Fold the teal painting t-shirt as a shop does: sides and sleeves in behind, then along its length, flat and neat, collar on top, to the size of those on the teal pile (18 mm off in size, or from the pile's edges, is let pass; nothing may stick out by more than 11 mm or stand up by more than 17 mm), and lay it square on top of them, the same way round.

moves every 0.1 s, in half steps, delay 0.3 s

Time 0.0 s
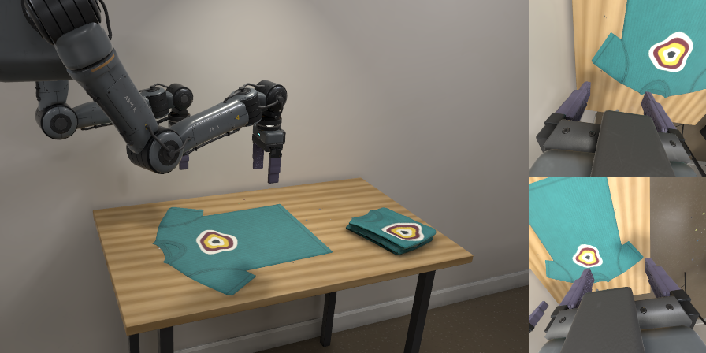C523 R508642586500600500539500408094e447603522 L440663652500600500539500408094e364616603

hold
B500499502
B501496507
B502491513
B503486520
B504482526
B505479533
B506475539
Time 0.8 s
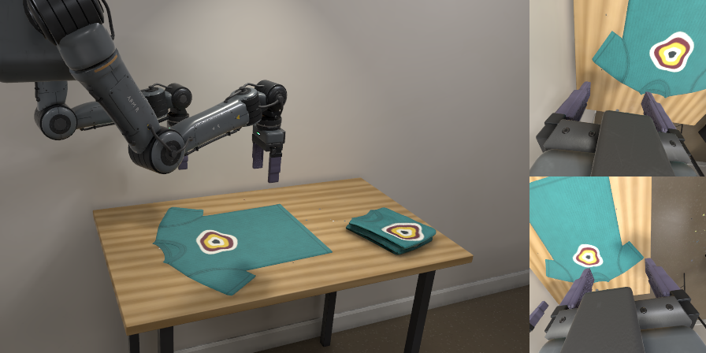C523 R508642587500600500541500409094e448603522 L439663652500600500541500409094e364616602

B507470545
B508467550
B509464556
B510461560
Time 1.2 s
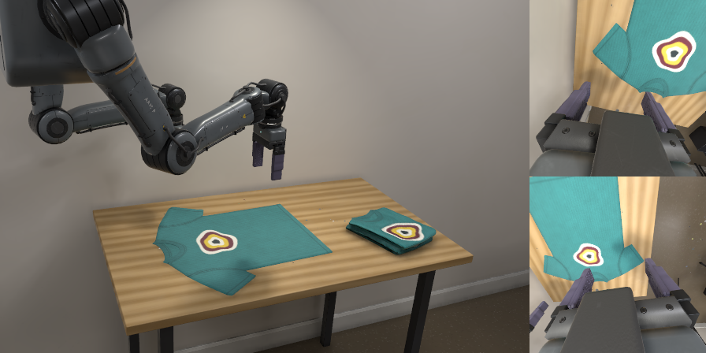C523 R509642592500600500550500413094e456603521 L434663649500600500550500413094e364616592

B510457565
B511455569
B512453572
B513451575
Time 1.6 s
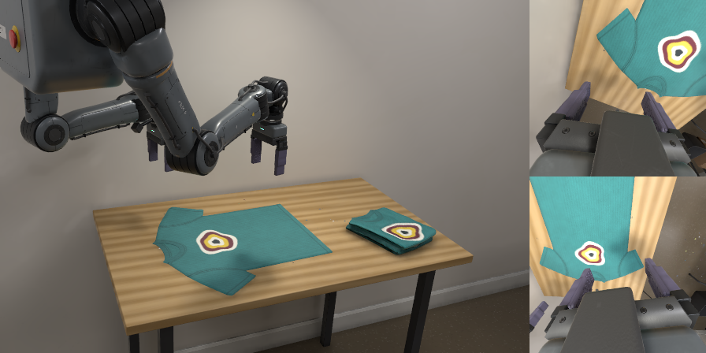C523 R509642600500600500564500423094e469603521 L426663644500600500564500423094e367616576

B514449578
B515448580
B515447582
B515446583
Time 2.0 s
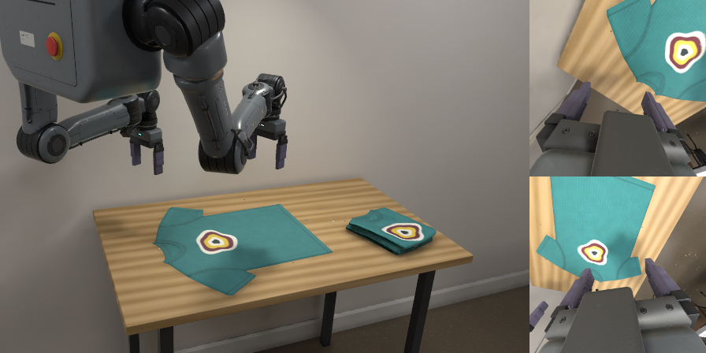C523 R508642610500600500579500439094e486603524 L417663635500600500579500439094e374616555

B515446584
B515446584
B514446583
B514447581
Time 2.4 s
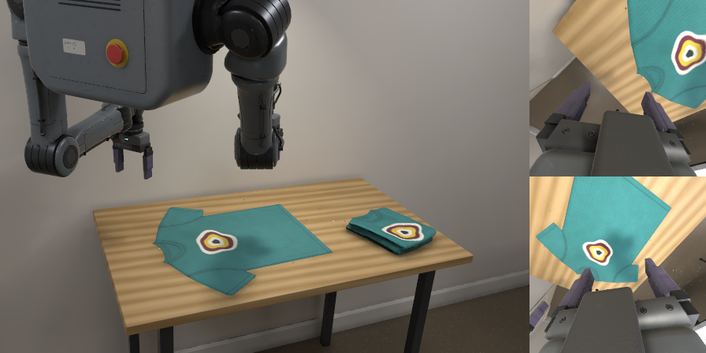C523 R504642622500600500592500460094e504603533 L409663622500600500592500460094e387616535

B514448580
B514450578
B513451576
B513453573
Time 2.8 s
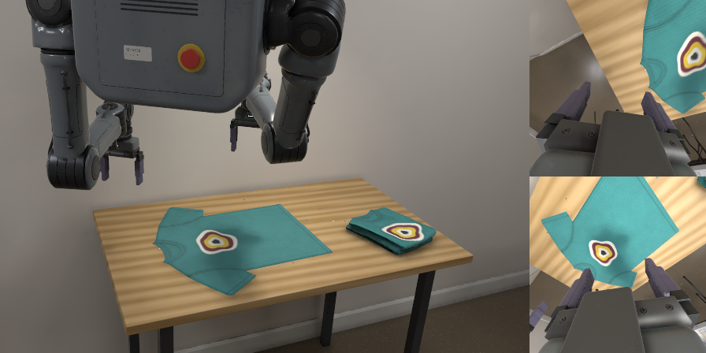C523 R496642631500600500599500485094e519603546 L405663608500600500599500485094e406616518

B512455569
B511458565
B510461560
B509464555
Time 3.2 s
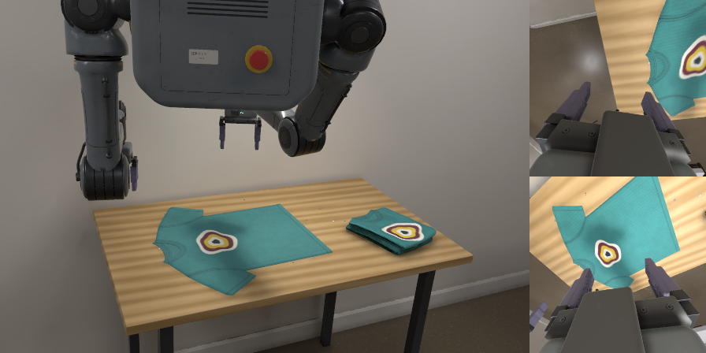C523 R487642639500600500600500509094e529603561 L404663595500600500600500509094e426616508

B508467550
B507470545
B506474540
B504478534
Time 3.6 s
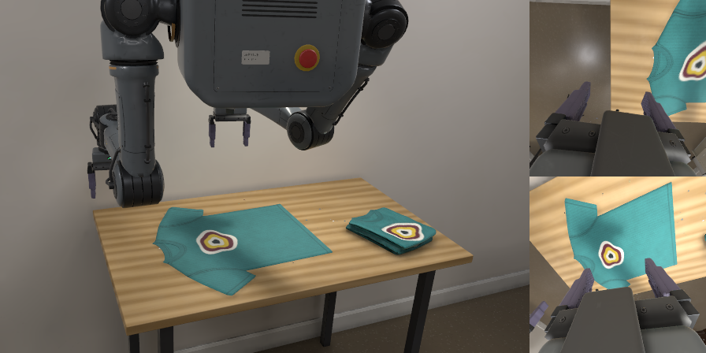C523 R479642643500600500596500527094e535603574 L405663584500600500596500527094e443616503

B503483527
B503487520
B502491513
B501495507
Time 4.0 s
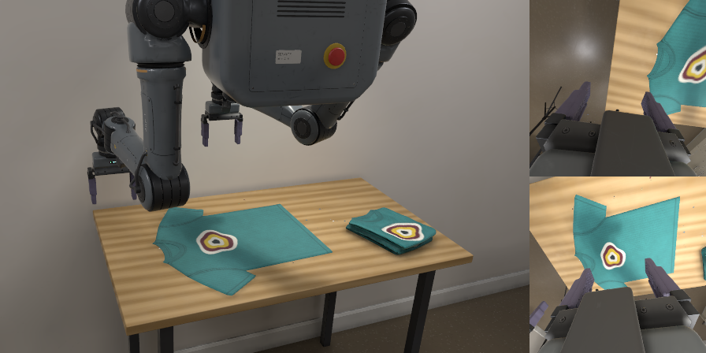C523 R473642645500600500592500539094e537603583 L407663578500600500592500539094e455616501

hold
hold
hold
hold
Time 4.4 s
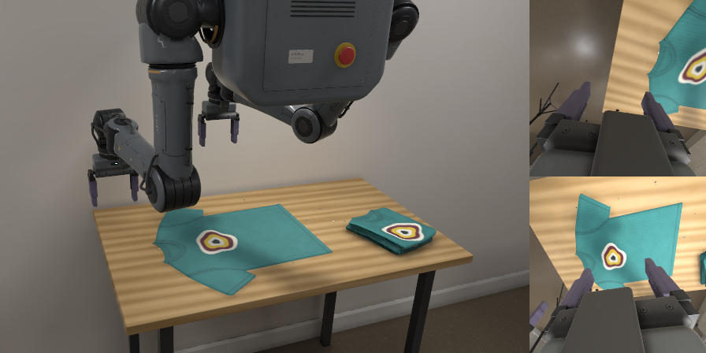C523 R471642646500600500590500543094e538603587 L409663575500600500590500543094e460616501

R500504500 L500504500
R500516500e500516500 L500516500e500516500
R500534500e500534500 L500534500e500534500
R502548499e500544500 L502546499e500542500
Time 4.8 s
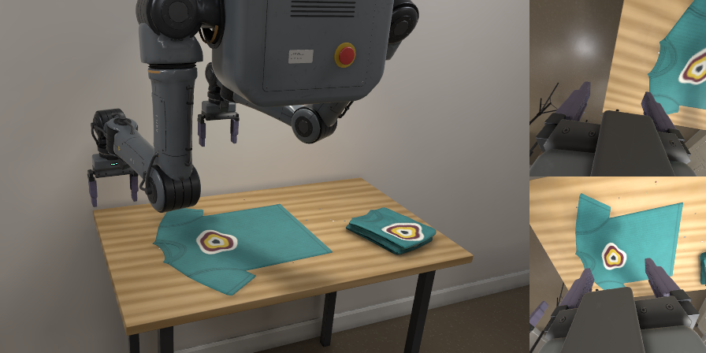C523 R471642646500600500590500543094e538603587 L408663575500600500590500543094e460616501

R500550500e502542499 L500550500e502542499
R500544500e500540500 L500546500e500540500
R500540500e500540500 L500540500e500540500
R500540500e500540500 L500538500e500540500
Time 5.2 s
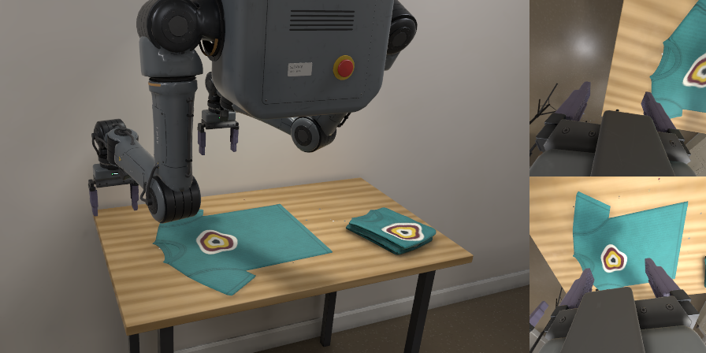C523 R471651645500600500590500543094e538609587 L408671575500600500590500543094e460622501

R500532500e498540501 L500532500e500540500
R500518500e498530501 L500518500e498532501
hold
R498498501
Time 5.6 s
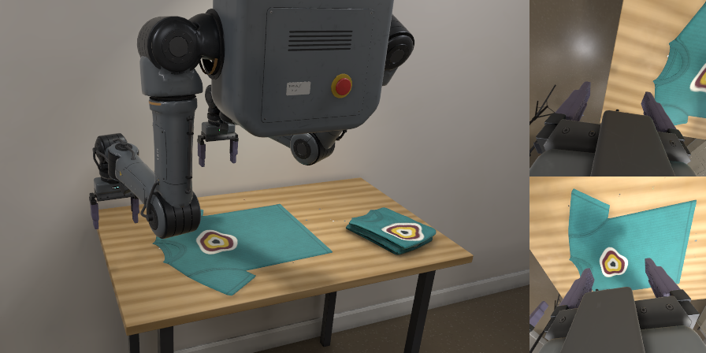C523 R471660645500600500590500543094e538618587 L408680575500600500590500543094e460630501

hold
hold
R504502502500498500500 L501502502500502500500
R508504504500496500500 L502500506500504500500
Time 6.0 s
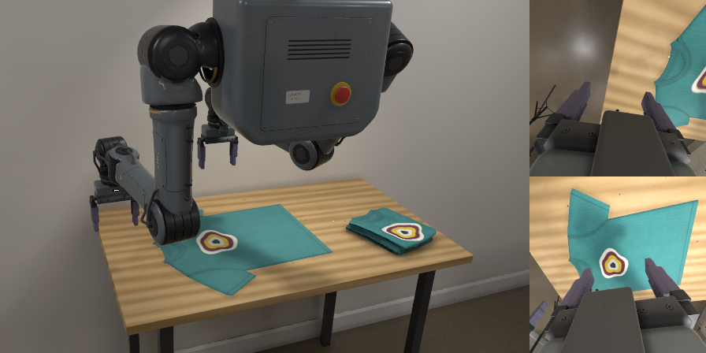C523 R471661646500600500590500543094e538622587 L408681575500600500590500543094e460634501

R515506506500492500500 L506500513500508500500
R519506507500490500500 L508500516500510500500
R514504507500492500500 L506500511500508500500
hold
R499502498500500500496e494502492 L498500501500500500496
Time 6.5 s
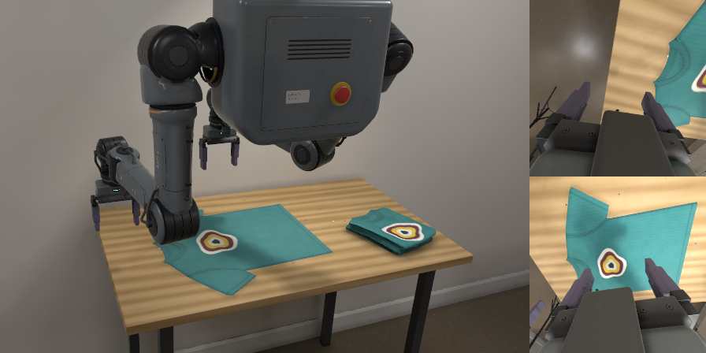C523 R474662647500600500588500547094e540623586 L409681577500600500592500539094e459634502

R510506502500494500500e498504488 L503502510500506500500
R527510511500484500500e508506491 L509502521500516500500
R526508512500486500500e506504495 L511502519500514500500
R511504507500494500500e498502494 L505502509500506500500
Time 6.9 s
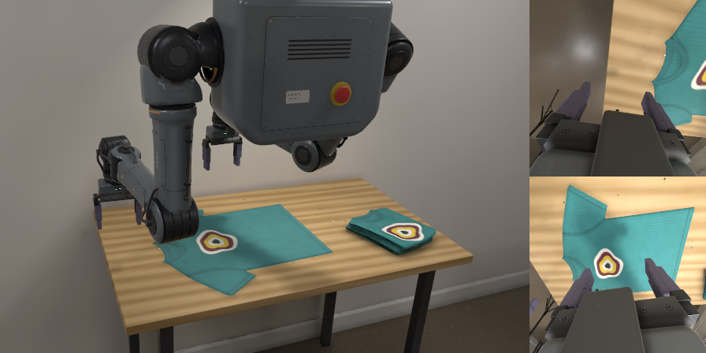C523 R475662647500600500587500549094e539623586 L410681578500600500593500537094e459635502

Re492498496 L500500500
hold
R507502502500496500496e493498498 L502500506500504500496
R526512510500484500500 L509504521500516500500
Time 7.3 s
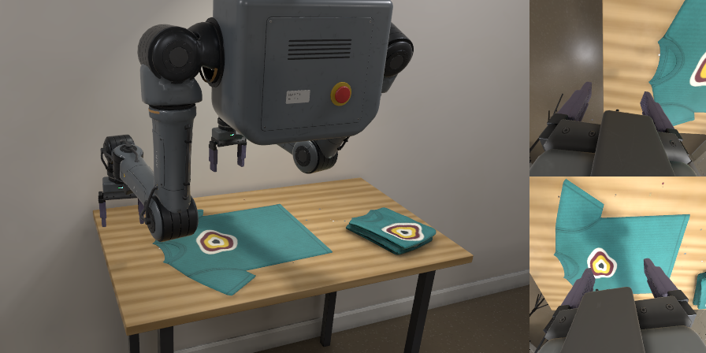C523 R479664649500600500583500556090e540624584 L411682581500600500596500529090e458635504

R536516515500478500500 L516504531500522500500
R526510512500486500500 L512502521500514500500
Re491496502
hold
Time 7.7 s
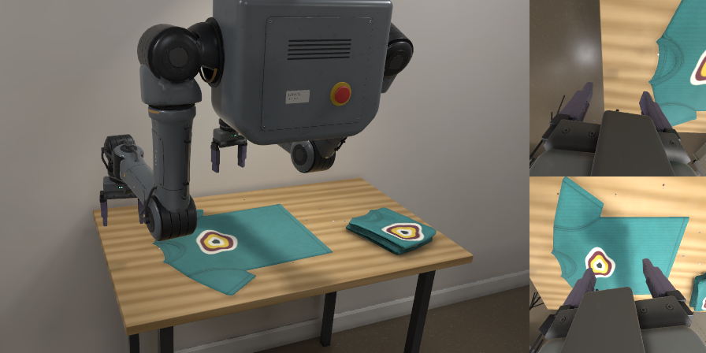C523 R481665650500600500579500561086e539624583 L412682583500600500597500523086e458634505

R500500500500500500497e484492503 L500500500502500499497
R515508506500490500500 L507504512502510499500
R533518514500478500500 L514508530500522500500
R534516513499480498500 L513506528500520500500
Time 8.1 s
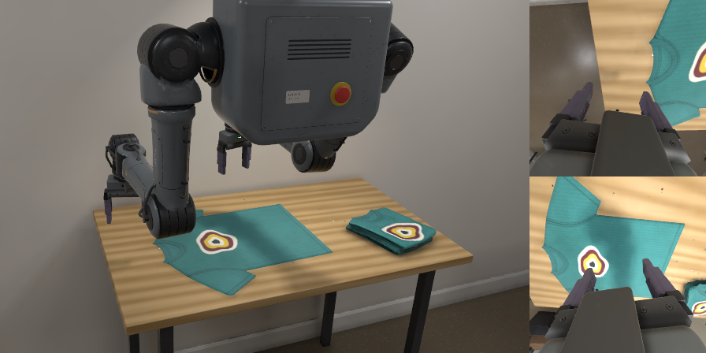C523 R484666651500600500575500566086e539624583 L413682586500600500598500517086e457634507

R515506506e497498505 L506502513500510500500
R500502500500498500500e489494506
R508506504500492500496e498496507 L504502507500508500496
R530516514500480500500e508500509 L512508524500520500500
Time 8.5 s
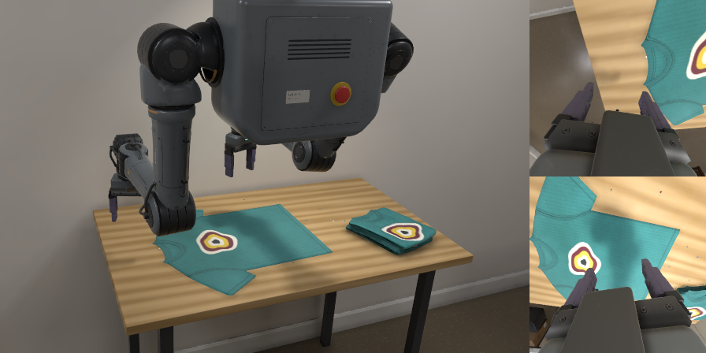C523 R490668654500600500568500574083e539624584 L416683590500600500600500506083e457634510

R544524518500472500497e516502513 L517512536500528500497
R545528520500468500500e521502516 L518512537500532500500
R542528520500468500496 L517514536500532500496
R541530518500468500500 L518516534500532500500
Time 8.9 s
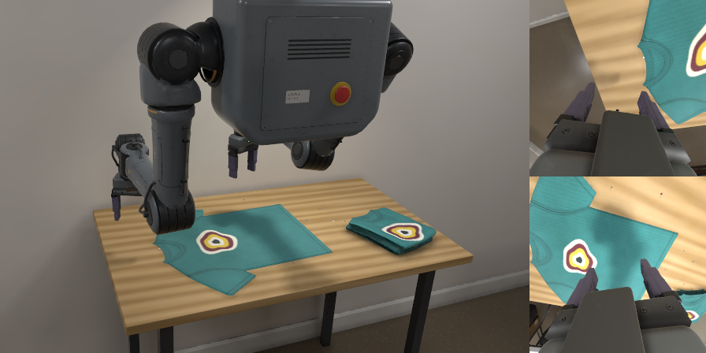C523 R492670655500600500561500579079e539623586 L417684593500600500600500498079e456634511

R540530516500468500497 L518516534500532500497
R540530516500468500500 L516518531500530500500
R540532516500468500497 L516518531502530499497
R537532516500470500500 L514520530502532499500
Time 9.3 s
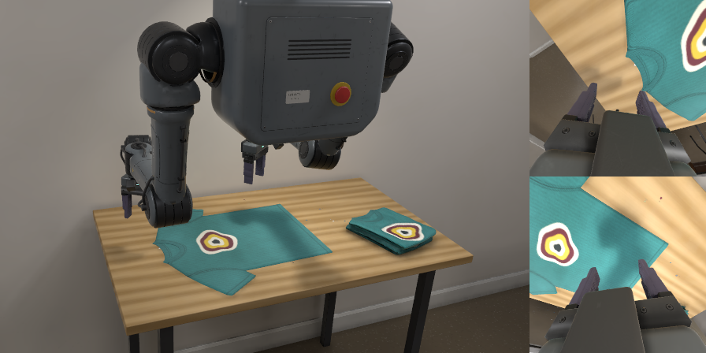C523 R502677659500600500540500592072e544624589 L421687601500600499596500473072e454633517

R534532516500470500496 L514520530500532500496
R533532514500468500500 L513520528500532500500
R533534514500468500497 L513520528500532500497
R533534514500468500500 L513522525500532500500
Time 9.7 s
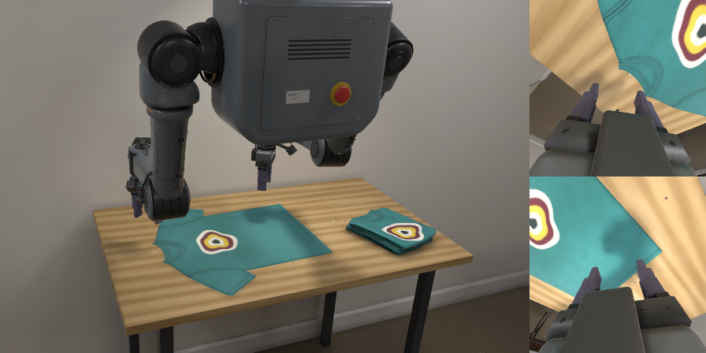C523 R510684662500600500517500599066e553623595 L424692608500600500587500451066e452632522

R531534513500468500496 L512522524500532500496
R530534511498468501500 L510522525502530499500
R529536513498472501500 L512522524502528499500
R526536512501476502500 L511524522500524500500
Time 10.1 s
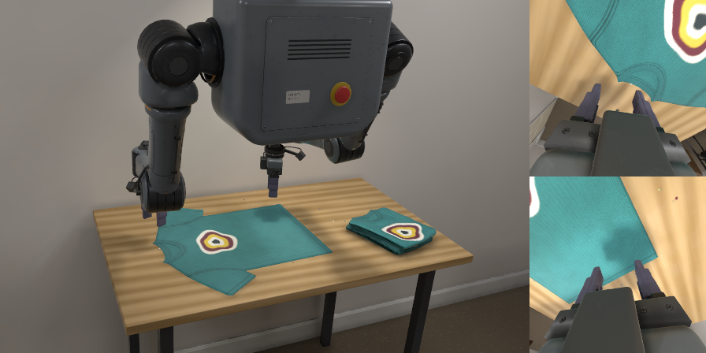C523 R518691666501600500492500600059e562621601 L427696614500600499573499431059e449630528

R526538510501480502500 L509526521501520502500
R523540509500484500500 L511530519500516500500
R520538509500488500500 L510532518500512500500
R518534509500490500500 L506528516502510499500
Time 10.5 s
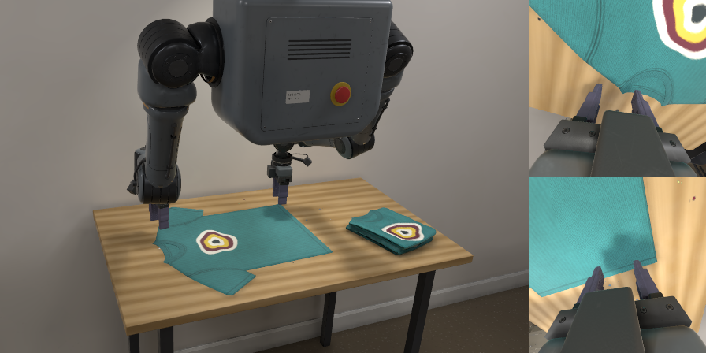C523 R524699668500600500471500596055e569619605 L430701619500600499556499417055e446628534

R515528506500492500500 L505524509500510500500
R508522504501494502500 L506520508500508500500
R505516503501494502500 L504514507
R504512502 L501510504500502500500
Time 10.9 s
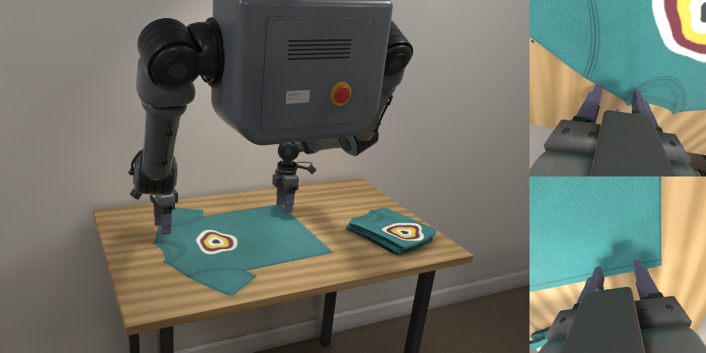C523 R529708670500600499460501592055e571616609 L432709623500600500546499411055e443624540

L500504503500502500500
hold
R500500500 L500500500
hold
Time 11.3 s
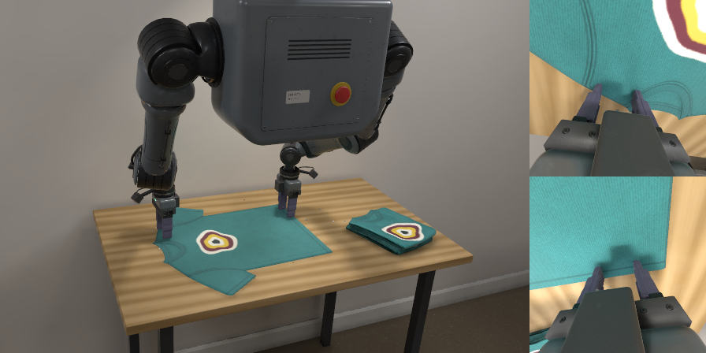C523 R530712671500600500457500590055e571616609 L432712624500600499544499410055e442623542

hold
R500502500
L500502500
R500504500 L500504500
hold
R500502500 L500502500
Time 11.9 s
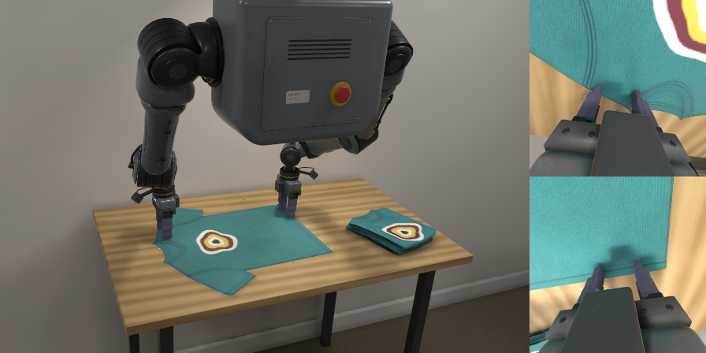C523 R531712671500600500457500590055e571616609 L432712624500600500543500410055e442623543

R499502498500498500497 L502504499
R499504498500498500509
L500502500
R500502500 L500502500
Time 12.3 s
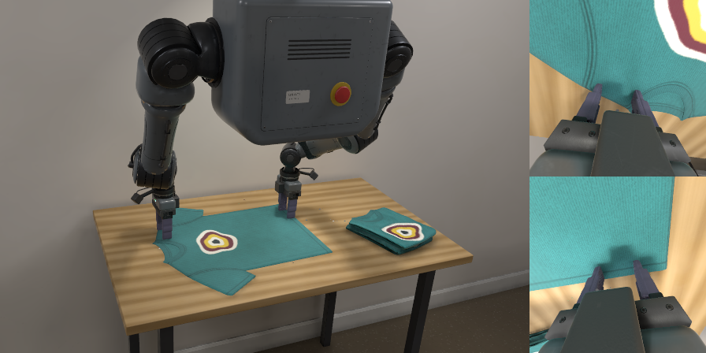C523 R531712671500600500457500590055e571616609 L432712624500600500543500410055e442623543

R500502500 L500504500500500500497
R500504500 L500504500500500500509
hold
R500504500500502500493 L500502500500500500492
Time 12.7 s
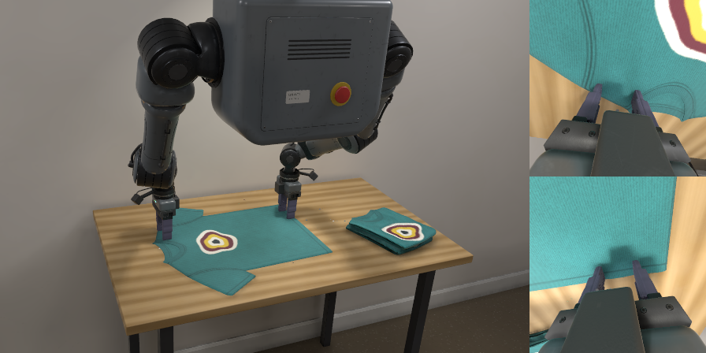C523 R530713671500600500457500590052e571616609 L432713624500600500543500410055e442623543

L500504500
hold
L500504497
hold
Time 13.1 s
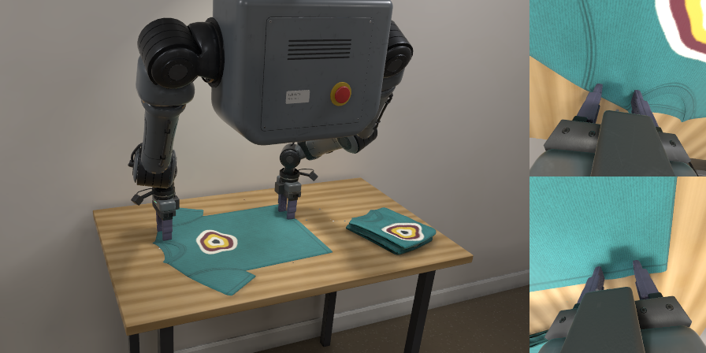C523 R530713671500600500457500590054e570616609 L432713624500600500543499410052e442622543

hold
hold
L500506497
R500506497500500500494 L500506497500500500493
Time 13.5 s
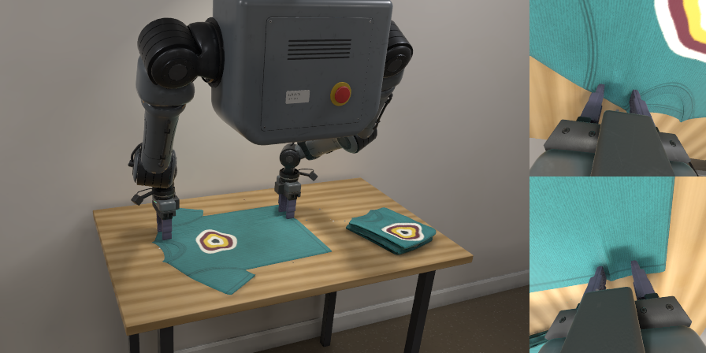C523 R530713671500600500457500590047e570616609 L432713624500600500543500410047e442622543

hold
hold
R502504499 L500504497
hold
L500506497
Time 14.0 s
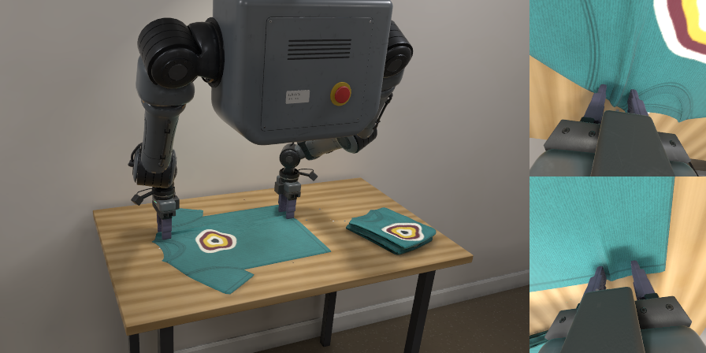C523 R530713671500600500457500590047e570616609 L432713625500600500543500410041e442622544

R502506496499500498493 L500506497500500500494
hold
R502506496500500500500
hold
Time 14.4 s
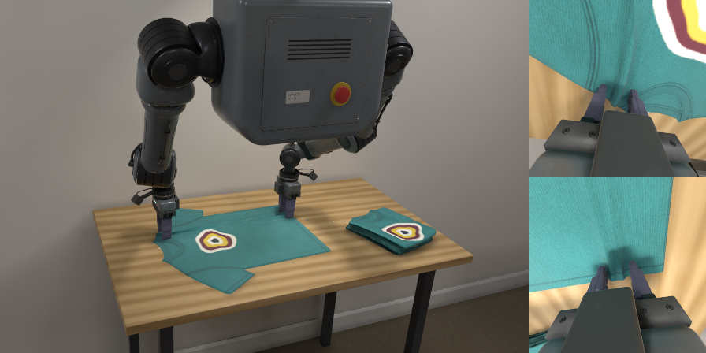C523 R530713671500600500457500590041e570616610 L432713625500600500543500410041e442622544

R502504496 L500504497
hold
R502506496500500500494 L500506497500500500494
hold
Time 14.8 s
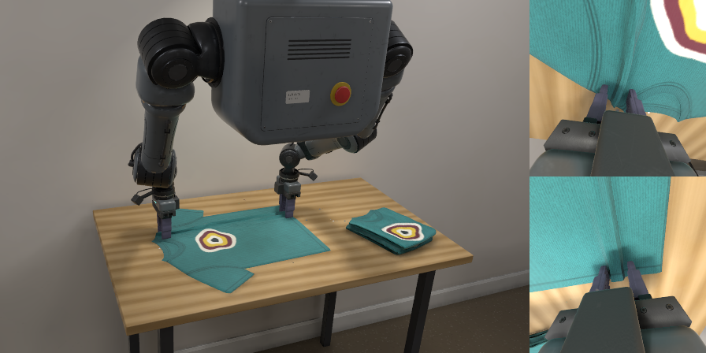C523 R530713671500600500457500590035e570616610 L432713625500600500543500410035e442622544

hold
hold
R502504496
hold
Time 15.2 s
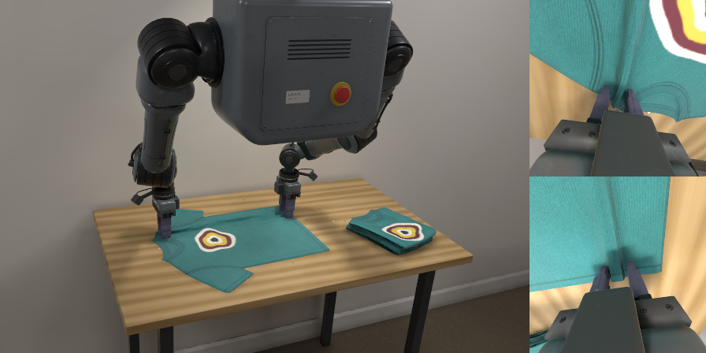C523 R530713671500600500457500590031e570616609 L432713625500600500543500410029e442622544

R502504499500500500494 L501506494500500500493
hold
R502506496
hold
R502504496
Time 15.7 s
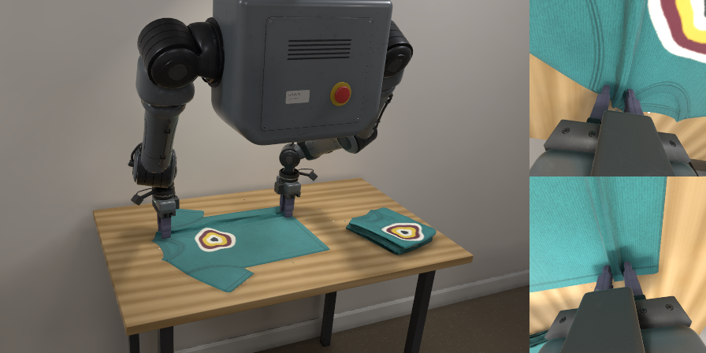C523 R530713671500600500457500590023e570616609 L432713625501600500543500410029e442622544

hold
R503504497499500498494 L500506497500500500494
R503506497
hold
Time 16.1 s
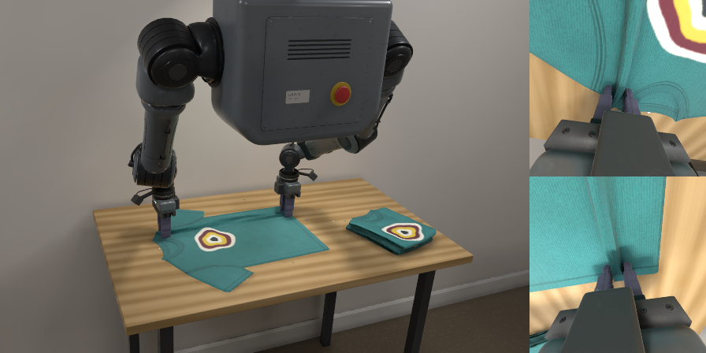C523 R530713671500600500457500590023e570616609 L432713625501600500543500410023e442622543

hold
L500504497
R502504496
R502506496498500501493 L500506497500500500494
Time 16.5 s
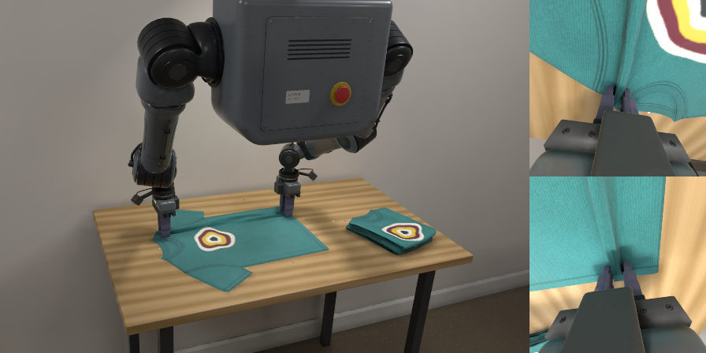C523 R530713671500600500457500590018e570615610 L432713625501600500543500410017e442622544

hold
hold
R503504497
hold
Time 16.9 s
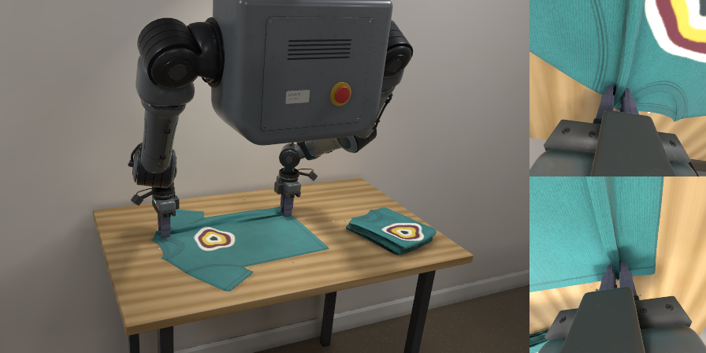C523 R530713671500600500457500590012e570615610 L432713625501600500543500410017e442622544

hold
hold
R502506499
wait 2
R502504496500500500496 L499506496500500500495
hold
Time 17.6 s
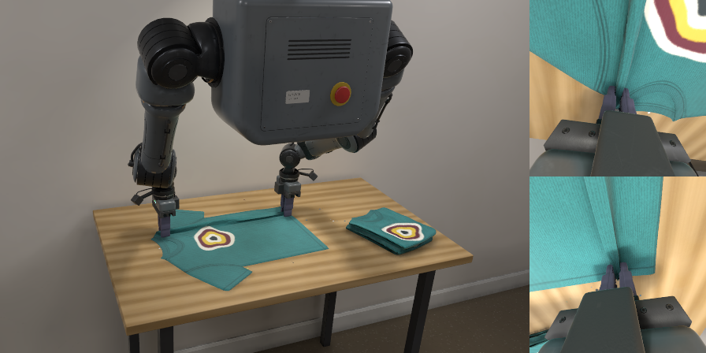C523 R530713671500600500457500590011e570615610 L432713625501600500543500410012e442622544

L501506494
R502506499
hold
L499506496498500501500
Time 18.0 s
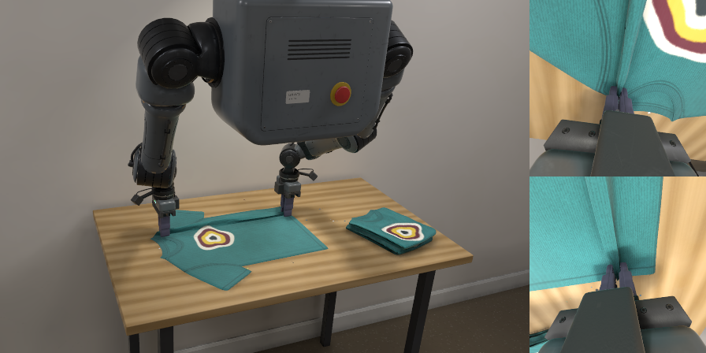C523 R530713671500600500457500590011e570615610 L432713625501600500543500410006e442622543

R502506496
hold
hold
hold
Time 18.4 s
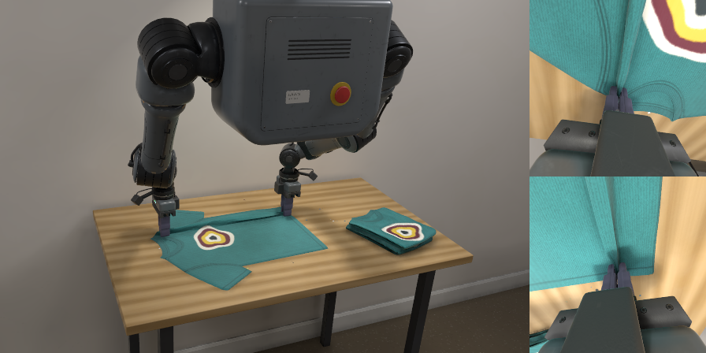C523 R530713671500600500457500590007e570615610 L432713625500600500543500410006e442622543

R502504496
hold
hold
R503506497
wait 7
R502504496
hold
hold
R502506499
hold
R502506496
hold
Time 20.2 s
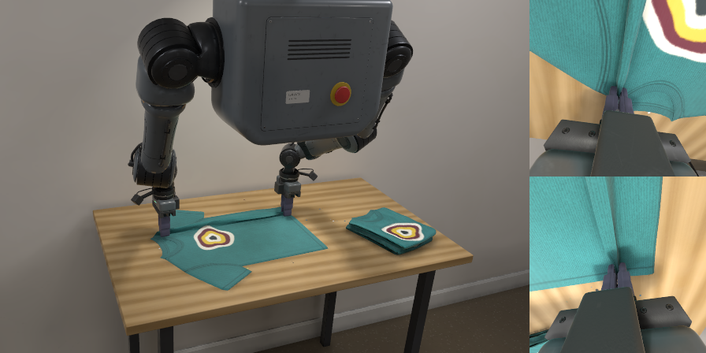C523 R530713671500600500457500590007e570615610 L432713625500600500543500410006e442622544

hold
hold
hold
hold
hold
hold
hold
R502508496
hold
R502506496
hold
hold
hold
hold
hold
hold
hold
hold
hold
hold
hold
hold
R502508496
hold
R502506496
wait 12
Le516506494
Le526510491
L502506496e526508494
Le524506498
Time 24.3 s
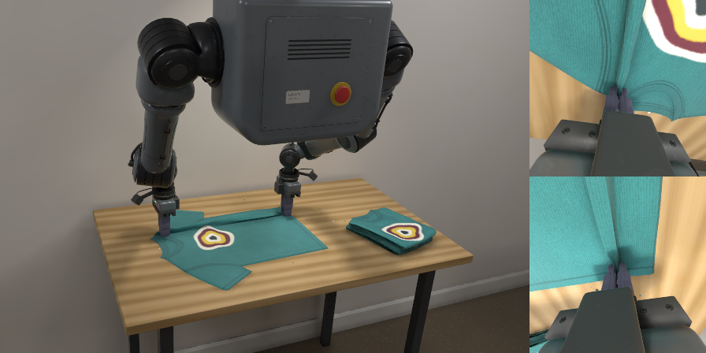C523 R530713671500600500457500590007e570615610 L432713625500600500543500410006e442622544

R502504496
R502502496 L501502494
R502498496502502499500 L501498494501500502500
R502492496503502500500 L501494494e510506487
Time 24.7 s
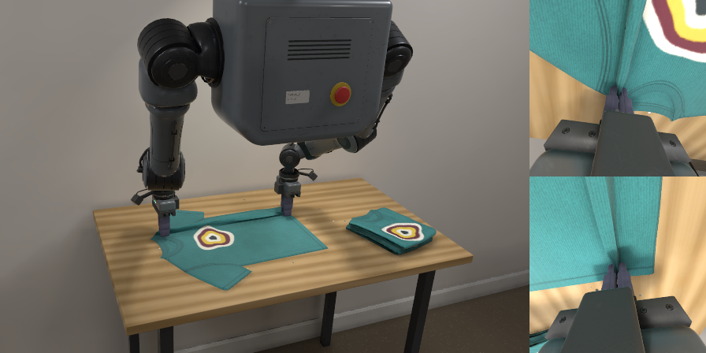C523 R530713671500600500457500590007e570616610 L432713625500600500543500410006e447624543

R502486496 L502486496503500500500e511506485
R503478500504500502500 L502478499504500502500
R502474499504500502500 L499472498
R501468494504500502500 L501468494504500502500
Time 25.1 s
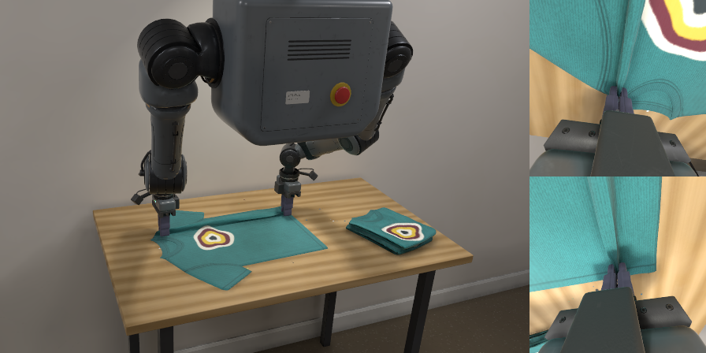C523 R530712670500600501457499590007e571617609 L432712624500600501543501410006e449625541

R500462497505500503500 L499462496507500502500
R499458496505500503500 L499458496507500505500
R499454496507500502500 L499454496507500505500
R499450498508500504500 L497452497508500504500
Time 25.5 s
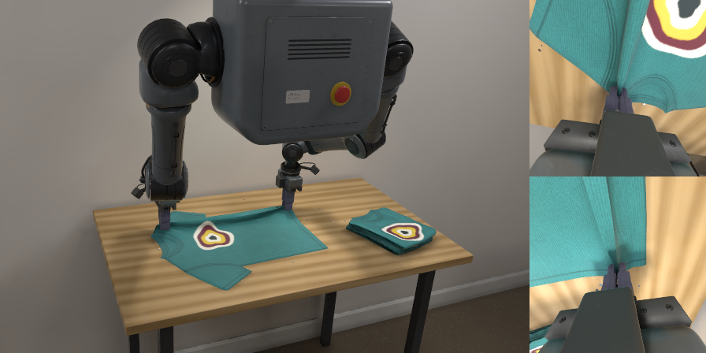C523 R531705670498600504457495590007e576618606 L432706623498600504543505410005e450627536

R499452498508502504500 L496450498508502504500
R496452498509502505500 L494450499508502504500
R492450496509500505500 L490450498509500505500
R491448495509500505500 L489450496509500505500
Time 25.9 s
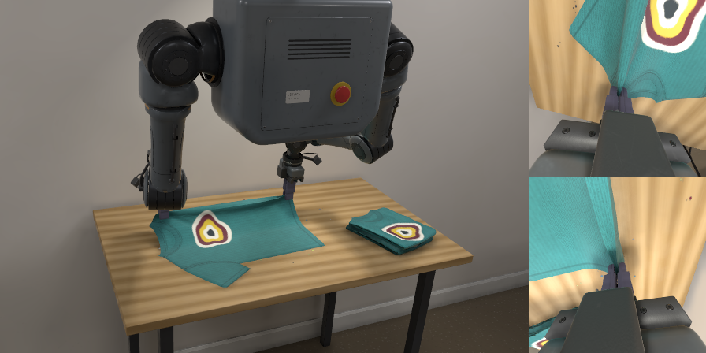C523 R530695669496599510458489590007e580620602 L432695622495599510543511410005e451630529

R489448496511500504500 L489448496509500505500
R488448495511500504500e493512485 L487446497511500504500
R486450493509500505500e486512486 L485450494511502504500
R483452496509502505500e498498501 L483454496509502505500
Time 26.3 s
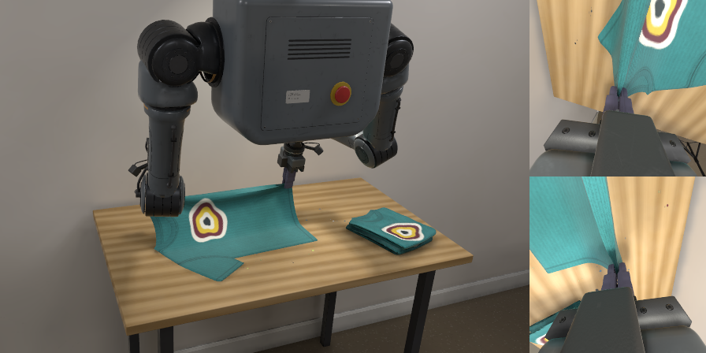C523 R529684668492598518459480589007e583622598 L430684622492598517542519411005e450631524

R482452500509502505500e547462544 L485454497509500505500
R483452496508500504500e569442565 L485452497509500505500
R490452490508500504500e557444556 L485452497509500505500
R483452488509500505500e541452544 L479450494509500505500
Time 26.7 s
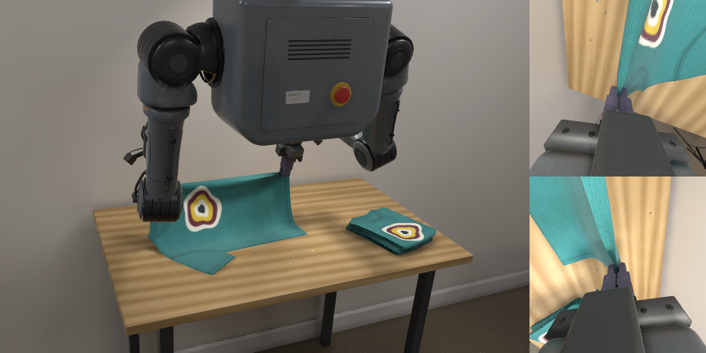C523 R524671667488596527461470587007e586620600 L426671621488596526540529413005e449633518

R482452491509500505500e530454540 L479448494511500504500
R484450493509500505500e521454537 L481450495511502504500
R482450494509500505500e518454537 L481450495509502505500
R479450494509500505500e511452538 L479450497509500505500
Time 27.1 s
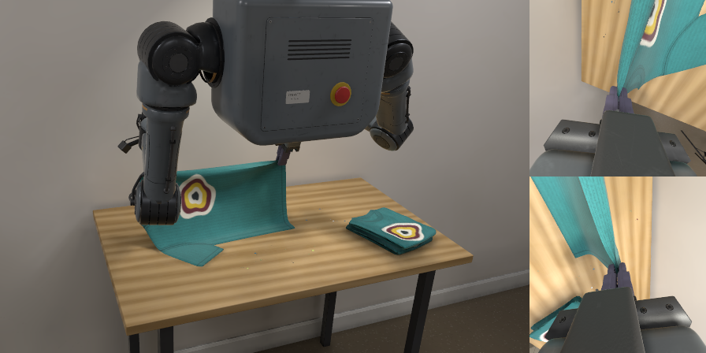C523 R522662665486593533462464585007e595612608 L423662620485593533539536415005e449633516

R479452494508500504500e508448540 L477452498509500505500
R479452494508500504500e502446540 L476452499508500504500
R476452496508502504500e499448540 L474452500508500504500
R475452498509502505500e494448536 L474452500511502504500
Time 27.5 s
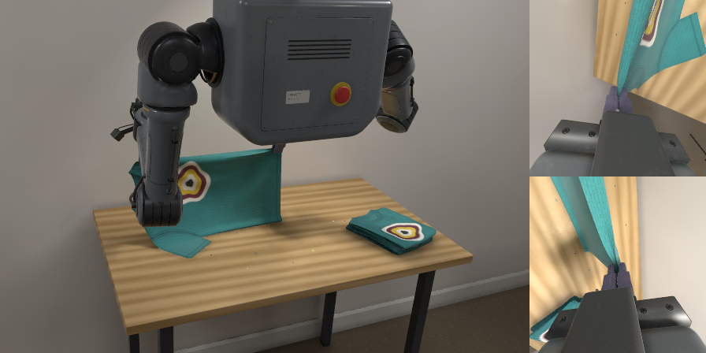C523 R517650664483590540463456582007e599602616 L419650619482590540537544418005e449633515

R475454498509500505500e490446535 L474452500511502504500
R473454499508500504500e485444536 L472454500509500505500
R470452501508500504500e480442535 L468454503509500505500
R469454500508500504500e474442532 L468454503509500505500
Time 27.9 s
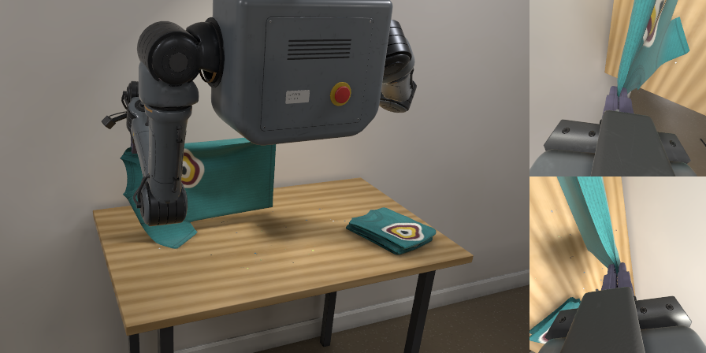C523 R512640663480586547466449579007e598590625 L413640619480586546535551421005e452633517

R470456499508500504500e475444529 L470456501508500504500
R472458500508500504500e472450523 L468458503508500504500
R473462502508500504500e471452519 L471462503508500504500
R477468501507502502500e477456519 L476468502507500505500
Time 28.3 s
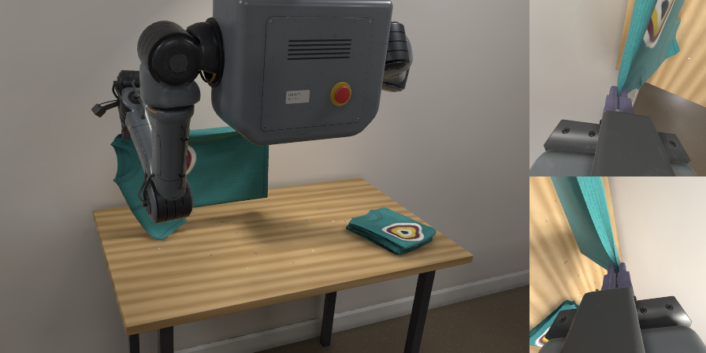C523 R506630663478582552467443576007e594578632 L406630619477582552533557425005e454632521

R480474501507502502500e479464515 L480474501505500503500
R482480500504500502500e482474510 L483478501504500502500
R487482500504500502500e487480506 L487482503504500502500
R492488499e492478506 L491490502
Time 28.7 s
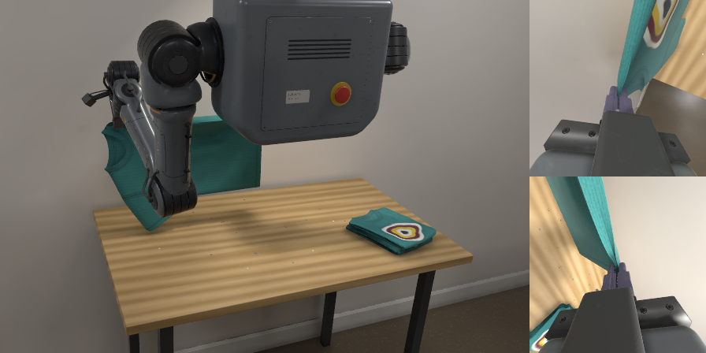C523 R500622663476579557469438572007e589567637 L401622619475578557531562428005e455631526

R494494499e497484505 L494494499503500500500
Re500494503
hold
hold
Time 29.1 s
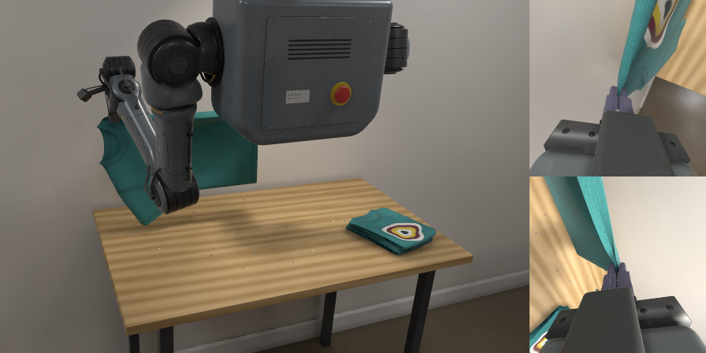C523 R498619663476577559470436571007e585562639 L398619620474577559530564429005e456630529

hold
hold
hold
hold
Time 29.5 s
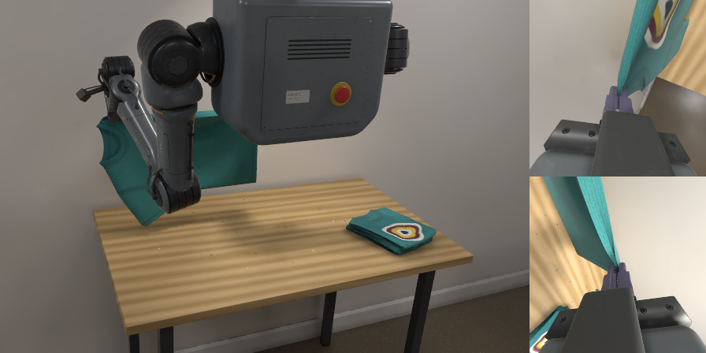C523 R498619663476577559470436571007e585561639 L398619620475576559530565430005e457630530

hold
hold
hold
hold
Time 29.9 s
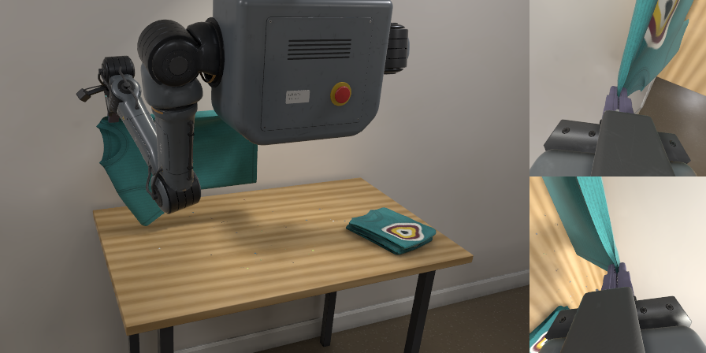C523 R498619663476577559470436571007e585561639 L398619620474576559530565430005e457630530

Re498492501
R500502500 L500502500
R499502498501500502500e501486502 L500504500
R500506497e501482502 L502506499
R503508497e503490500 L502510499
R503512497e503492500 L502512496
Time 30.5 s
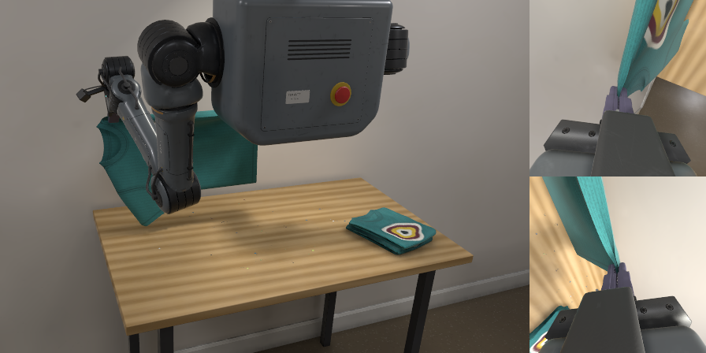C523 R498619663476577559470436571007e585560639 L398619620474576559530565430005e457630530

R503516495501498502500e505494496 L502514493
R503516495e505496496 L503516495
R505518493 L503520495501500502500
R505520491503500500500 L504522492
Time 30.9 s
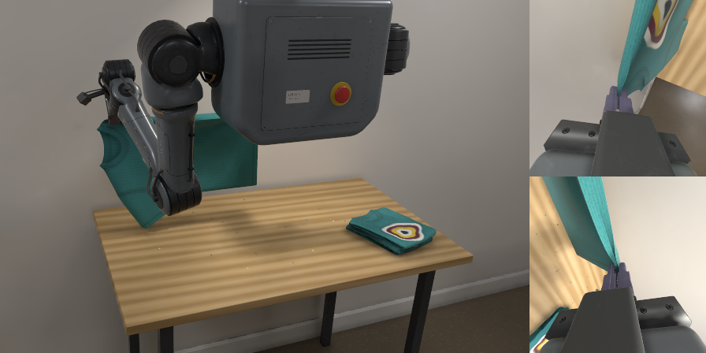C523 R498621662475576560470435570007e585557639 L398621619474576559530564430005e457631528

R507526486 L505526488
R507530486501500502500 L507528486503500500500
R509534482501500502500 L509532482
R511536478 L511536478501500502500
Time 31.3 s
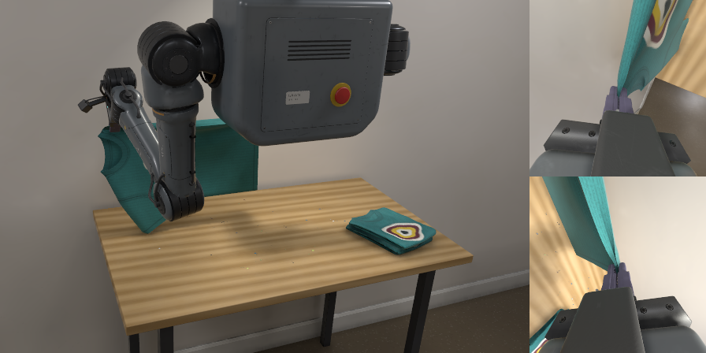C523 R499626660474575560470434569007e586558639 L399626617474576560530565430005e459632524

R511536475503500500500 L509536477
R512536474 L511538473503502500500
R514538470501500502500 L514538470503500500500
R516538469503500503500 L516538469501500502500
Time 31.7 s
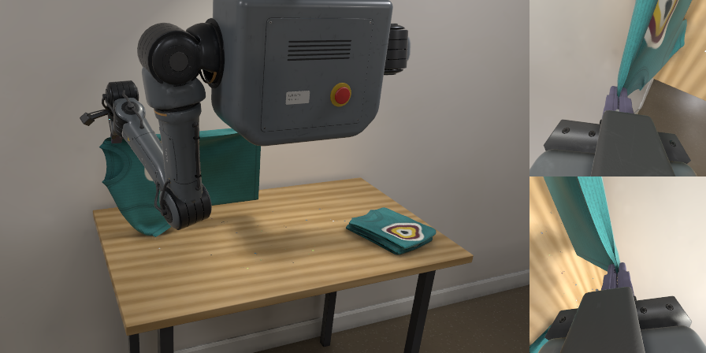C523 R501633656474575561471433569007e588562638 L401633613473575561529566431005e464633518

R515540464e511518491 L513540466503500503500
R515540464503500500500e506516495 L515540464e533494452
R517540465503500500500e508516494 L518540462503500500500e519496445
R518542462e508514494 L518540462e513496440
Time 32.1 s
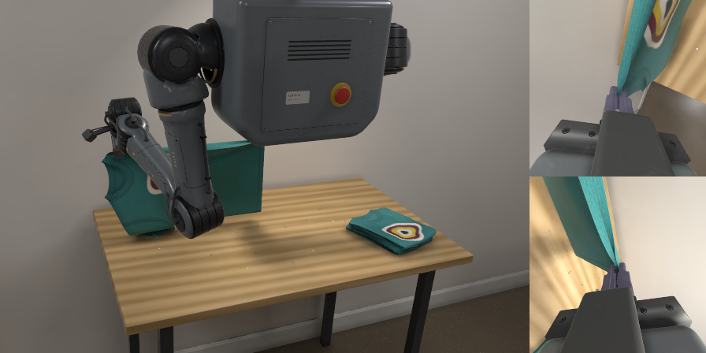C523 R504642649473573562472432567007e590568637 L404641607473574562528567432005e471634509

R516540460501500502500e503504497 L516542460e510492437
R516540460 L518542459503500500500e500490428
R516540460503500500500 L518540459
R515540459 L518540459501500502500
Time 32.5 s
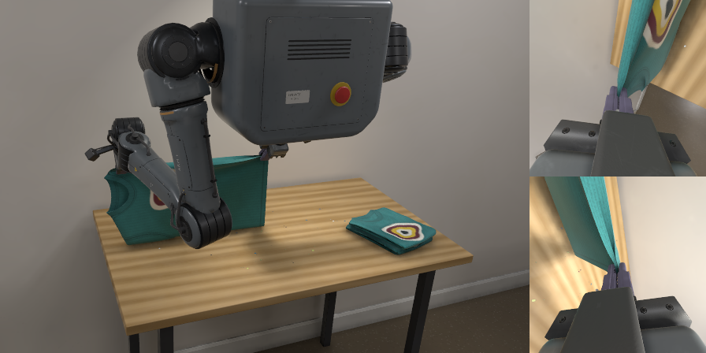C523 R508651641473572563472431567007e591571635 L408651598473573563528569433005e476633497

R518540462501500502500 L519540461503500500500
R519540461501500502500 L518540459503500500500
R518538462503498500500 L515538459
R519540461503500500500 L516538460501500502500
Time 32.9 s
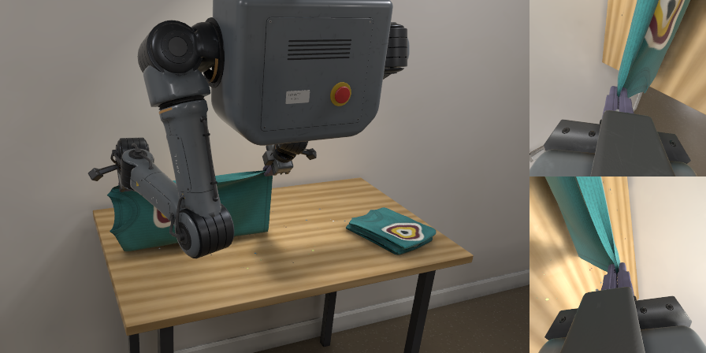C523 R512660632472571565472430565007e587570637 L412660589472571564528570434005e478630482

R516538463 L515538462e527478467
R518540462500500500500 L518538462503500500500e525478471
R516538463503500500500 L516538463e520480471
R515540462 L513538463501500502500e517480473
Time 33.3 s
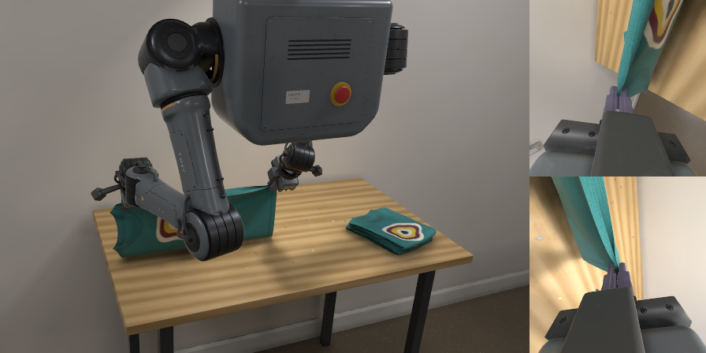C523 R515668624472569566473428564007e571568639 L415668581472570565527571435005e483625473

R516540460 L515540462501500502500e515480474
R516538463501500502500 L518540462503500500500e516480476
R516538463 L516538463503500500500
R515540462503500500500 L515538462
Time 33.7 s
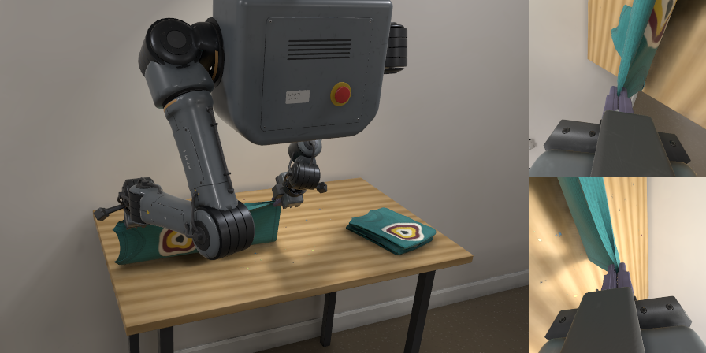C523 R519677616471569567473427563007e561575637 L419677572471569566527572436005e488621467

R518540462 L516540460501500502500
R519538461503500500500 L516538460
R518538462 L516538460503500500500
R515538462e502556465 L515538462
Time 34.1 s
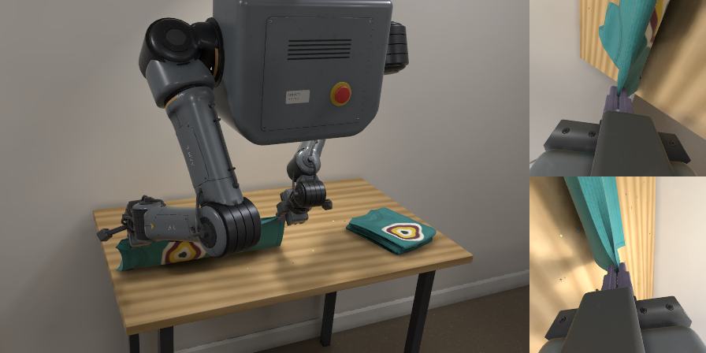C523 R522686607471567568474426562007e556586632 L422685564471568567527573437005e490616462

R515536462501500502500e502554462 L515536462501500502500
R518534462e501548463 L516534463501500502500
R516532463503500500500e502542465 L518532462503500500500
R515530464e503540463 L516530463
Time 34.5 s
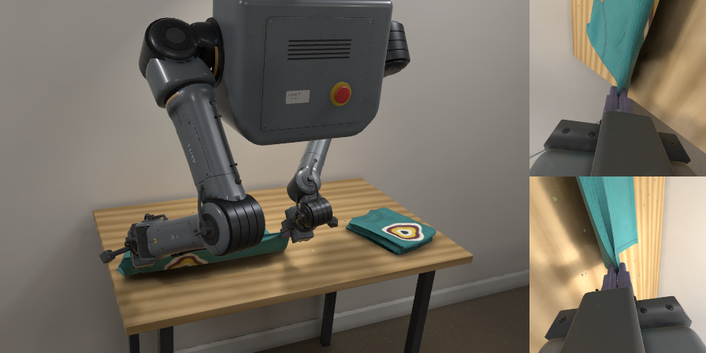C523 R526694599470566569474425561007e555598624 L426694555471567568526574438005e492613458

R515528464503500500500e503538463 L513528463501500502500
R516526466e503534466 L515526464
R516524466e504530468 L514522467501500502500
R513520469e504526471 L513520469
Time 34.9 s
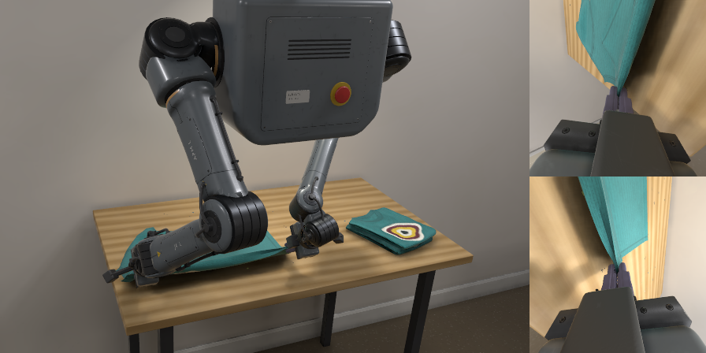C523 R530701591470565570474424560007e555608616 L430701547470566569526575440005e493611455

R511516473e504522473 L510516471
R511514475 L510514474
R511510478 L509510480
R509508482501500502500 L509510482
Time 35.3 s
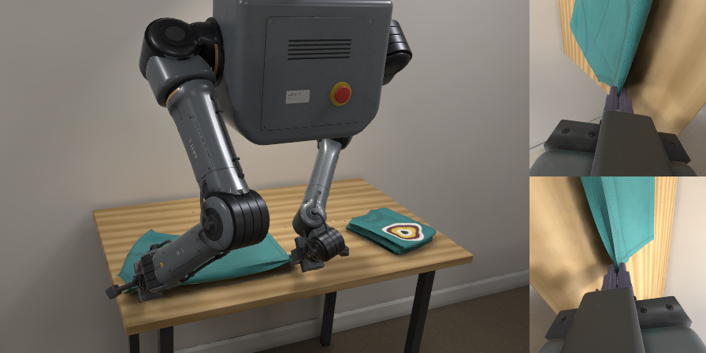C523 R533707583470564570474424559007e556616608 L433706539470565570525576440005e493608453

R506508485 L506508485
R505506488 L506506485
R504504489 L504504489
R505504491 L505504493
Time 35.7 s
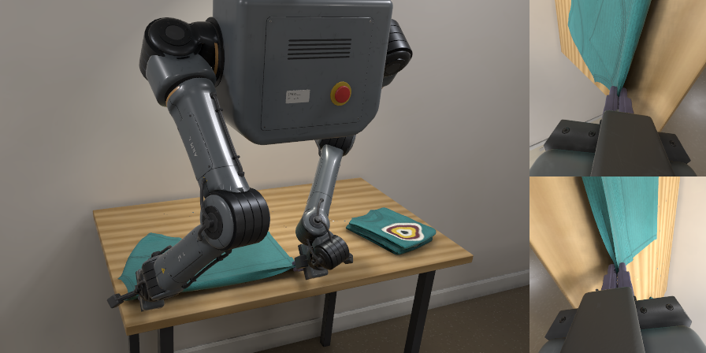C523 R535708579469564571475423559007e556618605 L435708535470565570525576440005e494607452

L502502496
R502500499 L502500496
hold
R502500499 L500500500
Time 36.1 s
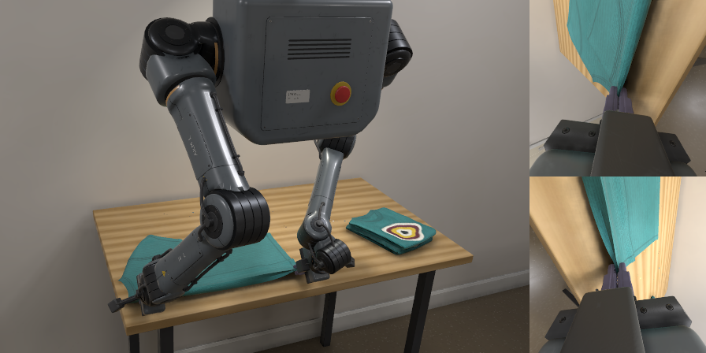C523 R536709577469564570475423559007e556619602 L435709533470565570525576440005e494607451

hold
hold
R500500500500500500508 L500500500500500500509
hold
hold
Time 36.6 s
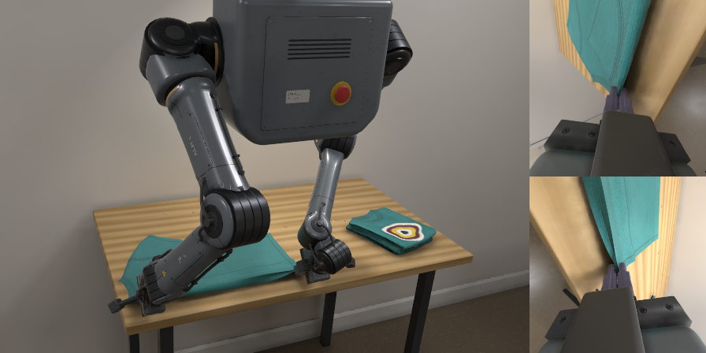C523 R536709576469564570475423559007e556619602 L436709533470565570525576440005e494606451

hold
hold
hold
R500500500500500500507 L500500500500500500508
hold
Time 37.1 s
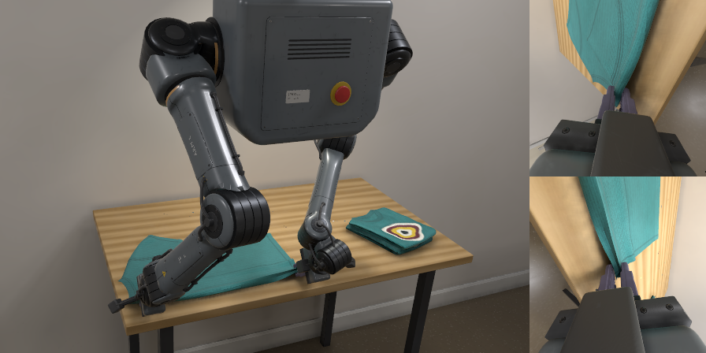C523 R536709576469564570475423559015e556619602 L436709533470565570525576440014e494606451

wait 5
R500500497 L500500497
R504500492 L502500493
R507498486 L506498485
R509496482 L509496480
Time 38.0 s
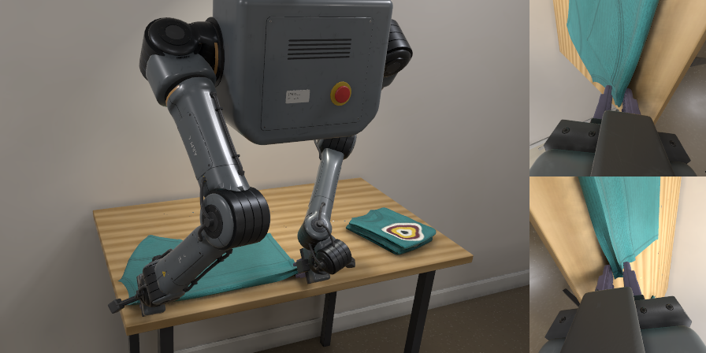C523 R536709576469564570475423559022e556619602 L436709533470565570525576440022e494606451

R509496480 L509494480e511488494
R507494481 L509494482e512490495
R507492484 L508492485
R506490485 L506490485
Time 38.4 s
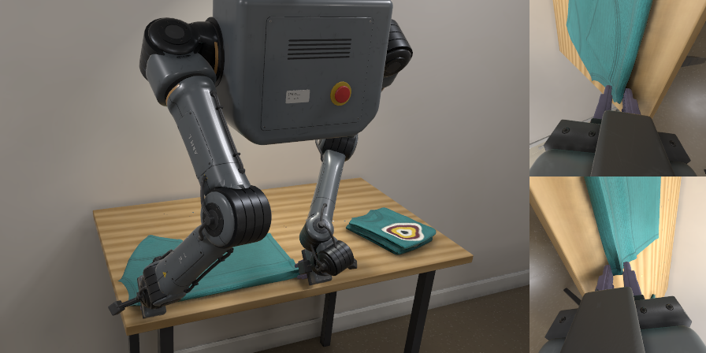C523 R537709573469564570475423559022e558621600 L437708529470565570525576440022e495604449

R506488485 L506488485
R505484488 L505486488
R507480489 L507480489
R505478491e524502501 L504478492
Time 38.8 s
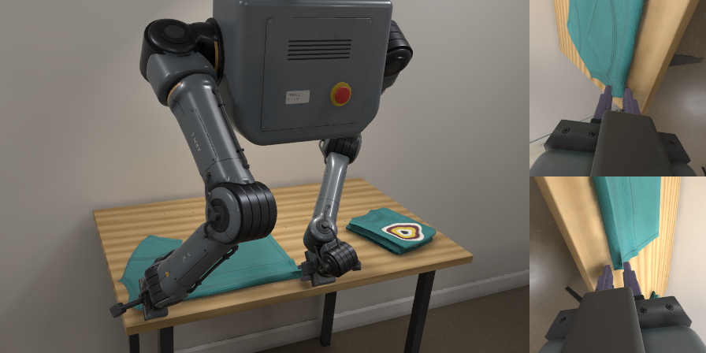C523 R539707570469564570475423559022e560622600 L438707526470565570525576440022e496602448

R502482493e520502499 L502482493
R502488496 L502488496
hold
R500498500 L500498500
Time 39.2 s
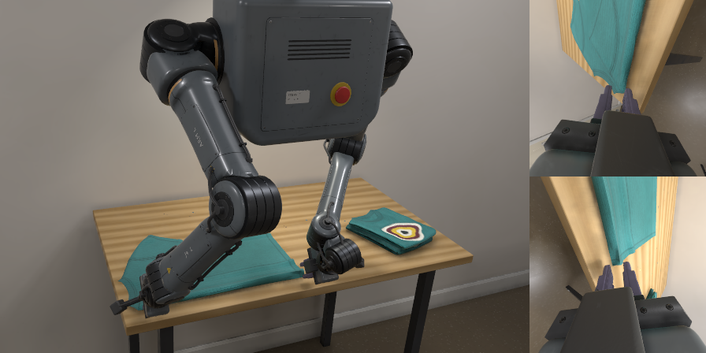C523 R540703567469564570475423559022e564622600 L439703524470565570525576440022e498598446

hold
hold
R498498504499500498500 L501498504
R496496508496500498503 L500496510497502500503
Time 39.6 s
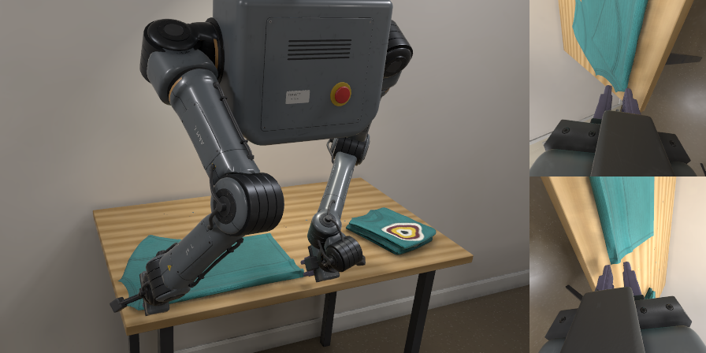C523 R540701567469564570475423559022e566622600 L440701523470565570525576440022e499597445

R494494515495500497500 L498494520493504498500
R493490519492500496504 L496490529492506499504
R487486529489500496500 L498488541489508499500
R485484536485500494507 L498486551485510497504
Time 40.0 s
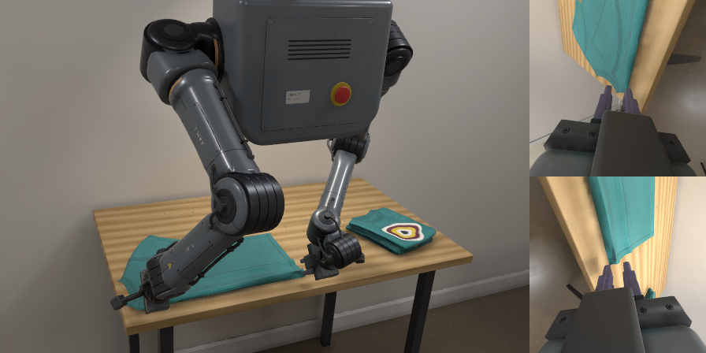C523 R539701568470566569474425560022e566621601 L440700525471566569525575439022e499597445

R483484542484500493500 L496484561482510497500e495526519
R482484544482502491503 L495484566480512498503e493534526
R481486547481502493500 L495486569479512497500e484540531
R481488547481500493503 L494488568477512498504e478546536
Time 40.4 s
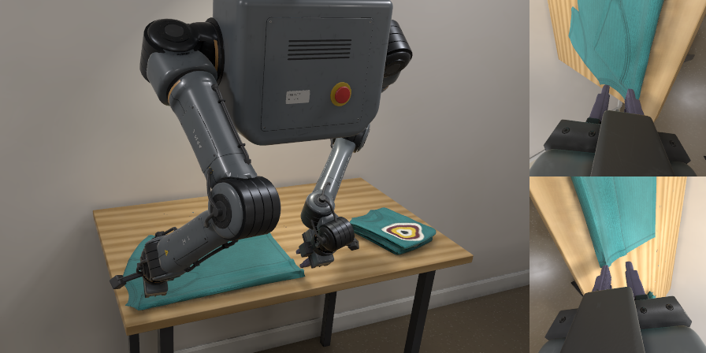C523 R537698575473573562471432567029e566616609 L439697534476573564521568430030e497599446

R477492548480500491500 L494492568477514498500e475550542
R481496547480500491503 L498494567479514497503e471552547
R483496545482500491500e460406552 L494496565480512498500e470550551
R483498545482500491500e524420548 L494498562480512498500
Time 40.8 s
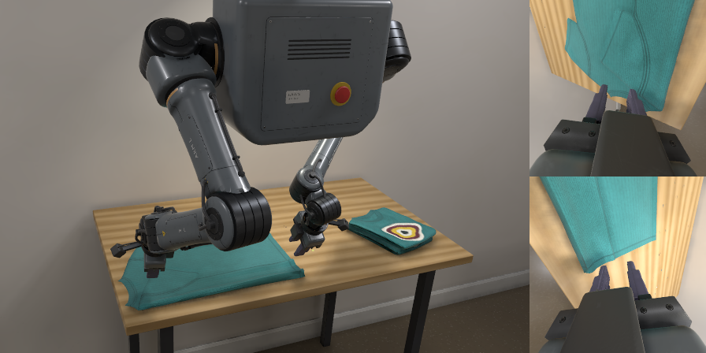C523 R533695585478583551468444576035e563604621 L438695549483583553515555418037e495608453

R486500546481500493500e539436538 L502502566481512495500
R477502548482500494500e540452526 L495502569482510497500
R474506550482500494500e552470516 L490506573482510500500
R478510552481500493500e560484510 L496510576480512498500
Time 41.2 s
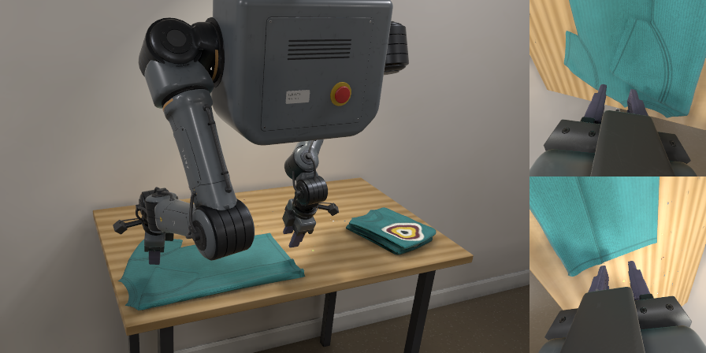C523 R529694595484591539464457583038e556586632 L437694564489590541508542410040e488619464

R479512553482500491500e557498502 L496514576482512497500
R479514553484500493500e547508497 L494514578482510497500
R478518549484500493500e539516494 L495518572480510498500
R481520549484500493500e521516493 L493518570480512498500
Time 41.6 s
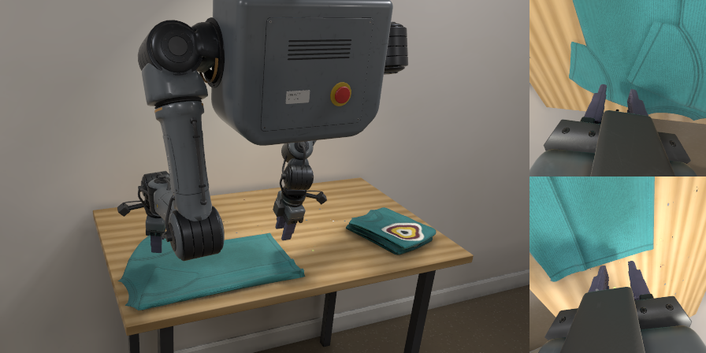C523 R524696606489596526463471588038e567578636 L436696580494596529500529404040e474629479

R483522545482500494500 L495520566482512497500
R483524542484500493500 L497522562483510496500
R484524537485500494500 L498524554485508497500
R484524531488500495500 L497524547487508500500
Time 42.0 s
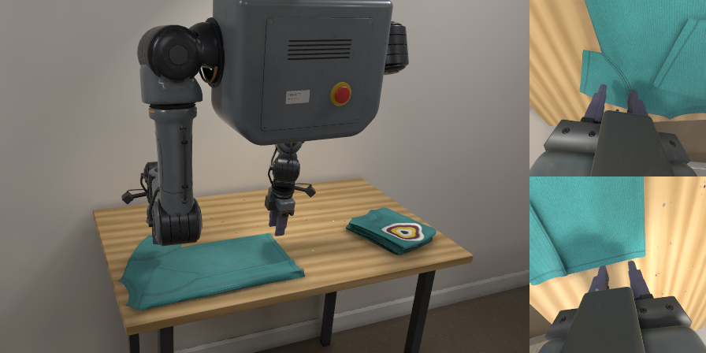C523 R519701618495599512461487591038e574581635 L434700598498599513491513401040e460635504

R489528525491500495500 L499526537492506499500
R491530520493500498500 L497528528494504499500
R493526514 L499526521496504498500
R496522511499500498500 L498522517497502500500
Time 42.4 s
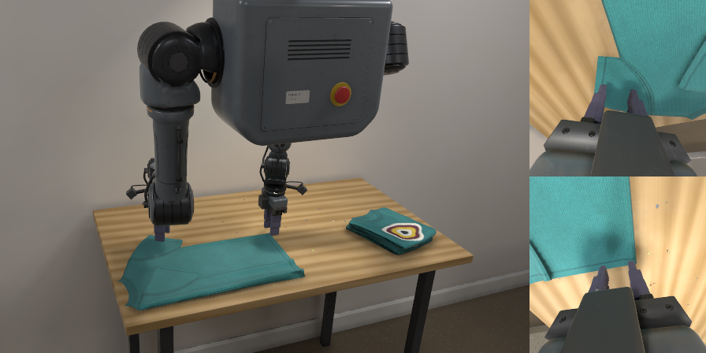C523 R516705625499600503461497592038e569583634 L434705608499600504486504401040e456633517

R498516507499500498500 L499516511
R498510504 L498510504500500500500
L501504502
hold
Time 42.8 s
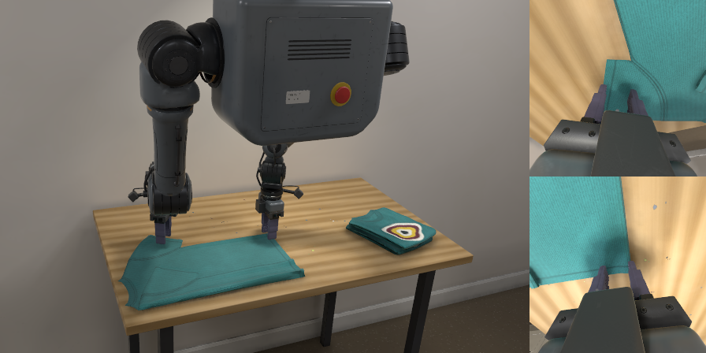C523 R515711628500600500461500592038e565586633 L434711612500600501484500401040e453631526

hold
hold
R500502497 L499504498
R498504494 L500506497497500500500
R496504493 L499506496
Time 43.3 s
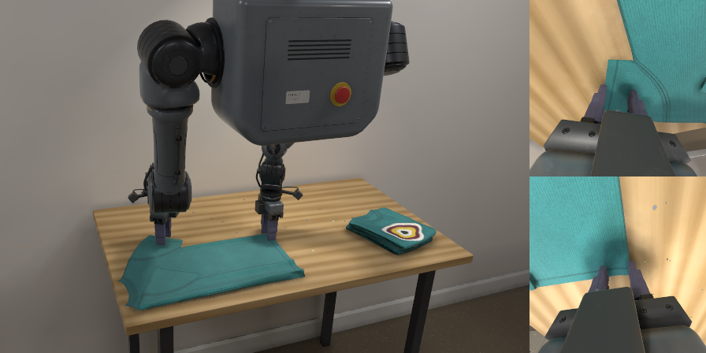C523 R515712628500600500461500592038e565587632 L434711613500600501484501401040e453631527

R498504494 L500504497
L499502498
hold
hold
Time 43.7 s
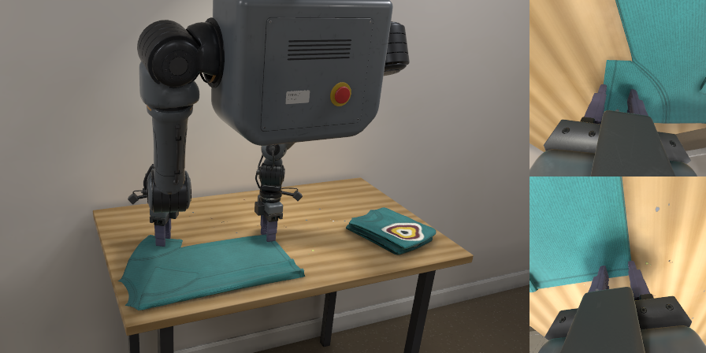C523 R514713627500600500461500592038e564587632 L434712612500600499484499401040e453631528

L500500500
hold
R500502500 L500504500
L500506500
R499502498 L500506500
R499504498 L500506500
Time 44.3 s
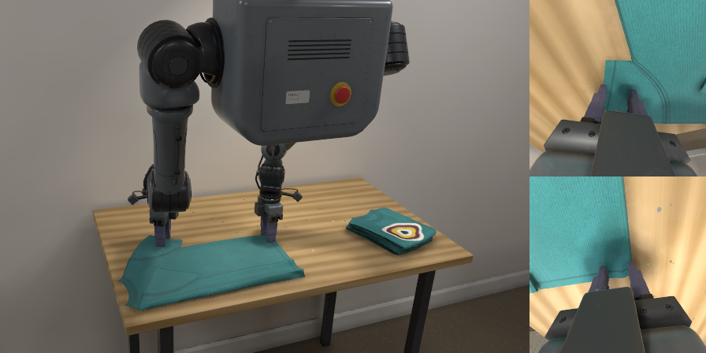C523 R514713627500600500461500592038e564588632 L434713612500600499484499401040e453631528

hold
R502502499500500500494 L500506497500500500493
L501506494
R503502495500500500490 L499504493500500500490
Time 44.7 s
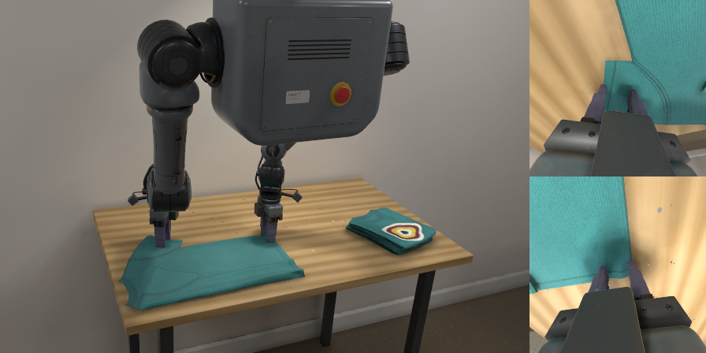C523 R514713627500600500461500592037e564588632 L433713612500600500484500401040e453631528

R504504492 L500506490500500500490
R504504492500500500490 L500506490500500500490
R503504495500500500492 L498506488
R504504492500500500490 L500506487498500501496
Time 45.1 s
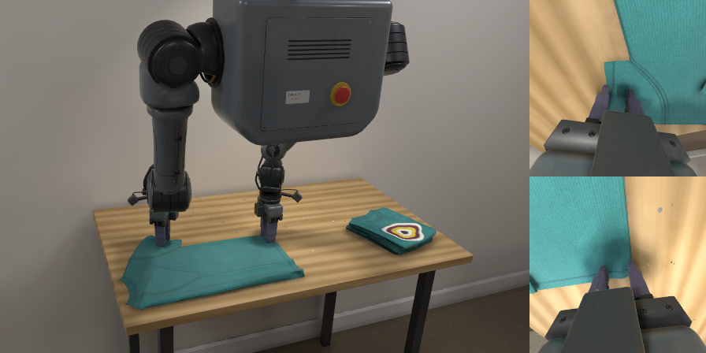C523 R514713627500600500461500592037e564588632 L433713612500600500484500401030e453631527

R504504492500500500495 L500506487
R504504492500500500493 L500508487499500498494
R504504492 L500508487
R504504492500500500497 L500506487498500501496
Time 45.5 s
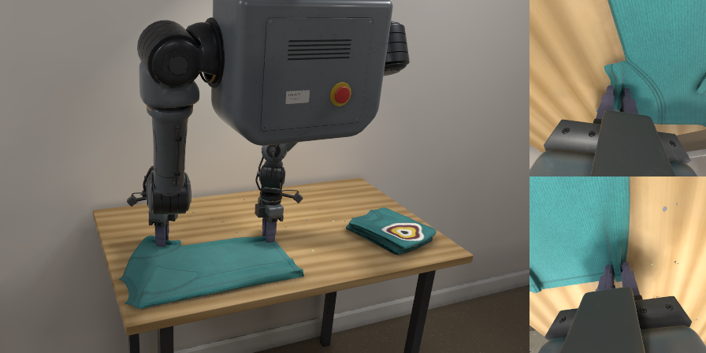C523 R515713625500600500461500592017e565588631 L433713610500600500484500401017e453631526

R505506491 L500506487
R505506491 L501508489
L501506489499500498500
R505504493
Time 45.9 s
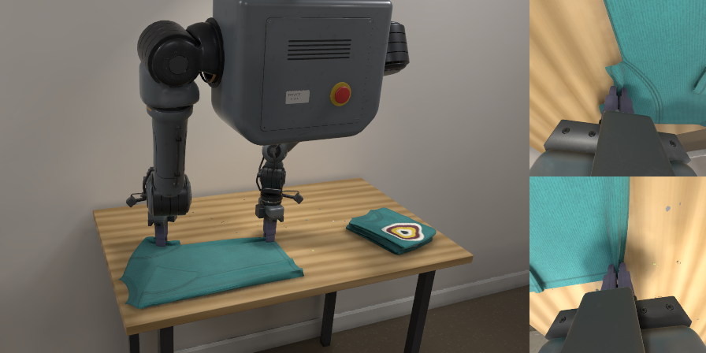C523 R515713624500600500461500592007e565589631 L433713609500600500484500401006e453632524

hold
L502508493
R505506496
L502506493
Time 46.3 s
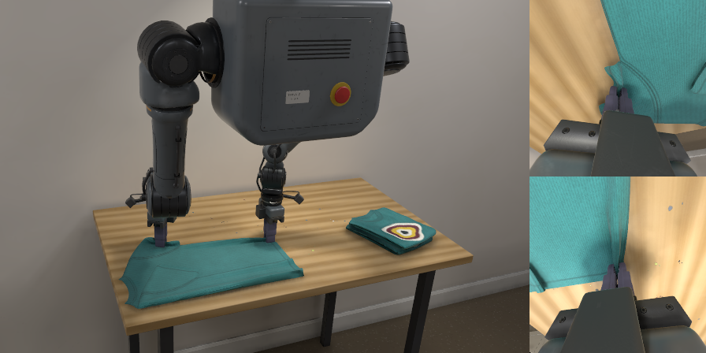C523 R515713624500600500461500592007e565589631 L433713608500600500484500401006e453632523

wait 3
R505504496
hold
R503506497
hold
L502508496
hold
R503504497
L503506495
R503506497
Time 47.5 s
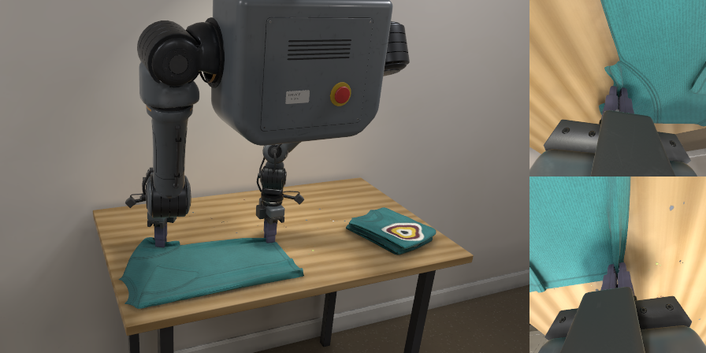C523 R515713623500600500461500592007e565589631 L433713608500600500484500401006e453632524

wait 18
L502508496
hold
L503506495
hold
L502506496
R503504497
hold
R503506497
hold
hold
hold
hold
hold
hold
hold
hold
hold
hold
hold
R503504497
R503502497498500501500 L502504496501500502500
R503502497501500502500 L503500495503500503500
R503498497 L503496495503500503500
R502496496504500502500 L500490497505500506500
R500494500505500503500 L499484498506500508500
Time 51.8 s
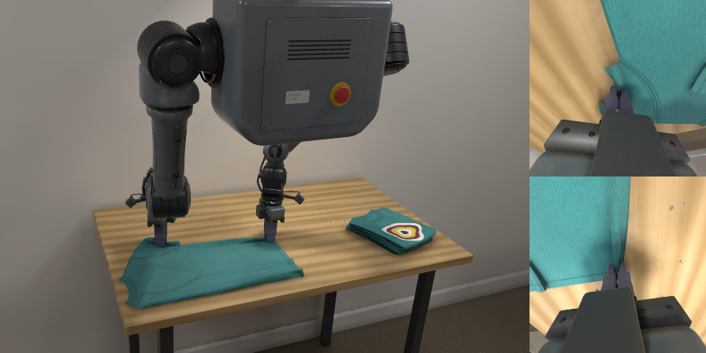C523 R515713623500600500461500592007e566589631 L433713608499600501484501401006e453632523

R500492500505500503500 L499482496508498509500
R500492500508500504500 L502478496510496509500
R502490499511500504500 L504476492512496511500
R502490496511500504500 L505474491512494511500
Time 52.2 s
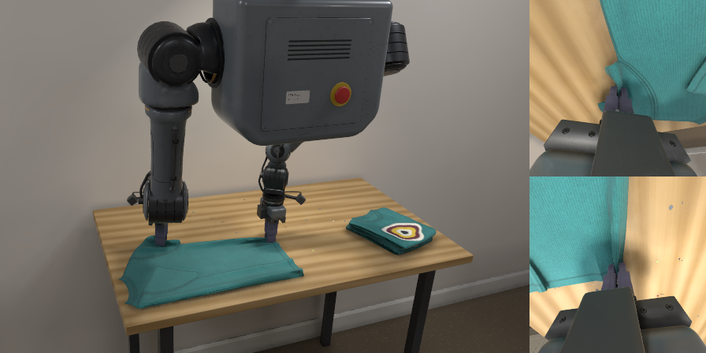C523 R516712623498600503461496592007e567588632 L433711607494600505484504401006e452633519

R500490497509500505500 L505472488511492514500
R500490497509500505500 L506472485511492514500
R502490496511500504500 L507474481513490513500
R503492495511500504500 L507474481513488513500
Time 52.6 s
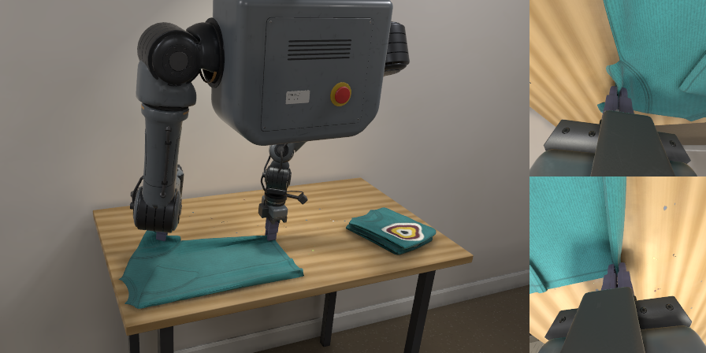C523 R516710622495599511461488591007e570587632 L434705605485598513488512401006e450634511

R503492495509500505500 L509476480512488511500
R503492495511500504500 L511478478512486511500
R502494496512500505500e521510493 L512480474509484511500
R502494493512500505500 L510482474509484511500
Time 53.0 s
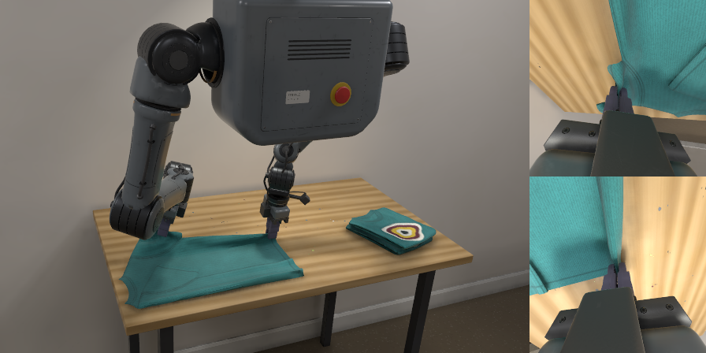C523 R516708621492598519462479590007e572587632 L435699601474594521494520402006e441633502

R505494493511500504495 L514484473510484509500
R502494493509500505500 L513486471509482508500
R502494493509500505500e516508494 L511488470508482506500
R505496493511500504500 L516490469508482506495
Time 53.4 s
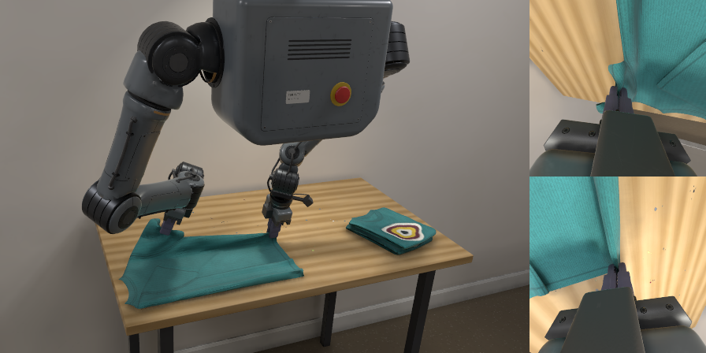C523 R517706620488595527462470588006e576588632 L438694596464590525504528404006e428629502

R504498492512500505500e516512492 L516494466508480506500
R501498492512500505500e515512490 L513496469509480505500
R504498492511500504500 L514498467509482505500
R504498492509500505500e505506496 L516500466508482504500
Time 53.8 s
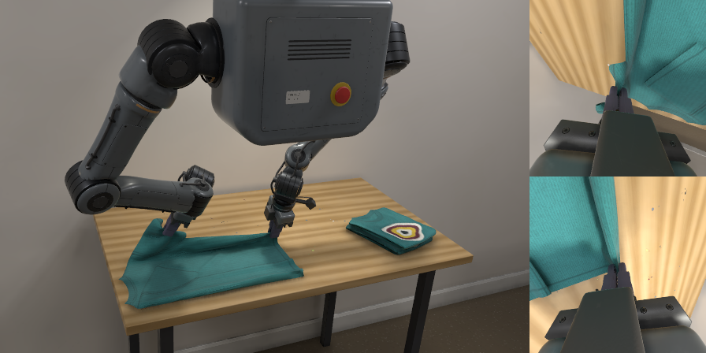C523 R518705619485592535464462585006e579589631 L441692589456586525516535408006e416623510

R502500493511500507500e505508496 L513502469510480502500
R505500493511500504500 L516504469510480502500
R502500493511500504500e489506499 L514506467510482502500e500482541
R501500494512500505500e486506499 L513508471511482501500e503488526
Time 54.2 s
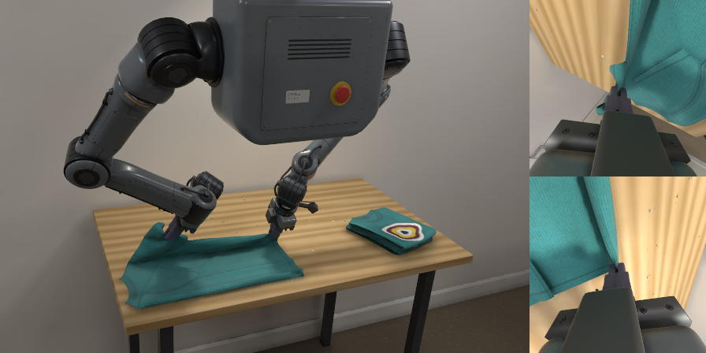C523 R518705617481589542465454582004e581591629 L444691582449582525527543414004e410615526

R504504492512500505500 L513512469513482500500e507494521
R505504493511500504500e472506500 L515514472516482500500e510496518
R502504496511500504500e467506498 L511514475516484500500e510498515
R502504493511500504500e466508497 L511516475516486500500e513502513
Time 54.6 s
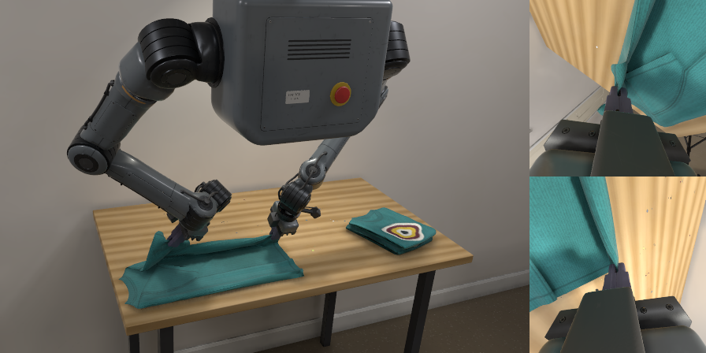C523 R519705615479584550467446577004e579593628 L447693575445579525538551423004e410611536

R499506493511498507500e484522487 L509518477516486500500e515504511
R501506494511500507500e508538475 L507520481516486500500e516506510
R505506496512500505500e514544467 L509522482517488499500e515506508
R503506497512500505500e510544465 L509522482517490499500e518506509
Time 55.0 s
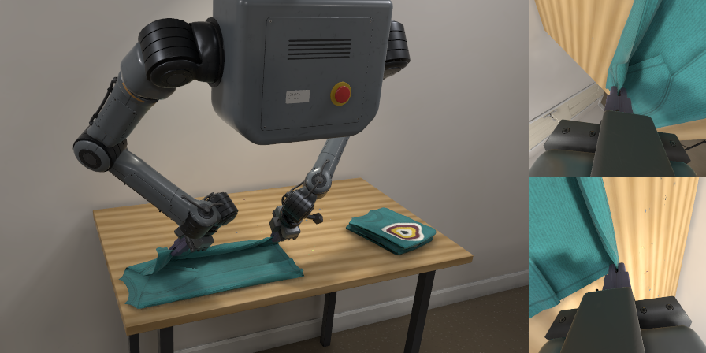C523 R519706614475579556469439573004e572594628 L449696569441576528546560434004e412610540

R502506499512500505500e503540466 L504522486518492500500e518506509
R502506499512500505500e496536470 L505522488518494500500e519508507
R500506497511500504500e493530472 L504522492516494500500e519508507
R499506498508500504500e492526475 L503520495514496498500e519508505
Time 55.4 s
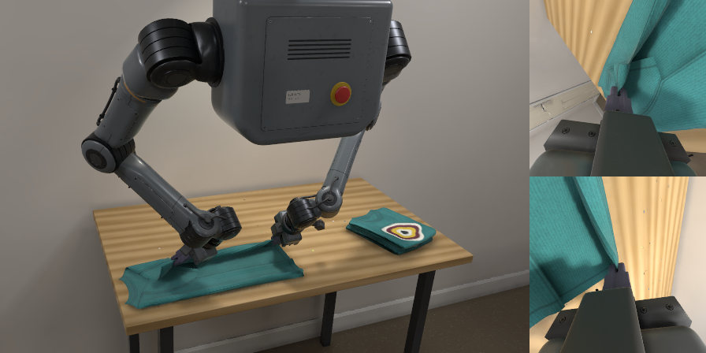C523 R520707613473573562471432568004e575603622 L451701565439572533551568447004e416612542

R500506500508502504500 L502516496513498500500e515506506
R500504500507500502500e493518482 L502514499510498500500
R500504500505500503500e504516483 L502512499507498499500
R501504502e506512485 L502508499507500499500
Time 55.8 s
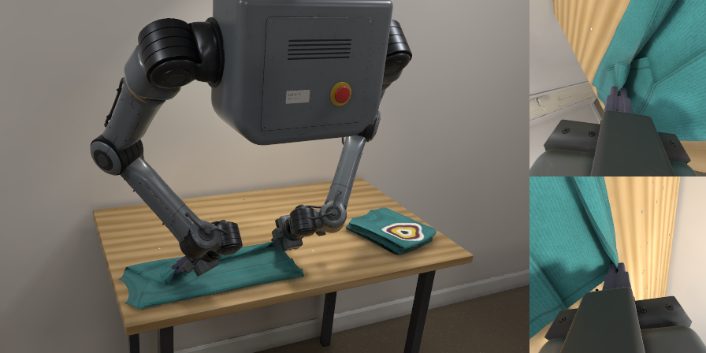C523 R520709613471568567473427562004e574610616 L451706564437567539553574458004e420614544

R500504500503500500500e507510489 L500506500506500501500
R498502501503500500500e508508491 Le497500500
hold
hold
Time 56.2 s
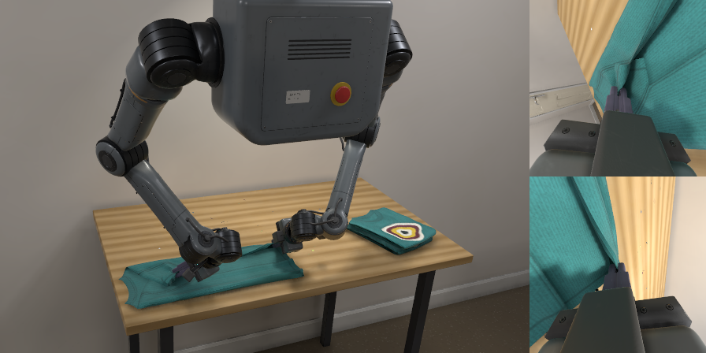C523 R520709613470565570475424560004e574613612 L452708563437565543553576462004e423615545

L500500500
hold
hold
hold
R500500500500500500510 L500498500500500500510
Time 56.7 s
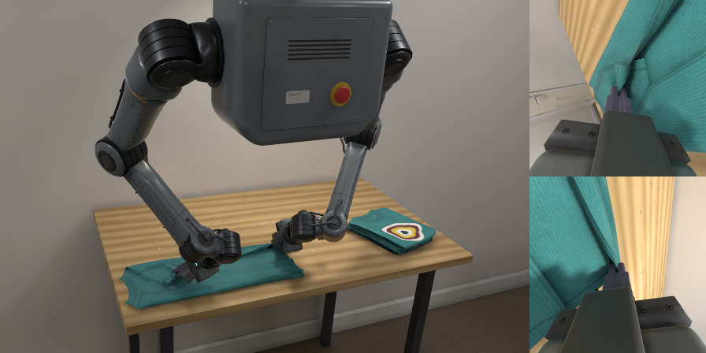C523 R520710613470564570475424559004e575614611 L451708563437565543553576463004e423615544

R500498500500500500516e512502495 L500498500500500500516
Re518504493 L500498500
R502498499 L502498499e492496499
R500496500e512504495 L500496500e492494499
R498496501e516504492 L498496501e494496499
R503498497e514504491 L503498497e497498500
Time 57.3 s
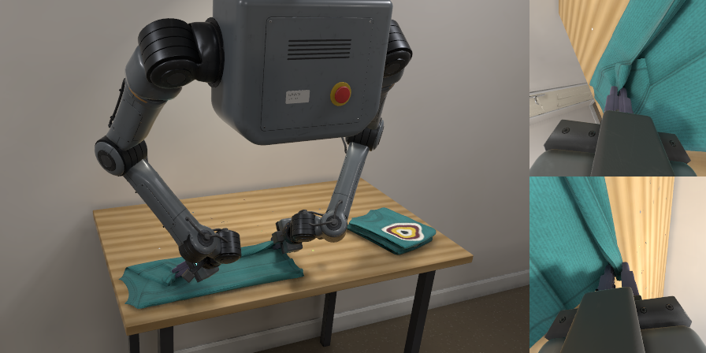C523 R520709613470565570475424559020e577615610 L451708563437565543553576463004e423614545

R504500492e510506490 L506500495
R506500485e510510487 L512500493
R509500480e510512484 L518500487e507504499
R509500477e510512481 L521498485e507506499
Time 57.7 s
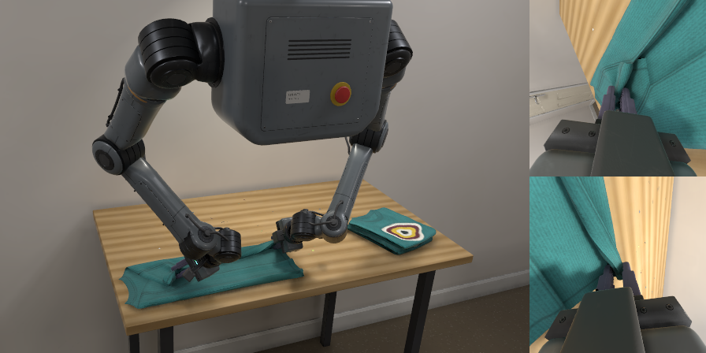C523 R520709613470565570475424559020e579616608 L452707563437565543553576463020e421614544

R509498477e510512481 L521498485e510506500
R511498478e510510481 L521498488e510506500
R510498481e510510481 L519496489e510504500
R507498484e512510483 L515496490e507504499
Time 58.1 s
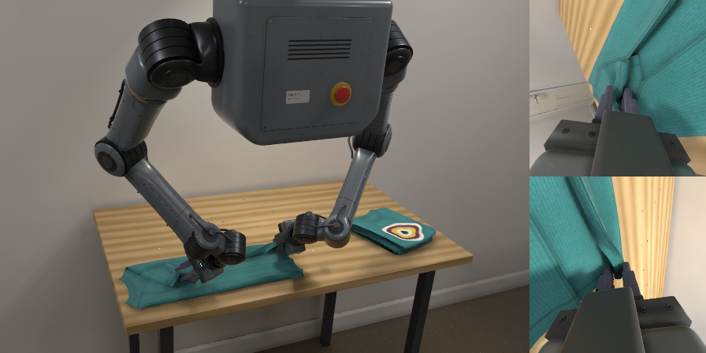C523 R522709609470565570475424560020e582618605 L455707561437565543553576463020e423615544

R507496484e514508483 L514494489e504504499
R506492482e523508478 L512490490e503502500
R506486485e535508471 L512488493e501498502
R504478489e546506467 L512482493e497498503
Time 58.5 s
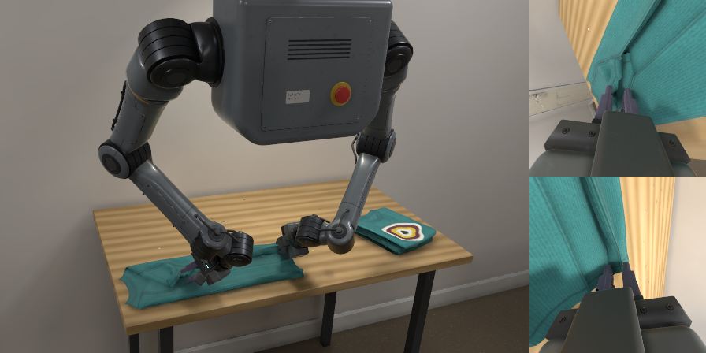C523 R524708604470565570475424559020e584620601 L459706558437565543553576463020e425616544

R505472491500500500500e550504466 L509476492e495496504
R504470492e546502467 L506476495e493494504
R502472493e538500471 L505476496e493494504
R502478496e526500478 L503482497e493496501
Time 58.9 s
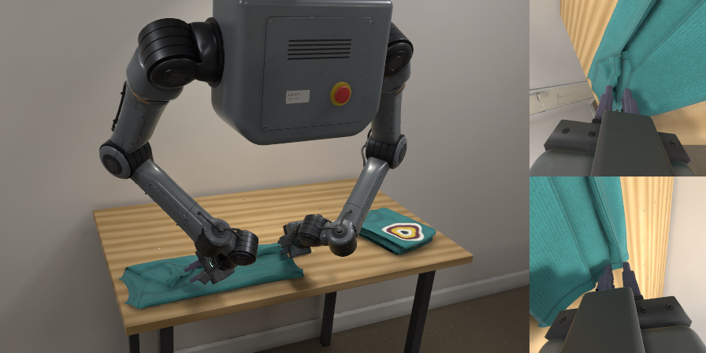C523 R525705601470565570475424560020e591622595 L462703556437565543553576463020e425616544

R502486499e517500486 L502488499e495498497
R500494500 Le497500497
hold
hold
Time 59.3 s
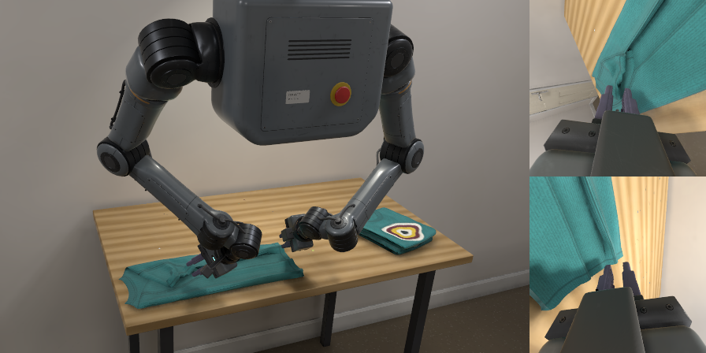C523 R526699599470565570475424560020e600622589 L463698555437565543553576463020e423615545

R500500500497500500500 L500500500500500497500
R498498501496500498497e512496498 L497498503498500494496
R498498507491500495500e518492500 L494496505494500492500e469492481
R496498508485500494500 L489496506490500488492e456490472
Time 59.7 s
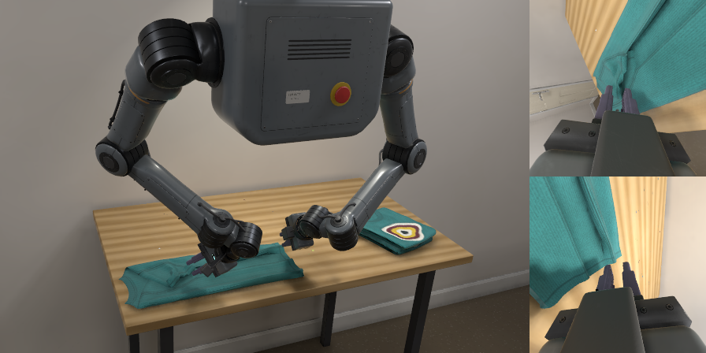C523 R526698599470565570475424560020e601622588 L463698555437565543553576463020e423615545

R493496511480500491495 L488496510487500482500
R493496514475500489492 L485496513486498477491
R492496515473500489500 L485496513484498474500
R492498512473500489500 L486498511484500474500
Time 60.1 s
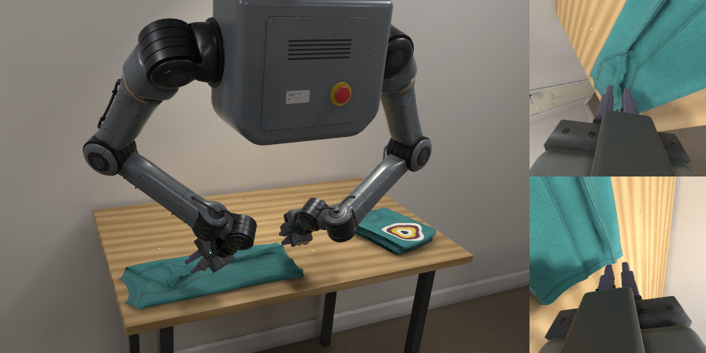C523 R525698601472572564472430566012e604620589 L462697556443572539559569459012e417613541

R492498512473500489500e541476497 L486498511485500476500
R493498511474500490493e544490466 L486498511486500477492
R496500508477498491500e534504451 L490500510488500479500
R496500508480498491500 L492500509490500482500
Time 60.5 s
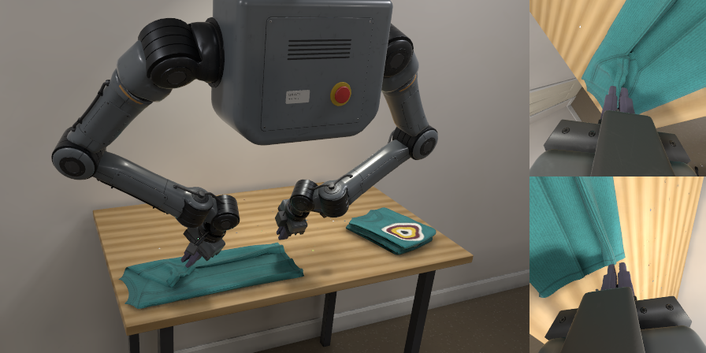C523 R523697604479585548467447578007e608614596 L459696559457586529571552452008e404610527

R498500507482498491500 L492500509492500484500
R494502508484498493500 L490500513491500486500
R496504511484500493500 L487504513491500486500
R497504513484500493500 L485506513491500486500e600536414
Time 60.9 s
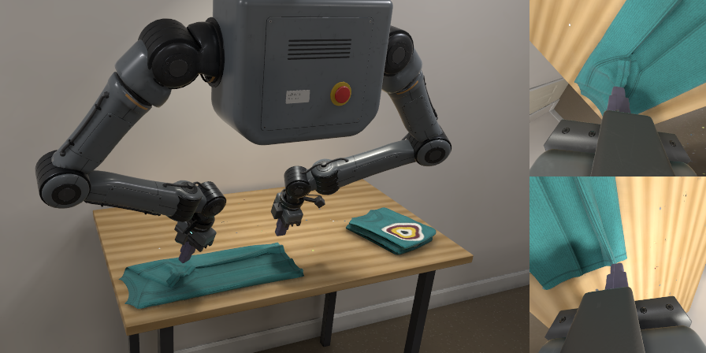C523 R522697606486593534464464586000e615614587 L456696561471593520578536448000e404615500

R496508514481500493500 L482508513489498483500e629538427
R494512515478500489500 L480512514487498482500e648538453
R494514518477500488500e388548437 L476514515487498482500
R494516515477500488500e381536456 L481518511486498480500
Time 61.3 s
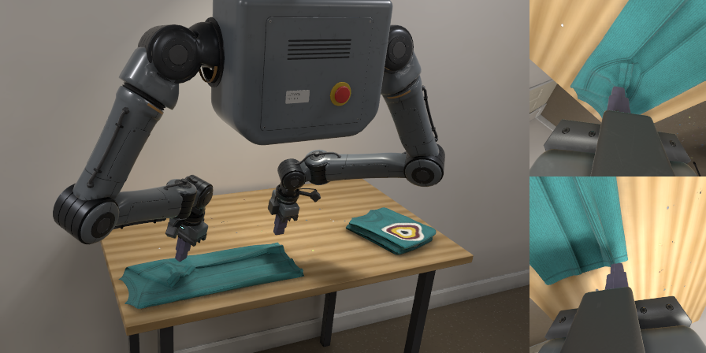C523 R521698608491597521462477589000e610623572 L454697564482597513581522446000e422622479

R496516511478500489500e393522474 L486518509487498482500
R498518507482500491500e417512491 L492520506489498483500
R498522501488500495500 L495524504493498488500
R498526501 L500528503
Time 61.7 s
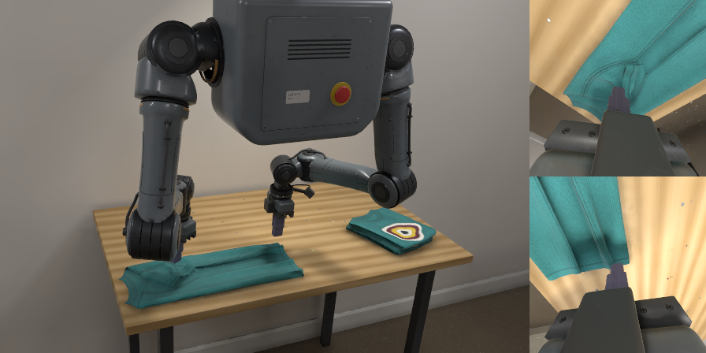C523 R520701611498600504461496592000e587633558 L450701566497600502584504445000e455630475

R498526501499500498500 L500526500
R500524503 L500522500500500500500
R498518501 L498516501
R502512499 L498512501
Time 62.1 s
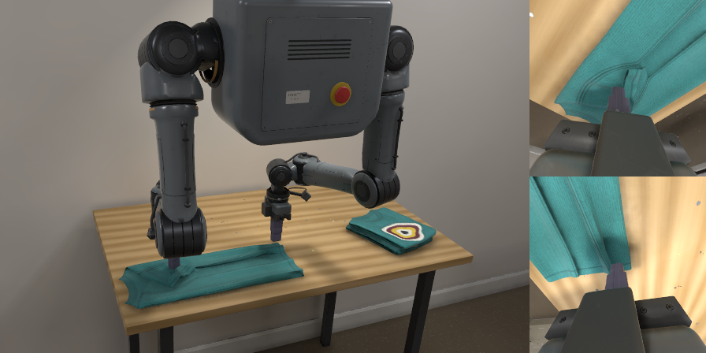C523 R520707611502600496461505592000e577634558 L449706566505600498584495446000e466631482

R500506500 L500506500
L500502500
hold
hold
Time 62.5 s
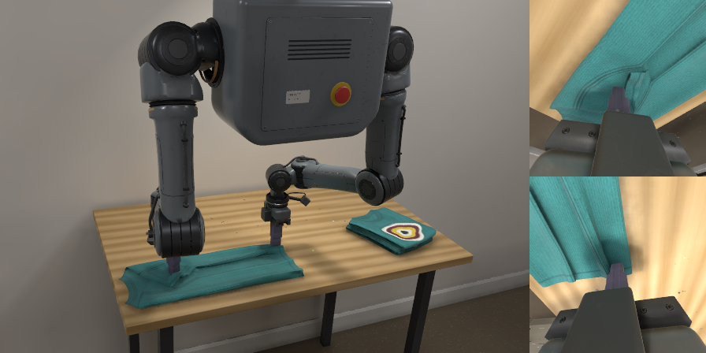C523 R520710612502600496461505592000e580634563 L449710567505600498584495446000e465632482

hold
R500502500 L500502500
hold
R500502500
R502502499500500500510 L502500499500500500510
R503502497500500500508 L503500497500500500509
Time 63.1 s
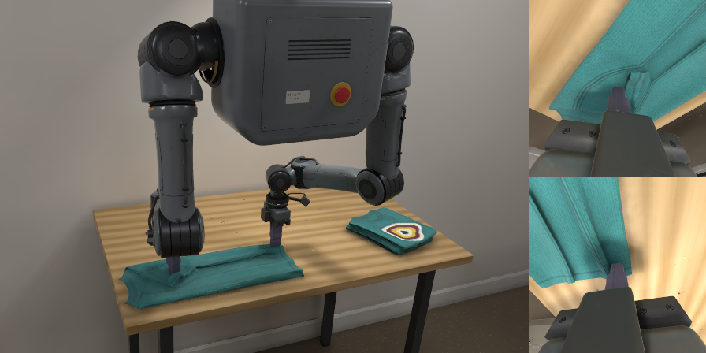C523 R520711612502600496461505592000e580634563 L449710567505600498584495446000e465632482

R503502495500500500512 L506500495500500500515
R502500493 L506500495
R502500493500500500507 L507500496500500500522
R502502493 L507500496
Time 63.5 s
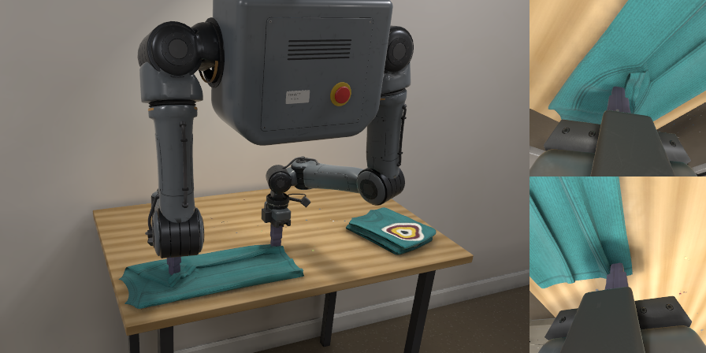C523 R520711611502600496461505592004e581634563 L450710566505600498584495446000e465632482

R502504493500500500506 L507500496500500500521
R502502493 L506500495
R503502495498500501506 L506500495500500500508
R503502495 L509500495
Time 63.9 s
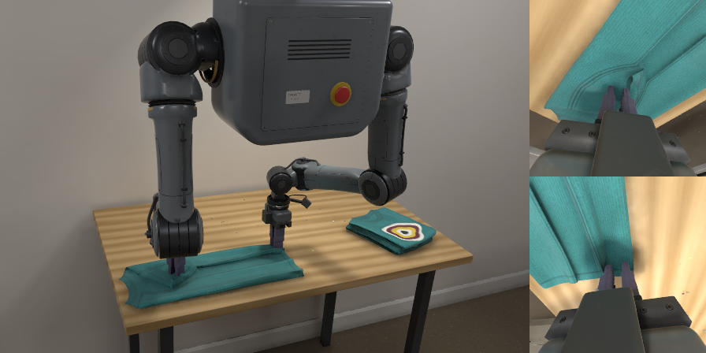C523 R521711610502600496461504592022e582633562 L451710565505600498584495446022e465631481

R502502493500500500506 L509500495500500500508
R502500493 L506500495
R503500495500500500506 L506500495500500500507
R503502495 L507502496
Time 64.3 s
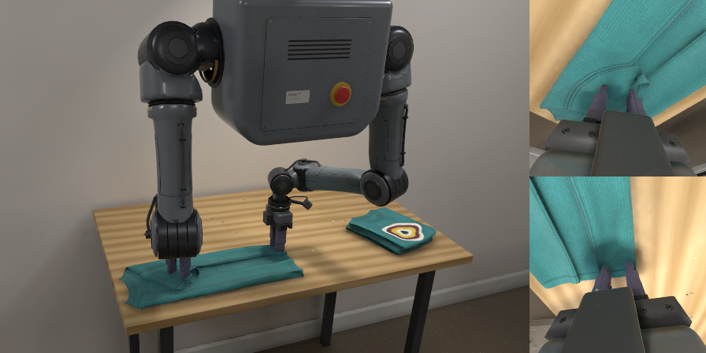C523 R521712609502600495461505592034e583633561 L453710564505600498584495446043e464631480

R503502495500498500505 L507504496500500500507
R502502493 L506504495
R502502493500500500506 L506502495500500500507
R502502493 L509502495
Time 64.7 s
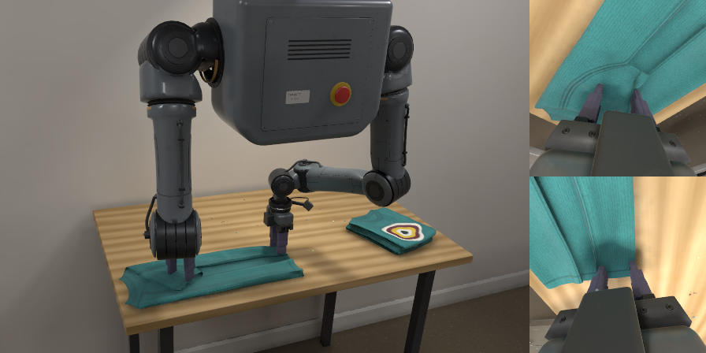C523 R522712607502600496461505592046e584633561 L454710563504600498584495446057e464631479

R503500495 L507502496
R502502496 L503502497
hold
hold
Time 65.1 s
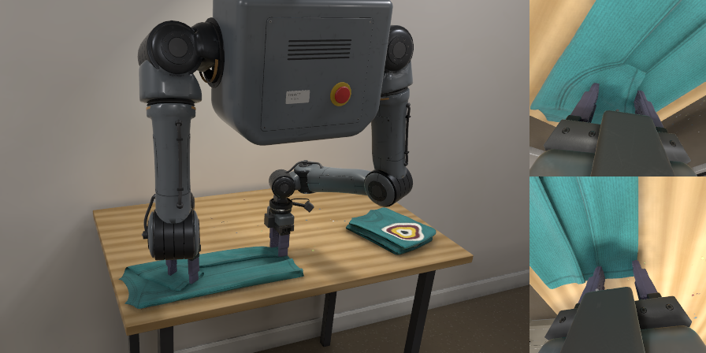C523 R522712606502600496461505592052e585633560 L456711562504600498584495446066e464630477

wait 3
R500498500
L500496500
R500494500500502500500 L500494500
R500492500 L502492499500498500500
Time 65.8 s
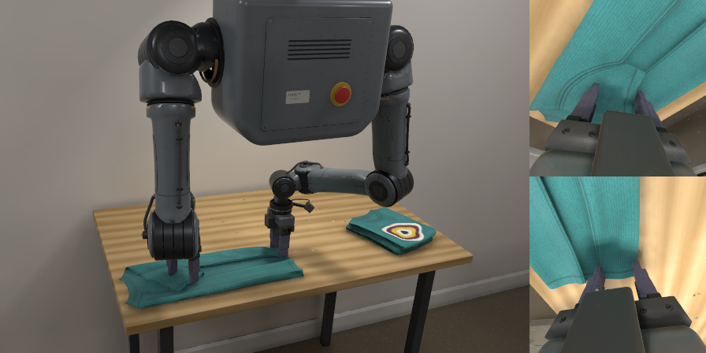C523 R522712606502600496461505592052e586633560 L456711562504600498584495446066e464630477

R500488500500504500500 L502488499
R500486500 L500486500500498500500
R500486500500504500500 L498486501500496500500
R499486498500508500504 L500488500500496500503
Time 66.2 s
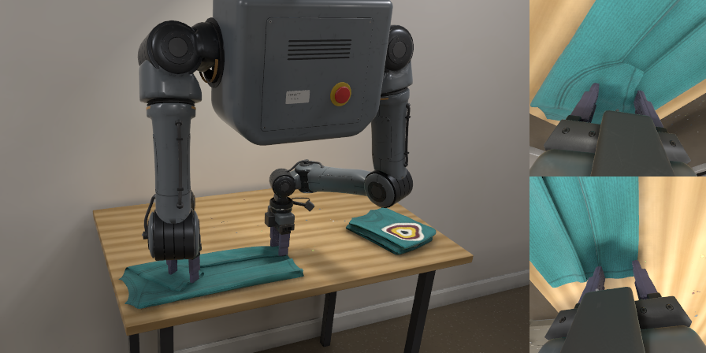C523 R522711606502600496462505592052e585633559 L456710562504600498584495447065e464630477

R499488496500518497500 L500488497500490500500
R498488491502530499507 L502488496500482500505
R497488484502534499500 L502490493498478501500
R496488477500534500504 L507490489500478503500
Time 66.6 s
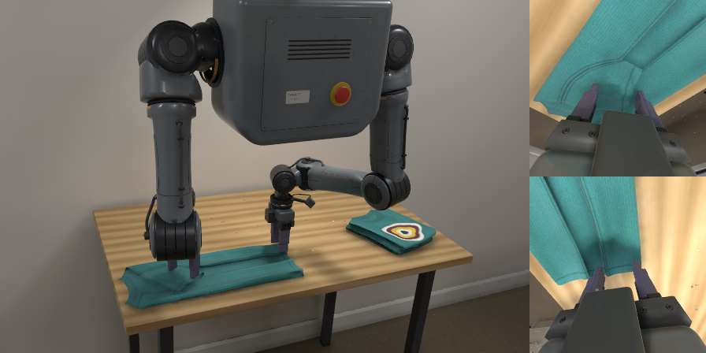C523 R522708605502600496467505594052e583634555 L456707562505600498586495449065e465630476

R491488471500536500500 L507490486501478502500
R492490465502536499503 L507492484500478500505
R492490462502534499500 L507494484498478501500
R492490462503534500504 L507494484500478503500
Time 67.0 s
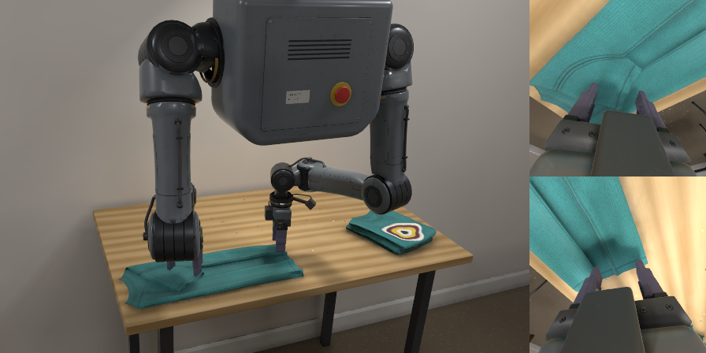C523 R521705602501600496492504600063e582633549 L457704560504600499593496464070e465629474

R490492459503534500500 L507494484501478502500
R492494460500534500504 L509496482500480500505
R491496464500536500500 L509498482500480500500
R489498465502536499504 L507498484498478501500
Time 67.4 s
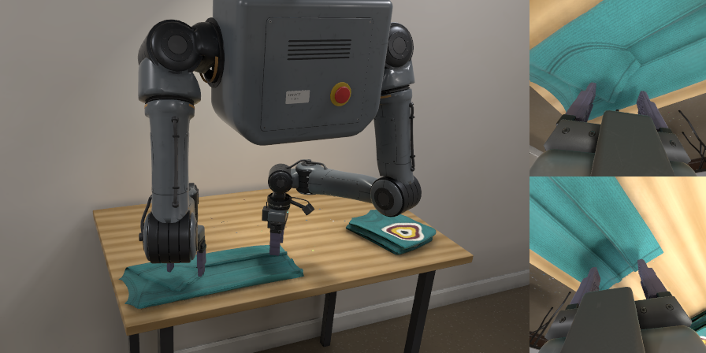C523 R519703593500600497519503598070e586632544 L459703556503600499598497481075e464627469

R492500465502532499500 L506498485498478501500
R495502465500532500503 L507500484501480502505
R492502462500532500500 L509502482501482502500
R489502462502530499504 L507502484500482500500
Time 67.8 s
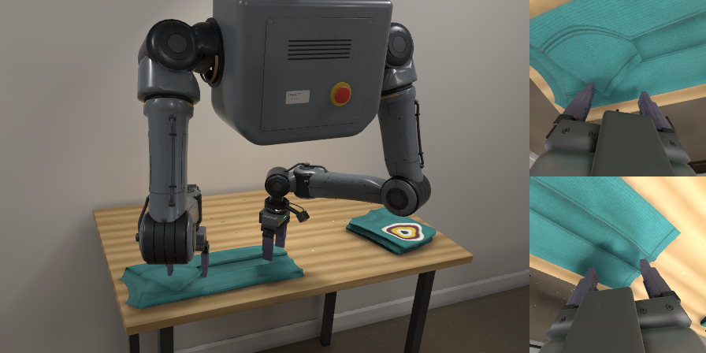C523 R517702585500600498545502589078e592631543 L460702553502600499600497497080e463626466

R490502466503530500500 L506502485498480501500
R493504467501532502504 L507504484498480501505
R492504465500532500500 L507504484501480502500
R492504468500532500504 L507504486501480502503
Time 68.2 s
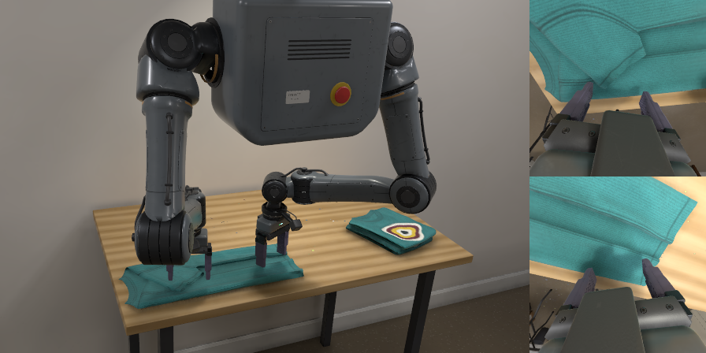C523 R515702577501600499565501576085e596630545 L462702549502600500599498512085e462624462

R495504475502532499500 L504506489498480501500
R496506480502530499500 L504506492500482500500
R496506485500524500500 L503506495500486500500
R497508490500516500500 L502508496500488500500
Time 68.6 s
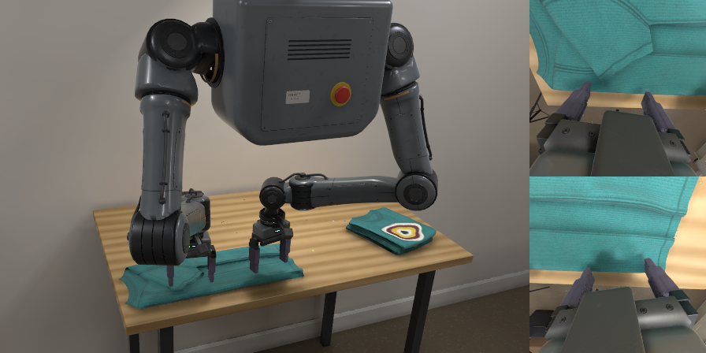C523 R514703569500600500583500555093e600629549 L463704545501600500596500529093e460623460

R498510494500510500500 L502510499501492502500
R500512497500508500500 L502512496
R499512496500506500500 L500512497500498500500
R499510496500504500500 L500510500
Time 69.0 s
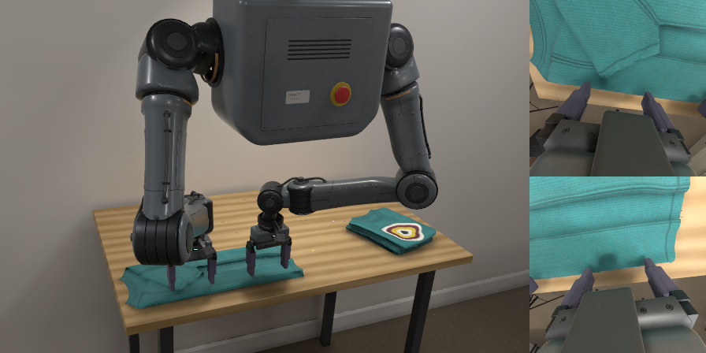C523 R513705567501600500590500544093e600629550 L464705545500600500593500537093e462623460

R500506500 L501506502500498500500
hold
hold
hold
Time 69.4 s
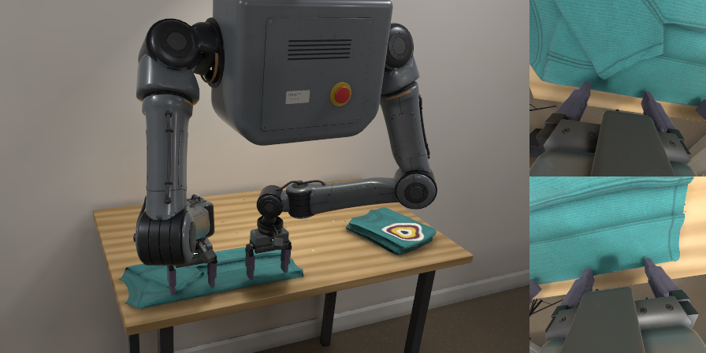C523 R513707566501600500592500540093e599629551 L464707544500600500592500539093e463623460

R500502500501502502500 L500502500
R500506500 L500506500
R502508499 L502508499
R500510500 L499510498
R500510500 L499510498
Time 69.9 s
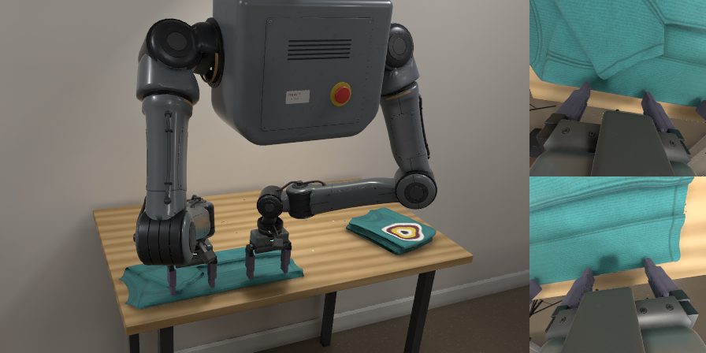C523 R513708566500600500592500539093e599629551 L464708544500600500592500539093e463623460

R500510500 L500510500
R500508500 L502508499
R500506500 L500506500
hold
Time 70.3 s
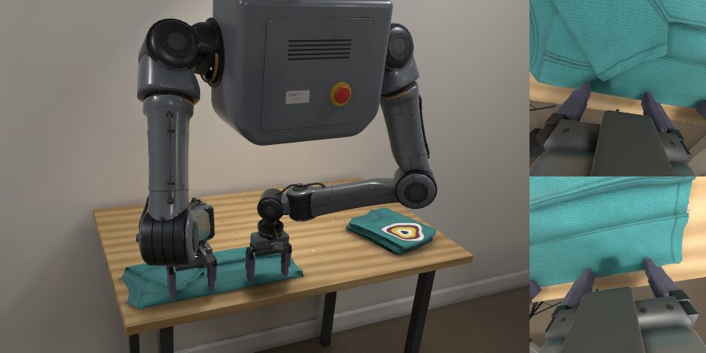C523 R513710566500600500592500539093e599629551 L464710544500600500592500539093e465623460

hold
hold
R500502500 L500502500
R500504500
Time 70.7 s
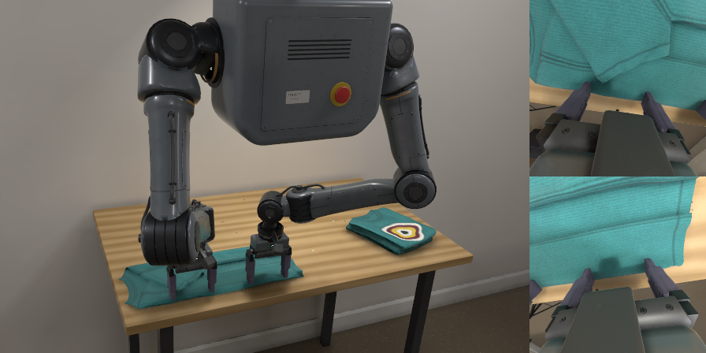C523 R513711566500600500592500539093e599629552 L464711544500600500592500539093e465623461

R500504500 L500504500
R500504500 L500504500
R500504500 L500504500
R500504500 L500504500
R500504500 L500504500
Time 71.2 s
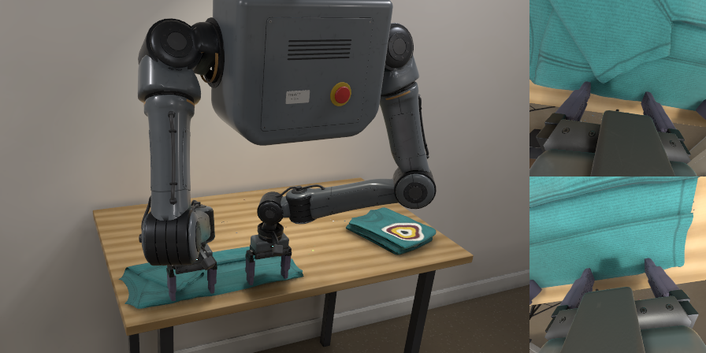C523 R513712566500600500592500539093e599629552 L464712544500600500592500539093e466623461

R500504500 L500504500
hold
hold
R500502500
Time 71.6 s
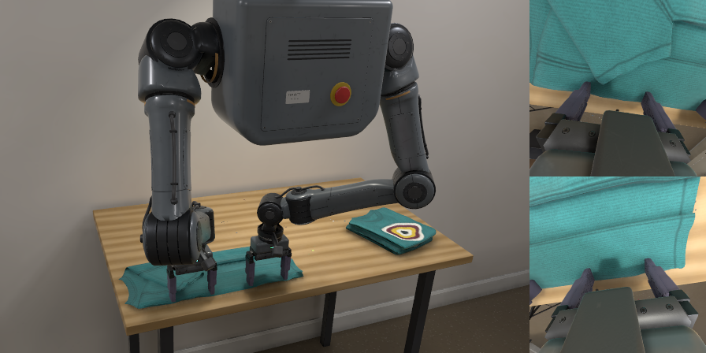C523 R513713566500600500592500539093e598629552 L464713544500600500592500539093e466623461

L502502499
R500504500 L502504499
hold
L500502500
R499504498 L499504498
R496504498 L496504498
R492504496 L492504496
R486504493 L486504493
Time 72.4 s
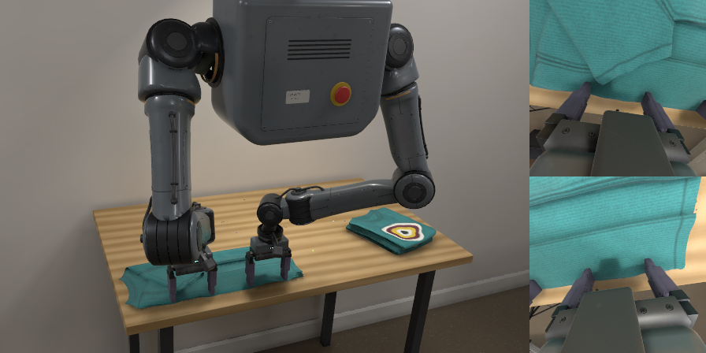C523 R513713566500600500592500539093e598630552 L464713544500600500592500539093e466623461

R481504490 L481504490
R478506489 L478504489
R477506488 L475504489
R477504488 L474504488
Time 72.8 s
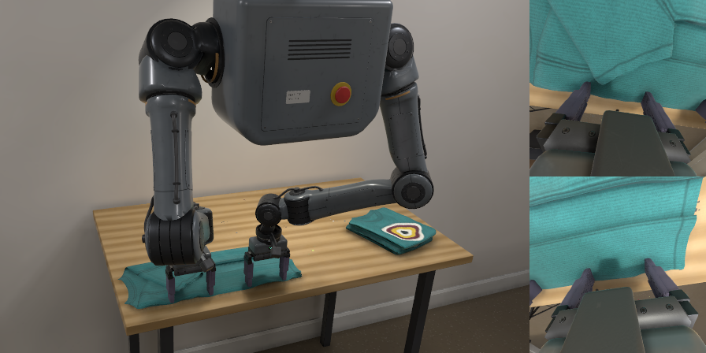C523 R512713566500600501592500539093e597630552 L463713544500600500592500539093e467623461

R476504486 L474504485
R474506488 L476506486
R474506488 L474506488
R477504488 L474506488
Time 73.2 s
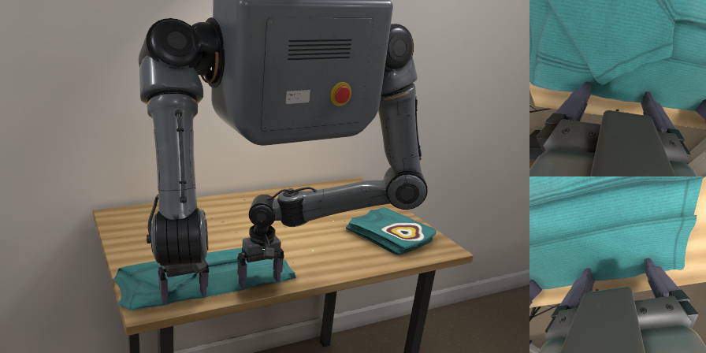C523 R508713564500600501592499539093e593631553 L458713542500600500592500539093e469622460

R476504486 L476506486
R477506488 L477506488
R481504490 L478506489
R485504492 L482506491
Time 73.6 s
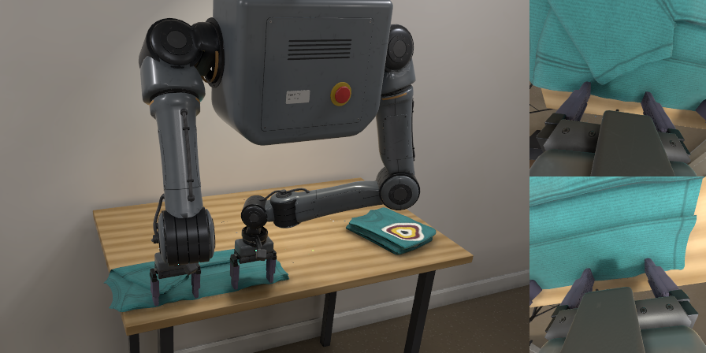C523 R503713562500600501592500539093e589632554 L454713540500600500592500539093e472621459

R489506493 L488506492
R493506495 L492506494
hold
R497506497
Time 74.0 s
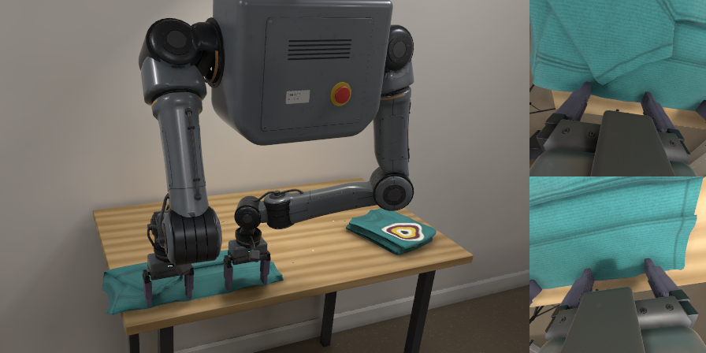C523 R499713560500600501592500539093e585633555 L450713538500600500592500539093e475621459

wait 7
R497502497 L496504495
R497500497 L496500495
R499496498 L497494497
R502488499498498501500 L499488498
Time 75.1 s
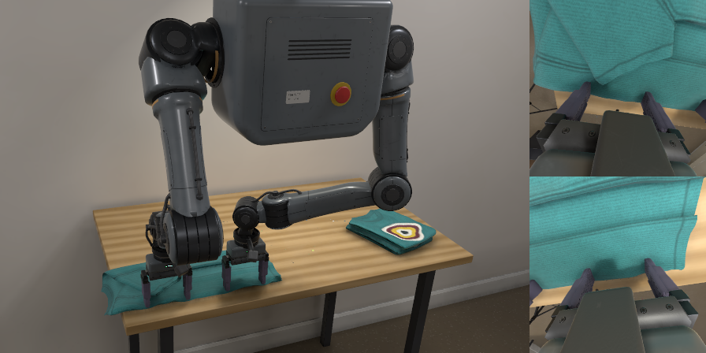C523 R498713560500600501592500539093e585633555 L449713538500600500592500539093e475621459

R502482499 L500482500498502501500
R500476500500496500496 L500478500498504501496
R500474503500488500497 L500476503500510500500
R499474506500480500493 L499474506500518500493
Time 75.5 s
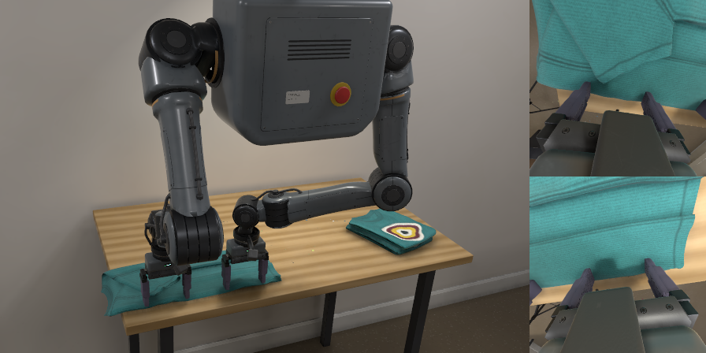C523 R498712559500600500592500540093e585633554 L449711537500600500592500539093e475620459

R500476513500476500500 L500474513499522498500
R498474520500474500493 L498474520499524498496
R503474529500472500500 L500474528500524500500
R502476534500472500496 L501474533500524500496
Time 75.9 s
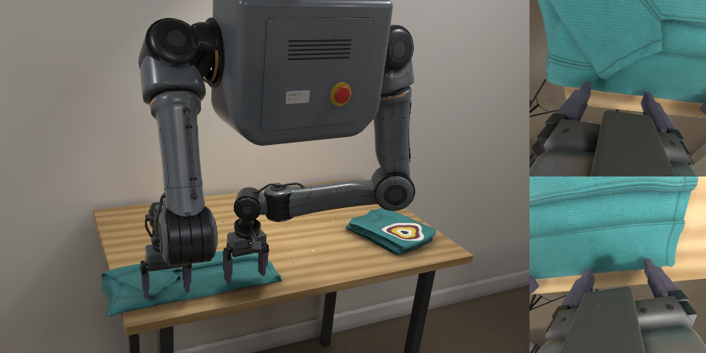C523 R498706560500600500588500547089e587633555 L449706538499600500595501532087e472619457

R500476541500472500500 L499476540500524500500
R500474550500472500497 L498476548500524500496
R503474557500474500500 L499474555500526500500
R503474563500474500496 L500474560502526499496
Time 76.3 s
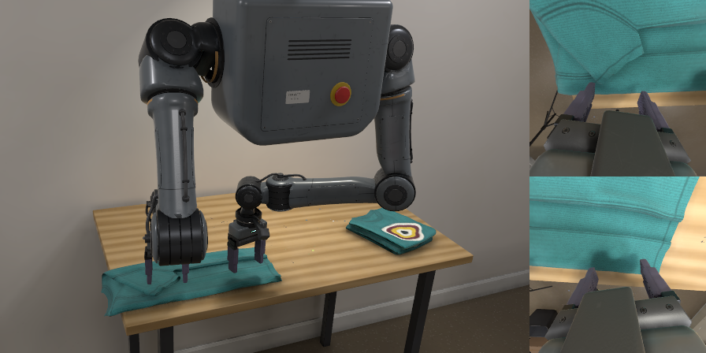C523 R498700566500600500576500565078e587633553 L449700543500600499599500514079e469621459

R503474570502472499500 L500476565502524499500
R502476574500472500496 L499476571500524500496
R502476581500474500500 L498474579498524501500
R505474584500474500496 L498474582500524500496
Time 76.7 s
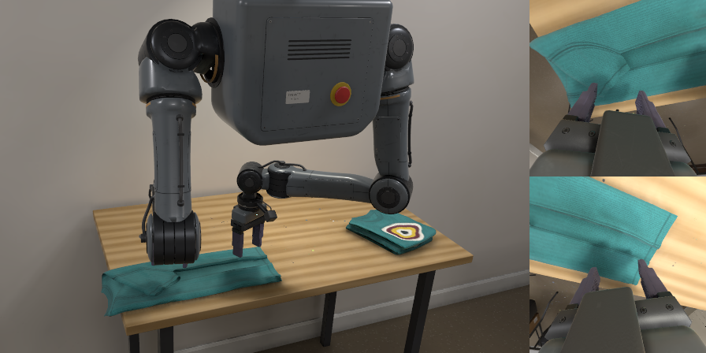C523 R499694578499600500561501579071e584633549 L448695555500600500600500494071e465626467

R504474593503474500500 L499476587499524498500
R504476593502474499500 L499478587499522498500
R502480581500478500500 L500480578500520500500
R503484563500484500497 L500484560500516500497
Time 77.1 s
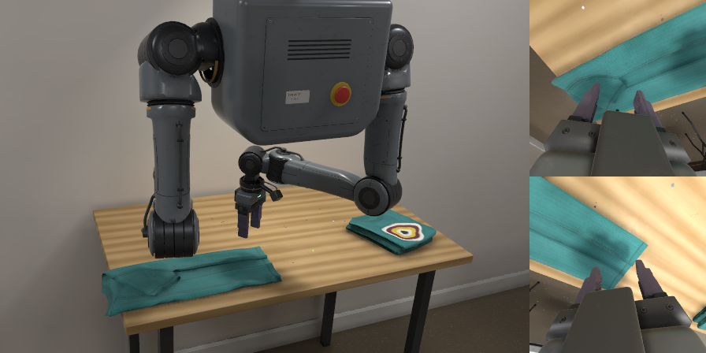C523 R499689595499600499543501590063e575634547 L448689572500600499597500476063e463632483

R503490541502488499500 L501490538500510500500
R502494527 L499494524502506499500
R499498511500498500500 L499498511
hold
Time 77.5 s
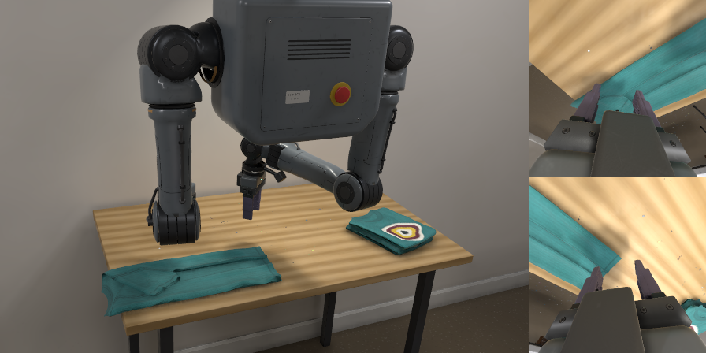C523 R500684613499600499528501596060e564634551 L448685588500600499592500461060e462634500

hold
hold
hold
B499502497
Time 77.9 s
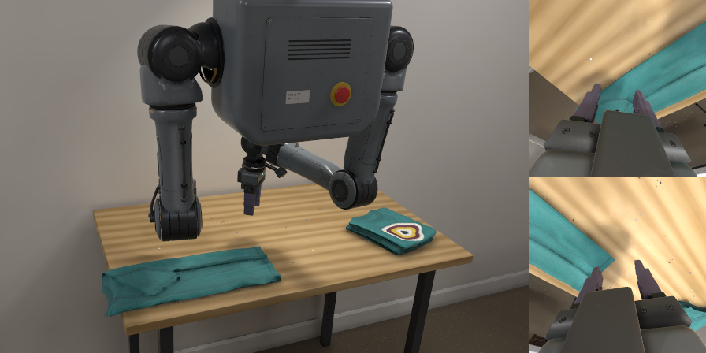C523 R500684617500600500525501597060e562634553 L448684592500600499591499459060e462635503

B498506491
B497511484
B496516477
B495520470
B494524464
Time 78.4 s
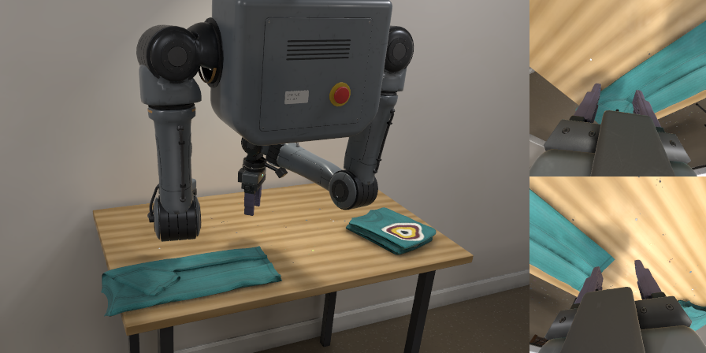C523 R501684616500600500526500597060e562634552 L448684592501600499591499458060e461635503

B493528458
B492531453
B491535447
B490539442
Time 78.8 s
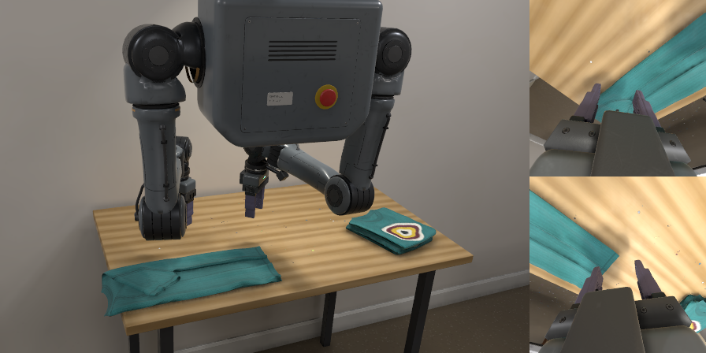C523 R502684612499600500534500594060e558634543 L448684592500600499587499450060e453635503

B490542438
B490545433
B489547429
B489550426
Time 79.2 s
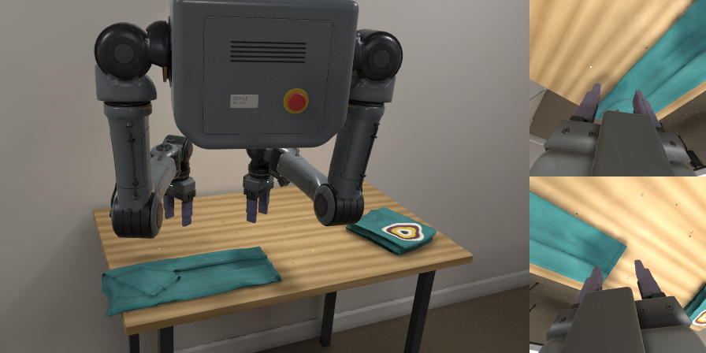C523 R505684603499600500549501587060e548634526 L448684593500600499578499437060e438635504

B488552423
B488553421
B488554419
B488555418
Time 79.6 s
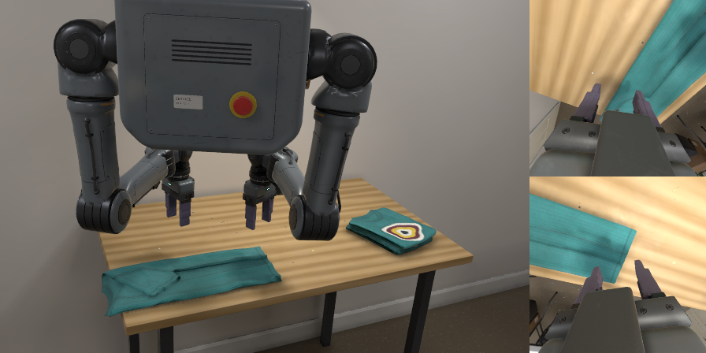C523 R506684592499600500567501575060e531634507 L448684594500600499562499422060e419635509

B488556416
B488556416
B488556417
B488556418
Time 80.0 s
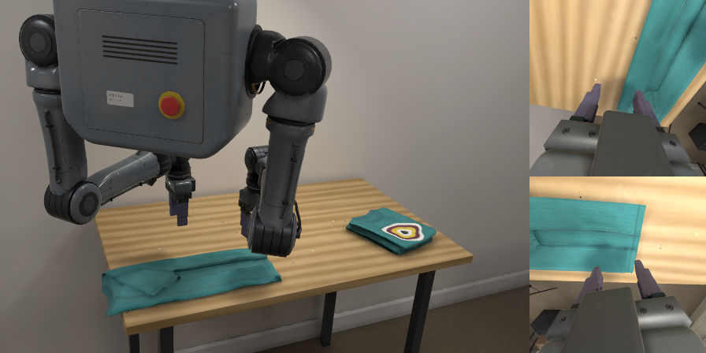C523 R503684579499600500583501556060e508634490 L448684595500600499541499409060e399635520

B488555419
B488553421
B489551424
B489549427
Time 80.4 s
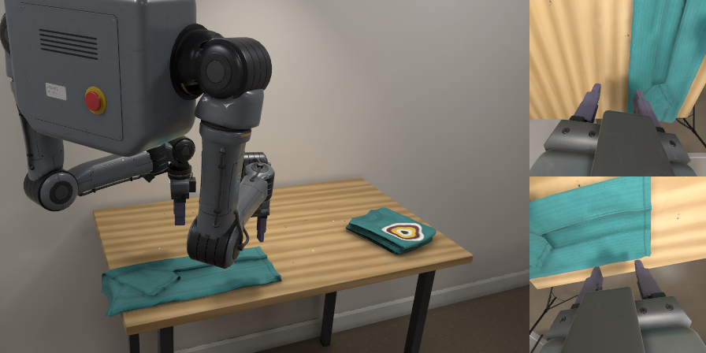C523 R498684566499600500594501533060e480634480 L448684596499600499517499401060e382635536

B489547430
B490544433
B490541438
B491538443
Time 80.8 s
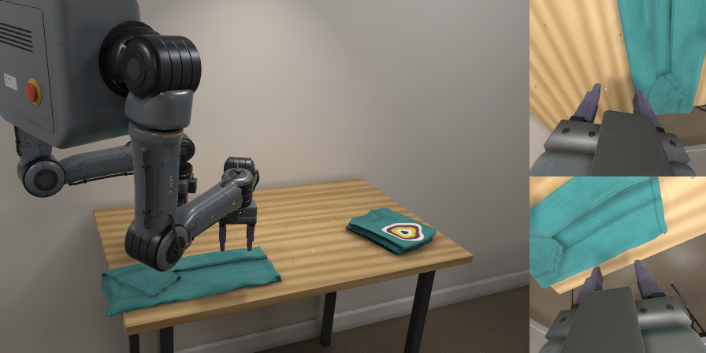C523 R490684557499600500599501510060e452634477 L449684597499600499493499400060e371635554

B491535448
B492531453
B493527459
B494523466
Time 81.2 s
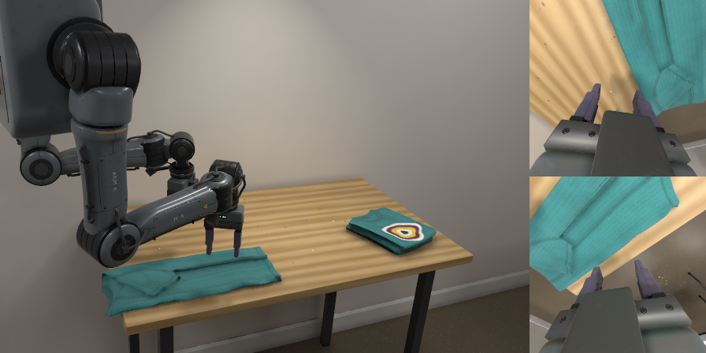C523 R482684550499600501600501491060e430634479 L450684598499600500474499403060e364635570

B495519472
B496515478
B497510484
B498505491
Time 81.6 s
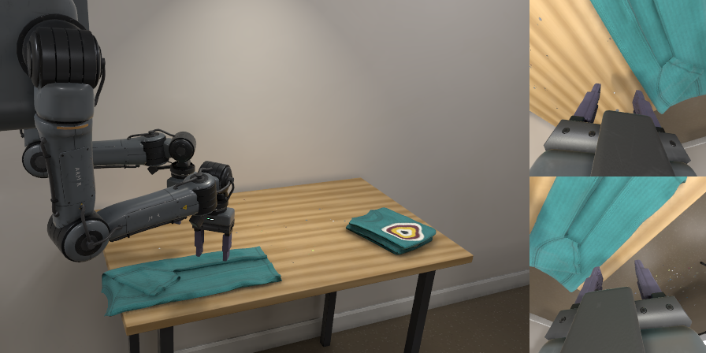C523 R476684546500600501598501478060e415634482 L450684598499600500462499408060e362635582

hold
hold
hold
hold
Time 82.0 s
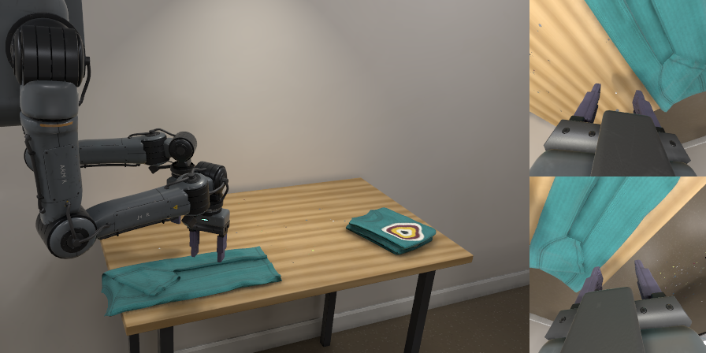C523 R474684545500600501596501473060e410634484 L450684598499600500457499410060e362635586

hold
R500508500e500508500 L500508500e500508500
R500524500e500524500 L500524500e500524500
R500538500e500538500 L500538500e500538500
R500546500e502542499 L500546500e500542500
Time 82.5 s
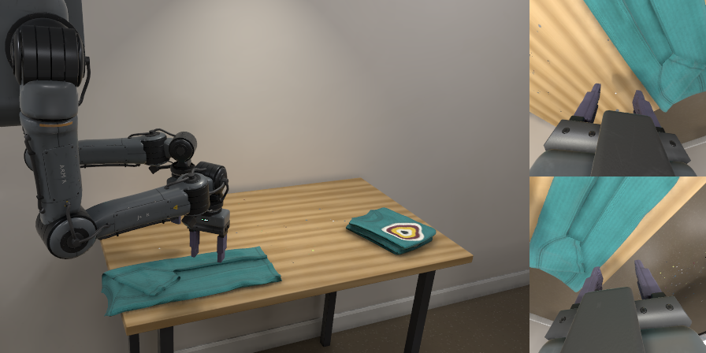C523 R474684545500600500596500473060e410634484 L450684598499600500457499410060e362635586

R500548500e502542496 L500548500e498542501
R500544500e502542499 L500544500e498542501
R500530500e497540505 L500530500e500542497
R500512500 L500512500
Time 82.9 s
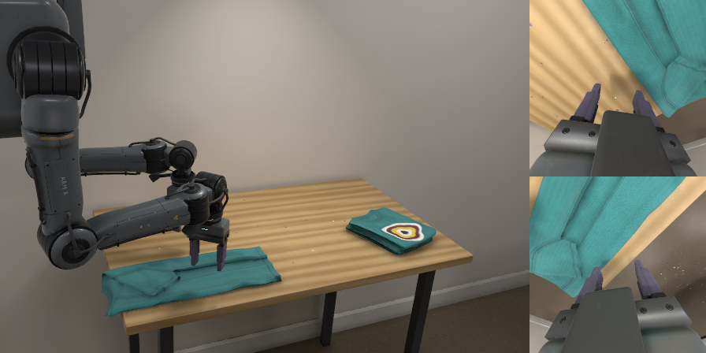C523 R474691545500600500596501473060e410641484 L451692598499600500457499410060e362641586

hold
hold
hold
hold
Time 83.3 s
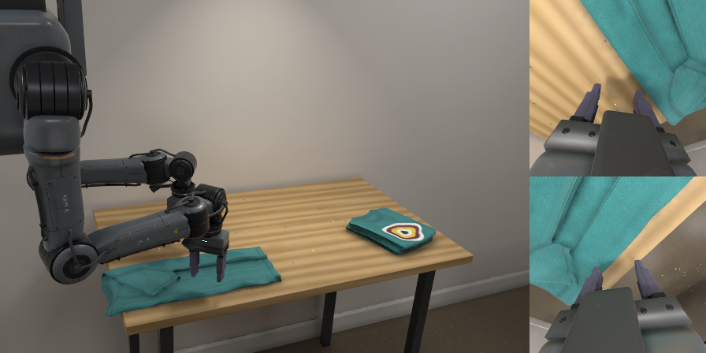C523 R474698545500600500596500473060e409649485 L450698598499600500457499410060e362649586

R507500505500498500500 L508500501500502500500
R516500510500496500497 L521500503500504500497
R533500516500492500500 L538500507500510500500
R544500523500486500500 L552500508500514500500
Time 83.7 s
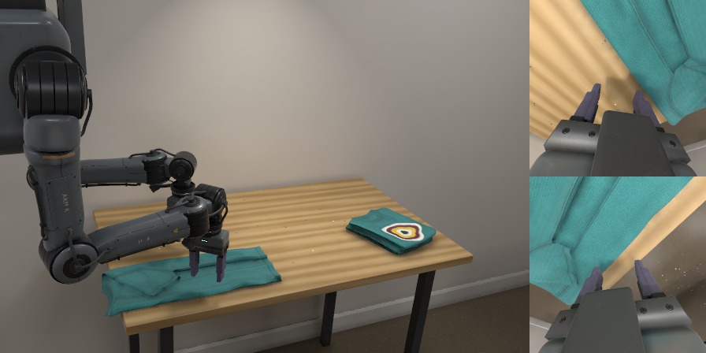C523 R474698545500600500596500473060e410649484 L450698598499600500457499410060e362649586

R557500530500482500500 L570500511500518500500
R567502535500480500493 L581502511500522500493
R568502536502480499500 L581504511500522497500
R564502534502478499497 L576504511500522497497
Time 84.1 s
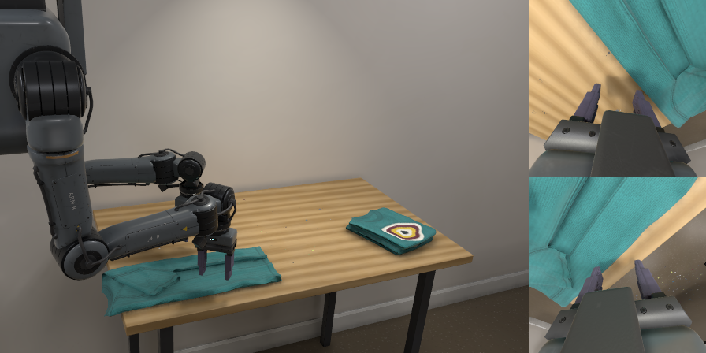C523 R480698548499600500598501479059e415648489 L458699599499600500451499413059e369649587

R556504531500478500500 L569506509500524500500
R555504529499478498497 L567506510500524500497
R552504526500478497500 L562506510499522498500
R547506523500480500497 L555508508499522498497
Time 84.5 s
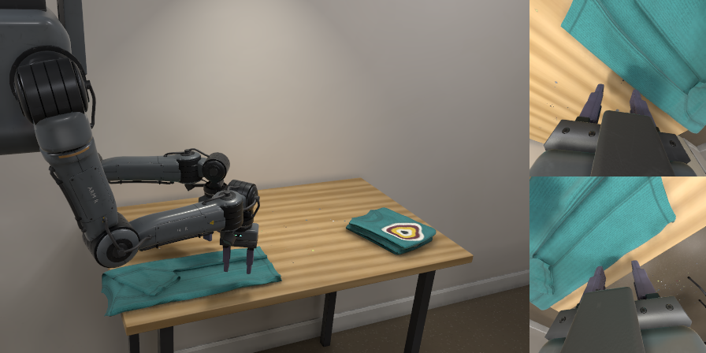C523 R495699556499600501600501495049e430645496 L475699601500600500437499422049e386645591

R540506521500478500500 L549510505502524499500
R537506521502478499500 L546508508502524499497
R533508516500478500500 L541510507500522500500
R529508515500478500495 L535510504500522500500
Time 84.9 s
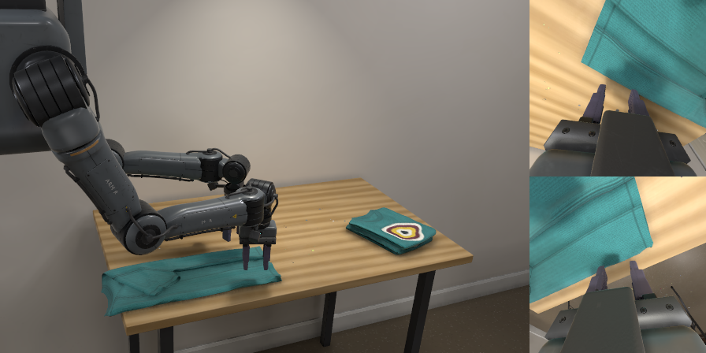C523 R506700562500600500599500512043e443639501 L489701603499600499424499435043e400639595

R525508513500480500500 L530510504500522497500
R519510510500482500500 L522512504499522498500
R516514510502486499500 L517518504500514500500
R515518508 L518518503500506500497
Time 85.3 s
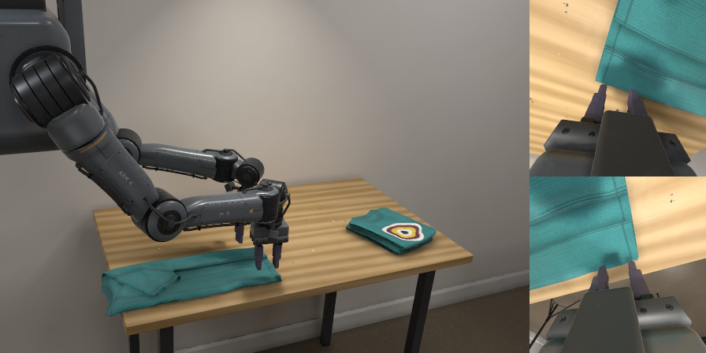C523 R513701566500600500596500529038e452633505 L498703605499600500414499449040e411633599

R508520503500496500500 L513520499500504500500
R504518502 L508516501
R503512503 L503512500
R501506502 L500506500
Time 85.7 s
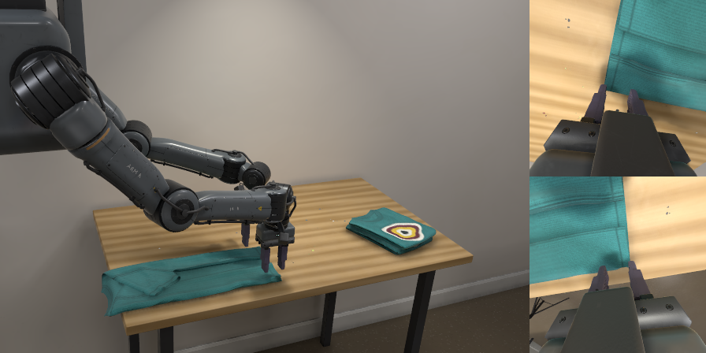C523 R517705568500600500592500538038e458629507 L503707605500600500409500459040e417627601

L500504500
hold
hold
hold
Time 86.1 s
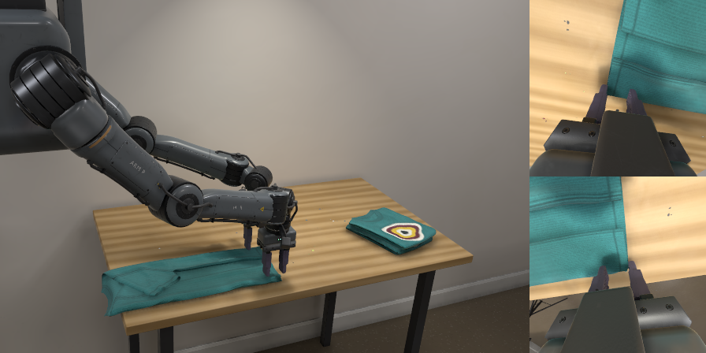C523 R518707569500600500592500539038e460627508 L504709606500600500408500460037e420625601

hold
R500502500 L500500500500502500500
hold
hold
hold
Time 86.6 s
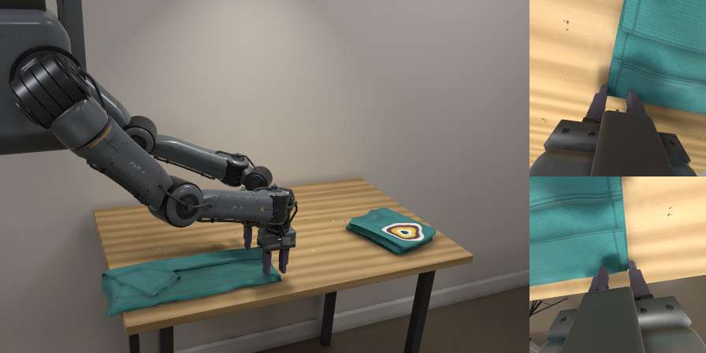C523 R518707568500600500592500539038e460627508 L504710606500600500408500460037e420625601

R497502500 L499502498
R495504497500498500500 L496502498
R493508495 L495504497500498500500
R493512495 L495506497
R496512498 L497506497
R499512498 L500506500
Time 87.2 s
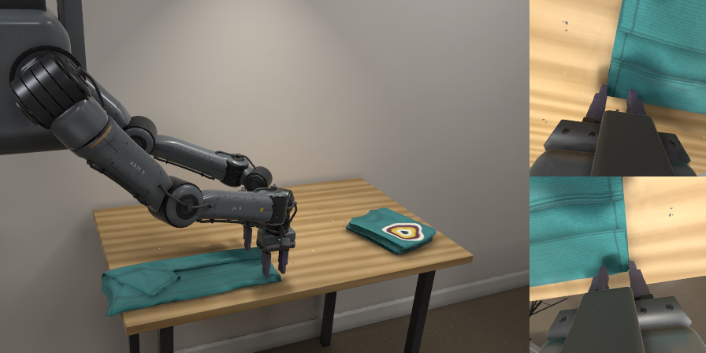C523 R518708568500600500592500540038e459628507 L504710605500600500408500461037e419625601

R501508502 L500506500
R500506500
R500502500
hold
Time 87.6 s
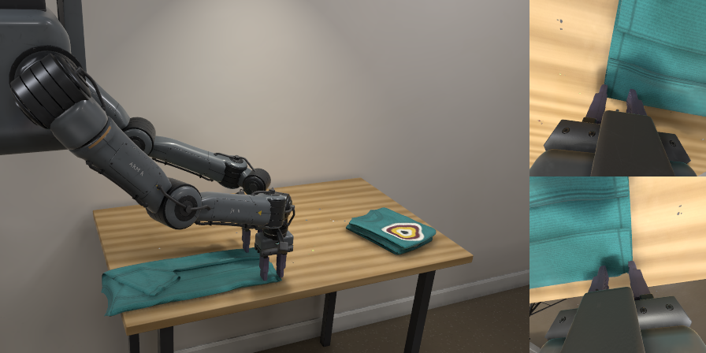C523 R517711568500600500592500540038e459628507 L503711605500600500408500460037e419626601

hold
hold
R500504500 L500504500
R500506500
R500508500 L500504500
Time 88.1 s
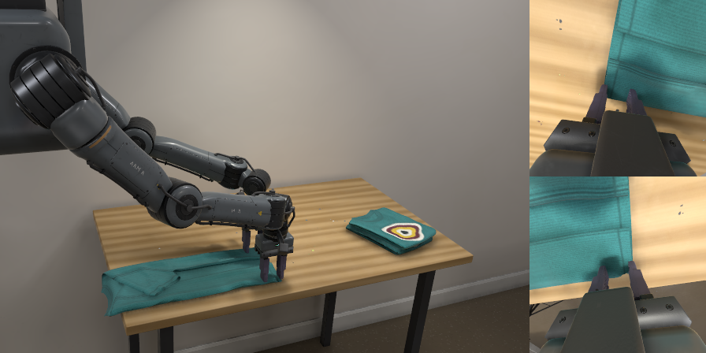C523 R517711568500600500592500540038e459628507 L503712605500600500408500460037e419625601

R500508500
L500504500
R497504500 L500504500
L500504500
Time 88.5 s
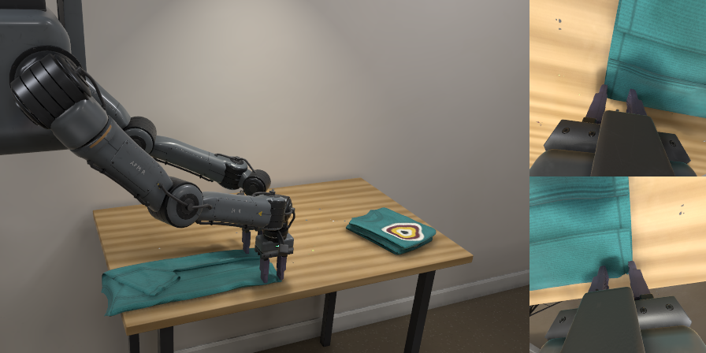C523 R517712568500600500592500540038e460627507 L503712605500600500408500460037e419625601

R499506498500500500496 L497504500500500500496
R496506498 L496506498
R493506498498500501496 L493506498500500500496
R492506497498500501496 L492506497500500500496
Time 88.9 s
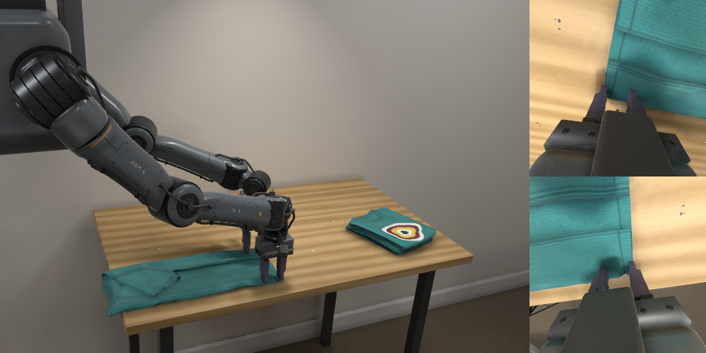C523 R517713568500600500592500540038e460627507 L503713605500600500408500460037e420625601

R489506494500500500496 L489508496500500500496
R489508494500500500496 L489508496500500500496
R489508494498500501496 L489508496500500500496
R489508494500500503496 L487508498500500503496
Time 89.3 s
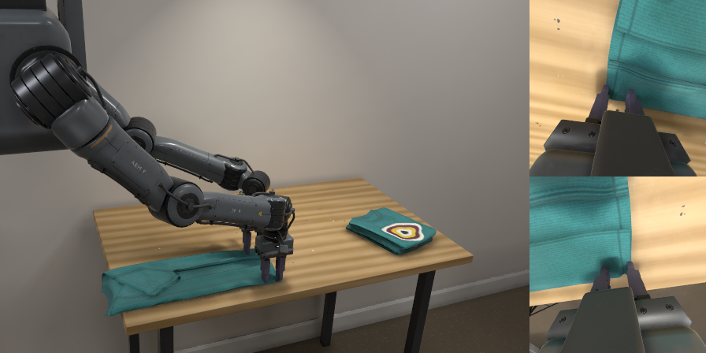C523 R517713568500600500592500540033e459628507 L503713605501600500408501460032e419626601

R486508493500500503496 L486508496500500503496
R488508492498500501496 L486508496498500501496
R486508493498500501496 L486508496500500500496
R489508494498500501496 L489510496501500502496
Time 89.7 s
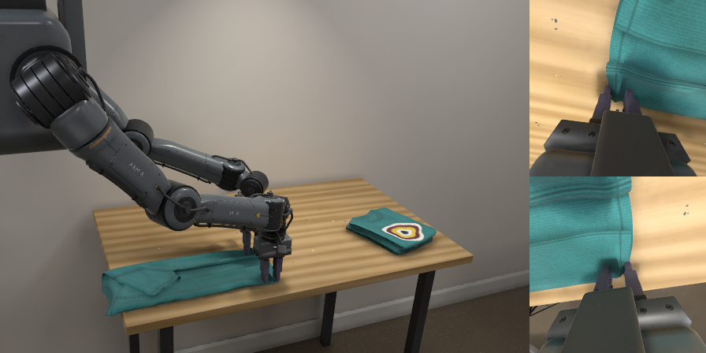C523 R516713567500600501592499540025e458629506 L502713604501600500408501460024e417627601

R492508494498502501496 L490510498500500503496
R493508495498502501496 L490508498500500503496
R493510495498500501496 L490508498500500503496
R493508495498500501496 L492508499498500501496
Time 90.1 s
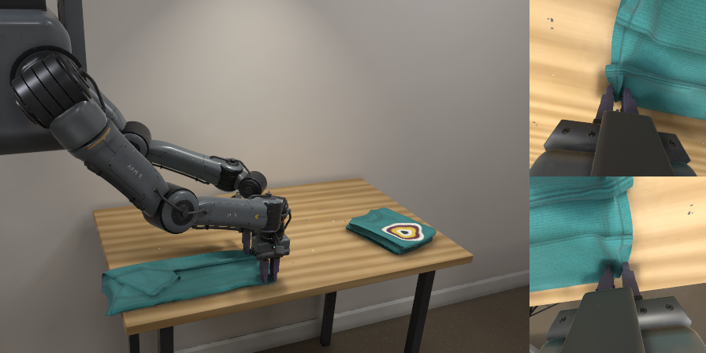C523 R514713567500600500592499540018e457630505 L501713604501600500408501460018e415629601

R493508495498500501496 L492510499498500501496
R493508495498500501497
R496508495500500500497 L492510499501500502497
hold
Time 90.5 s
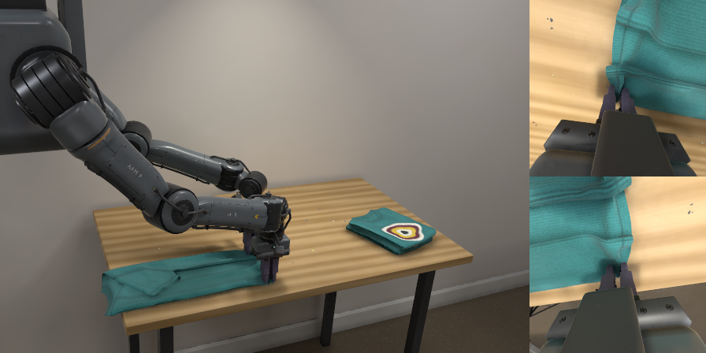C523 R514713567500600500592500539013e457630505 L501713604501600500408501460012e415629601

R493506495498500501497
L492508499
R496506495498500501497 L492508499500500503497
R496506495
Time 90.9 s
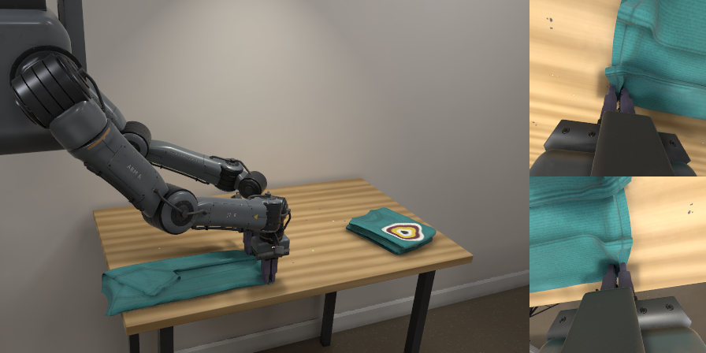C523 R514713567501600500592499539008e457630505 L501713604501600500408501460009e415629601

L493510498
R495508497500500500505
hold
R496506495 L492510499
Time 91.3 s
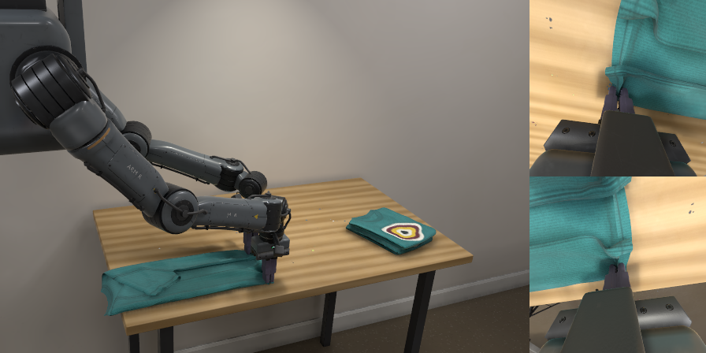C523 R514713567500600500592500540003e457630505 L501713604501600500408501460008e416629601

hold
hold
hold
hold
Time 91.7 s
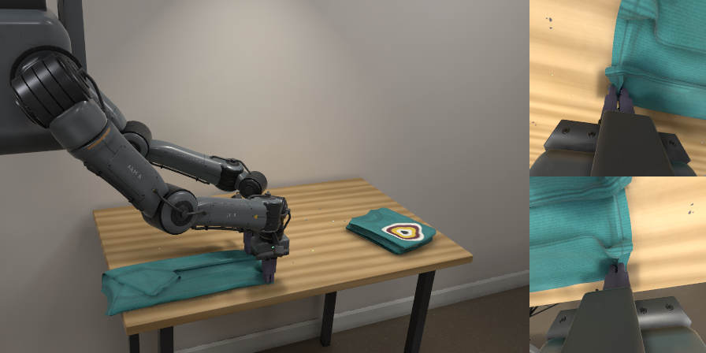C523 R514713567501600500592499540003e457631505 L501713604501600500408501460008e416629601

Le496506495
Le491510487
L494510500500500500500e490510479
Le493508477
Le497504476
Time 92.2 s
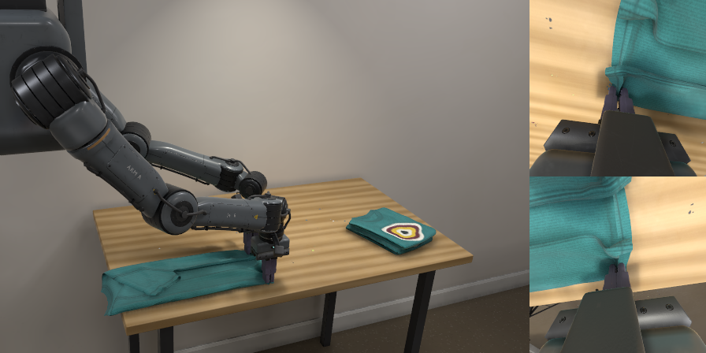C523 R514713567501600500592499540003e457631505 L501713604501600500408501460008e415629600

Le502500477
Le504498478
Le509496477
Le513492478
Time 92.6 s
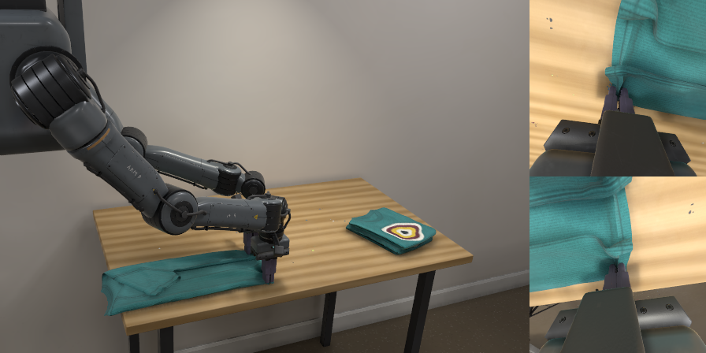C523 R514713567501600500592499540003e457631505 L501713604501600500408501460008e414631595

Re491504502 L492510499
Re480510504
Re474514507
Re474514507
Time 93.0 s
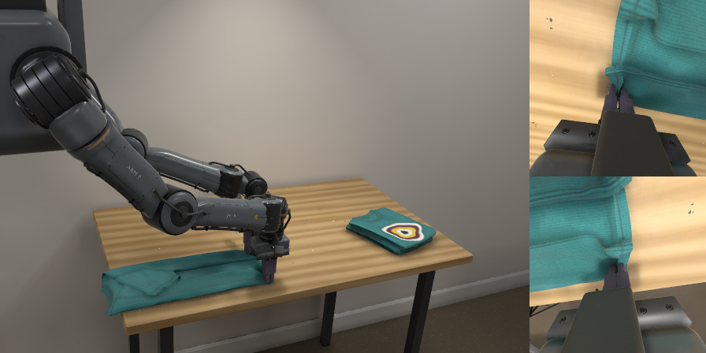C523 R514713567500600500592500540003e456631505 L501713604501600500408501460008e415630590

Re477512510
Re478508511
Re481504514
Re485502516
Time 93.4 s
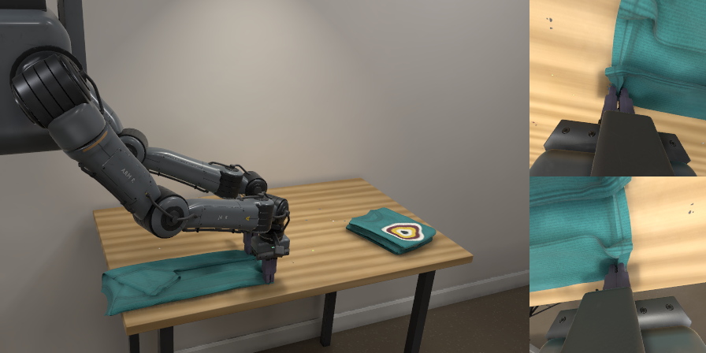C523 R514713567500600501592500540003e452633506 L501713604501600500408501460008e415630590

Re487500519
Re489496520
hold
L493508501
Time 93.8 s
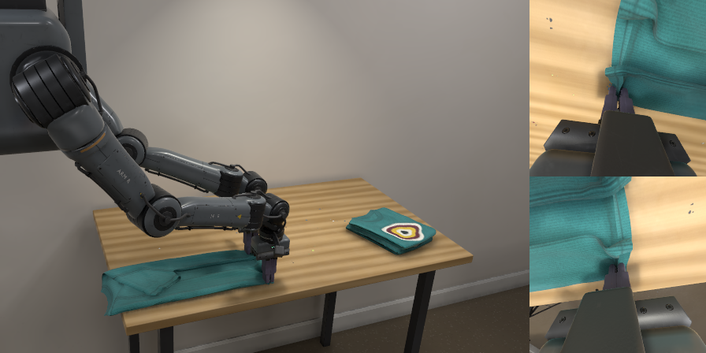C523 R514713567500600501592500540003e447634510 L501713604501600500408501460008e415630590

R496502495499500498500 L492504499502502499500
R495498497502500496500 L492500499502502496500
R495492497503502492500 L494494500505500493500
R497484497504502489500 L497484500506500489500
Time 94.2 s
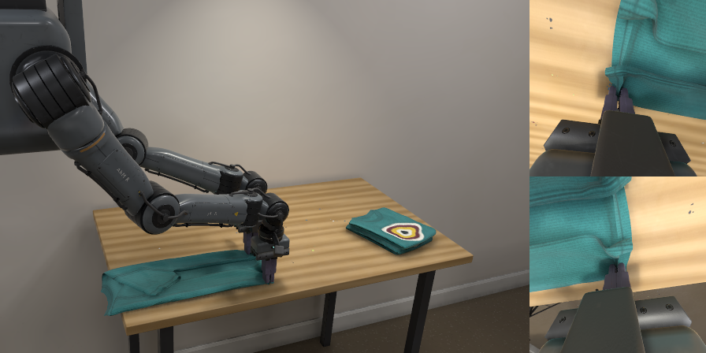C523 R514712567501600500592499540003e446634511 L500713604502600500408502461008e414630590

R497478497507500486500 L496478498507500486500
R495472497507498483500 L493472498507500483500
R492468497507500481500 L490466498507500481500
R489462496510500478500 L488462495509500479500
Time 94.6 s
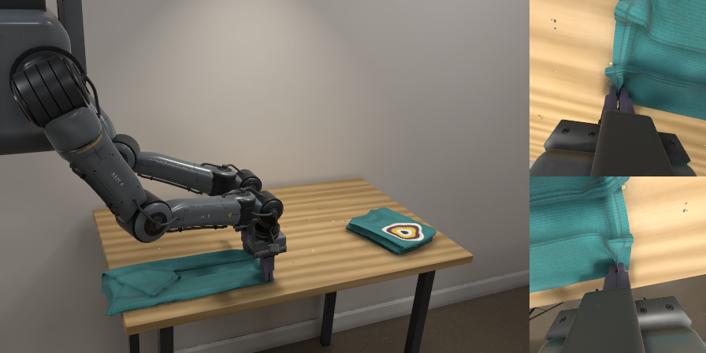C523 R513710566508600503592492539003e442637508 L499710603508600504408509461008e410634589

R483458493512500477500 L483458493512500477500
R481454490510500475500 L479454491512500474500
R477454488510500472500 L475454490510500472500
R472454490512500471500 L474452488510500472500
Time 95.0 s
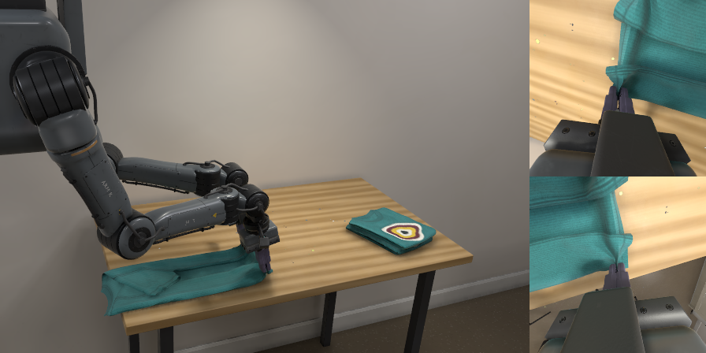C523 R511702565523597510589475538003e435643499 L497702603523597510411525462008e398641589

R468456488512500471500 L470454487512500471500e430518521
R467456486512500471500e500502423 L467456486513500470500e430512526
R466458485513500470500 L463458485513500470500e433508532
R460460484513500470500e510492436 L457460484512500471500e434504525
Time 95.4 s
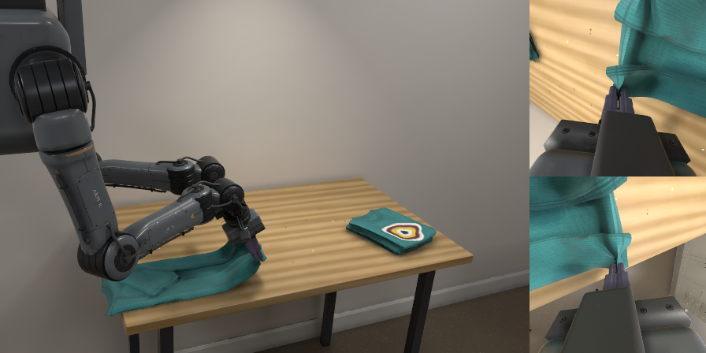C523 R505691563542589518582454535003e430647483 L491691600543589518418546465007e382646592

R457462481512500471500e511492448 L455462481512500471500e434502512
R456466480512500474500 L453464480513500473500e438500508
R455470478510500475500 L452468481512500474500
R452470478509500477500 L452470481510500475500
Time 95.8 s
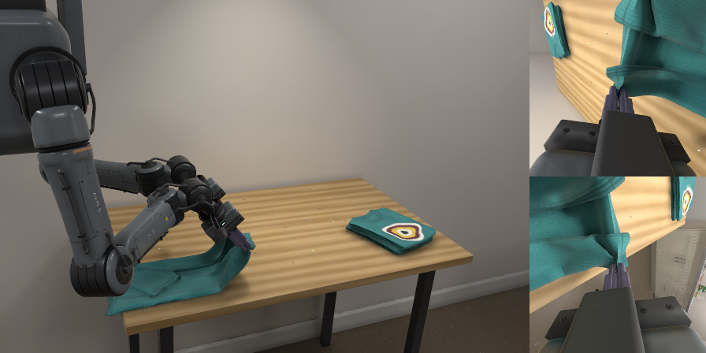C523 R497682559561575526569434529003e431646467 L483682597561575526431566471007e367649598

R449474478509502477500e458504479 L448474479510500478497
R449478478509502477500e429506477 L446478478510500478500
R445480479509500479500e411504474 L445482476509500479500
R443484478509500479500e407498469 L443484478507498481500
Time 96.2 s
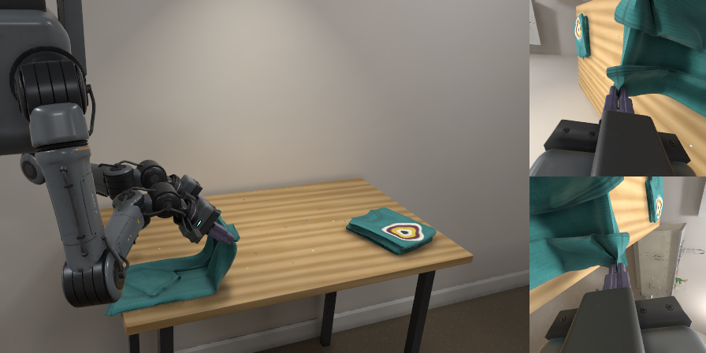C523 R486675555573560532555420524003e430645459 L472675592574559531446581477007e353648600

R445488476508500482500e424492468 L445488476508498482500
R445490476508500485500e441486469 L444492475508500485500
R445494476505500488500e438484472 L444496475505500488505
R442500476504500489500e444482472 L442500476505500490500
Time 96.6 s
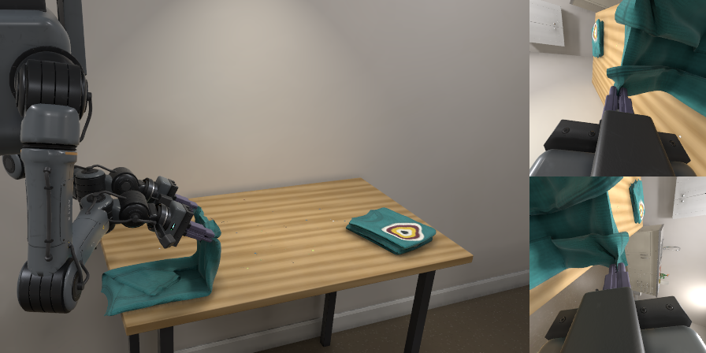C523 R474671549582546535542411518003e412646453 L459671587582545535459589482006e340646601

R442504476503500492500 L441504475503500492500
R445506476503500492500 L442508476503500492500
R445510476503500492500e460482479 L445512476503500492500
R445516476502500493500e449478481 L445514476502500493500
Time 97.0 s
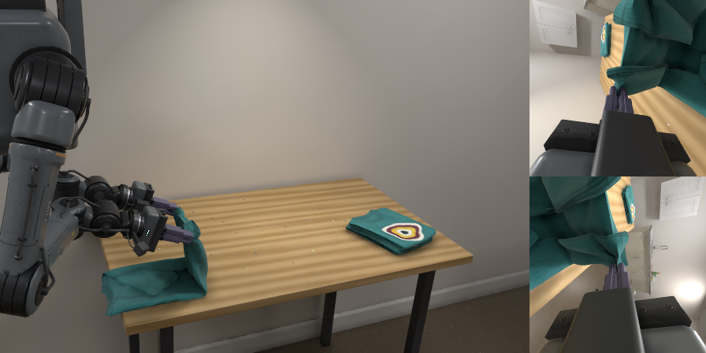C523 R461670544585537537534407515003e399642446 L446670581586536536466593486006e330642600

R446520478503500495500e456480483 L446520478502500496500
R449522478503500495500e471484485 L446522478503500495500
R452524478502500496500e467482489 L450526479503500495500e470484484
R452528478502500496500e455478494 L452528478502500496500e465480472
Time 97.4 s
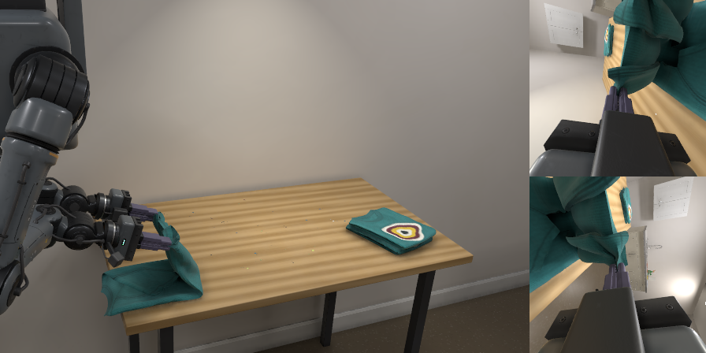C523 R448673538587531538529405512003e388637440 L432673575588531537472595488006e320638600

R453532480502500496500 L453532480500500497500
R456534480502500496500 L456534483502500496500
R460534484 L461536483
R463536485500500497500 L461540483500500497500
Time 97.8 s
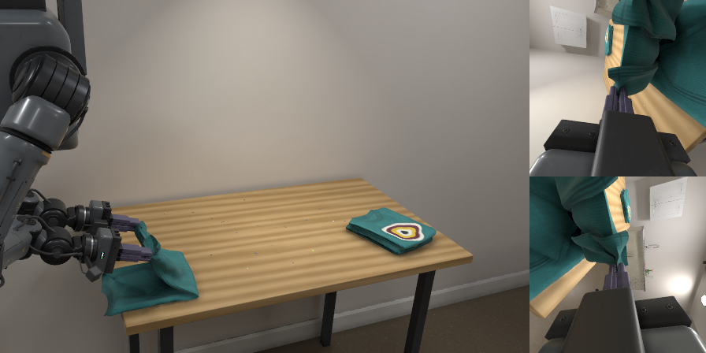C523 R438678534588528538526404511003e382634439 L423679571589527538475596489006e315635596

R466540485500500497500 L463542485500500497500
R468542488500500497500 L468542488
R471542488502500499500 L472542490502500499500
R474542488502500499500e470494523 L475544490503500497500
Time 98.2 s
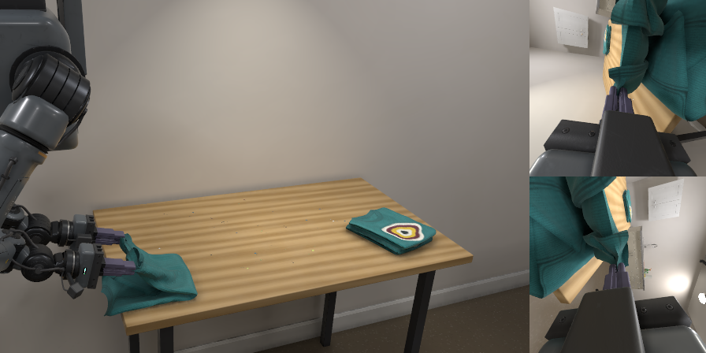C523 R430686530589525538523403510003e377632440 L414687568589525538477597490006e312633592

R481542490500500497500e468494528 L478542490e499498459
R483542493 L483540493e499498459
R488536495502500499500 L488538495500500500500
R492530497 L492532497
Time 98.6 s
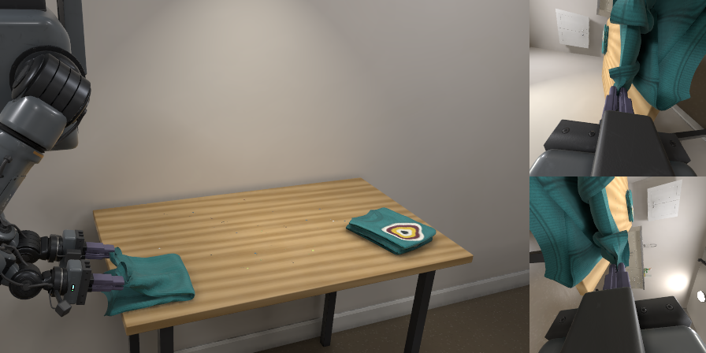C523 R423697527589523538521403509003e371631445 L407697565590522538480598492006e312633584

R495526497 L493526498
R496522498 L496522498499500498500
R499516498 L499518498
R500512500 L500512500
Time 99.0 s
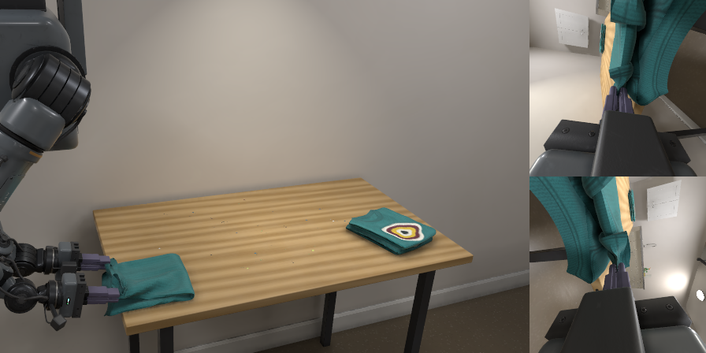C523 R421703527590522539520402509003e369632450 L405704564590522538480598492006e313633580

R500510500 L500508500
hold
L500502500
hold
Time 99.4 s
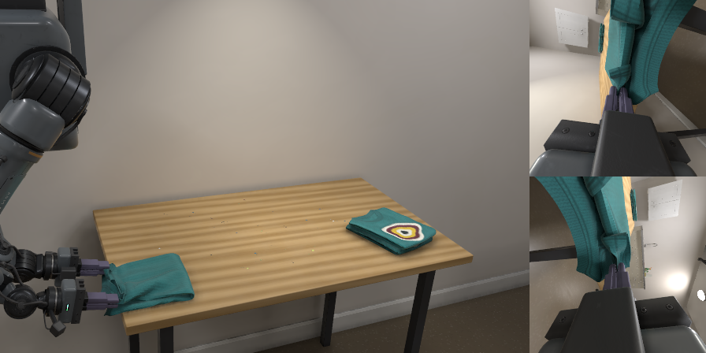C523 R420707526590522539520402509003e369633452 L405708564590521538480598491006e315634577

L500500500502500499500
hold
R500500500500500500515 L500500500500500500512
R500498500 L500498500
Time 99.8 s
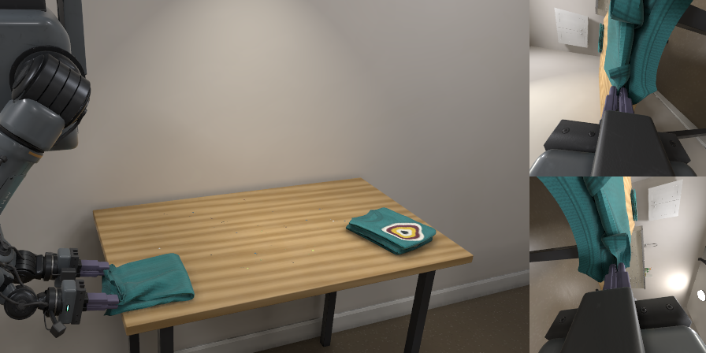C523 R421707526590522539520402509003e369633453 L405708564590521538481598491006e316635577

R501492502500500500527 L501494502500500500524
R501488502 L503490500
R503488500502500499514 L503488500500500500515
R503490500 L501490502
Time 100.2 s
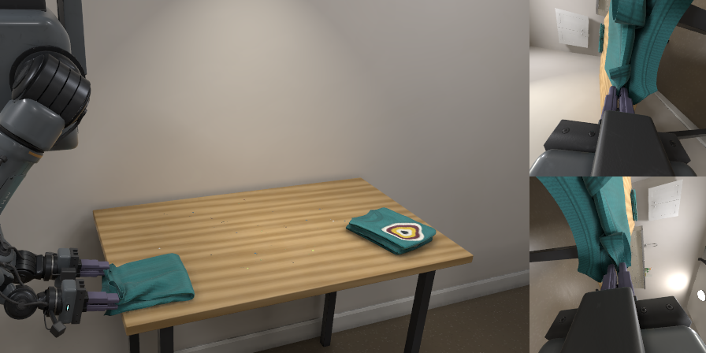C523 R421707526590522539520402509015e369633453 L405708564590521538481598492014e316635577

R501492502 L501494502
R500496500 L500496500
R497498497 L496498498
R492500497 L492500497
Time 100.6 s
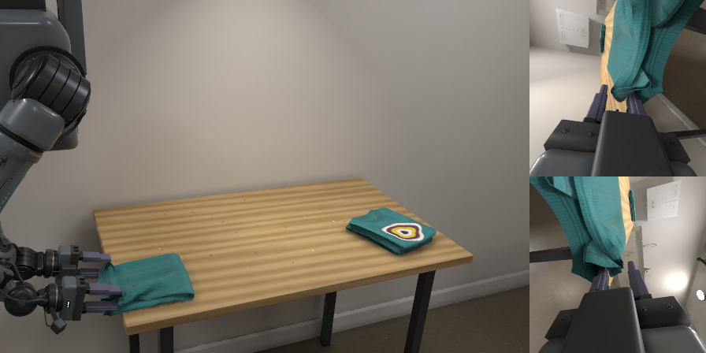C523 R421704527590521539520402508036e369633451 L405705564590521538481598492036e315634578

R488500495499500498500 L488500495
R483500493 L483500493502500499500
R482500492 L482500492
R482500492502500499500 L482502492
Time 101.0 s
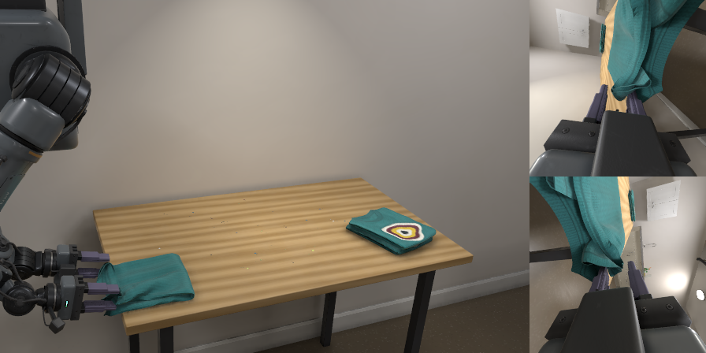C523 R420704526590521539520402508036e369632451 L404705564590521538481598492036e314634578

R483502493502500499503 L483500493500500497503
R485502495 L483500493
R485500495500500497510 L483502493502500499510
R485502495502500496500 L485502492
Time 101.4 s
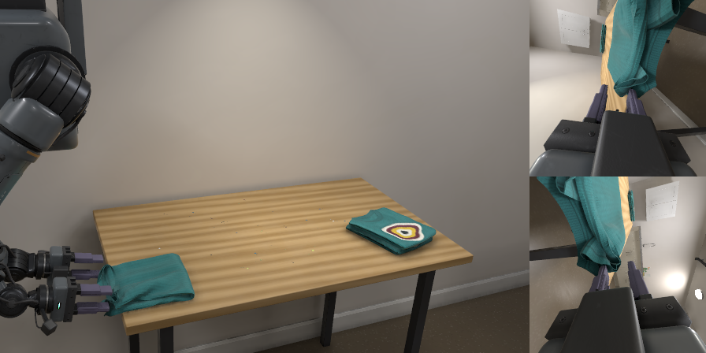C523 R416704524590520539519402508036e367631451 L400705562590520538482598492036e313633576

R485502495502500496518 L486504493502500496508
R486504496502502496500e481494521 L488504495503500495500e502496472
R487506498503502495500e478494527 L491506492502500496500e502494469
R492506499502500496500e489496520 L493504495500500497500e502494475
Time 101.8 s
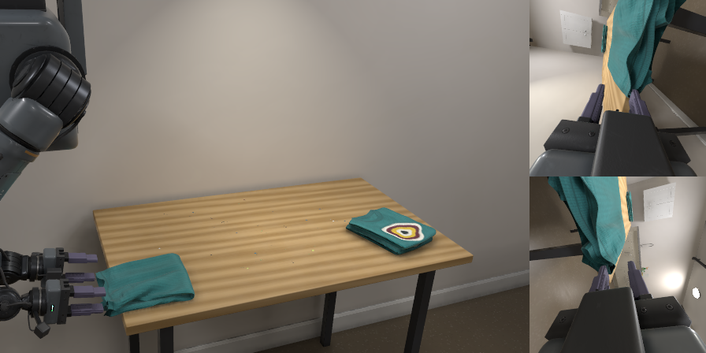C523 R413704523590518539517402507036e365631453 L397706560591518538483598493053e313632574

Re497500508 Le496490483
R500500500500500500519 L500502500500500500514e490488485
R500504500502500499500 L500504500502500499500e497494484
R500512500 L500508500
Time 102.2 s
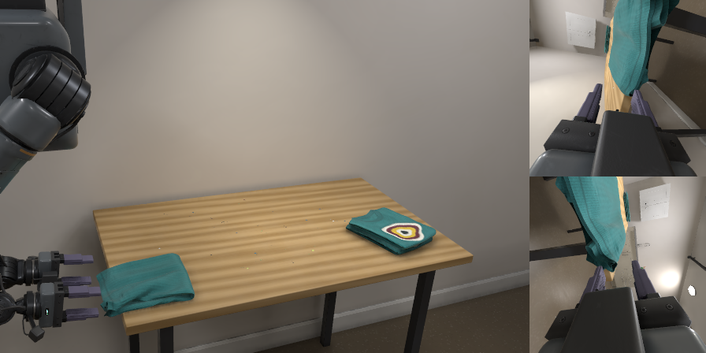C523 R410705523591515539514401506054e362630458 L395706559591515539486599494054e313631568

R501512502500500497500 L500508500502500499500
Le501496486
Le493490485
R500506497502500499514 L500504500499500498514
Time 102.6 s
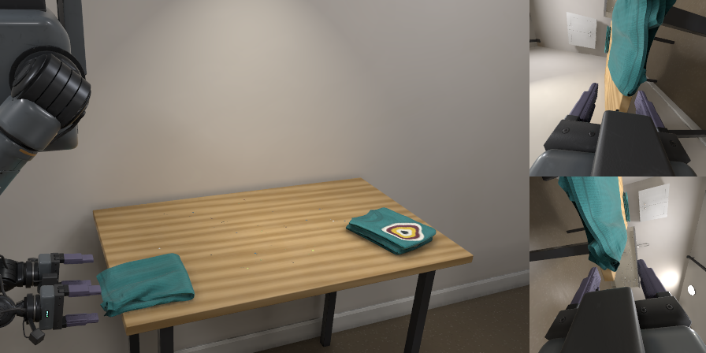C523 R410707523591514539513401506069e362630460 L395708559591514539487599495068e313629565

R502516499 L500512500500500497500
R501516502500500497500 L501512502e511504482
R500508500 L502506499502500499500e503496485
Le495492488
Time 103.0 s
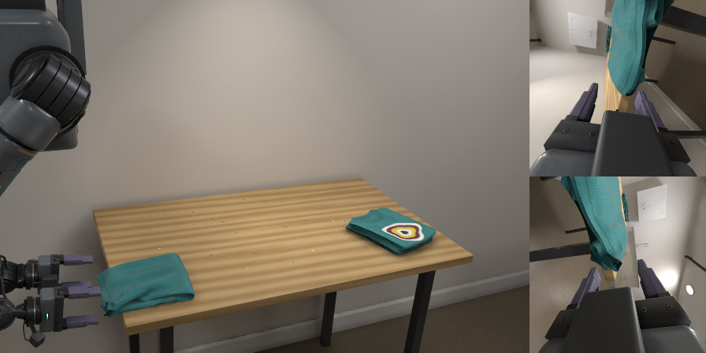C523 R410708523591512539511401505069e362631462 L395709559591513539488599495068e313628562

R500502500500500500511 L499502498500500500512
R500508500502500499500 L498508501
R501512502 L501510502500500497500
R503508503 L505506503
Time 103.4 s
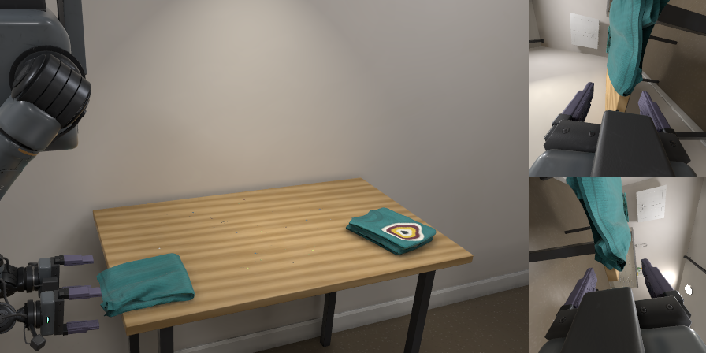C523 R410710523591511539510401505089e362632466 L395710559591511539489599496089e314628559

R507506502 L507506502
R507504502 L507504502
R505502503 L505502503
R504500502 L505500503
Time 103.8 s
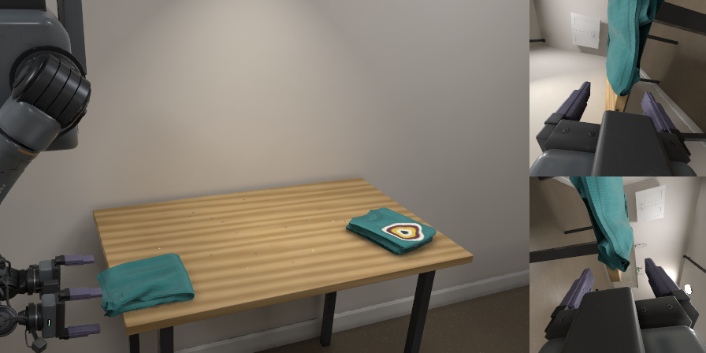C523 R411712523591510539510401504094e362632469 L396712560591510539491599496094e316629558

hold
R501500502
hold
hold
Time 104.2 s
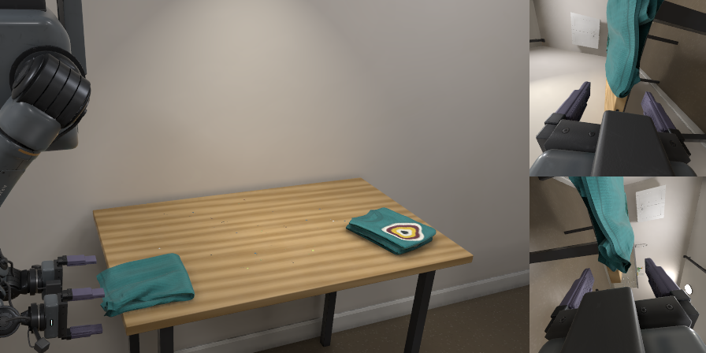C523 R412712523591511539510401504094e363633469 L397712560591510539491599496094e317629559

hold
R511500504 L504500502
R521500509 L507500505501500502497
R525500510 L510500505
R521500509 L507500505500500500494
R517500507 L505500503
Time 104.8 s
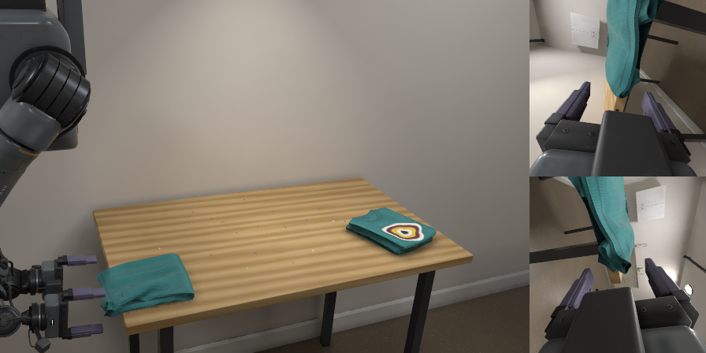C523 R413712524591511539510401504094e363633469 L397712560591510539490599496094e317630559

R517500507 L505500503500500500491
R517500507 L505500503
R512500505 L503500503500500500496
R508500503502500499500 L501498502
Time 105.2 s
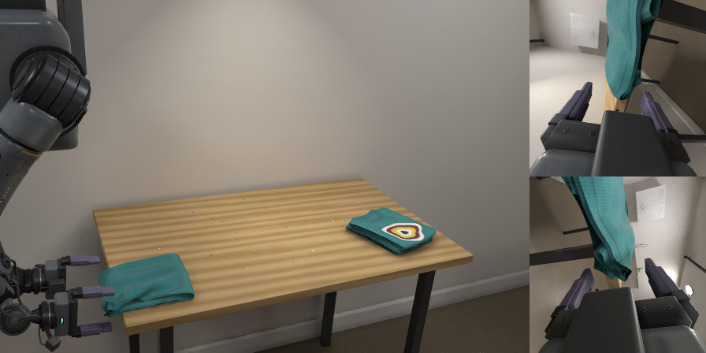C523 R418712526591511539510401504094e366635468 L399712561591511539490599496088e317630560

R505500503502500499490 L501498502500500500491
R504500502
R503500500
hold
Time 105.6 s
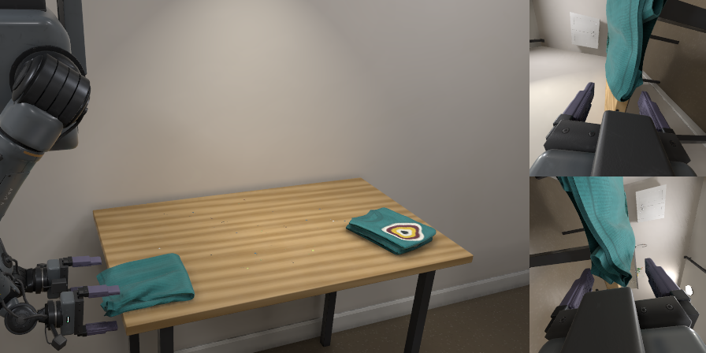C523 R421712527591510539509401504094e367636467 L400712562591511539490599496080e317630560

hold
R501500502500500500484 L500500500500500500489
hold
L502498499
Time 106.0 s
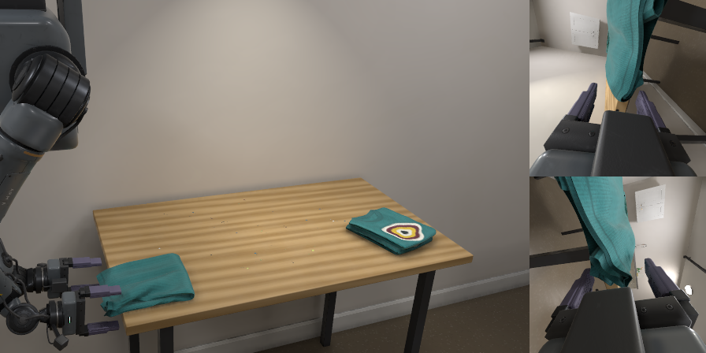C523 R421712527592510539509400504086e367636468 L400712562591511539490599496071e317630560

hold
hold
R500500500500500500487 L498500501500500500488
hold
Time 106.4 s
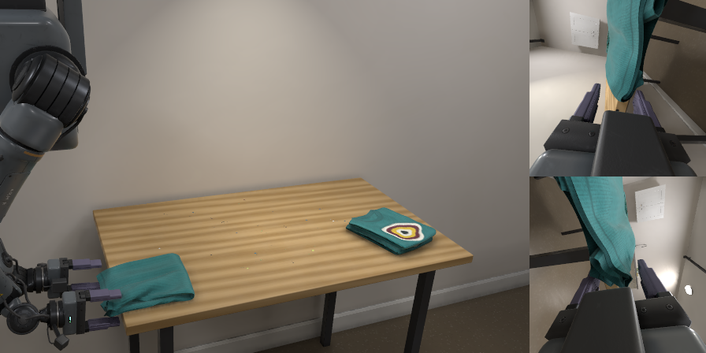C523 R422712528592510539509400504070e368636468 L400712562591511539490599496060e317630560

hold
hold
R500500500500500500485 L502498499500500500487
hold
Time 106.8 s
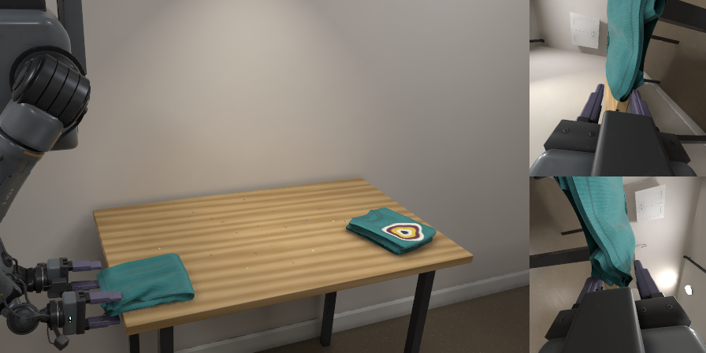C523 R421712528592510539509400504057e368636468 L400712562591511539490599496048e317630560

hold
hold
R500500500500500500490 L500500500500500500487
R500500500500500500490
R500500500500500500493
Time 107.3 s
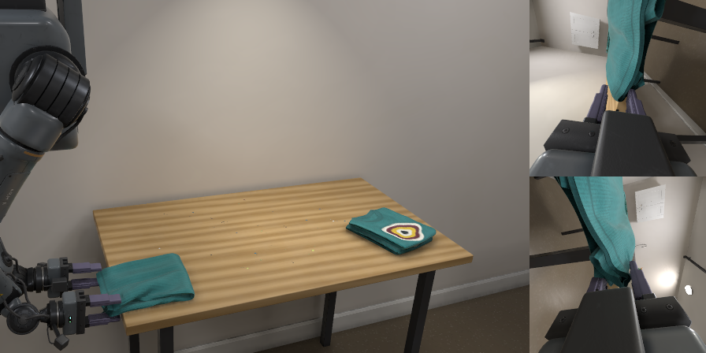C523 R421712527592510539509400504042e368636468 L400711562591511539490599496035e316630560

L500498500
hold
hold
R500500500500500500490 L500500500500500500489
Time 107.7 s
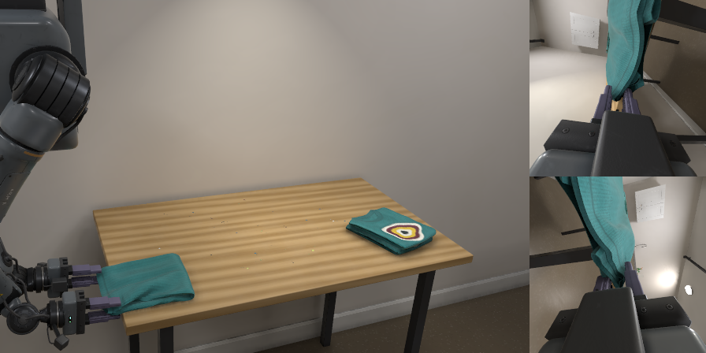C523 R421712527592510539509400504025e368636468 L400711562591511539490599496022e316630560

R502502499500500500490
R500502500500500500497
hold
R500500500
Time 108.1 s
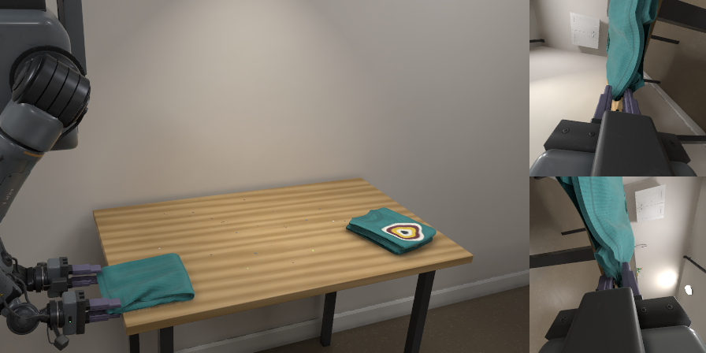C523 R421712527592510539509400504015e368636468 L400711562591511539490599496022e316630561

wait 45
R500500500500500500494 L500500500500500500494
hold
hold
L500498500
hold
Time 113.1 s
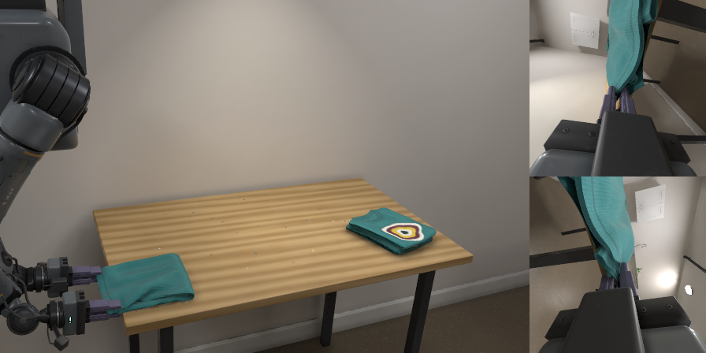C523 R422712527592510539509400504013e368636468 L400711562591511539490599496011e316630561

hold
R500500500500500500495
R500500500500500500495
hold
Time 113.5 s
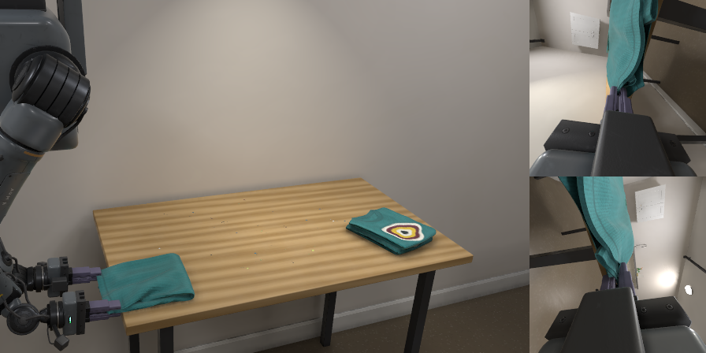C523 R422712527592510539509400504010e368636468 L400711562591511539490599496004e316630561

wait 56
L500492500
L500484500
L498482501
L501484502
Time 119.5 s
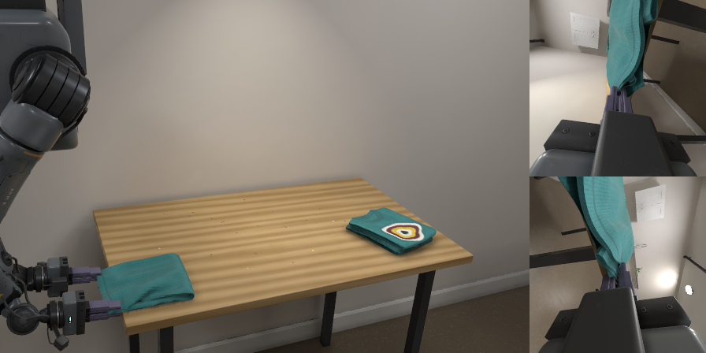C523 R422712527592510539509400504009e368636468 L400711562591511539490599496004e316630561

L501486502
L500488500
L503492500
L505492503
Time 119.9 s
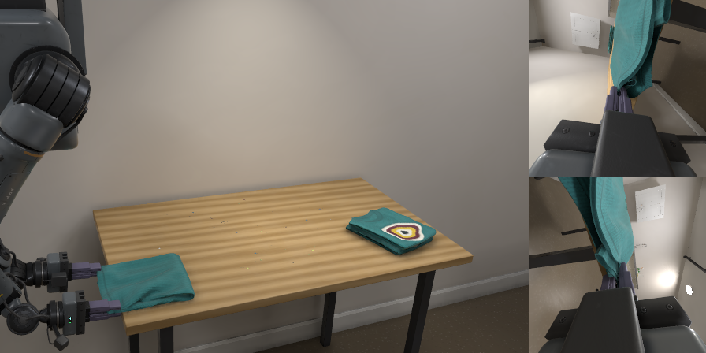C523 R422712527592510539509400504009e368636468 L400707562591511539490599496004e313628562

L508494503
L508496503
L508496503
L507496502
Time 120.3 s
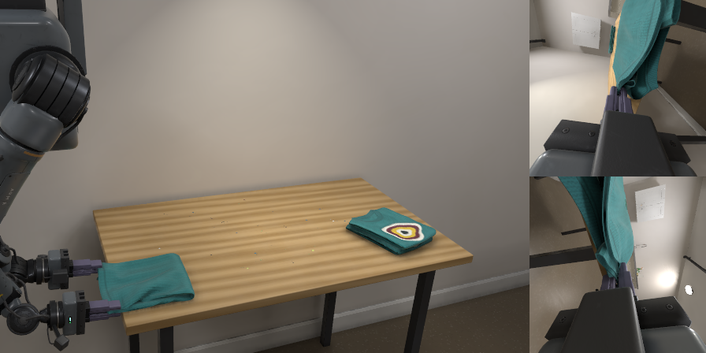C523 R422712527592510539509400504009e368636468 L401705562591511539490599496004e311628564

L504500502
L503504500
L501508502
L501512502
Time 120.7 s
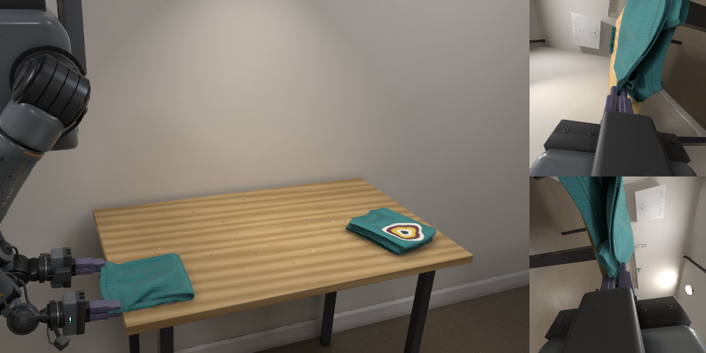C523 R421712527592510539509400504009e368636468 L402704563591511539490599496004e311628565

L501514502
L502514499
L500510500
hold
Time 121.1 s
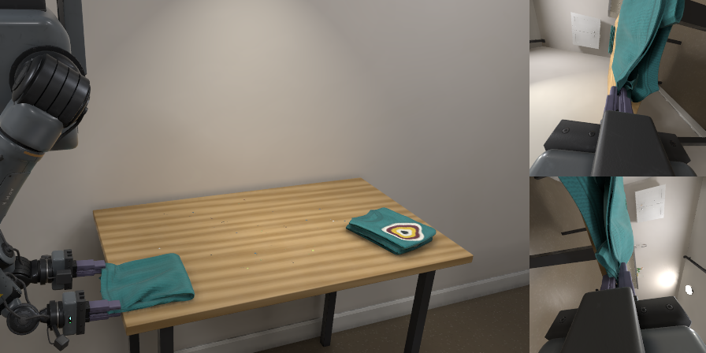C523 R421712527592510539509400504009e368636468 L403706563591511539490599496004e313629564

hold
hold
hold
hold
hold
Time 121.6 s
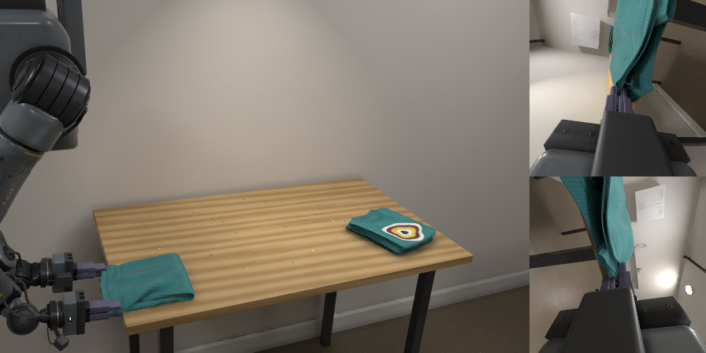C523 R422712527592510539509400504009e368636468 L403708563591511539490599496004e314630563

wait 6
L504500502499500498506
L507500502499500498514
hold
L503500500500500500526
L500500500
L497500500500500500527
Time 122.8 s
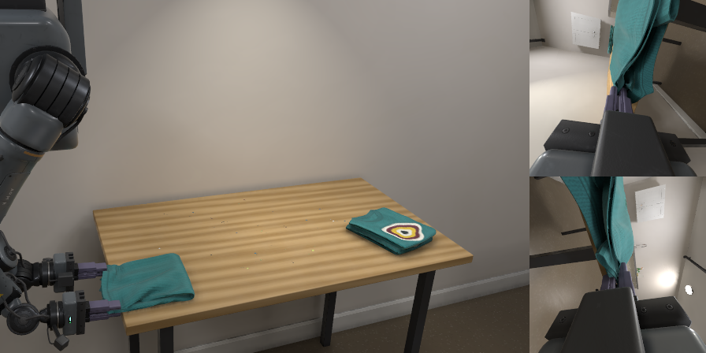C523 R422712527592510539509400504009e368636468 L404708564591510539491599496004e315630563

L493500498
L489500496500500500509
L486500493
L482500492
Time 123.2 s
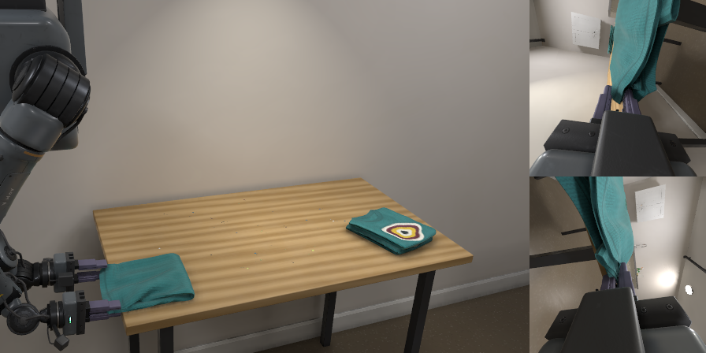C523 R422712527592510539509400504009e368636468 L403708563591510539491599496030e315630563

L483502493
L486502493500500500511
L492502497
L495506497500500500518
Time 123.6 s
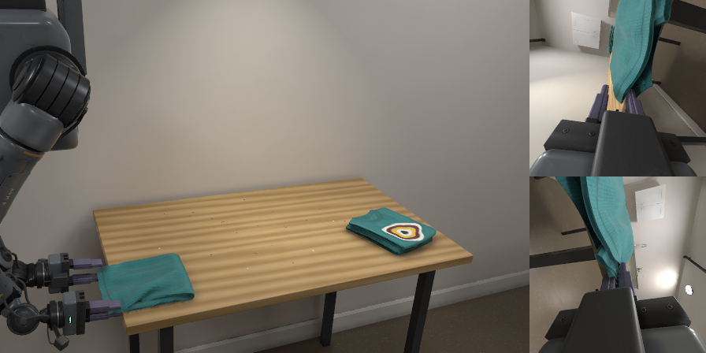C523 R422712527592510539509400504009e368636468 L400708562591510539491599496033e314629562

L496508498
L499508498500500500523
L499510498
L499510498500500500519
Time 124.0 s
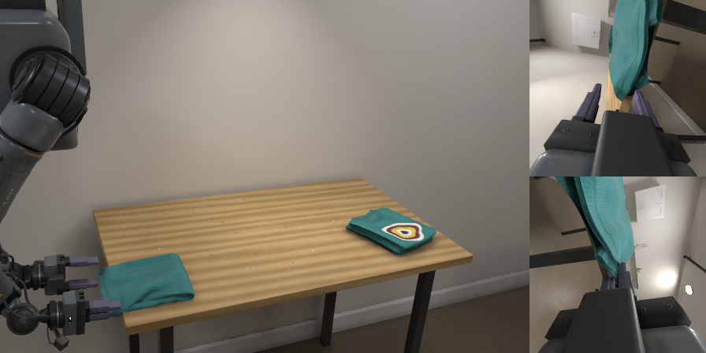C523 R421712527592510539509400504009e368636468 L398709561591510539491599496062e314629561

L502510499
L504508499
L507506502
L510502505
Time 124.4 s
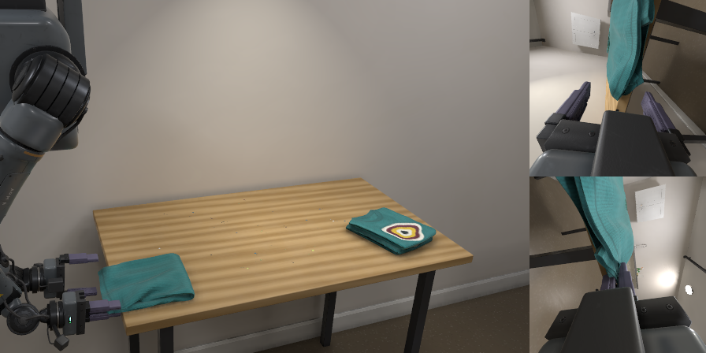C523 R422712527592510539509400504009e368636468 L398711561591510539491599496094e316629560

L515500508
L521500509
L522500507
L521500509
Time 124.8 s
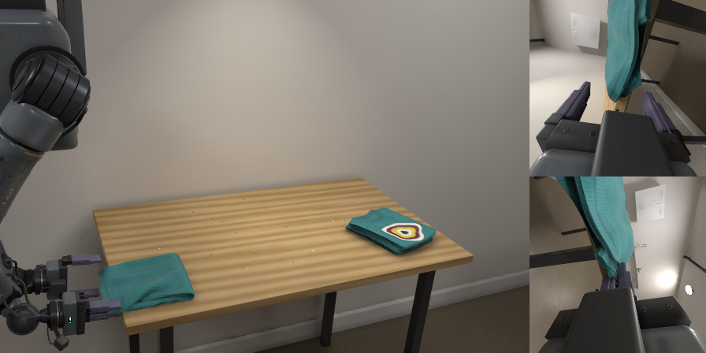C523 R421712527592510539509400504009e368636468 L400712561591510539491599496094e317630559

L518500508
L512500505
L507500502
hold
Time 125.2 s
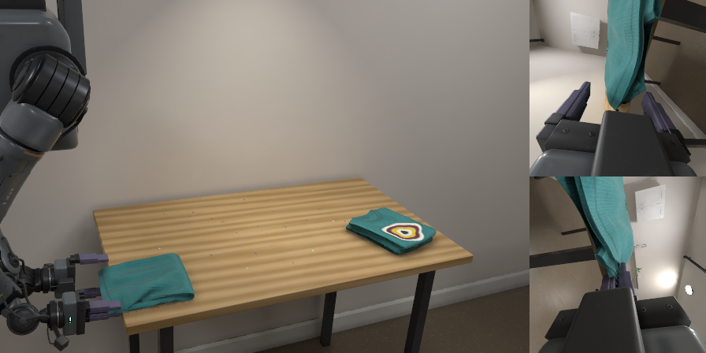C523 R422712527592510539509400504009e368636468 L404712563591510539491599496094e318632561

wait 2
L500500500501500502487
L500500500501500502474
L500500503
hold
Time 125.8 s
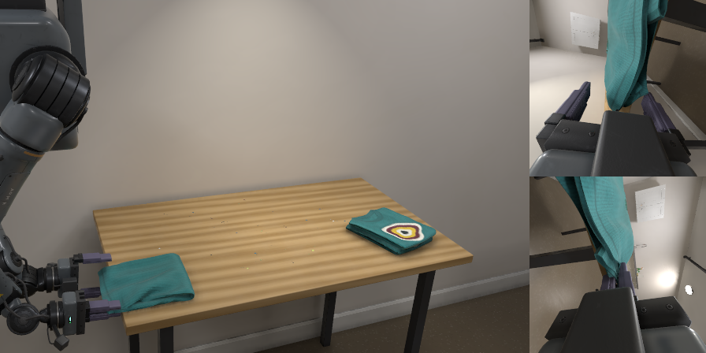C523 R422712527592510539509400504009e368636468 L406712564591510539491599496094e319632562

hold
hold
hold
L500498500500500500484
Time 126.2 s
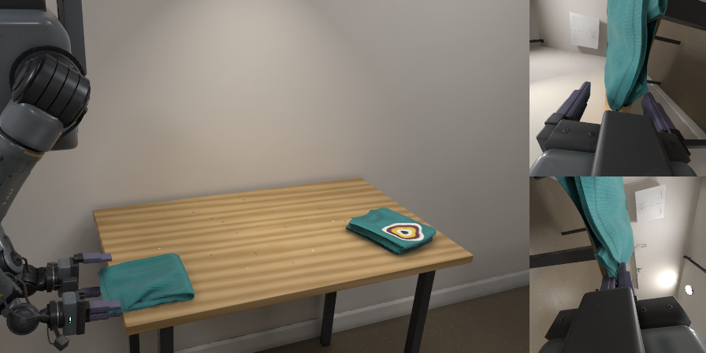C523 R422712527592510539509400504009e368636468 L406712564591510539490599496080e319632562

hold
L500500500
hold
L500500500500500500482
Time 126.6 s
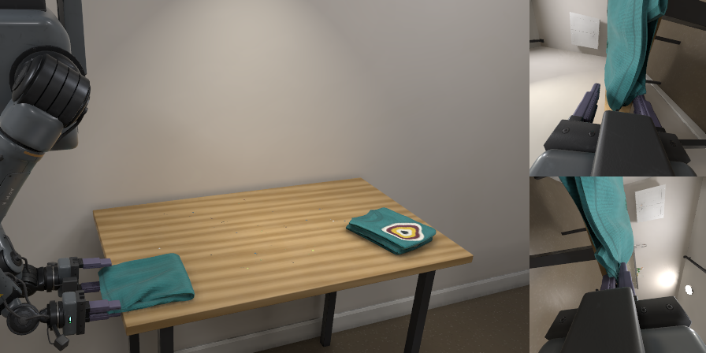C523 R422712527592510539509400504009e368636468 L406712564591510539490599496054e319632562

hold
L500502500
hold
hold
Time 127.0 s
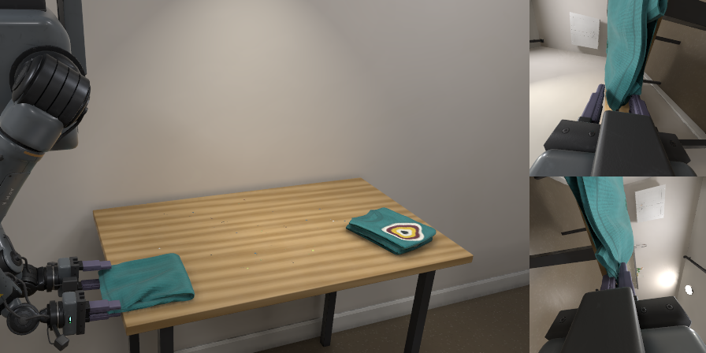C523 R422712527592510539509400504009e368636468 L406712564591511539490599496038e318632562

L500500500500500500490
L500500500500500500490
L500500500500500500492
hold
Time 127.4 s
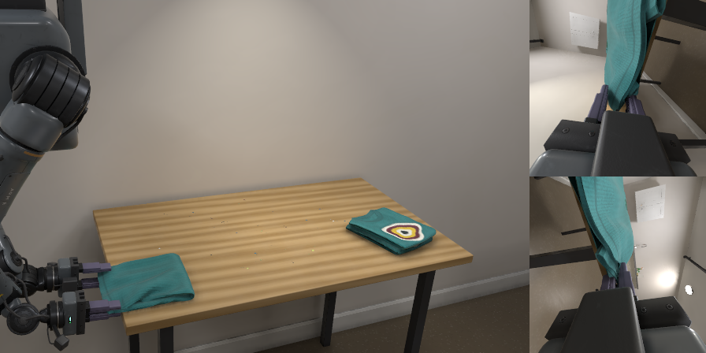C523 R422712527592510539509400504009e368636468 L406712564591511539490599496034e319632562

hold
hold
L500500500500500500492
hold
L500500500500500500497
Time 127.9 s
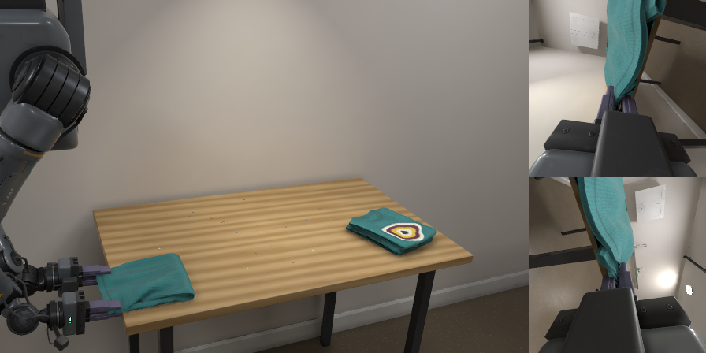C523 R422712527592510539509400504009e368636468 L406712564591511539490599496016e319632562

hold
hold
hold
hold
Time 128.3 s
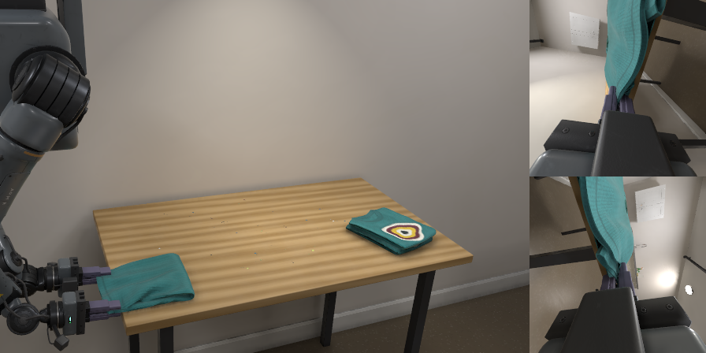C523 R422712527592510539509400504009e368636468 L406712564591511539490599496008e319632562

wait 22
R500492500e500492500 L500492500e496488498
R500478500e500478500 L500478500e496476498
R500466500e502466499 L499466498e497464500
R500454500e501460492 L502456499e494458502
R500450500e501458489 L500452500e491456505
R499458498e499458496 L500456500e495458504
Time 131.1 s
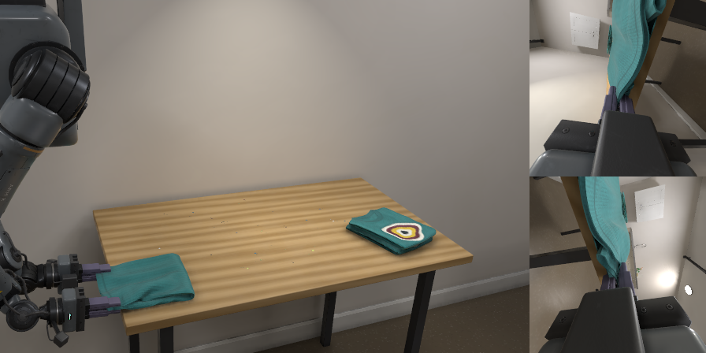C523 R421709527592510539509400504009e367634467 L406709564591511539490599496008e318630562

R500460500e498460501 L500460500e500460503
R501460502e501460502 L501460502e501460502
R500460500e501460502 L500460500e500460500
R500460500e500460500 L500460500e500460500
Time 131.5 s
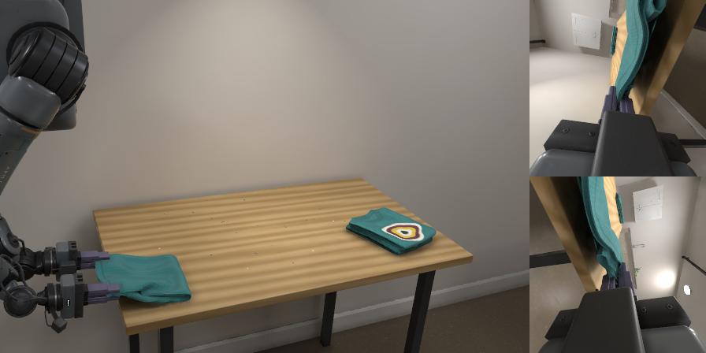C523 R421699527591510539509400504009e367625466 L406699564591511539490599496008e317620563

R500460500e500460500 L500462500e500460500
R500462500e500462503 L500464500e500462500
R500462500e501462502 L500462500e498462501
R500462500e500462503 L500462500e500462503
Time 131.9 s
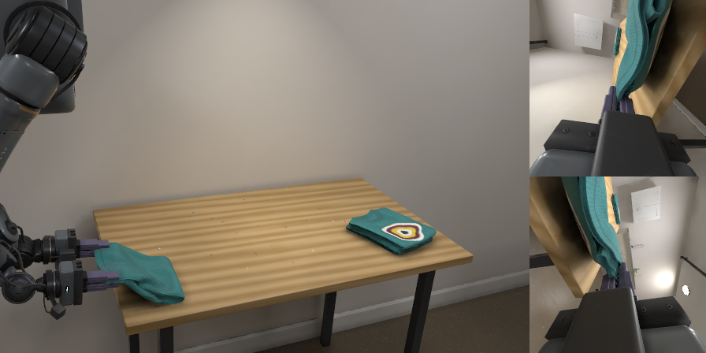C523 R422690528592510539509400504009e367616465 L406690564591511539490599496008e317612563

R502462499e500460503 L500462500e500462500
R500466500e501462507 L500464500e503462500
R500474500e502464517 L500474500e510466496
R500486500e502478514 L501488502e509478495
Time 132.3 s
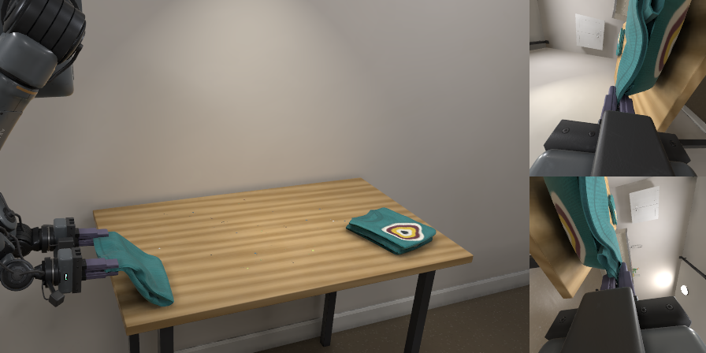C523 R422682527592510539509400504009e368608465 L406682564591511539490599496008e317603563

Re501492507 Le503492497
hold
hold
hold
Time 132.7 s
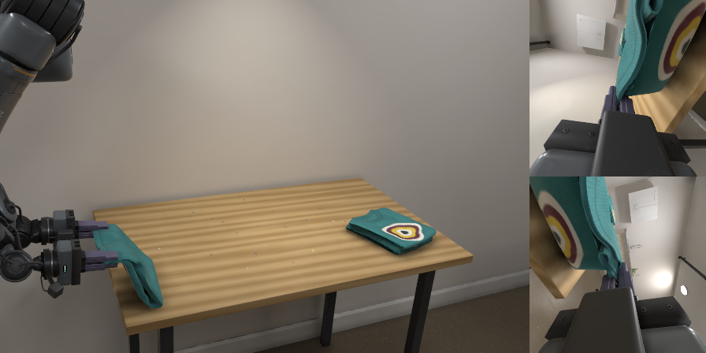C523 R422677527592510539509400504009e368601468 L406677564591511539490599496008e319597562

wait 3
Le506506510
Le512512516
L500498500e514512517
Le513510515
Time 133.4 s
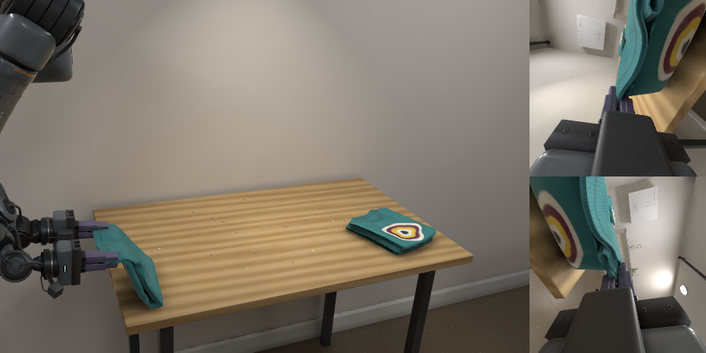C523 R421677527592510539509400504009e368601468 L406677564591511539490599496008e318597562

R501500502498500501500 L500500500498500501500
R504502502497500503500 L503502500498500504500
R506502500497500505500 L504504502497500505500
R507504502496500511500 L505504503495500510500
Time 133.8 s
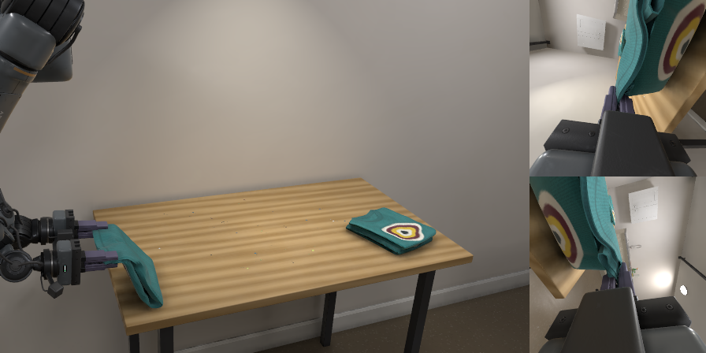C523 R421677527591510539509400504009e368601468 L406677564591511539490599496008e321599565

R508506503495500515500 L508504503493500514500
R511506504492500518500 L510506505493500517500
R514506504491500521500 L512508505491500521500
R514508504490500522500 L515508505491500523500
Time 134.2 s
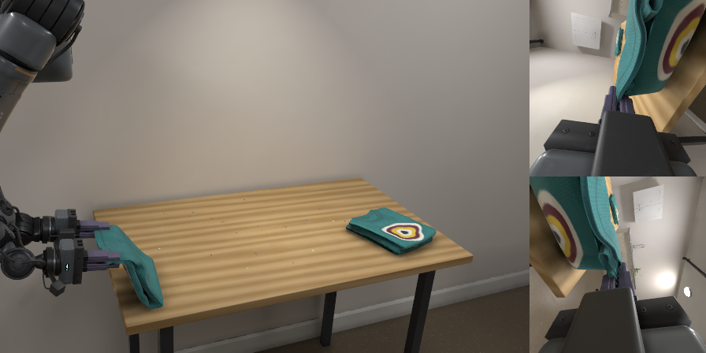C523 R423678528591515539514401506009e369601464 L407678565591516539485599494008e319599568

R512508505488500523500 L514506504491500523500
R514506507490500525500 L514506507488500523500
R515504505490500525500 L512506505488500523500
R515504505491498523500 L514504504491500523500
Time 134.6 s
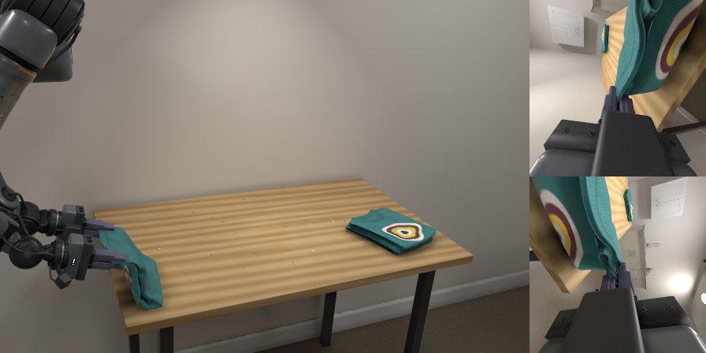C523 R425679529587531537529405513009e371600455 L409679565587532537470595488008e315598574

R515504505491500523500 L514504504491500523500
R515504505490500522500 L514504507488500523500
R514502507488500523500 L512502508488500523500
R512500505488500523500 L512502505490500522500
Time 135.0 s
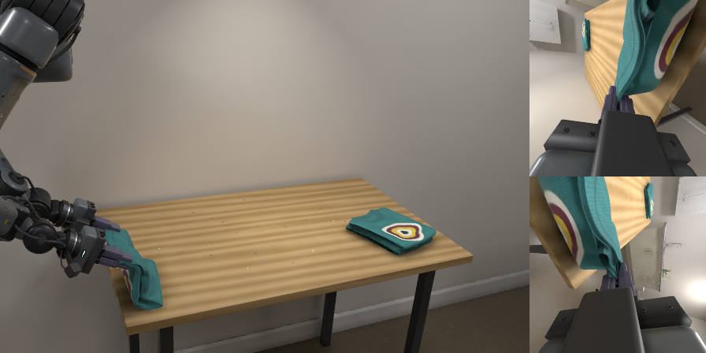C523 R428681530580550534546413520009e373599449 L412681567580550534454587481008e313597579

R512500505491500523500 L512500505490500522500
R514500507491500523500 L514500507490500522500
R515500505490500525500 L517500507491500523500
R514500507488500523500 L517498507490500525500
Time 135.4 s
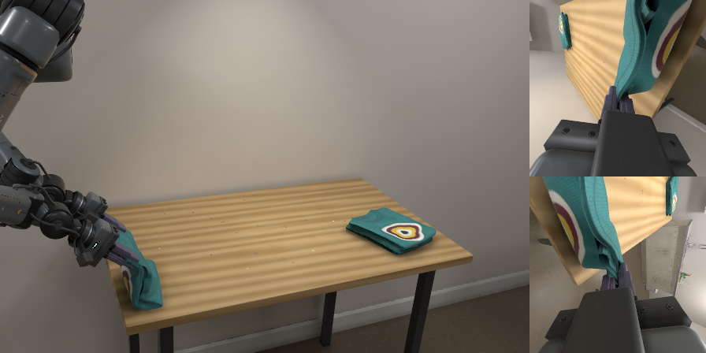C523 R431681531570566529560425526009e375599447 L415681568569566530440575474008e312597581

R517498507488500523500 L515498505490500525500
R515496508490500525500 L514498507490500525500
R515496505490500525500 L517496507488498523500
R515496505490500525500 L514496507488498523500
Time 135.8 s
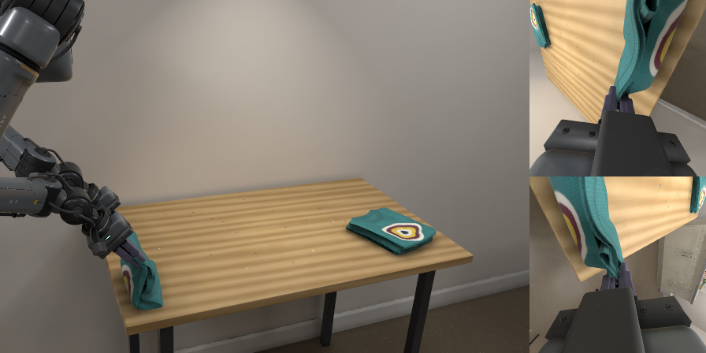C523 R435681532557579524572439532009e376600448 L418681569557579524428561469008e315599581

R514494507490500522500 L511494506491500523500
R511494504490500522500 L512494505490500522500
R508492503491500521500 L510494502491500521500e537518503
R505492503492500518500 L505492503493500519500e539520517
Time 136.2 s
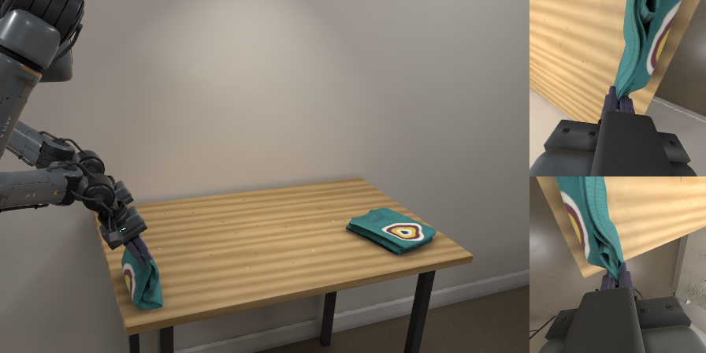C523 R438680534541590518582456536009e379603453 L421680571541590517418545464008e320602579

R504490502490500516500 L503490503493500517500e535518520
R500486500493500517500 L500486503493500517500
R499478498493500517500 L500476500493500517500
R498468504493500514500e583524510 L500468497493500514500
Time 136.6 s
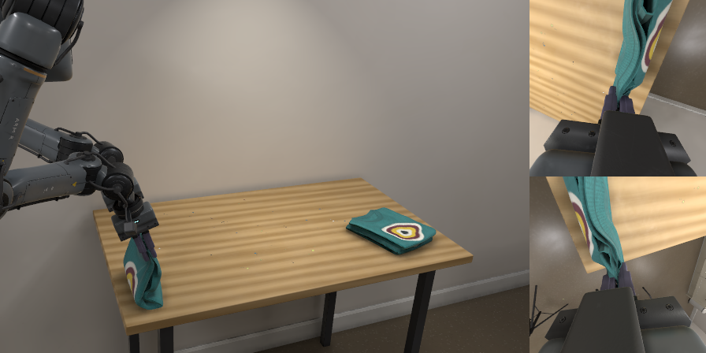C523 R440679535527596511588471538009e382606459 L423679571527596511412529462008e328606579

R499464511496500511500e655524480 L500468497496500511500e573522587
R498470501496500511500e691510464 L503470495495500510500e591514633
R501474489494500511500e675490470 L501470502495500510500e594498651
R496468490494500511500e632480481 L491466505496500511500e583482632
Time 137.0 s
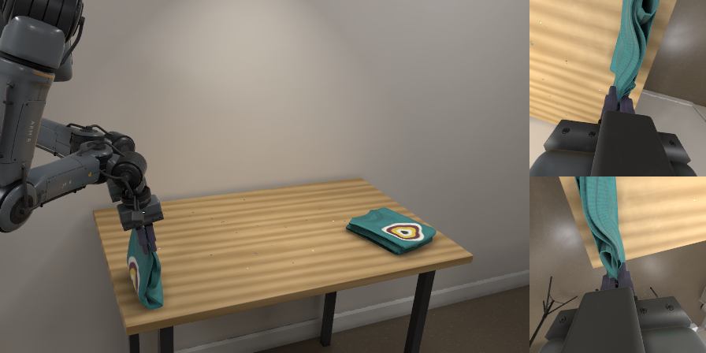C523 R439674535516598507590483540009e393610463 L423674571516599506410517461008e337610585

R493462492494500511500e590478485 L488464505498500513500e559478592
R493462492494500511500e550484488 L490464498495500512500e529482552
R492470494495500510500e522490489 L490468498495500510500e508490528
R490478495497500508500e506496492 L490478498497500508500e499496514
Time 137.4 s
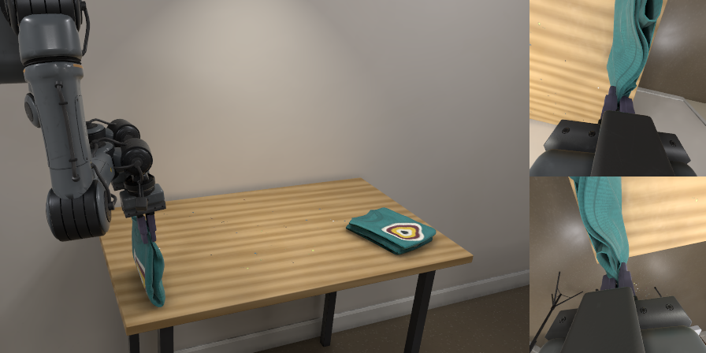C523 R439667535509599504591490540009e429609457 L423666571510599503409510460008e356610614

R490484495497500508500e499500493 L489486496497500508500e495498504
R489488494497502508500e495500494 L486488493497500508500e491500502
R483490493498500507500e493500492 L482490492497500505500e490498501
R477492491497500505500 L478492490497500505500e493498504
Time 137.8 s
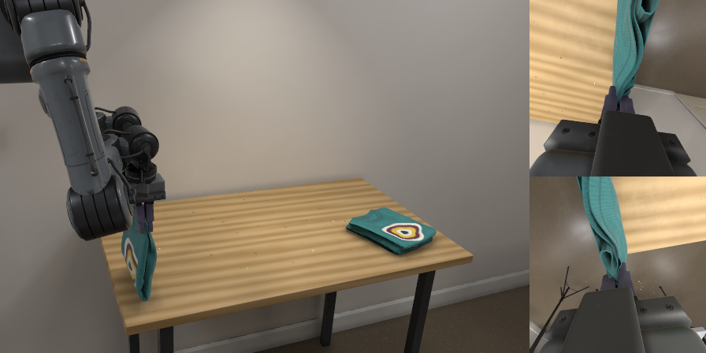C523 R437660534502600500591498541009e437607454 L421660571502600501408502460008e360607622

R471492488497500505500 L474492488497500505500e495496507
R470492487498500507500 L470492487497500505500e494496508
R467494486498500507500 L467492486498500507500e492496509
R461494483497500505500 L463494485e491496511
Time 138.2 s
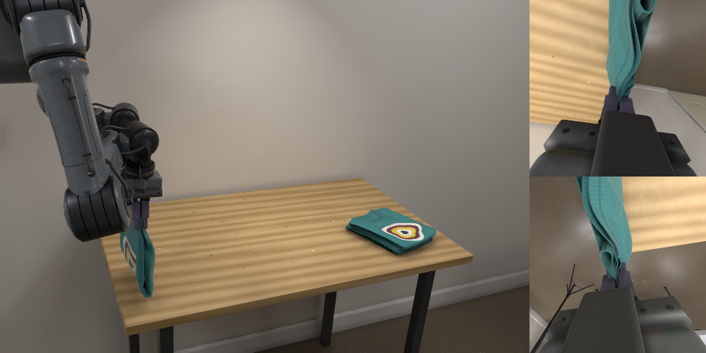C523 R434658532497600498592503540009e436606453 L417658569497600498408497460008e358607623

R460494482498500504500 L460494482498500504500e491494511
R457494481498500504500 L457494481498500504500
R456496480498500504500 L457496481498500504500
R459498483 L459498483
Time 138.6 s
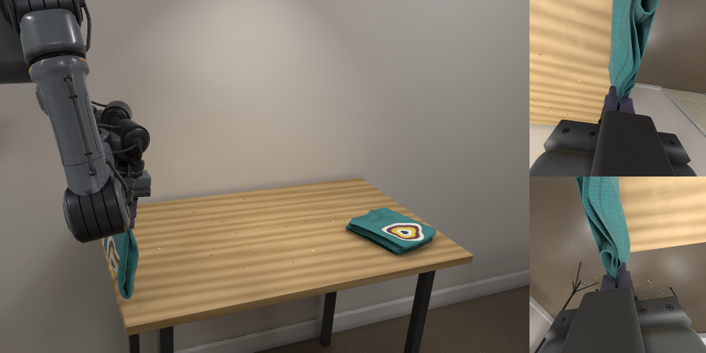C523 R426656529493600496591508540009e437606451 L410656566493600497409493460008e357606625

R461498483 L463498482498500501500
R470498487 L468498488
R478498490 L475498490
R485500495 L485500492
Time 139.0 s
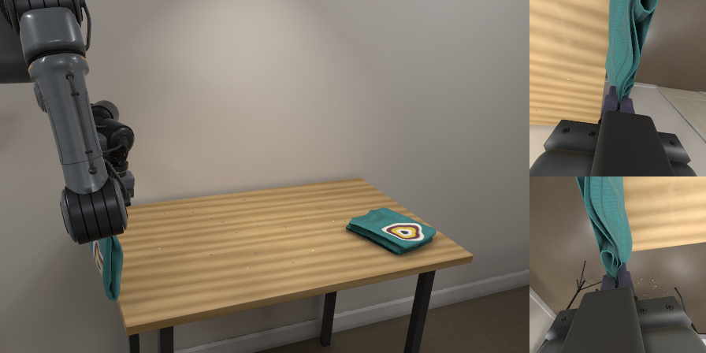C523 R417655525491599496591510540009e436604447 L401655562491600496409490460008e354604627

R490500495498500501500 L490500495
hold
hold
hold
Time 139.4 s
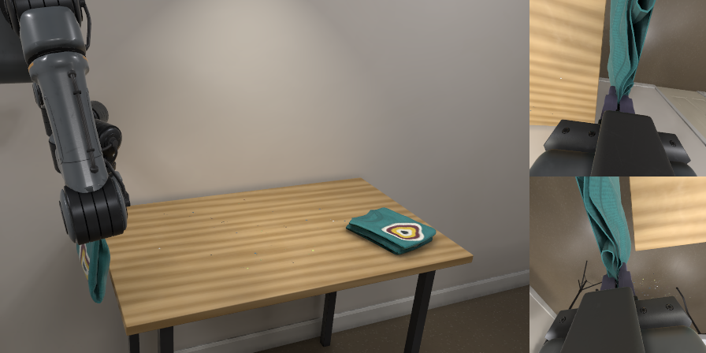C523 R412655523491599496591510540009e436604445 L395655559491599496409490460008e353603629

hold
hold
hold
hold
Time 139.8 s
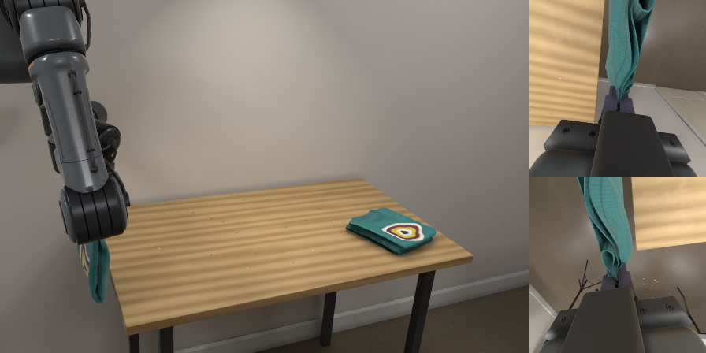C523 R411655522491599495591511540009e436604445 L395655559491599496409490460008e353603629

hold
hold
hold
B501498502
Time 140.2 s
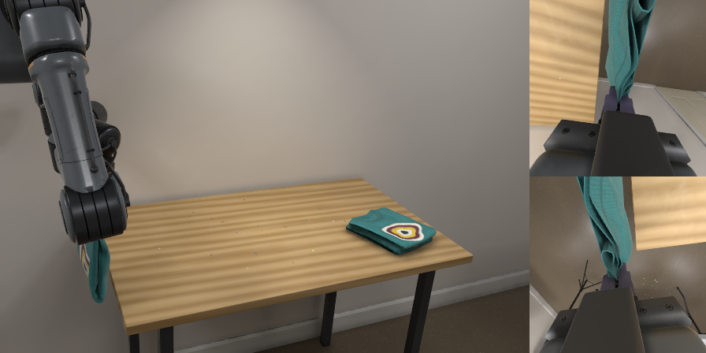C523 R411655522491599495591511540009e436604445 L395655559491599496409490460008e353603629

B502495504
B504491507
R500500500 B506488510
B507485513
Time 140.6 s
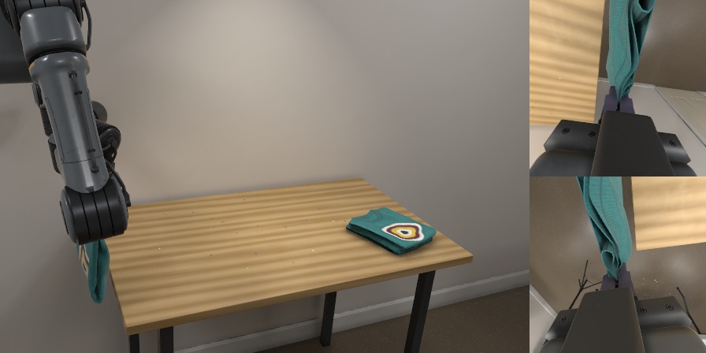C523 R412655522491599495591511540009e437604445 L395655559491599496409490460008e353603629

B509482516
B510479519
B512475521
B513472524
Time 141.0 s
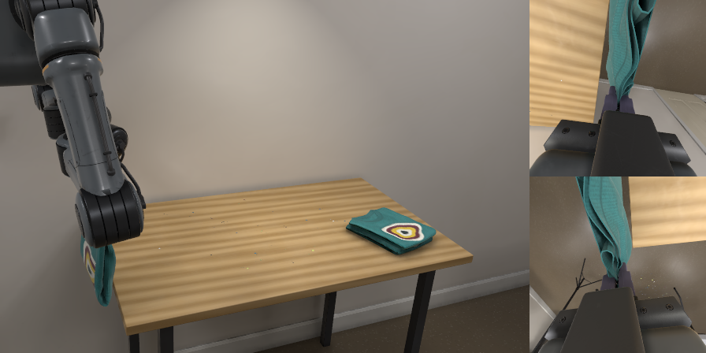C523 R417655519491599495590511543009e443604444 L399655555491599495410490457008e354603624

B515470526
B516467529
B518464531
B519461534
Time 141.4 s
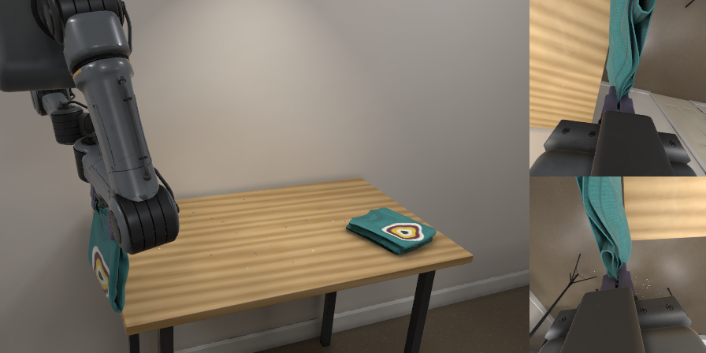C523 R427655514491599494586511549009e458604441 L407655549491599495413490451008e357603615

B521459536
B522456539
B523453541
B524451542
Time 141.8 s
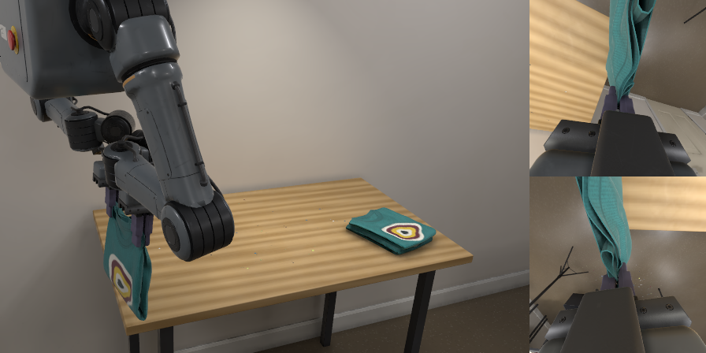C523 R442655508492599493581511558009e480604438 L419655540492599494419490443008e362603602

B526450544
B527447546
B528445548
B529444550
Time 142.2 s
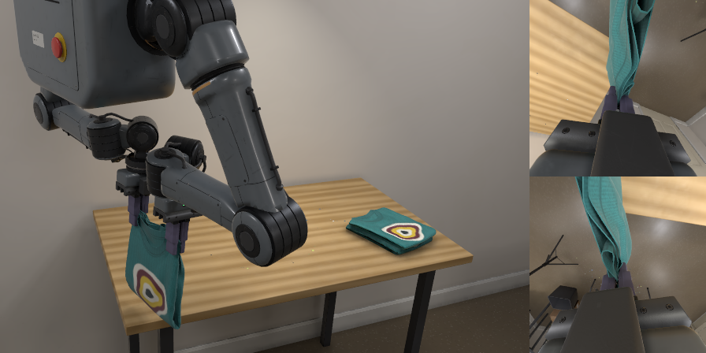C523 R463655502493599492573511567009e508604437 L435655531493599493427490433008e372603585

B530442551
B531440552
B532439554
B533438555
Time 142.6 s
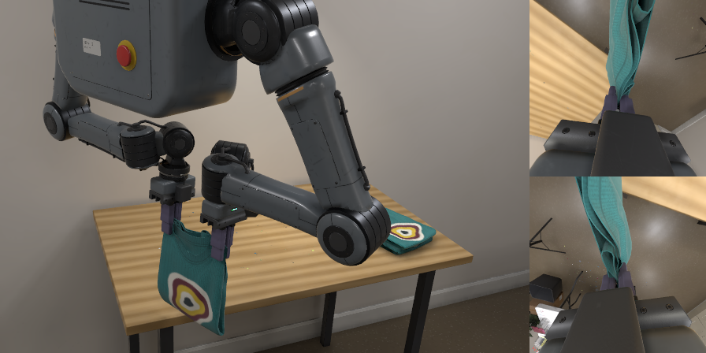C523 R488655498494599491562511578009e542604441 L456655523494599492437490423008e385603568

B533437556
B533436556
B534435557
B534434558
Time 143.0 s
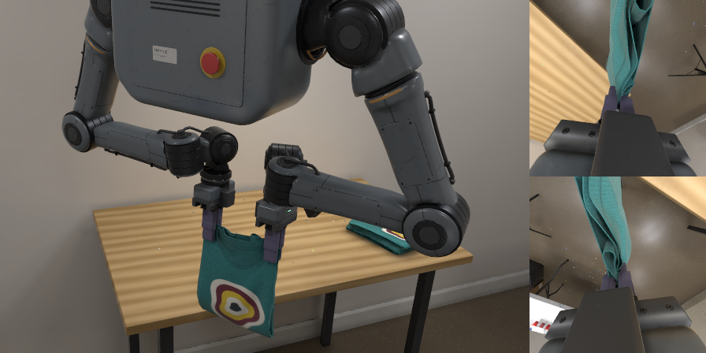C523 R516655499495599490548511587009e578604451 L481655518495599491451490413008e403603550

B535434558
B535434558
B535434559
B535433559
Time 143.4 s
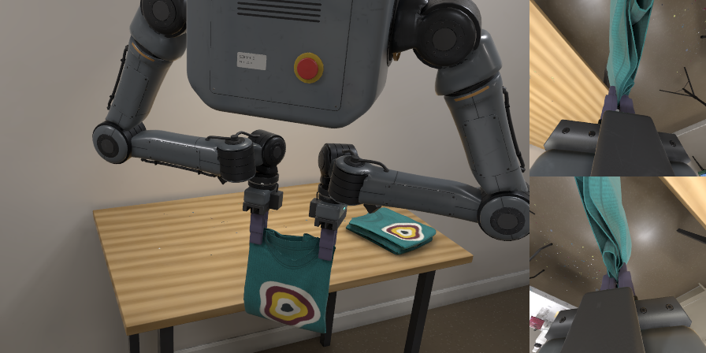C523 R546655505497599490532511594009e615604469 L508655517497599490467490406008e425603535

B535433559
B535434559
B534435558
B534435557
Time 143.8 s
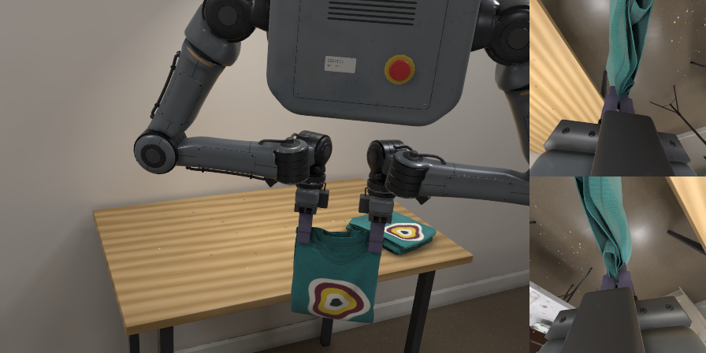C523 R574655516499599489515511598009e649604493 L535655521499599490485490402008e450603524

B534435557
B533436556
B532438555
B532439554
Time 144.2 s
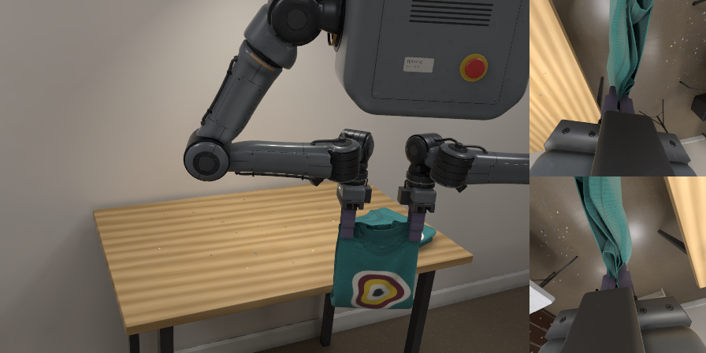C523 R600655532501599489497511599009e677604522 L560655530501599490502490401008e476603518

B531440553
B530442551
B529443550
B528445548
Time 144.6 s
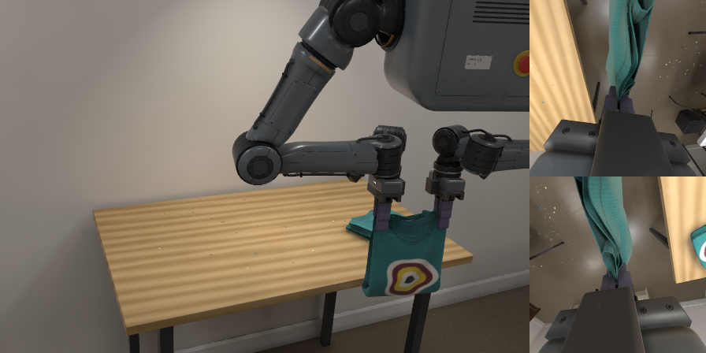C523 R624655553503599490479511597009e704604563 L584655544503599490521490403008e508603516

B527447546
B526449544
B525451543
B524453541
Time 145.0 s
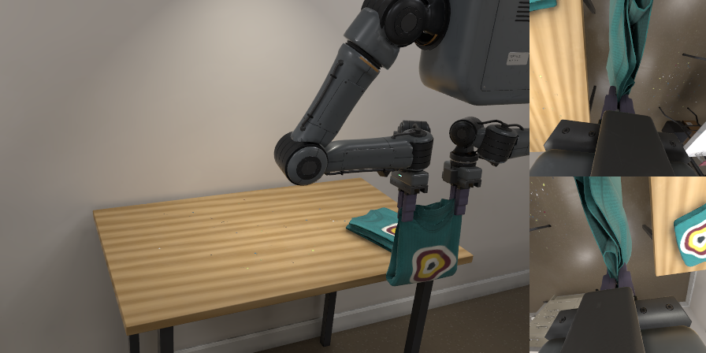C523 R638655571505599490466511593009e714604587 L600655557504599490534490406008e525603518

B522456539
B520459536
B519461534
B518463532
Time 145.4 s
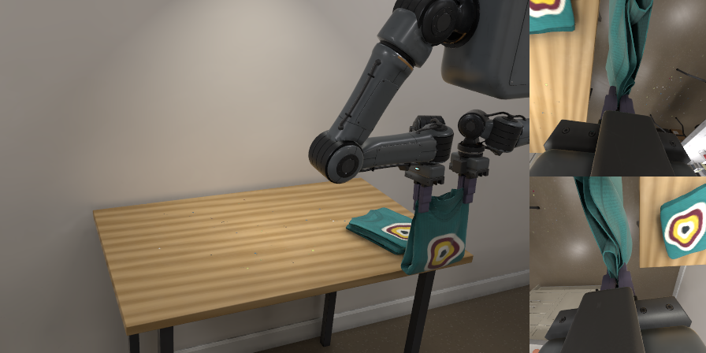C523 R649655590506599491454511588009e723604617 L613655571505599491546490412008e544603523

B517466530
B515469527
B514472524
B512475521
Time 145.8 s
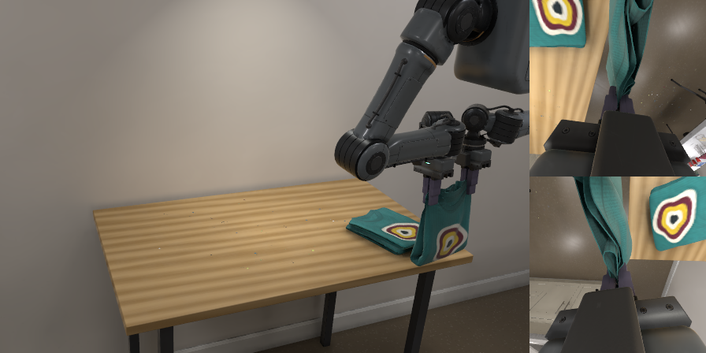C523 R656655606507599491445511583009e727604641 L623655583506599492554490417008e560603529

B510479519
B509482516
B507485513
B506488511
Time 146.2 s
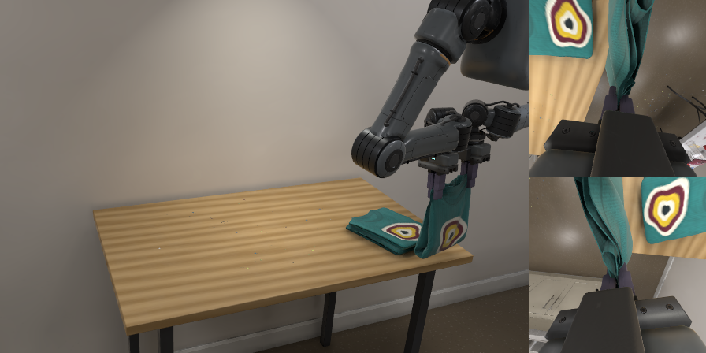C523 R660655617507599492439511579009e729604658 L628655592507599492560490421008e570603534

B504491508
B503494505
hold
hold
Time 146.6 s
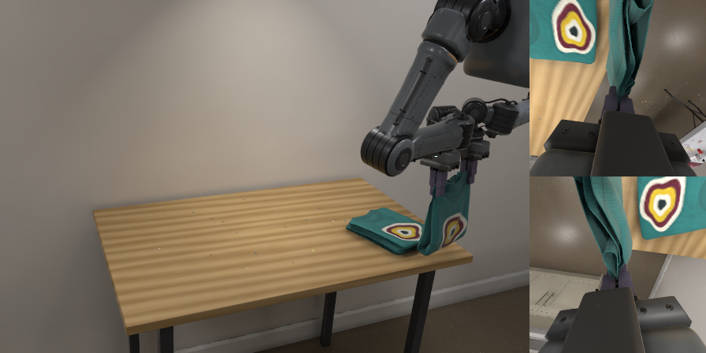C523 R662655623508599492436511576009e729604668 L631655597507599492563490423008e575603537

hold
hold
hold
hold
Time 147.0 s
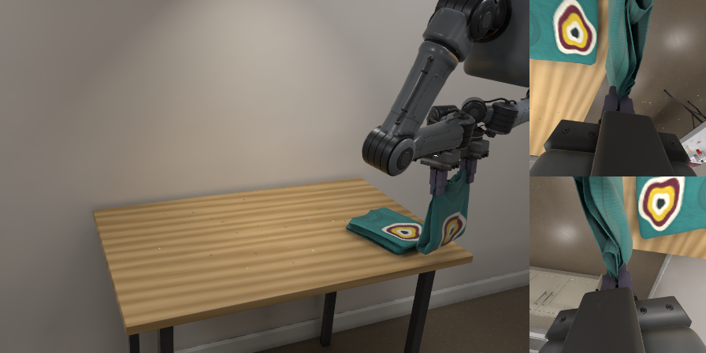C523 R662655624508599492436511576009e728604670 L631655598507599492564490424008e576603538

hold
hold
hold
hold
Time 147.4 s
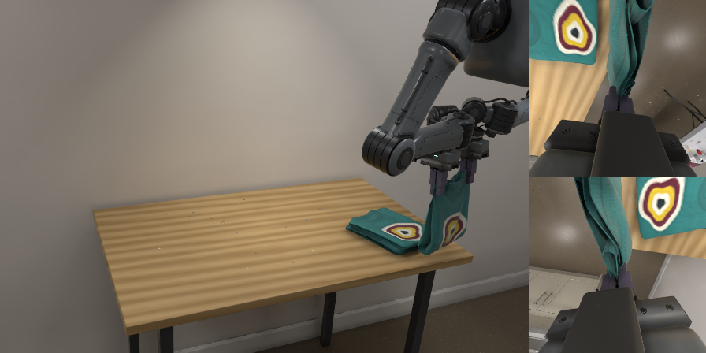C523 R662655624508599492436511576009e728604670 L631655598507599492564490424008e576603538

hold
hold
hold
hold
R500506500e500506500 L500506500e500506500
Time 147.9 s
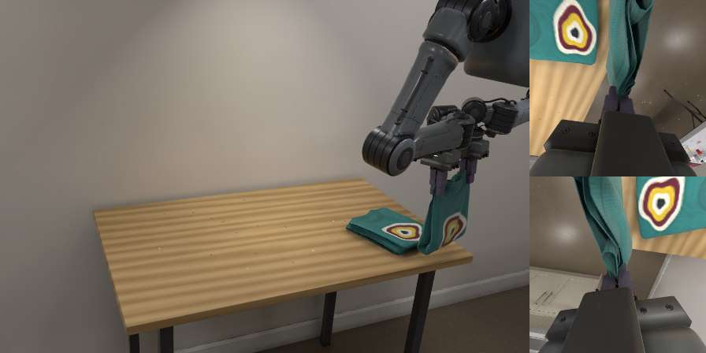C523 R662655624508599492436511576009e728604670 L631655598507599492564490424008e576603538

R500520500e500520500 L500520500e500520500
R500532500e500534500 L500534500e500534500
R500534500e499536503 L500536500e498536501
R500526500e499526503 L500524500e498526501
Le498512501
hold
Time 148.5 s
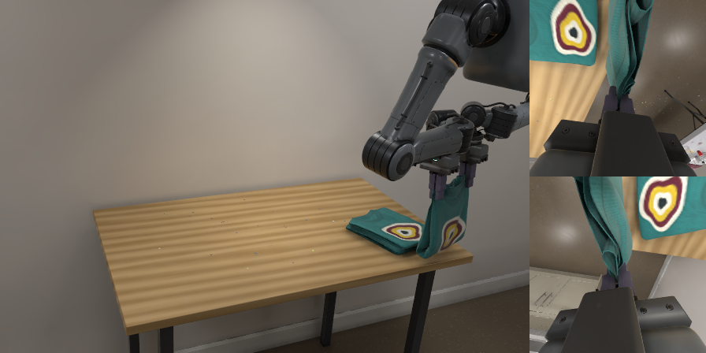C523 R662659624508599492436511576009e729608670 L631659598507599492564490424008e577607538

hold
hold
hold
hold
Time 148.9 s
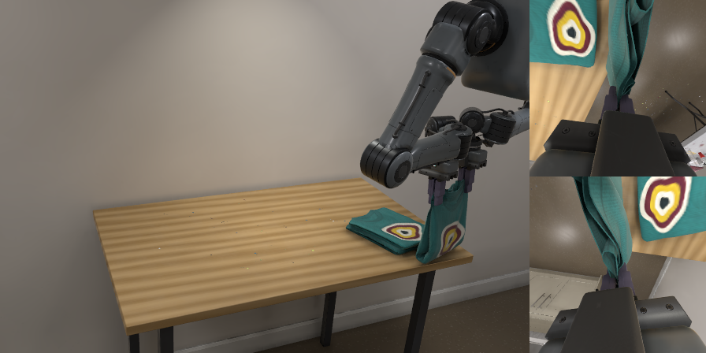C523 R662662624508599492436511576009e728611670 L631662598507599492564490424008e576611538

B501500500
B503500500
B505500501
B506500501
B507500501
B509500501
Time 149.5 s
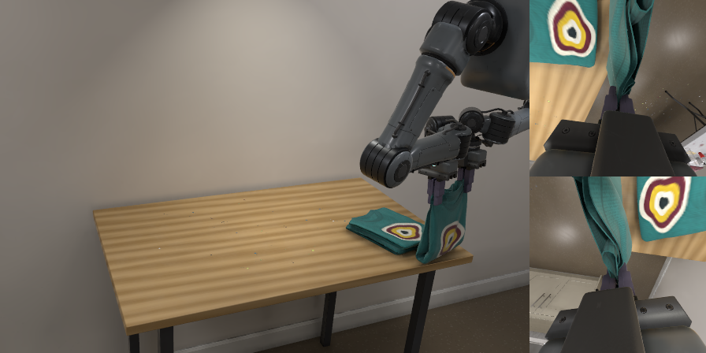C523 R661663625508599492436511576009e727611671 L631662599507599492564490424008e576611539

B510500501
B511500501
B512500501
B514499501
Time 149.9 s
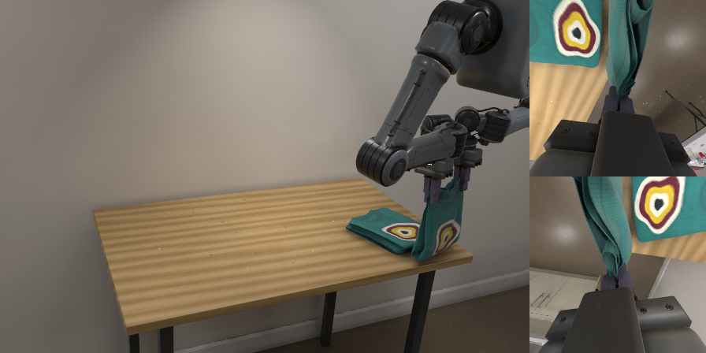C523 R659663627508599492436511576009e726611673 L629662601507599492564490424008e574611540

B515499501
B515500502
B515500502
B516500502
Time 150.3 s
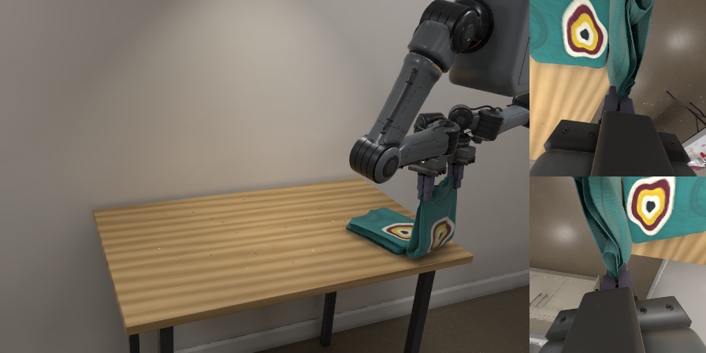C523 R655663632508599492435511576009e722611678 L625662605507599492564490424008e571611544

B516500501
B516500501
B516499502
B516499502
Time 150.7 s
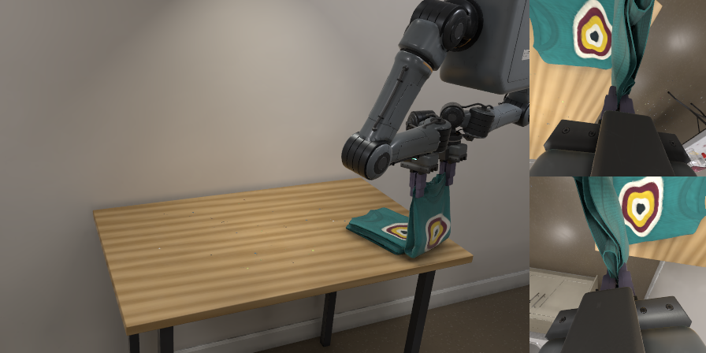C523 R651663637508599492435511575009e717611683 L621662611507599492565490424008e567611549

B516500502
B516500501
B515500501
B515500501
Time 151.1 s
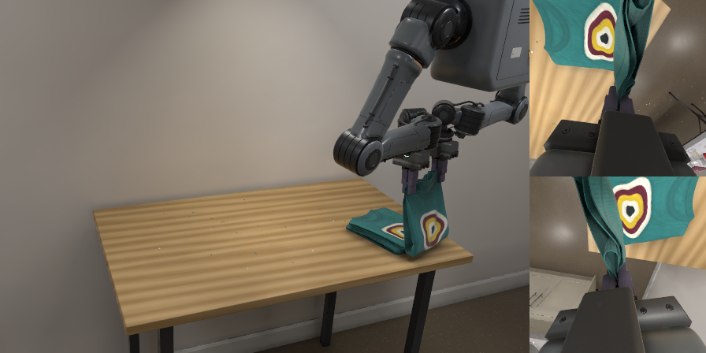C523 R645663643508599492435511575009e711611690 L615662616507599492565490425008e561611555

B514500502
B513500502
B511500501
B510499501
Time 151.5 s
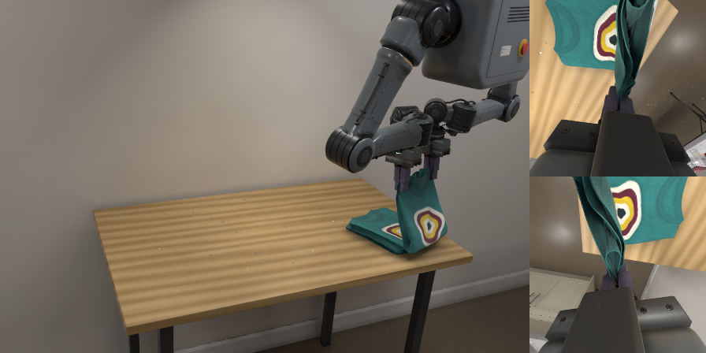C523 R641663647508599492434511575009e707611694 L611662621507599492565490425008e558611559

B509499501
B508500501
B507500501
B505500500
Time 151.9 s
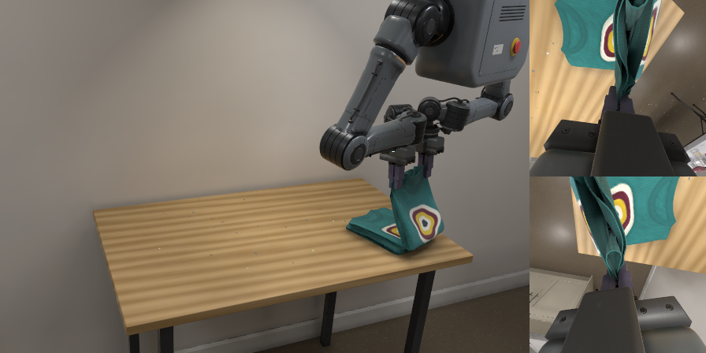C523 R638663651508599492434511574009e704611698 L608662624507599492566490425008e555611562

B503500500
hold
hold
hold
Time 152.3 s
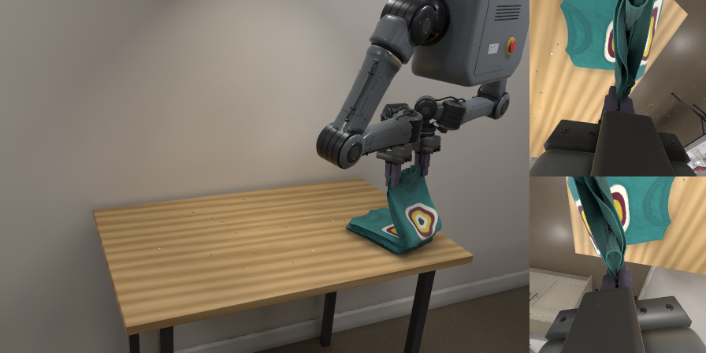C523 R636663653508599492434511574009e701611701 L606662626507599493566490425008e553611564

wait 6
L500500500500498500500
R498500501498498501500 L499502503
R497502503 L497504503497498499500
R496504506 L495504504
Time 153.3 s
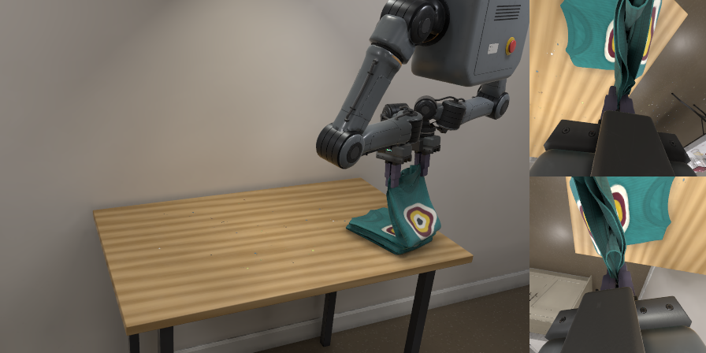C523 R636663653508599492434511574009e701611701 L606662626507599492566490426008e553611565

R494504507499500498500 L494504507497500499500
R492504508497500497500 L492506508497500499500
R491506510497500497500 L491508510497500497500
R491510510497498497500 L489508511496500495500
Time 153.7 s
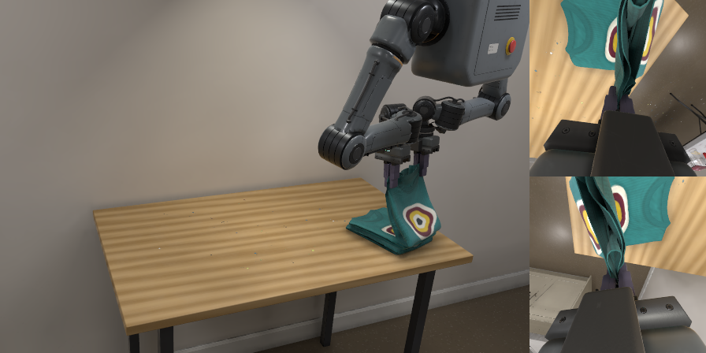C523 R635663654508599492433511574009e702612700 L606663627508599491567488426008e554611565

R488512512497498497500 L489510511496500495500
R488512512496500495500e499510472 L488512514497500497500
R488512514496500495500e502510469 L488514514495500498500
R488512514494500496500e500510470 L488512514494500496500e527510502
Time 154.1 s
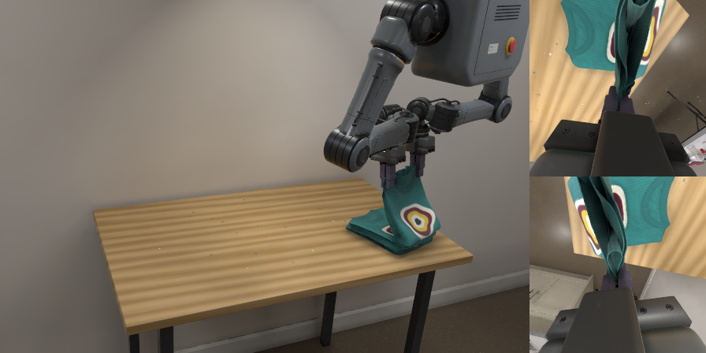C523 R633665656510599488433516573009e701614695 L603665630511599488566484427008e559613565

R489514515496500495500e494508474 L488512514496500495500e533510497
R490514513496500495500e491508478 L488514512495500493500e532508499
R488514512494500496500e490508476 L488514512494500496500e530508505
R488514512493500494500e488510472 L488516512494500496500
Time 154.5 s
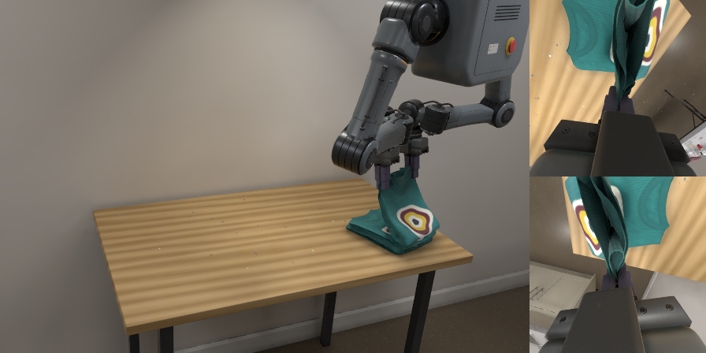C523 R630668660514598484434521572009e701616689 L601668633514598484565479427008e565615565

R489516511495498493500e490508472 L489516511493498494500
R490516513493500494500e490508472 L490516513495498493500e532508508
R492516512493500494500e488508472 L490516513494500496500e534508508
R491516510493500494500e486508473 L491516510493500494500e528508510
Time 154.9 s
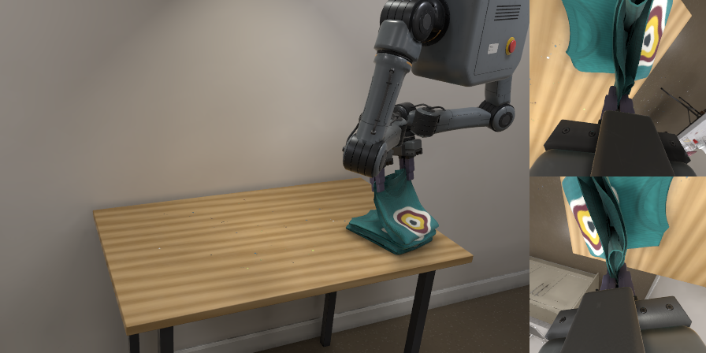C523 R628671662518596480435527571009e699617685 L598671635518596480565473428008e569617566

R491516510493500494500e485506474 L489516511493500494500e525506513
R489516511493500494500e484506477 L489516509493500494500e526506515
R491518510495500493500e481506480 L491518508493500494500
R491518508493500494500 L491518510493500494500
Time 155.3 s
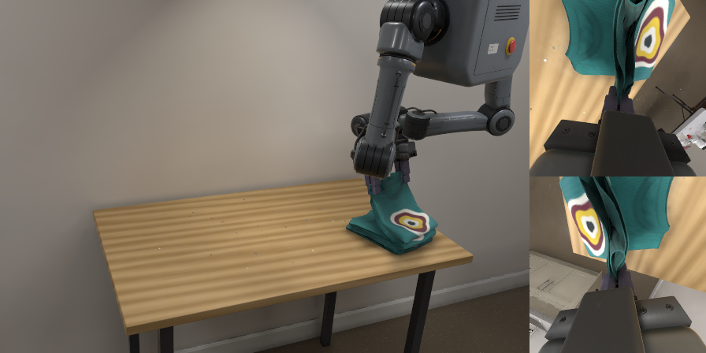C523 R626675664522594475437533570009e697619678 L596675637522594476564467430008e576619568

R491518510493500494500 L491518510493500494500e524504520
R493518509493500494500e478504474 L491518510493500494500e531504517
R493518509492500492500e479504470 L492518508492500492500e530504520
R494520507492500492500e478504473 L492520508492500492500e526504521
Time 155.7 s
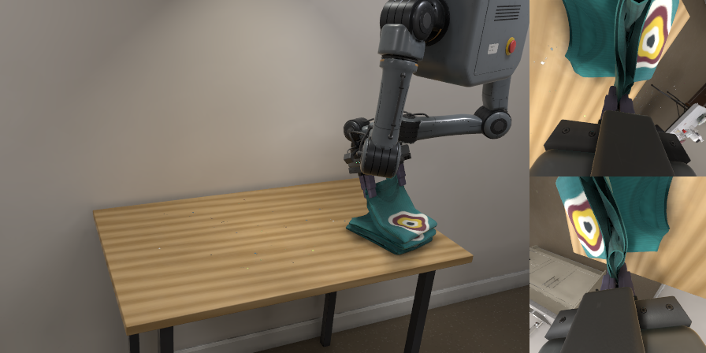C523 R624679666527592471438540568009e693620673 L594679640526592471562460432008e581620572

R493520509493500494500e475502478 L491520508493500494500e523502523
R494520507492500492500e473502481 L494520507493500494500e521502524
R494520507492500492500e470502485 L494520507492500492500e518502527
R492520508492500492500e471502488 L492520508491500493500e514502529
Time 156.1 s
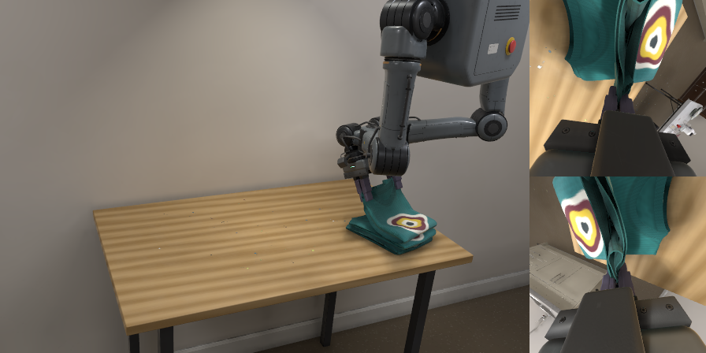C523 R623683668532588465441547566009e688621668 L592683641532588465559453434008e587621577

R494520507491500493500e470500491 L492520508491500493500e511500530
R495520504491500493500e469500494 L494520507492500492500e509500531
R496520506492498492500e468498496 L495520504492500492500
R496522506492500492500e466498501 L495522504491500493500
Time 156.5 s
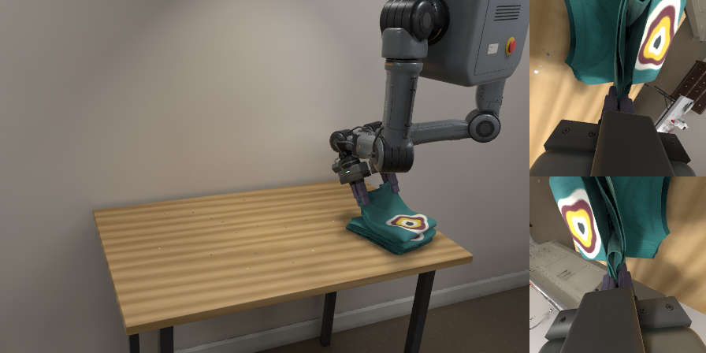C523 R621688670537583459444555562009e680621664 L591688643537583459556445438008e592621584

R495522504491500493500e464498502 L496522506491500493500
R496520506490500491500 L495520504492500491500
R498520505492500491500 L494520502492500491500
R497522503492500491500 L497522503491500493500
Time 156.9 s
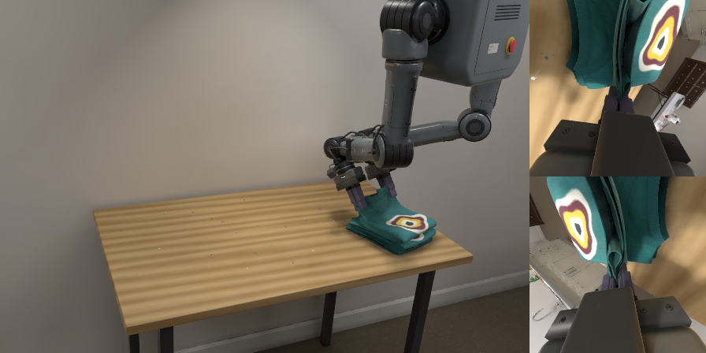C523 R620692671541579454447562559009e674621664 L590692644541579454553438442008e593621590

R499520503491500493500 L499520503491500493500
R498518501491500493500 L499518503492500492500
R498516501493500494500 L498516501493500494500
R498512501496500495500 L498512501494500496500
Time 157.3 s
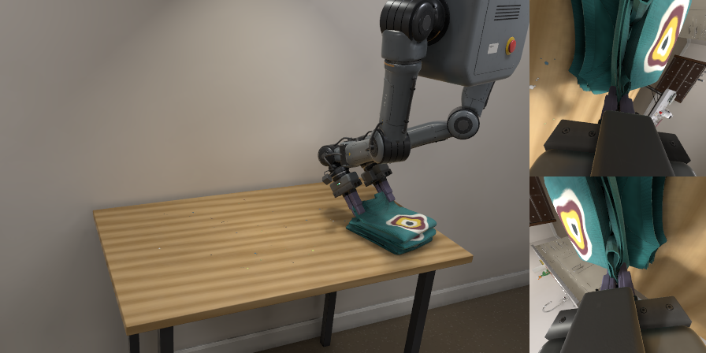C523 R620697672547572449452569554009e666620665 L589697645546572449549431446008e592620598

R502510499496500495500 L500510500496500495500
R502510499496500495500 L500510500497500497500
L501508497497500499500
R502506499
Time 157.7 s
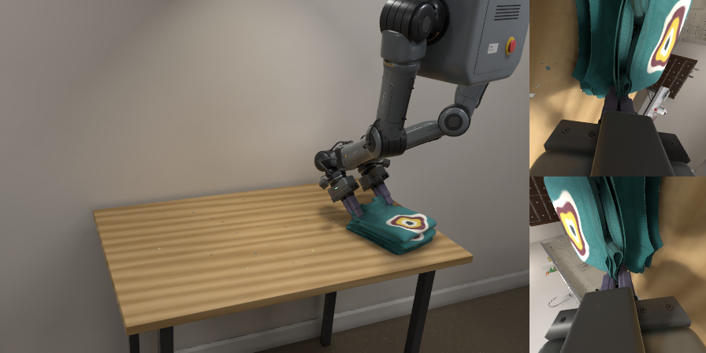C523 R619700672549568445455574550009e659619666 L589700645549567445545426450008e591619605

hold
L499502498500500500500
hold
hold
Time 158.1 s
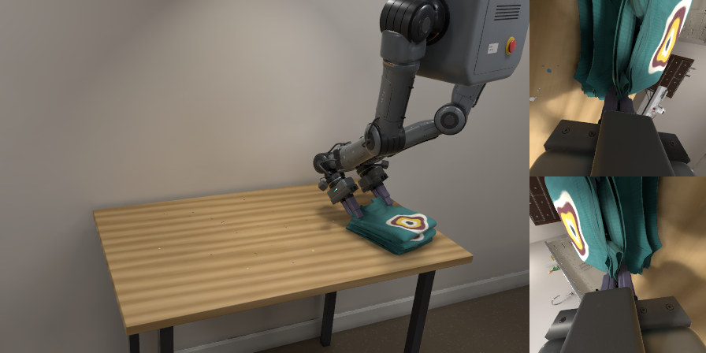C523 R619701673551566444456576549009e657618667 L589701645550566444544425451008e591618607

hold
R503502497500500500510 L499500498500500500506
R503500497500500500508 L501496497500500500509
R505498496 L502494495
R506496493502500499517 L504494494500500500513
R506494493 L504492494
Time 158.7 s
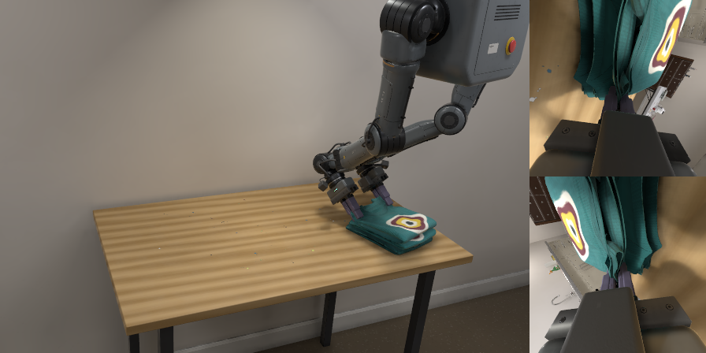C523 R619701672550565444456576548009e657618667 L589701645551566444544425451008e591618608

R505492496 L504494494
R503494497
L502498499
R501500502
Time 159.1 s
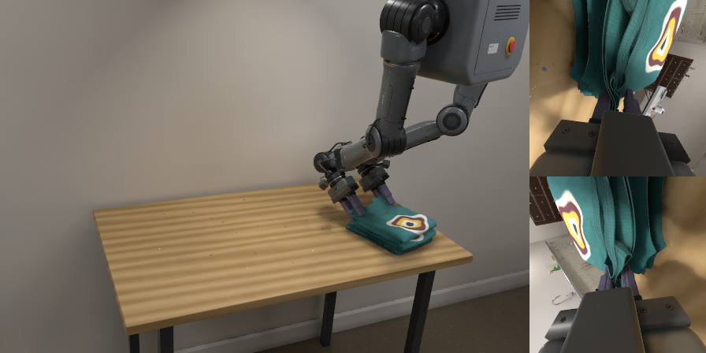C523 R620700671551566444456576549017e659619667 L589700644551566444544425451026e591619605

R499500503 L499500503
R498500505 L495500504
R496500506501500502500 L493500505501500502500
R495500509 L492500506
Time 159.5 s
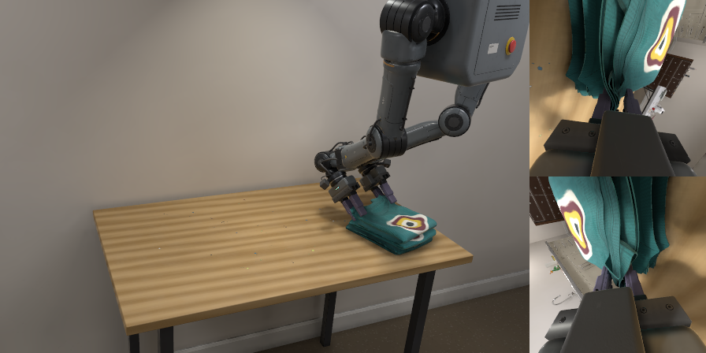C523 R620699671551566444456575549026e660619666 L590699644551566444544425451026e591619604

R496502510 L490500507501500502500
R495500513503498501500 L488500507
R494500511 L490500507503500501503
R494500511503500501500 L490500507
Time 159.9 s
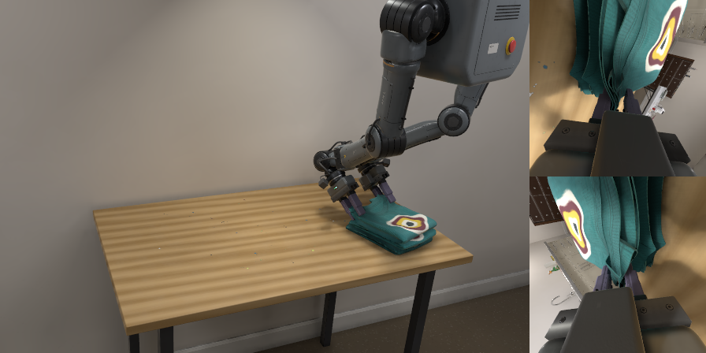C523 R620699672550566444456575549026e659619667 L588699645550566444544425451026e591619605

R494500511 L488500507501500502500
R495498513501500502500 L488500507501500502500
R495498513502500504503 L490498507503500501500
R496500510 L489498505503500501500
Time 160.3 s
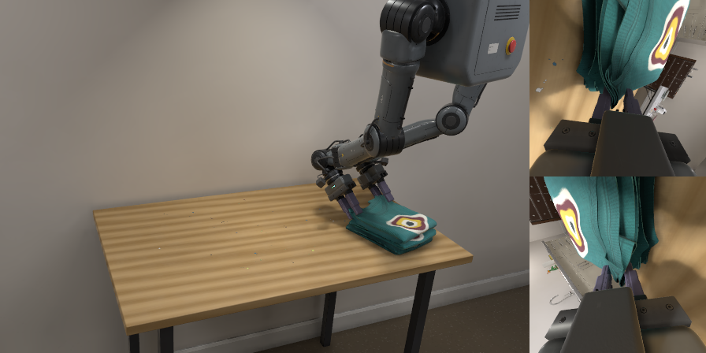C523 R619699675550567446455574550026e658618668 L586699646550567445545426450026e590618606

R496500510503500501500 L489500505502500504500
R496498510503500501500 L489500505502500504500
R497498512503500503497 L489498505503500503500
R498498512503500503500 L489496505
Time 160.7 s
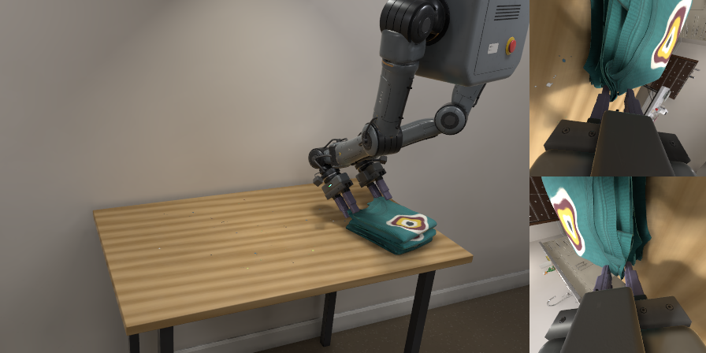C523 R617699678549569446454573551027e657618669 L584699648549569446546427449029e588618607

R498496512503500503500 L488496503503500503500
R498494512504500505500 L487496501504500505500
R500494511507500506500 L490494498507500506500
R505490511509500507500 L490490498508500508500
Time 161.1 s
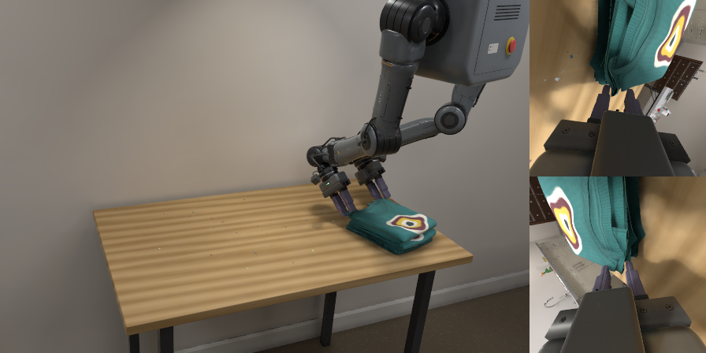C523 R617698680548571448452571552026e658618670 L581698649548571447548429448029e588618607

R505486513509500507500 L488486497508500508500
R505486511508500508503 L488484497508500508500
R504488509505500507500 L490486496507500506500
R504490505503500503500 L494492496505500502500
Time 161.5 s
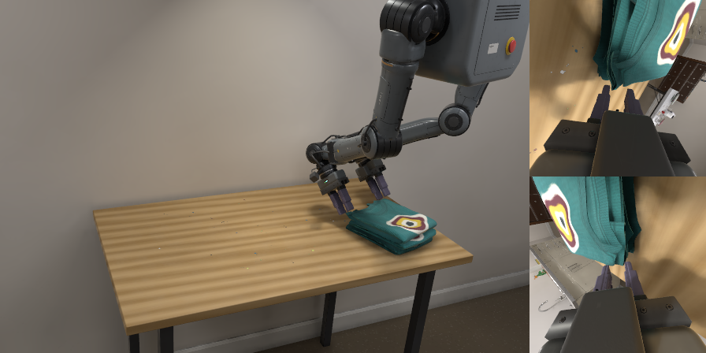C523 R617697683545575452449566556026e662619670 L579697649544575451551434445029e587619603

R503494503503500501500 L497496499503500501500
hold
hold
hold
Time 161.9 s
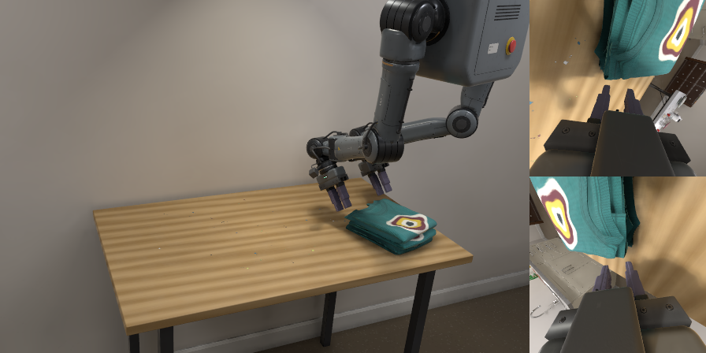C523 R618694685541579455447561559029e667620670 L576694648541579455553439441029e588620597

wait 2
R499498498501500502500 L502498499501500502500
R499496498503500503495 L504496498503500503495
R502494495507500506500 L506496498507500506500
R501494493508500508488 L508496499509500507488
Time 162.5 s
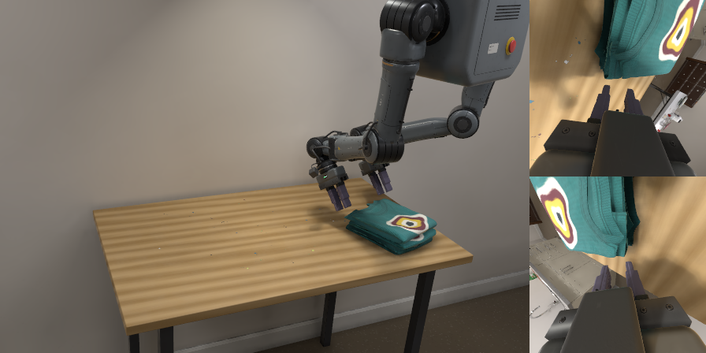C523 R618694685541580456447560559029e668620670 L576694648541580455554439441029e587620597

R502492488511500511500 L512494497511500511500
R502490488514500513481 L514492498514500513481
R503490486515500515500 L516492497517500515500
R502492484515500515497 L518494497517500515497
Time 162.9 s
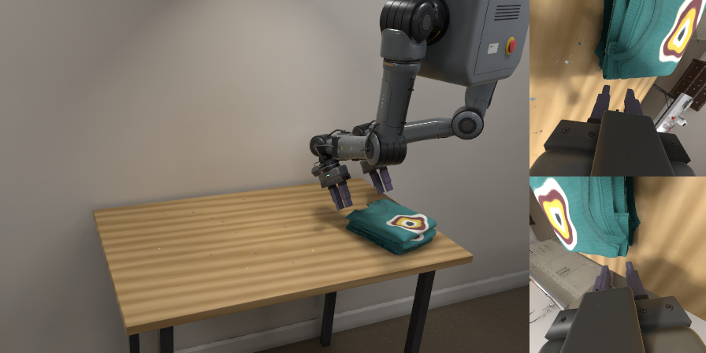C523 R618692684538583459444556562029e672621668 L577693648537583459556444438029e589621593

R501494487517500515500e540500492 L516496496517500515500
R501496487517500515495e538498493 L516498497517500515495
R502498488515500515500e537498489 L514500498514500513500
R503502486514500513500e535496485 L514502498514500513500
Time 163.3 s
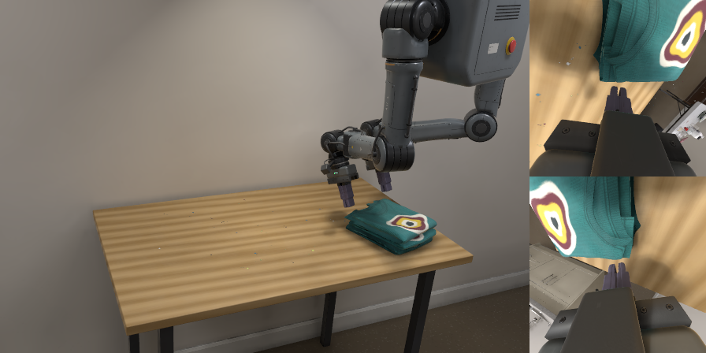C523 R618690681528591469439542567004e681621664 L581691647528591469561459433002e592621583

R503504486514500512500 L516504497514500513500
R502506484514500512500 L520506496514500512500
R502510484514500512500 L518508497514500512500
R501512487513500514500 L518512497514500513500
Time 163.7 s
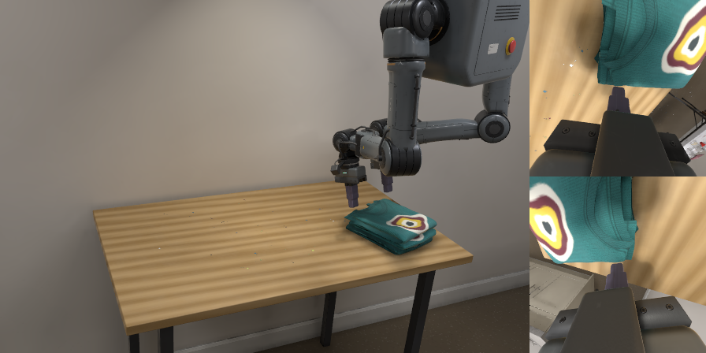C523 R619690678518597481435526572000e689620662 L584691647518596481565474429000e595620575

R501514487513500514500 L516512497514500513500
R501512487514500512500 L512512497514502512500e520494481
R501512493510500509500 L508512499510500509500e523494488
R501512497508500508500 L507512501507500506500
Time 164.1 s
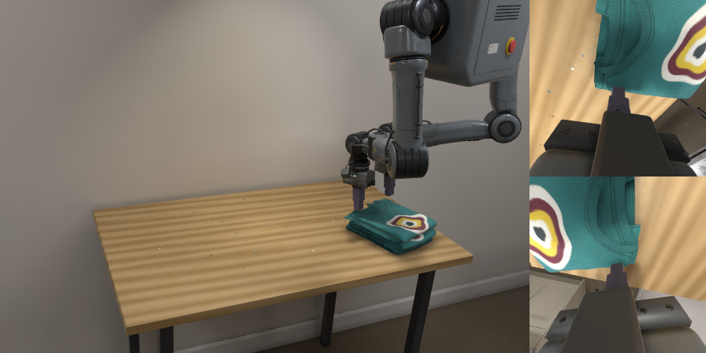C523 R619692675508599491433512573000e695619658 L588693646508599491567488427000e597619568

R498512496 L502514499504500505500
R499512498503500501500 L502514499
R500510500 L502510499
R500510500 L500508500
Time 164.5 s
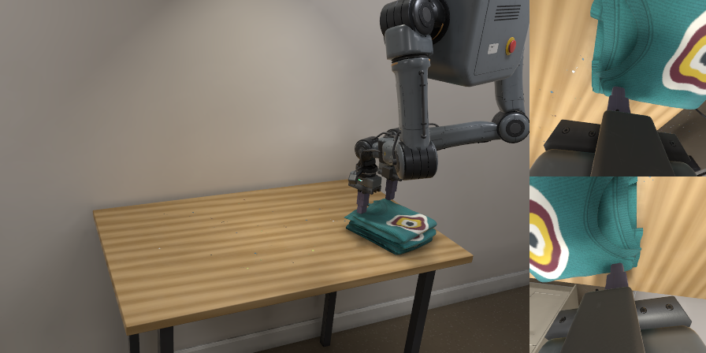C523 R619695673501600498433502574000e699617653 L590695646501600499567498426000e601617564

L498506501
R500504500501500502500
L500502500
hold
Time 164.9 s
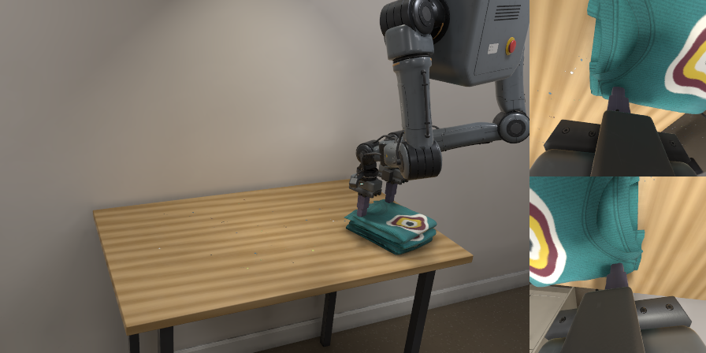C523 R619697673500600499433501574000e699617651 L590698645500600500567500426000e604617564

hold
hold
R500504500 L500502500501500502500
R500508500499500498500 L500504500
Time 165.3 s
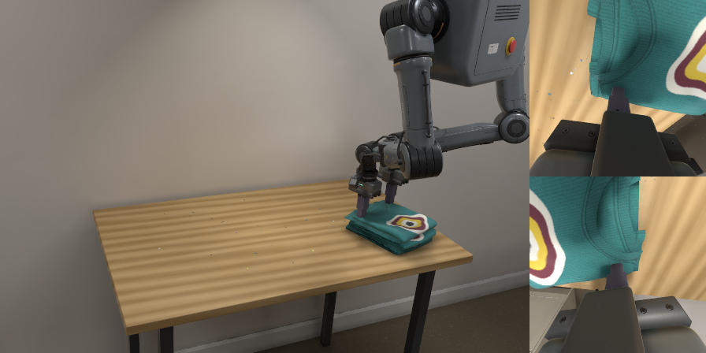C523 R619698673499600500433500574000e699617650 L590698646500600500567500426000e604617565

R500508500 L500506500
R500508500 L500506500
hold
hold
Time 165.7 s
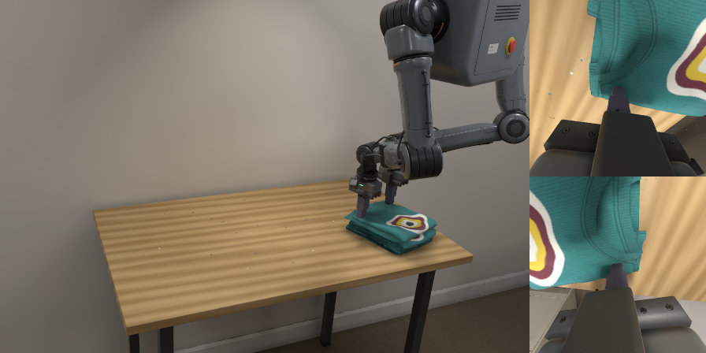C523 R619699673500600499433500574000e698617650 L590699646499600500567500426000e604617565

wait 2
R500502500 L500502500
hold
R500502500 L500502500
L500504500
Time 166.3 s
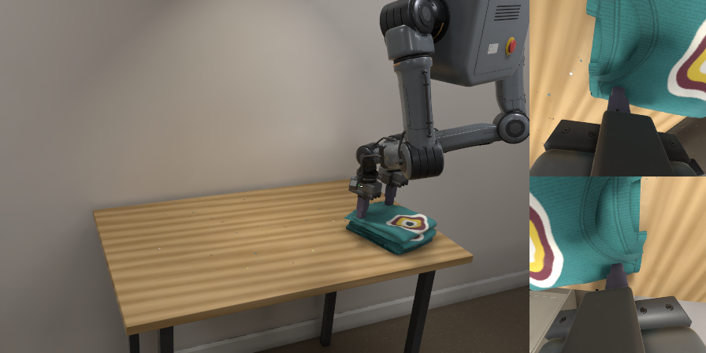C523 R619699673500600499433500574000e698617649 L590700646499600500567500426000e605617565

hold
R500504500
hold
R499500498 L500502500
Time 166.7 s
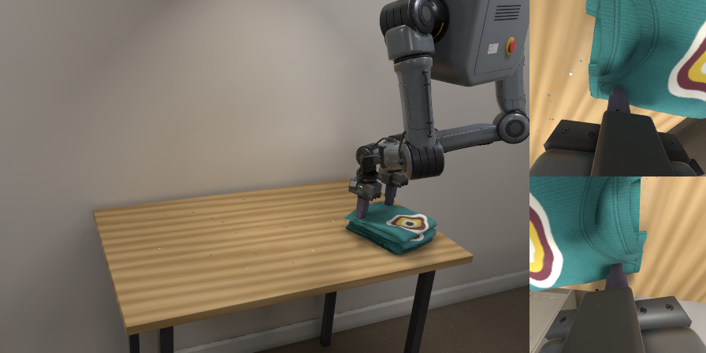C523 R619699673500600500433500574000e698617649 L590700646499600500567500426000e605617565

R499500498
R498502501 L498500501
L497500503
R496502502 L495502504
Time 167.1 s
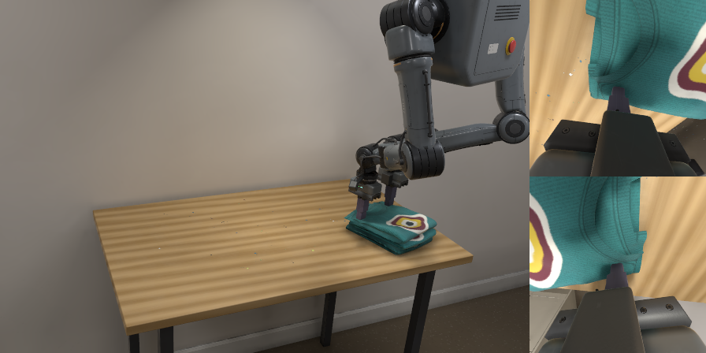C523 R619700673500600500433500574000e698617649 L590701646499600500567500426000e605617565

L497502503
R499500503 L497502503
R497500503 L497502503
L497502503
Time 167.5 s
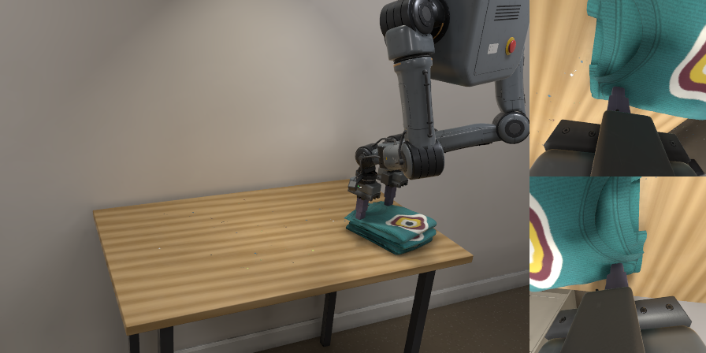C523 R619700673500600500433501574000e697617649 L590701646499600500567500426000e605617566

R498502501 L496502502
L498504501
hold
hold
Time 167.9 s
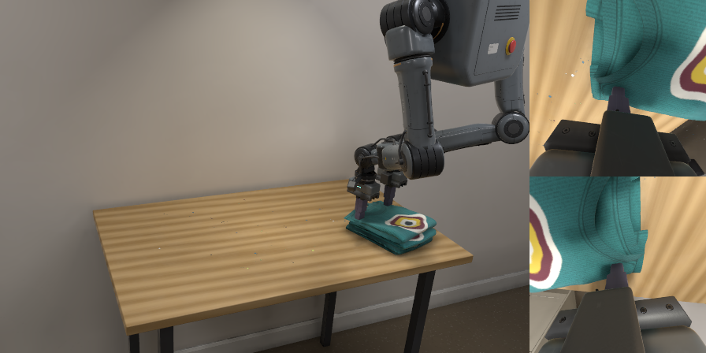C523 R618700674500600499433501574000e697617649 L589701647500600500567500426000e605617567

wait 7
R500502500
hold
L500504500
R500502500
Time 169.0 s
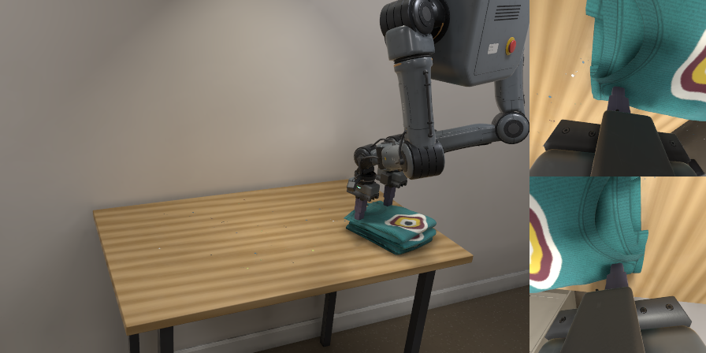C523 R618700674500600499433501574000e697617649 L589701647500600500567500426000e606617567

L500502500
R501502497 L501502497
R505502496 L505502496
R507502495 L506504493
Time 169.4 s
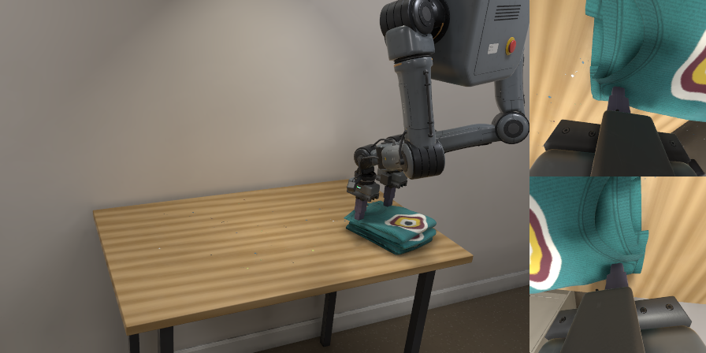C523 R618701674500600499433501574000e696617648 L589702647500600500567500426000e606617567

R506502493 L509504490
R506502493 L511504489
R508502492 L511504489
R508502492 L511504489
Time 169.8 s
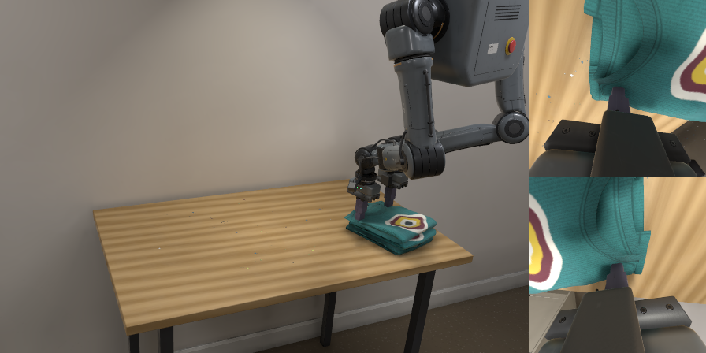C523 R619701673500600500433500574000e697617648 L590702646499600500567501426000e606617566

R507502491 L512504486
R506502493 L512504488
R506502493 L511506489
hold
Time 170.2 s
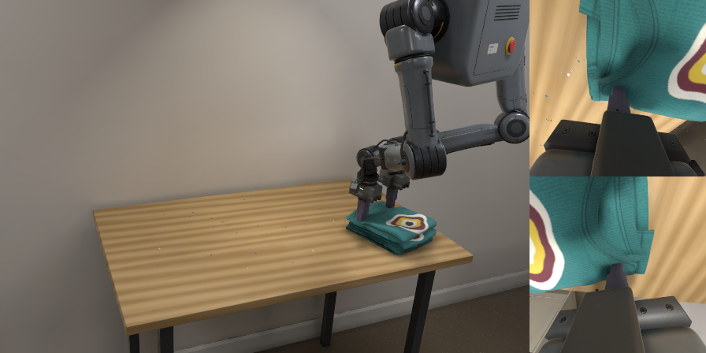C523 R620701672500600500433500574000e698616647 L591702645499600501567501426000e606617565

R503502497 L508504492
hold
R503502497 L507504495499500498500
hold
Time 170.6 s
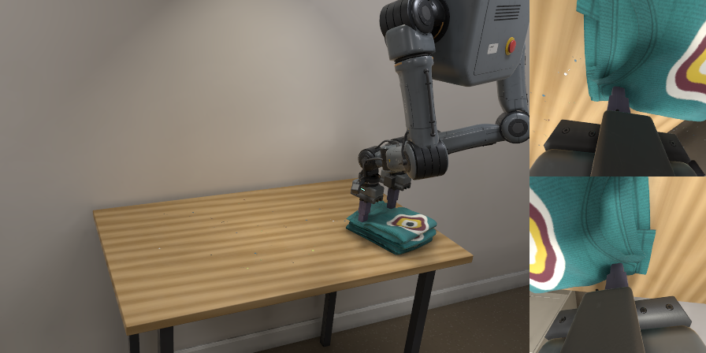C523 R621701671500600500433500574000e699616647 L592702644499600501567501426000e607616563

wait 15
R502500499 L505502496
R502496499 L505500496
R501490497 L505494496
R501484497 L505488496
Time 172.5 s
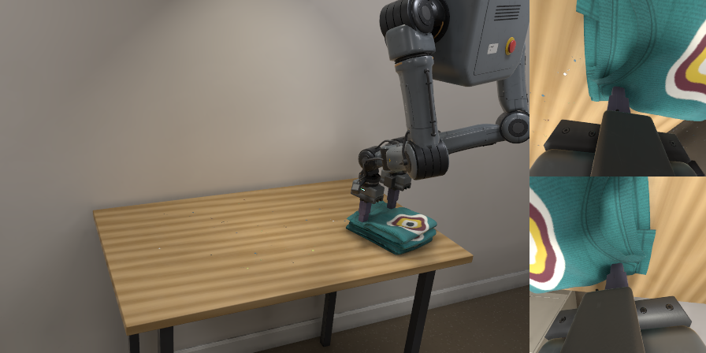C523 R621701671500600500433500574000e699616647 L592702644499600501567501426000e607616563

R500482500 L502486499
R501484502499500498510 L500488500499500498510
R499490503499500498507 L501490502499500498507
R499494503499500498517 L498494501497500499517
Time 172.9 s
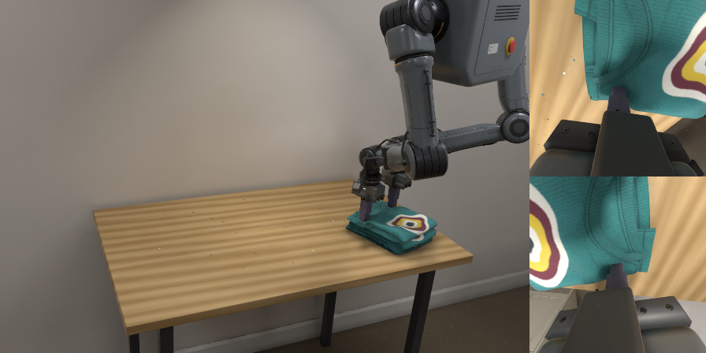C523 R621699670500600499433501574000e700616648 L593700643500600500567501426000e606616562

R497498508497500497500 L491498504497500497500
R494500516497500497522 L482500508496500495522
R491500521497500497500 L477500512494500496500
R491500521496500495522 L477500512494500496539
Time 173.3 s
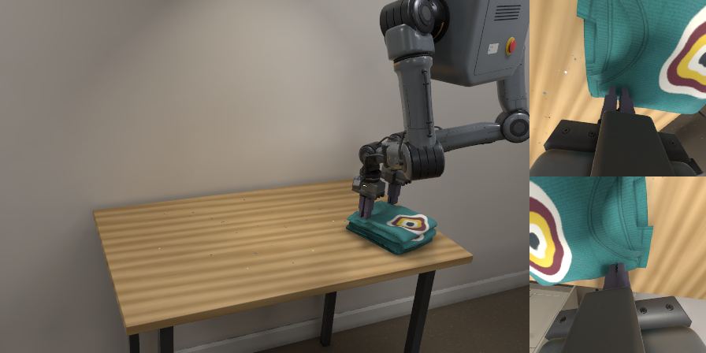C523 R621697671501600499433502574010e701617652 L593698643501600499567499426010e604616562

R492500517496502495500 L481500510496500495500
R495500509497500497500 L489500505496500495519
R499504503497500497503 L496502502
R501504502 L500504500
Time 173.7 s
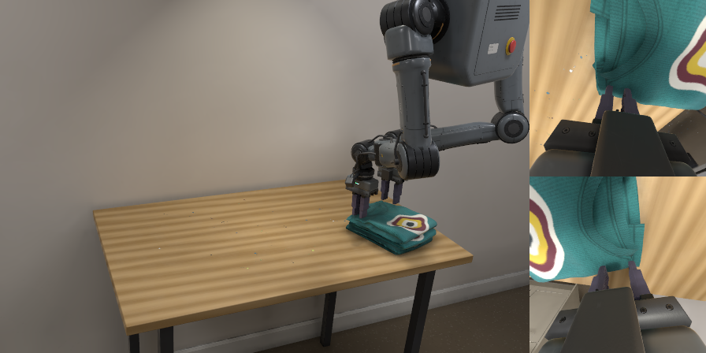C523 R620697675504600496433506574043e697618653 L588698645504600496567494426026e602618566

hold
R502502499 L500502500
R500502500
hold
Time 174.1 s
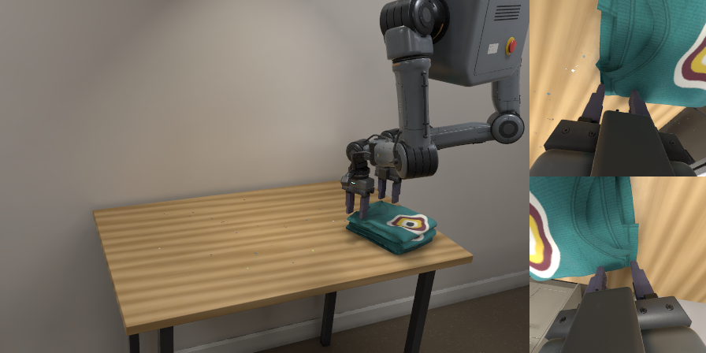C523 R619697676506600494433509574045e695618654 L586698646506600494567491426045e602618568

hold
R500504500 L501504497499500498500
R498508501 L503506497
R497510499 L503508497
R497510499 L503508497
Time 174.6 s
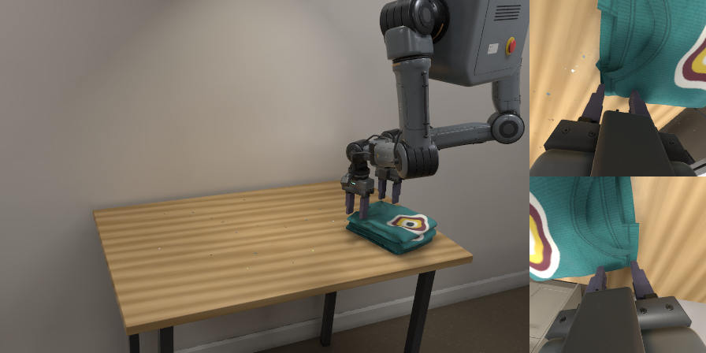C523 R619697676506600494433509574045e695618653 L586699646506600494567492426045e603618568

R500510500 L503506497
R500508500 L504506498
R500504500 L502504499
hold
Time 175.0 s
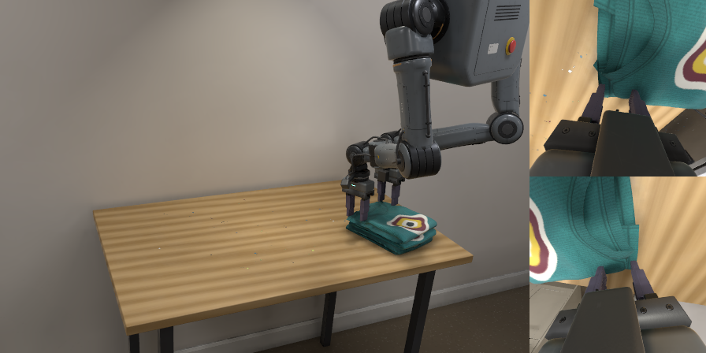C523 R619699676506600494433509574045e694618652 L587700645507600493567491426045e604618569

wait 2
R500502500 L500502500
R500504500
L500502500
L500504500
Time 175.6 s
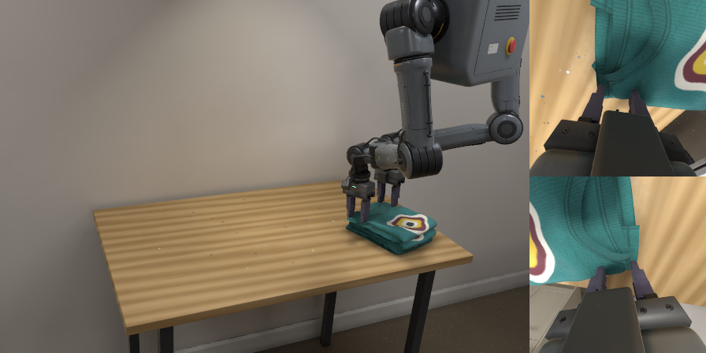C523 R619700676506600494433509574045e693618651 L587701645507600493567491426045e605618569

R500502500
R500504500
L501502497
R500502500498498501496 L502504499498502501495
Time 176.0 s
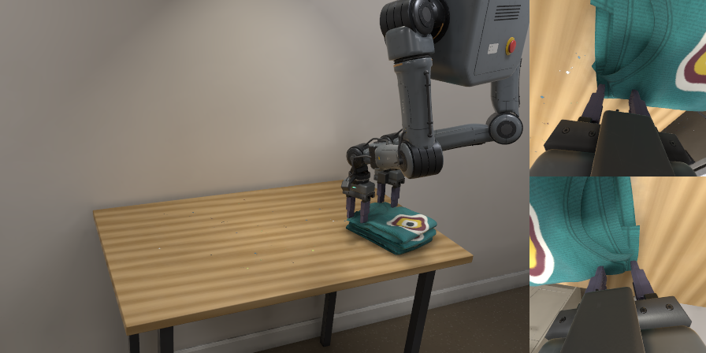C523 R619701676506600494433509574045e693618651 L587702645507600494567491426045e605618569

R500504500 L500504500
R498504501500500500492 L496504502500500500490
R499504503 L497504503
R499504503501500502492 L497502503500500500497
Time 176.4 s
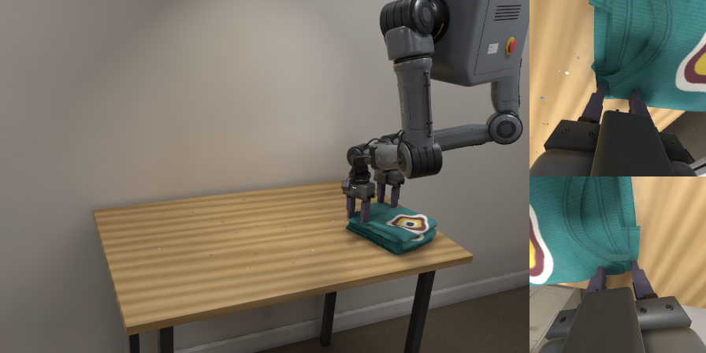C523 R619702676506600493433509573045e692618650 L587702645506600493566491426045e605618569

R497502503 L497504503
R499504503 L497504503
L497504503
hold
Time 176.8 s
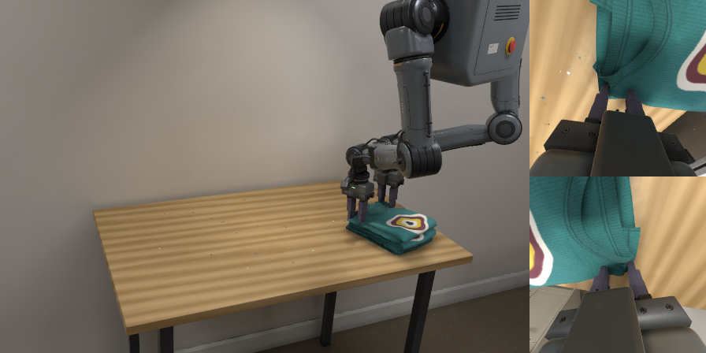C523 R618702676505600493433509574035e692618649 L587702645506600493566490426033e605618570

hold
hold
R499502503
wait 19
R499504503499500498500 L497504503500500500500
R499504503498500496500 L497506503497500499500
R499504503498500496500 L497506503497500497500
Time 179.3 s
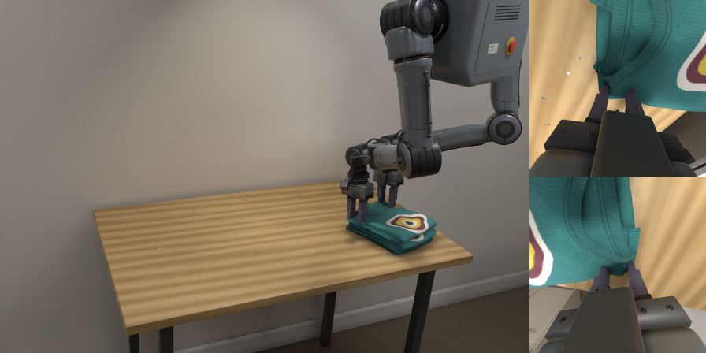C523 R618702677505600493433509573035e692618649 L587702646507600493566490426033e605618570

R499504503497500497500 L497506503497500497500
R499504503496500495500 L497506503497500497500
R497506503 L497506503497500497500
R499506503499500498500 L497506503
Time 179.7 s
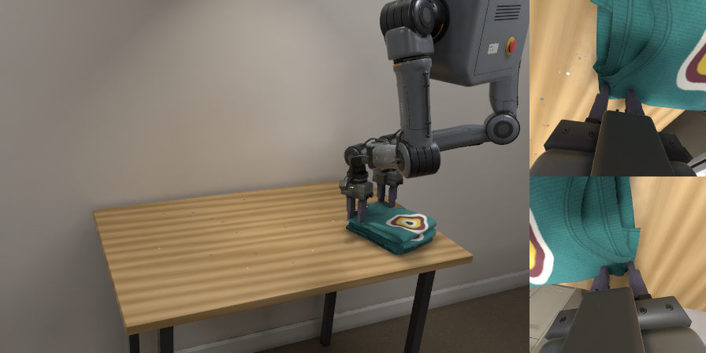C523 R618702677508599491433511573035e691619651 L587702646508599491566488426032e604618571

R501504502499502498503 L497504503
hold
R499506503500500500500 L497506503
R501506502500500500503
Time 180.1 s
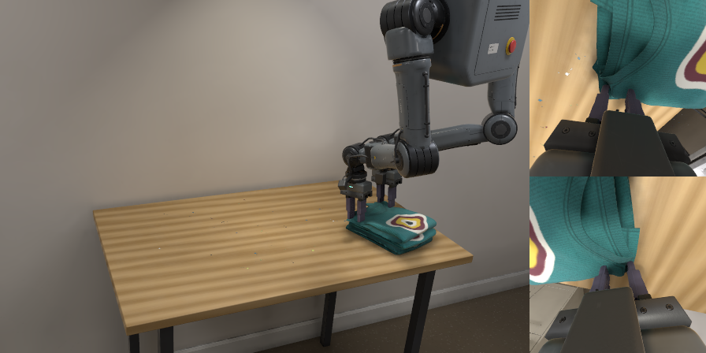C523 R618702677509599489433514573034e689619651 L587702646510599489566485426032e604619573

R500504500500500500497
hold
hold
R501506502501500497509
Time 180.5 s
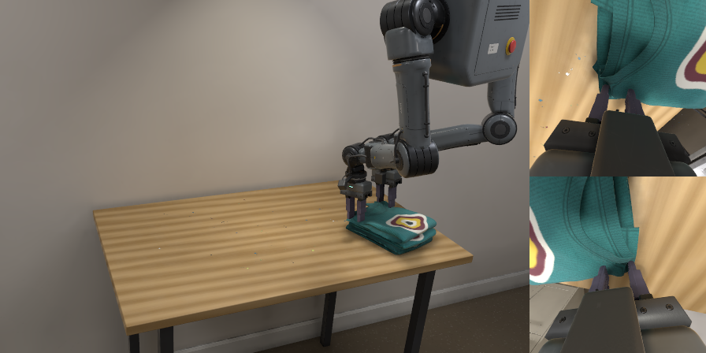C523 R618702677509599489433514573037e689619651 L587702646510599489566485426032e604619573

hold
hold
R502504499500500500500
hold
hold
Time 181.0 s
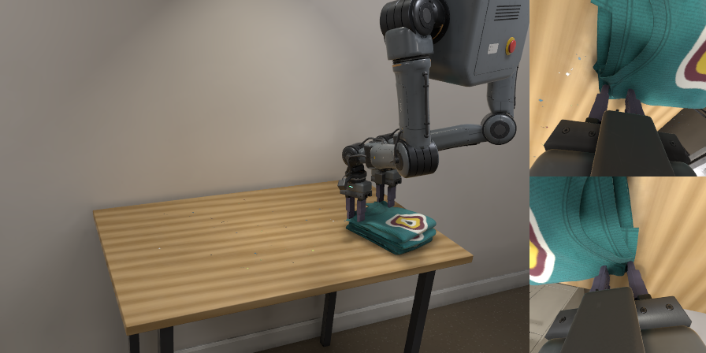C523 R618702677510599489434515573034e689619652 L586702646510599489566485426032e604619573

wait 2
R502506499
R502506499503500501500 L498506501503500503500
R502508499503500503500 L498506501507500506500
R502508499503500503500 L500508500508500508500
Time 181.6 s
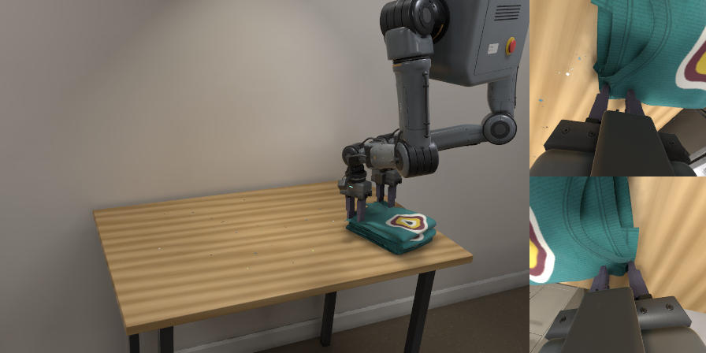C523 R618702677509599489434514573036e689619651 L586702646510599489566485426032e604619573

R502506499503500503500 L498506501505500507500
L498506501
L498506501501500502497
L498506501
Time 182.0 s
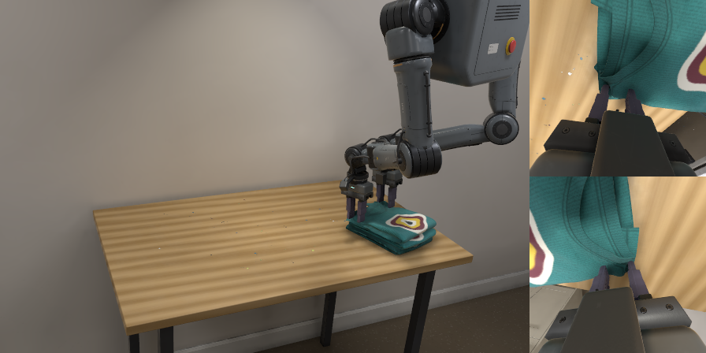C523 R618702677507599491433511574036e690619650 L586702646506600493567491426032e605618571

R500506500501500497496 L498506501500500500495
R499506503 L497506503
R499506503499500498492 L497506503500500500494
R499506503 L496506502
R499508503499500498496 L496508502497500499496
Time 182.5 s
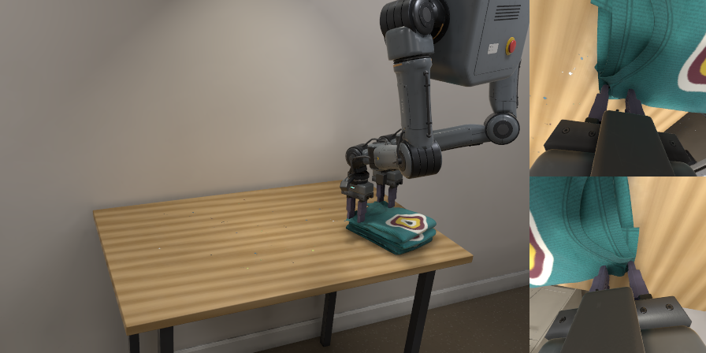C523 R618702677507599492433511574036e690619650 L586702646506600494566491426030e605618570

R499506503499500498500 L497506503
R499506503497500497494 L497506503497500499496
R499508503 L495508504
R499506503499500498500
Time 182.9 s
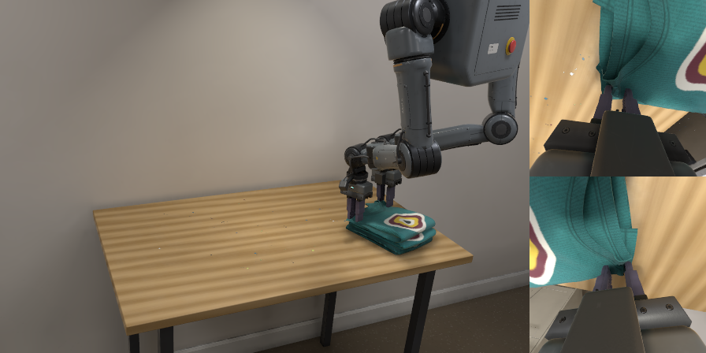C523 R617702678508599491434512574027e689619651 L586702647507600493566490426022e604618571

R499506503 L496506502500500500500
hold
R500500500500500500500 L500500500
hold
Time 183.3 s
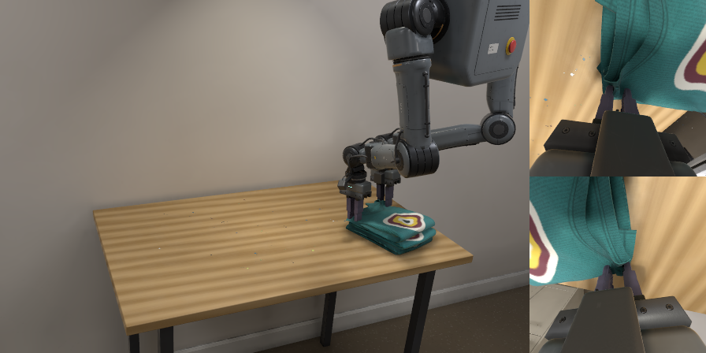C523 R617702678509599489434514573022e688619651 L586702647508599492566489426019e604619572

hold
hold
hold
R499498503 L498500501
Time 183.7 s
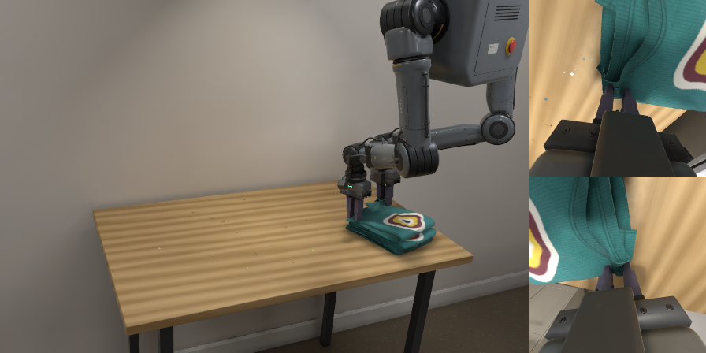C523 R617702678509599488434515573022e688619652 L586702647508599491566488426019e604619572

R499496503501500502503 L498496501500500500503
R498492501 L499492503
R499488498500500500505 L500488500500500500505
R500486500502500499500 L500488500500498500500
R500488500 L500488500500494500500
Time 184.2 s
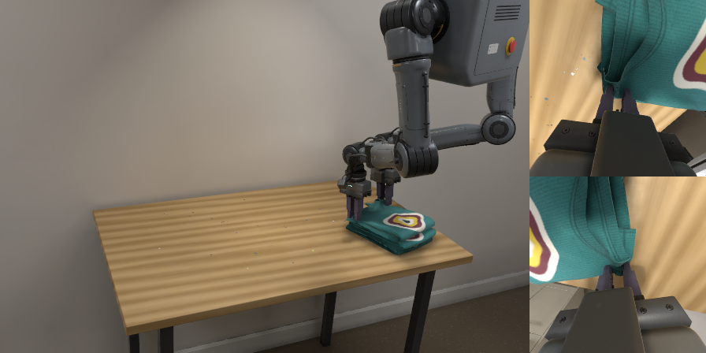C523 R617701678509599488433514573021e688619652 L585701647508599491566488426018e603619572

R499490503503500501500 L499490503501484502500
R495490504503500503500 L495492504501476502500
R492492508503500503500 L496494506501474502500
R491492508503500503500 L495494509500476500500
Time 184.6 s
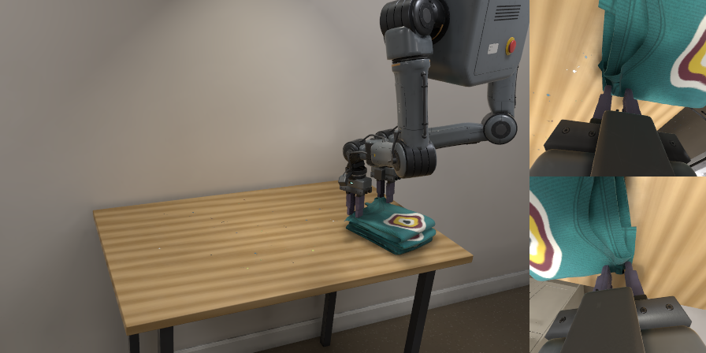C523 R617698678509599489433514573026e690619654 L585699647508599492569488428023e602619571

R492494508503500501500 L494496507502482499500
R495498504 L495498504501486502500
R498500501
L498500501500498500500
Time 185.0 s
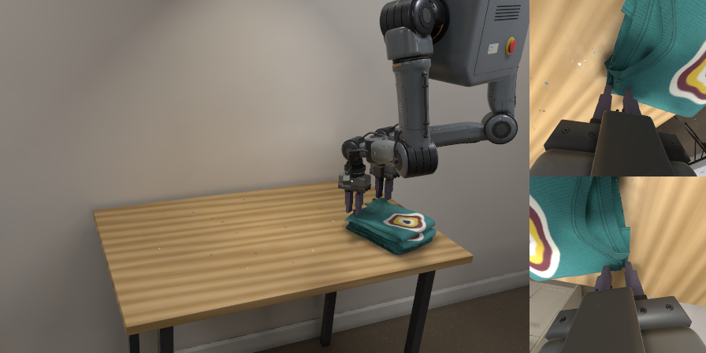C523 R615696679507599492433510574026e691619655 L584697649509599494581489442023e603619572

hold
hold
L500500500500494500500
R503500501500500500496 L500500500500486500497
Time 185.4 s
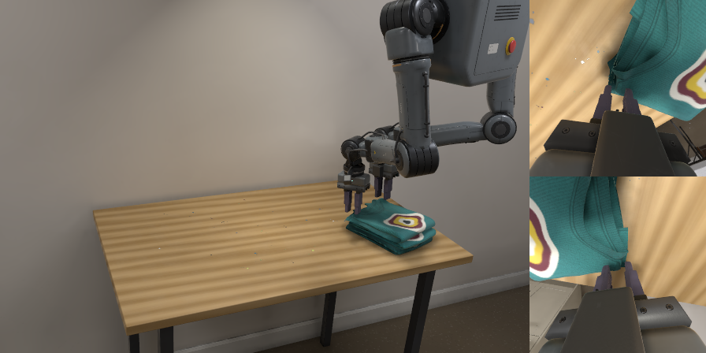C523 R615696680507599492433510574026e690620656 L584697649509599495584490446023e604619573

R505502502499500498500 L502502499500476500500
R505504502497500497494 L502504499500468500500
R503506501 L500504500499464498500
R502506499497500499500 L500506500499464498500
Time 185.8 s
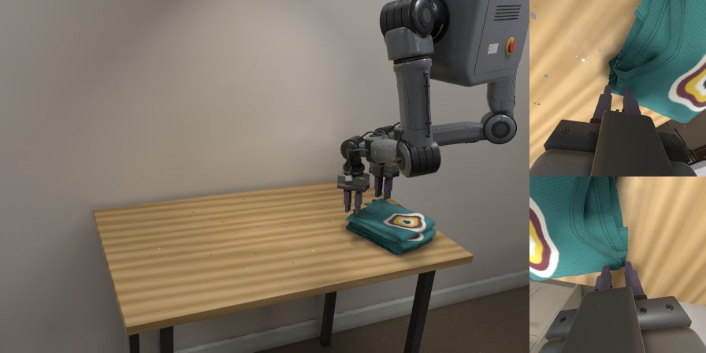C523 R615696680507599492433511574026e691620656 L584697649509599495588490453023e605619573

R503508501 L502508499500478500500
R503510501 L500508500
R499514498 L500510500
R499514498 L499512498e512498512
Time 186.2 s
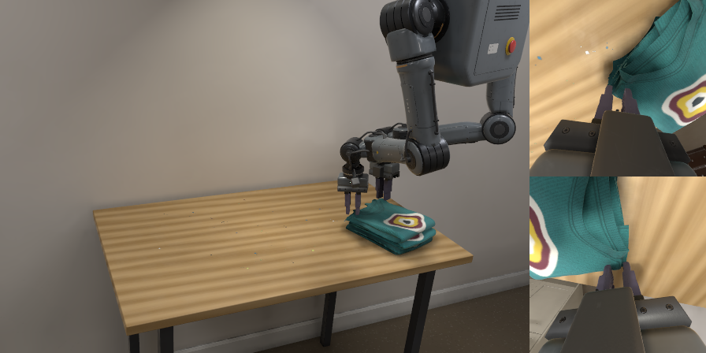C523 R616697680509599490434513574020e690620655 L584698649511599498597489477020e611617576

R500512500 L500512500
R501510502 L501508502
hold
hold
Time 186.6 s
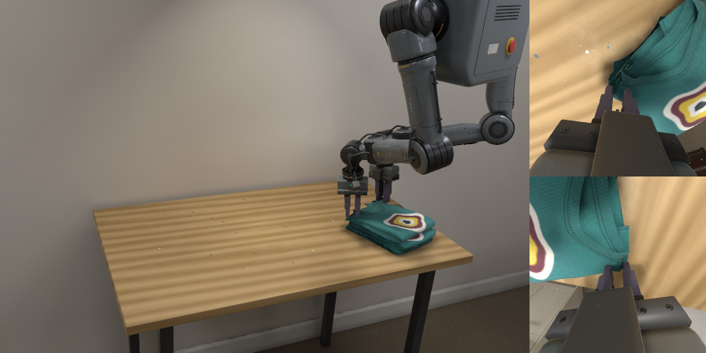C523 R616700680509599490433513573020e688620654 L584700649511599498597489477020e614617578

hold
hold
R500502500 L500504500
R502504499499500498500
L502504499
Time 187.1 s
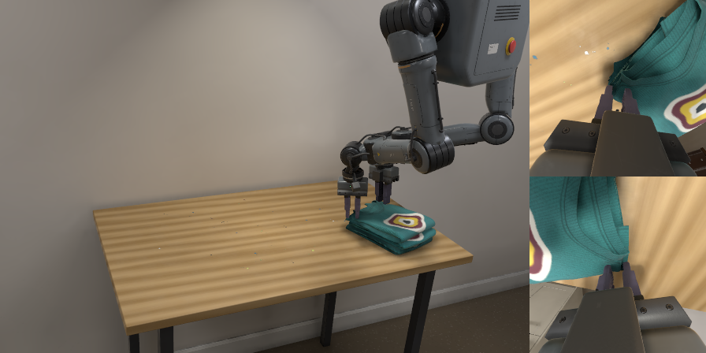C523 R616701680509599490433513574020e688620653 L584701649511599498597489477020e615617578

R500502500 L500504500
R500504500 L502504499
R500504500
R501504497 L500504500
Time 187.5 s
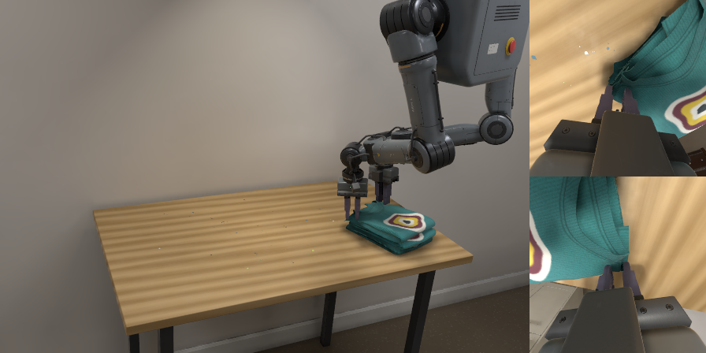C523 R616702680509599490434514573020e687620653 L584702649511599498597489477020e615617579

R501504497 L500504500
hold
R502504499
R502506499
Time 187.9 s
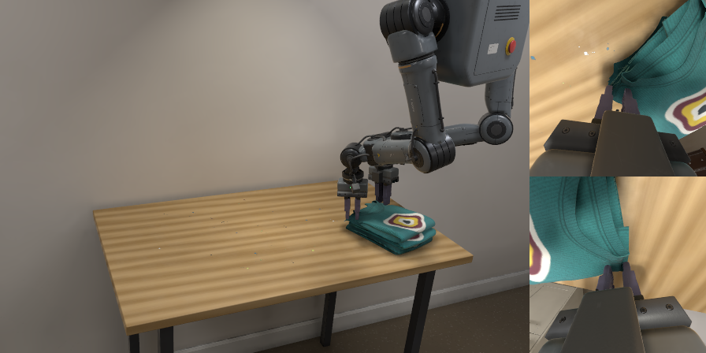C523 R616702680509599490434514573020e687620653 L584702649511599498597489477020e615617579

L502504499
hold
L501504497500500500496
L499504498
R502506499500500500496 L497504499499500498492
R500506500499500498500 L496504500498500496500
R500504500498500496491 L496504500498500496490
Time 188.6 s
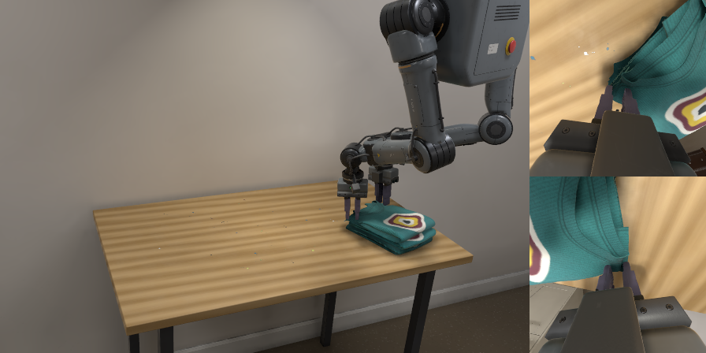C523 R616702680509599490434514573020e687620653 L584702649511599498597489477020e615616579

R499504503497500497500 L494504500498500496500
R498506505497500497500 L494504500498500496500
hold
R497504503 L496506500
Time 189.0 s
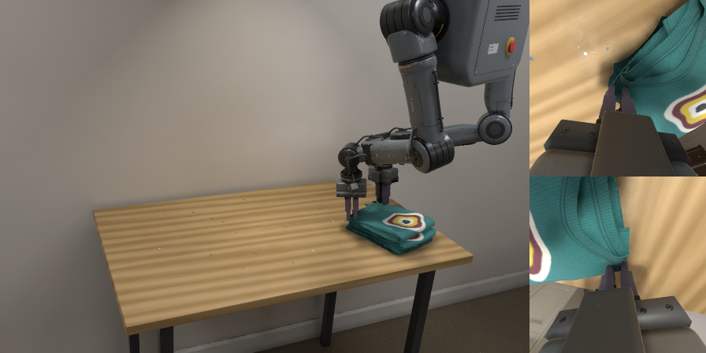C523 R616702680511599488434516573013e686620653 L584702649513599497596486477012e615617580

hold
hold
hold
hold
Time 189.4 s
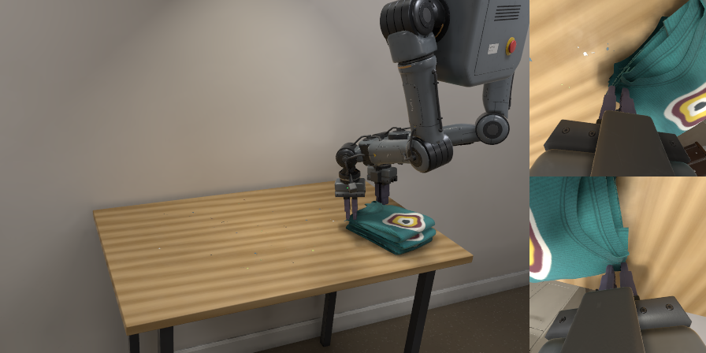C523 R615702681512598486434518573013e685620654 L584702649516599496596484477012e614617581

hold
R499502503502500499503 L496502500501498502503
R499500503 L496500500
R499496503 L497498499501500502504
R498490501 L497492499
R500486500 L500486500500500500500
R500482500 L500480500
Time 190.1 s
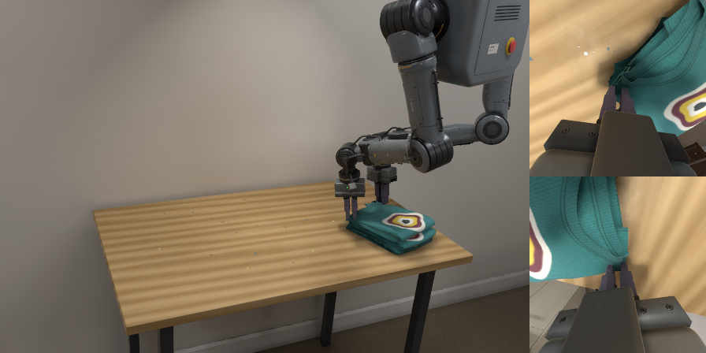C523 R615702681512598487434518573014e685620655 L583702649516599497596484478011e615617581

R500480500 L498480501500502500500
R500482500501500502500 L498482501501508502500
R500486500503500503500 L501484502502514504500
R501488497504500505500 L502488499502520506500
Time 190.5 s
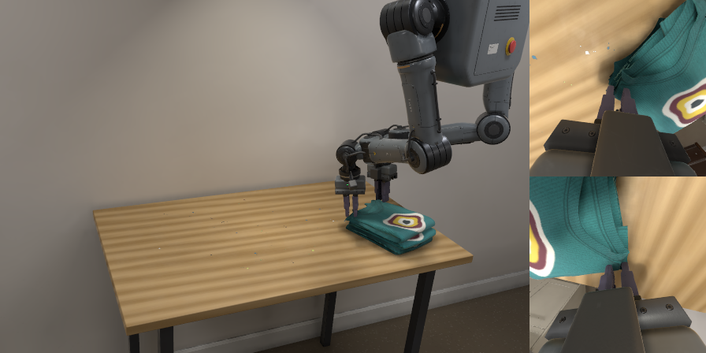C523 R615699681512598487434518573016e686620656 L583699649515599497596484478015e613617579

R499488498504500505500 L502490499504524505500
R499490498506500504500 L502490499504524505500
R499492498507500506500 L500490500502524506500
R498492496505500507500 L501492502502526506500
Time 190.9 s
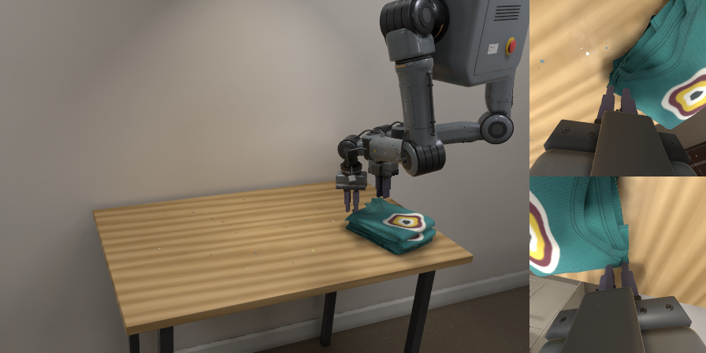C523 R615696681510599489433515573016e689620657 L583696649512599496594487468015e608618575

R498492494504500505500 L503492501504526505500
R498492496506500504500 L503492501505524507500
R498494496507500506500 L503494501503524507500
R500496494507500506500 L503496503502524506500
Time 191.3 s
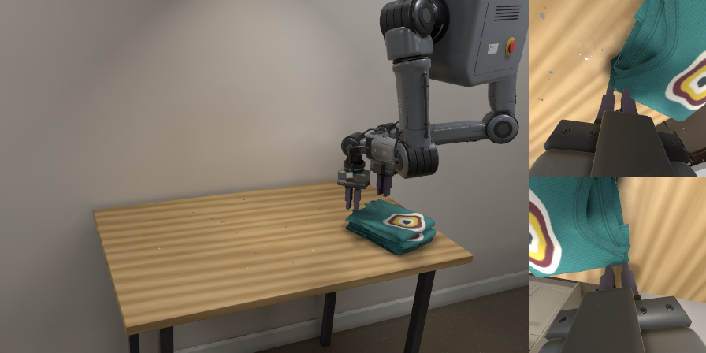C523 R615693680506600494433508574016e693619658 L583693649507600497585493448015e602619570

R500498494504500505500 L503496501504522505500
R498498494503500503500 L503498501503520503500
R498500496503500503500 L502500499502514504500
R498500501 L501500502501508502500
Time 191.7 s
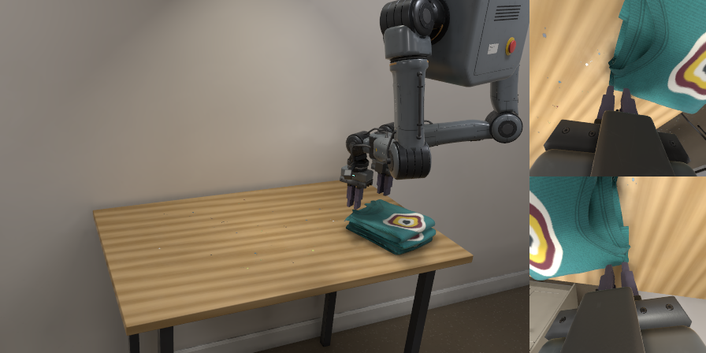C523 R615692679502600498433503574016e696619659 L584692649502600498576497435015e598619567

L502500499500504500500
L502500499500502500500
L500500500
hold
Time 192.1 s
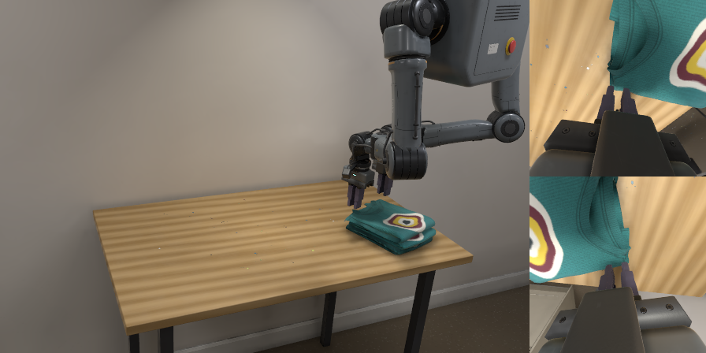C523 R614692678500600500433500574016e697619659 L584692650500600500568500427015e595619565

hold
B496500500
B485500500
B471500500
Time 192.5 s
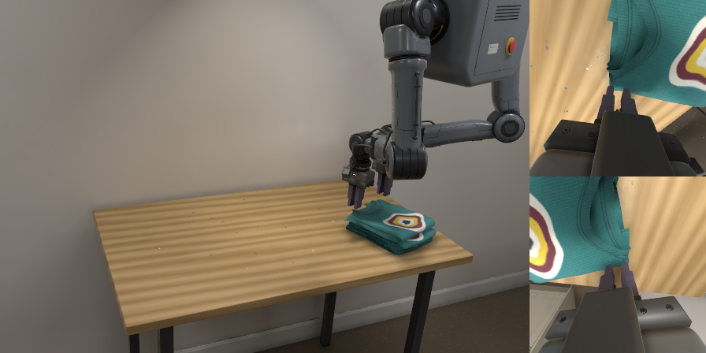C523 R614692678500600500433500574016e697619659 L584692650500600500567500426015e595619565

B457500500
B447500500
B443500500
B444500499
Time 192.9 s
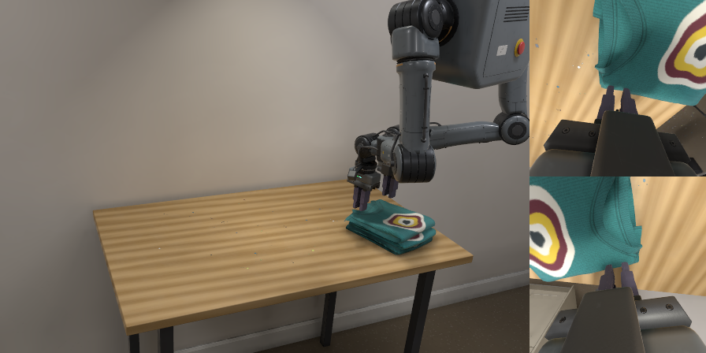C523 R620692672500600500433500574016e701619655 L590692644500600500567500426015e599619561

B450500499
B460500500
B474500500
B489500500
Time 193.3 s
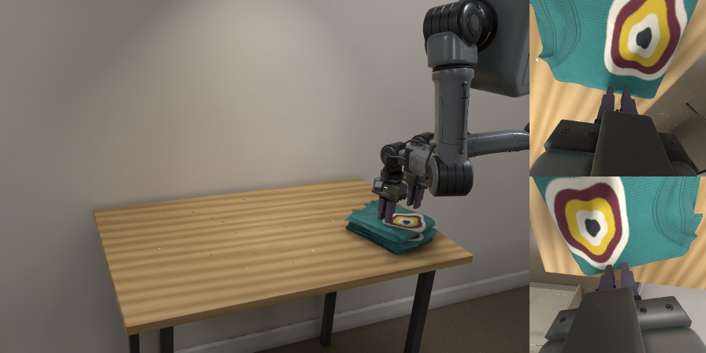C523 R637692653500600500433500574016e718619637 L607692625500600500567500426015e616619543

hold
hold
hold
hold
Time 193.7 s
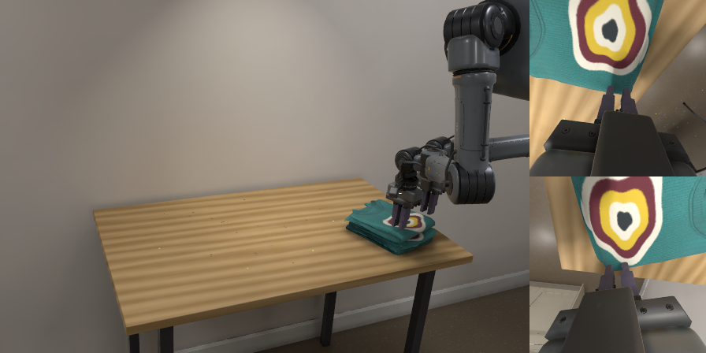C523 R644692646500600500433500574016e726619627 L614692618500600500567500426015e624619533

hold
hold
R502506499 L502506499
R502512499 L501512497
R501518497 L501518497
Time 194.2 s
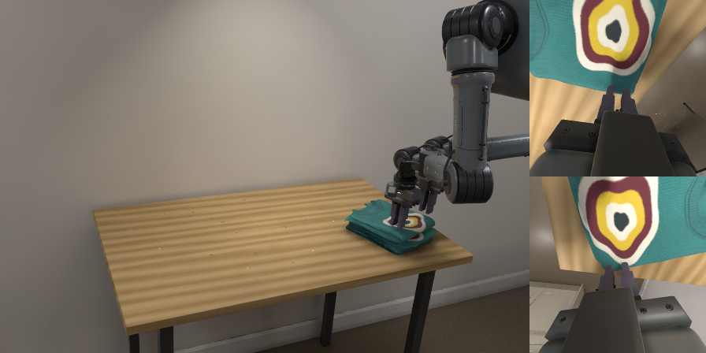C523 R643692647500600500433500574016e726619628 L613692618500600500567500426015e624619534

R501520497 L501520497
R503522497 L501522497
R504522498 L503522497
R502518499 L503518497
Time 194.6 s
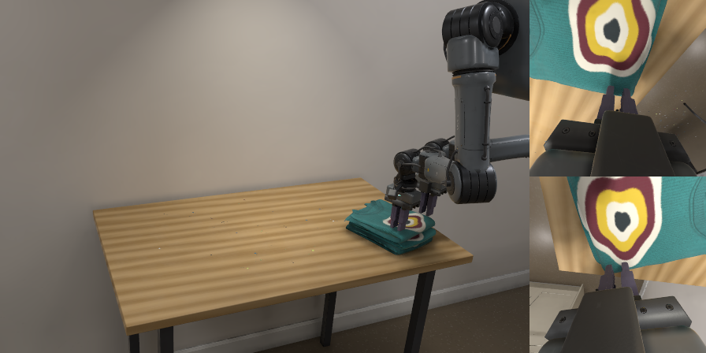C523 R643694646500600500433500574016e725619626 L613694618500600500567500426015e626618534

R499514498 L502514499
L500508500
R502504499
hold
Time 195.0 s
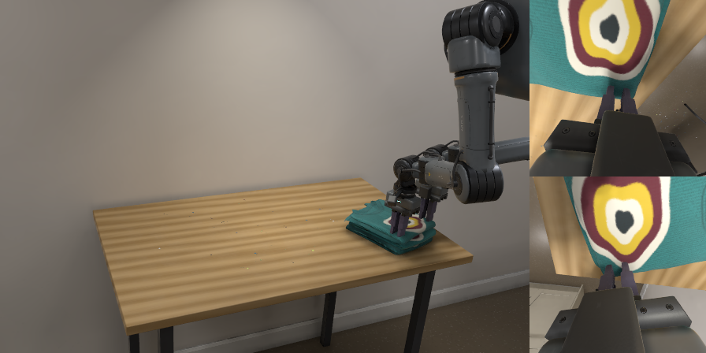C523 R644699646500600500433500574016e724618622 L614699617500600500567500426015e630618535

hold
R500500500
L500502500
R500502500
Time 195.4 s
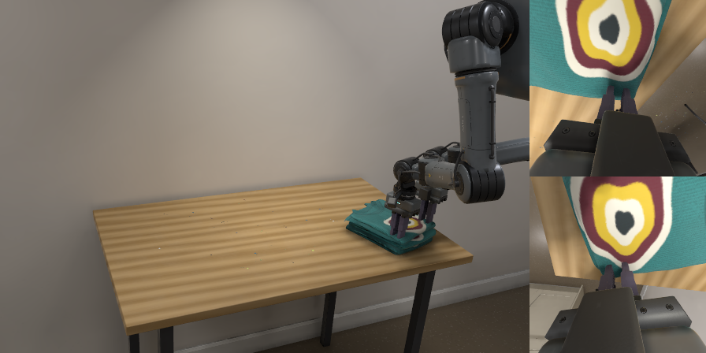C523 R644700646500600500433500574016e724618621 L614700617500600500567500426015e630618535

R500504500 L500502500
R500504500 L500504500
hold
hold
R500502500 L501502497
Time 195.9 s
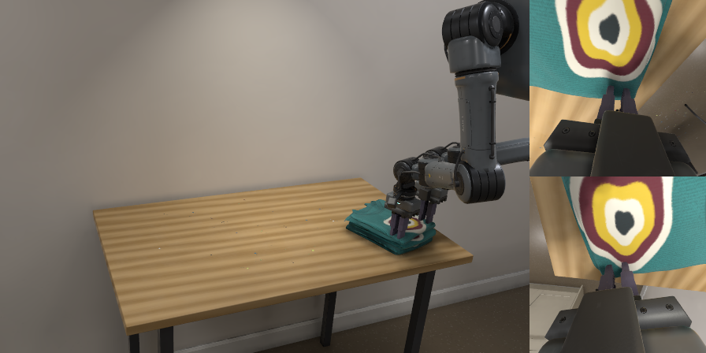C523 R644700646500600500433500574016e724618621 L614700617500600500567500426015e630618535

R500504500
L500504500
hold
R502502499
L502502499
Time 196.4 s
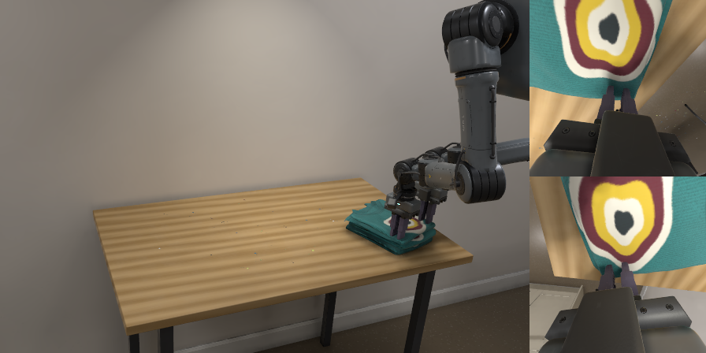C523 R644701646500600500433500574016e723618621 L614701617500600500567500426015e631618535

R501502497 L501504497
R503502497 L503504497
R504504494 L505504496
R506504493 L504504494
R506502493 L506504493
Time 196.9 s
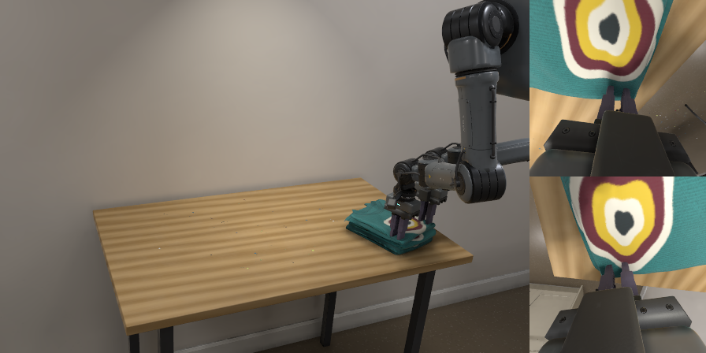C523 R644701646500600500433500574016e723618621 L614701617500600500567500426015e631618535

R505502496 L506504493
R503504497
L503506497
hold
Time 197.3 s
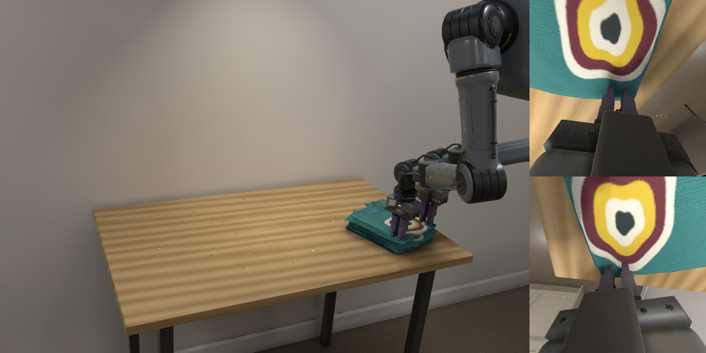C523 R644701645500600500433500574016e724618620 L614701617499600500567501426015e631618535

hold
hold
hold
R504506498 L504508494
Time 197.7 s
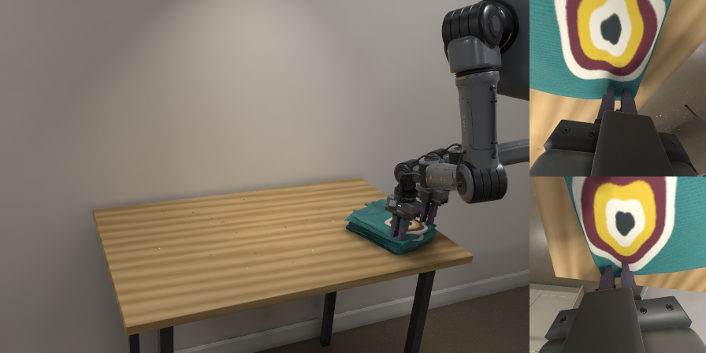C523 R645701645500600500433500574016e724618620 L614701617499600501567501426015e632618535

R504508498 L504510494
R503508497
R503510497 L504510494
hold
L504510494
hold
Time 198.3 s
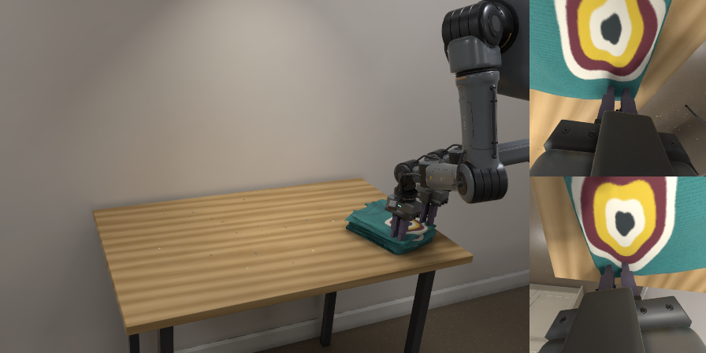C523 R644702645500600500433500574016e724618620 L614702617499600501567501426015e632618535

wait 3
R505510496 L506510493
R507510495 L507510491
R508508492 L509510490
L509510490
R509510492 L510510487
R511510491 L512512486
hold
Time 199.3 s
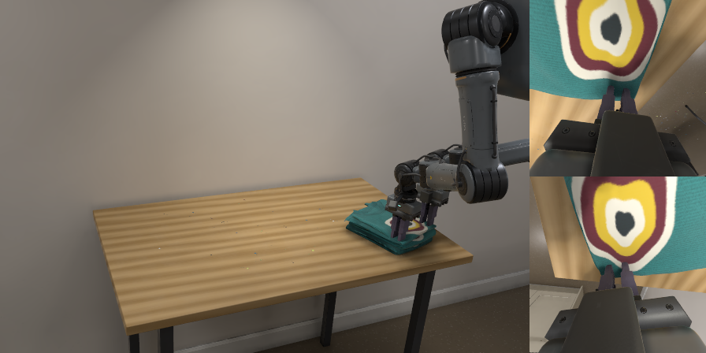C523 R645702645499600500433499574016e725618620 L615702617499600501567501426015e632618535

R509512492
hold
hold
hold
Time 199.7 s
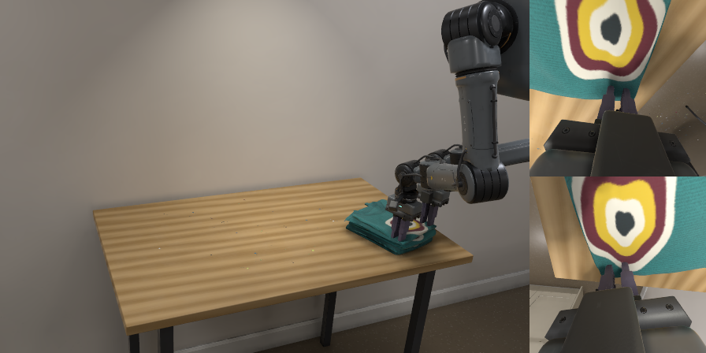C523 R645702645499600501433499574016e725618619 L615702616499600501568502426015e632617534

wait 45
R511512489 L510514487
R512510488 L512512486
R514510487 L513512484
R513512486 L515512483
R513512486 L513512484
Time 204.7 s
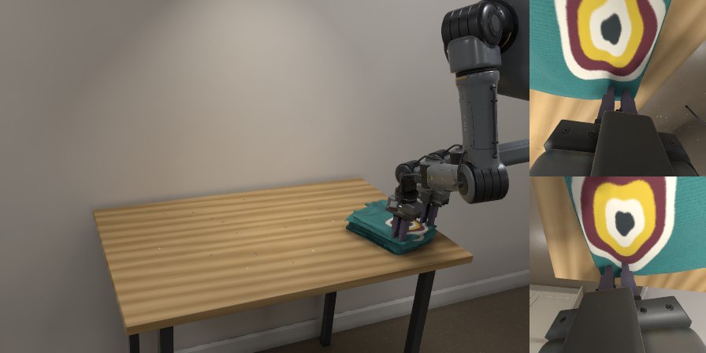C523 R645702644499600501433499574016e725618619 L615702616499600501568502426015e632617534

L513514484
R514512487 L513512484
R516512487 L512512482
R514512487
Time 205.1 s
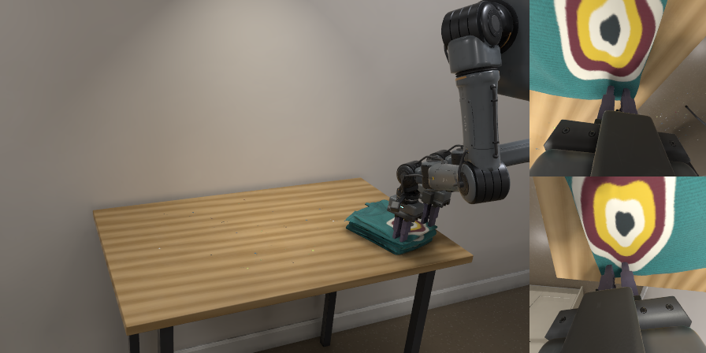C523 R645702644499600501433499574015e726617619 L616702616499600501568502426015e632617533

hold
L508514488
hold
hold
hold
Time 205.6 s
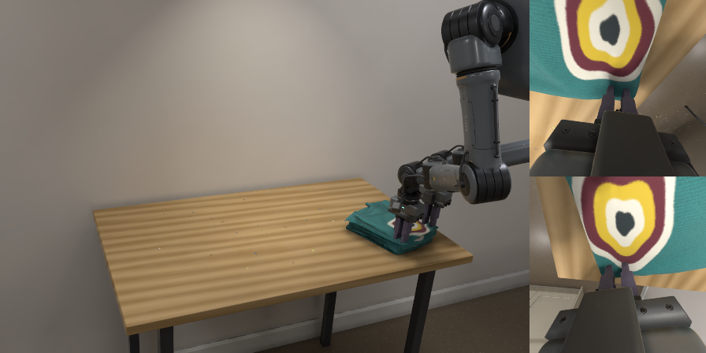C523 R646702643499600501433499574016e727617619 L616702615499600502568502426015e633617532

hold
R509512492 L506512489
R508510494 L505510491
R507502495 L503504492
R505496496499500498503 L503496492497500499504
R504488498499500498500 L502488495
R502482499499500498506 L499482498500500500506
R500484500503500501500 L500484500502500504500
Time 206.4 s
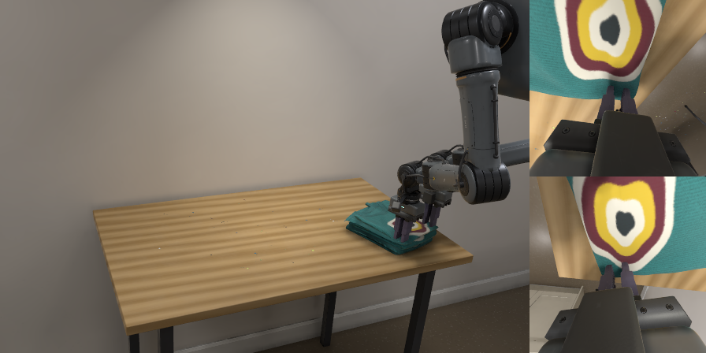C523 R646701643499600501433499574016e727617619 L617701615499600501567501426015e632617533

R502490499506500504510 L504492498504500505504
R504496494508500509500 L505496496508502508500
R509498490511500511503 L509498490511502511504
R514500481513500510500 L513500486514500512500
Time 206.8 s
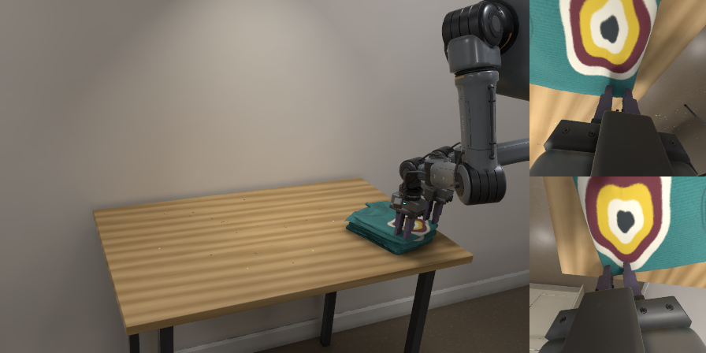C523 R647698643499600502433498574026e728618622 L617698614498600501567502426025e629617531

R516500482513500510500 L515500485513500510500
R515500485510500509500 L512500488508500508500
R509500490505498507500 L509500492505500507500
L503500497
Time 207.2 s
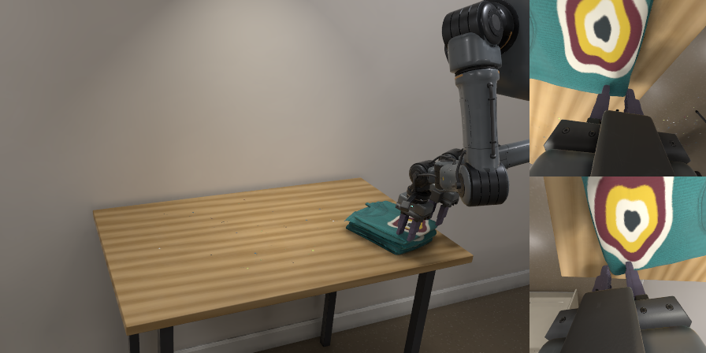C523 R649698640491599510433487573029e734616623 L619698612491599510566514427029e628615525

hold
hold
hold
hold
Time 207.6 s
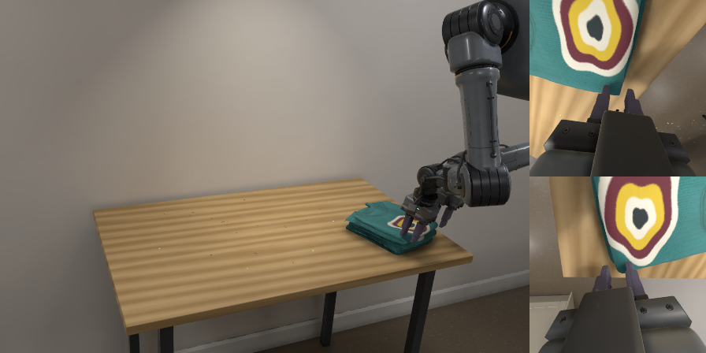C523 R651697638488598514433482572029e739614623 L621697610487598513566519427029e628614522

R498502501502502499500 L499502503
R496504502 L498504505502500499500
R494506502501500502500 L499506507
R494506502501500502500 L501506506
R499508503 L500508504
R498510501 L498512501
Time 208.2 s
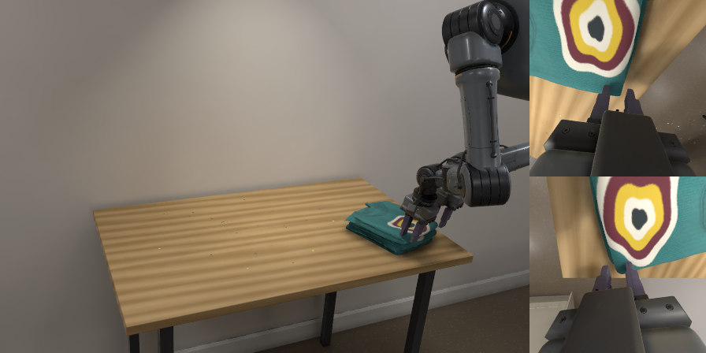C523 R650698638488598514434481573029e738615623 L620698611487598514566519427029e628614522

R500514500 L500514500
R500514500 L500514500502500499500
R500512500 L500512500
R502510499 L502510499
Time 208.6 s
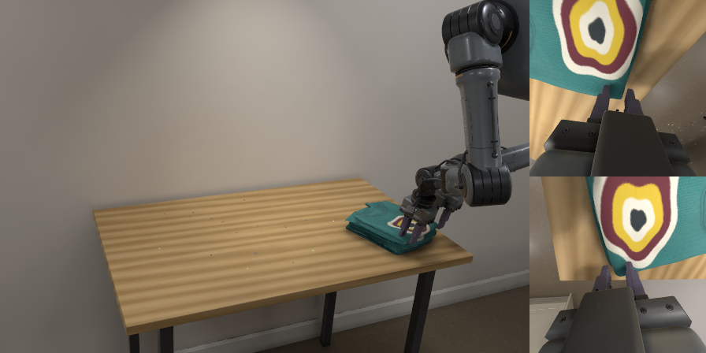C523 R649700639487598515434481573029e737615622 L620700612487598514566519427029e629614523

L500506500
R500504500500500500497 L500504500500500500496
R498502501501500502500e499500492 L500502500
Re499498492 L498502501501500502493
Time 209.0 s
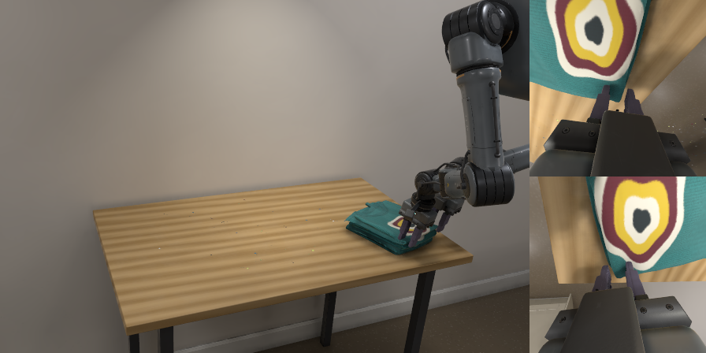C523 R650702639487598515434480573029e737615621 L620702612487598515566519427029e630614523

R498502501503500501496 L496502502502500504500
R497502503503500503493 L500502500502500504495
R499502503503500503500 L498502501
R499502503503500501495 L498502501503500501495
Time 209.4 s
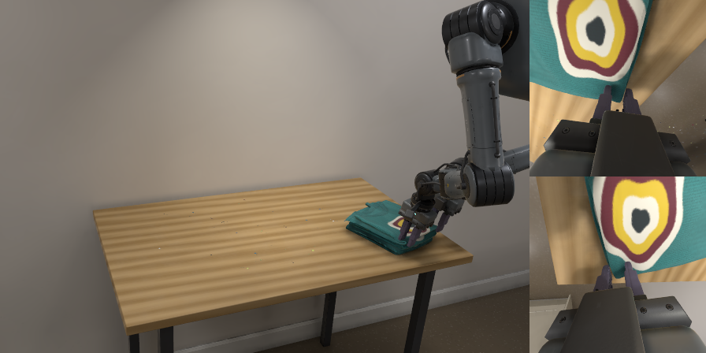C523 R649702639486598515434479573026e737615620 L620702612487598516566521428023e630614523

R497502503503500501500 L496502502503500501500
R497502503503500503495 L498502501502500504495
L497502503502500504500
R497502503 L495502504
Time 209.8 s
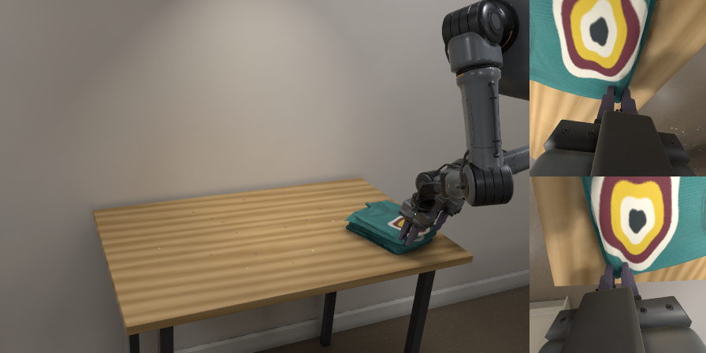C523 R649702640484597518435476572016e737614621 L619702613485597518565523428015e630614523

hold
hold
hold
hold
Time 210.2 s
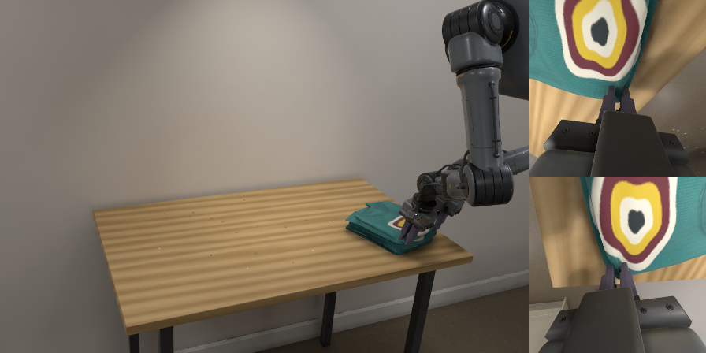C523 R648702640483597519435475572013e737614621 L619702613483597519565525428013e629614523

hold
R499500503 L498500501
R499498503 L498498501e508500499
R499496503 L498498501
R500496500 L500496500
R500498500501500502500 L502496499
R502500499
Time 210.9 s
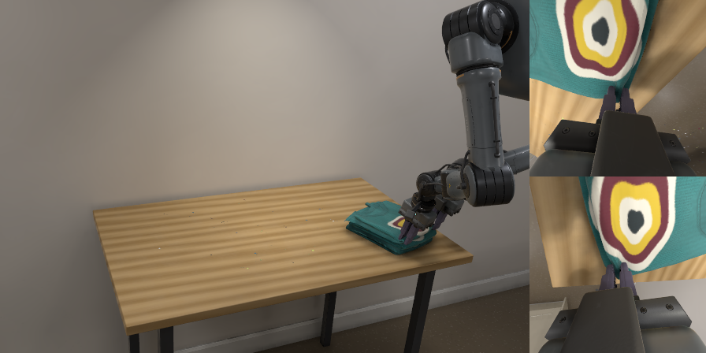C523 R648702640483597519435475572012e737615621 L619702613483597519565525428012e630614523

R505500496 L503500497502500499503
L502500495
R503500497
hold
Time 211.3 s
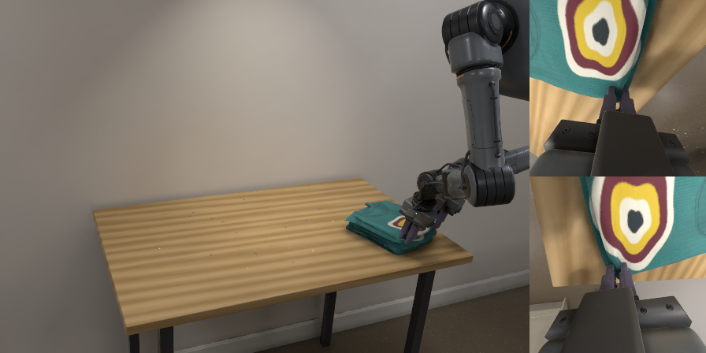C523 R649701640482597519435474572011e738614621 L619701613483597519565525428011e630614523

L500502500498500501503
L500502500498500501496
hold
hold
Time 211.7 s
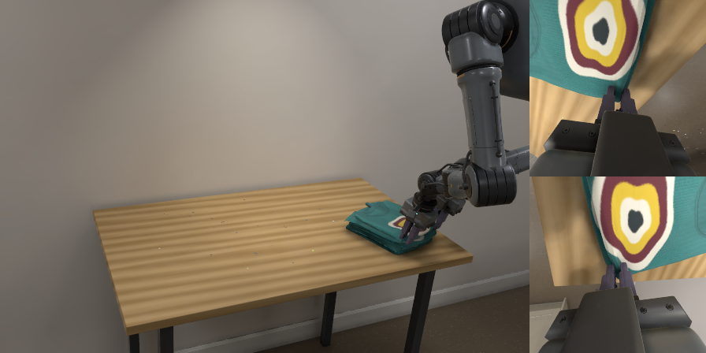C523 R649701639482596519435474572011e738614621 L620701612483597519565526429014e631614521

hold
hold
hold
hold
hold
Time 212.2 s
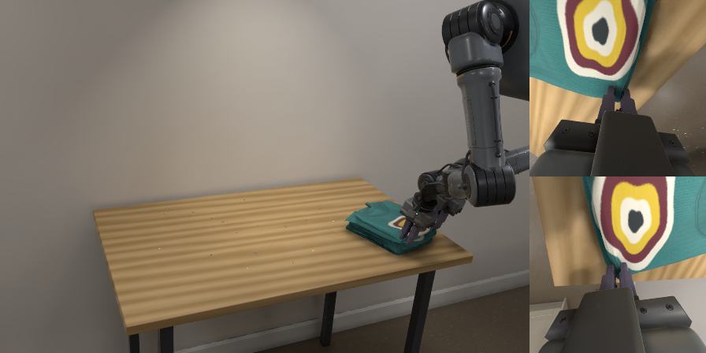C523 R649701639482597519435474572011e738614621 L620701612483597519565525428011e630614522

R500500500500500500497 L500500500500500500497
hold
L500500500500500500497
hold
R500500500500500500497
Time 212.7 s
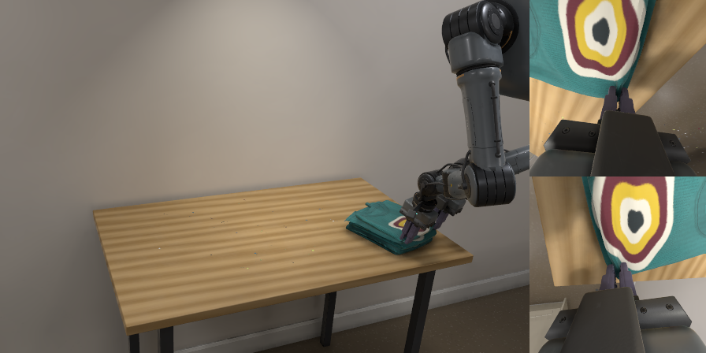C523 R649701639482596519435474572011e738614621 L619701613483597519565525428009e630614522

hold
hold
hold
hold
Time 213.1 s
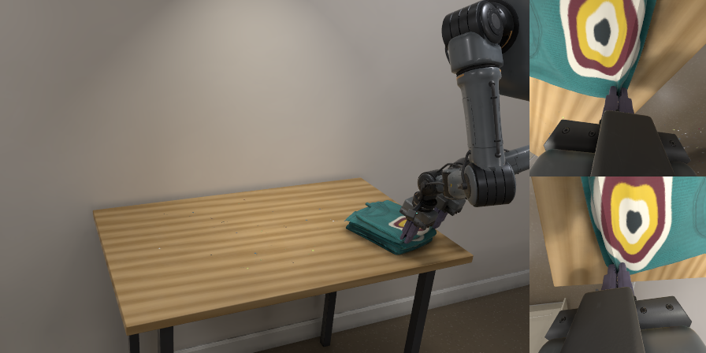C523 R649701639482596520435473572007e738614621 L619701613483597519565526428006e630614522

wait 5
R504502498 L501502497
R505502496 L503502497
R506502493 L504502494
R506500493 L506502493
R508500492 L508502492
R508502492 L508502492
R508502492 L506500493
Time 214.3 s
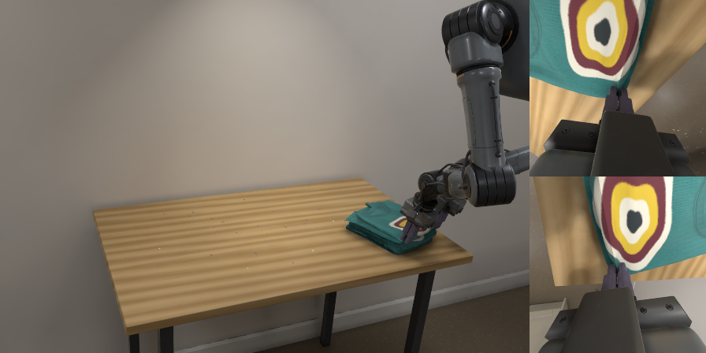C523 R649701639482596520435473572007e739614620 L620701612483597519565526428006e630614521

R508502492 L506500493
R508502492 L506502493
R506500493 L506502493
R504500494 L504502494
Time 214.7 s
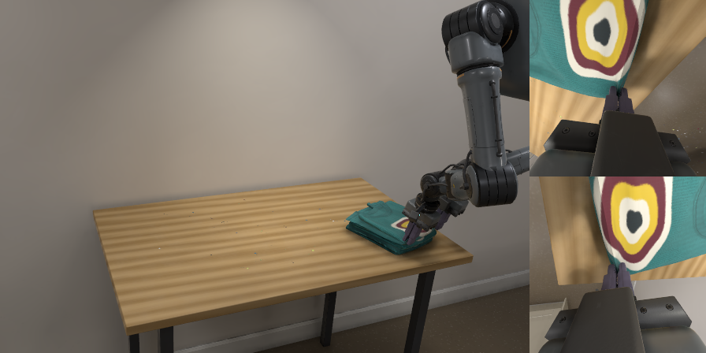C523 R651701637482596520435473572007e740613620 L621701611483597519565526429006e631613521

R505502496 L504502494
hold
R502500499
L500500500
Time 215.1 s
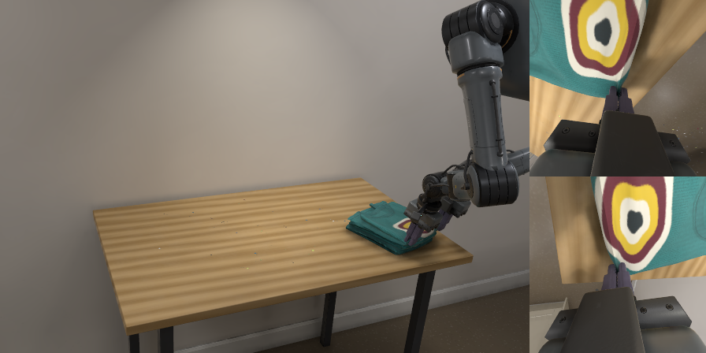C523 R652701636482596520435474572006e741613620 L622701610483597519565526428006e631613520

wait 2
L501502497
L503502497
L506502493
L506500493
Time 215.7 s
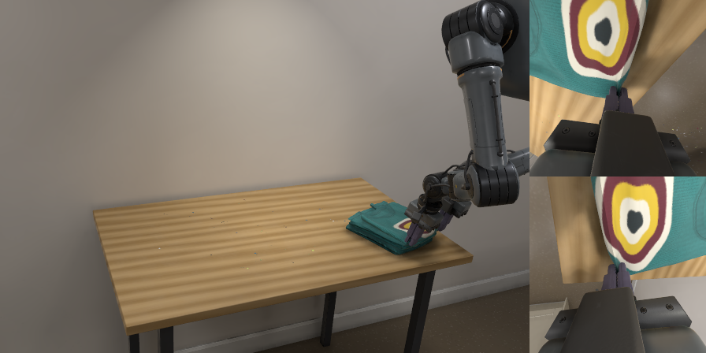C523 R652701636482596520435474572006e741613620 L622701609483597519565526428006e631613519

L506500493
L507500495
R501500497 L505500496
L503500497
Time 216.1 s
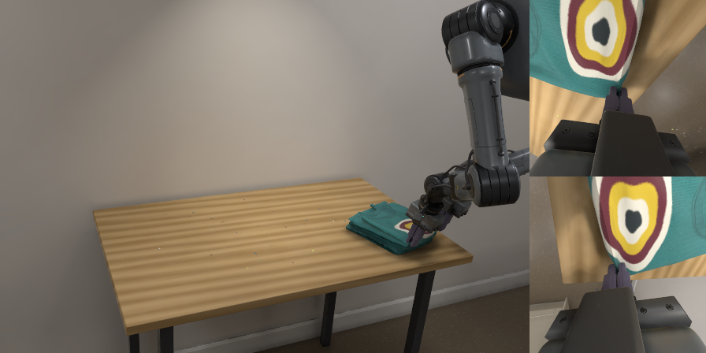C523 R652701636482596519435474572006e741613620 L623701608483597519565526428006e631612518

hold
hold
hold
hold
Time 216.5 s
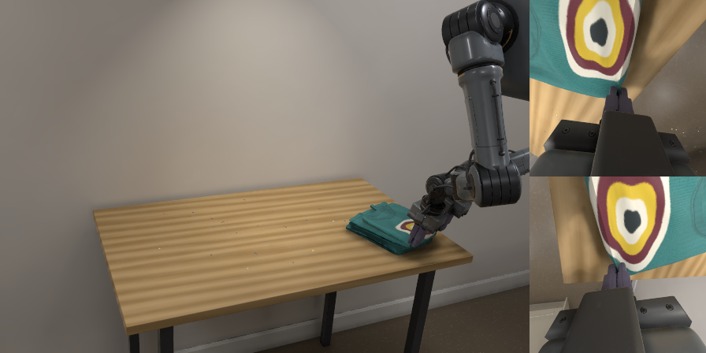C523 R652701635482596519435474572006e741613620 L624701607483597519565525428006e631612518

R504502498500500500506 L503502497500500500510
R505502496500500500513 L504502494500500500513
R506502493 L506502493
R504502494500500500517 L504502494500500500517
R505504496 L505502496
L503502497
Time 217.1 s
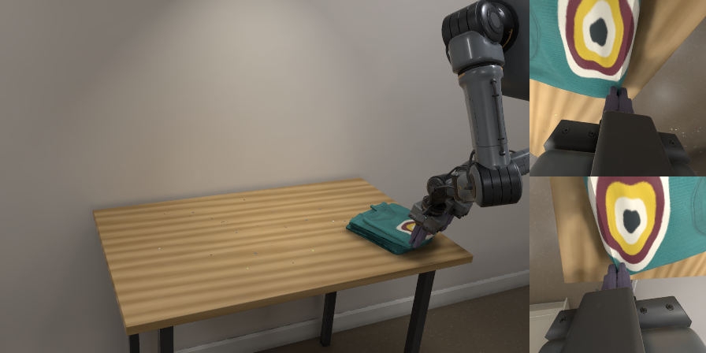C523 R653701635482596520435474572006e741613620 L625701607483597519565526428009e632612518

R502500499
L500500500
R502498499 L502498499
R501496497 L502496499
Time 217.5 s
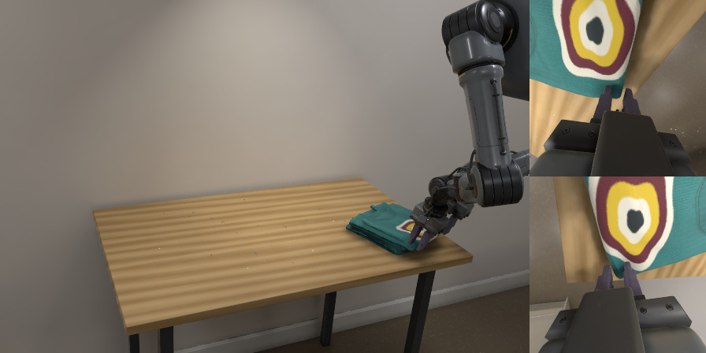C523 R654702634482596520435474572023e742612619 L626702606483597519565526428023e632611517

R503494497 L503494497
R503490497 L503490497
R503486497 L503486497
R503482497 L503482497
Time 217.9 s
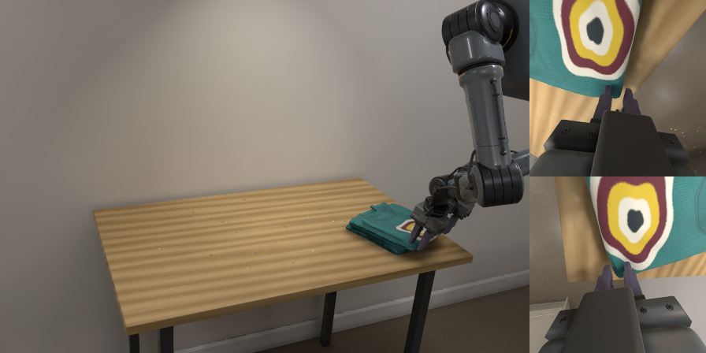C523 R654701634482596519435474572023e742612619 L626701606483597519565526428023e632611517

R503480497 L503480497
R500480500499500498497 L500482500500500500497
R494482507497502497500 L493482505497498497500
R485480515494504496495 L487480514496494495500
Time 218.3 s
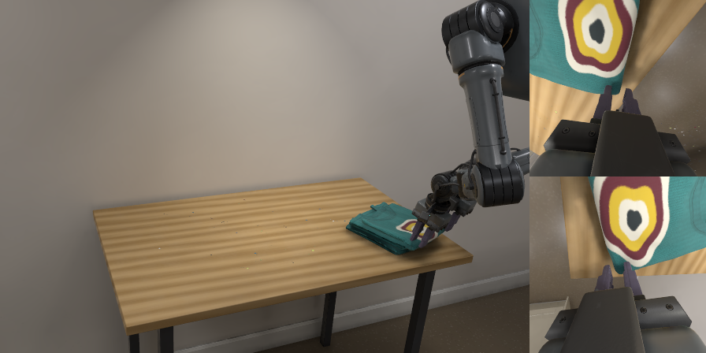C523 R655698633482596519435474572023e743612619 L627698605483597519565526429023e632611516

R473480529493504494500 L476478530493492494500
R463480542493506494500 L463480542492492492495
R454480554493506494497 L451480553492492492500
R449484559492506492494 L447484555492492492497
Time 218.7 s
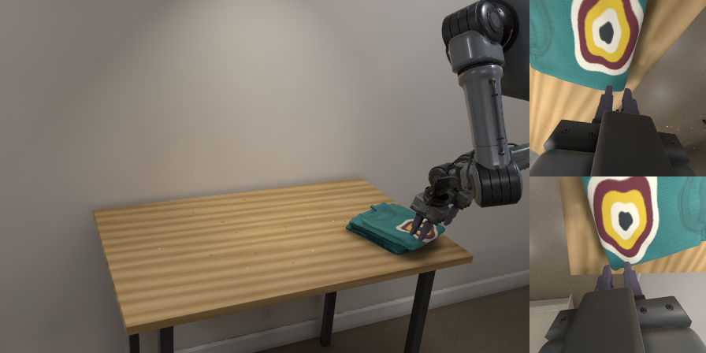C523 R653693635485597517436478573021e742612620 L625693607485598517568522430020e631611517

R447488559491504493500 L446488558492492492500
R449494559491504493497 L449494554493492494497
R451500558493506494500 L450500556495492493500
R450506560493506494500 L448508557495492493500
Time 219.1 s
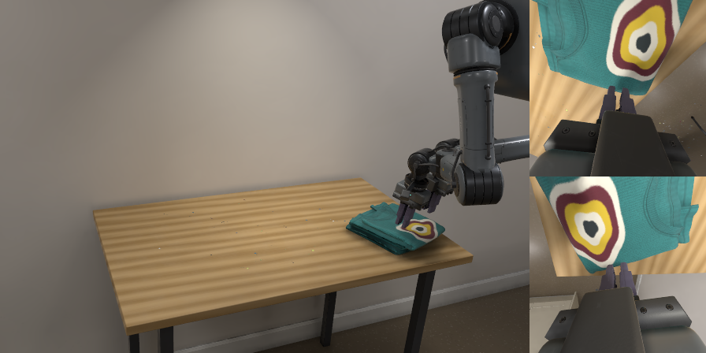C523 R642689647490599512438485577012e731617626 L614689618490599510573514433012e627617529

R450512560493504494500 L448514557493494494500
R451516558493504494500 L449518554493494494500e502504582
R459516548493504494500 L457518547495492493500
R469514535494504496492 L469516535495494493492
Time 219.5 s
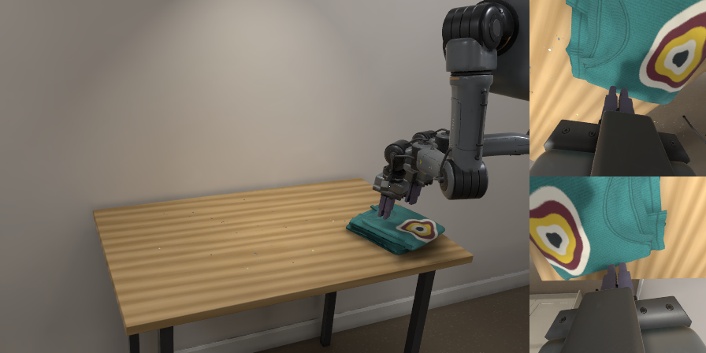C523 R631690660495600506441493580008e716621629 L603690630495600505577507437008e625620544

R479514522497504497500 L479514522496496495500
R486510513 L487510514
R492508508 L494508507
R498506505497500499500 L497506503500498500500
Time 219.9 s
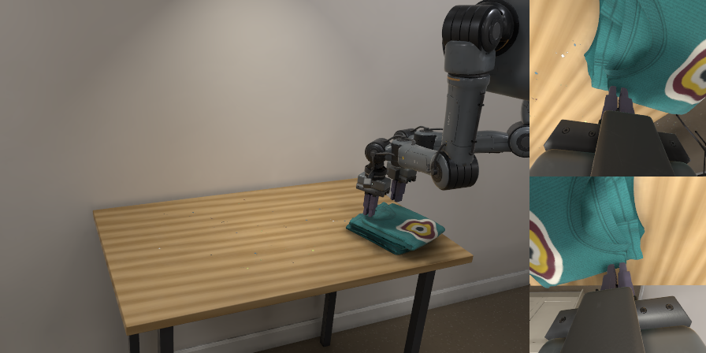C523 R623693669499600501443499582008e701621632 L594694640499600500580501440008e624621560

R499504503
R499502503 L498500501500500500500
L499502498
hold
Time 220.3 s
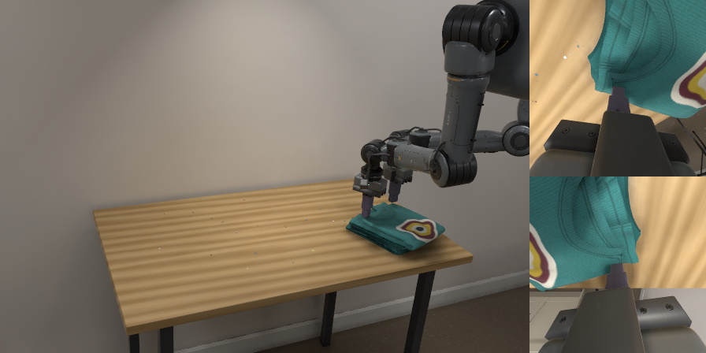C523 R621695671500600500444501583000e697620632 L593696641500600500581500442000e625620563

hold
hold
R500506500 L500506500
R500514500e490500491 L500512500
R499516498e488498488 L502514499
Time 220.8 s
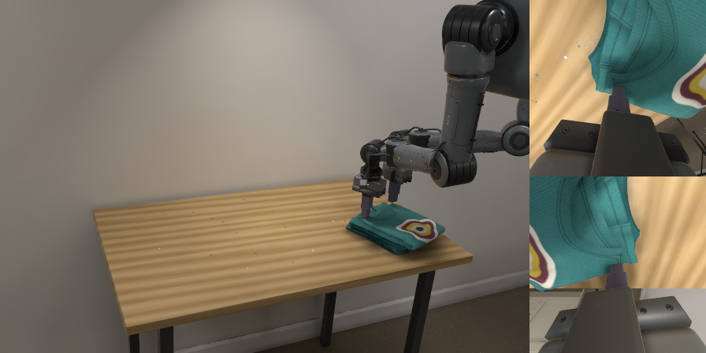C523 R621695671500600500444500583000e697620632 L593696641500600500581500441000e625620564

R499516498 L502516499
R503518501 L501516502
R501514502 L501514502
R500508500
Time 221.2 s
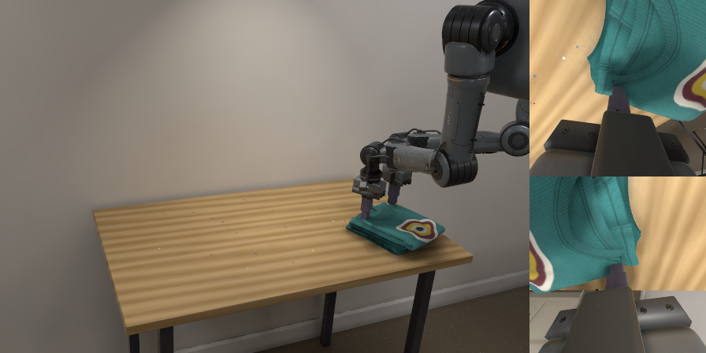C523 R621698671500600500444501583000e695620631 L593698641500600500581500441000e625620564

L499502498
hold
hold
hold
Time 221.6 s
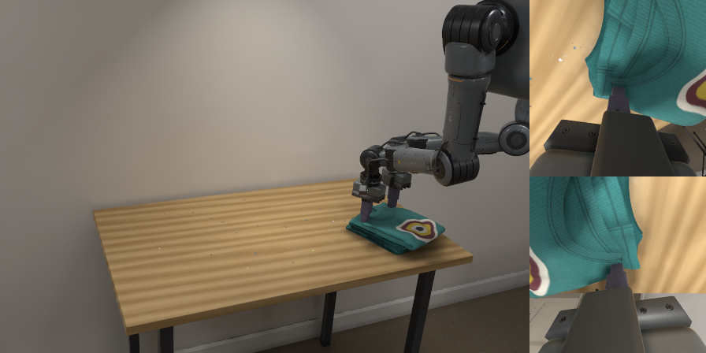C523 R621701671500600500444501583000e694620630 L593701642500600500581500441000e627620566

hold
R500504500 L500504500
R500508500 L500508500
R500508500 L500508500
R500508500 L500508500
R500508500 L500506500
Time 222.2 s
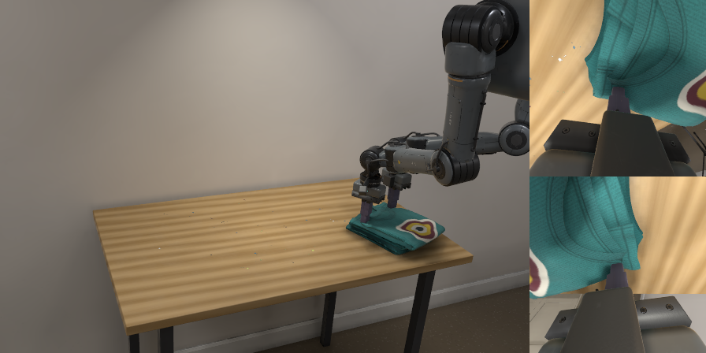C523 R621701671500600500444501583000e694620630 L593701641500600500581500441000e627620566

L500506500
R502508499 L500508500
L499508498
R501508497
hold
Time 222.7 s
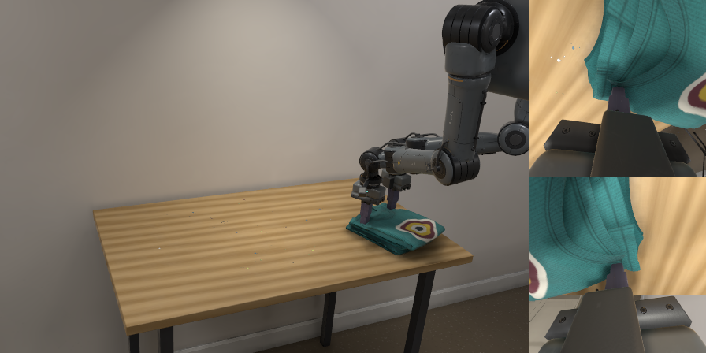C523 R621702671500600499444501583000e693620630 L593702642500600500581500441000e627620566

hold
R500508500 L500508500
R498508501 L496510502
R497508503 L494508502
R493508505 L492508506
R492506506 L490508507
R492506508 L488508507
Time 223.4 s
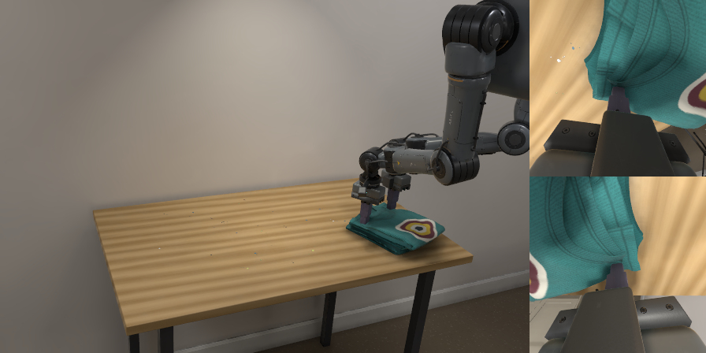C523 R621702671500600499444501583000e693620630 L593702642501600500581499441000e627620567

R492508508 L488508507
R491506508 L488506507
R489506511 L486508508
R491508510 L486508508
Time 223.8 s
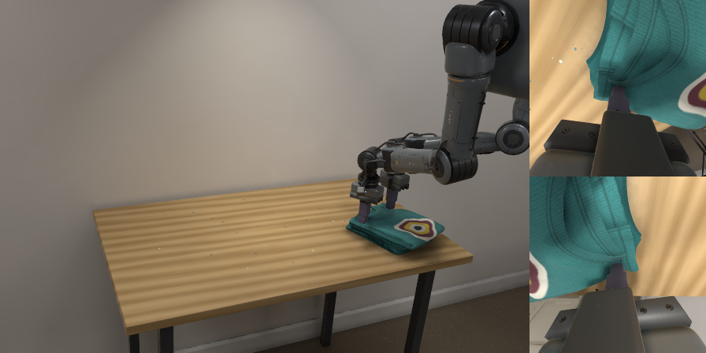C523 R620702672501600499444501583000e692619630 L592702643501600499581499441000e626620568

R491508508 L488508507
R491506508 L488508507
R491506510 L488508507
L490506507
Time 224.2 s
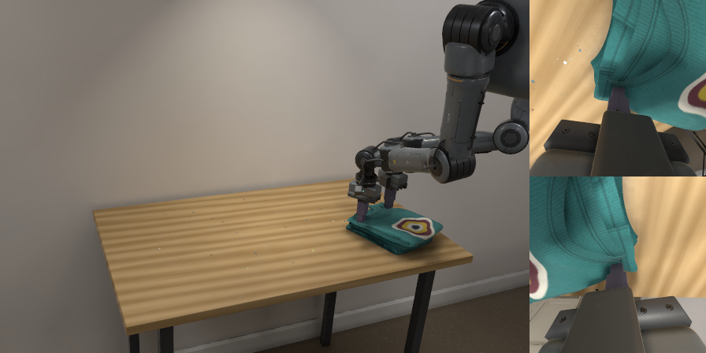C523 R619702673501600499444502583000e690619631 L590702644501600499581499441000e625619569

R496508506
L494508501
hold
hold
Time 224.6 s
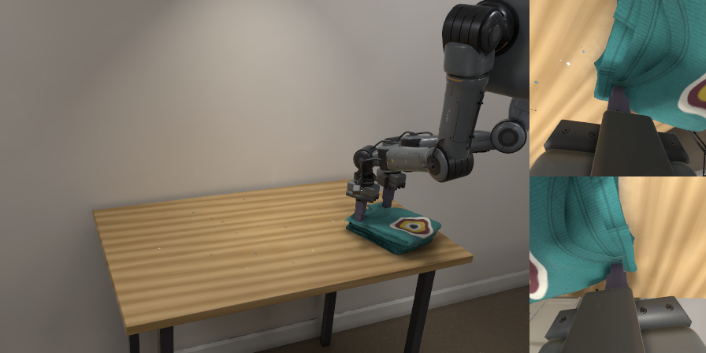C523 R618702674501600499444502583000e689619632 L589702645501600499581499441000e624619571

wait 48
R499506503
R501506502 L496506500
R502502499503500501510 L497502497501500502510
R502494499503500501507 L498496496501500502507
R502488499502502499510 L499488498501500502510
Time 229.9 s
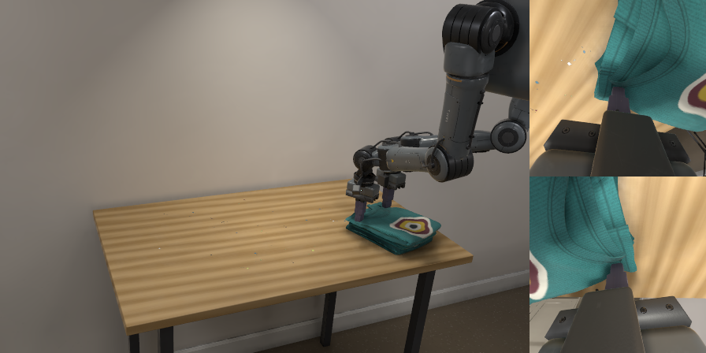C523 R618702674501600499444501583000e689619632 L589702645501600500581499441000e624619571

R502482499 L500484500
R500482500500498500507 L500484500500500500518
R499488503497492497500 L498488501498502496500
R497492503494488496506 L494492502496506495508
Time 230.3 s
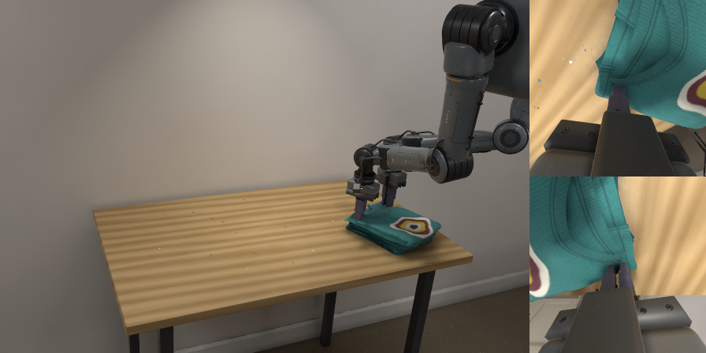C523 R618700674501600500444500583007e690619632 L589700645500600500581500441003e624620569

R493496509493486494500 L491494508496508495500
R493500509492486492503 L489498509495508493504
R493500509493490494500 L492500506496506495500
R493498505495494498500 L492498506497502497500
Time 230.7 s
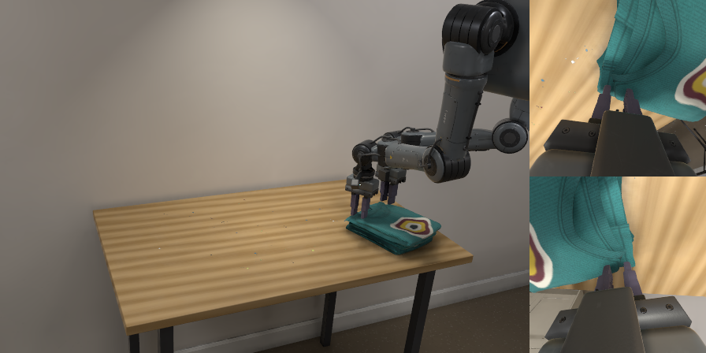C523 R617697675504600497438505578023e690619635 L588698645503600498579496439026e622620570

R498500501497496499500
hold
hold
hold
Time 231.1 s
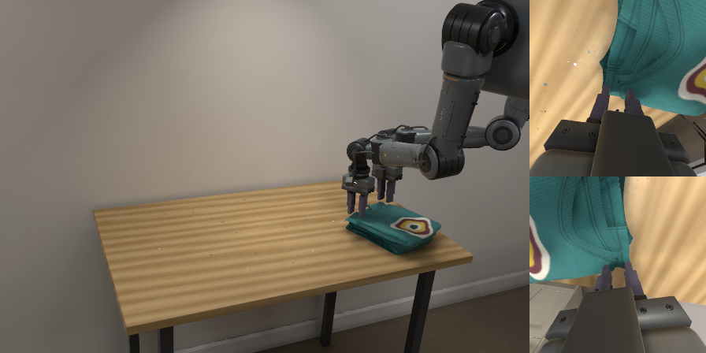C523 R616697676507600493434509574026e687619638 L586697646506600495577492437030e620619573

hold
R500502500500500500503 L498502501500504500500
R497502499501500502507 L498504501500506500504
R497504497 L498504501503506501500
R498506496 L497506499503508501500
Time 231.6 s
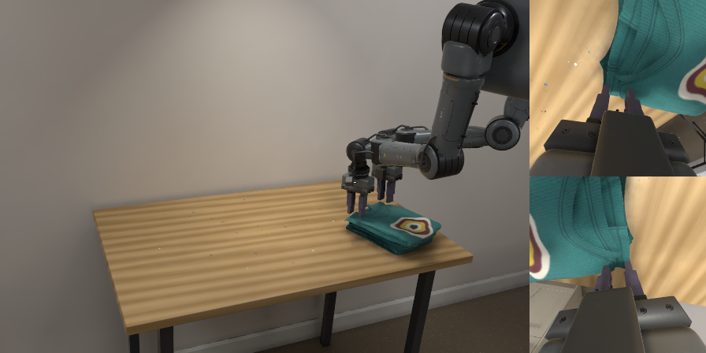C523 R616697676507600493433510574026e687619638 L586697647506600495577492436030e619619573

R499508498 L499508498500506500500
R499508498 L498510501
R500510500 L499510503
R500512500 L500510500
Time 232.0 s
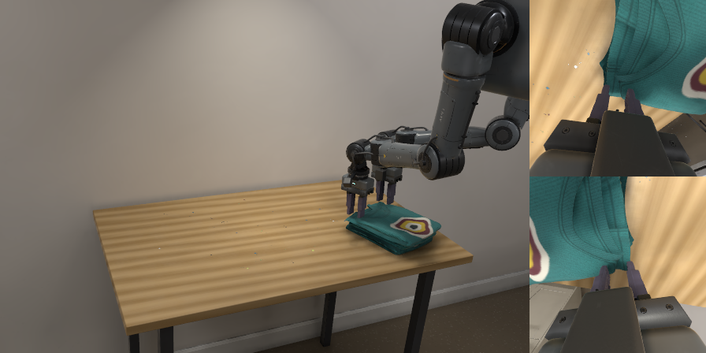C523 R616698676506600493433509574033e686619637 L586699646505600496573493432032e620619573

R498510501 L500510500
R499508498 L502508499
R500504500
L500502500
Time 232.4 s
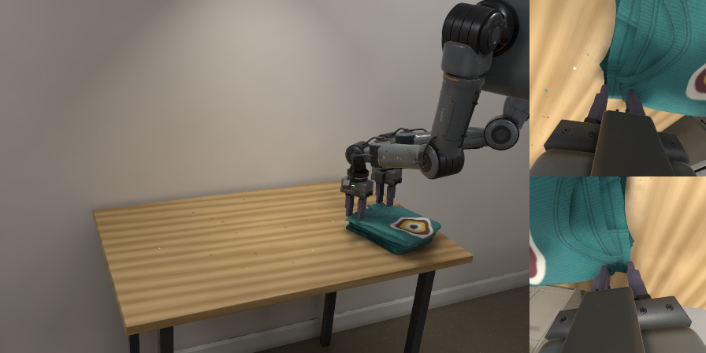C523 R616701676506600493433509574033e686618637 L586701647505600495573493432034e620619574

hold
hold
hold
hold
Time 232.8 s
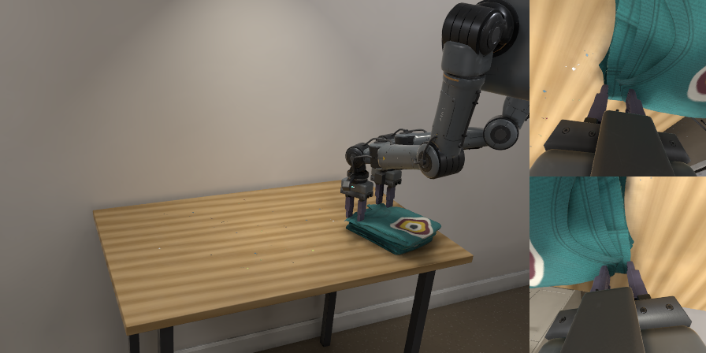C523 R616701676506600493433509574033e685618637 L586702647505600495573493432034e620619574

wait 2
R500502500 L500502500
R500504500 L500504500
R500506500 L500506500
L502506499
R502504499 L502506499
R502506499
L502506499499500498500
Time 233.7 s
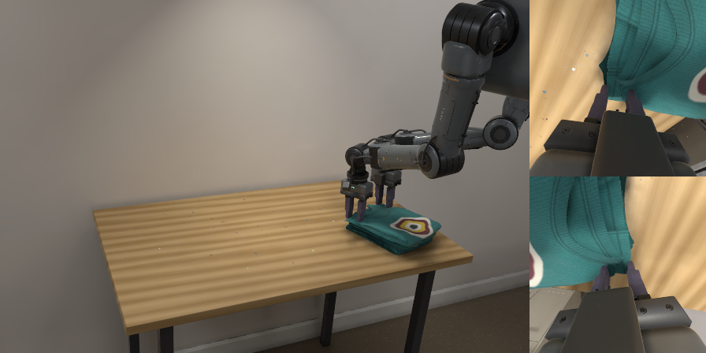C523 R616702676506600493433509574033e685618637 L586702647505600495573493432034e620619574

R502506499 L501508497
R502508499
hold
hold
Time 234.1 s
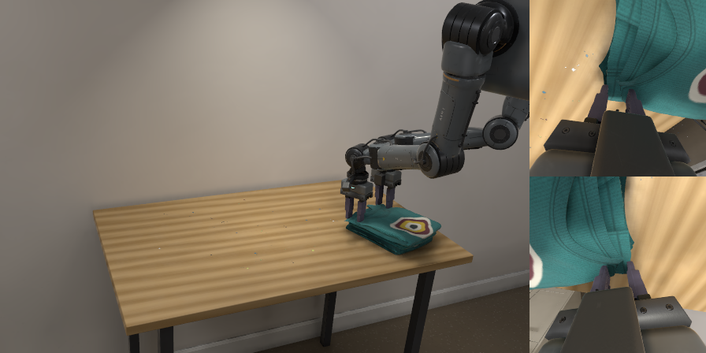C523 R616702676506600493433509574033e685618637 L586702647505600495573493432034e620619575

hold
L501506497
hold
R502506499500500500496 L500506500500500500496
R500506500
R499508503499500498492 L498508501497500499492
R497508503 L496508502
R499506503499500498497 L498506501497500499497
R499506503499500498500 L496506502499500498500
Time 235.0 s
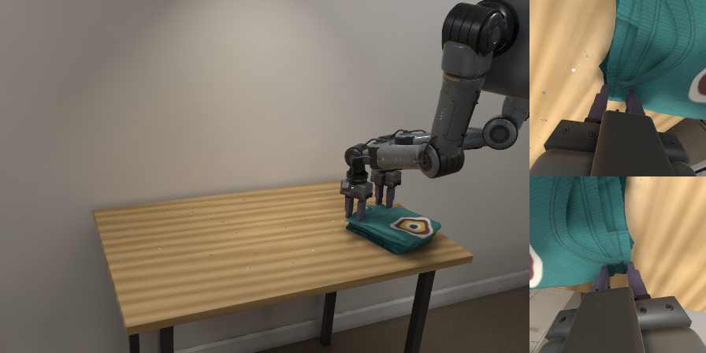C523 R616702676506600493433509574030e684618637 L586702647506600495573493432033e620619575

R499508503497500497495 L496508502498500496495
R498508505 L496508502
R499508503499500498500 L498508501497500499500
hold
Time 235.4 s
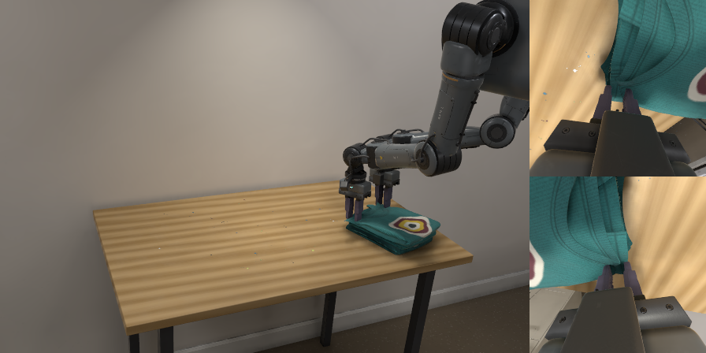C523 R615702676507599492433511574023e683617638 L585702648507600494573491432023e619618577

R501506502
hold
hold
hold
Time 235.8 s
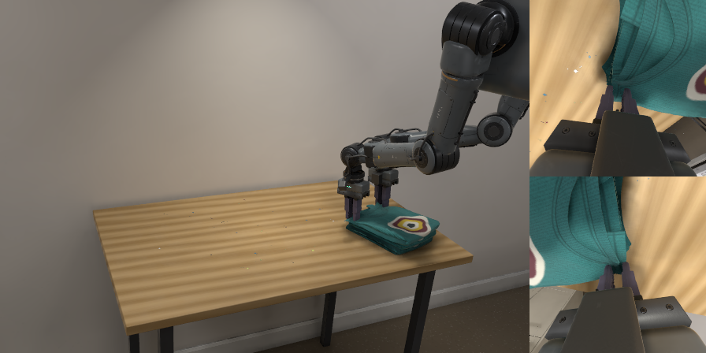C523 R614702677509599490433513573018e681617639 L584703648509599493573489432018e618618578

L499508498501500502500
R500508500503500503500 L499508498504500505500
hold
R503506501503500501500
R501506502502500499496 L498506501501500502496
R499506503499500498500 L498508501498500501500
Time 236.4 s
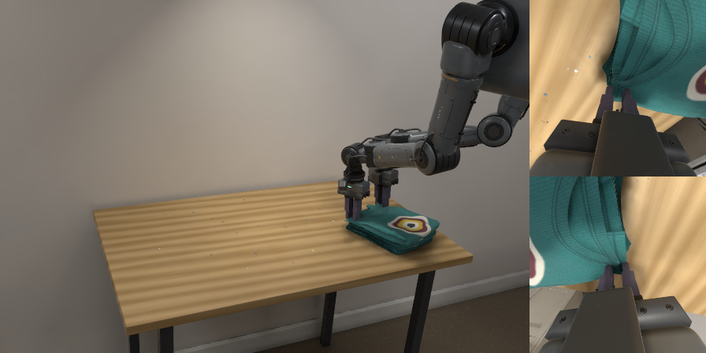C523 R614703677508599491433512573018e681617639 L584703648507600494573491432018e618618577

R499508503498500496492 L496508502497500499491
R498508505498502496500 L494508502497500497500
R499508503496502495497 L497508499497500497497
R499506503496500495500 L498508501497500497500
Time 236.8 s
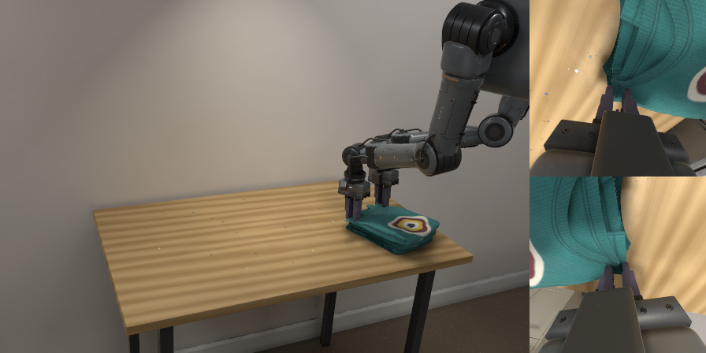C523 R614702677508599491433512573019e681617639 L584703648507600494573491432019e618618577

R499508503496500495497 L499510498496500495500
R499508503497500497500 L498510501493500494500
R499508503497500497497 L498508501493500494497
R502500499500500500500 L502500499500500500500
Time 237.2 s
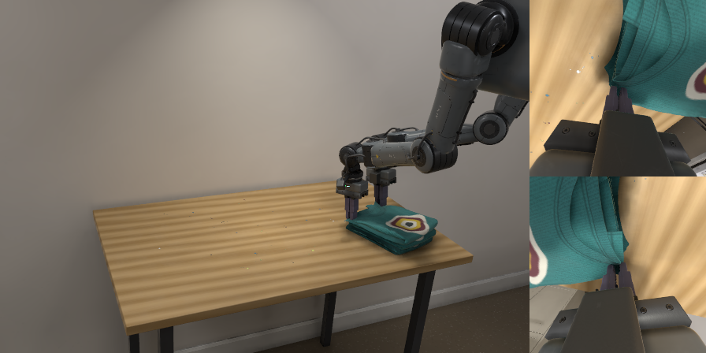C523 R614703678511599488434516573010e678616641 L583703649509599492572488432006e617617580

hold
R504502498 L504500498500500500500
hold
R503504497500500500509 L503504497500500500510
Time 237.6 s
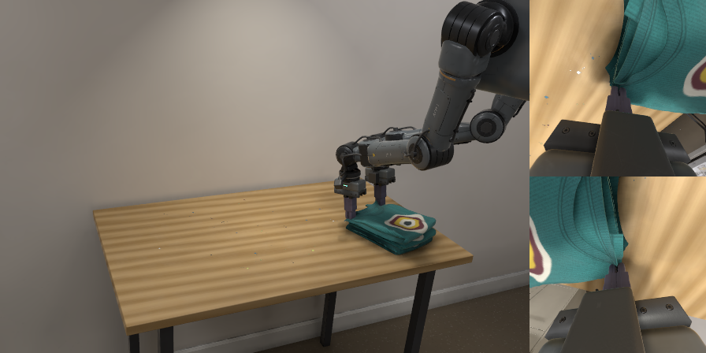C523 R613703679512598486434519573003e677615643 L583703650512599490572484432002e615616582

L501504497500500500504
hold
hold
hold
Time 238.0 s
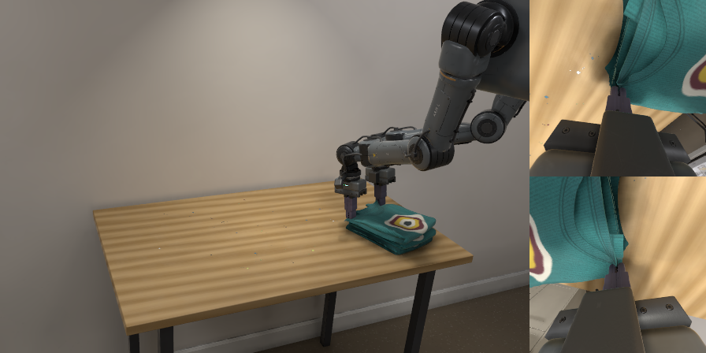C523 R613702678512598486434518573003e677615642 L583702650512599490572484432002e616617582

hold
hold
hold
hold
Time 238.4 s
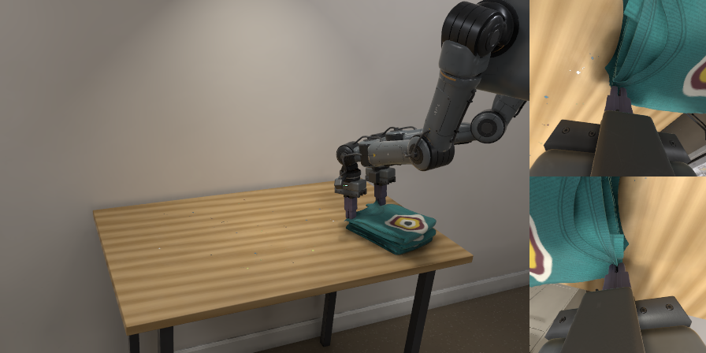C523 R613702678512598486434518573004e677615642 L583702650512599490572484432003e616617582

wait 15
R502502499
hold
hold
R500502500500500500510 L500502500500500500506
R500500500500500500508 L500500500500500500509
L498498501
R500498500502500499509 L499498503
R500494500 L499494503
R500488500500500500503 L500490500
R500482500 L501484497
R500478500 L502478499500500500505
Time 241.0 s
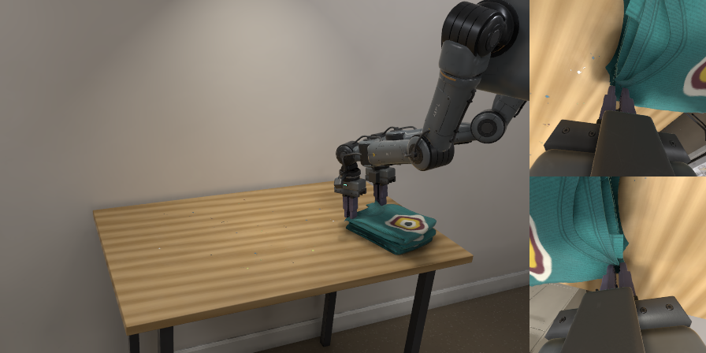C523 R613702678512598486434518573012e677615642 L583702650512599490572484432012e615617582

R503480497 L501480497501500502500
R505484496503500501505 L501486497502500504503
R507488495507500506500 L504488494504500505500
R507488495510500509503 L506490493508500508503
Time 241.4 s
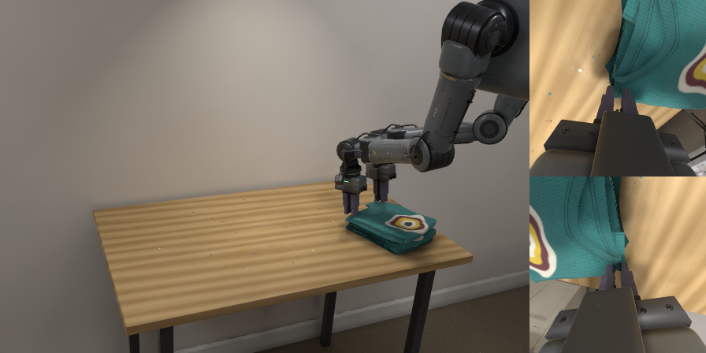C523 R613698678512598486434518573015e679616642 L583698650512599490572484432017e615617580

R509492492510500509500 L510494487506498508500
R512494493510500509500 L510494487506498508500
R508496494508500508500 L509496490508500508500
R507498495506500504500 L507500491
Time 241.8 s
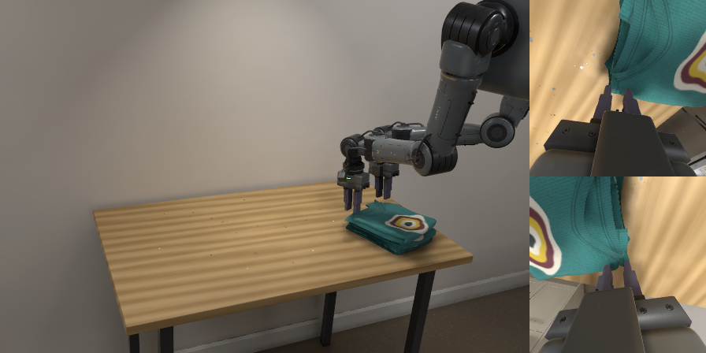C523 R615695677508599492433511574023e687619639 L584695648507600494573491432023e617619573

R503498497503500503500 L503500497501500502500
hold
L498500501
hold
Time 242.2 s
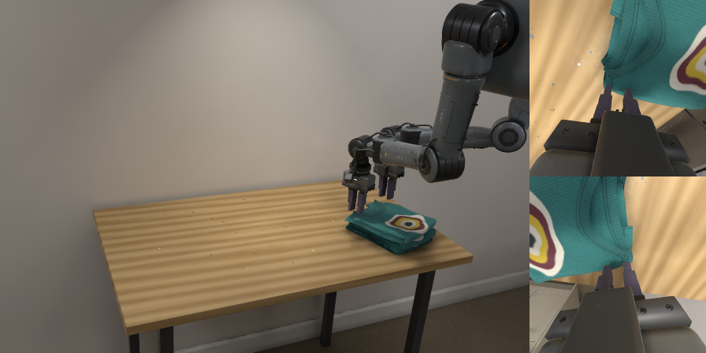C523 R617694676503600497433504574023e691620637 L586695646503600497573496432023e619620569

hold
hold
L502500499
R503502497 L503500497 B502500500
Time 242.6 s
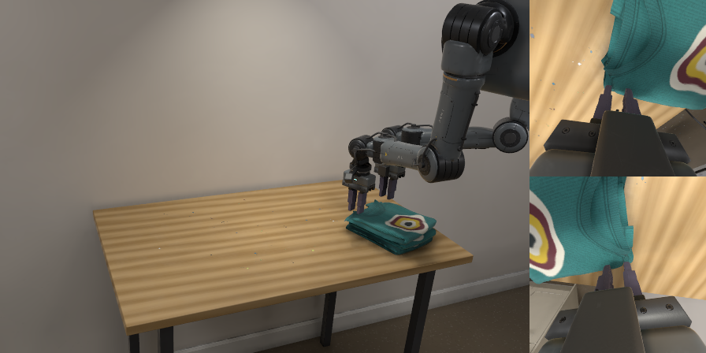C523 R617694676502600498433504574023e692620637 L586695646502600497573497432023e619620569

R506502493 L506500493 B504500500
R509500492 L508500492 B507500500
R512500488 L511500489 B509500500
R513500486 L513500486 B510500500
R515500483 L516500482 B511500500
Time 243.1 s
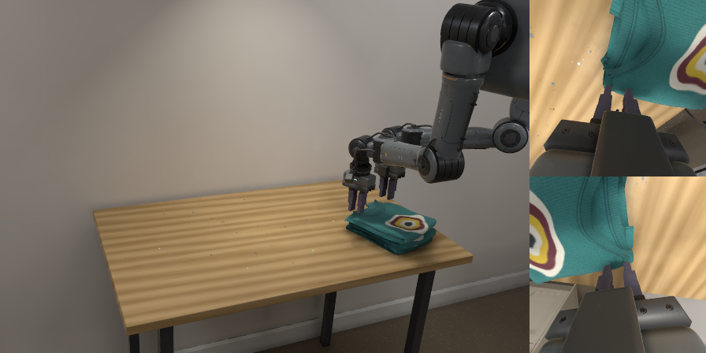C523 R617694676502600498433503574023e692620637 L586695646502600497573497432023e618620569

R518500481 L517500480 B513500500
R518500481 L517500480 B514500500
R517500480 L519500479 B515500500
R520500476 L521500478 B516500500
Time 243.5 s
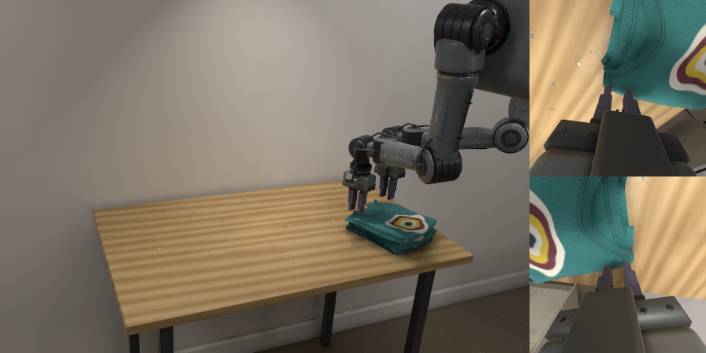C523 R617694676503600497433504574023e693620639 L586694646502600498573497432023e617621568

R521500478 L520500476 B516500500
R521500478 L519500479 B515500500
R519500479 L521502478 B515500500
R519502479 L519502479 B514500500
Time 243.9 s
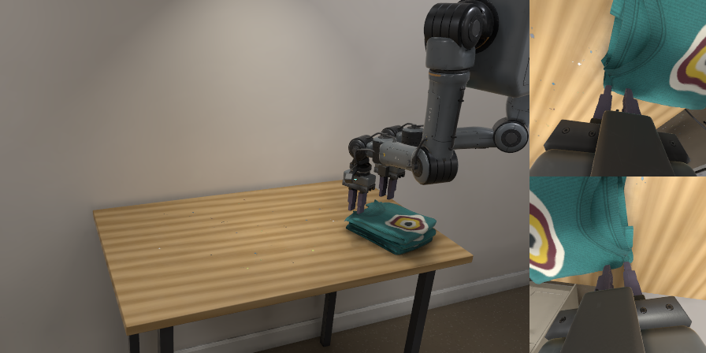C523 R617694676502600498433504574023e694621641 L585694646502600497573497432023e614621567

R516500482 L516500480 B513500500
R516500482 L516500482 B512500500
R513500486 L515500485 B510500500
R511500489 L511500489 B508500500
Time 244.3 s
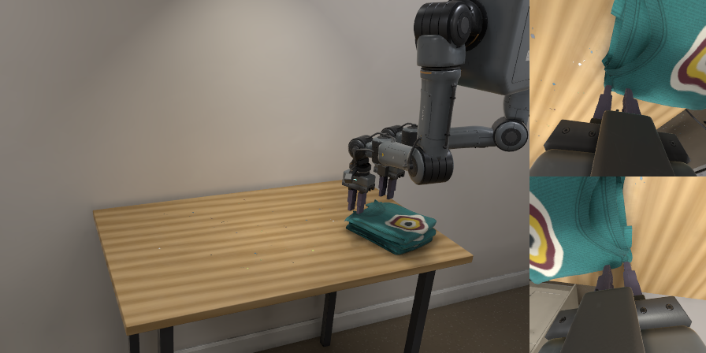C523 R616694676502600498433503574023e695621644 L585695646502600498573497432023e611621566

R511502489 L509500490 B507500500
R506500493 L506500493 B505500500
R501500497
hold
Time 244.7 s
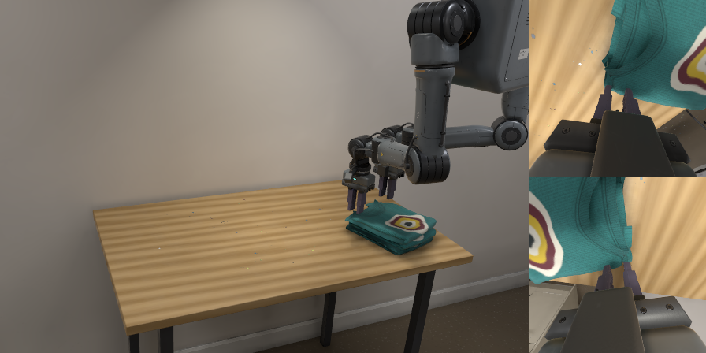C523 R617694676502600497433504574023e695621646 L585695646502600497573497432023e609621566

hold
L500500500
hold
hold
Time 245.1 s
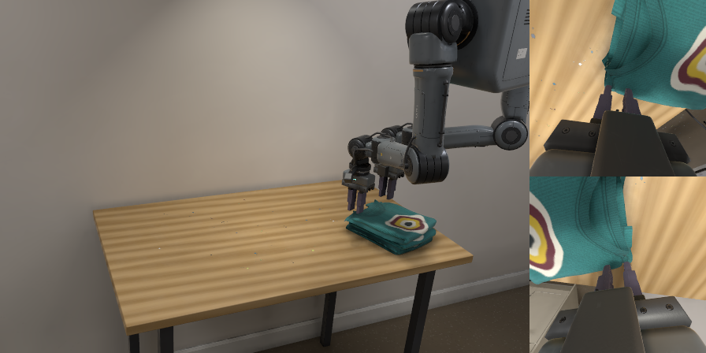C523 R617694676503600497433504574023e696621647 L585695646502600497573496432023e608621566

R499502498500500500504 L502500499500500500504
R499502498499500498512 L504502498499498498513
R500504496497500497500 L503506497499496498500
R498506496497500497520 L506508498499494498519
R498510496497500497500 L506508498497494497500
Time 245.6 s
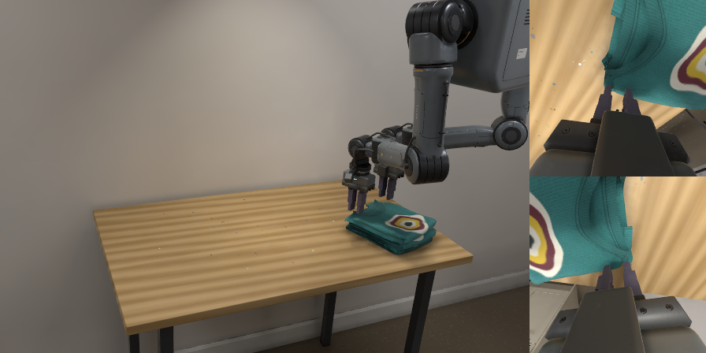C523 R616694676503600497433504574023e695621647 L586695646502600497573496432023e609621566

R499512498497500497500 L504510498497496497500
R500512500497500497500 L500510500499498498500
R499514498 L499512498
R502516499 L500516500
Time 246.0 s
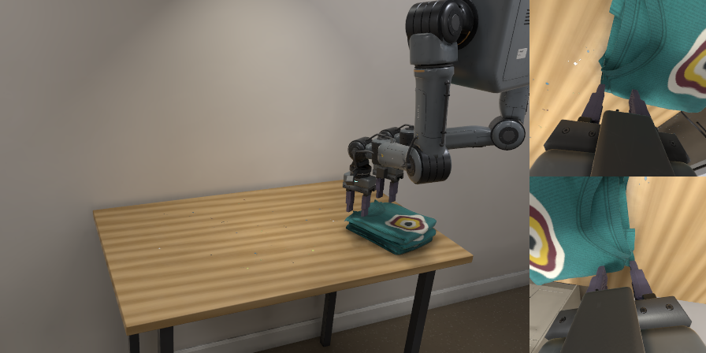C523 R616696675505600495433507574043e693621647 L587696646505600496576494435045e610621567

R500516500 L500516500
R502514499 L502512499
R500510500 L500508500
hold
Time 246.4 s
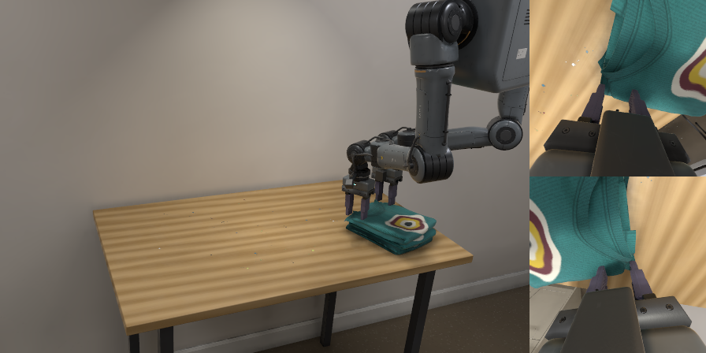C523 R616699675506600494433509574043e691621646 L586699646505600496576493436045e612620568

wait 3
L500502500
R500504500 L500504500
R500506500 L500506500501498502500
R500504500501500502500
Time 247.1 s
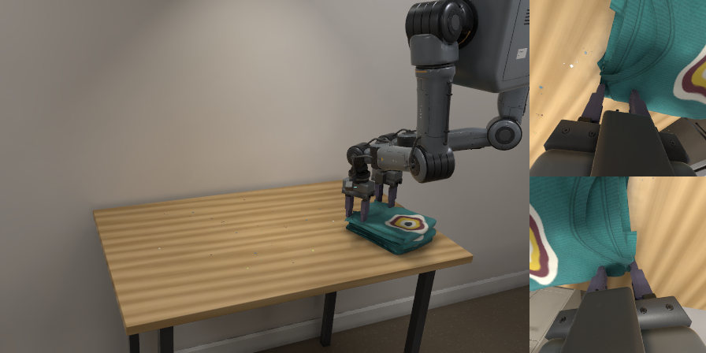C523 R616701675506600494433509574043e691621645 L587701646505600496576493436045e613620569

R500504500 L500504500500500500500
L500504500
R500504500 L500504500
R502506499 L502506499
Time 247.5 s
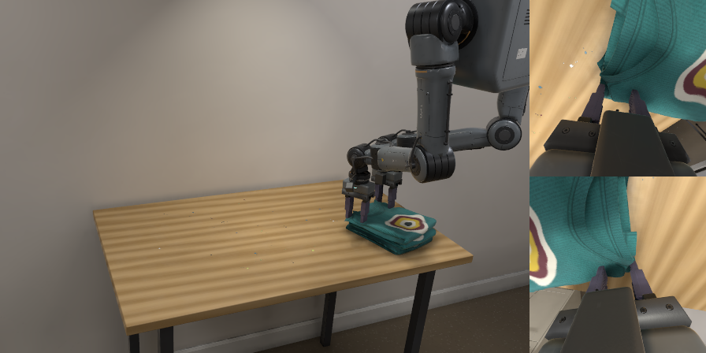C523 R616702675506600494433508574043e690621644 L587702646505600496577494436045e613620569

R500506500
hold
R502506499 L499506498
hold
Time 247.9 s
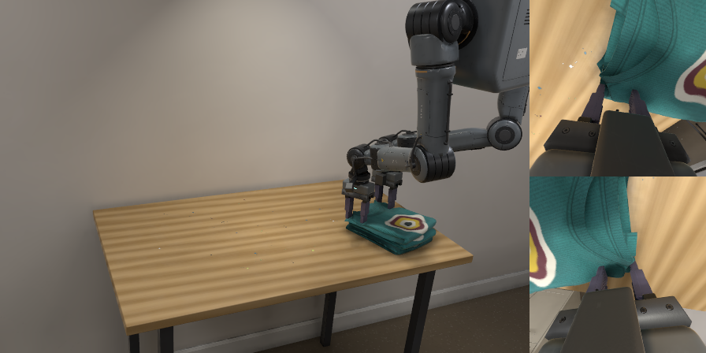C523 R616702675505600494433508574043e690621644 L587702646505600496577494436045e613620570

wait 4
R500504500500500500496 L500508500501500502496
hold
R498506501499500498492 L498506501500500500490
R497506503 L496506502500500500490
R497506503499500498490 L494506502500500500500
R499506503 L495506504500500500497
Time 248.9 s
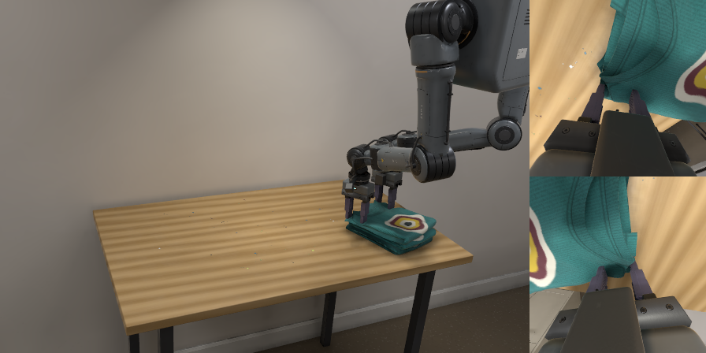C523 R616702675505600493433509574043e690621644 L587702646505600496577494436045e613620570

R497506503499500498495 L493506505498500501493
R497506503 L493506505498500501500
R497506503 L493506505500500500500
R497506503
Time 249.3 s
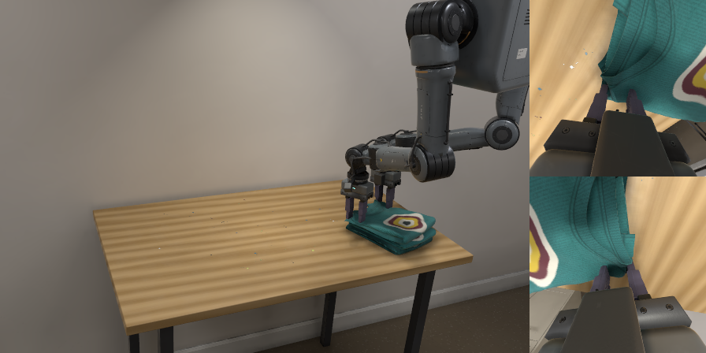C523 R616702676507599492433510573030e689621645 L586702646506600495576492436036e613620571

L498506501500500500490
hold
L499506498500500500509
hold
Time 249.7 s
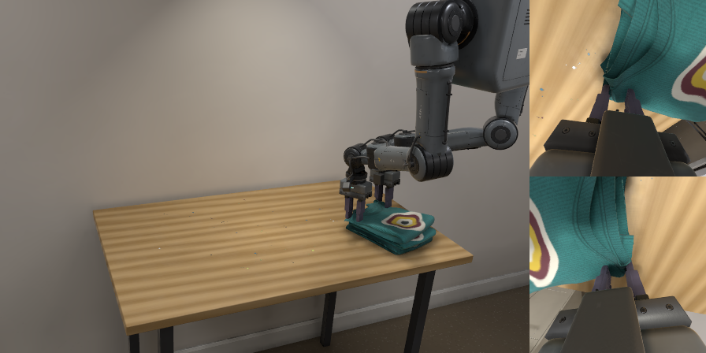C523 R615702676507599491433511573030e688621645 L585702647506600495577492436024e613620572

hold
hold
hold
hold
hold
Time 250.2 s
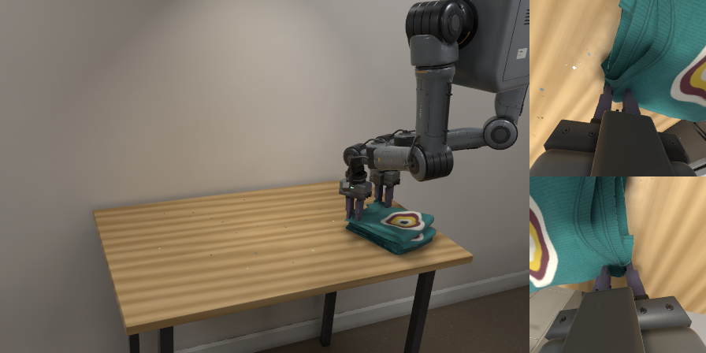C523 R615702676507599491433511573030e688621645 L585702647507600495577492436024e613620572

hold
L501508497
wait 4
R499508503500502500496 L501508497498500501497
hold
R497506503502500499493 L499508498499500498493
R498506505501500497500 L497508499
R496506506499500498490 L498508501497500499490
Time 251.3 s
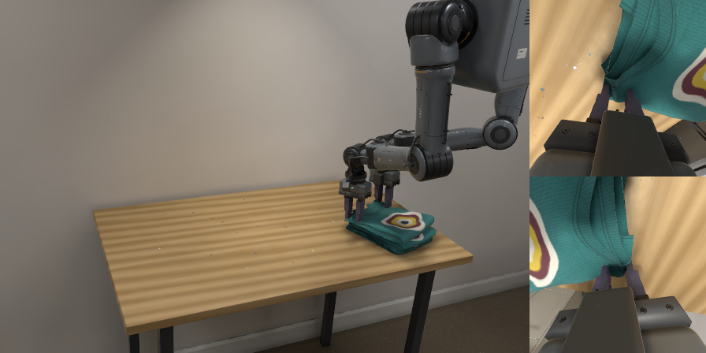C523 R615702676507599491433512573030e687621645 L585702647506600495577492436030e612620572

R497506503499500498500 L498508501
R499506503499500498500 L498508501
hold
R499508503
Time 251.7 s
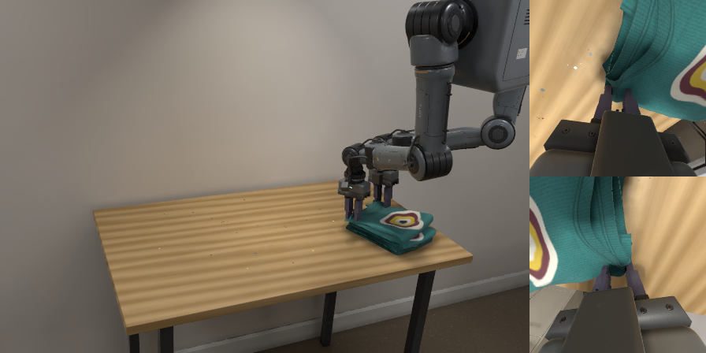C523 R615702677509599490433513573029e686621646 L584702648508600494577490436022e612620573

hold
R501506502
hold
hold
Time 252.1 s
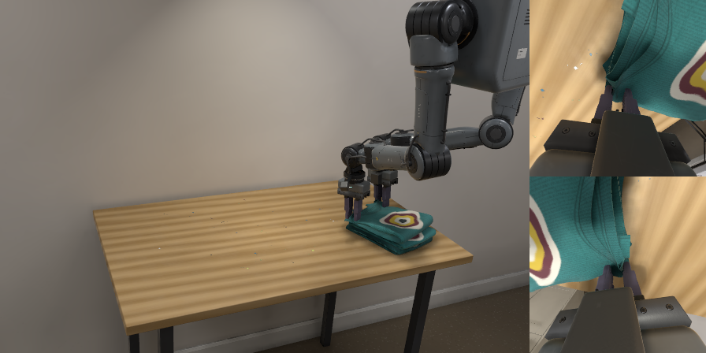C523 R614702677510599489433515573021e685621646 L584702648508599493577490437021e612620574

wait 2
L499508498500500500500
hold
R499504503 L500506500
R499502503500500500503 L500504500500502500504
R499498503 L498500501
R499492503503502501506 L498494501500500500507
R499486503 L498488501
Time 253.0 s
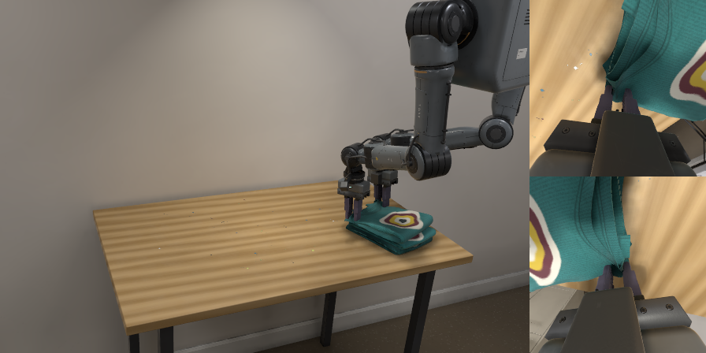C523 R614702677510599489433515573021e685621647 L584702648508599493577489437021e612621574

R497484503500500500503 L497484503500500500509
R497482503 L497484503
R495482504 L497484503
R498482505503500503500 L497484503501502502500
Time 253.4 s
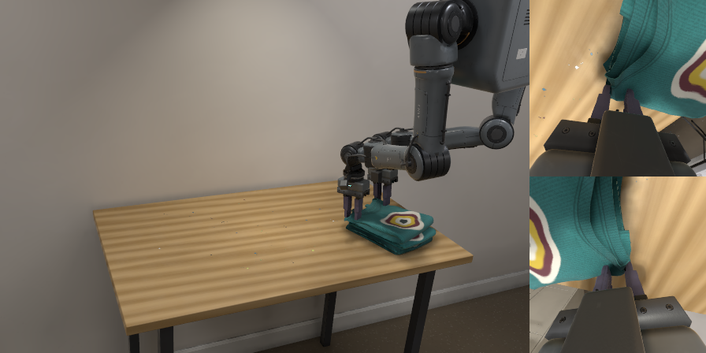C523 R614700677509599489434514574030e686621647 L584700648508599493576489436030e611621573

R499482507507500506500 L495482504504506505500
R501484506509500507500 L496484502505506507500
R500484504510500509500 L497484499504506505500
R502486504508500508500 L497488499503504503500
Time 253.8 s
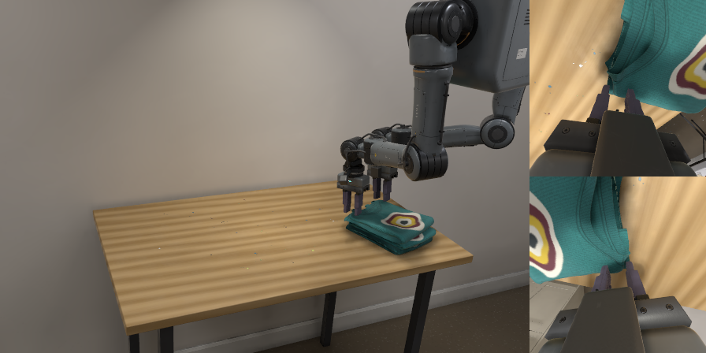C523 R613696678509599490433513573030e687621648 L583697649508600494576490436030e609621572

R502492504504500505500 L498492501503504503500
R501496502503500501500
hold
hold
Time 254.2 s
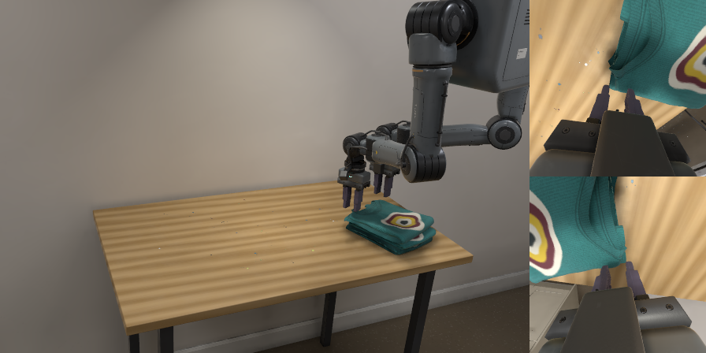C523 R614693679503600497433504574030e693621649 L582694649504600497574495432030e607621569

hold
L502500499500502500500
R502500499500496500500 L503500497500504500500
R505500496501492502500 L504498494500508500500
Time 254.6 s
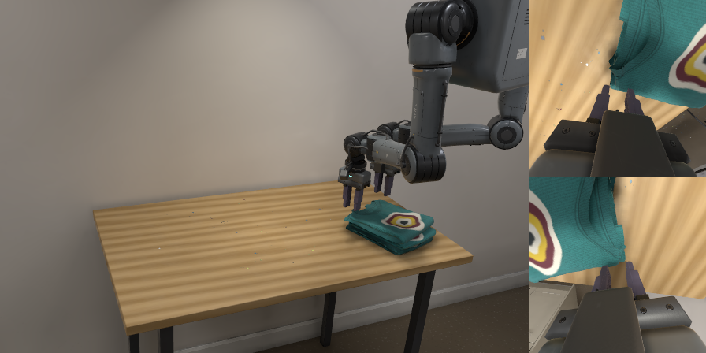C523 R614692680502600498433503574030e693621649 L582693649503600498573496432030e607621568

R508498492499490503500 L506496493502510499500
R509498490499486503500 L509496490504514500500
R511498489500480504500 L511496489504520500500
R512496488500476504500 L512496486504524500500
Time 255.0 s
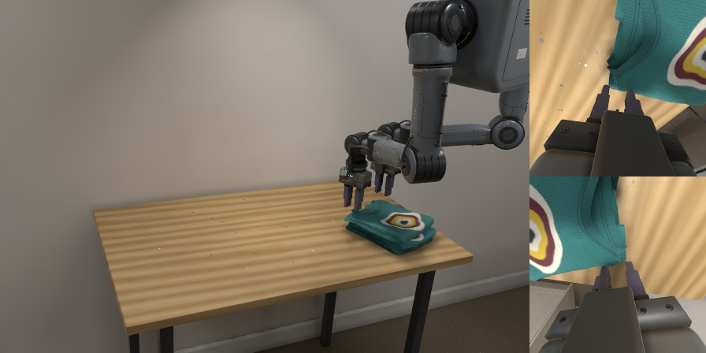C523 R614692679502600498430502571030e694621649 L583693648503600498570496428030e607621567

R514496487502474504500 L513494484504528500500
R515496485502474506500 L514496481504530500500
R516498482501472506500 L515496483504530500500
R517498484500472504500 L515496483506528499500
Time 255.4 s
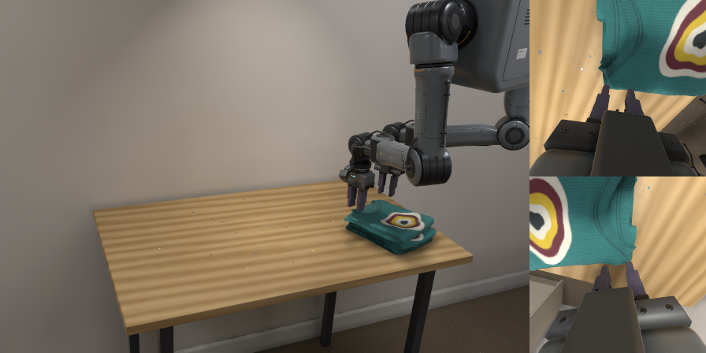C523 R617691677499600498420501560030e698621647 L585692645503600501557499418030e609620562

R515498485500472504500 L515498483506528499500
R515498485500472504500 L515498483504530500500
R517500484500472504500 L515498483504530500500
R515500485501472506500 L515498483506530499500
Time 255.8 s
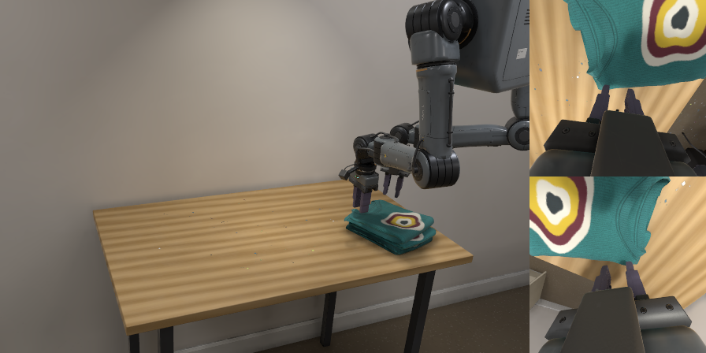C523 R620690673496600498409497541030e705620644 L588691641503600504538503407030e611619556

R515500483501472506500 L516498482506528499500
R516500482500472504500 L515500483504528500500
R515500485500472504500 L513500484504530500500
R515500485500472504500 L515500483506530499500e528488484
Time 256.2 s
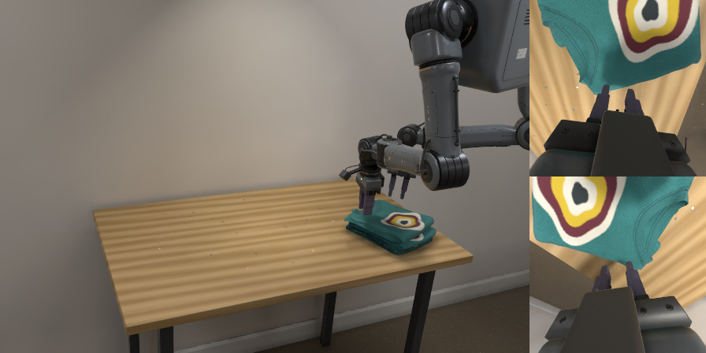C523 R624690670492600497402493521030e710618640 L592690638504600507516507401030e614617550

R516500482501472506500 L516502480506528499500
R517502484501472506500e514490470 L516502482504528500500
R515504485500472504500e510490472 L512504482504530500500
R513504484500474504500e511490480 L512504482506530499500
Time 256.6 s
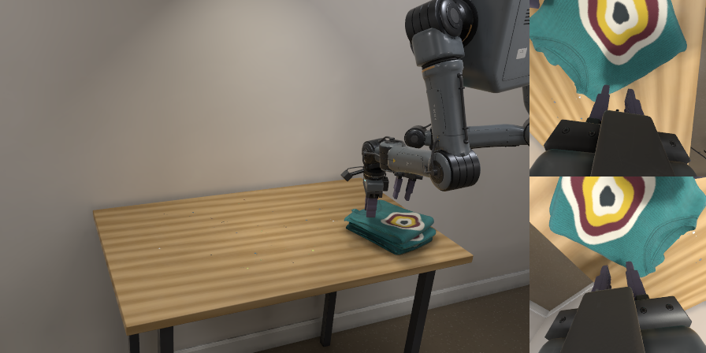C523 R627690666489599495401489499030e714616637 L595690634506599510493511401030e619615545

R516504487500472504500e513490484 L515504485506530499500
R517506484500472504500 L516506482504528500500
R515506483501472506500 L514506481504528500500
R517508484501472506500 L515508483506530499500
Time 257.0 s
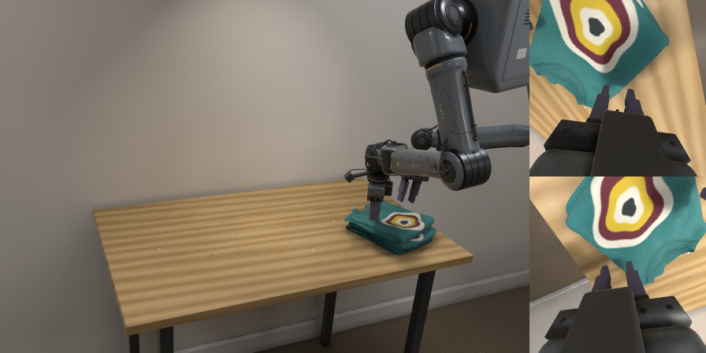C523 R631691662487599492404485478030e717614631 L598691630509599513471515405030e623612541

R517508484500472504500 L515508483506530499500
R515508485500474504500 L515508483504528500500
R515508485500474504500 L513508484504528500500e508494492
R513506486500476504500 L512510486504526498500e509494496
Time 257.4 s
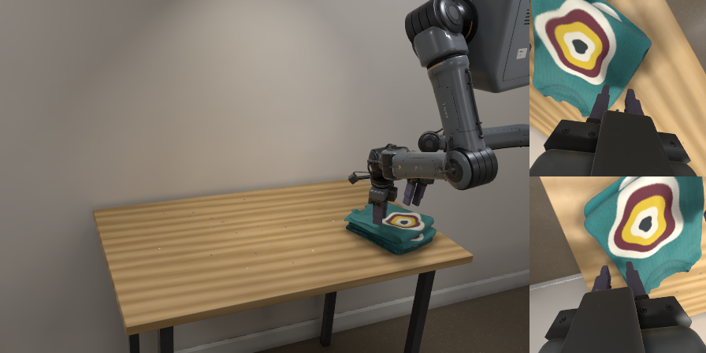C523 R634692659485598489411482458030e721612629 L601692626512598514451519415030e625610538

R512506488500480504500 L512508488504520498500e502496495
R507506491500484504500 L506506489503516501500e497498493
R506506493499488503500 L507506491502514499500e499498494
R505502496500492500500 L505502496502510499500e498500496
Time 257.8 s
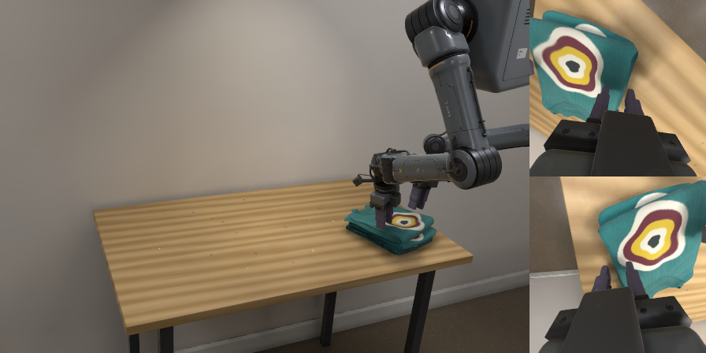C523 R637694656484598487422479442030e723611628 L604694623515598515435521427030e626609536

R501500497500494500500 L501502497
hold
hold
hold
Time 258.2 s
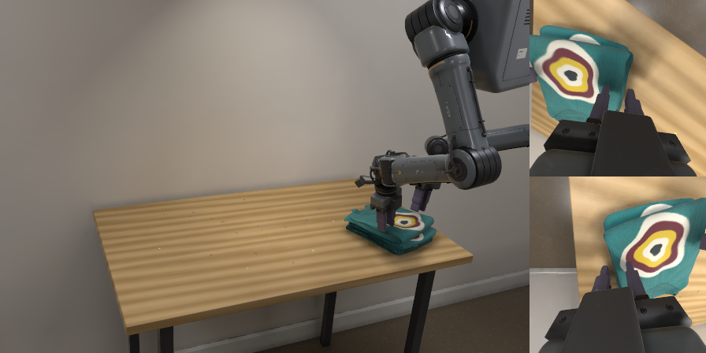C523 R639695654484597485427478435030e724610628 L605695621516598515428522434030e625609535

R500504500 L498502501502500499500
R500506500 L498504501
R499508498499500503500 L497508499501502497500
R498510496497500503497 L497510499503502497500
R499514498499500503500 L497510499
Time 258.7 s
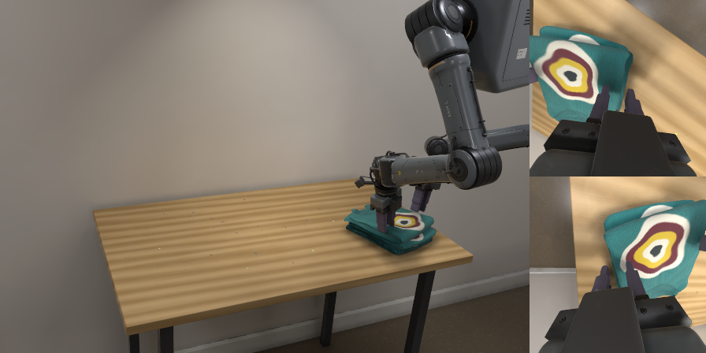C523 R639696654484597485428478435030e724610628 L605696621517597516428523434030e625609535

R499514498499500503500 L499512498504500498500
R500514500 L500514500
R500514500 L500514500
R500514500 L498514501
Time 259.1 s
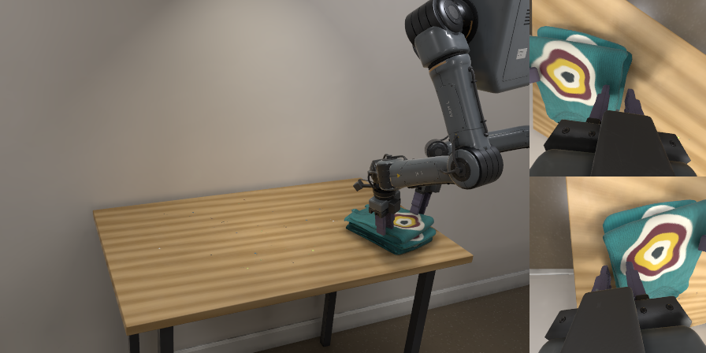C523 R638698654482597484428475435029e723611627 L605698621519597517428525435030e627609536

R498512501e496502500 L500514500
R500510500 L499512498
R500508500 L499508498
hold
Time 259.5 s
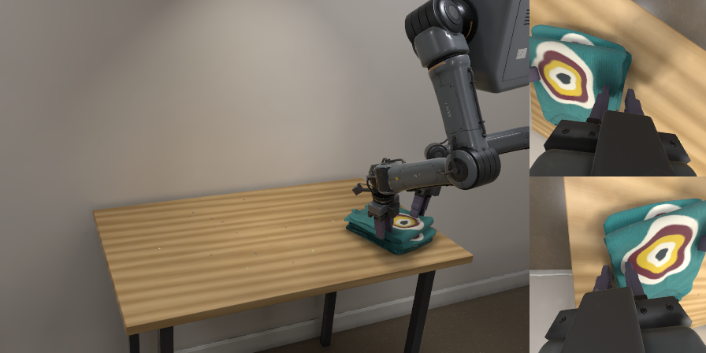C523 R638701654481597483428475435027e723611628 L605701621519597518428526436030e626610537

R500502500500500500497 L500502500500500500497
R499500498 L500502500499500498500
R497500497499500503500 L503500503501500497496
R497500497497500503497
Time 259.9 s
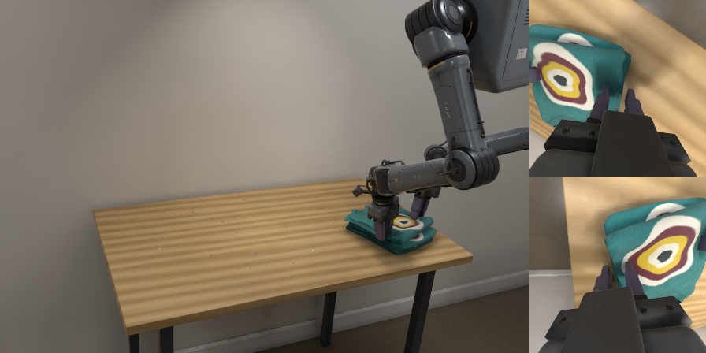C523 R638702654481597483428475435027e722611628 L605702621519596518428526436030e625610537

L503500503502500499496
R497500499498500501496 L503500503501500497500e512498508
R497500497497500503500 L503500503501500497496
R497500497497500503496 L504500505503500497500
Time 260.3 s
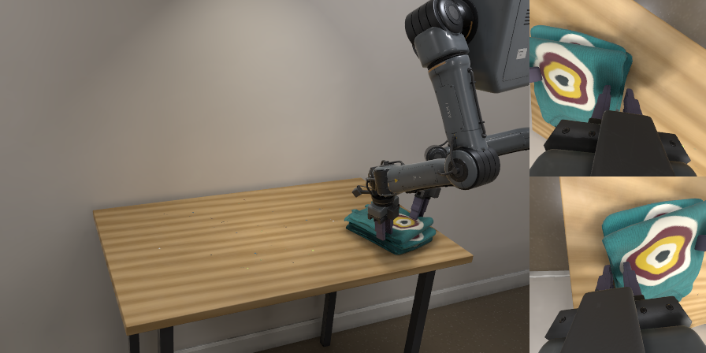C523 R638702653480596482429473435022e721611627 L605702621520596519429528436023e626610538

L503500503504500498496
R498500496499500503497 L503500503502500499500
R497500497497500503500 L503500503501500497496
R497500497496500502497 L503500503
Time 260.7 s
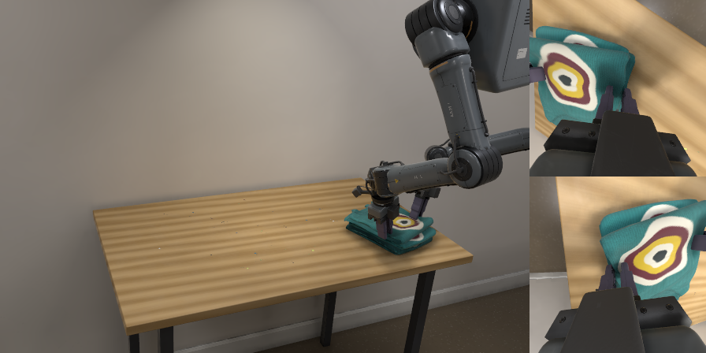C523 R637702653478595480429470436014e720611626 L606702622523595521429530436015e628610539

R497500497498500501500 L503500503502500499497
L503502501502500499500
L503502501
hold
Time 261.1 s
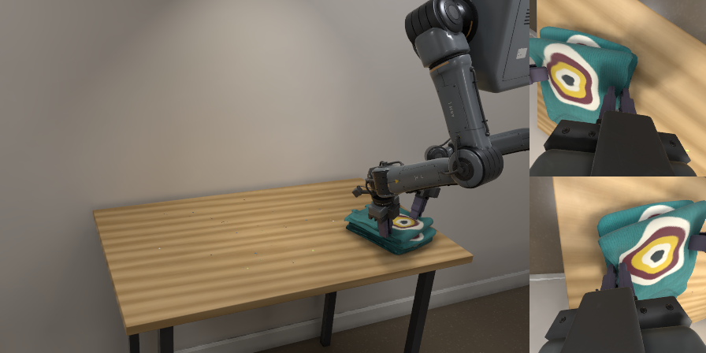C523 R636702652476595478430468437009e719611625 L607702622524595521430532437010e629610540

R500502500498500501497 L500502500500500500497
L500502500
R499502498500500500500
hold
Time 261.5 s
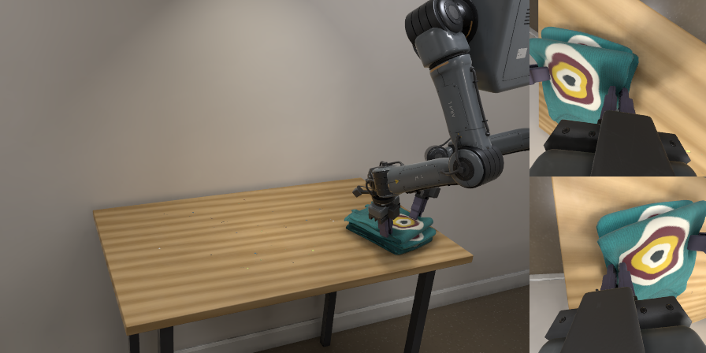C523 R636702652476595478430468437005e719611625 L607702623524595522430533437007e629610540

hold
R502502499
hold
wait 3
L502504499
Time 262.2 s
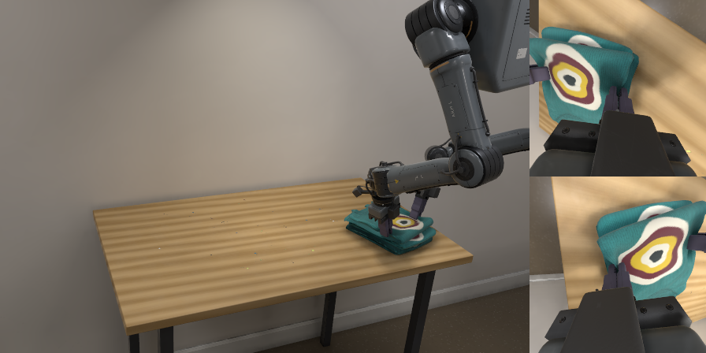C523 R636702652476594478430467437005e719611625 L607702623524594522430533437007e629610540

R500504500
L500504500
hold
L502506499
hold
R501504497
R503504497 L502504499
R505502496 L504504498
R508504492 L506504498
R509504492500500500500 L507504497
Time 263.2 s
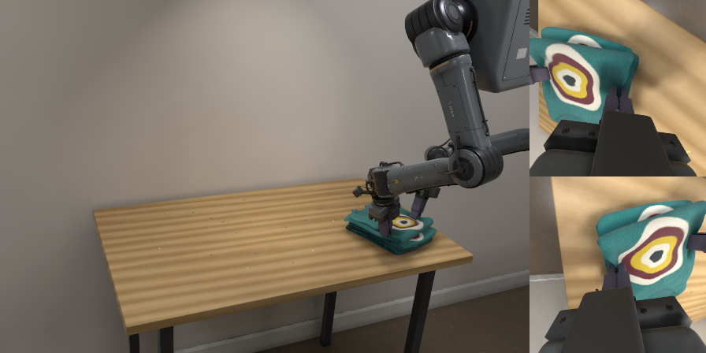C523 R636702652476594478430467437005e719611625 L607702623524594522430533437007e629610540

R509504492
R509504492 L508504494
R510504493 L508506494499500498497
R509506492 L508506494
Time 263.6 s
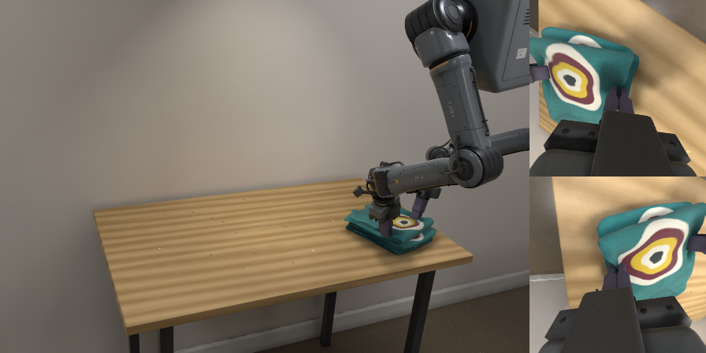C523 R637702652475594478430467437005e720611625 L607702623524594522430533437006e629610540

hold
R507504495
hold
hold
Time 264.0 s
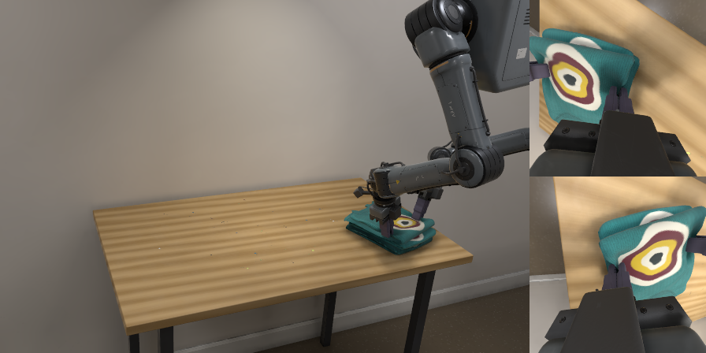C523 R638702651475594478430467437005e721610624 L608702622524594523430533437006e629609539

L505504496498502501500
L505504496498502501506
hold
hold
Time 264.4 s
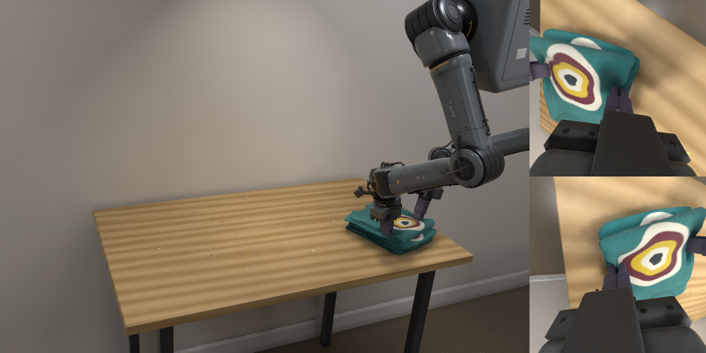C523 R638702650475594478430467437005e721610624 L608702622524594523430533437004e629609539

hold
hold
hold
R506506498496500502500 L505506496503500497500
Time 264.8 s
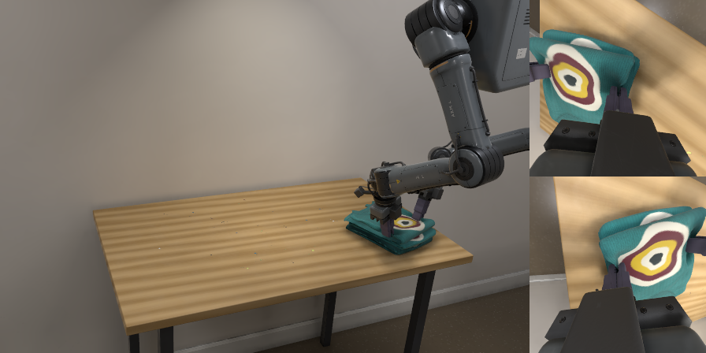C523 R638702650475594478430467437005e721610624 L608702622524594522430533437005e629609539

R506506498492500506500 L505506496507500491500
R505506496489500509500 L505506496508500488500
R505506496489500511500 L506506498510500487500
R505506496489500511500 L505506496510500487500
R505506496488500512500 L506506498509500485500
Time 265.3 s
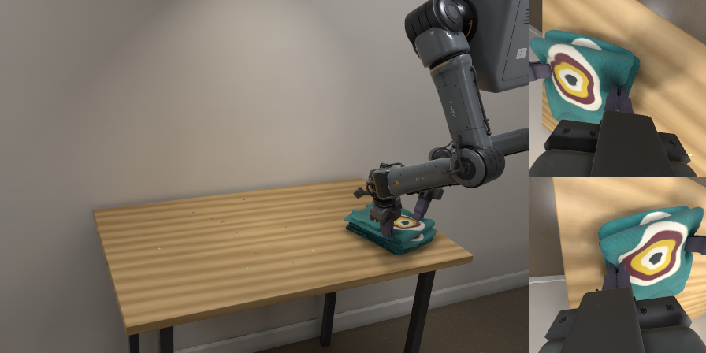C523 R638702650471592475431462438005e719610623 L608702622528593526431538438005e630610541

R504508494489500509500 L506506498508500488500
R504508494
R504506494
L506506498
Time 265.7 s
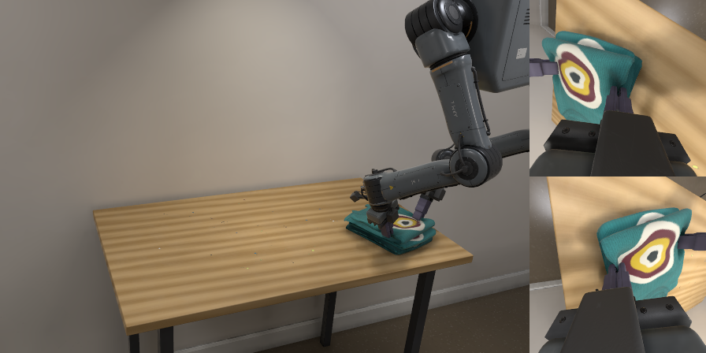C523 R638702651464588469435452441005e717611623 L608702622535588532434547441004e630611544

R505506496
hold
L506504498
hold
L507506497
R506504493
R508504492 L508506494
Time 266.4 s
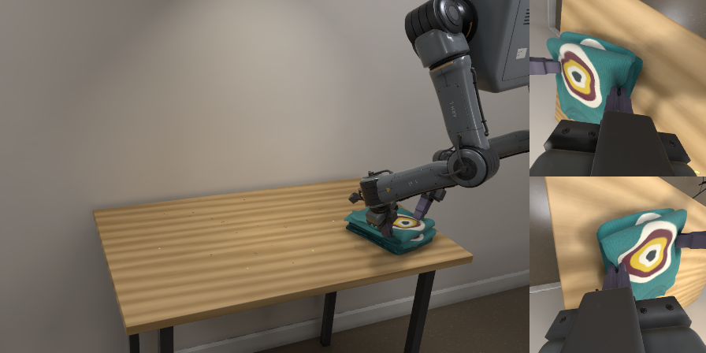C523 R638702651462586467436450442005e716612623 L608701622537587534436550442004e629611545

R509506492
R509506492 L508506494
R509506490 L510506493
R509506490
hold
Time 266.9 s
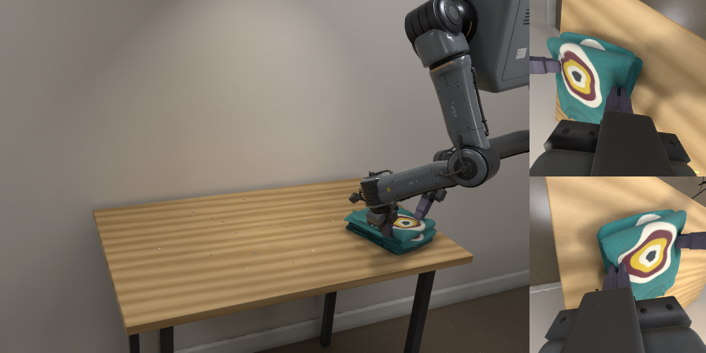C523 R639702650462586467436450442005e716611623 L608701622536587535436550442004e630611544

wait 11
R506508493
hold
R506506493
hold
R505502496 L507504495
R505500496499500498510 L505500496499500498510
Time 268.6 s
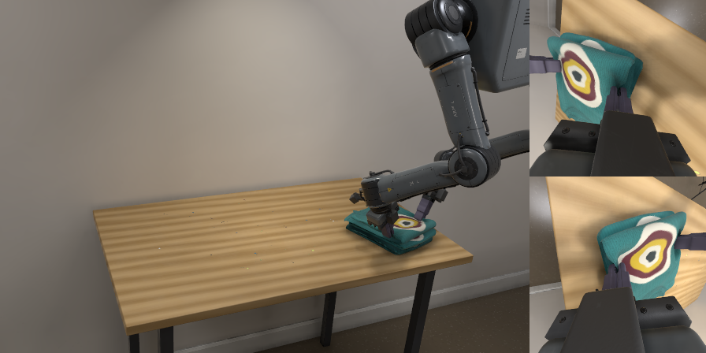C523 R639702650462586467436450442005e717611623 L608701622536587535436550442004e630611544

R506500499500500500505 L502500495499500498506
R505500502500500500512 L498502496500502500513
R507500506 L496502495
R505500507500498500508 L493500494500500500512
R506500504 L494500496
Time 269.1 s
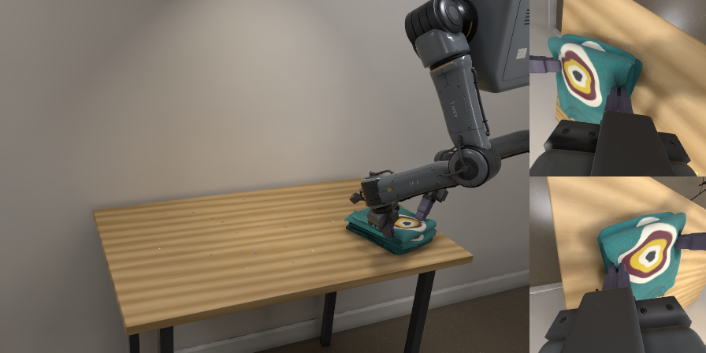C523 R640701649462586467436450442010e717611623 L609701621537586534436550442004e630611544

R503500503 L497500497
hold
R501500502 L499500498
R501498502501500497500 L497496499498500501500
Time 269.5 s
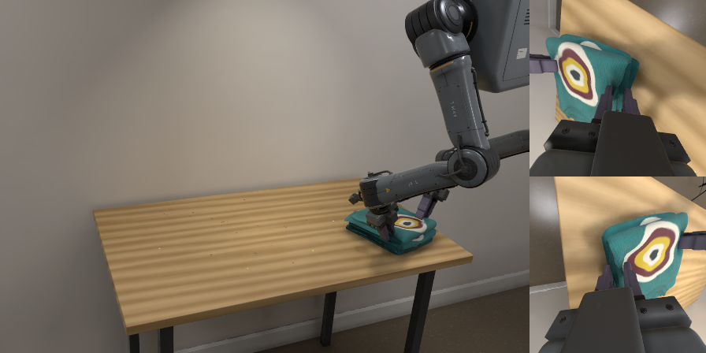C523 R641701650462586467436450442023e718611624 L608701620537586534436550442023e629611544

R500494500 L498494501496500502500
R500488500503500497500 L500488500495500504500
R500484500505500496500 L500484500495500504500
R502482499506500493500 L499482498496500506500
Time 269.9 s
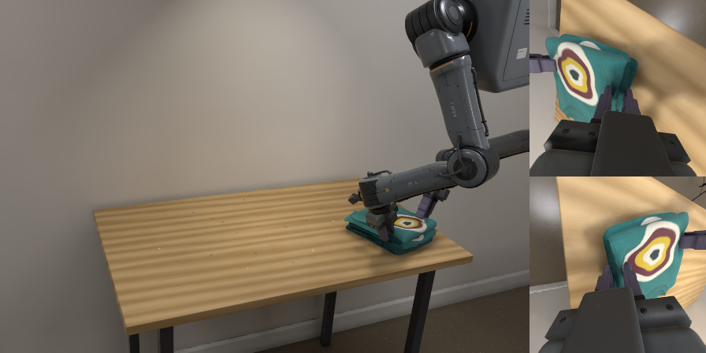C523 R641701651463587467436450442023e718611624 L607701620537587534436550442023e629611543

R501482502506500493500e502492484 L498482501494500507500
R501484502506500493500 L500484500492500508500
R500486500508500492497 L500486500492500508497
R502488499509500490500 L503488497491500510500e509490485
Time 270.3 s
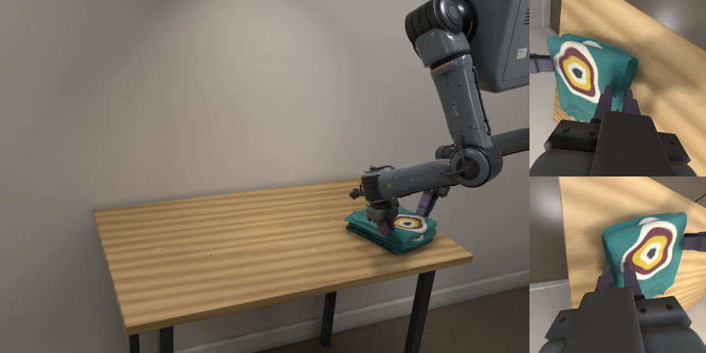C523 R641697651467590470434455440023e719609621 L607697620533589530433545440023e631610542

R503488497510500487500 L505490496489500511500e503488477
R508488492512500486500 L510490493488500512500e489488463
R509488485512500486500 L516490491488500514496e472488453
R510490478512500486496 L524490490488500514500
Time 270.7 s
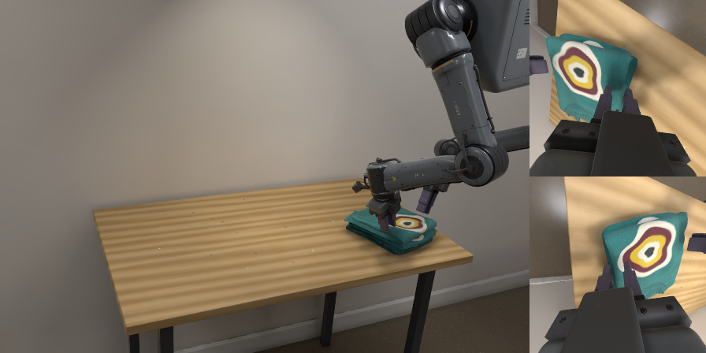C523 R642694651472593475431462438023e721608620 L607694620528593525431538438023e632608540

R510492476512498488500 L527490486488500512497
R510494478511498489497 L527492486489500511500
R513496479509500490500e525502565 L525496487491500510500
R510496483508500492500e515502550 L515498489492500508500
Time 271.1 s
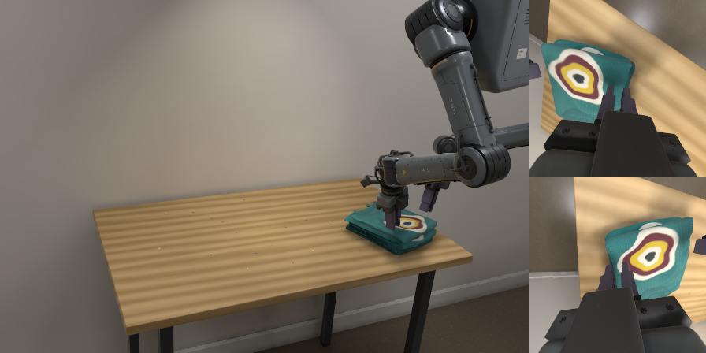C523 R644692647483597484428477435016e733606631 L612692618518597515428524435013e623606528

R508498492505500496500e507502532 L508500494495500504500
R504500498 L506500499
hold
L500500500
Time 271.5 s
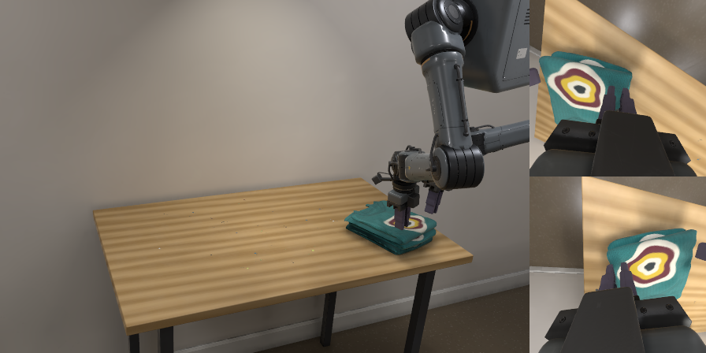C523 R646691643490599490427485433013e737607640 L616691615512599509427515434013e611606525

hold
hold
R498502496 L502502499
R499504492501500497507 L504504498499500503507
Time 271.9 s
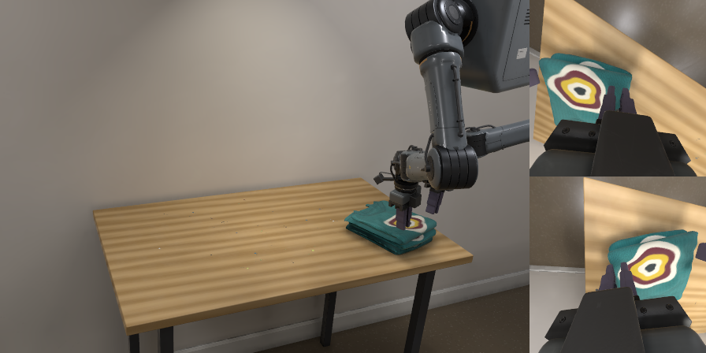C523 R646691643490599490427486433013e737607642 L616691615511599509426514434013e609606525

R499508487503500497500 L508506499497500503500
R496510484503502497512 L510510498498500505512
R497512484503502497500 L512512497498500505500
R498514486505500496517 L507512495495500504517
R501512491505500496500 L506512499497500503500
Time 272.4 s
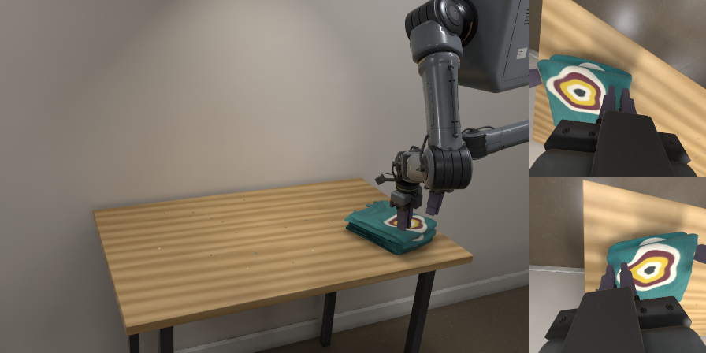C523 R646692641491599491427488433013e737608645 L617692615510599508426512434013e606607525

R500512496503500497500 L504514500497498503500
R498514496 L501514497
R498514496 L502514499
R500516500 L501514502
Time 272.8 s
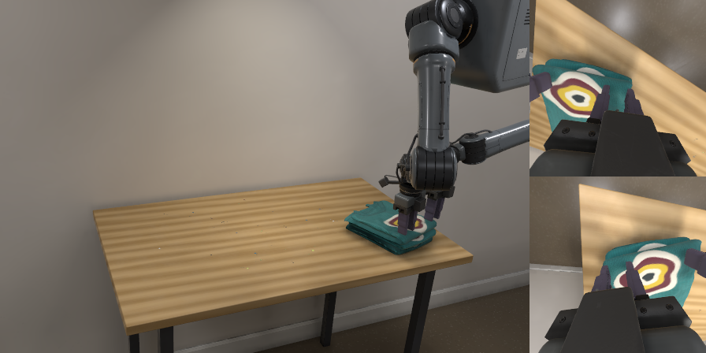C523 R646695638495600495426493433030e733610653 L619695614506600505426508433030e598609528

R499516503 L501516502
R498516501 L498516501
R500514500 L498514501
R499510503 L498510501
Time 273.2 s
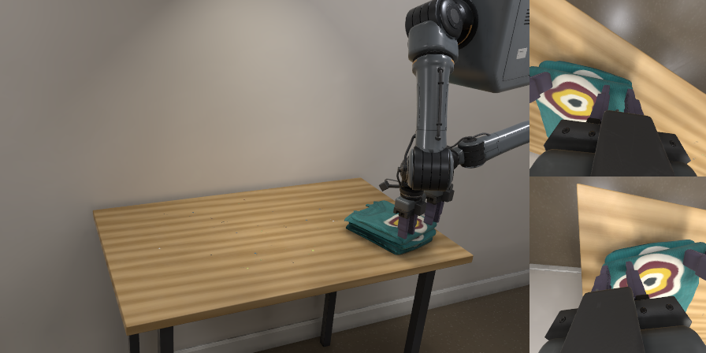C523 R646698638495600495426493433030e732611652 L619698614505600504426507433030e599610529

R501506502 L499506503
hold
R500502500
hold
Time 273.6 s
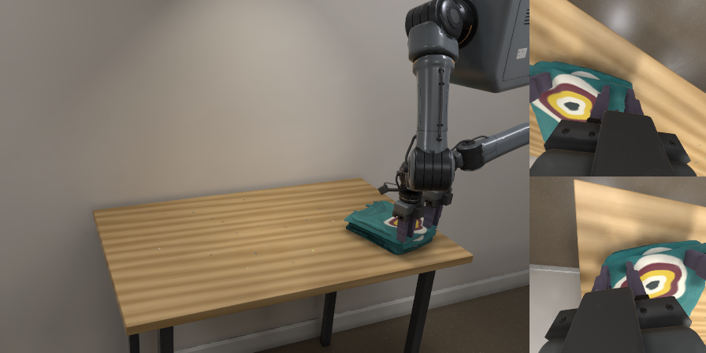C523 R645701638495600495426493433030e731611651 L619700614505600505426507433030e600610530

hold
L500504500
R500502500
R500506500 L501504502
L501506502
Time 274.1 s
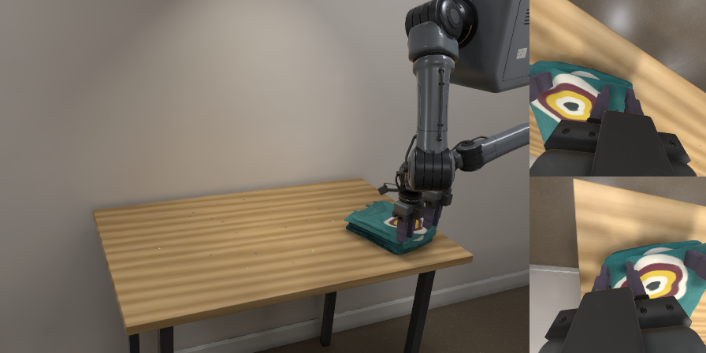C523 R645701638495600495426493433030e731611651 L619701614505600505426507433030e600610530

R500504500
R500506500
L502506499
hold
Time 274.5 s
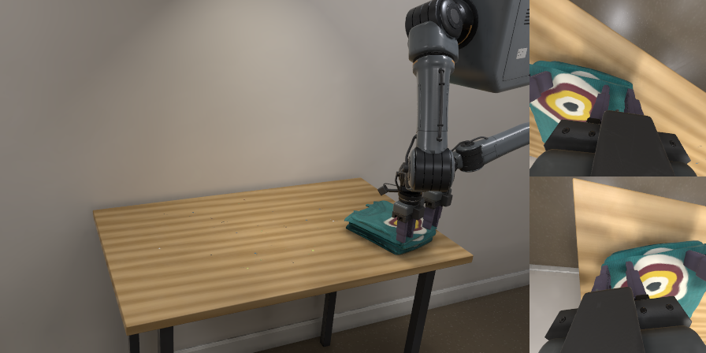C523 R645701638495600495426493433030e731611651 L619701615505600504426507433030e600610531

R500506500
hold
L500506500
hold
hold
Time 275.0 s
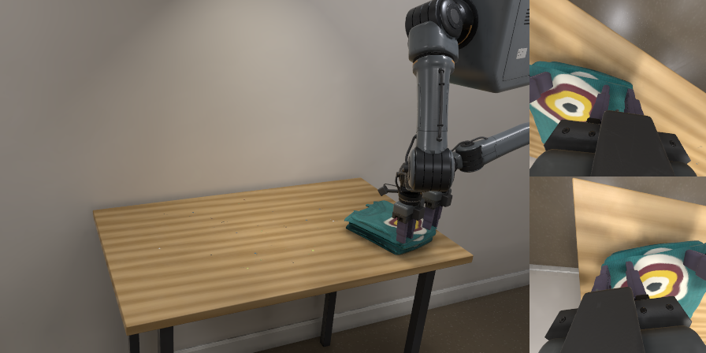C523 R645702638495600495426493433030e731612651 L619701614505600504426507433030e600611531

R500506500
hold
L501506502
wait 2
R500504500 L500502500
R500500500 L500498500
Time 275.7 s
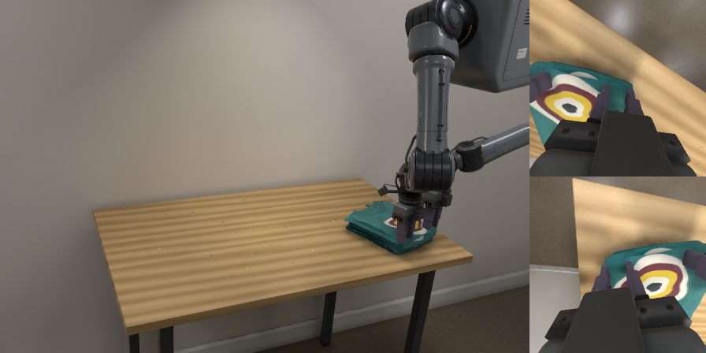C523 R645702638495600495426493433030e731612651 L619702614505600504426507433030e600611531

R500492500 L500492500
R500484500 L500484500
R500480500 L500478500
R500476500 L500476500500500500503
R500474500 L500476500500500500503
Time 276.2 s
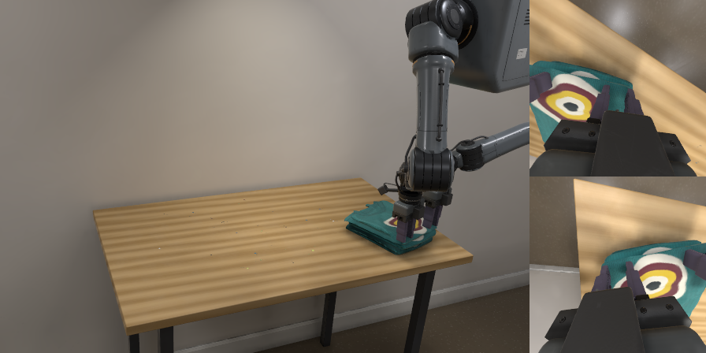C523 R645700638495600495426493433030e731612652 L619700614505600505426507433030e599610530

R502476499500500500508 L500474500502500499509
R505476502499500503500 L498474494504502498500
R509476507496500506515 L493476490503502497516
R518478512495500504500 L489476485504500494500
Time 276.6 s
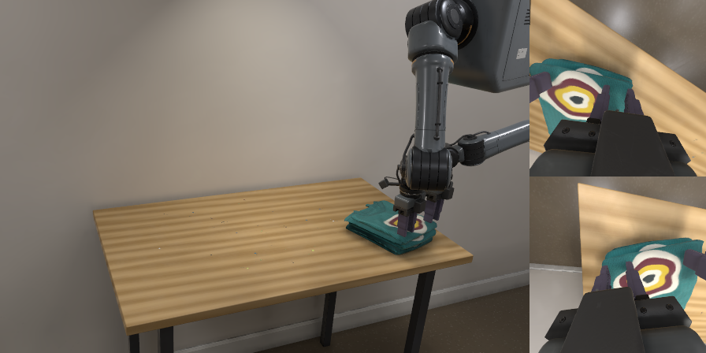C523 R646695638495600495426493433030e733611653 L619695615505600505426507433030e598610529

R523476514495500504520 L487476479504500494507e541474463
R527476517496500506500 L480476474505500496500e543470462
R533478521496500506506e537466443 L478476473505500496505e550468464
R535478522497500503500e529464436 L477478471505500496500e557468469
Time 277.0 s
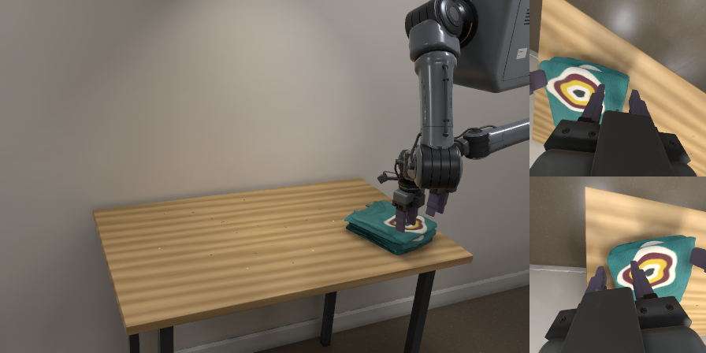C523 R648689640492599492426489433051e738607651 L617689612509599508426512433051e600606524

R532480519497500503500e519468438 L477482471e556470478
R524486516e511476454 L482486477502500499500e545478488
R516492513498500501500e504486472 L490492487e528486495
Re502494488 L495496493e512494497
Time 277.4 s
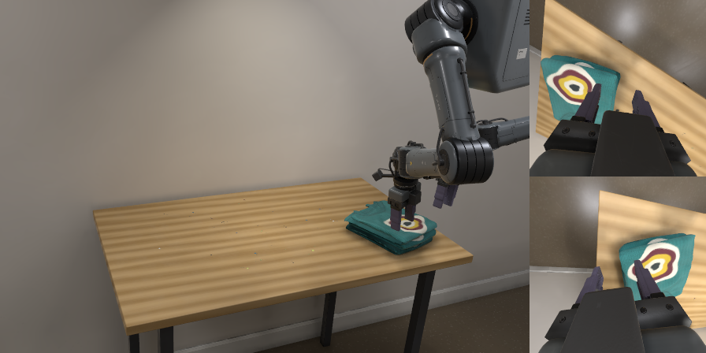C523 R656684645488599489427483434058e746598635 L612684605512599511427516434058e615598515

R501500502500502500503 L497500499500500500503e502500499
Le498502501
R500500500500500500500 L500500500
R500500500
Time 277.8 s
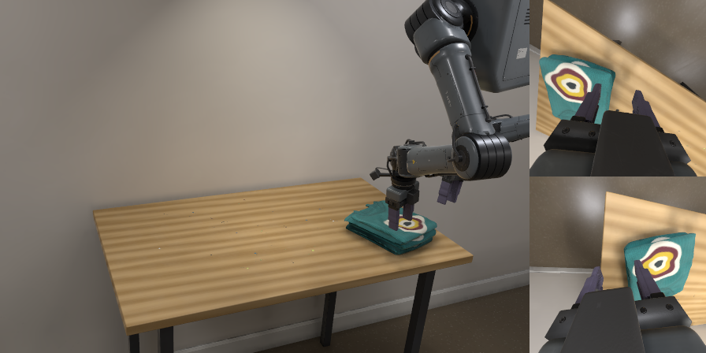C523 R658683646487598488427482434058e747597631 L610682603512599512427517434058e619595514

R500500500500500500503
hold
hold
R502498504 L497496497
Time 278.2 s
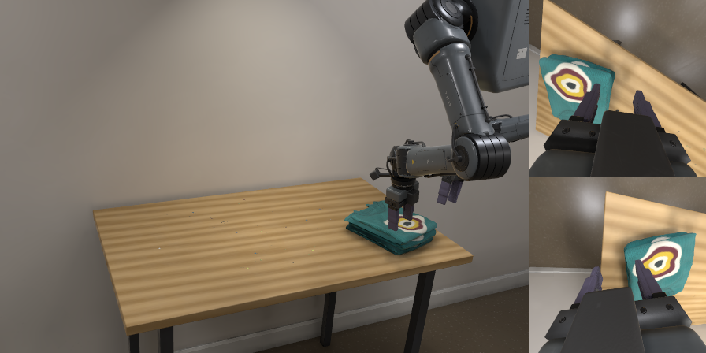C523 R658683646487598488427483434061e747597631 L610682603512599512427517434061e619596514

R506494508500500500509 L492492497500500500509
R507488512 L487488495
R509482516500500500516 L482484493500500500516
R510480518 L479482492
R510482519500500500523 L479482492499500498515
R511482521 L479482492
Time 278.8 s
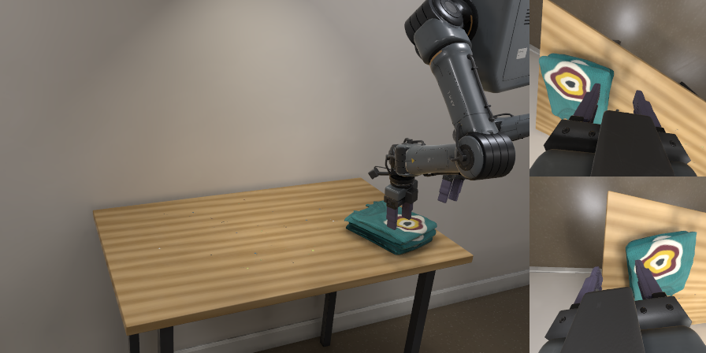C523 R659681648487598488427483434061e746596628 L609681602512599512427517434061e622595514

R511482521500500500509e456498438 L482482493500500500508
R510482519e443498433 L478482490
R510482518500500500503e434500437 L478482490
R509486516e440502450 L485486495
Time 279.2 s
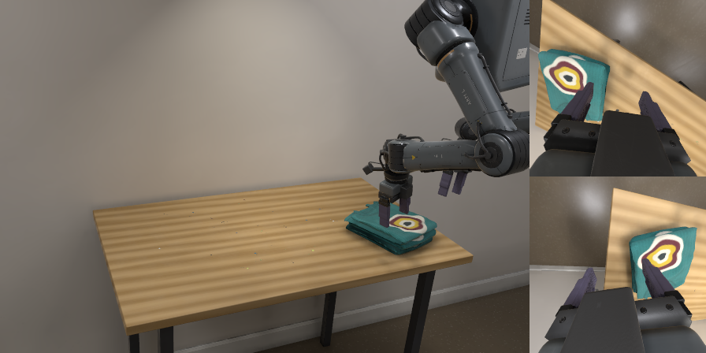C523 R662677652487598488427482434084e741595618 L604677600513598512427518434083e635594521

R507492510e451504466 L490492498
R502496504e473502483 L495496498e512506523
hold
R500500500
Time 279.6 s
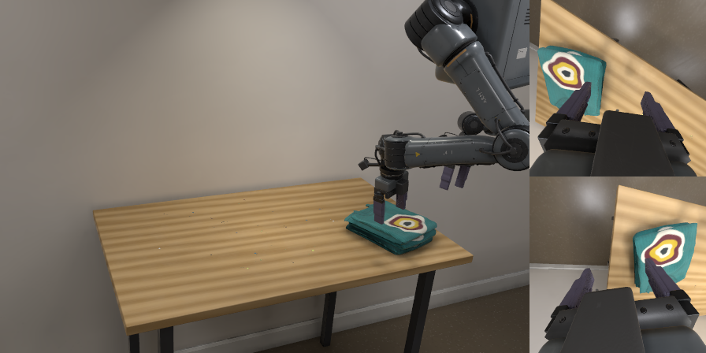C523 R664673656486598488427482434094e728594604 L600673598513598512427517434091e648595534

hold
hold
hold
hold
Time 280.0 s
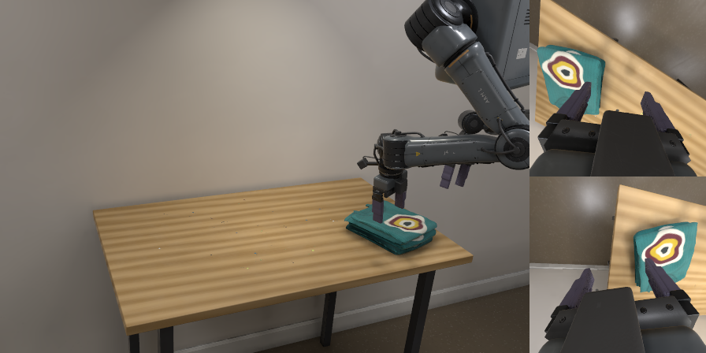C523 R664673657486598488427482434094e725595602 L599672598513599512427517434091e650596537

hold
hold
hold
hold
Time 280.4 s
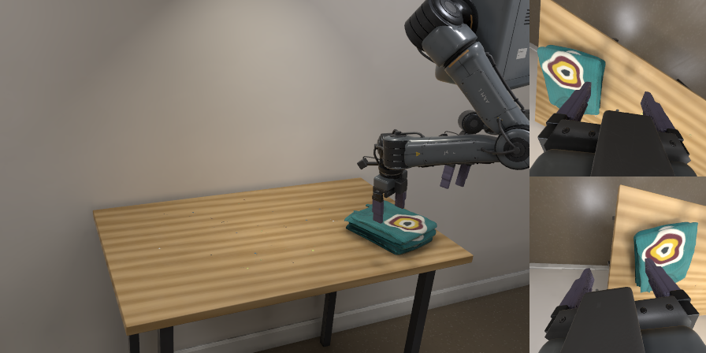C523 R664673657487598488427482434094e725595602 L599672598513599512427517434091e650596537

hold
hold
hold
hold
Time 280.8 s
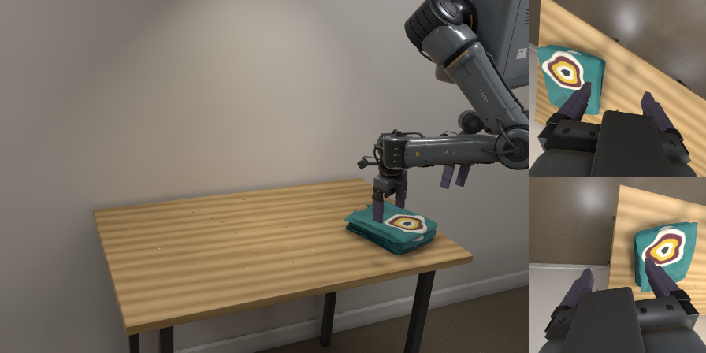C523 R664673657487598488427482434094e725595602 L599672598513599512427517434091e650596537

done
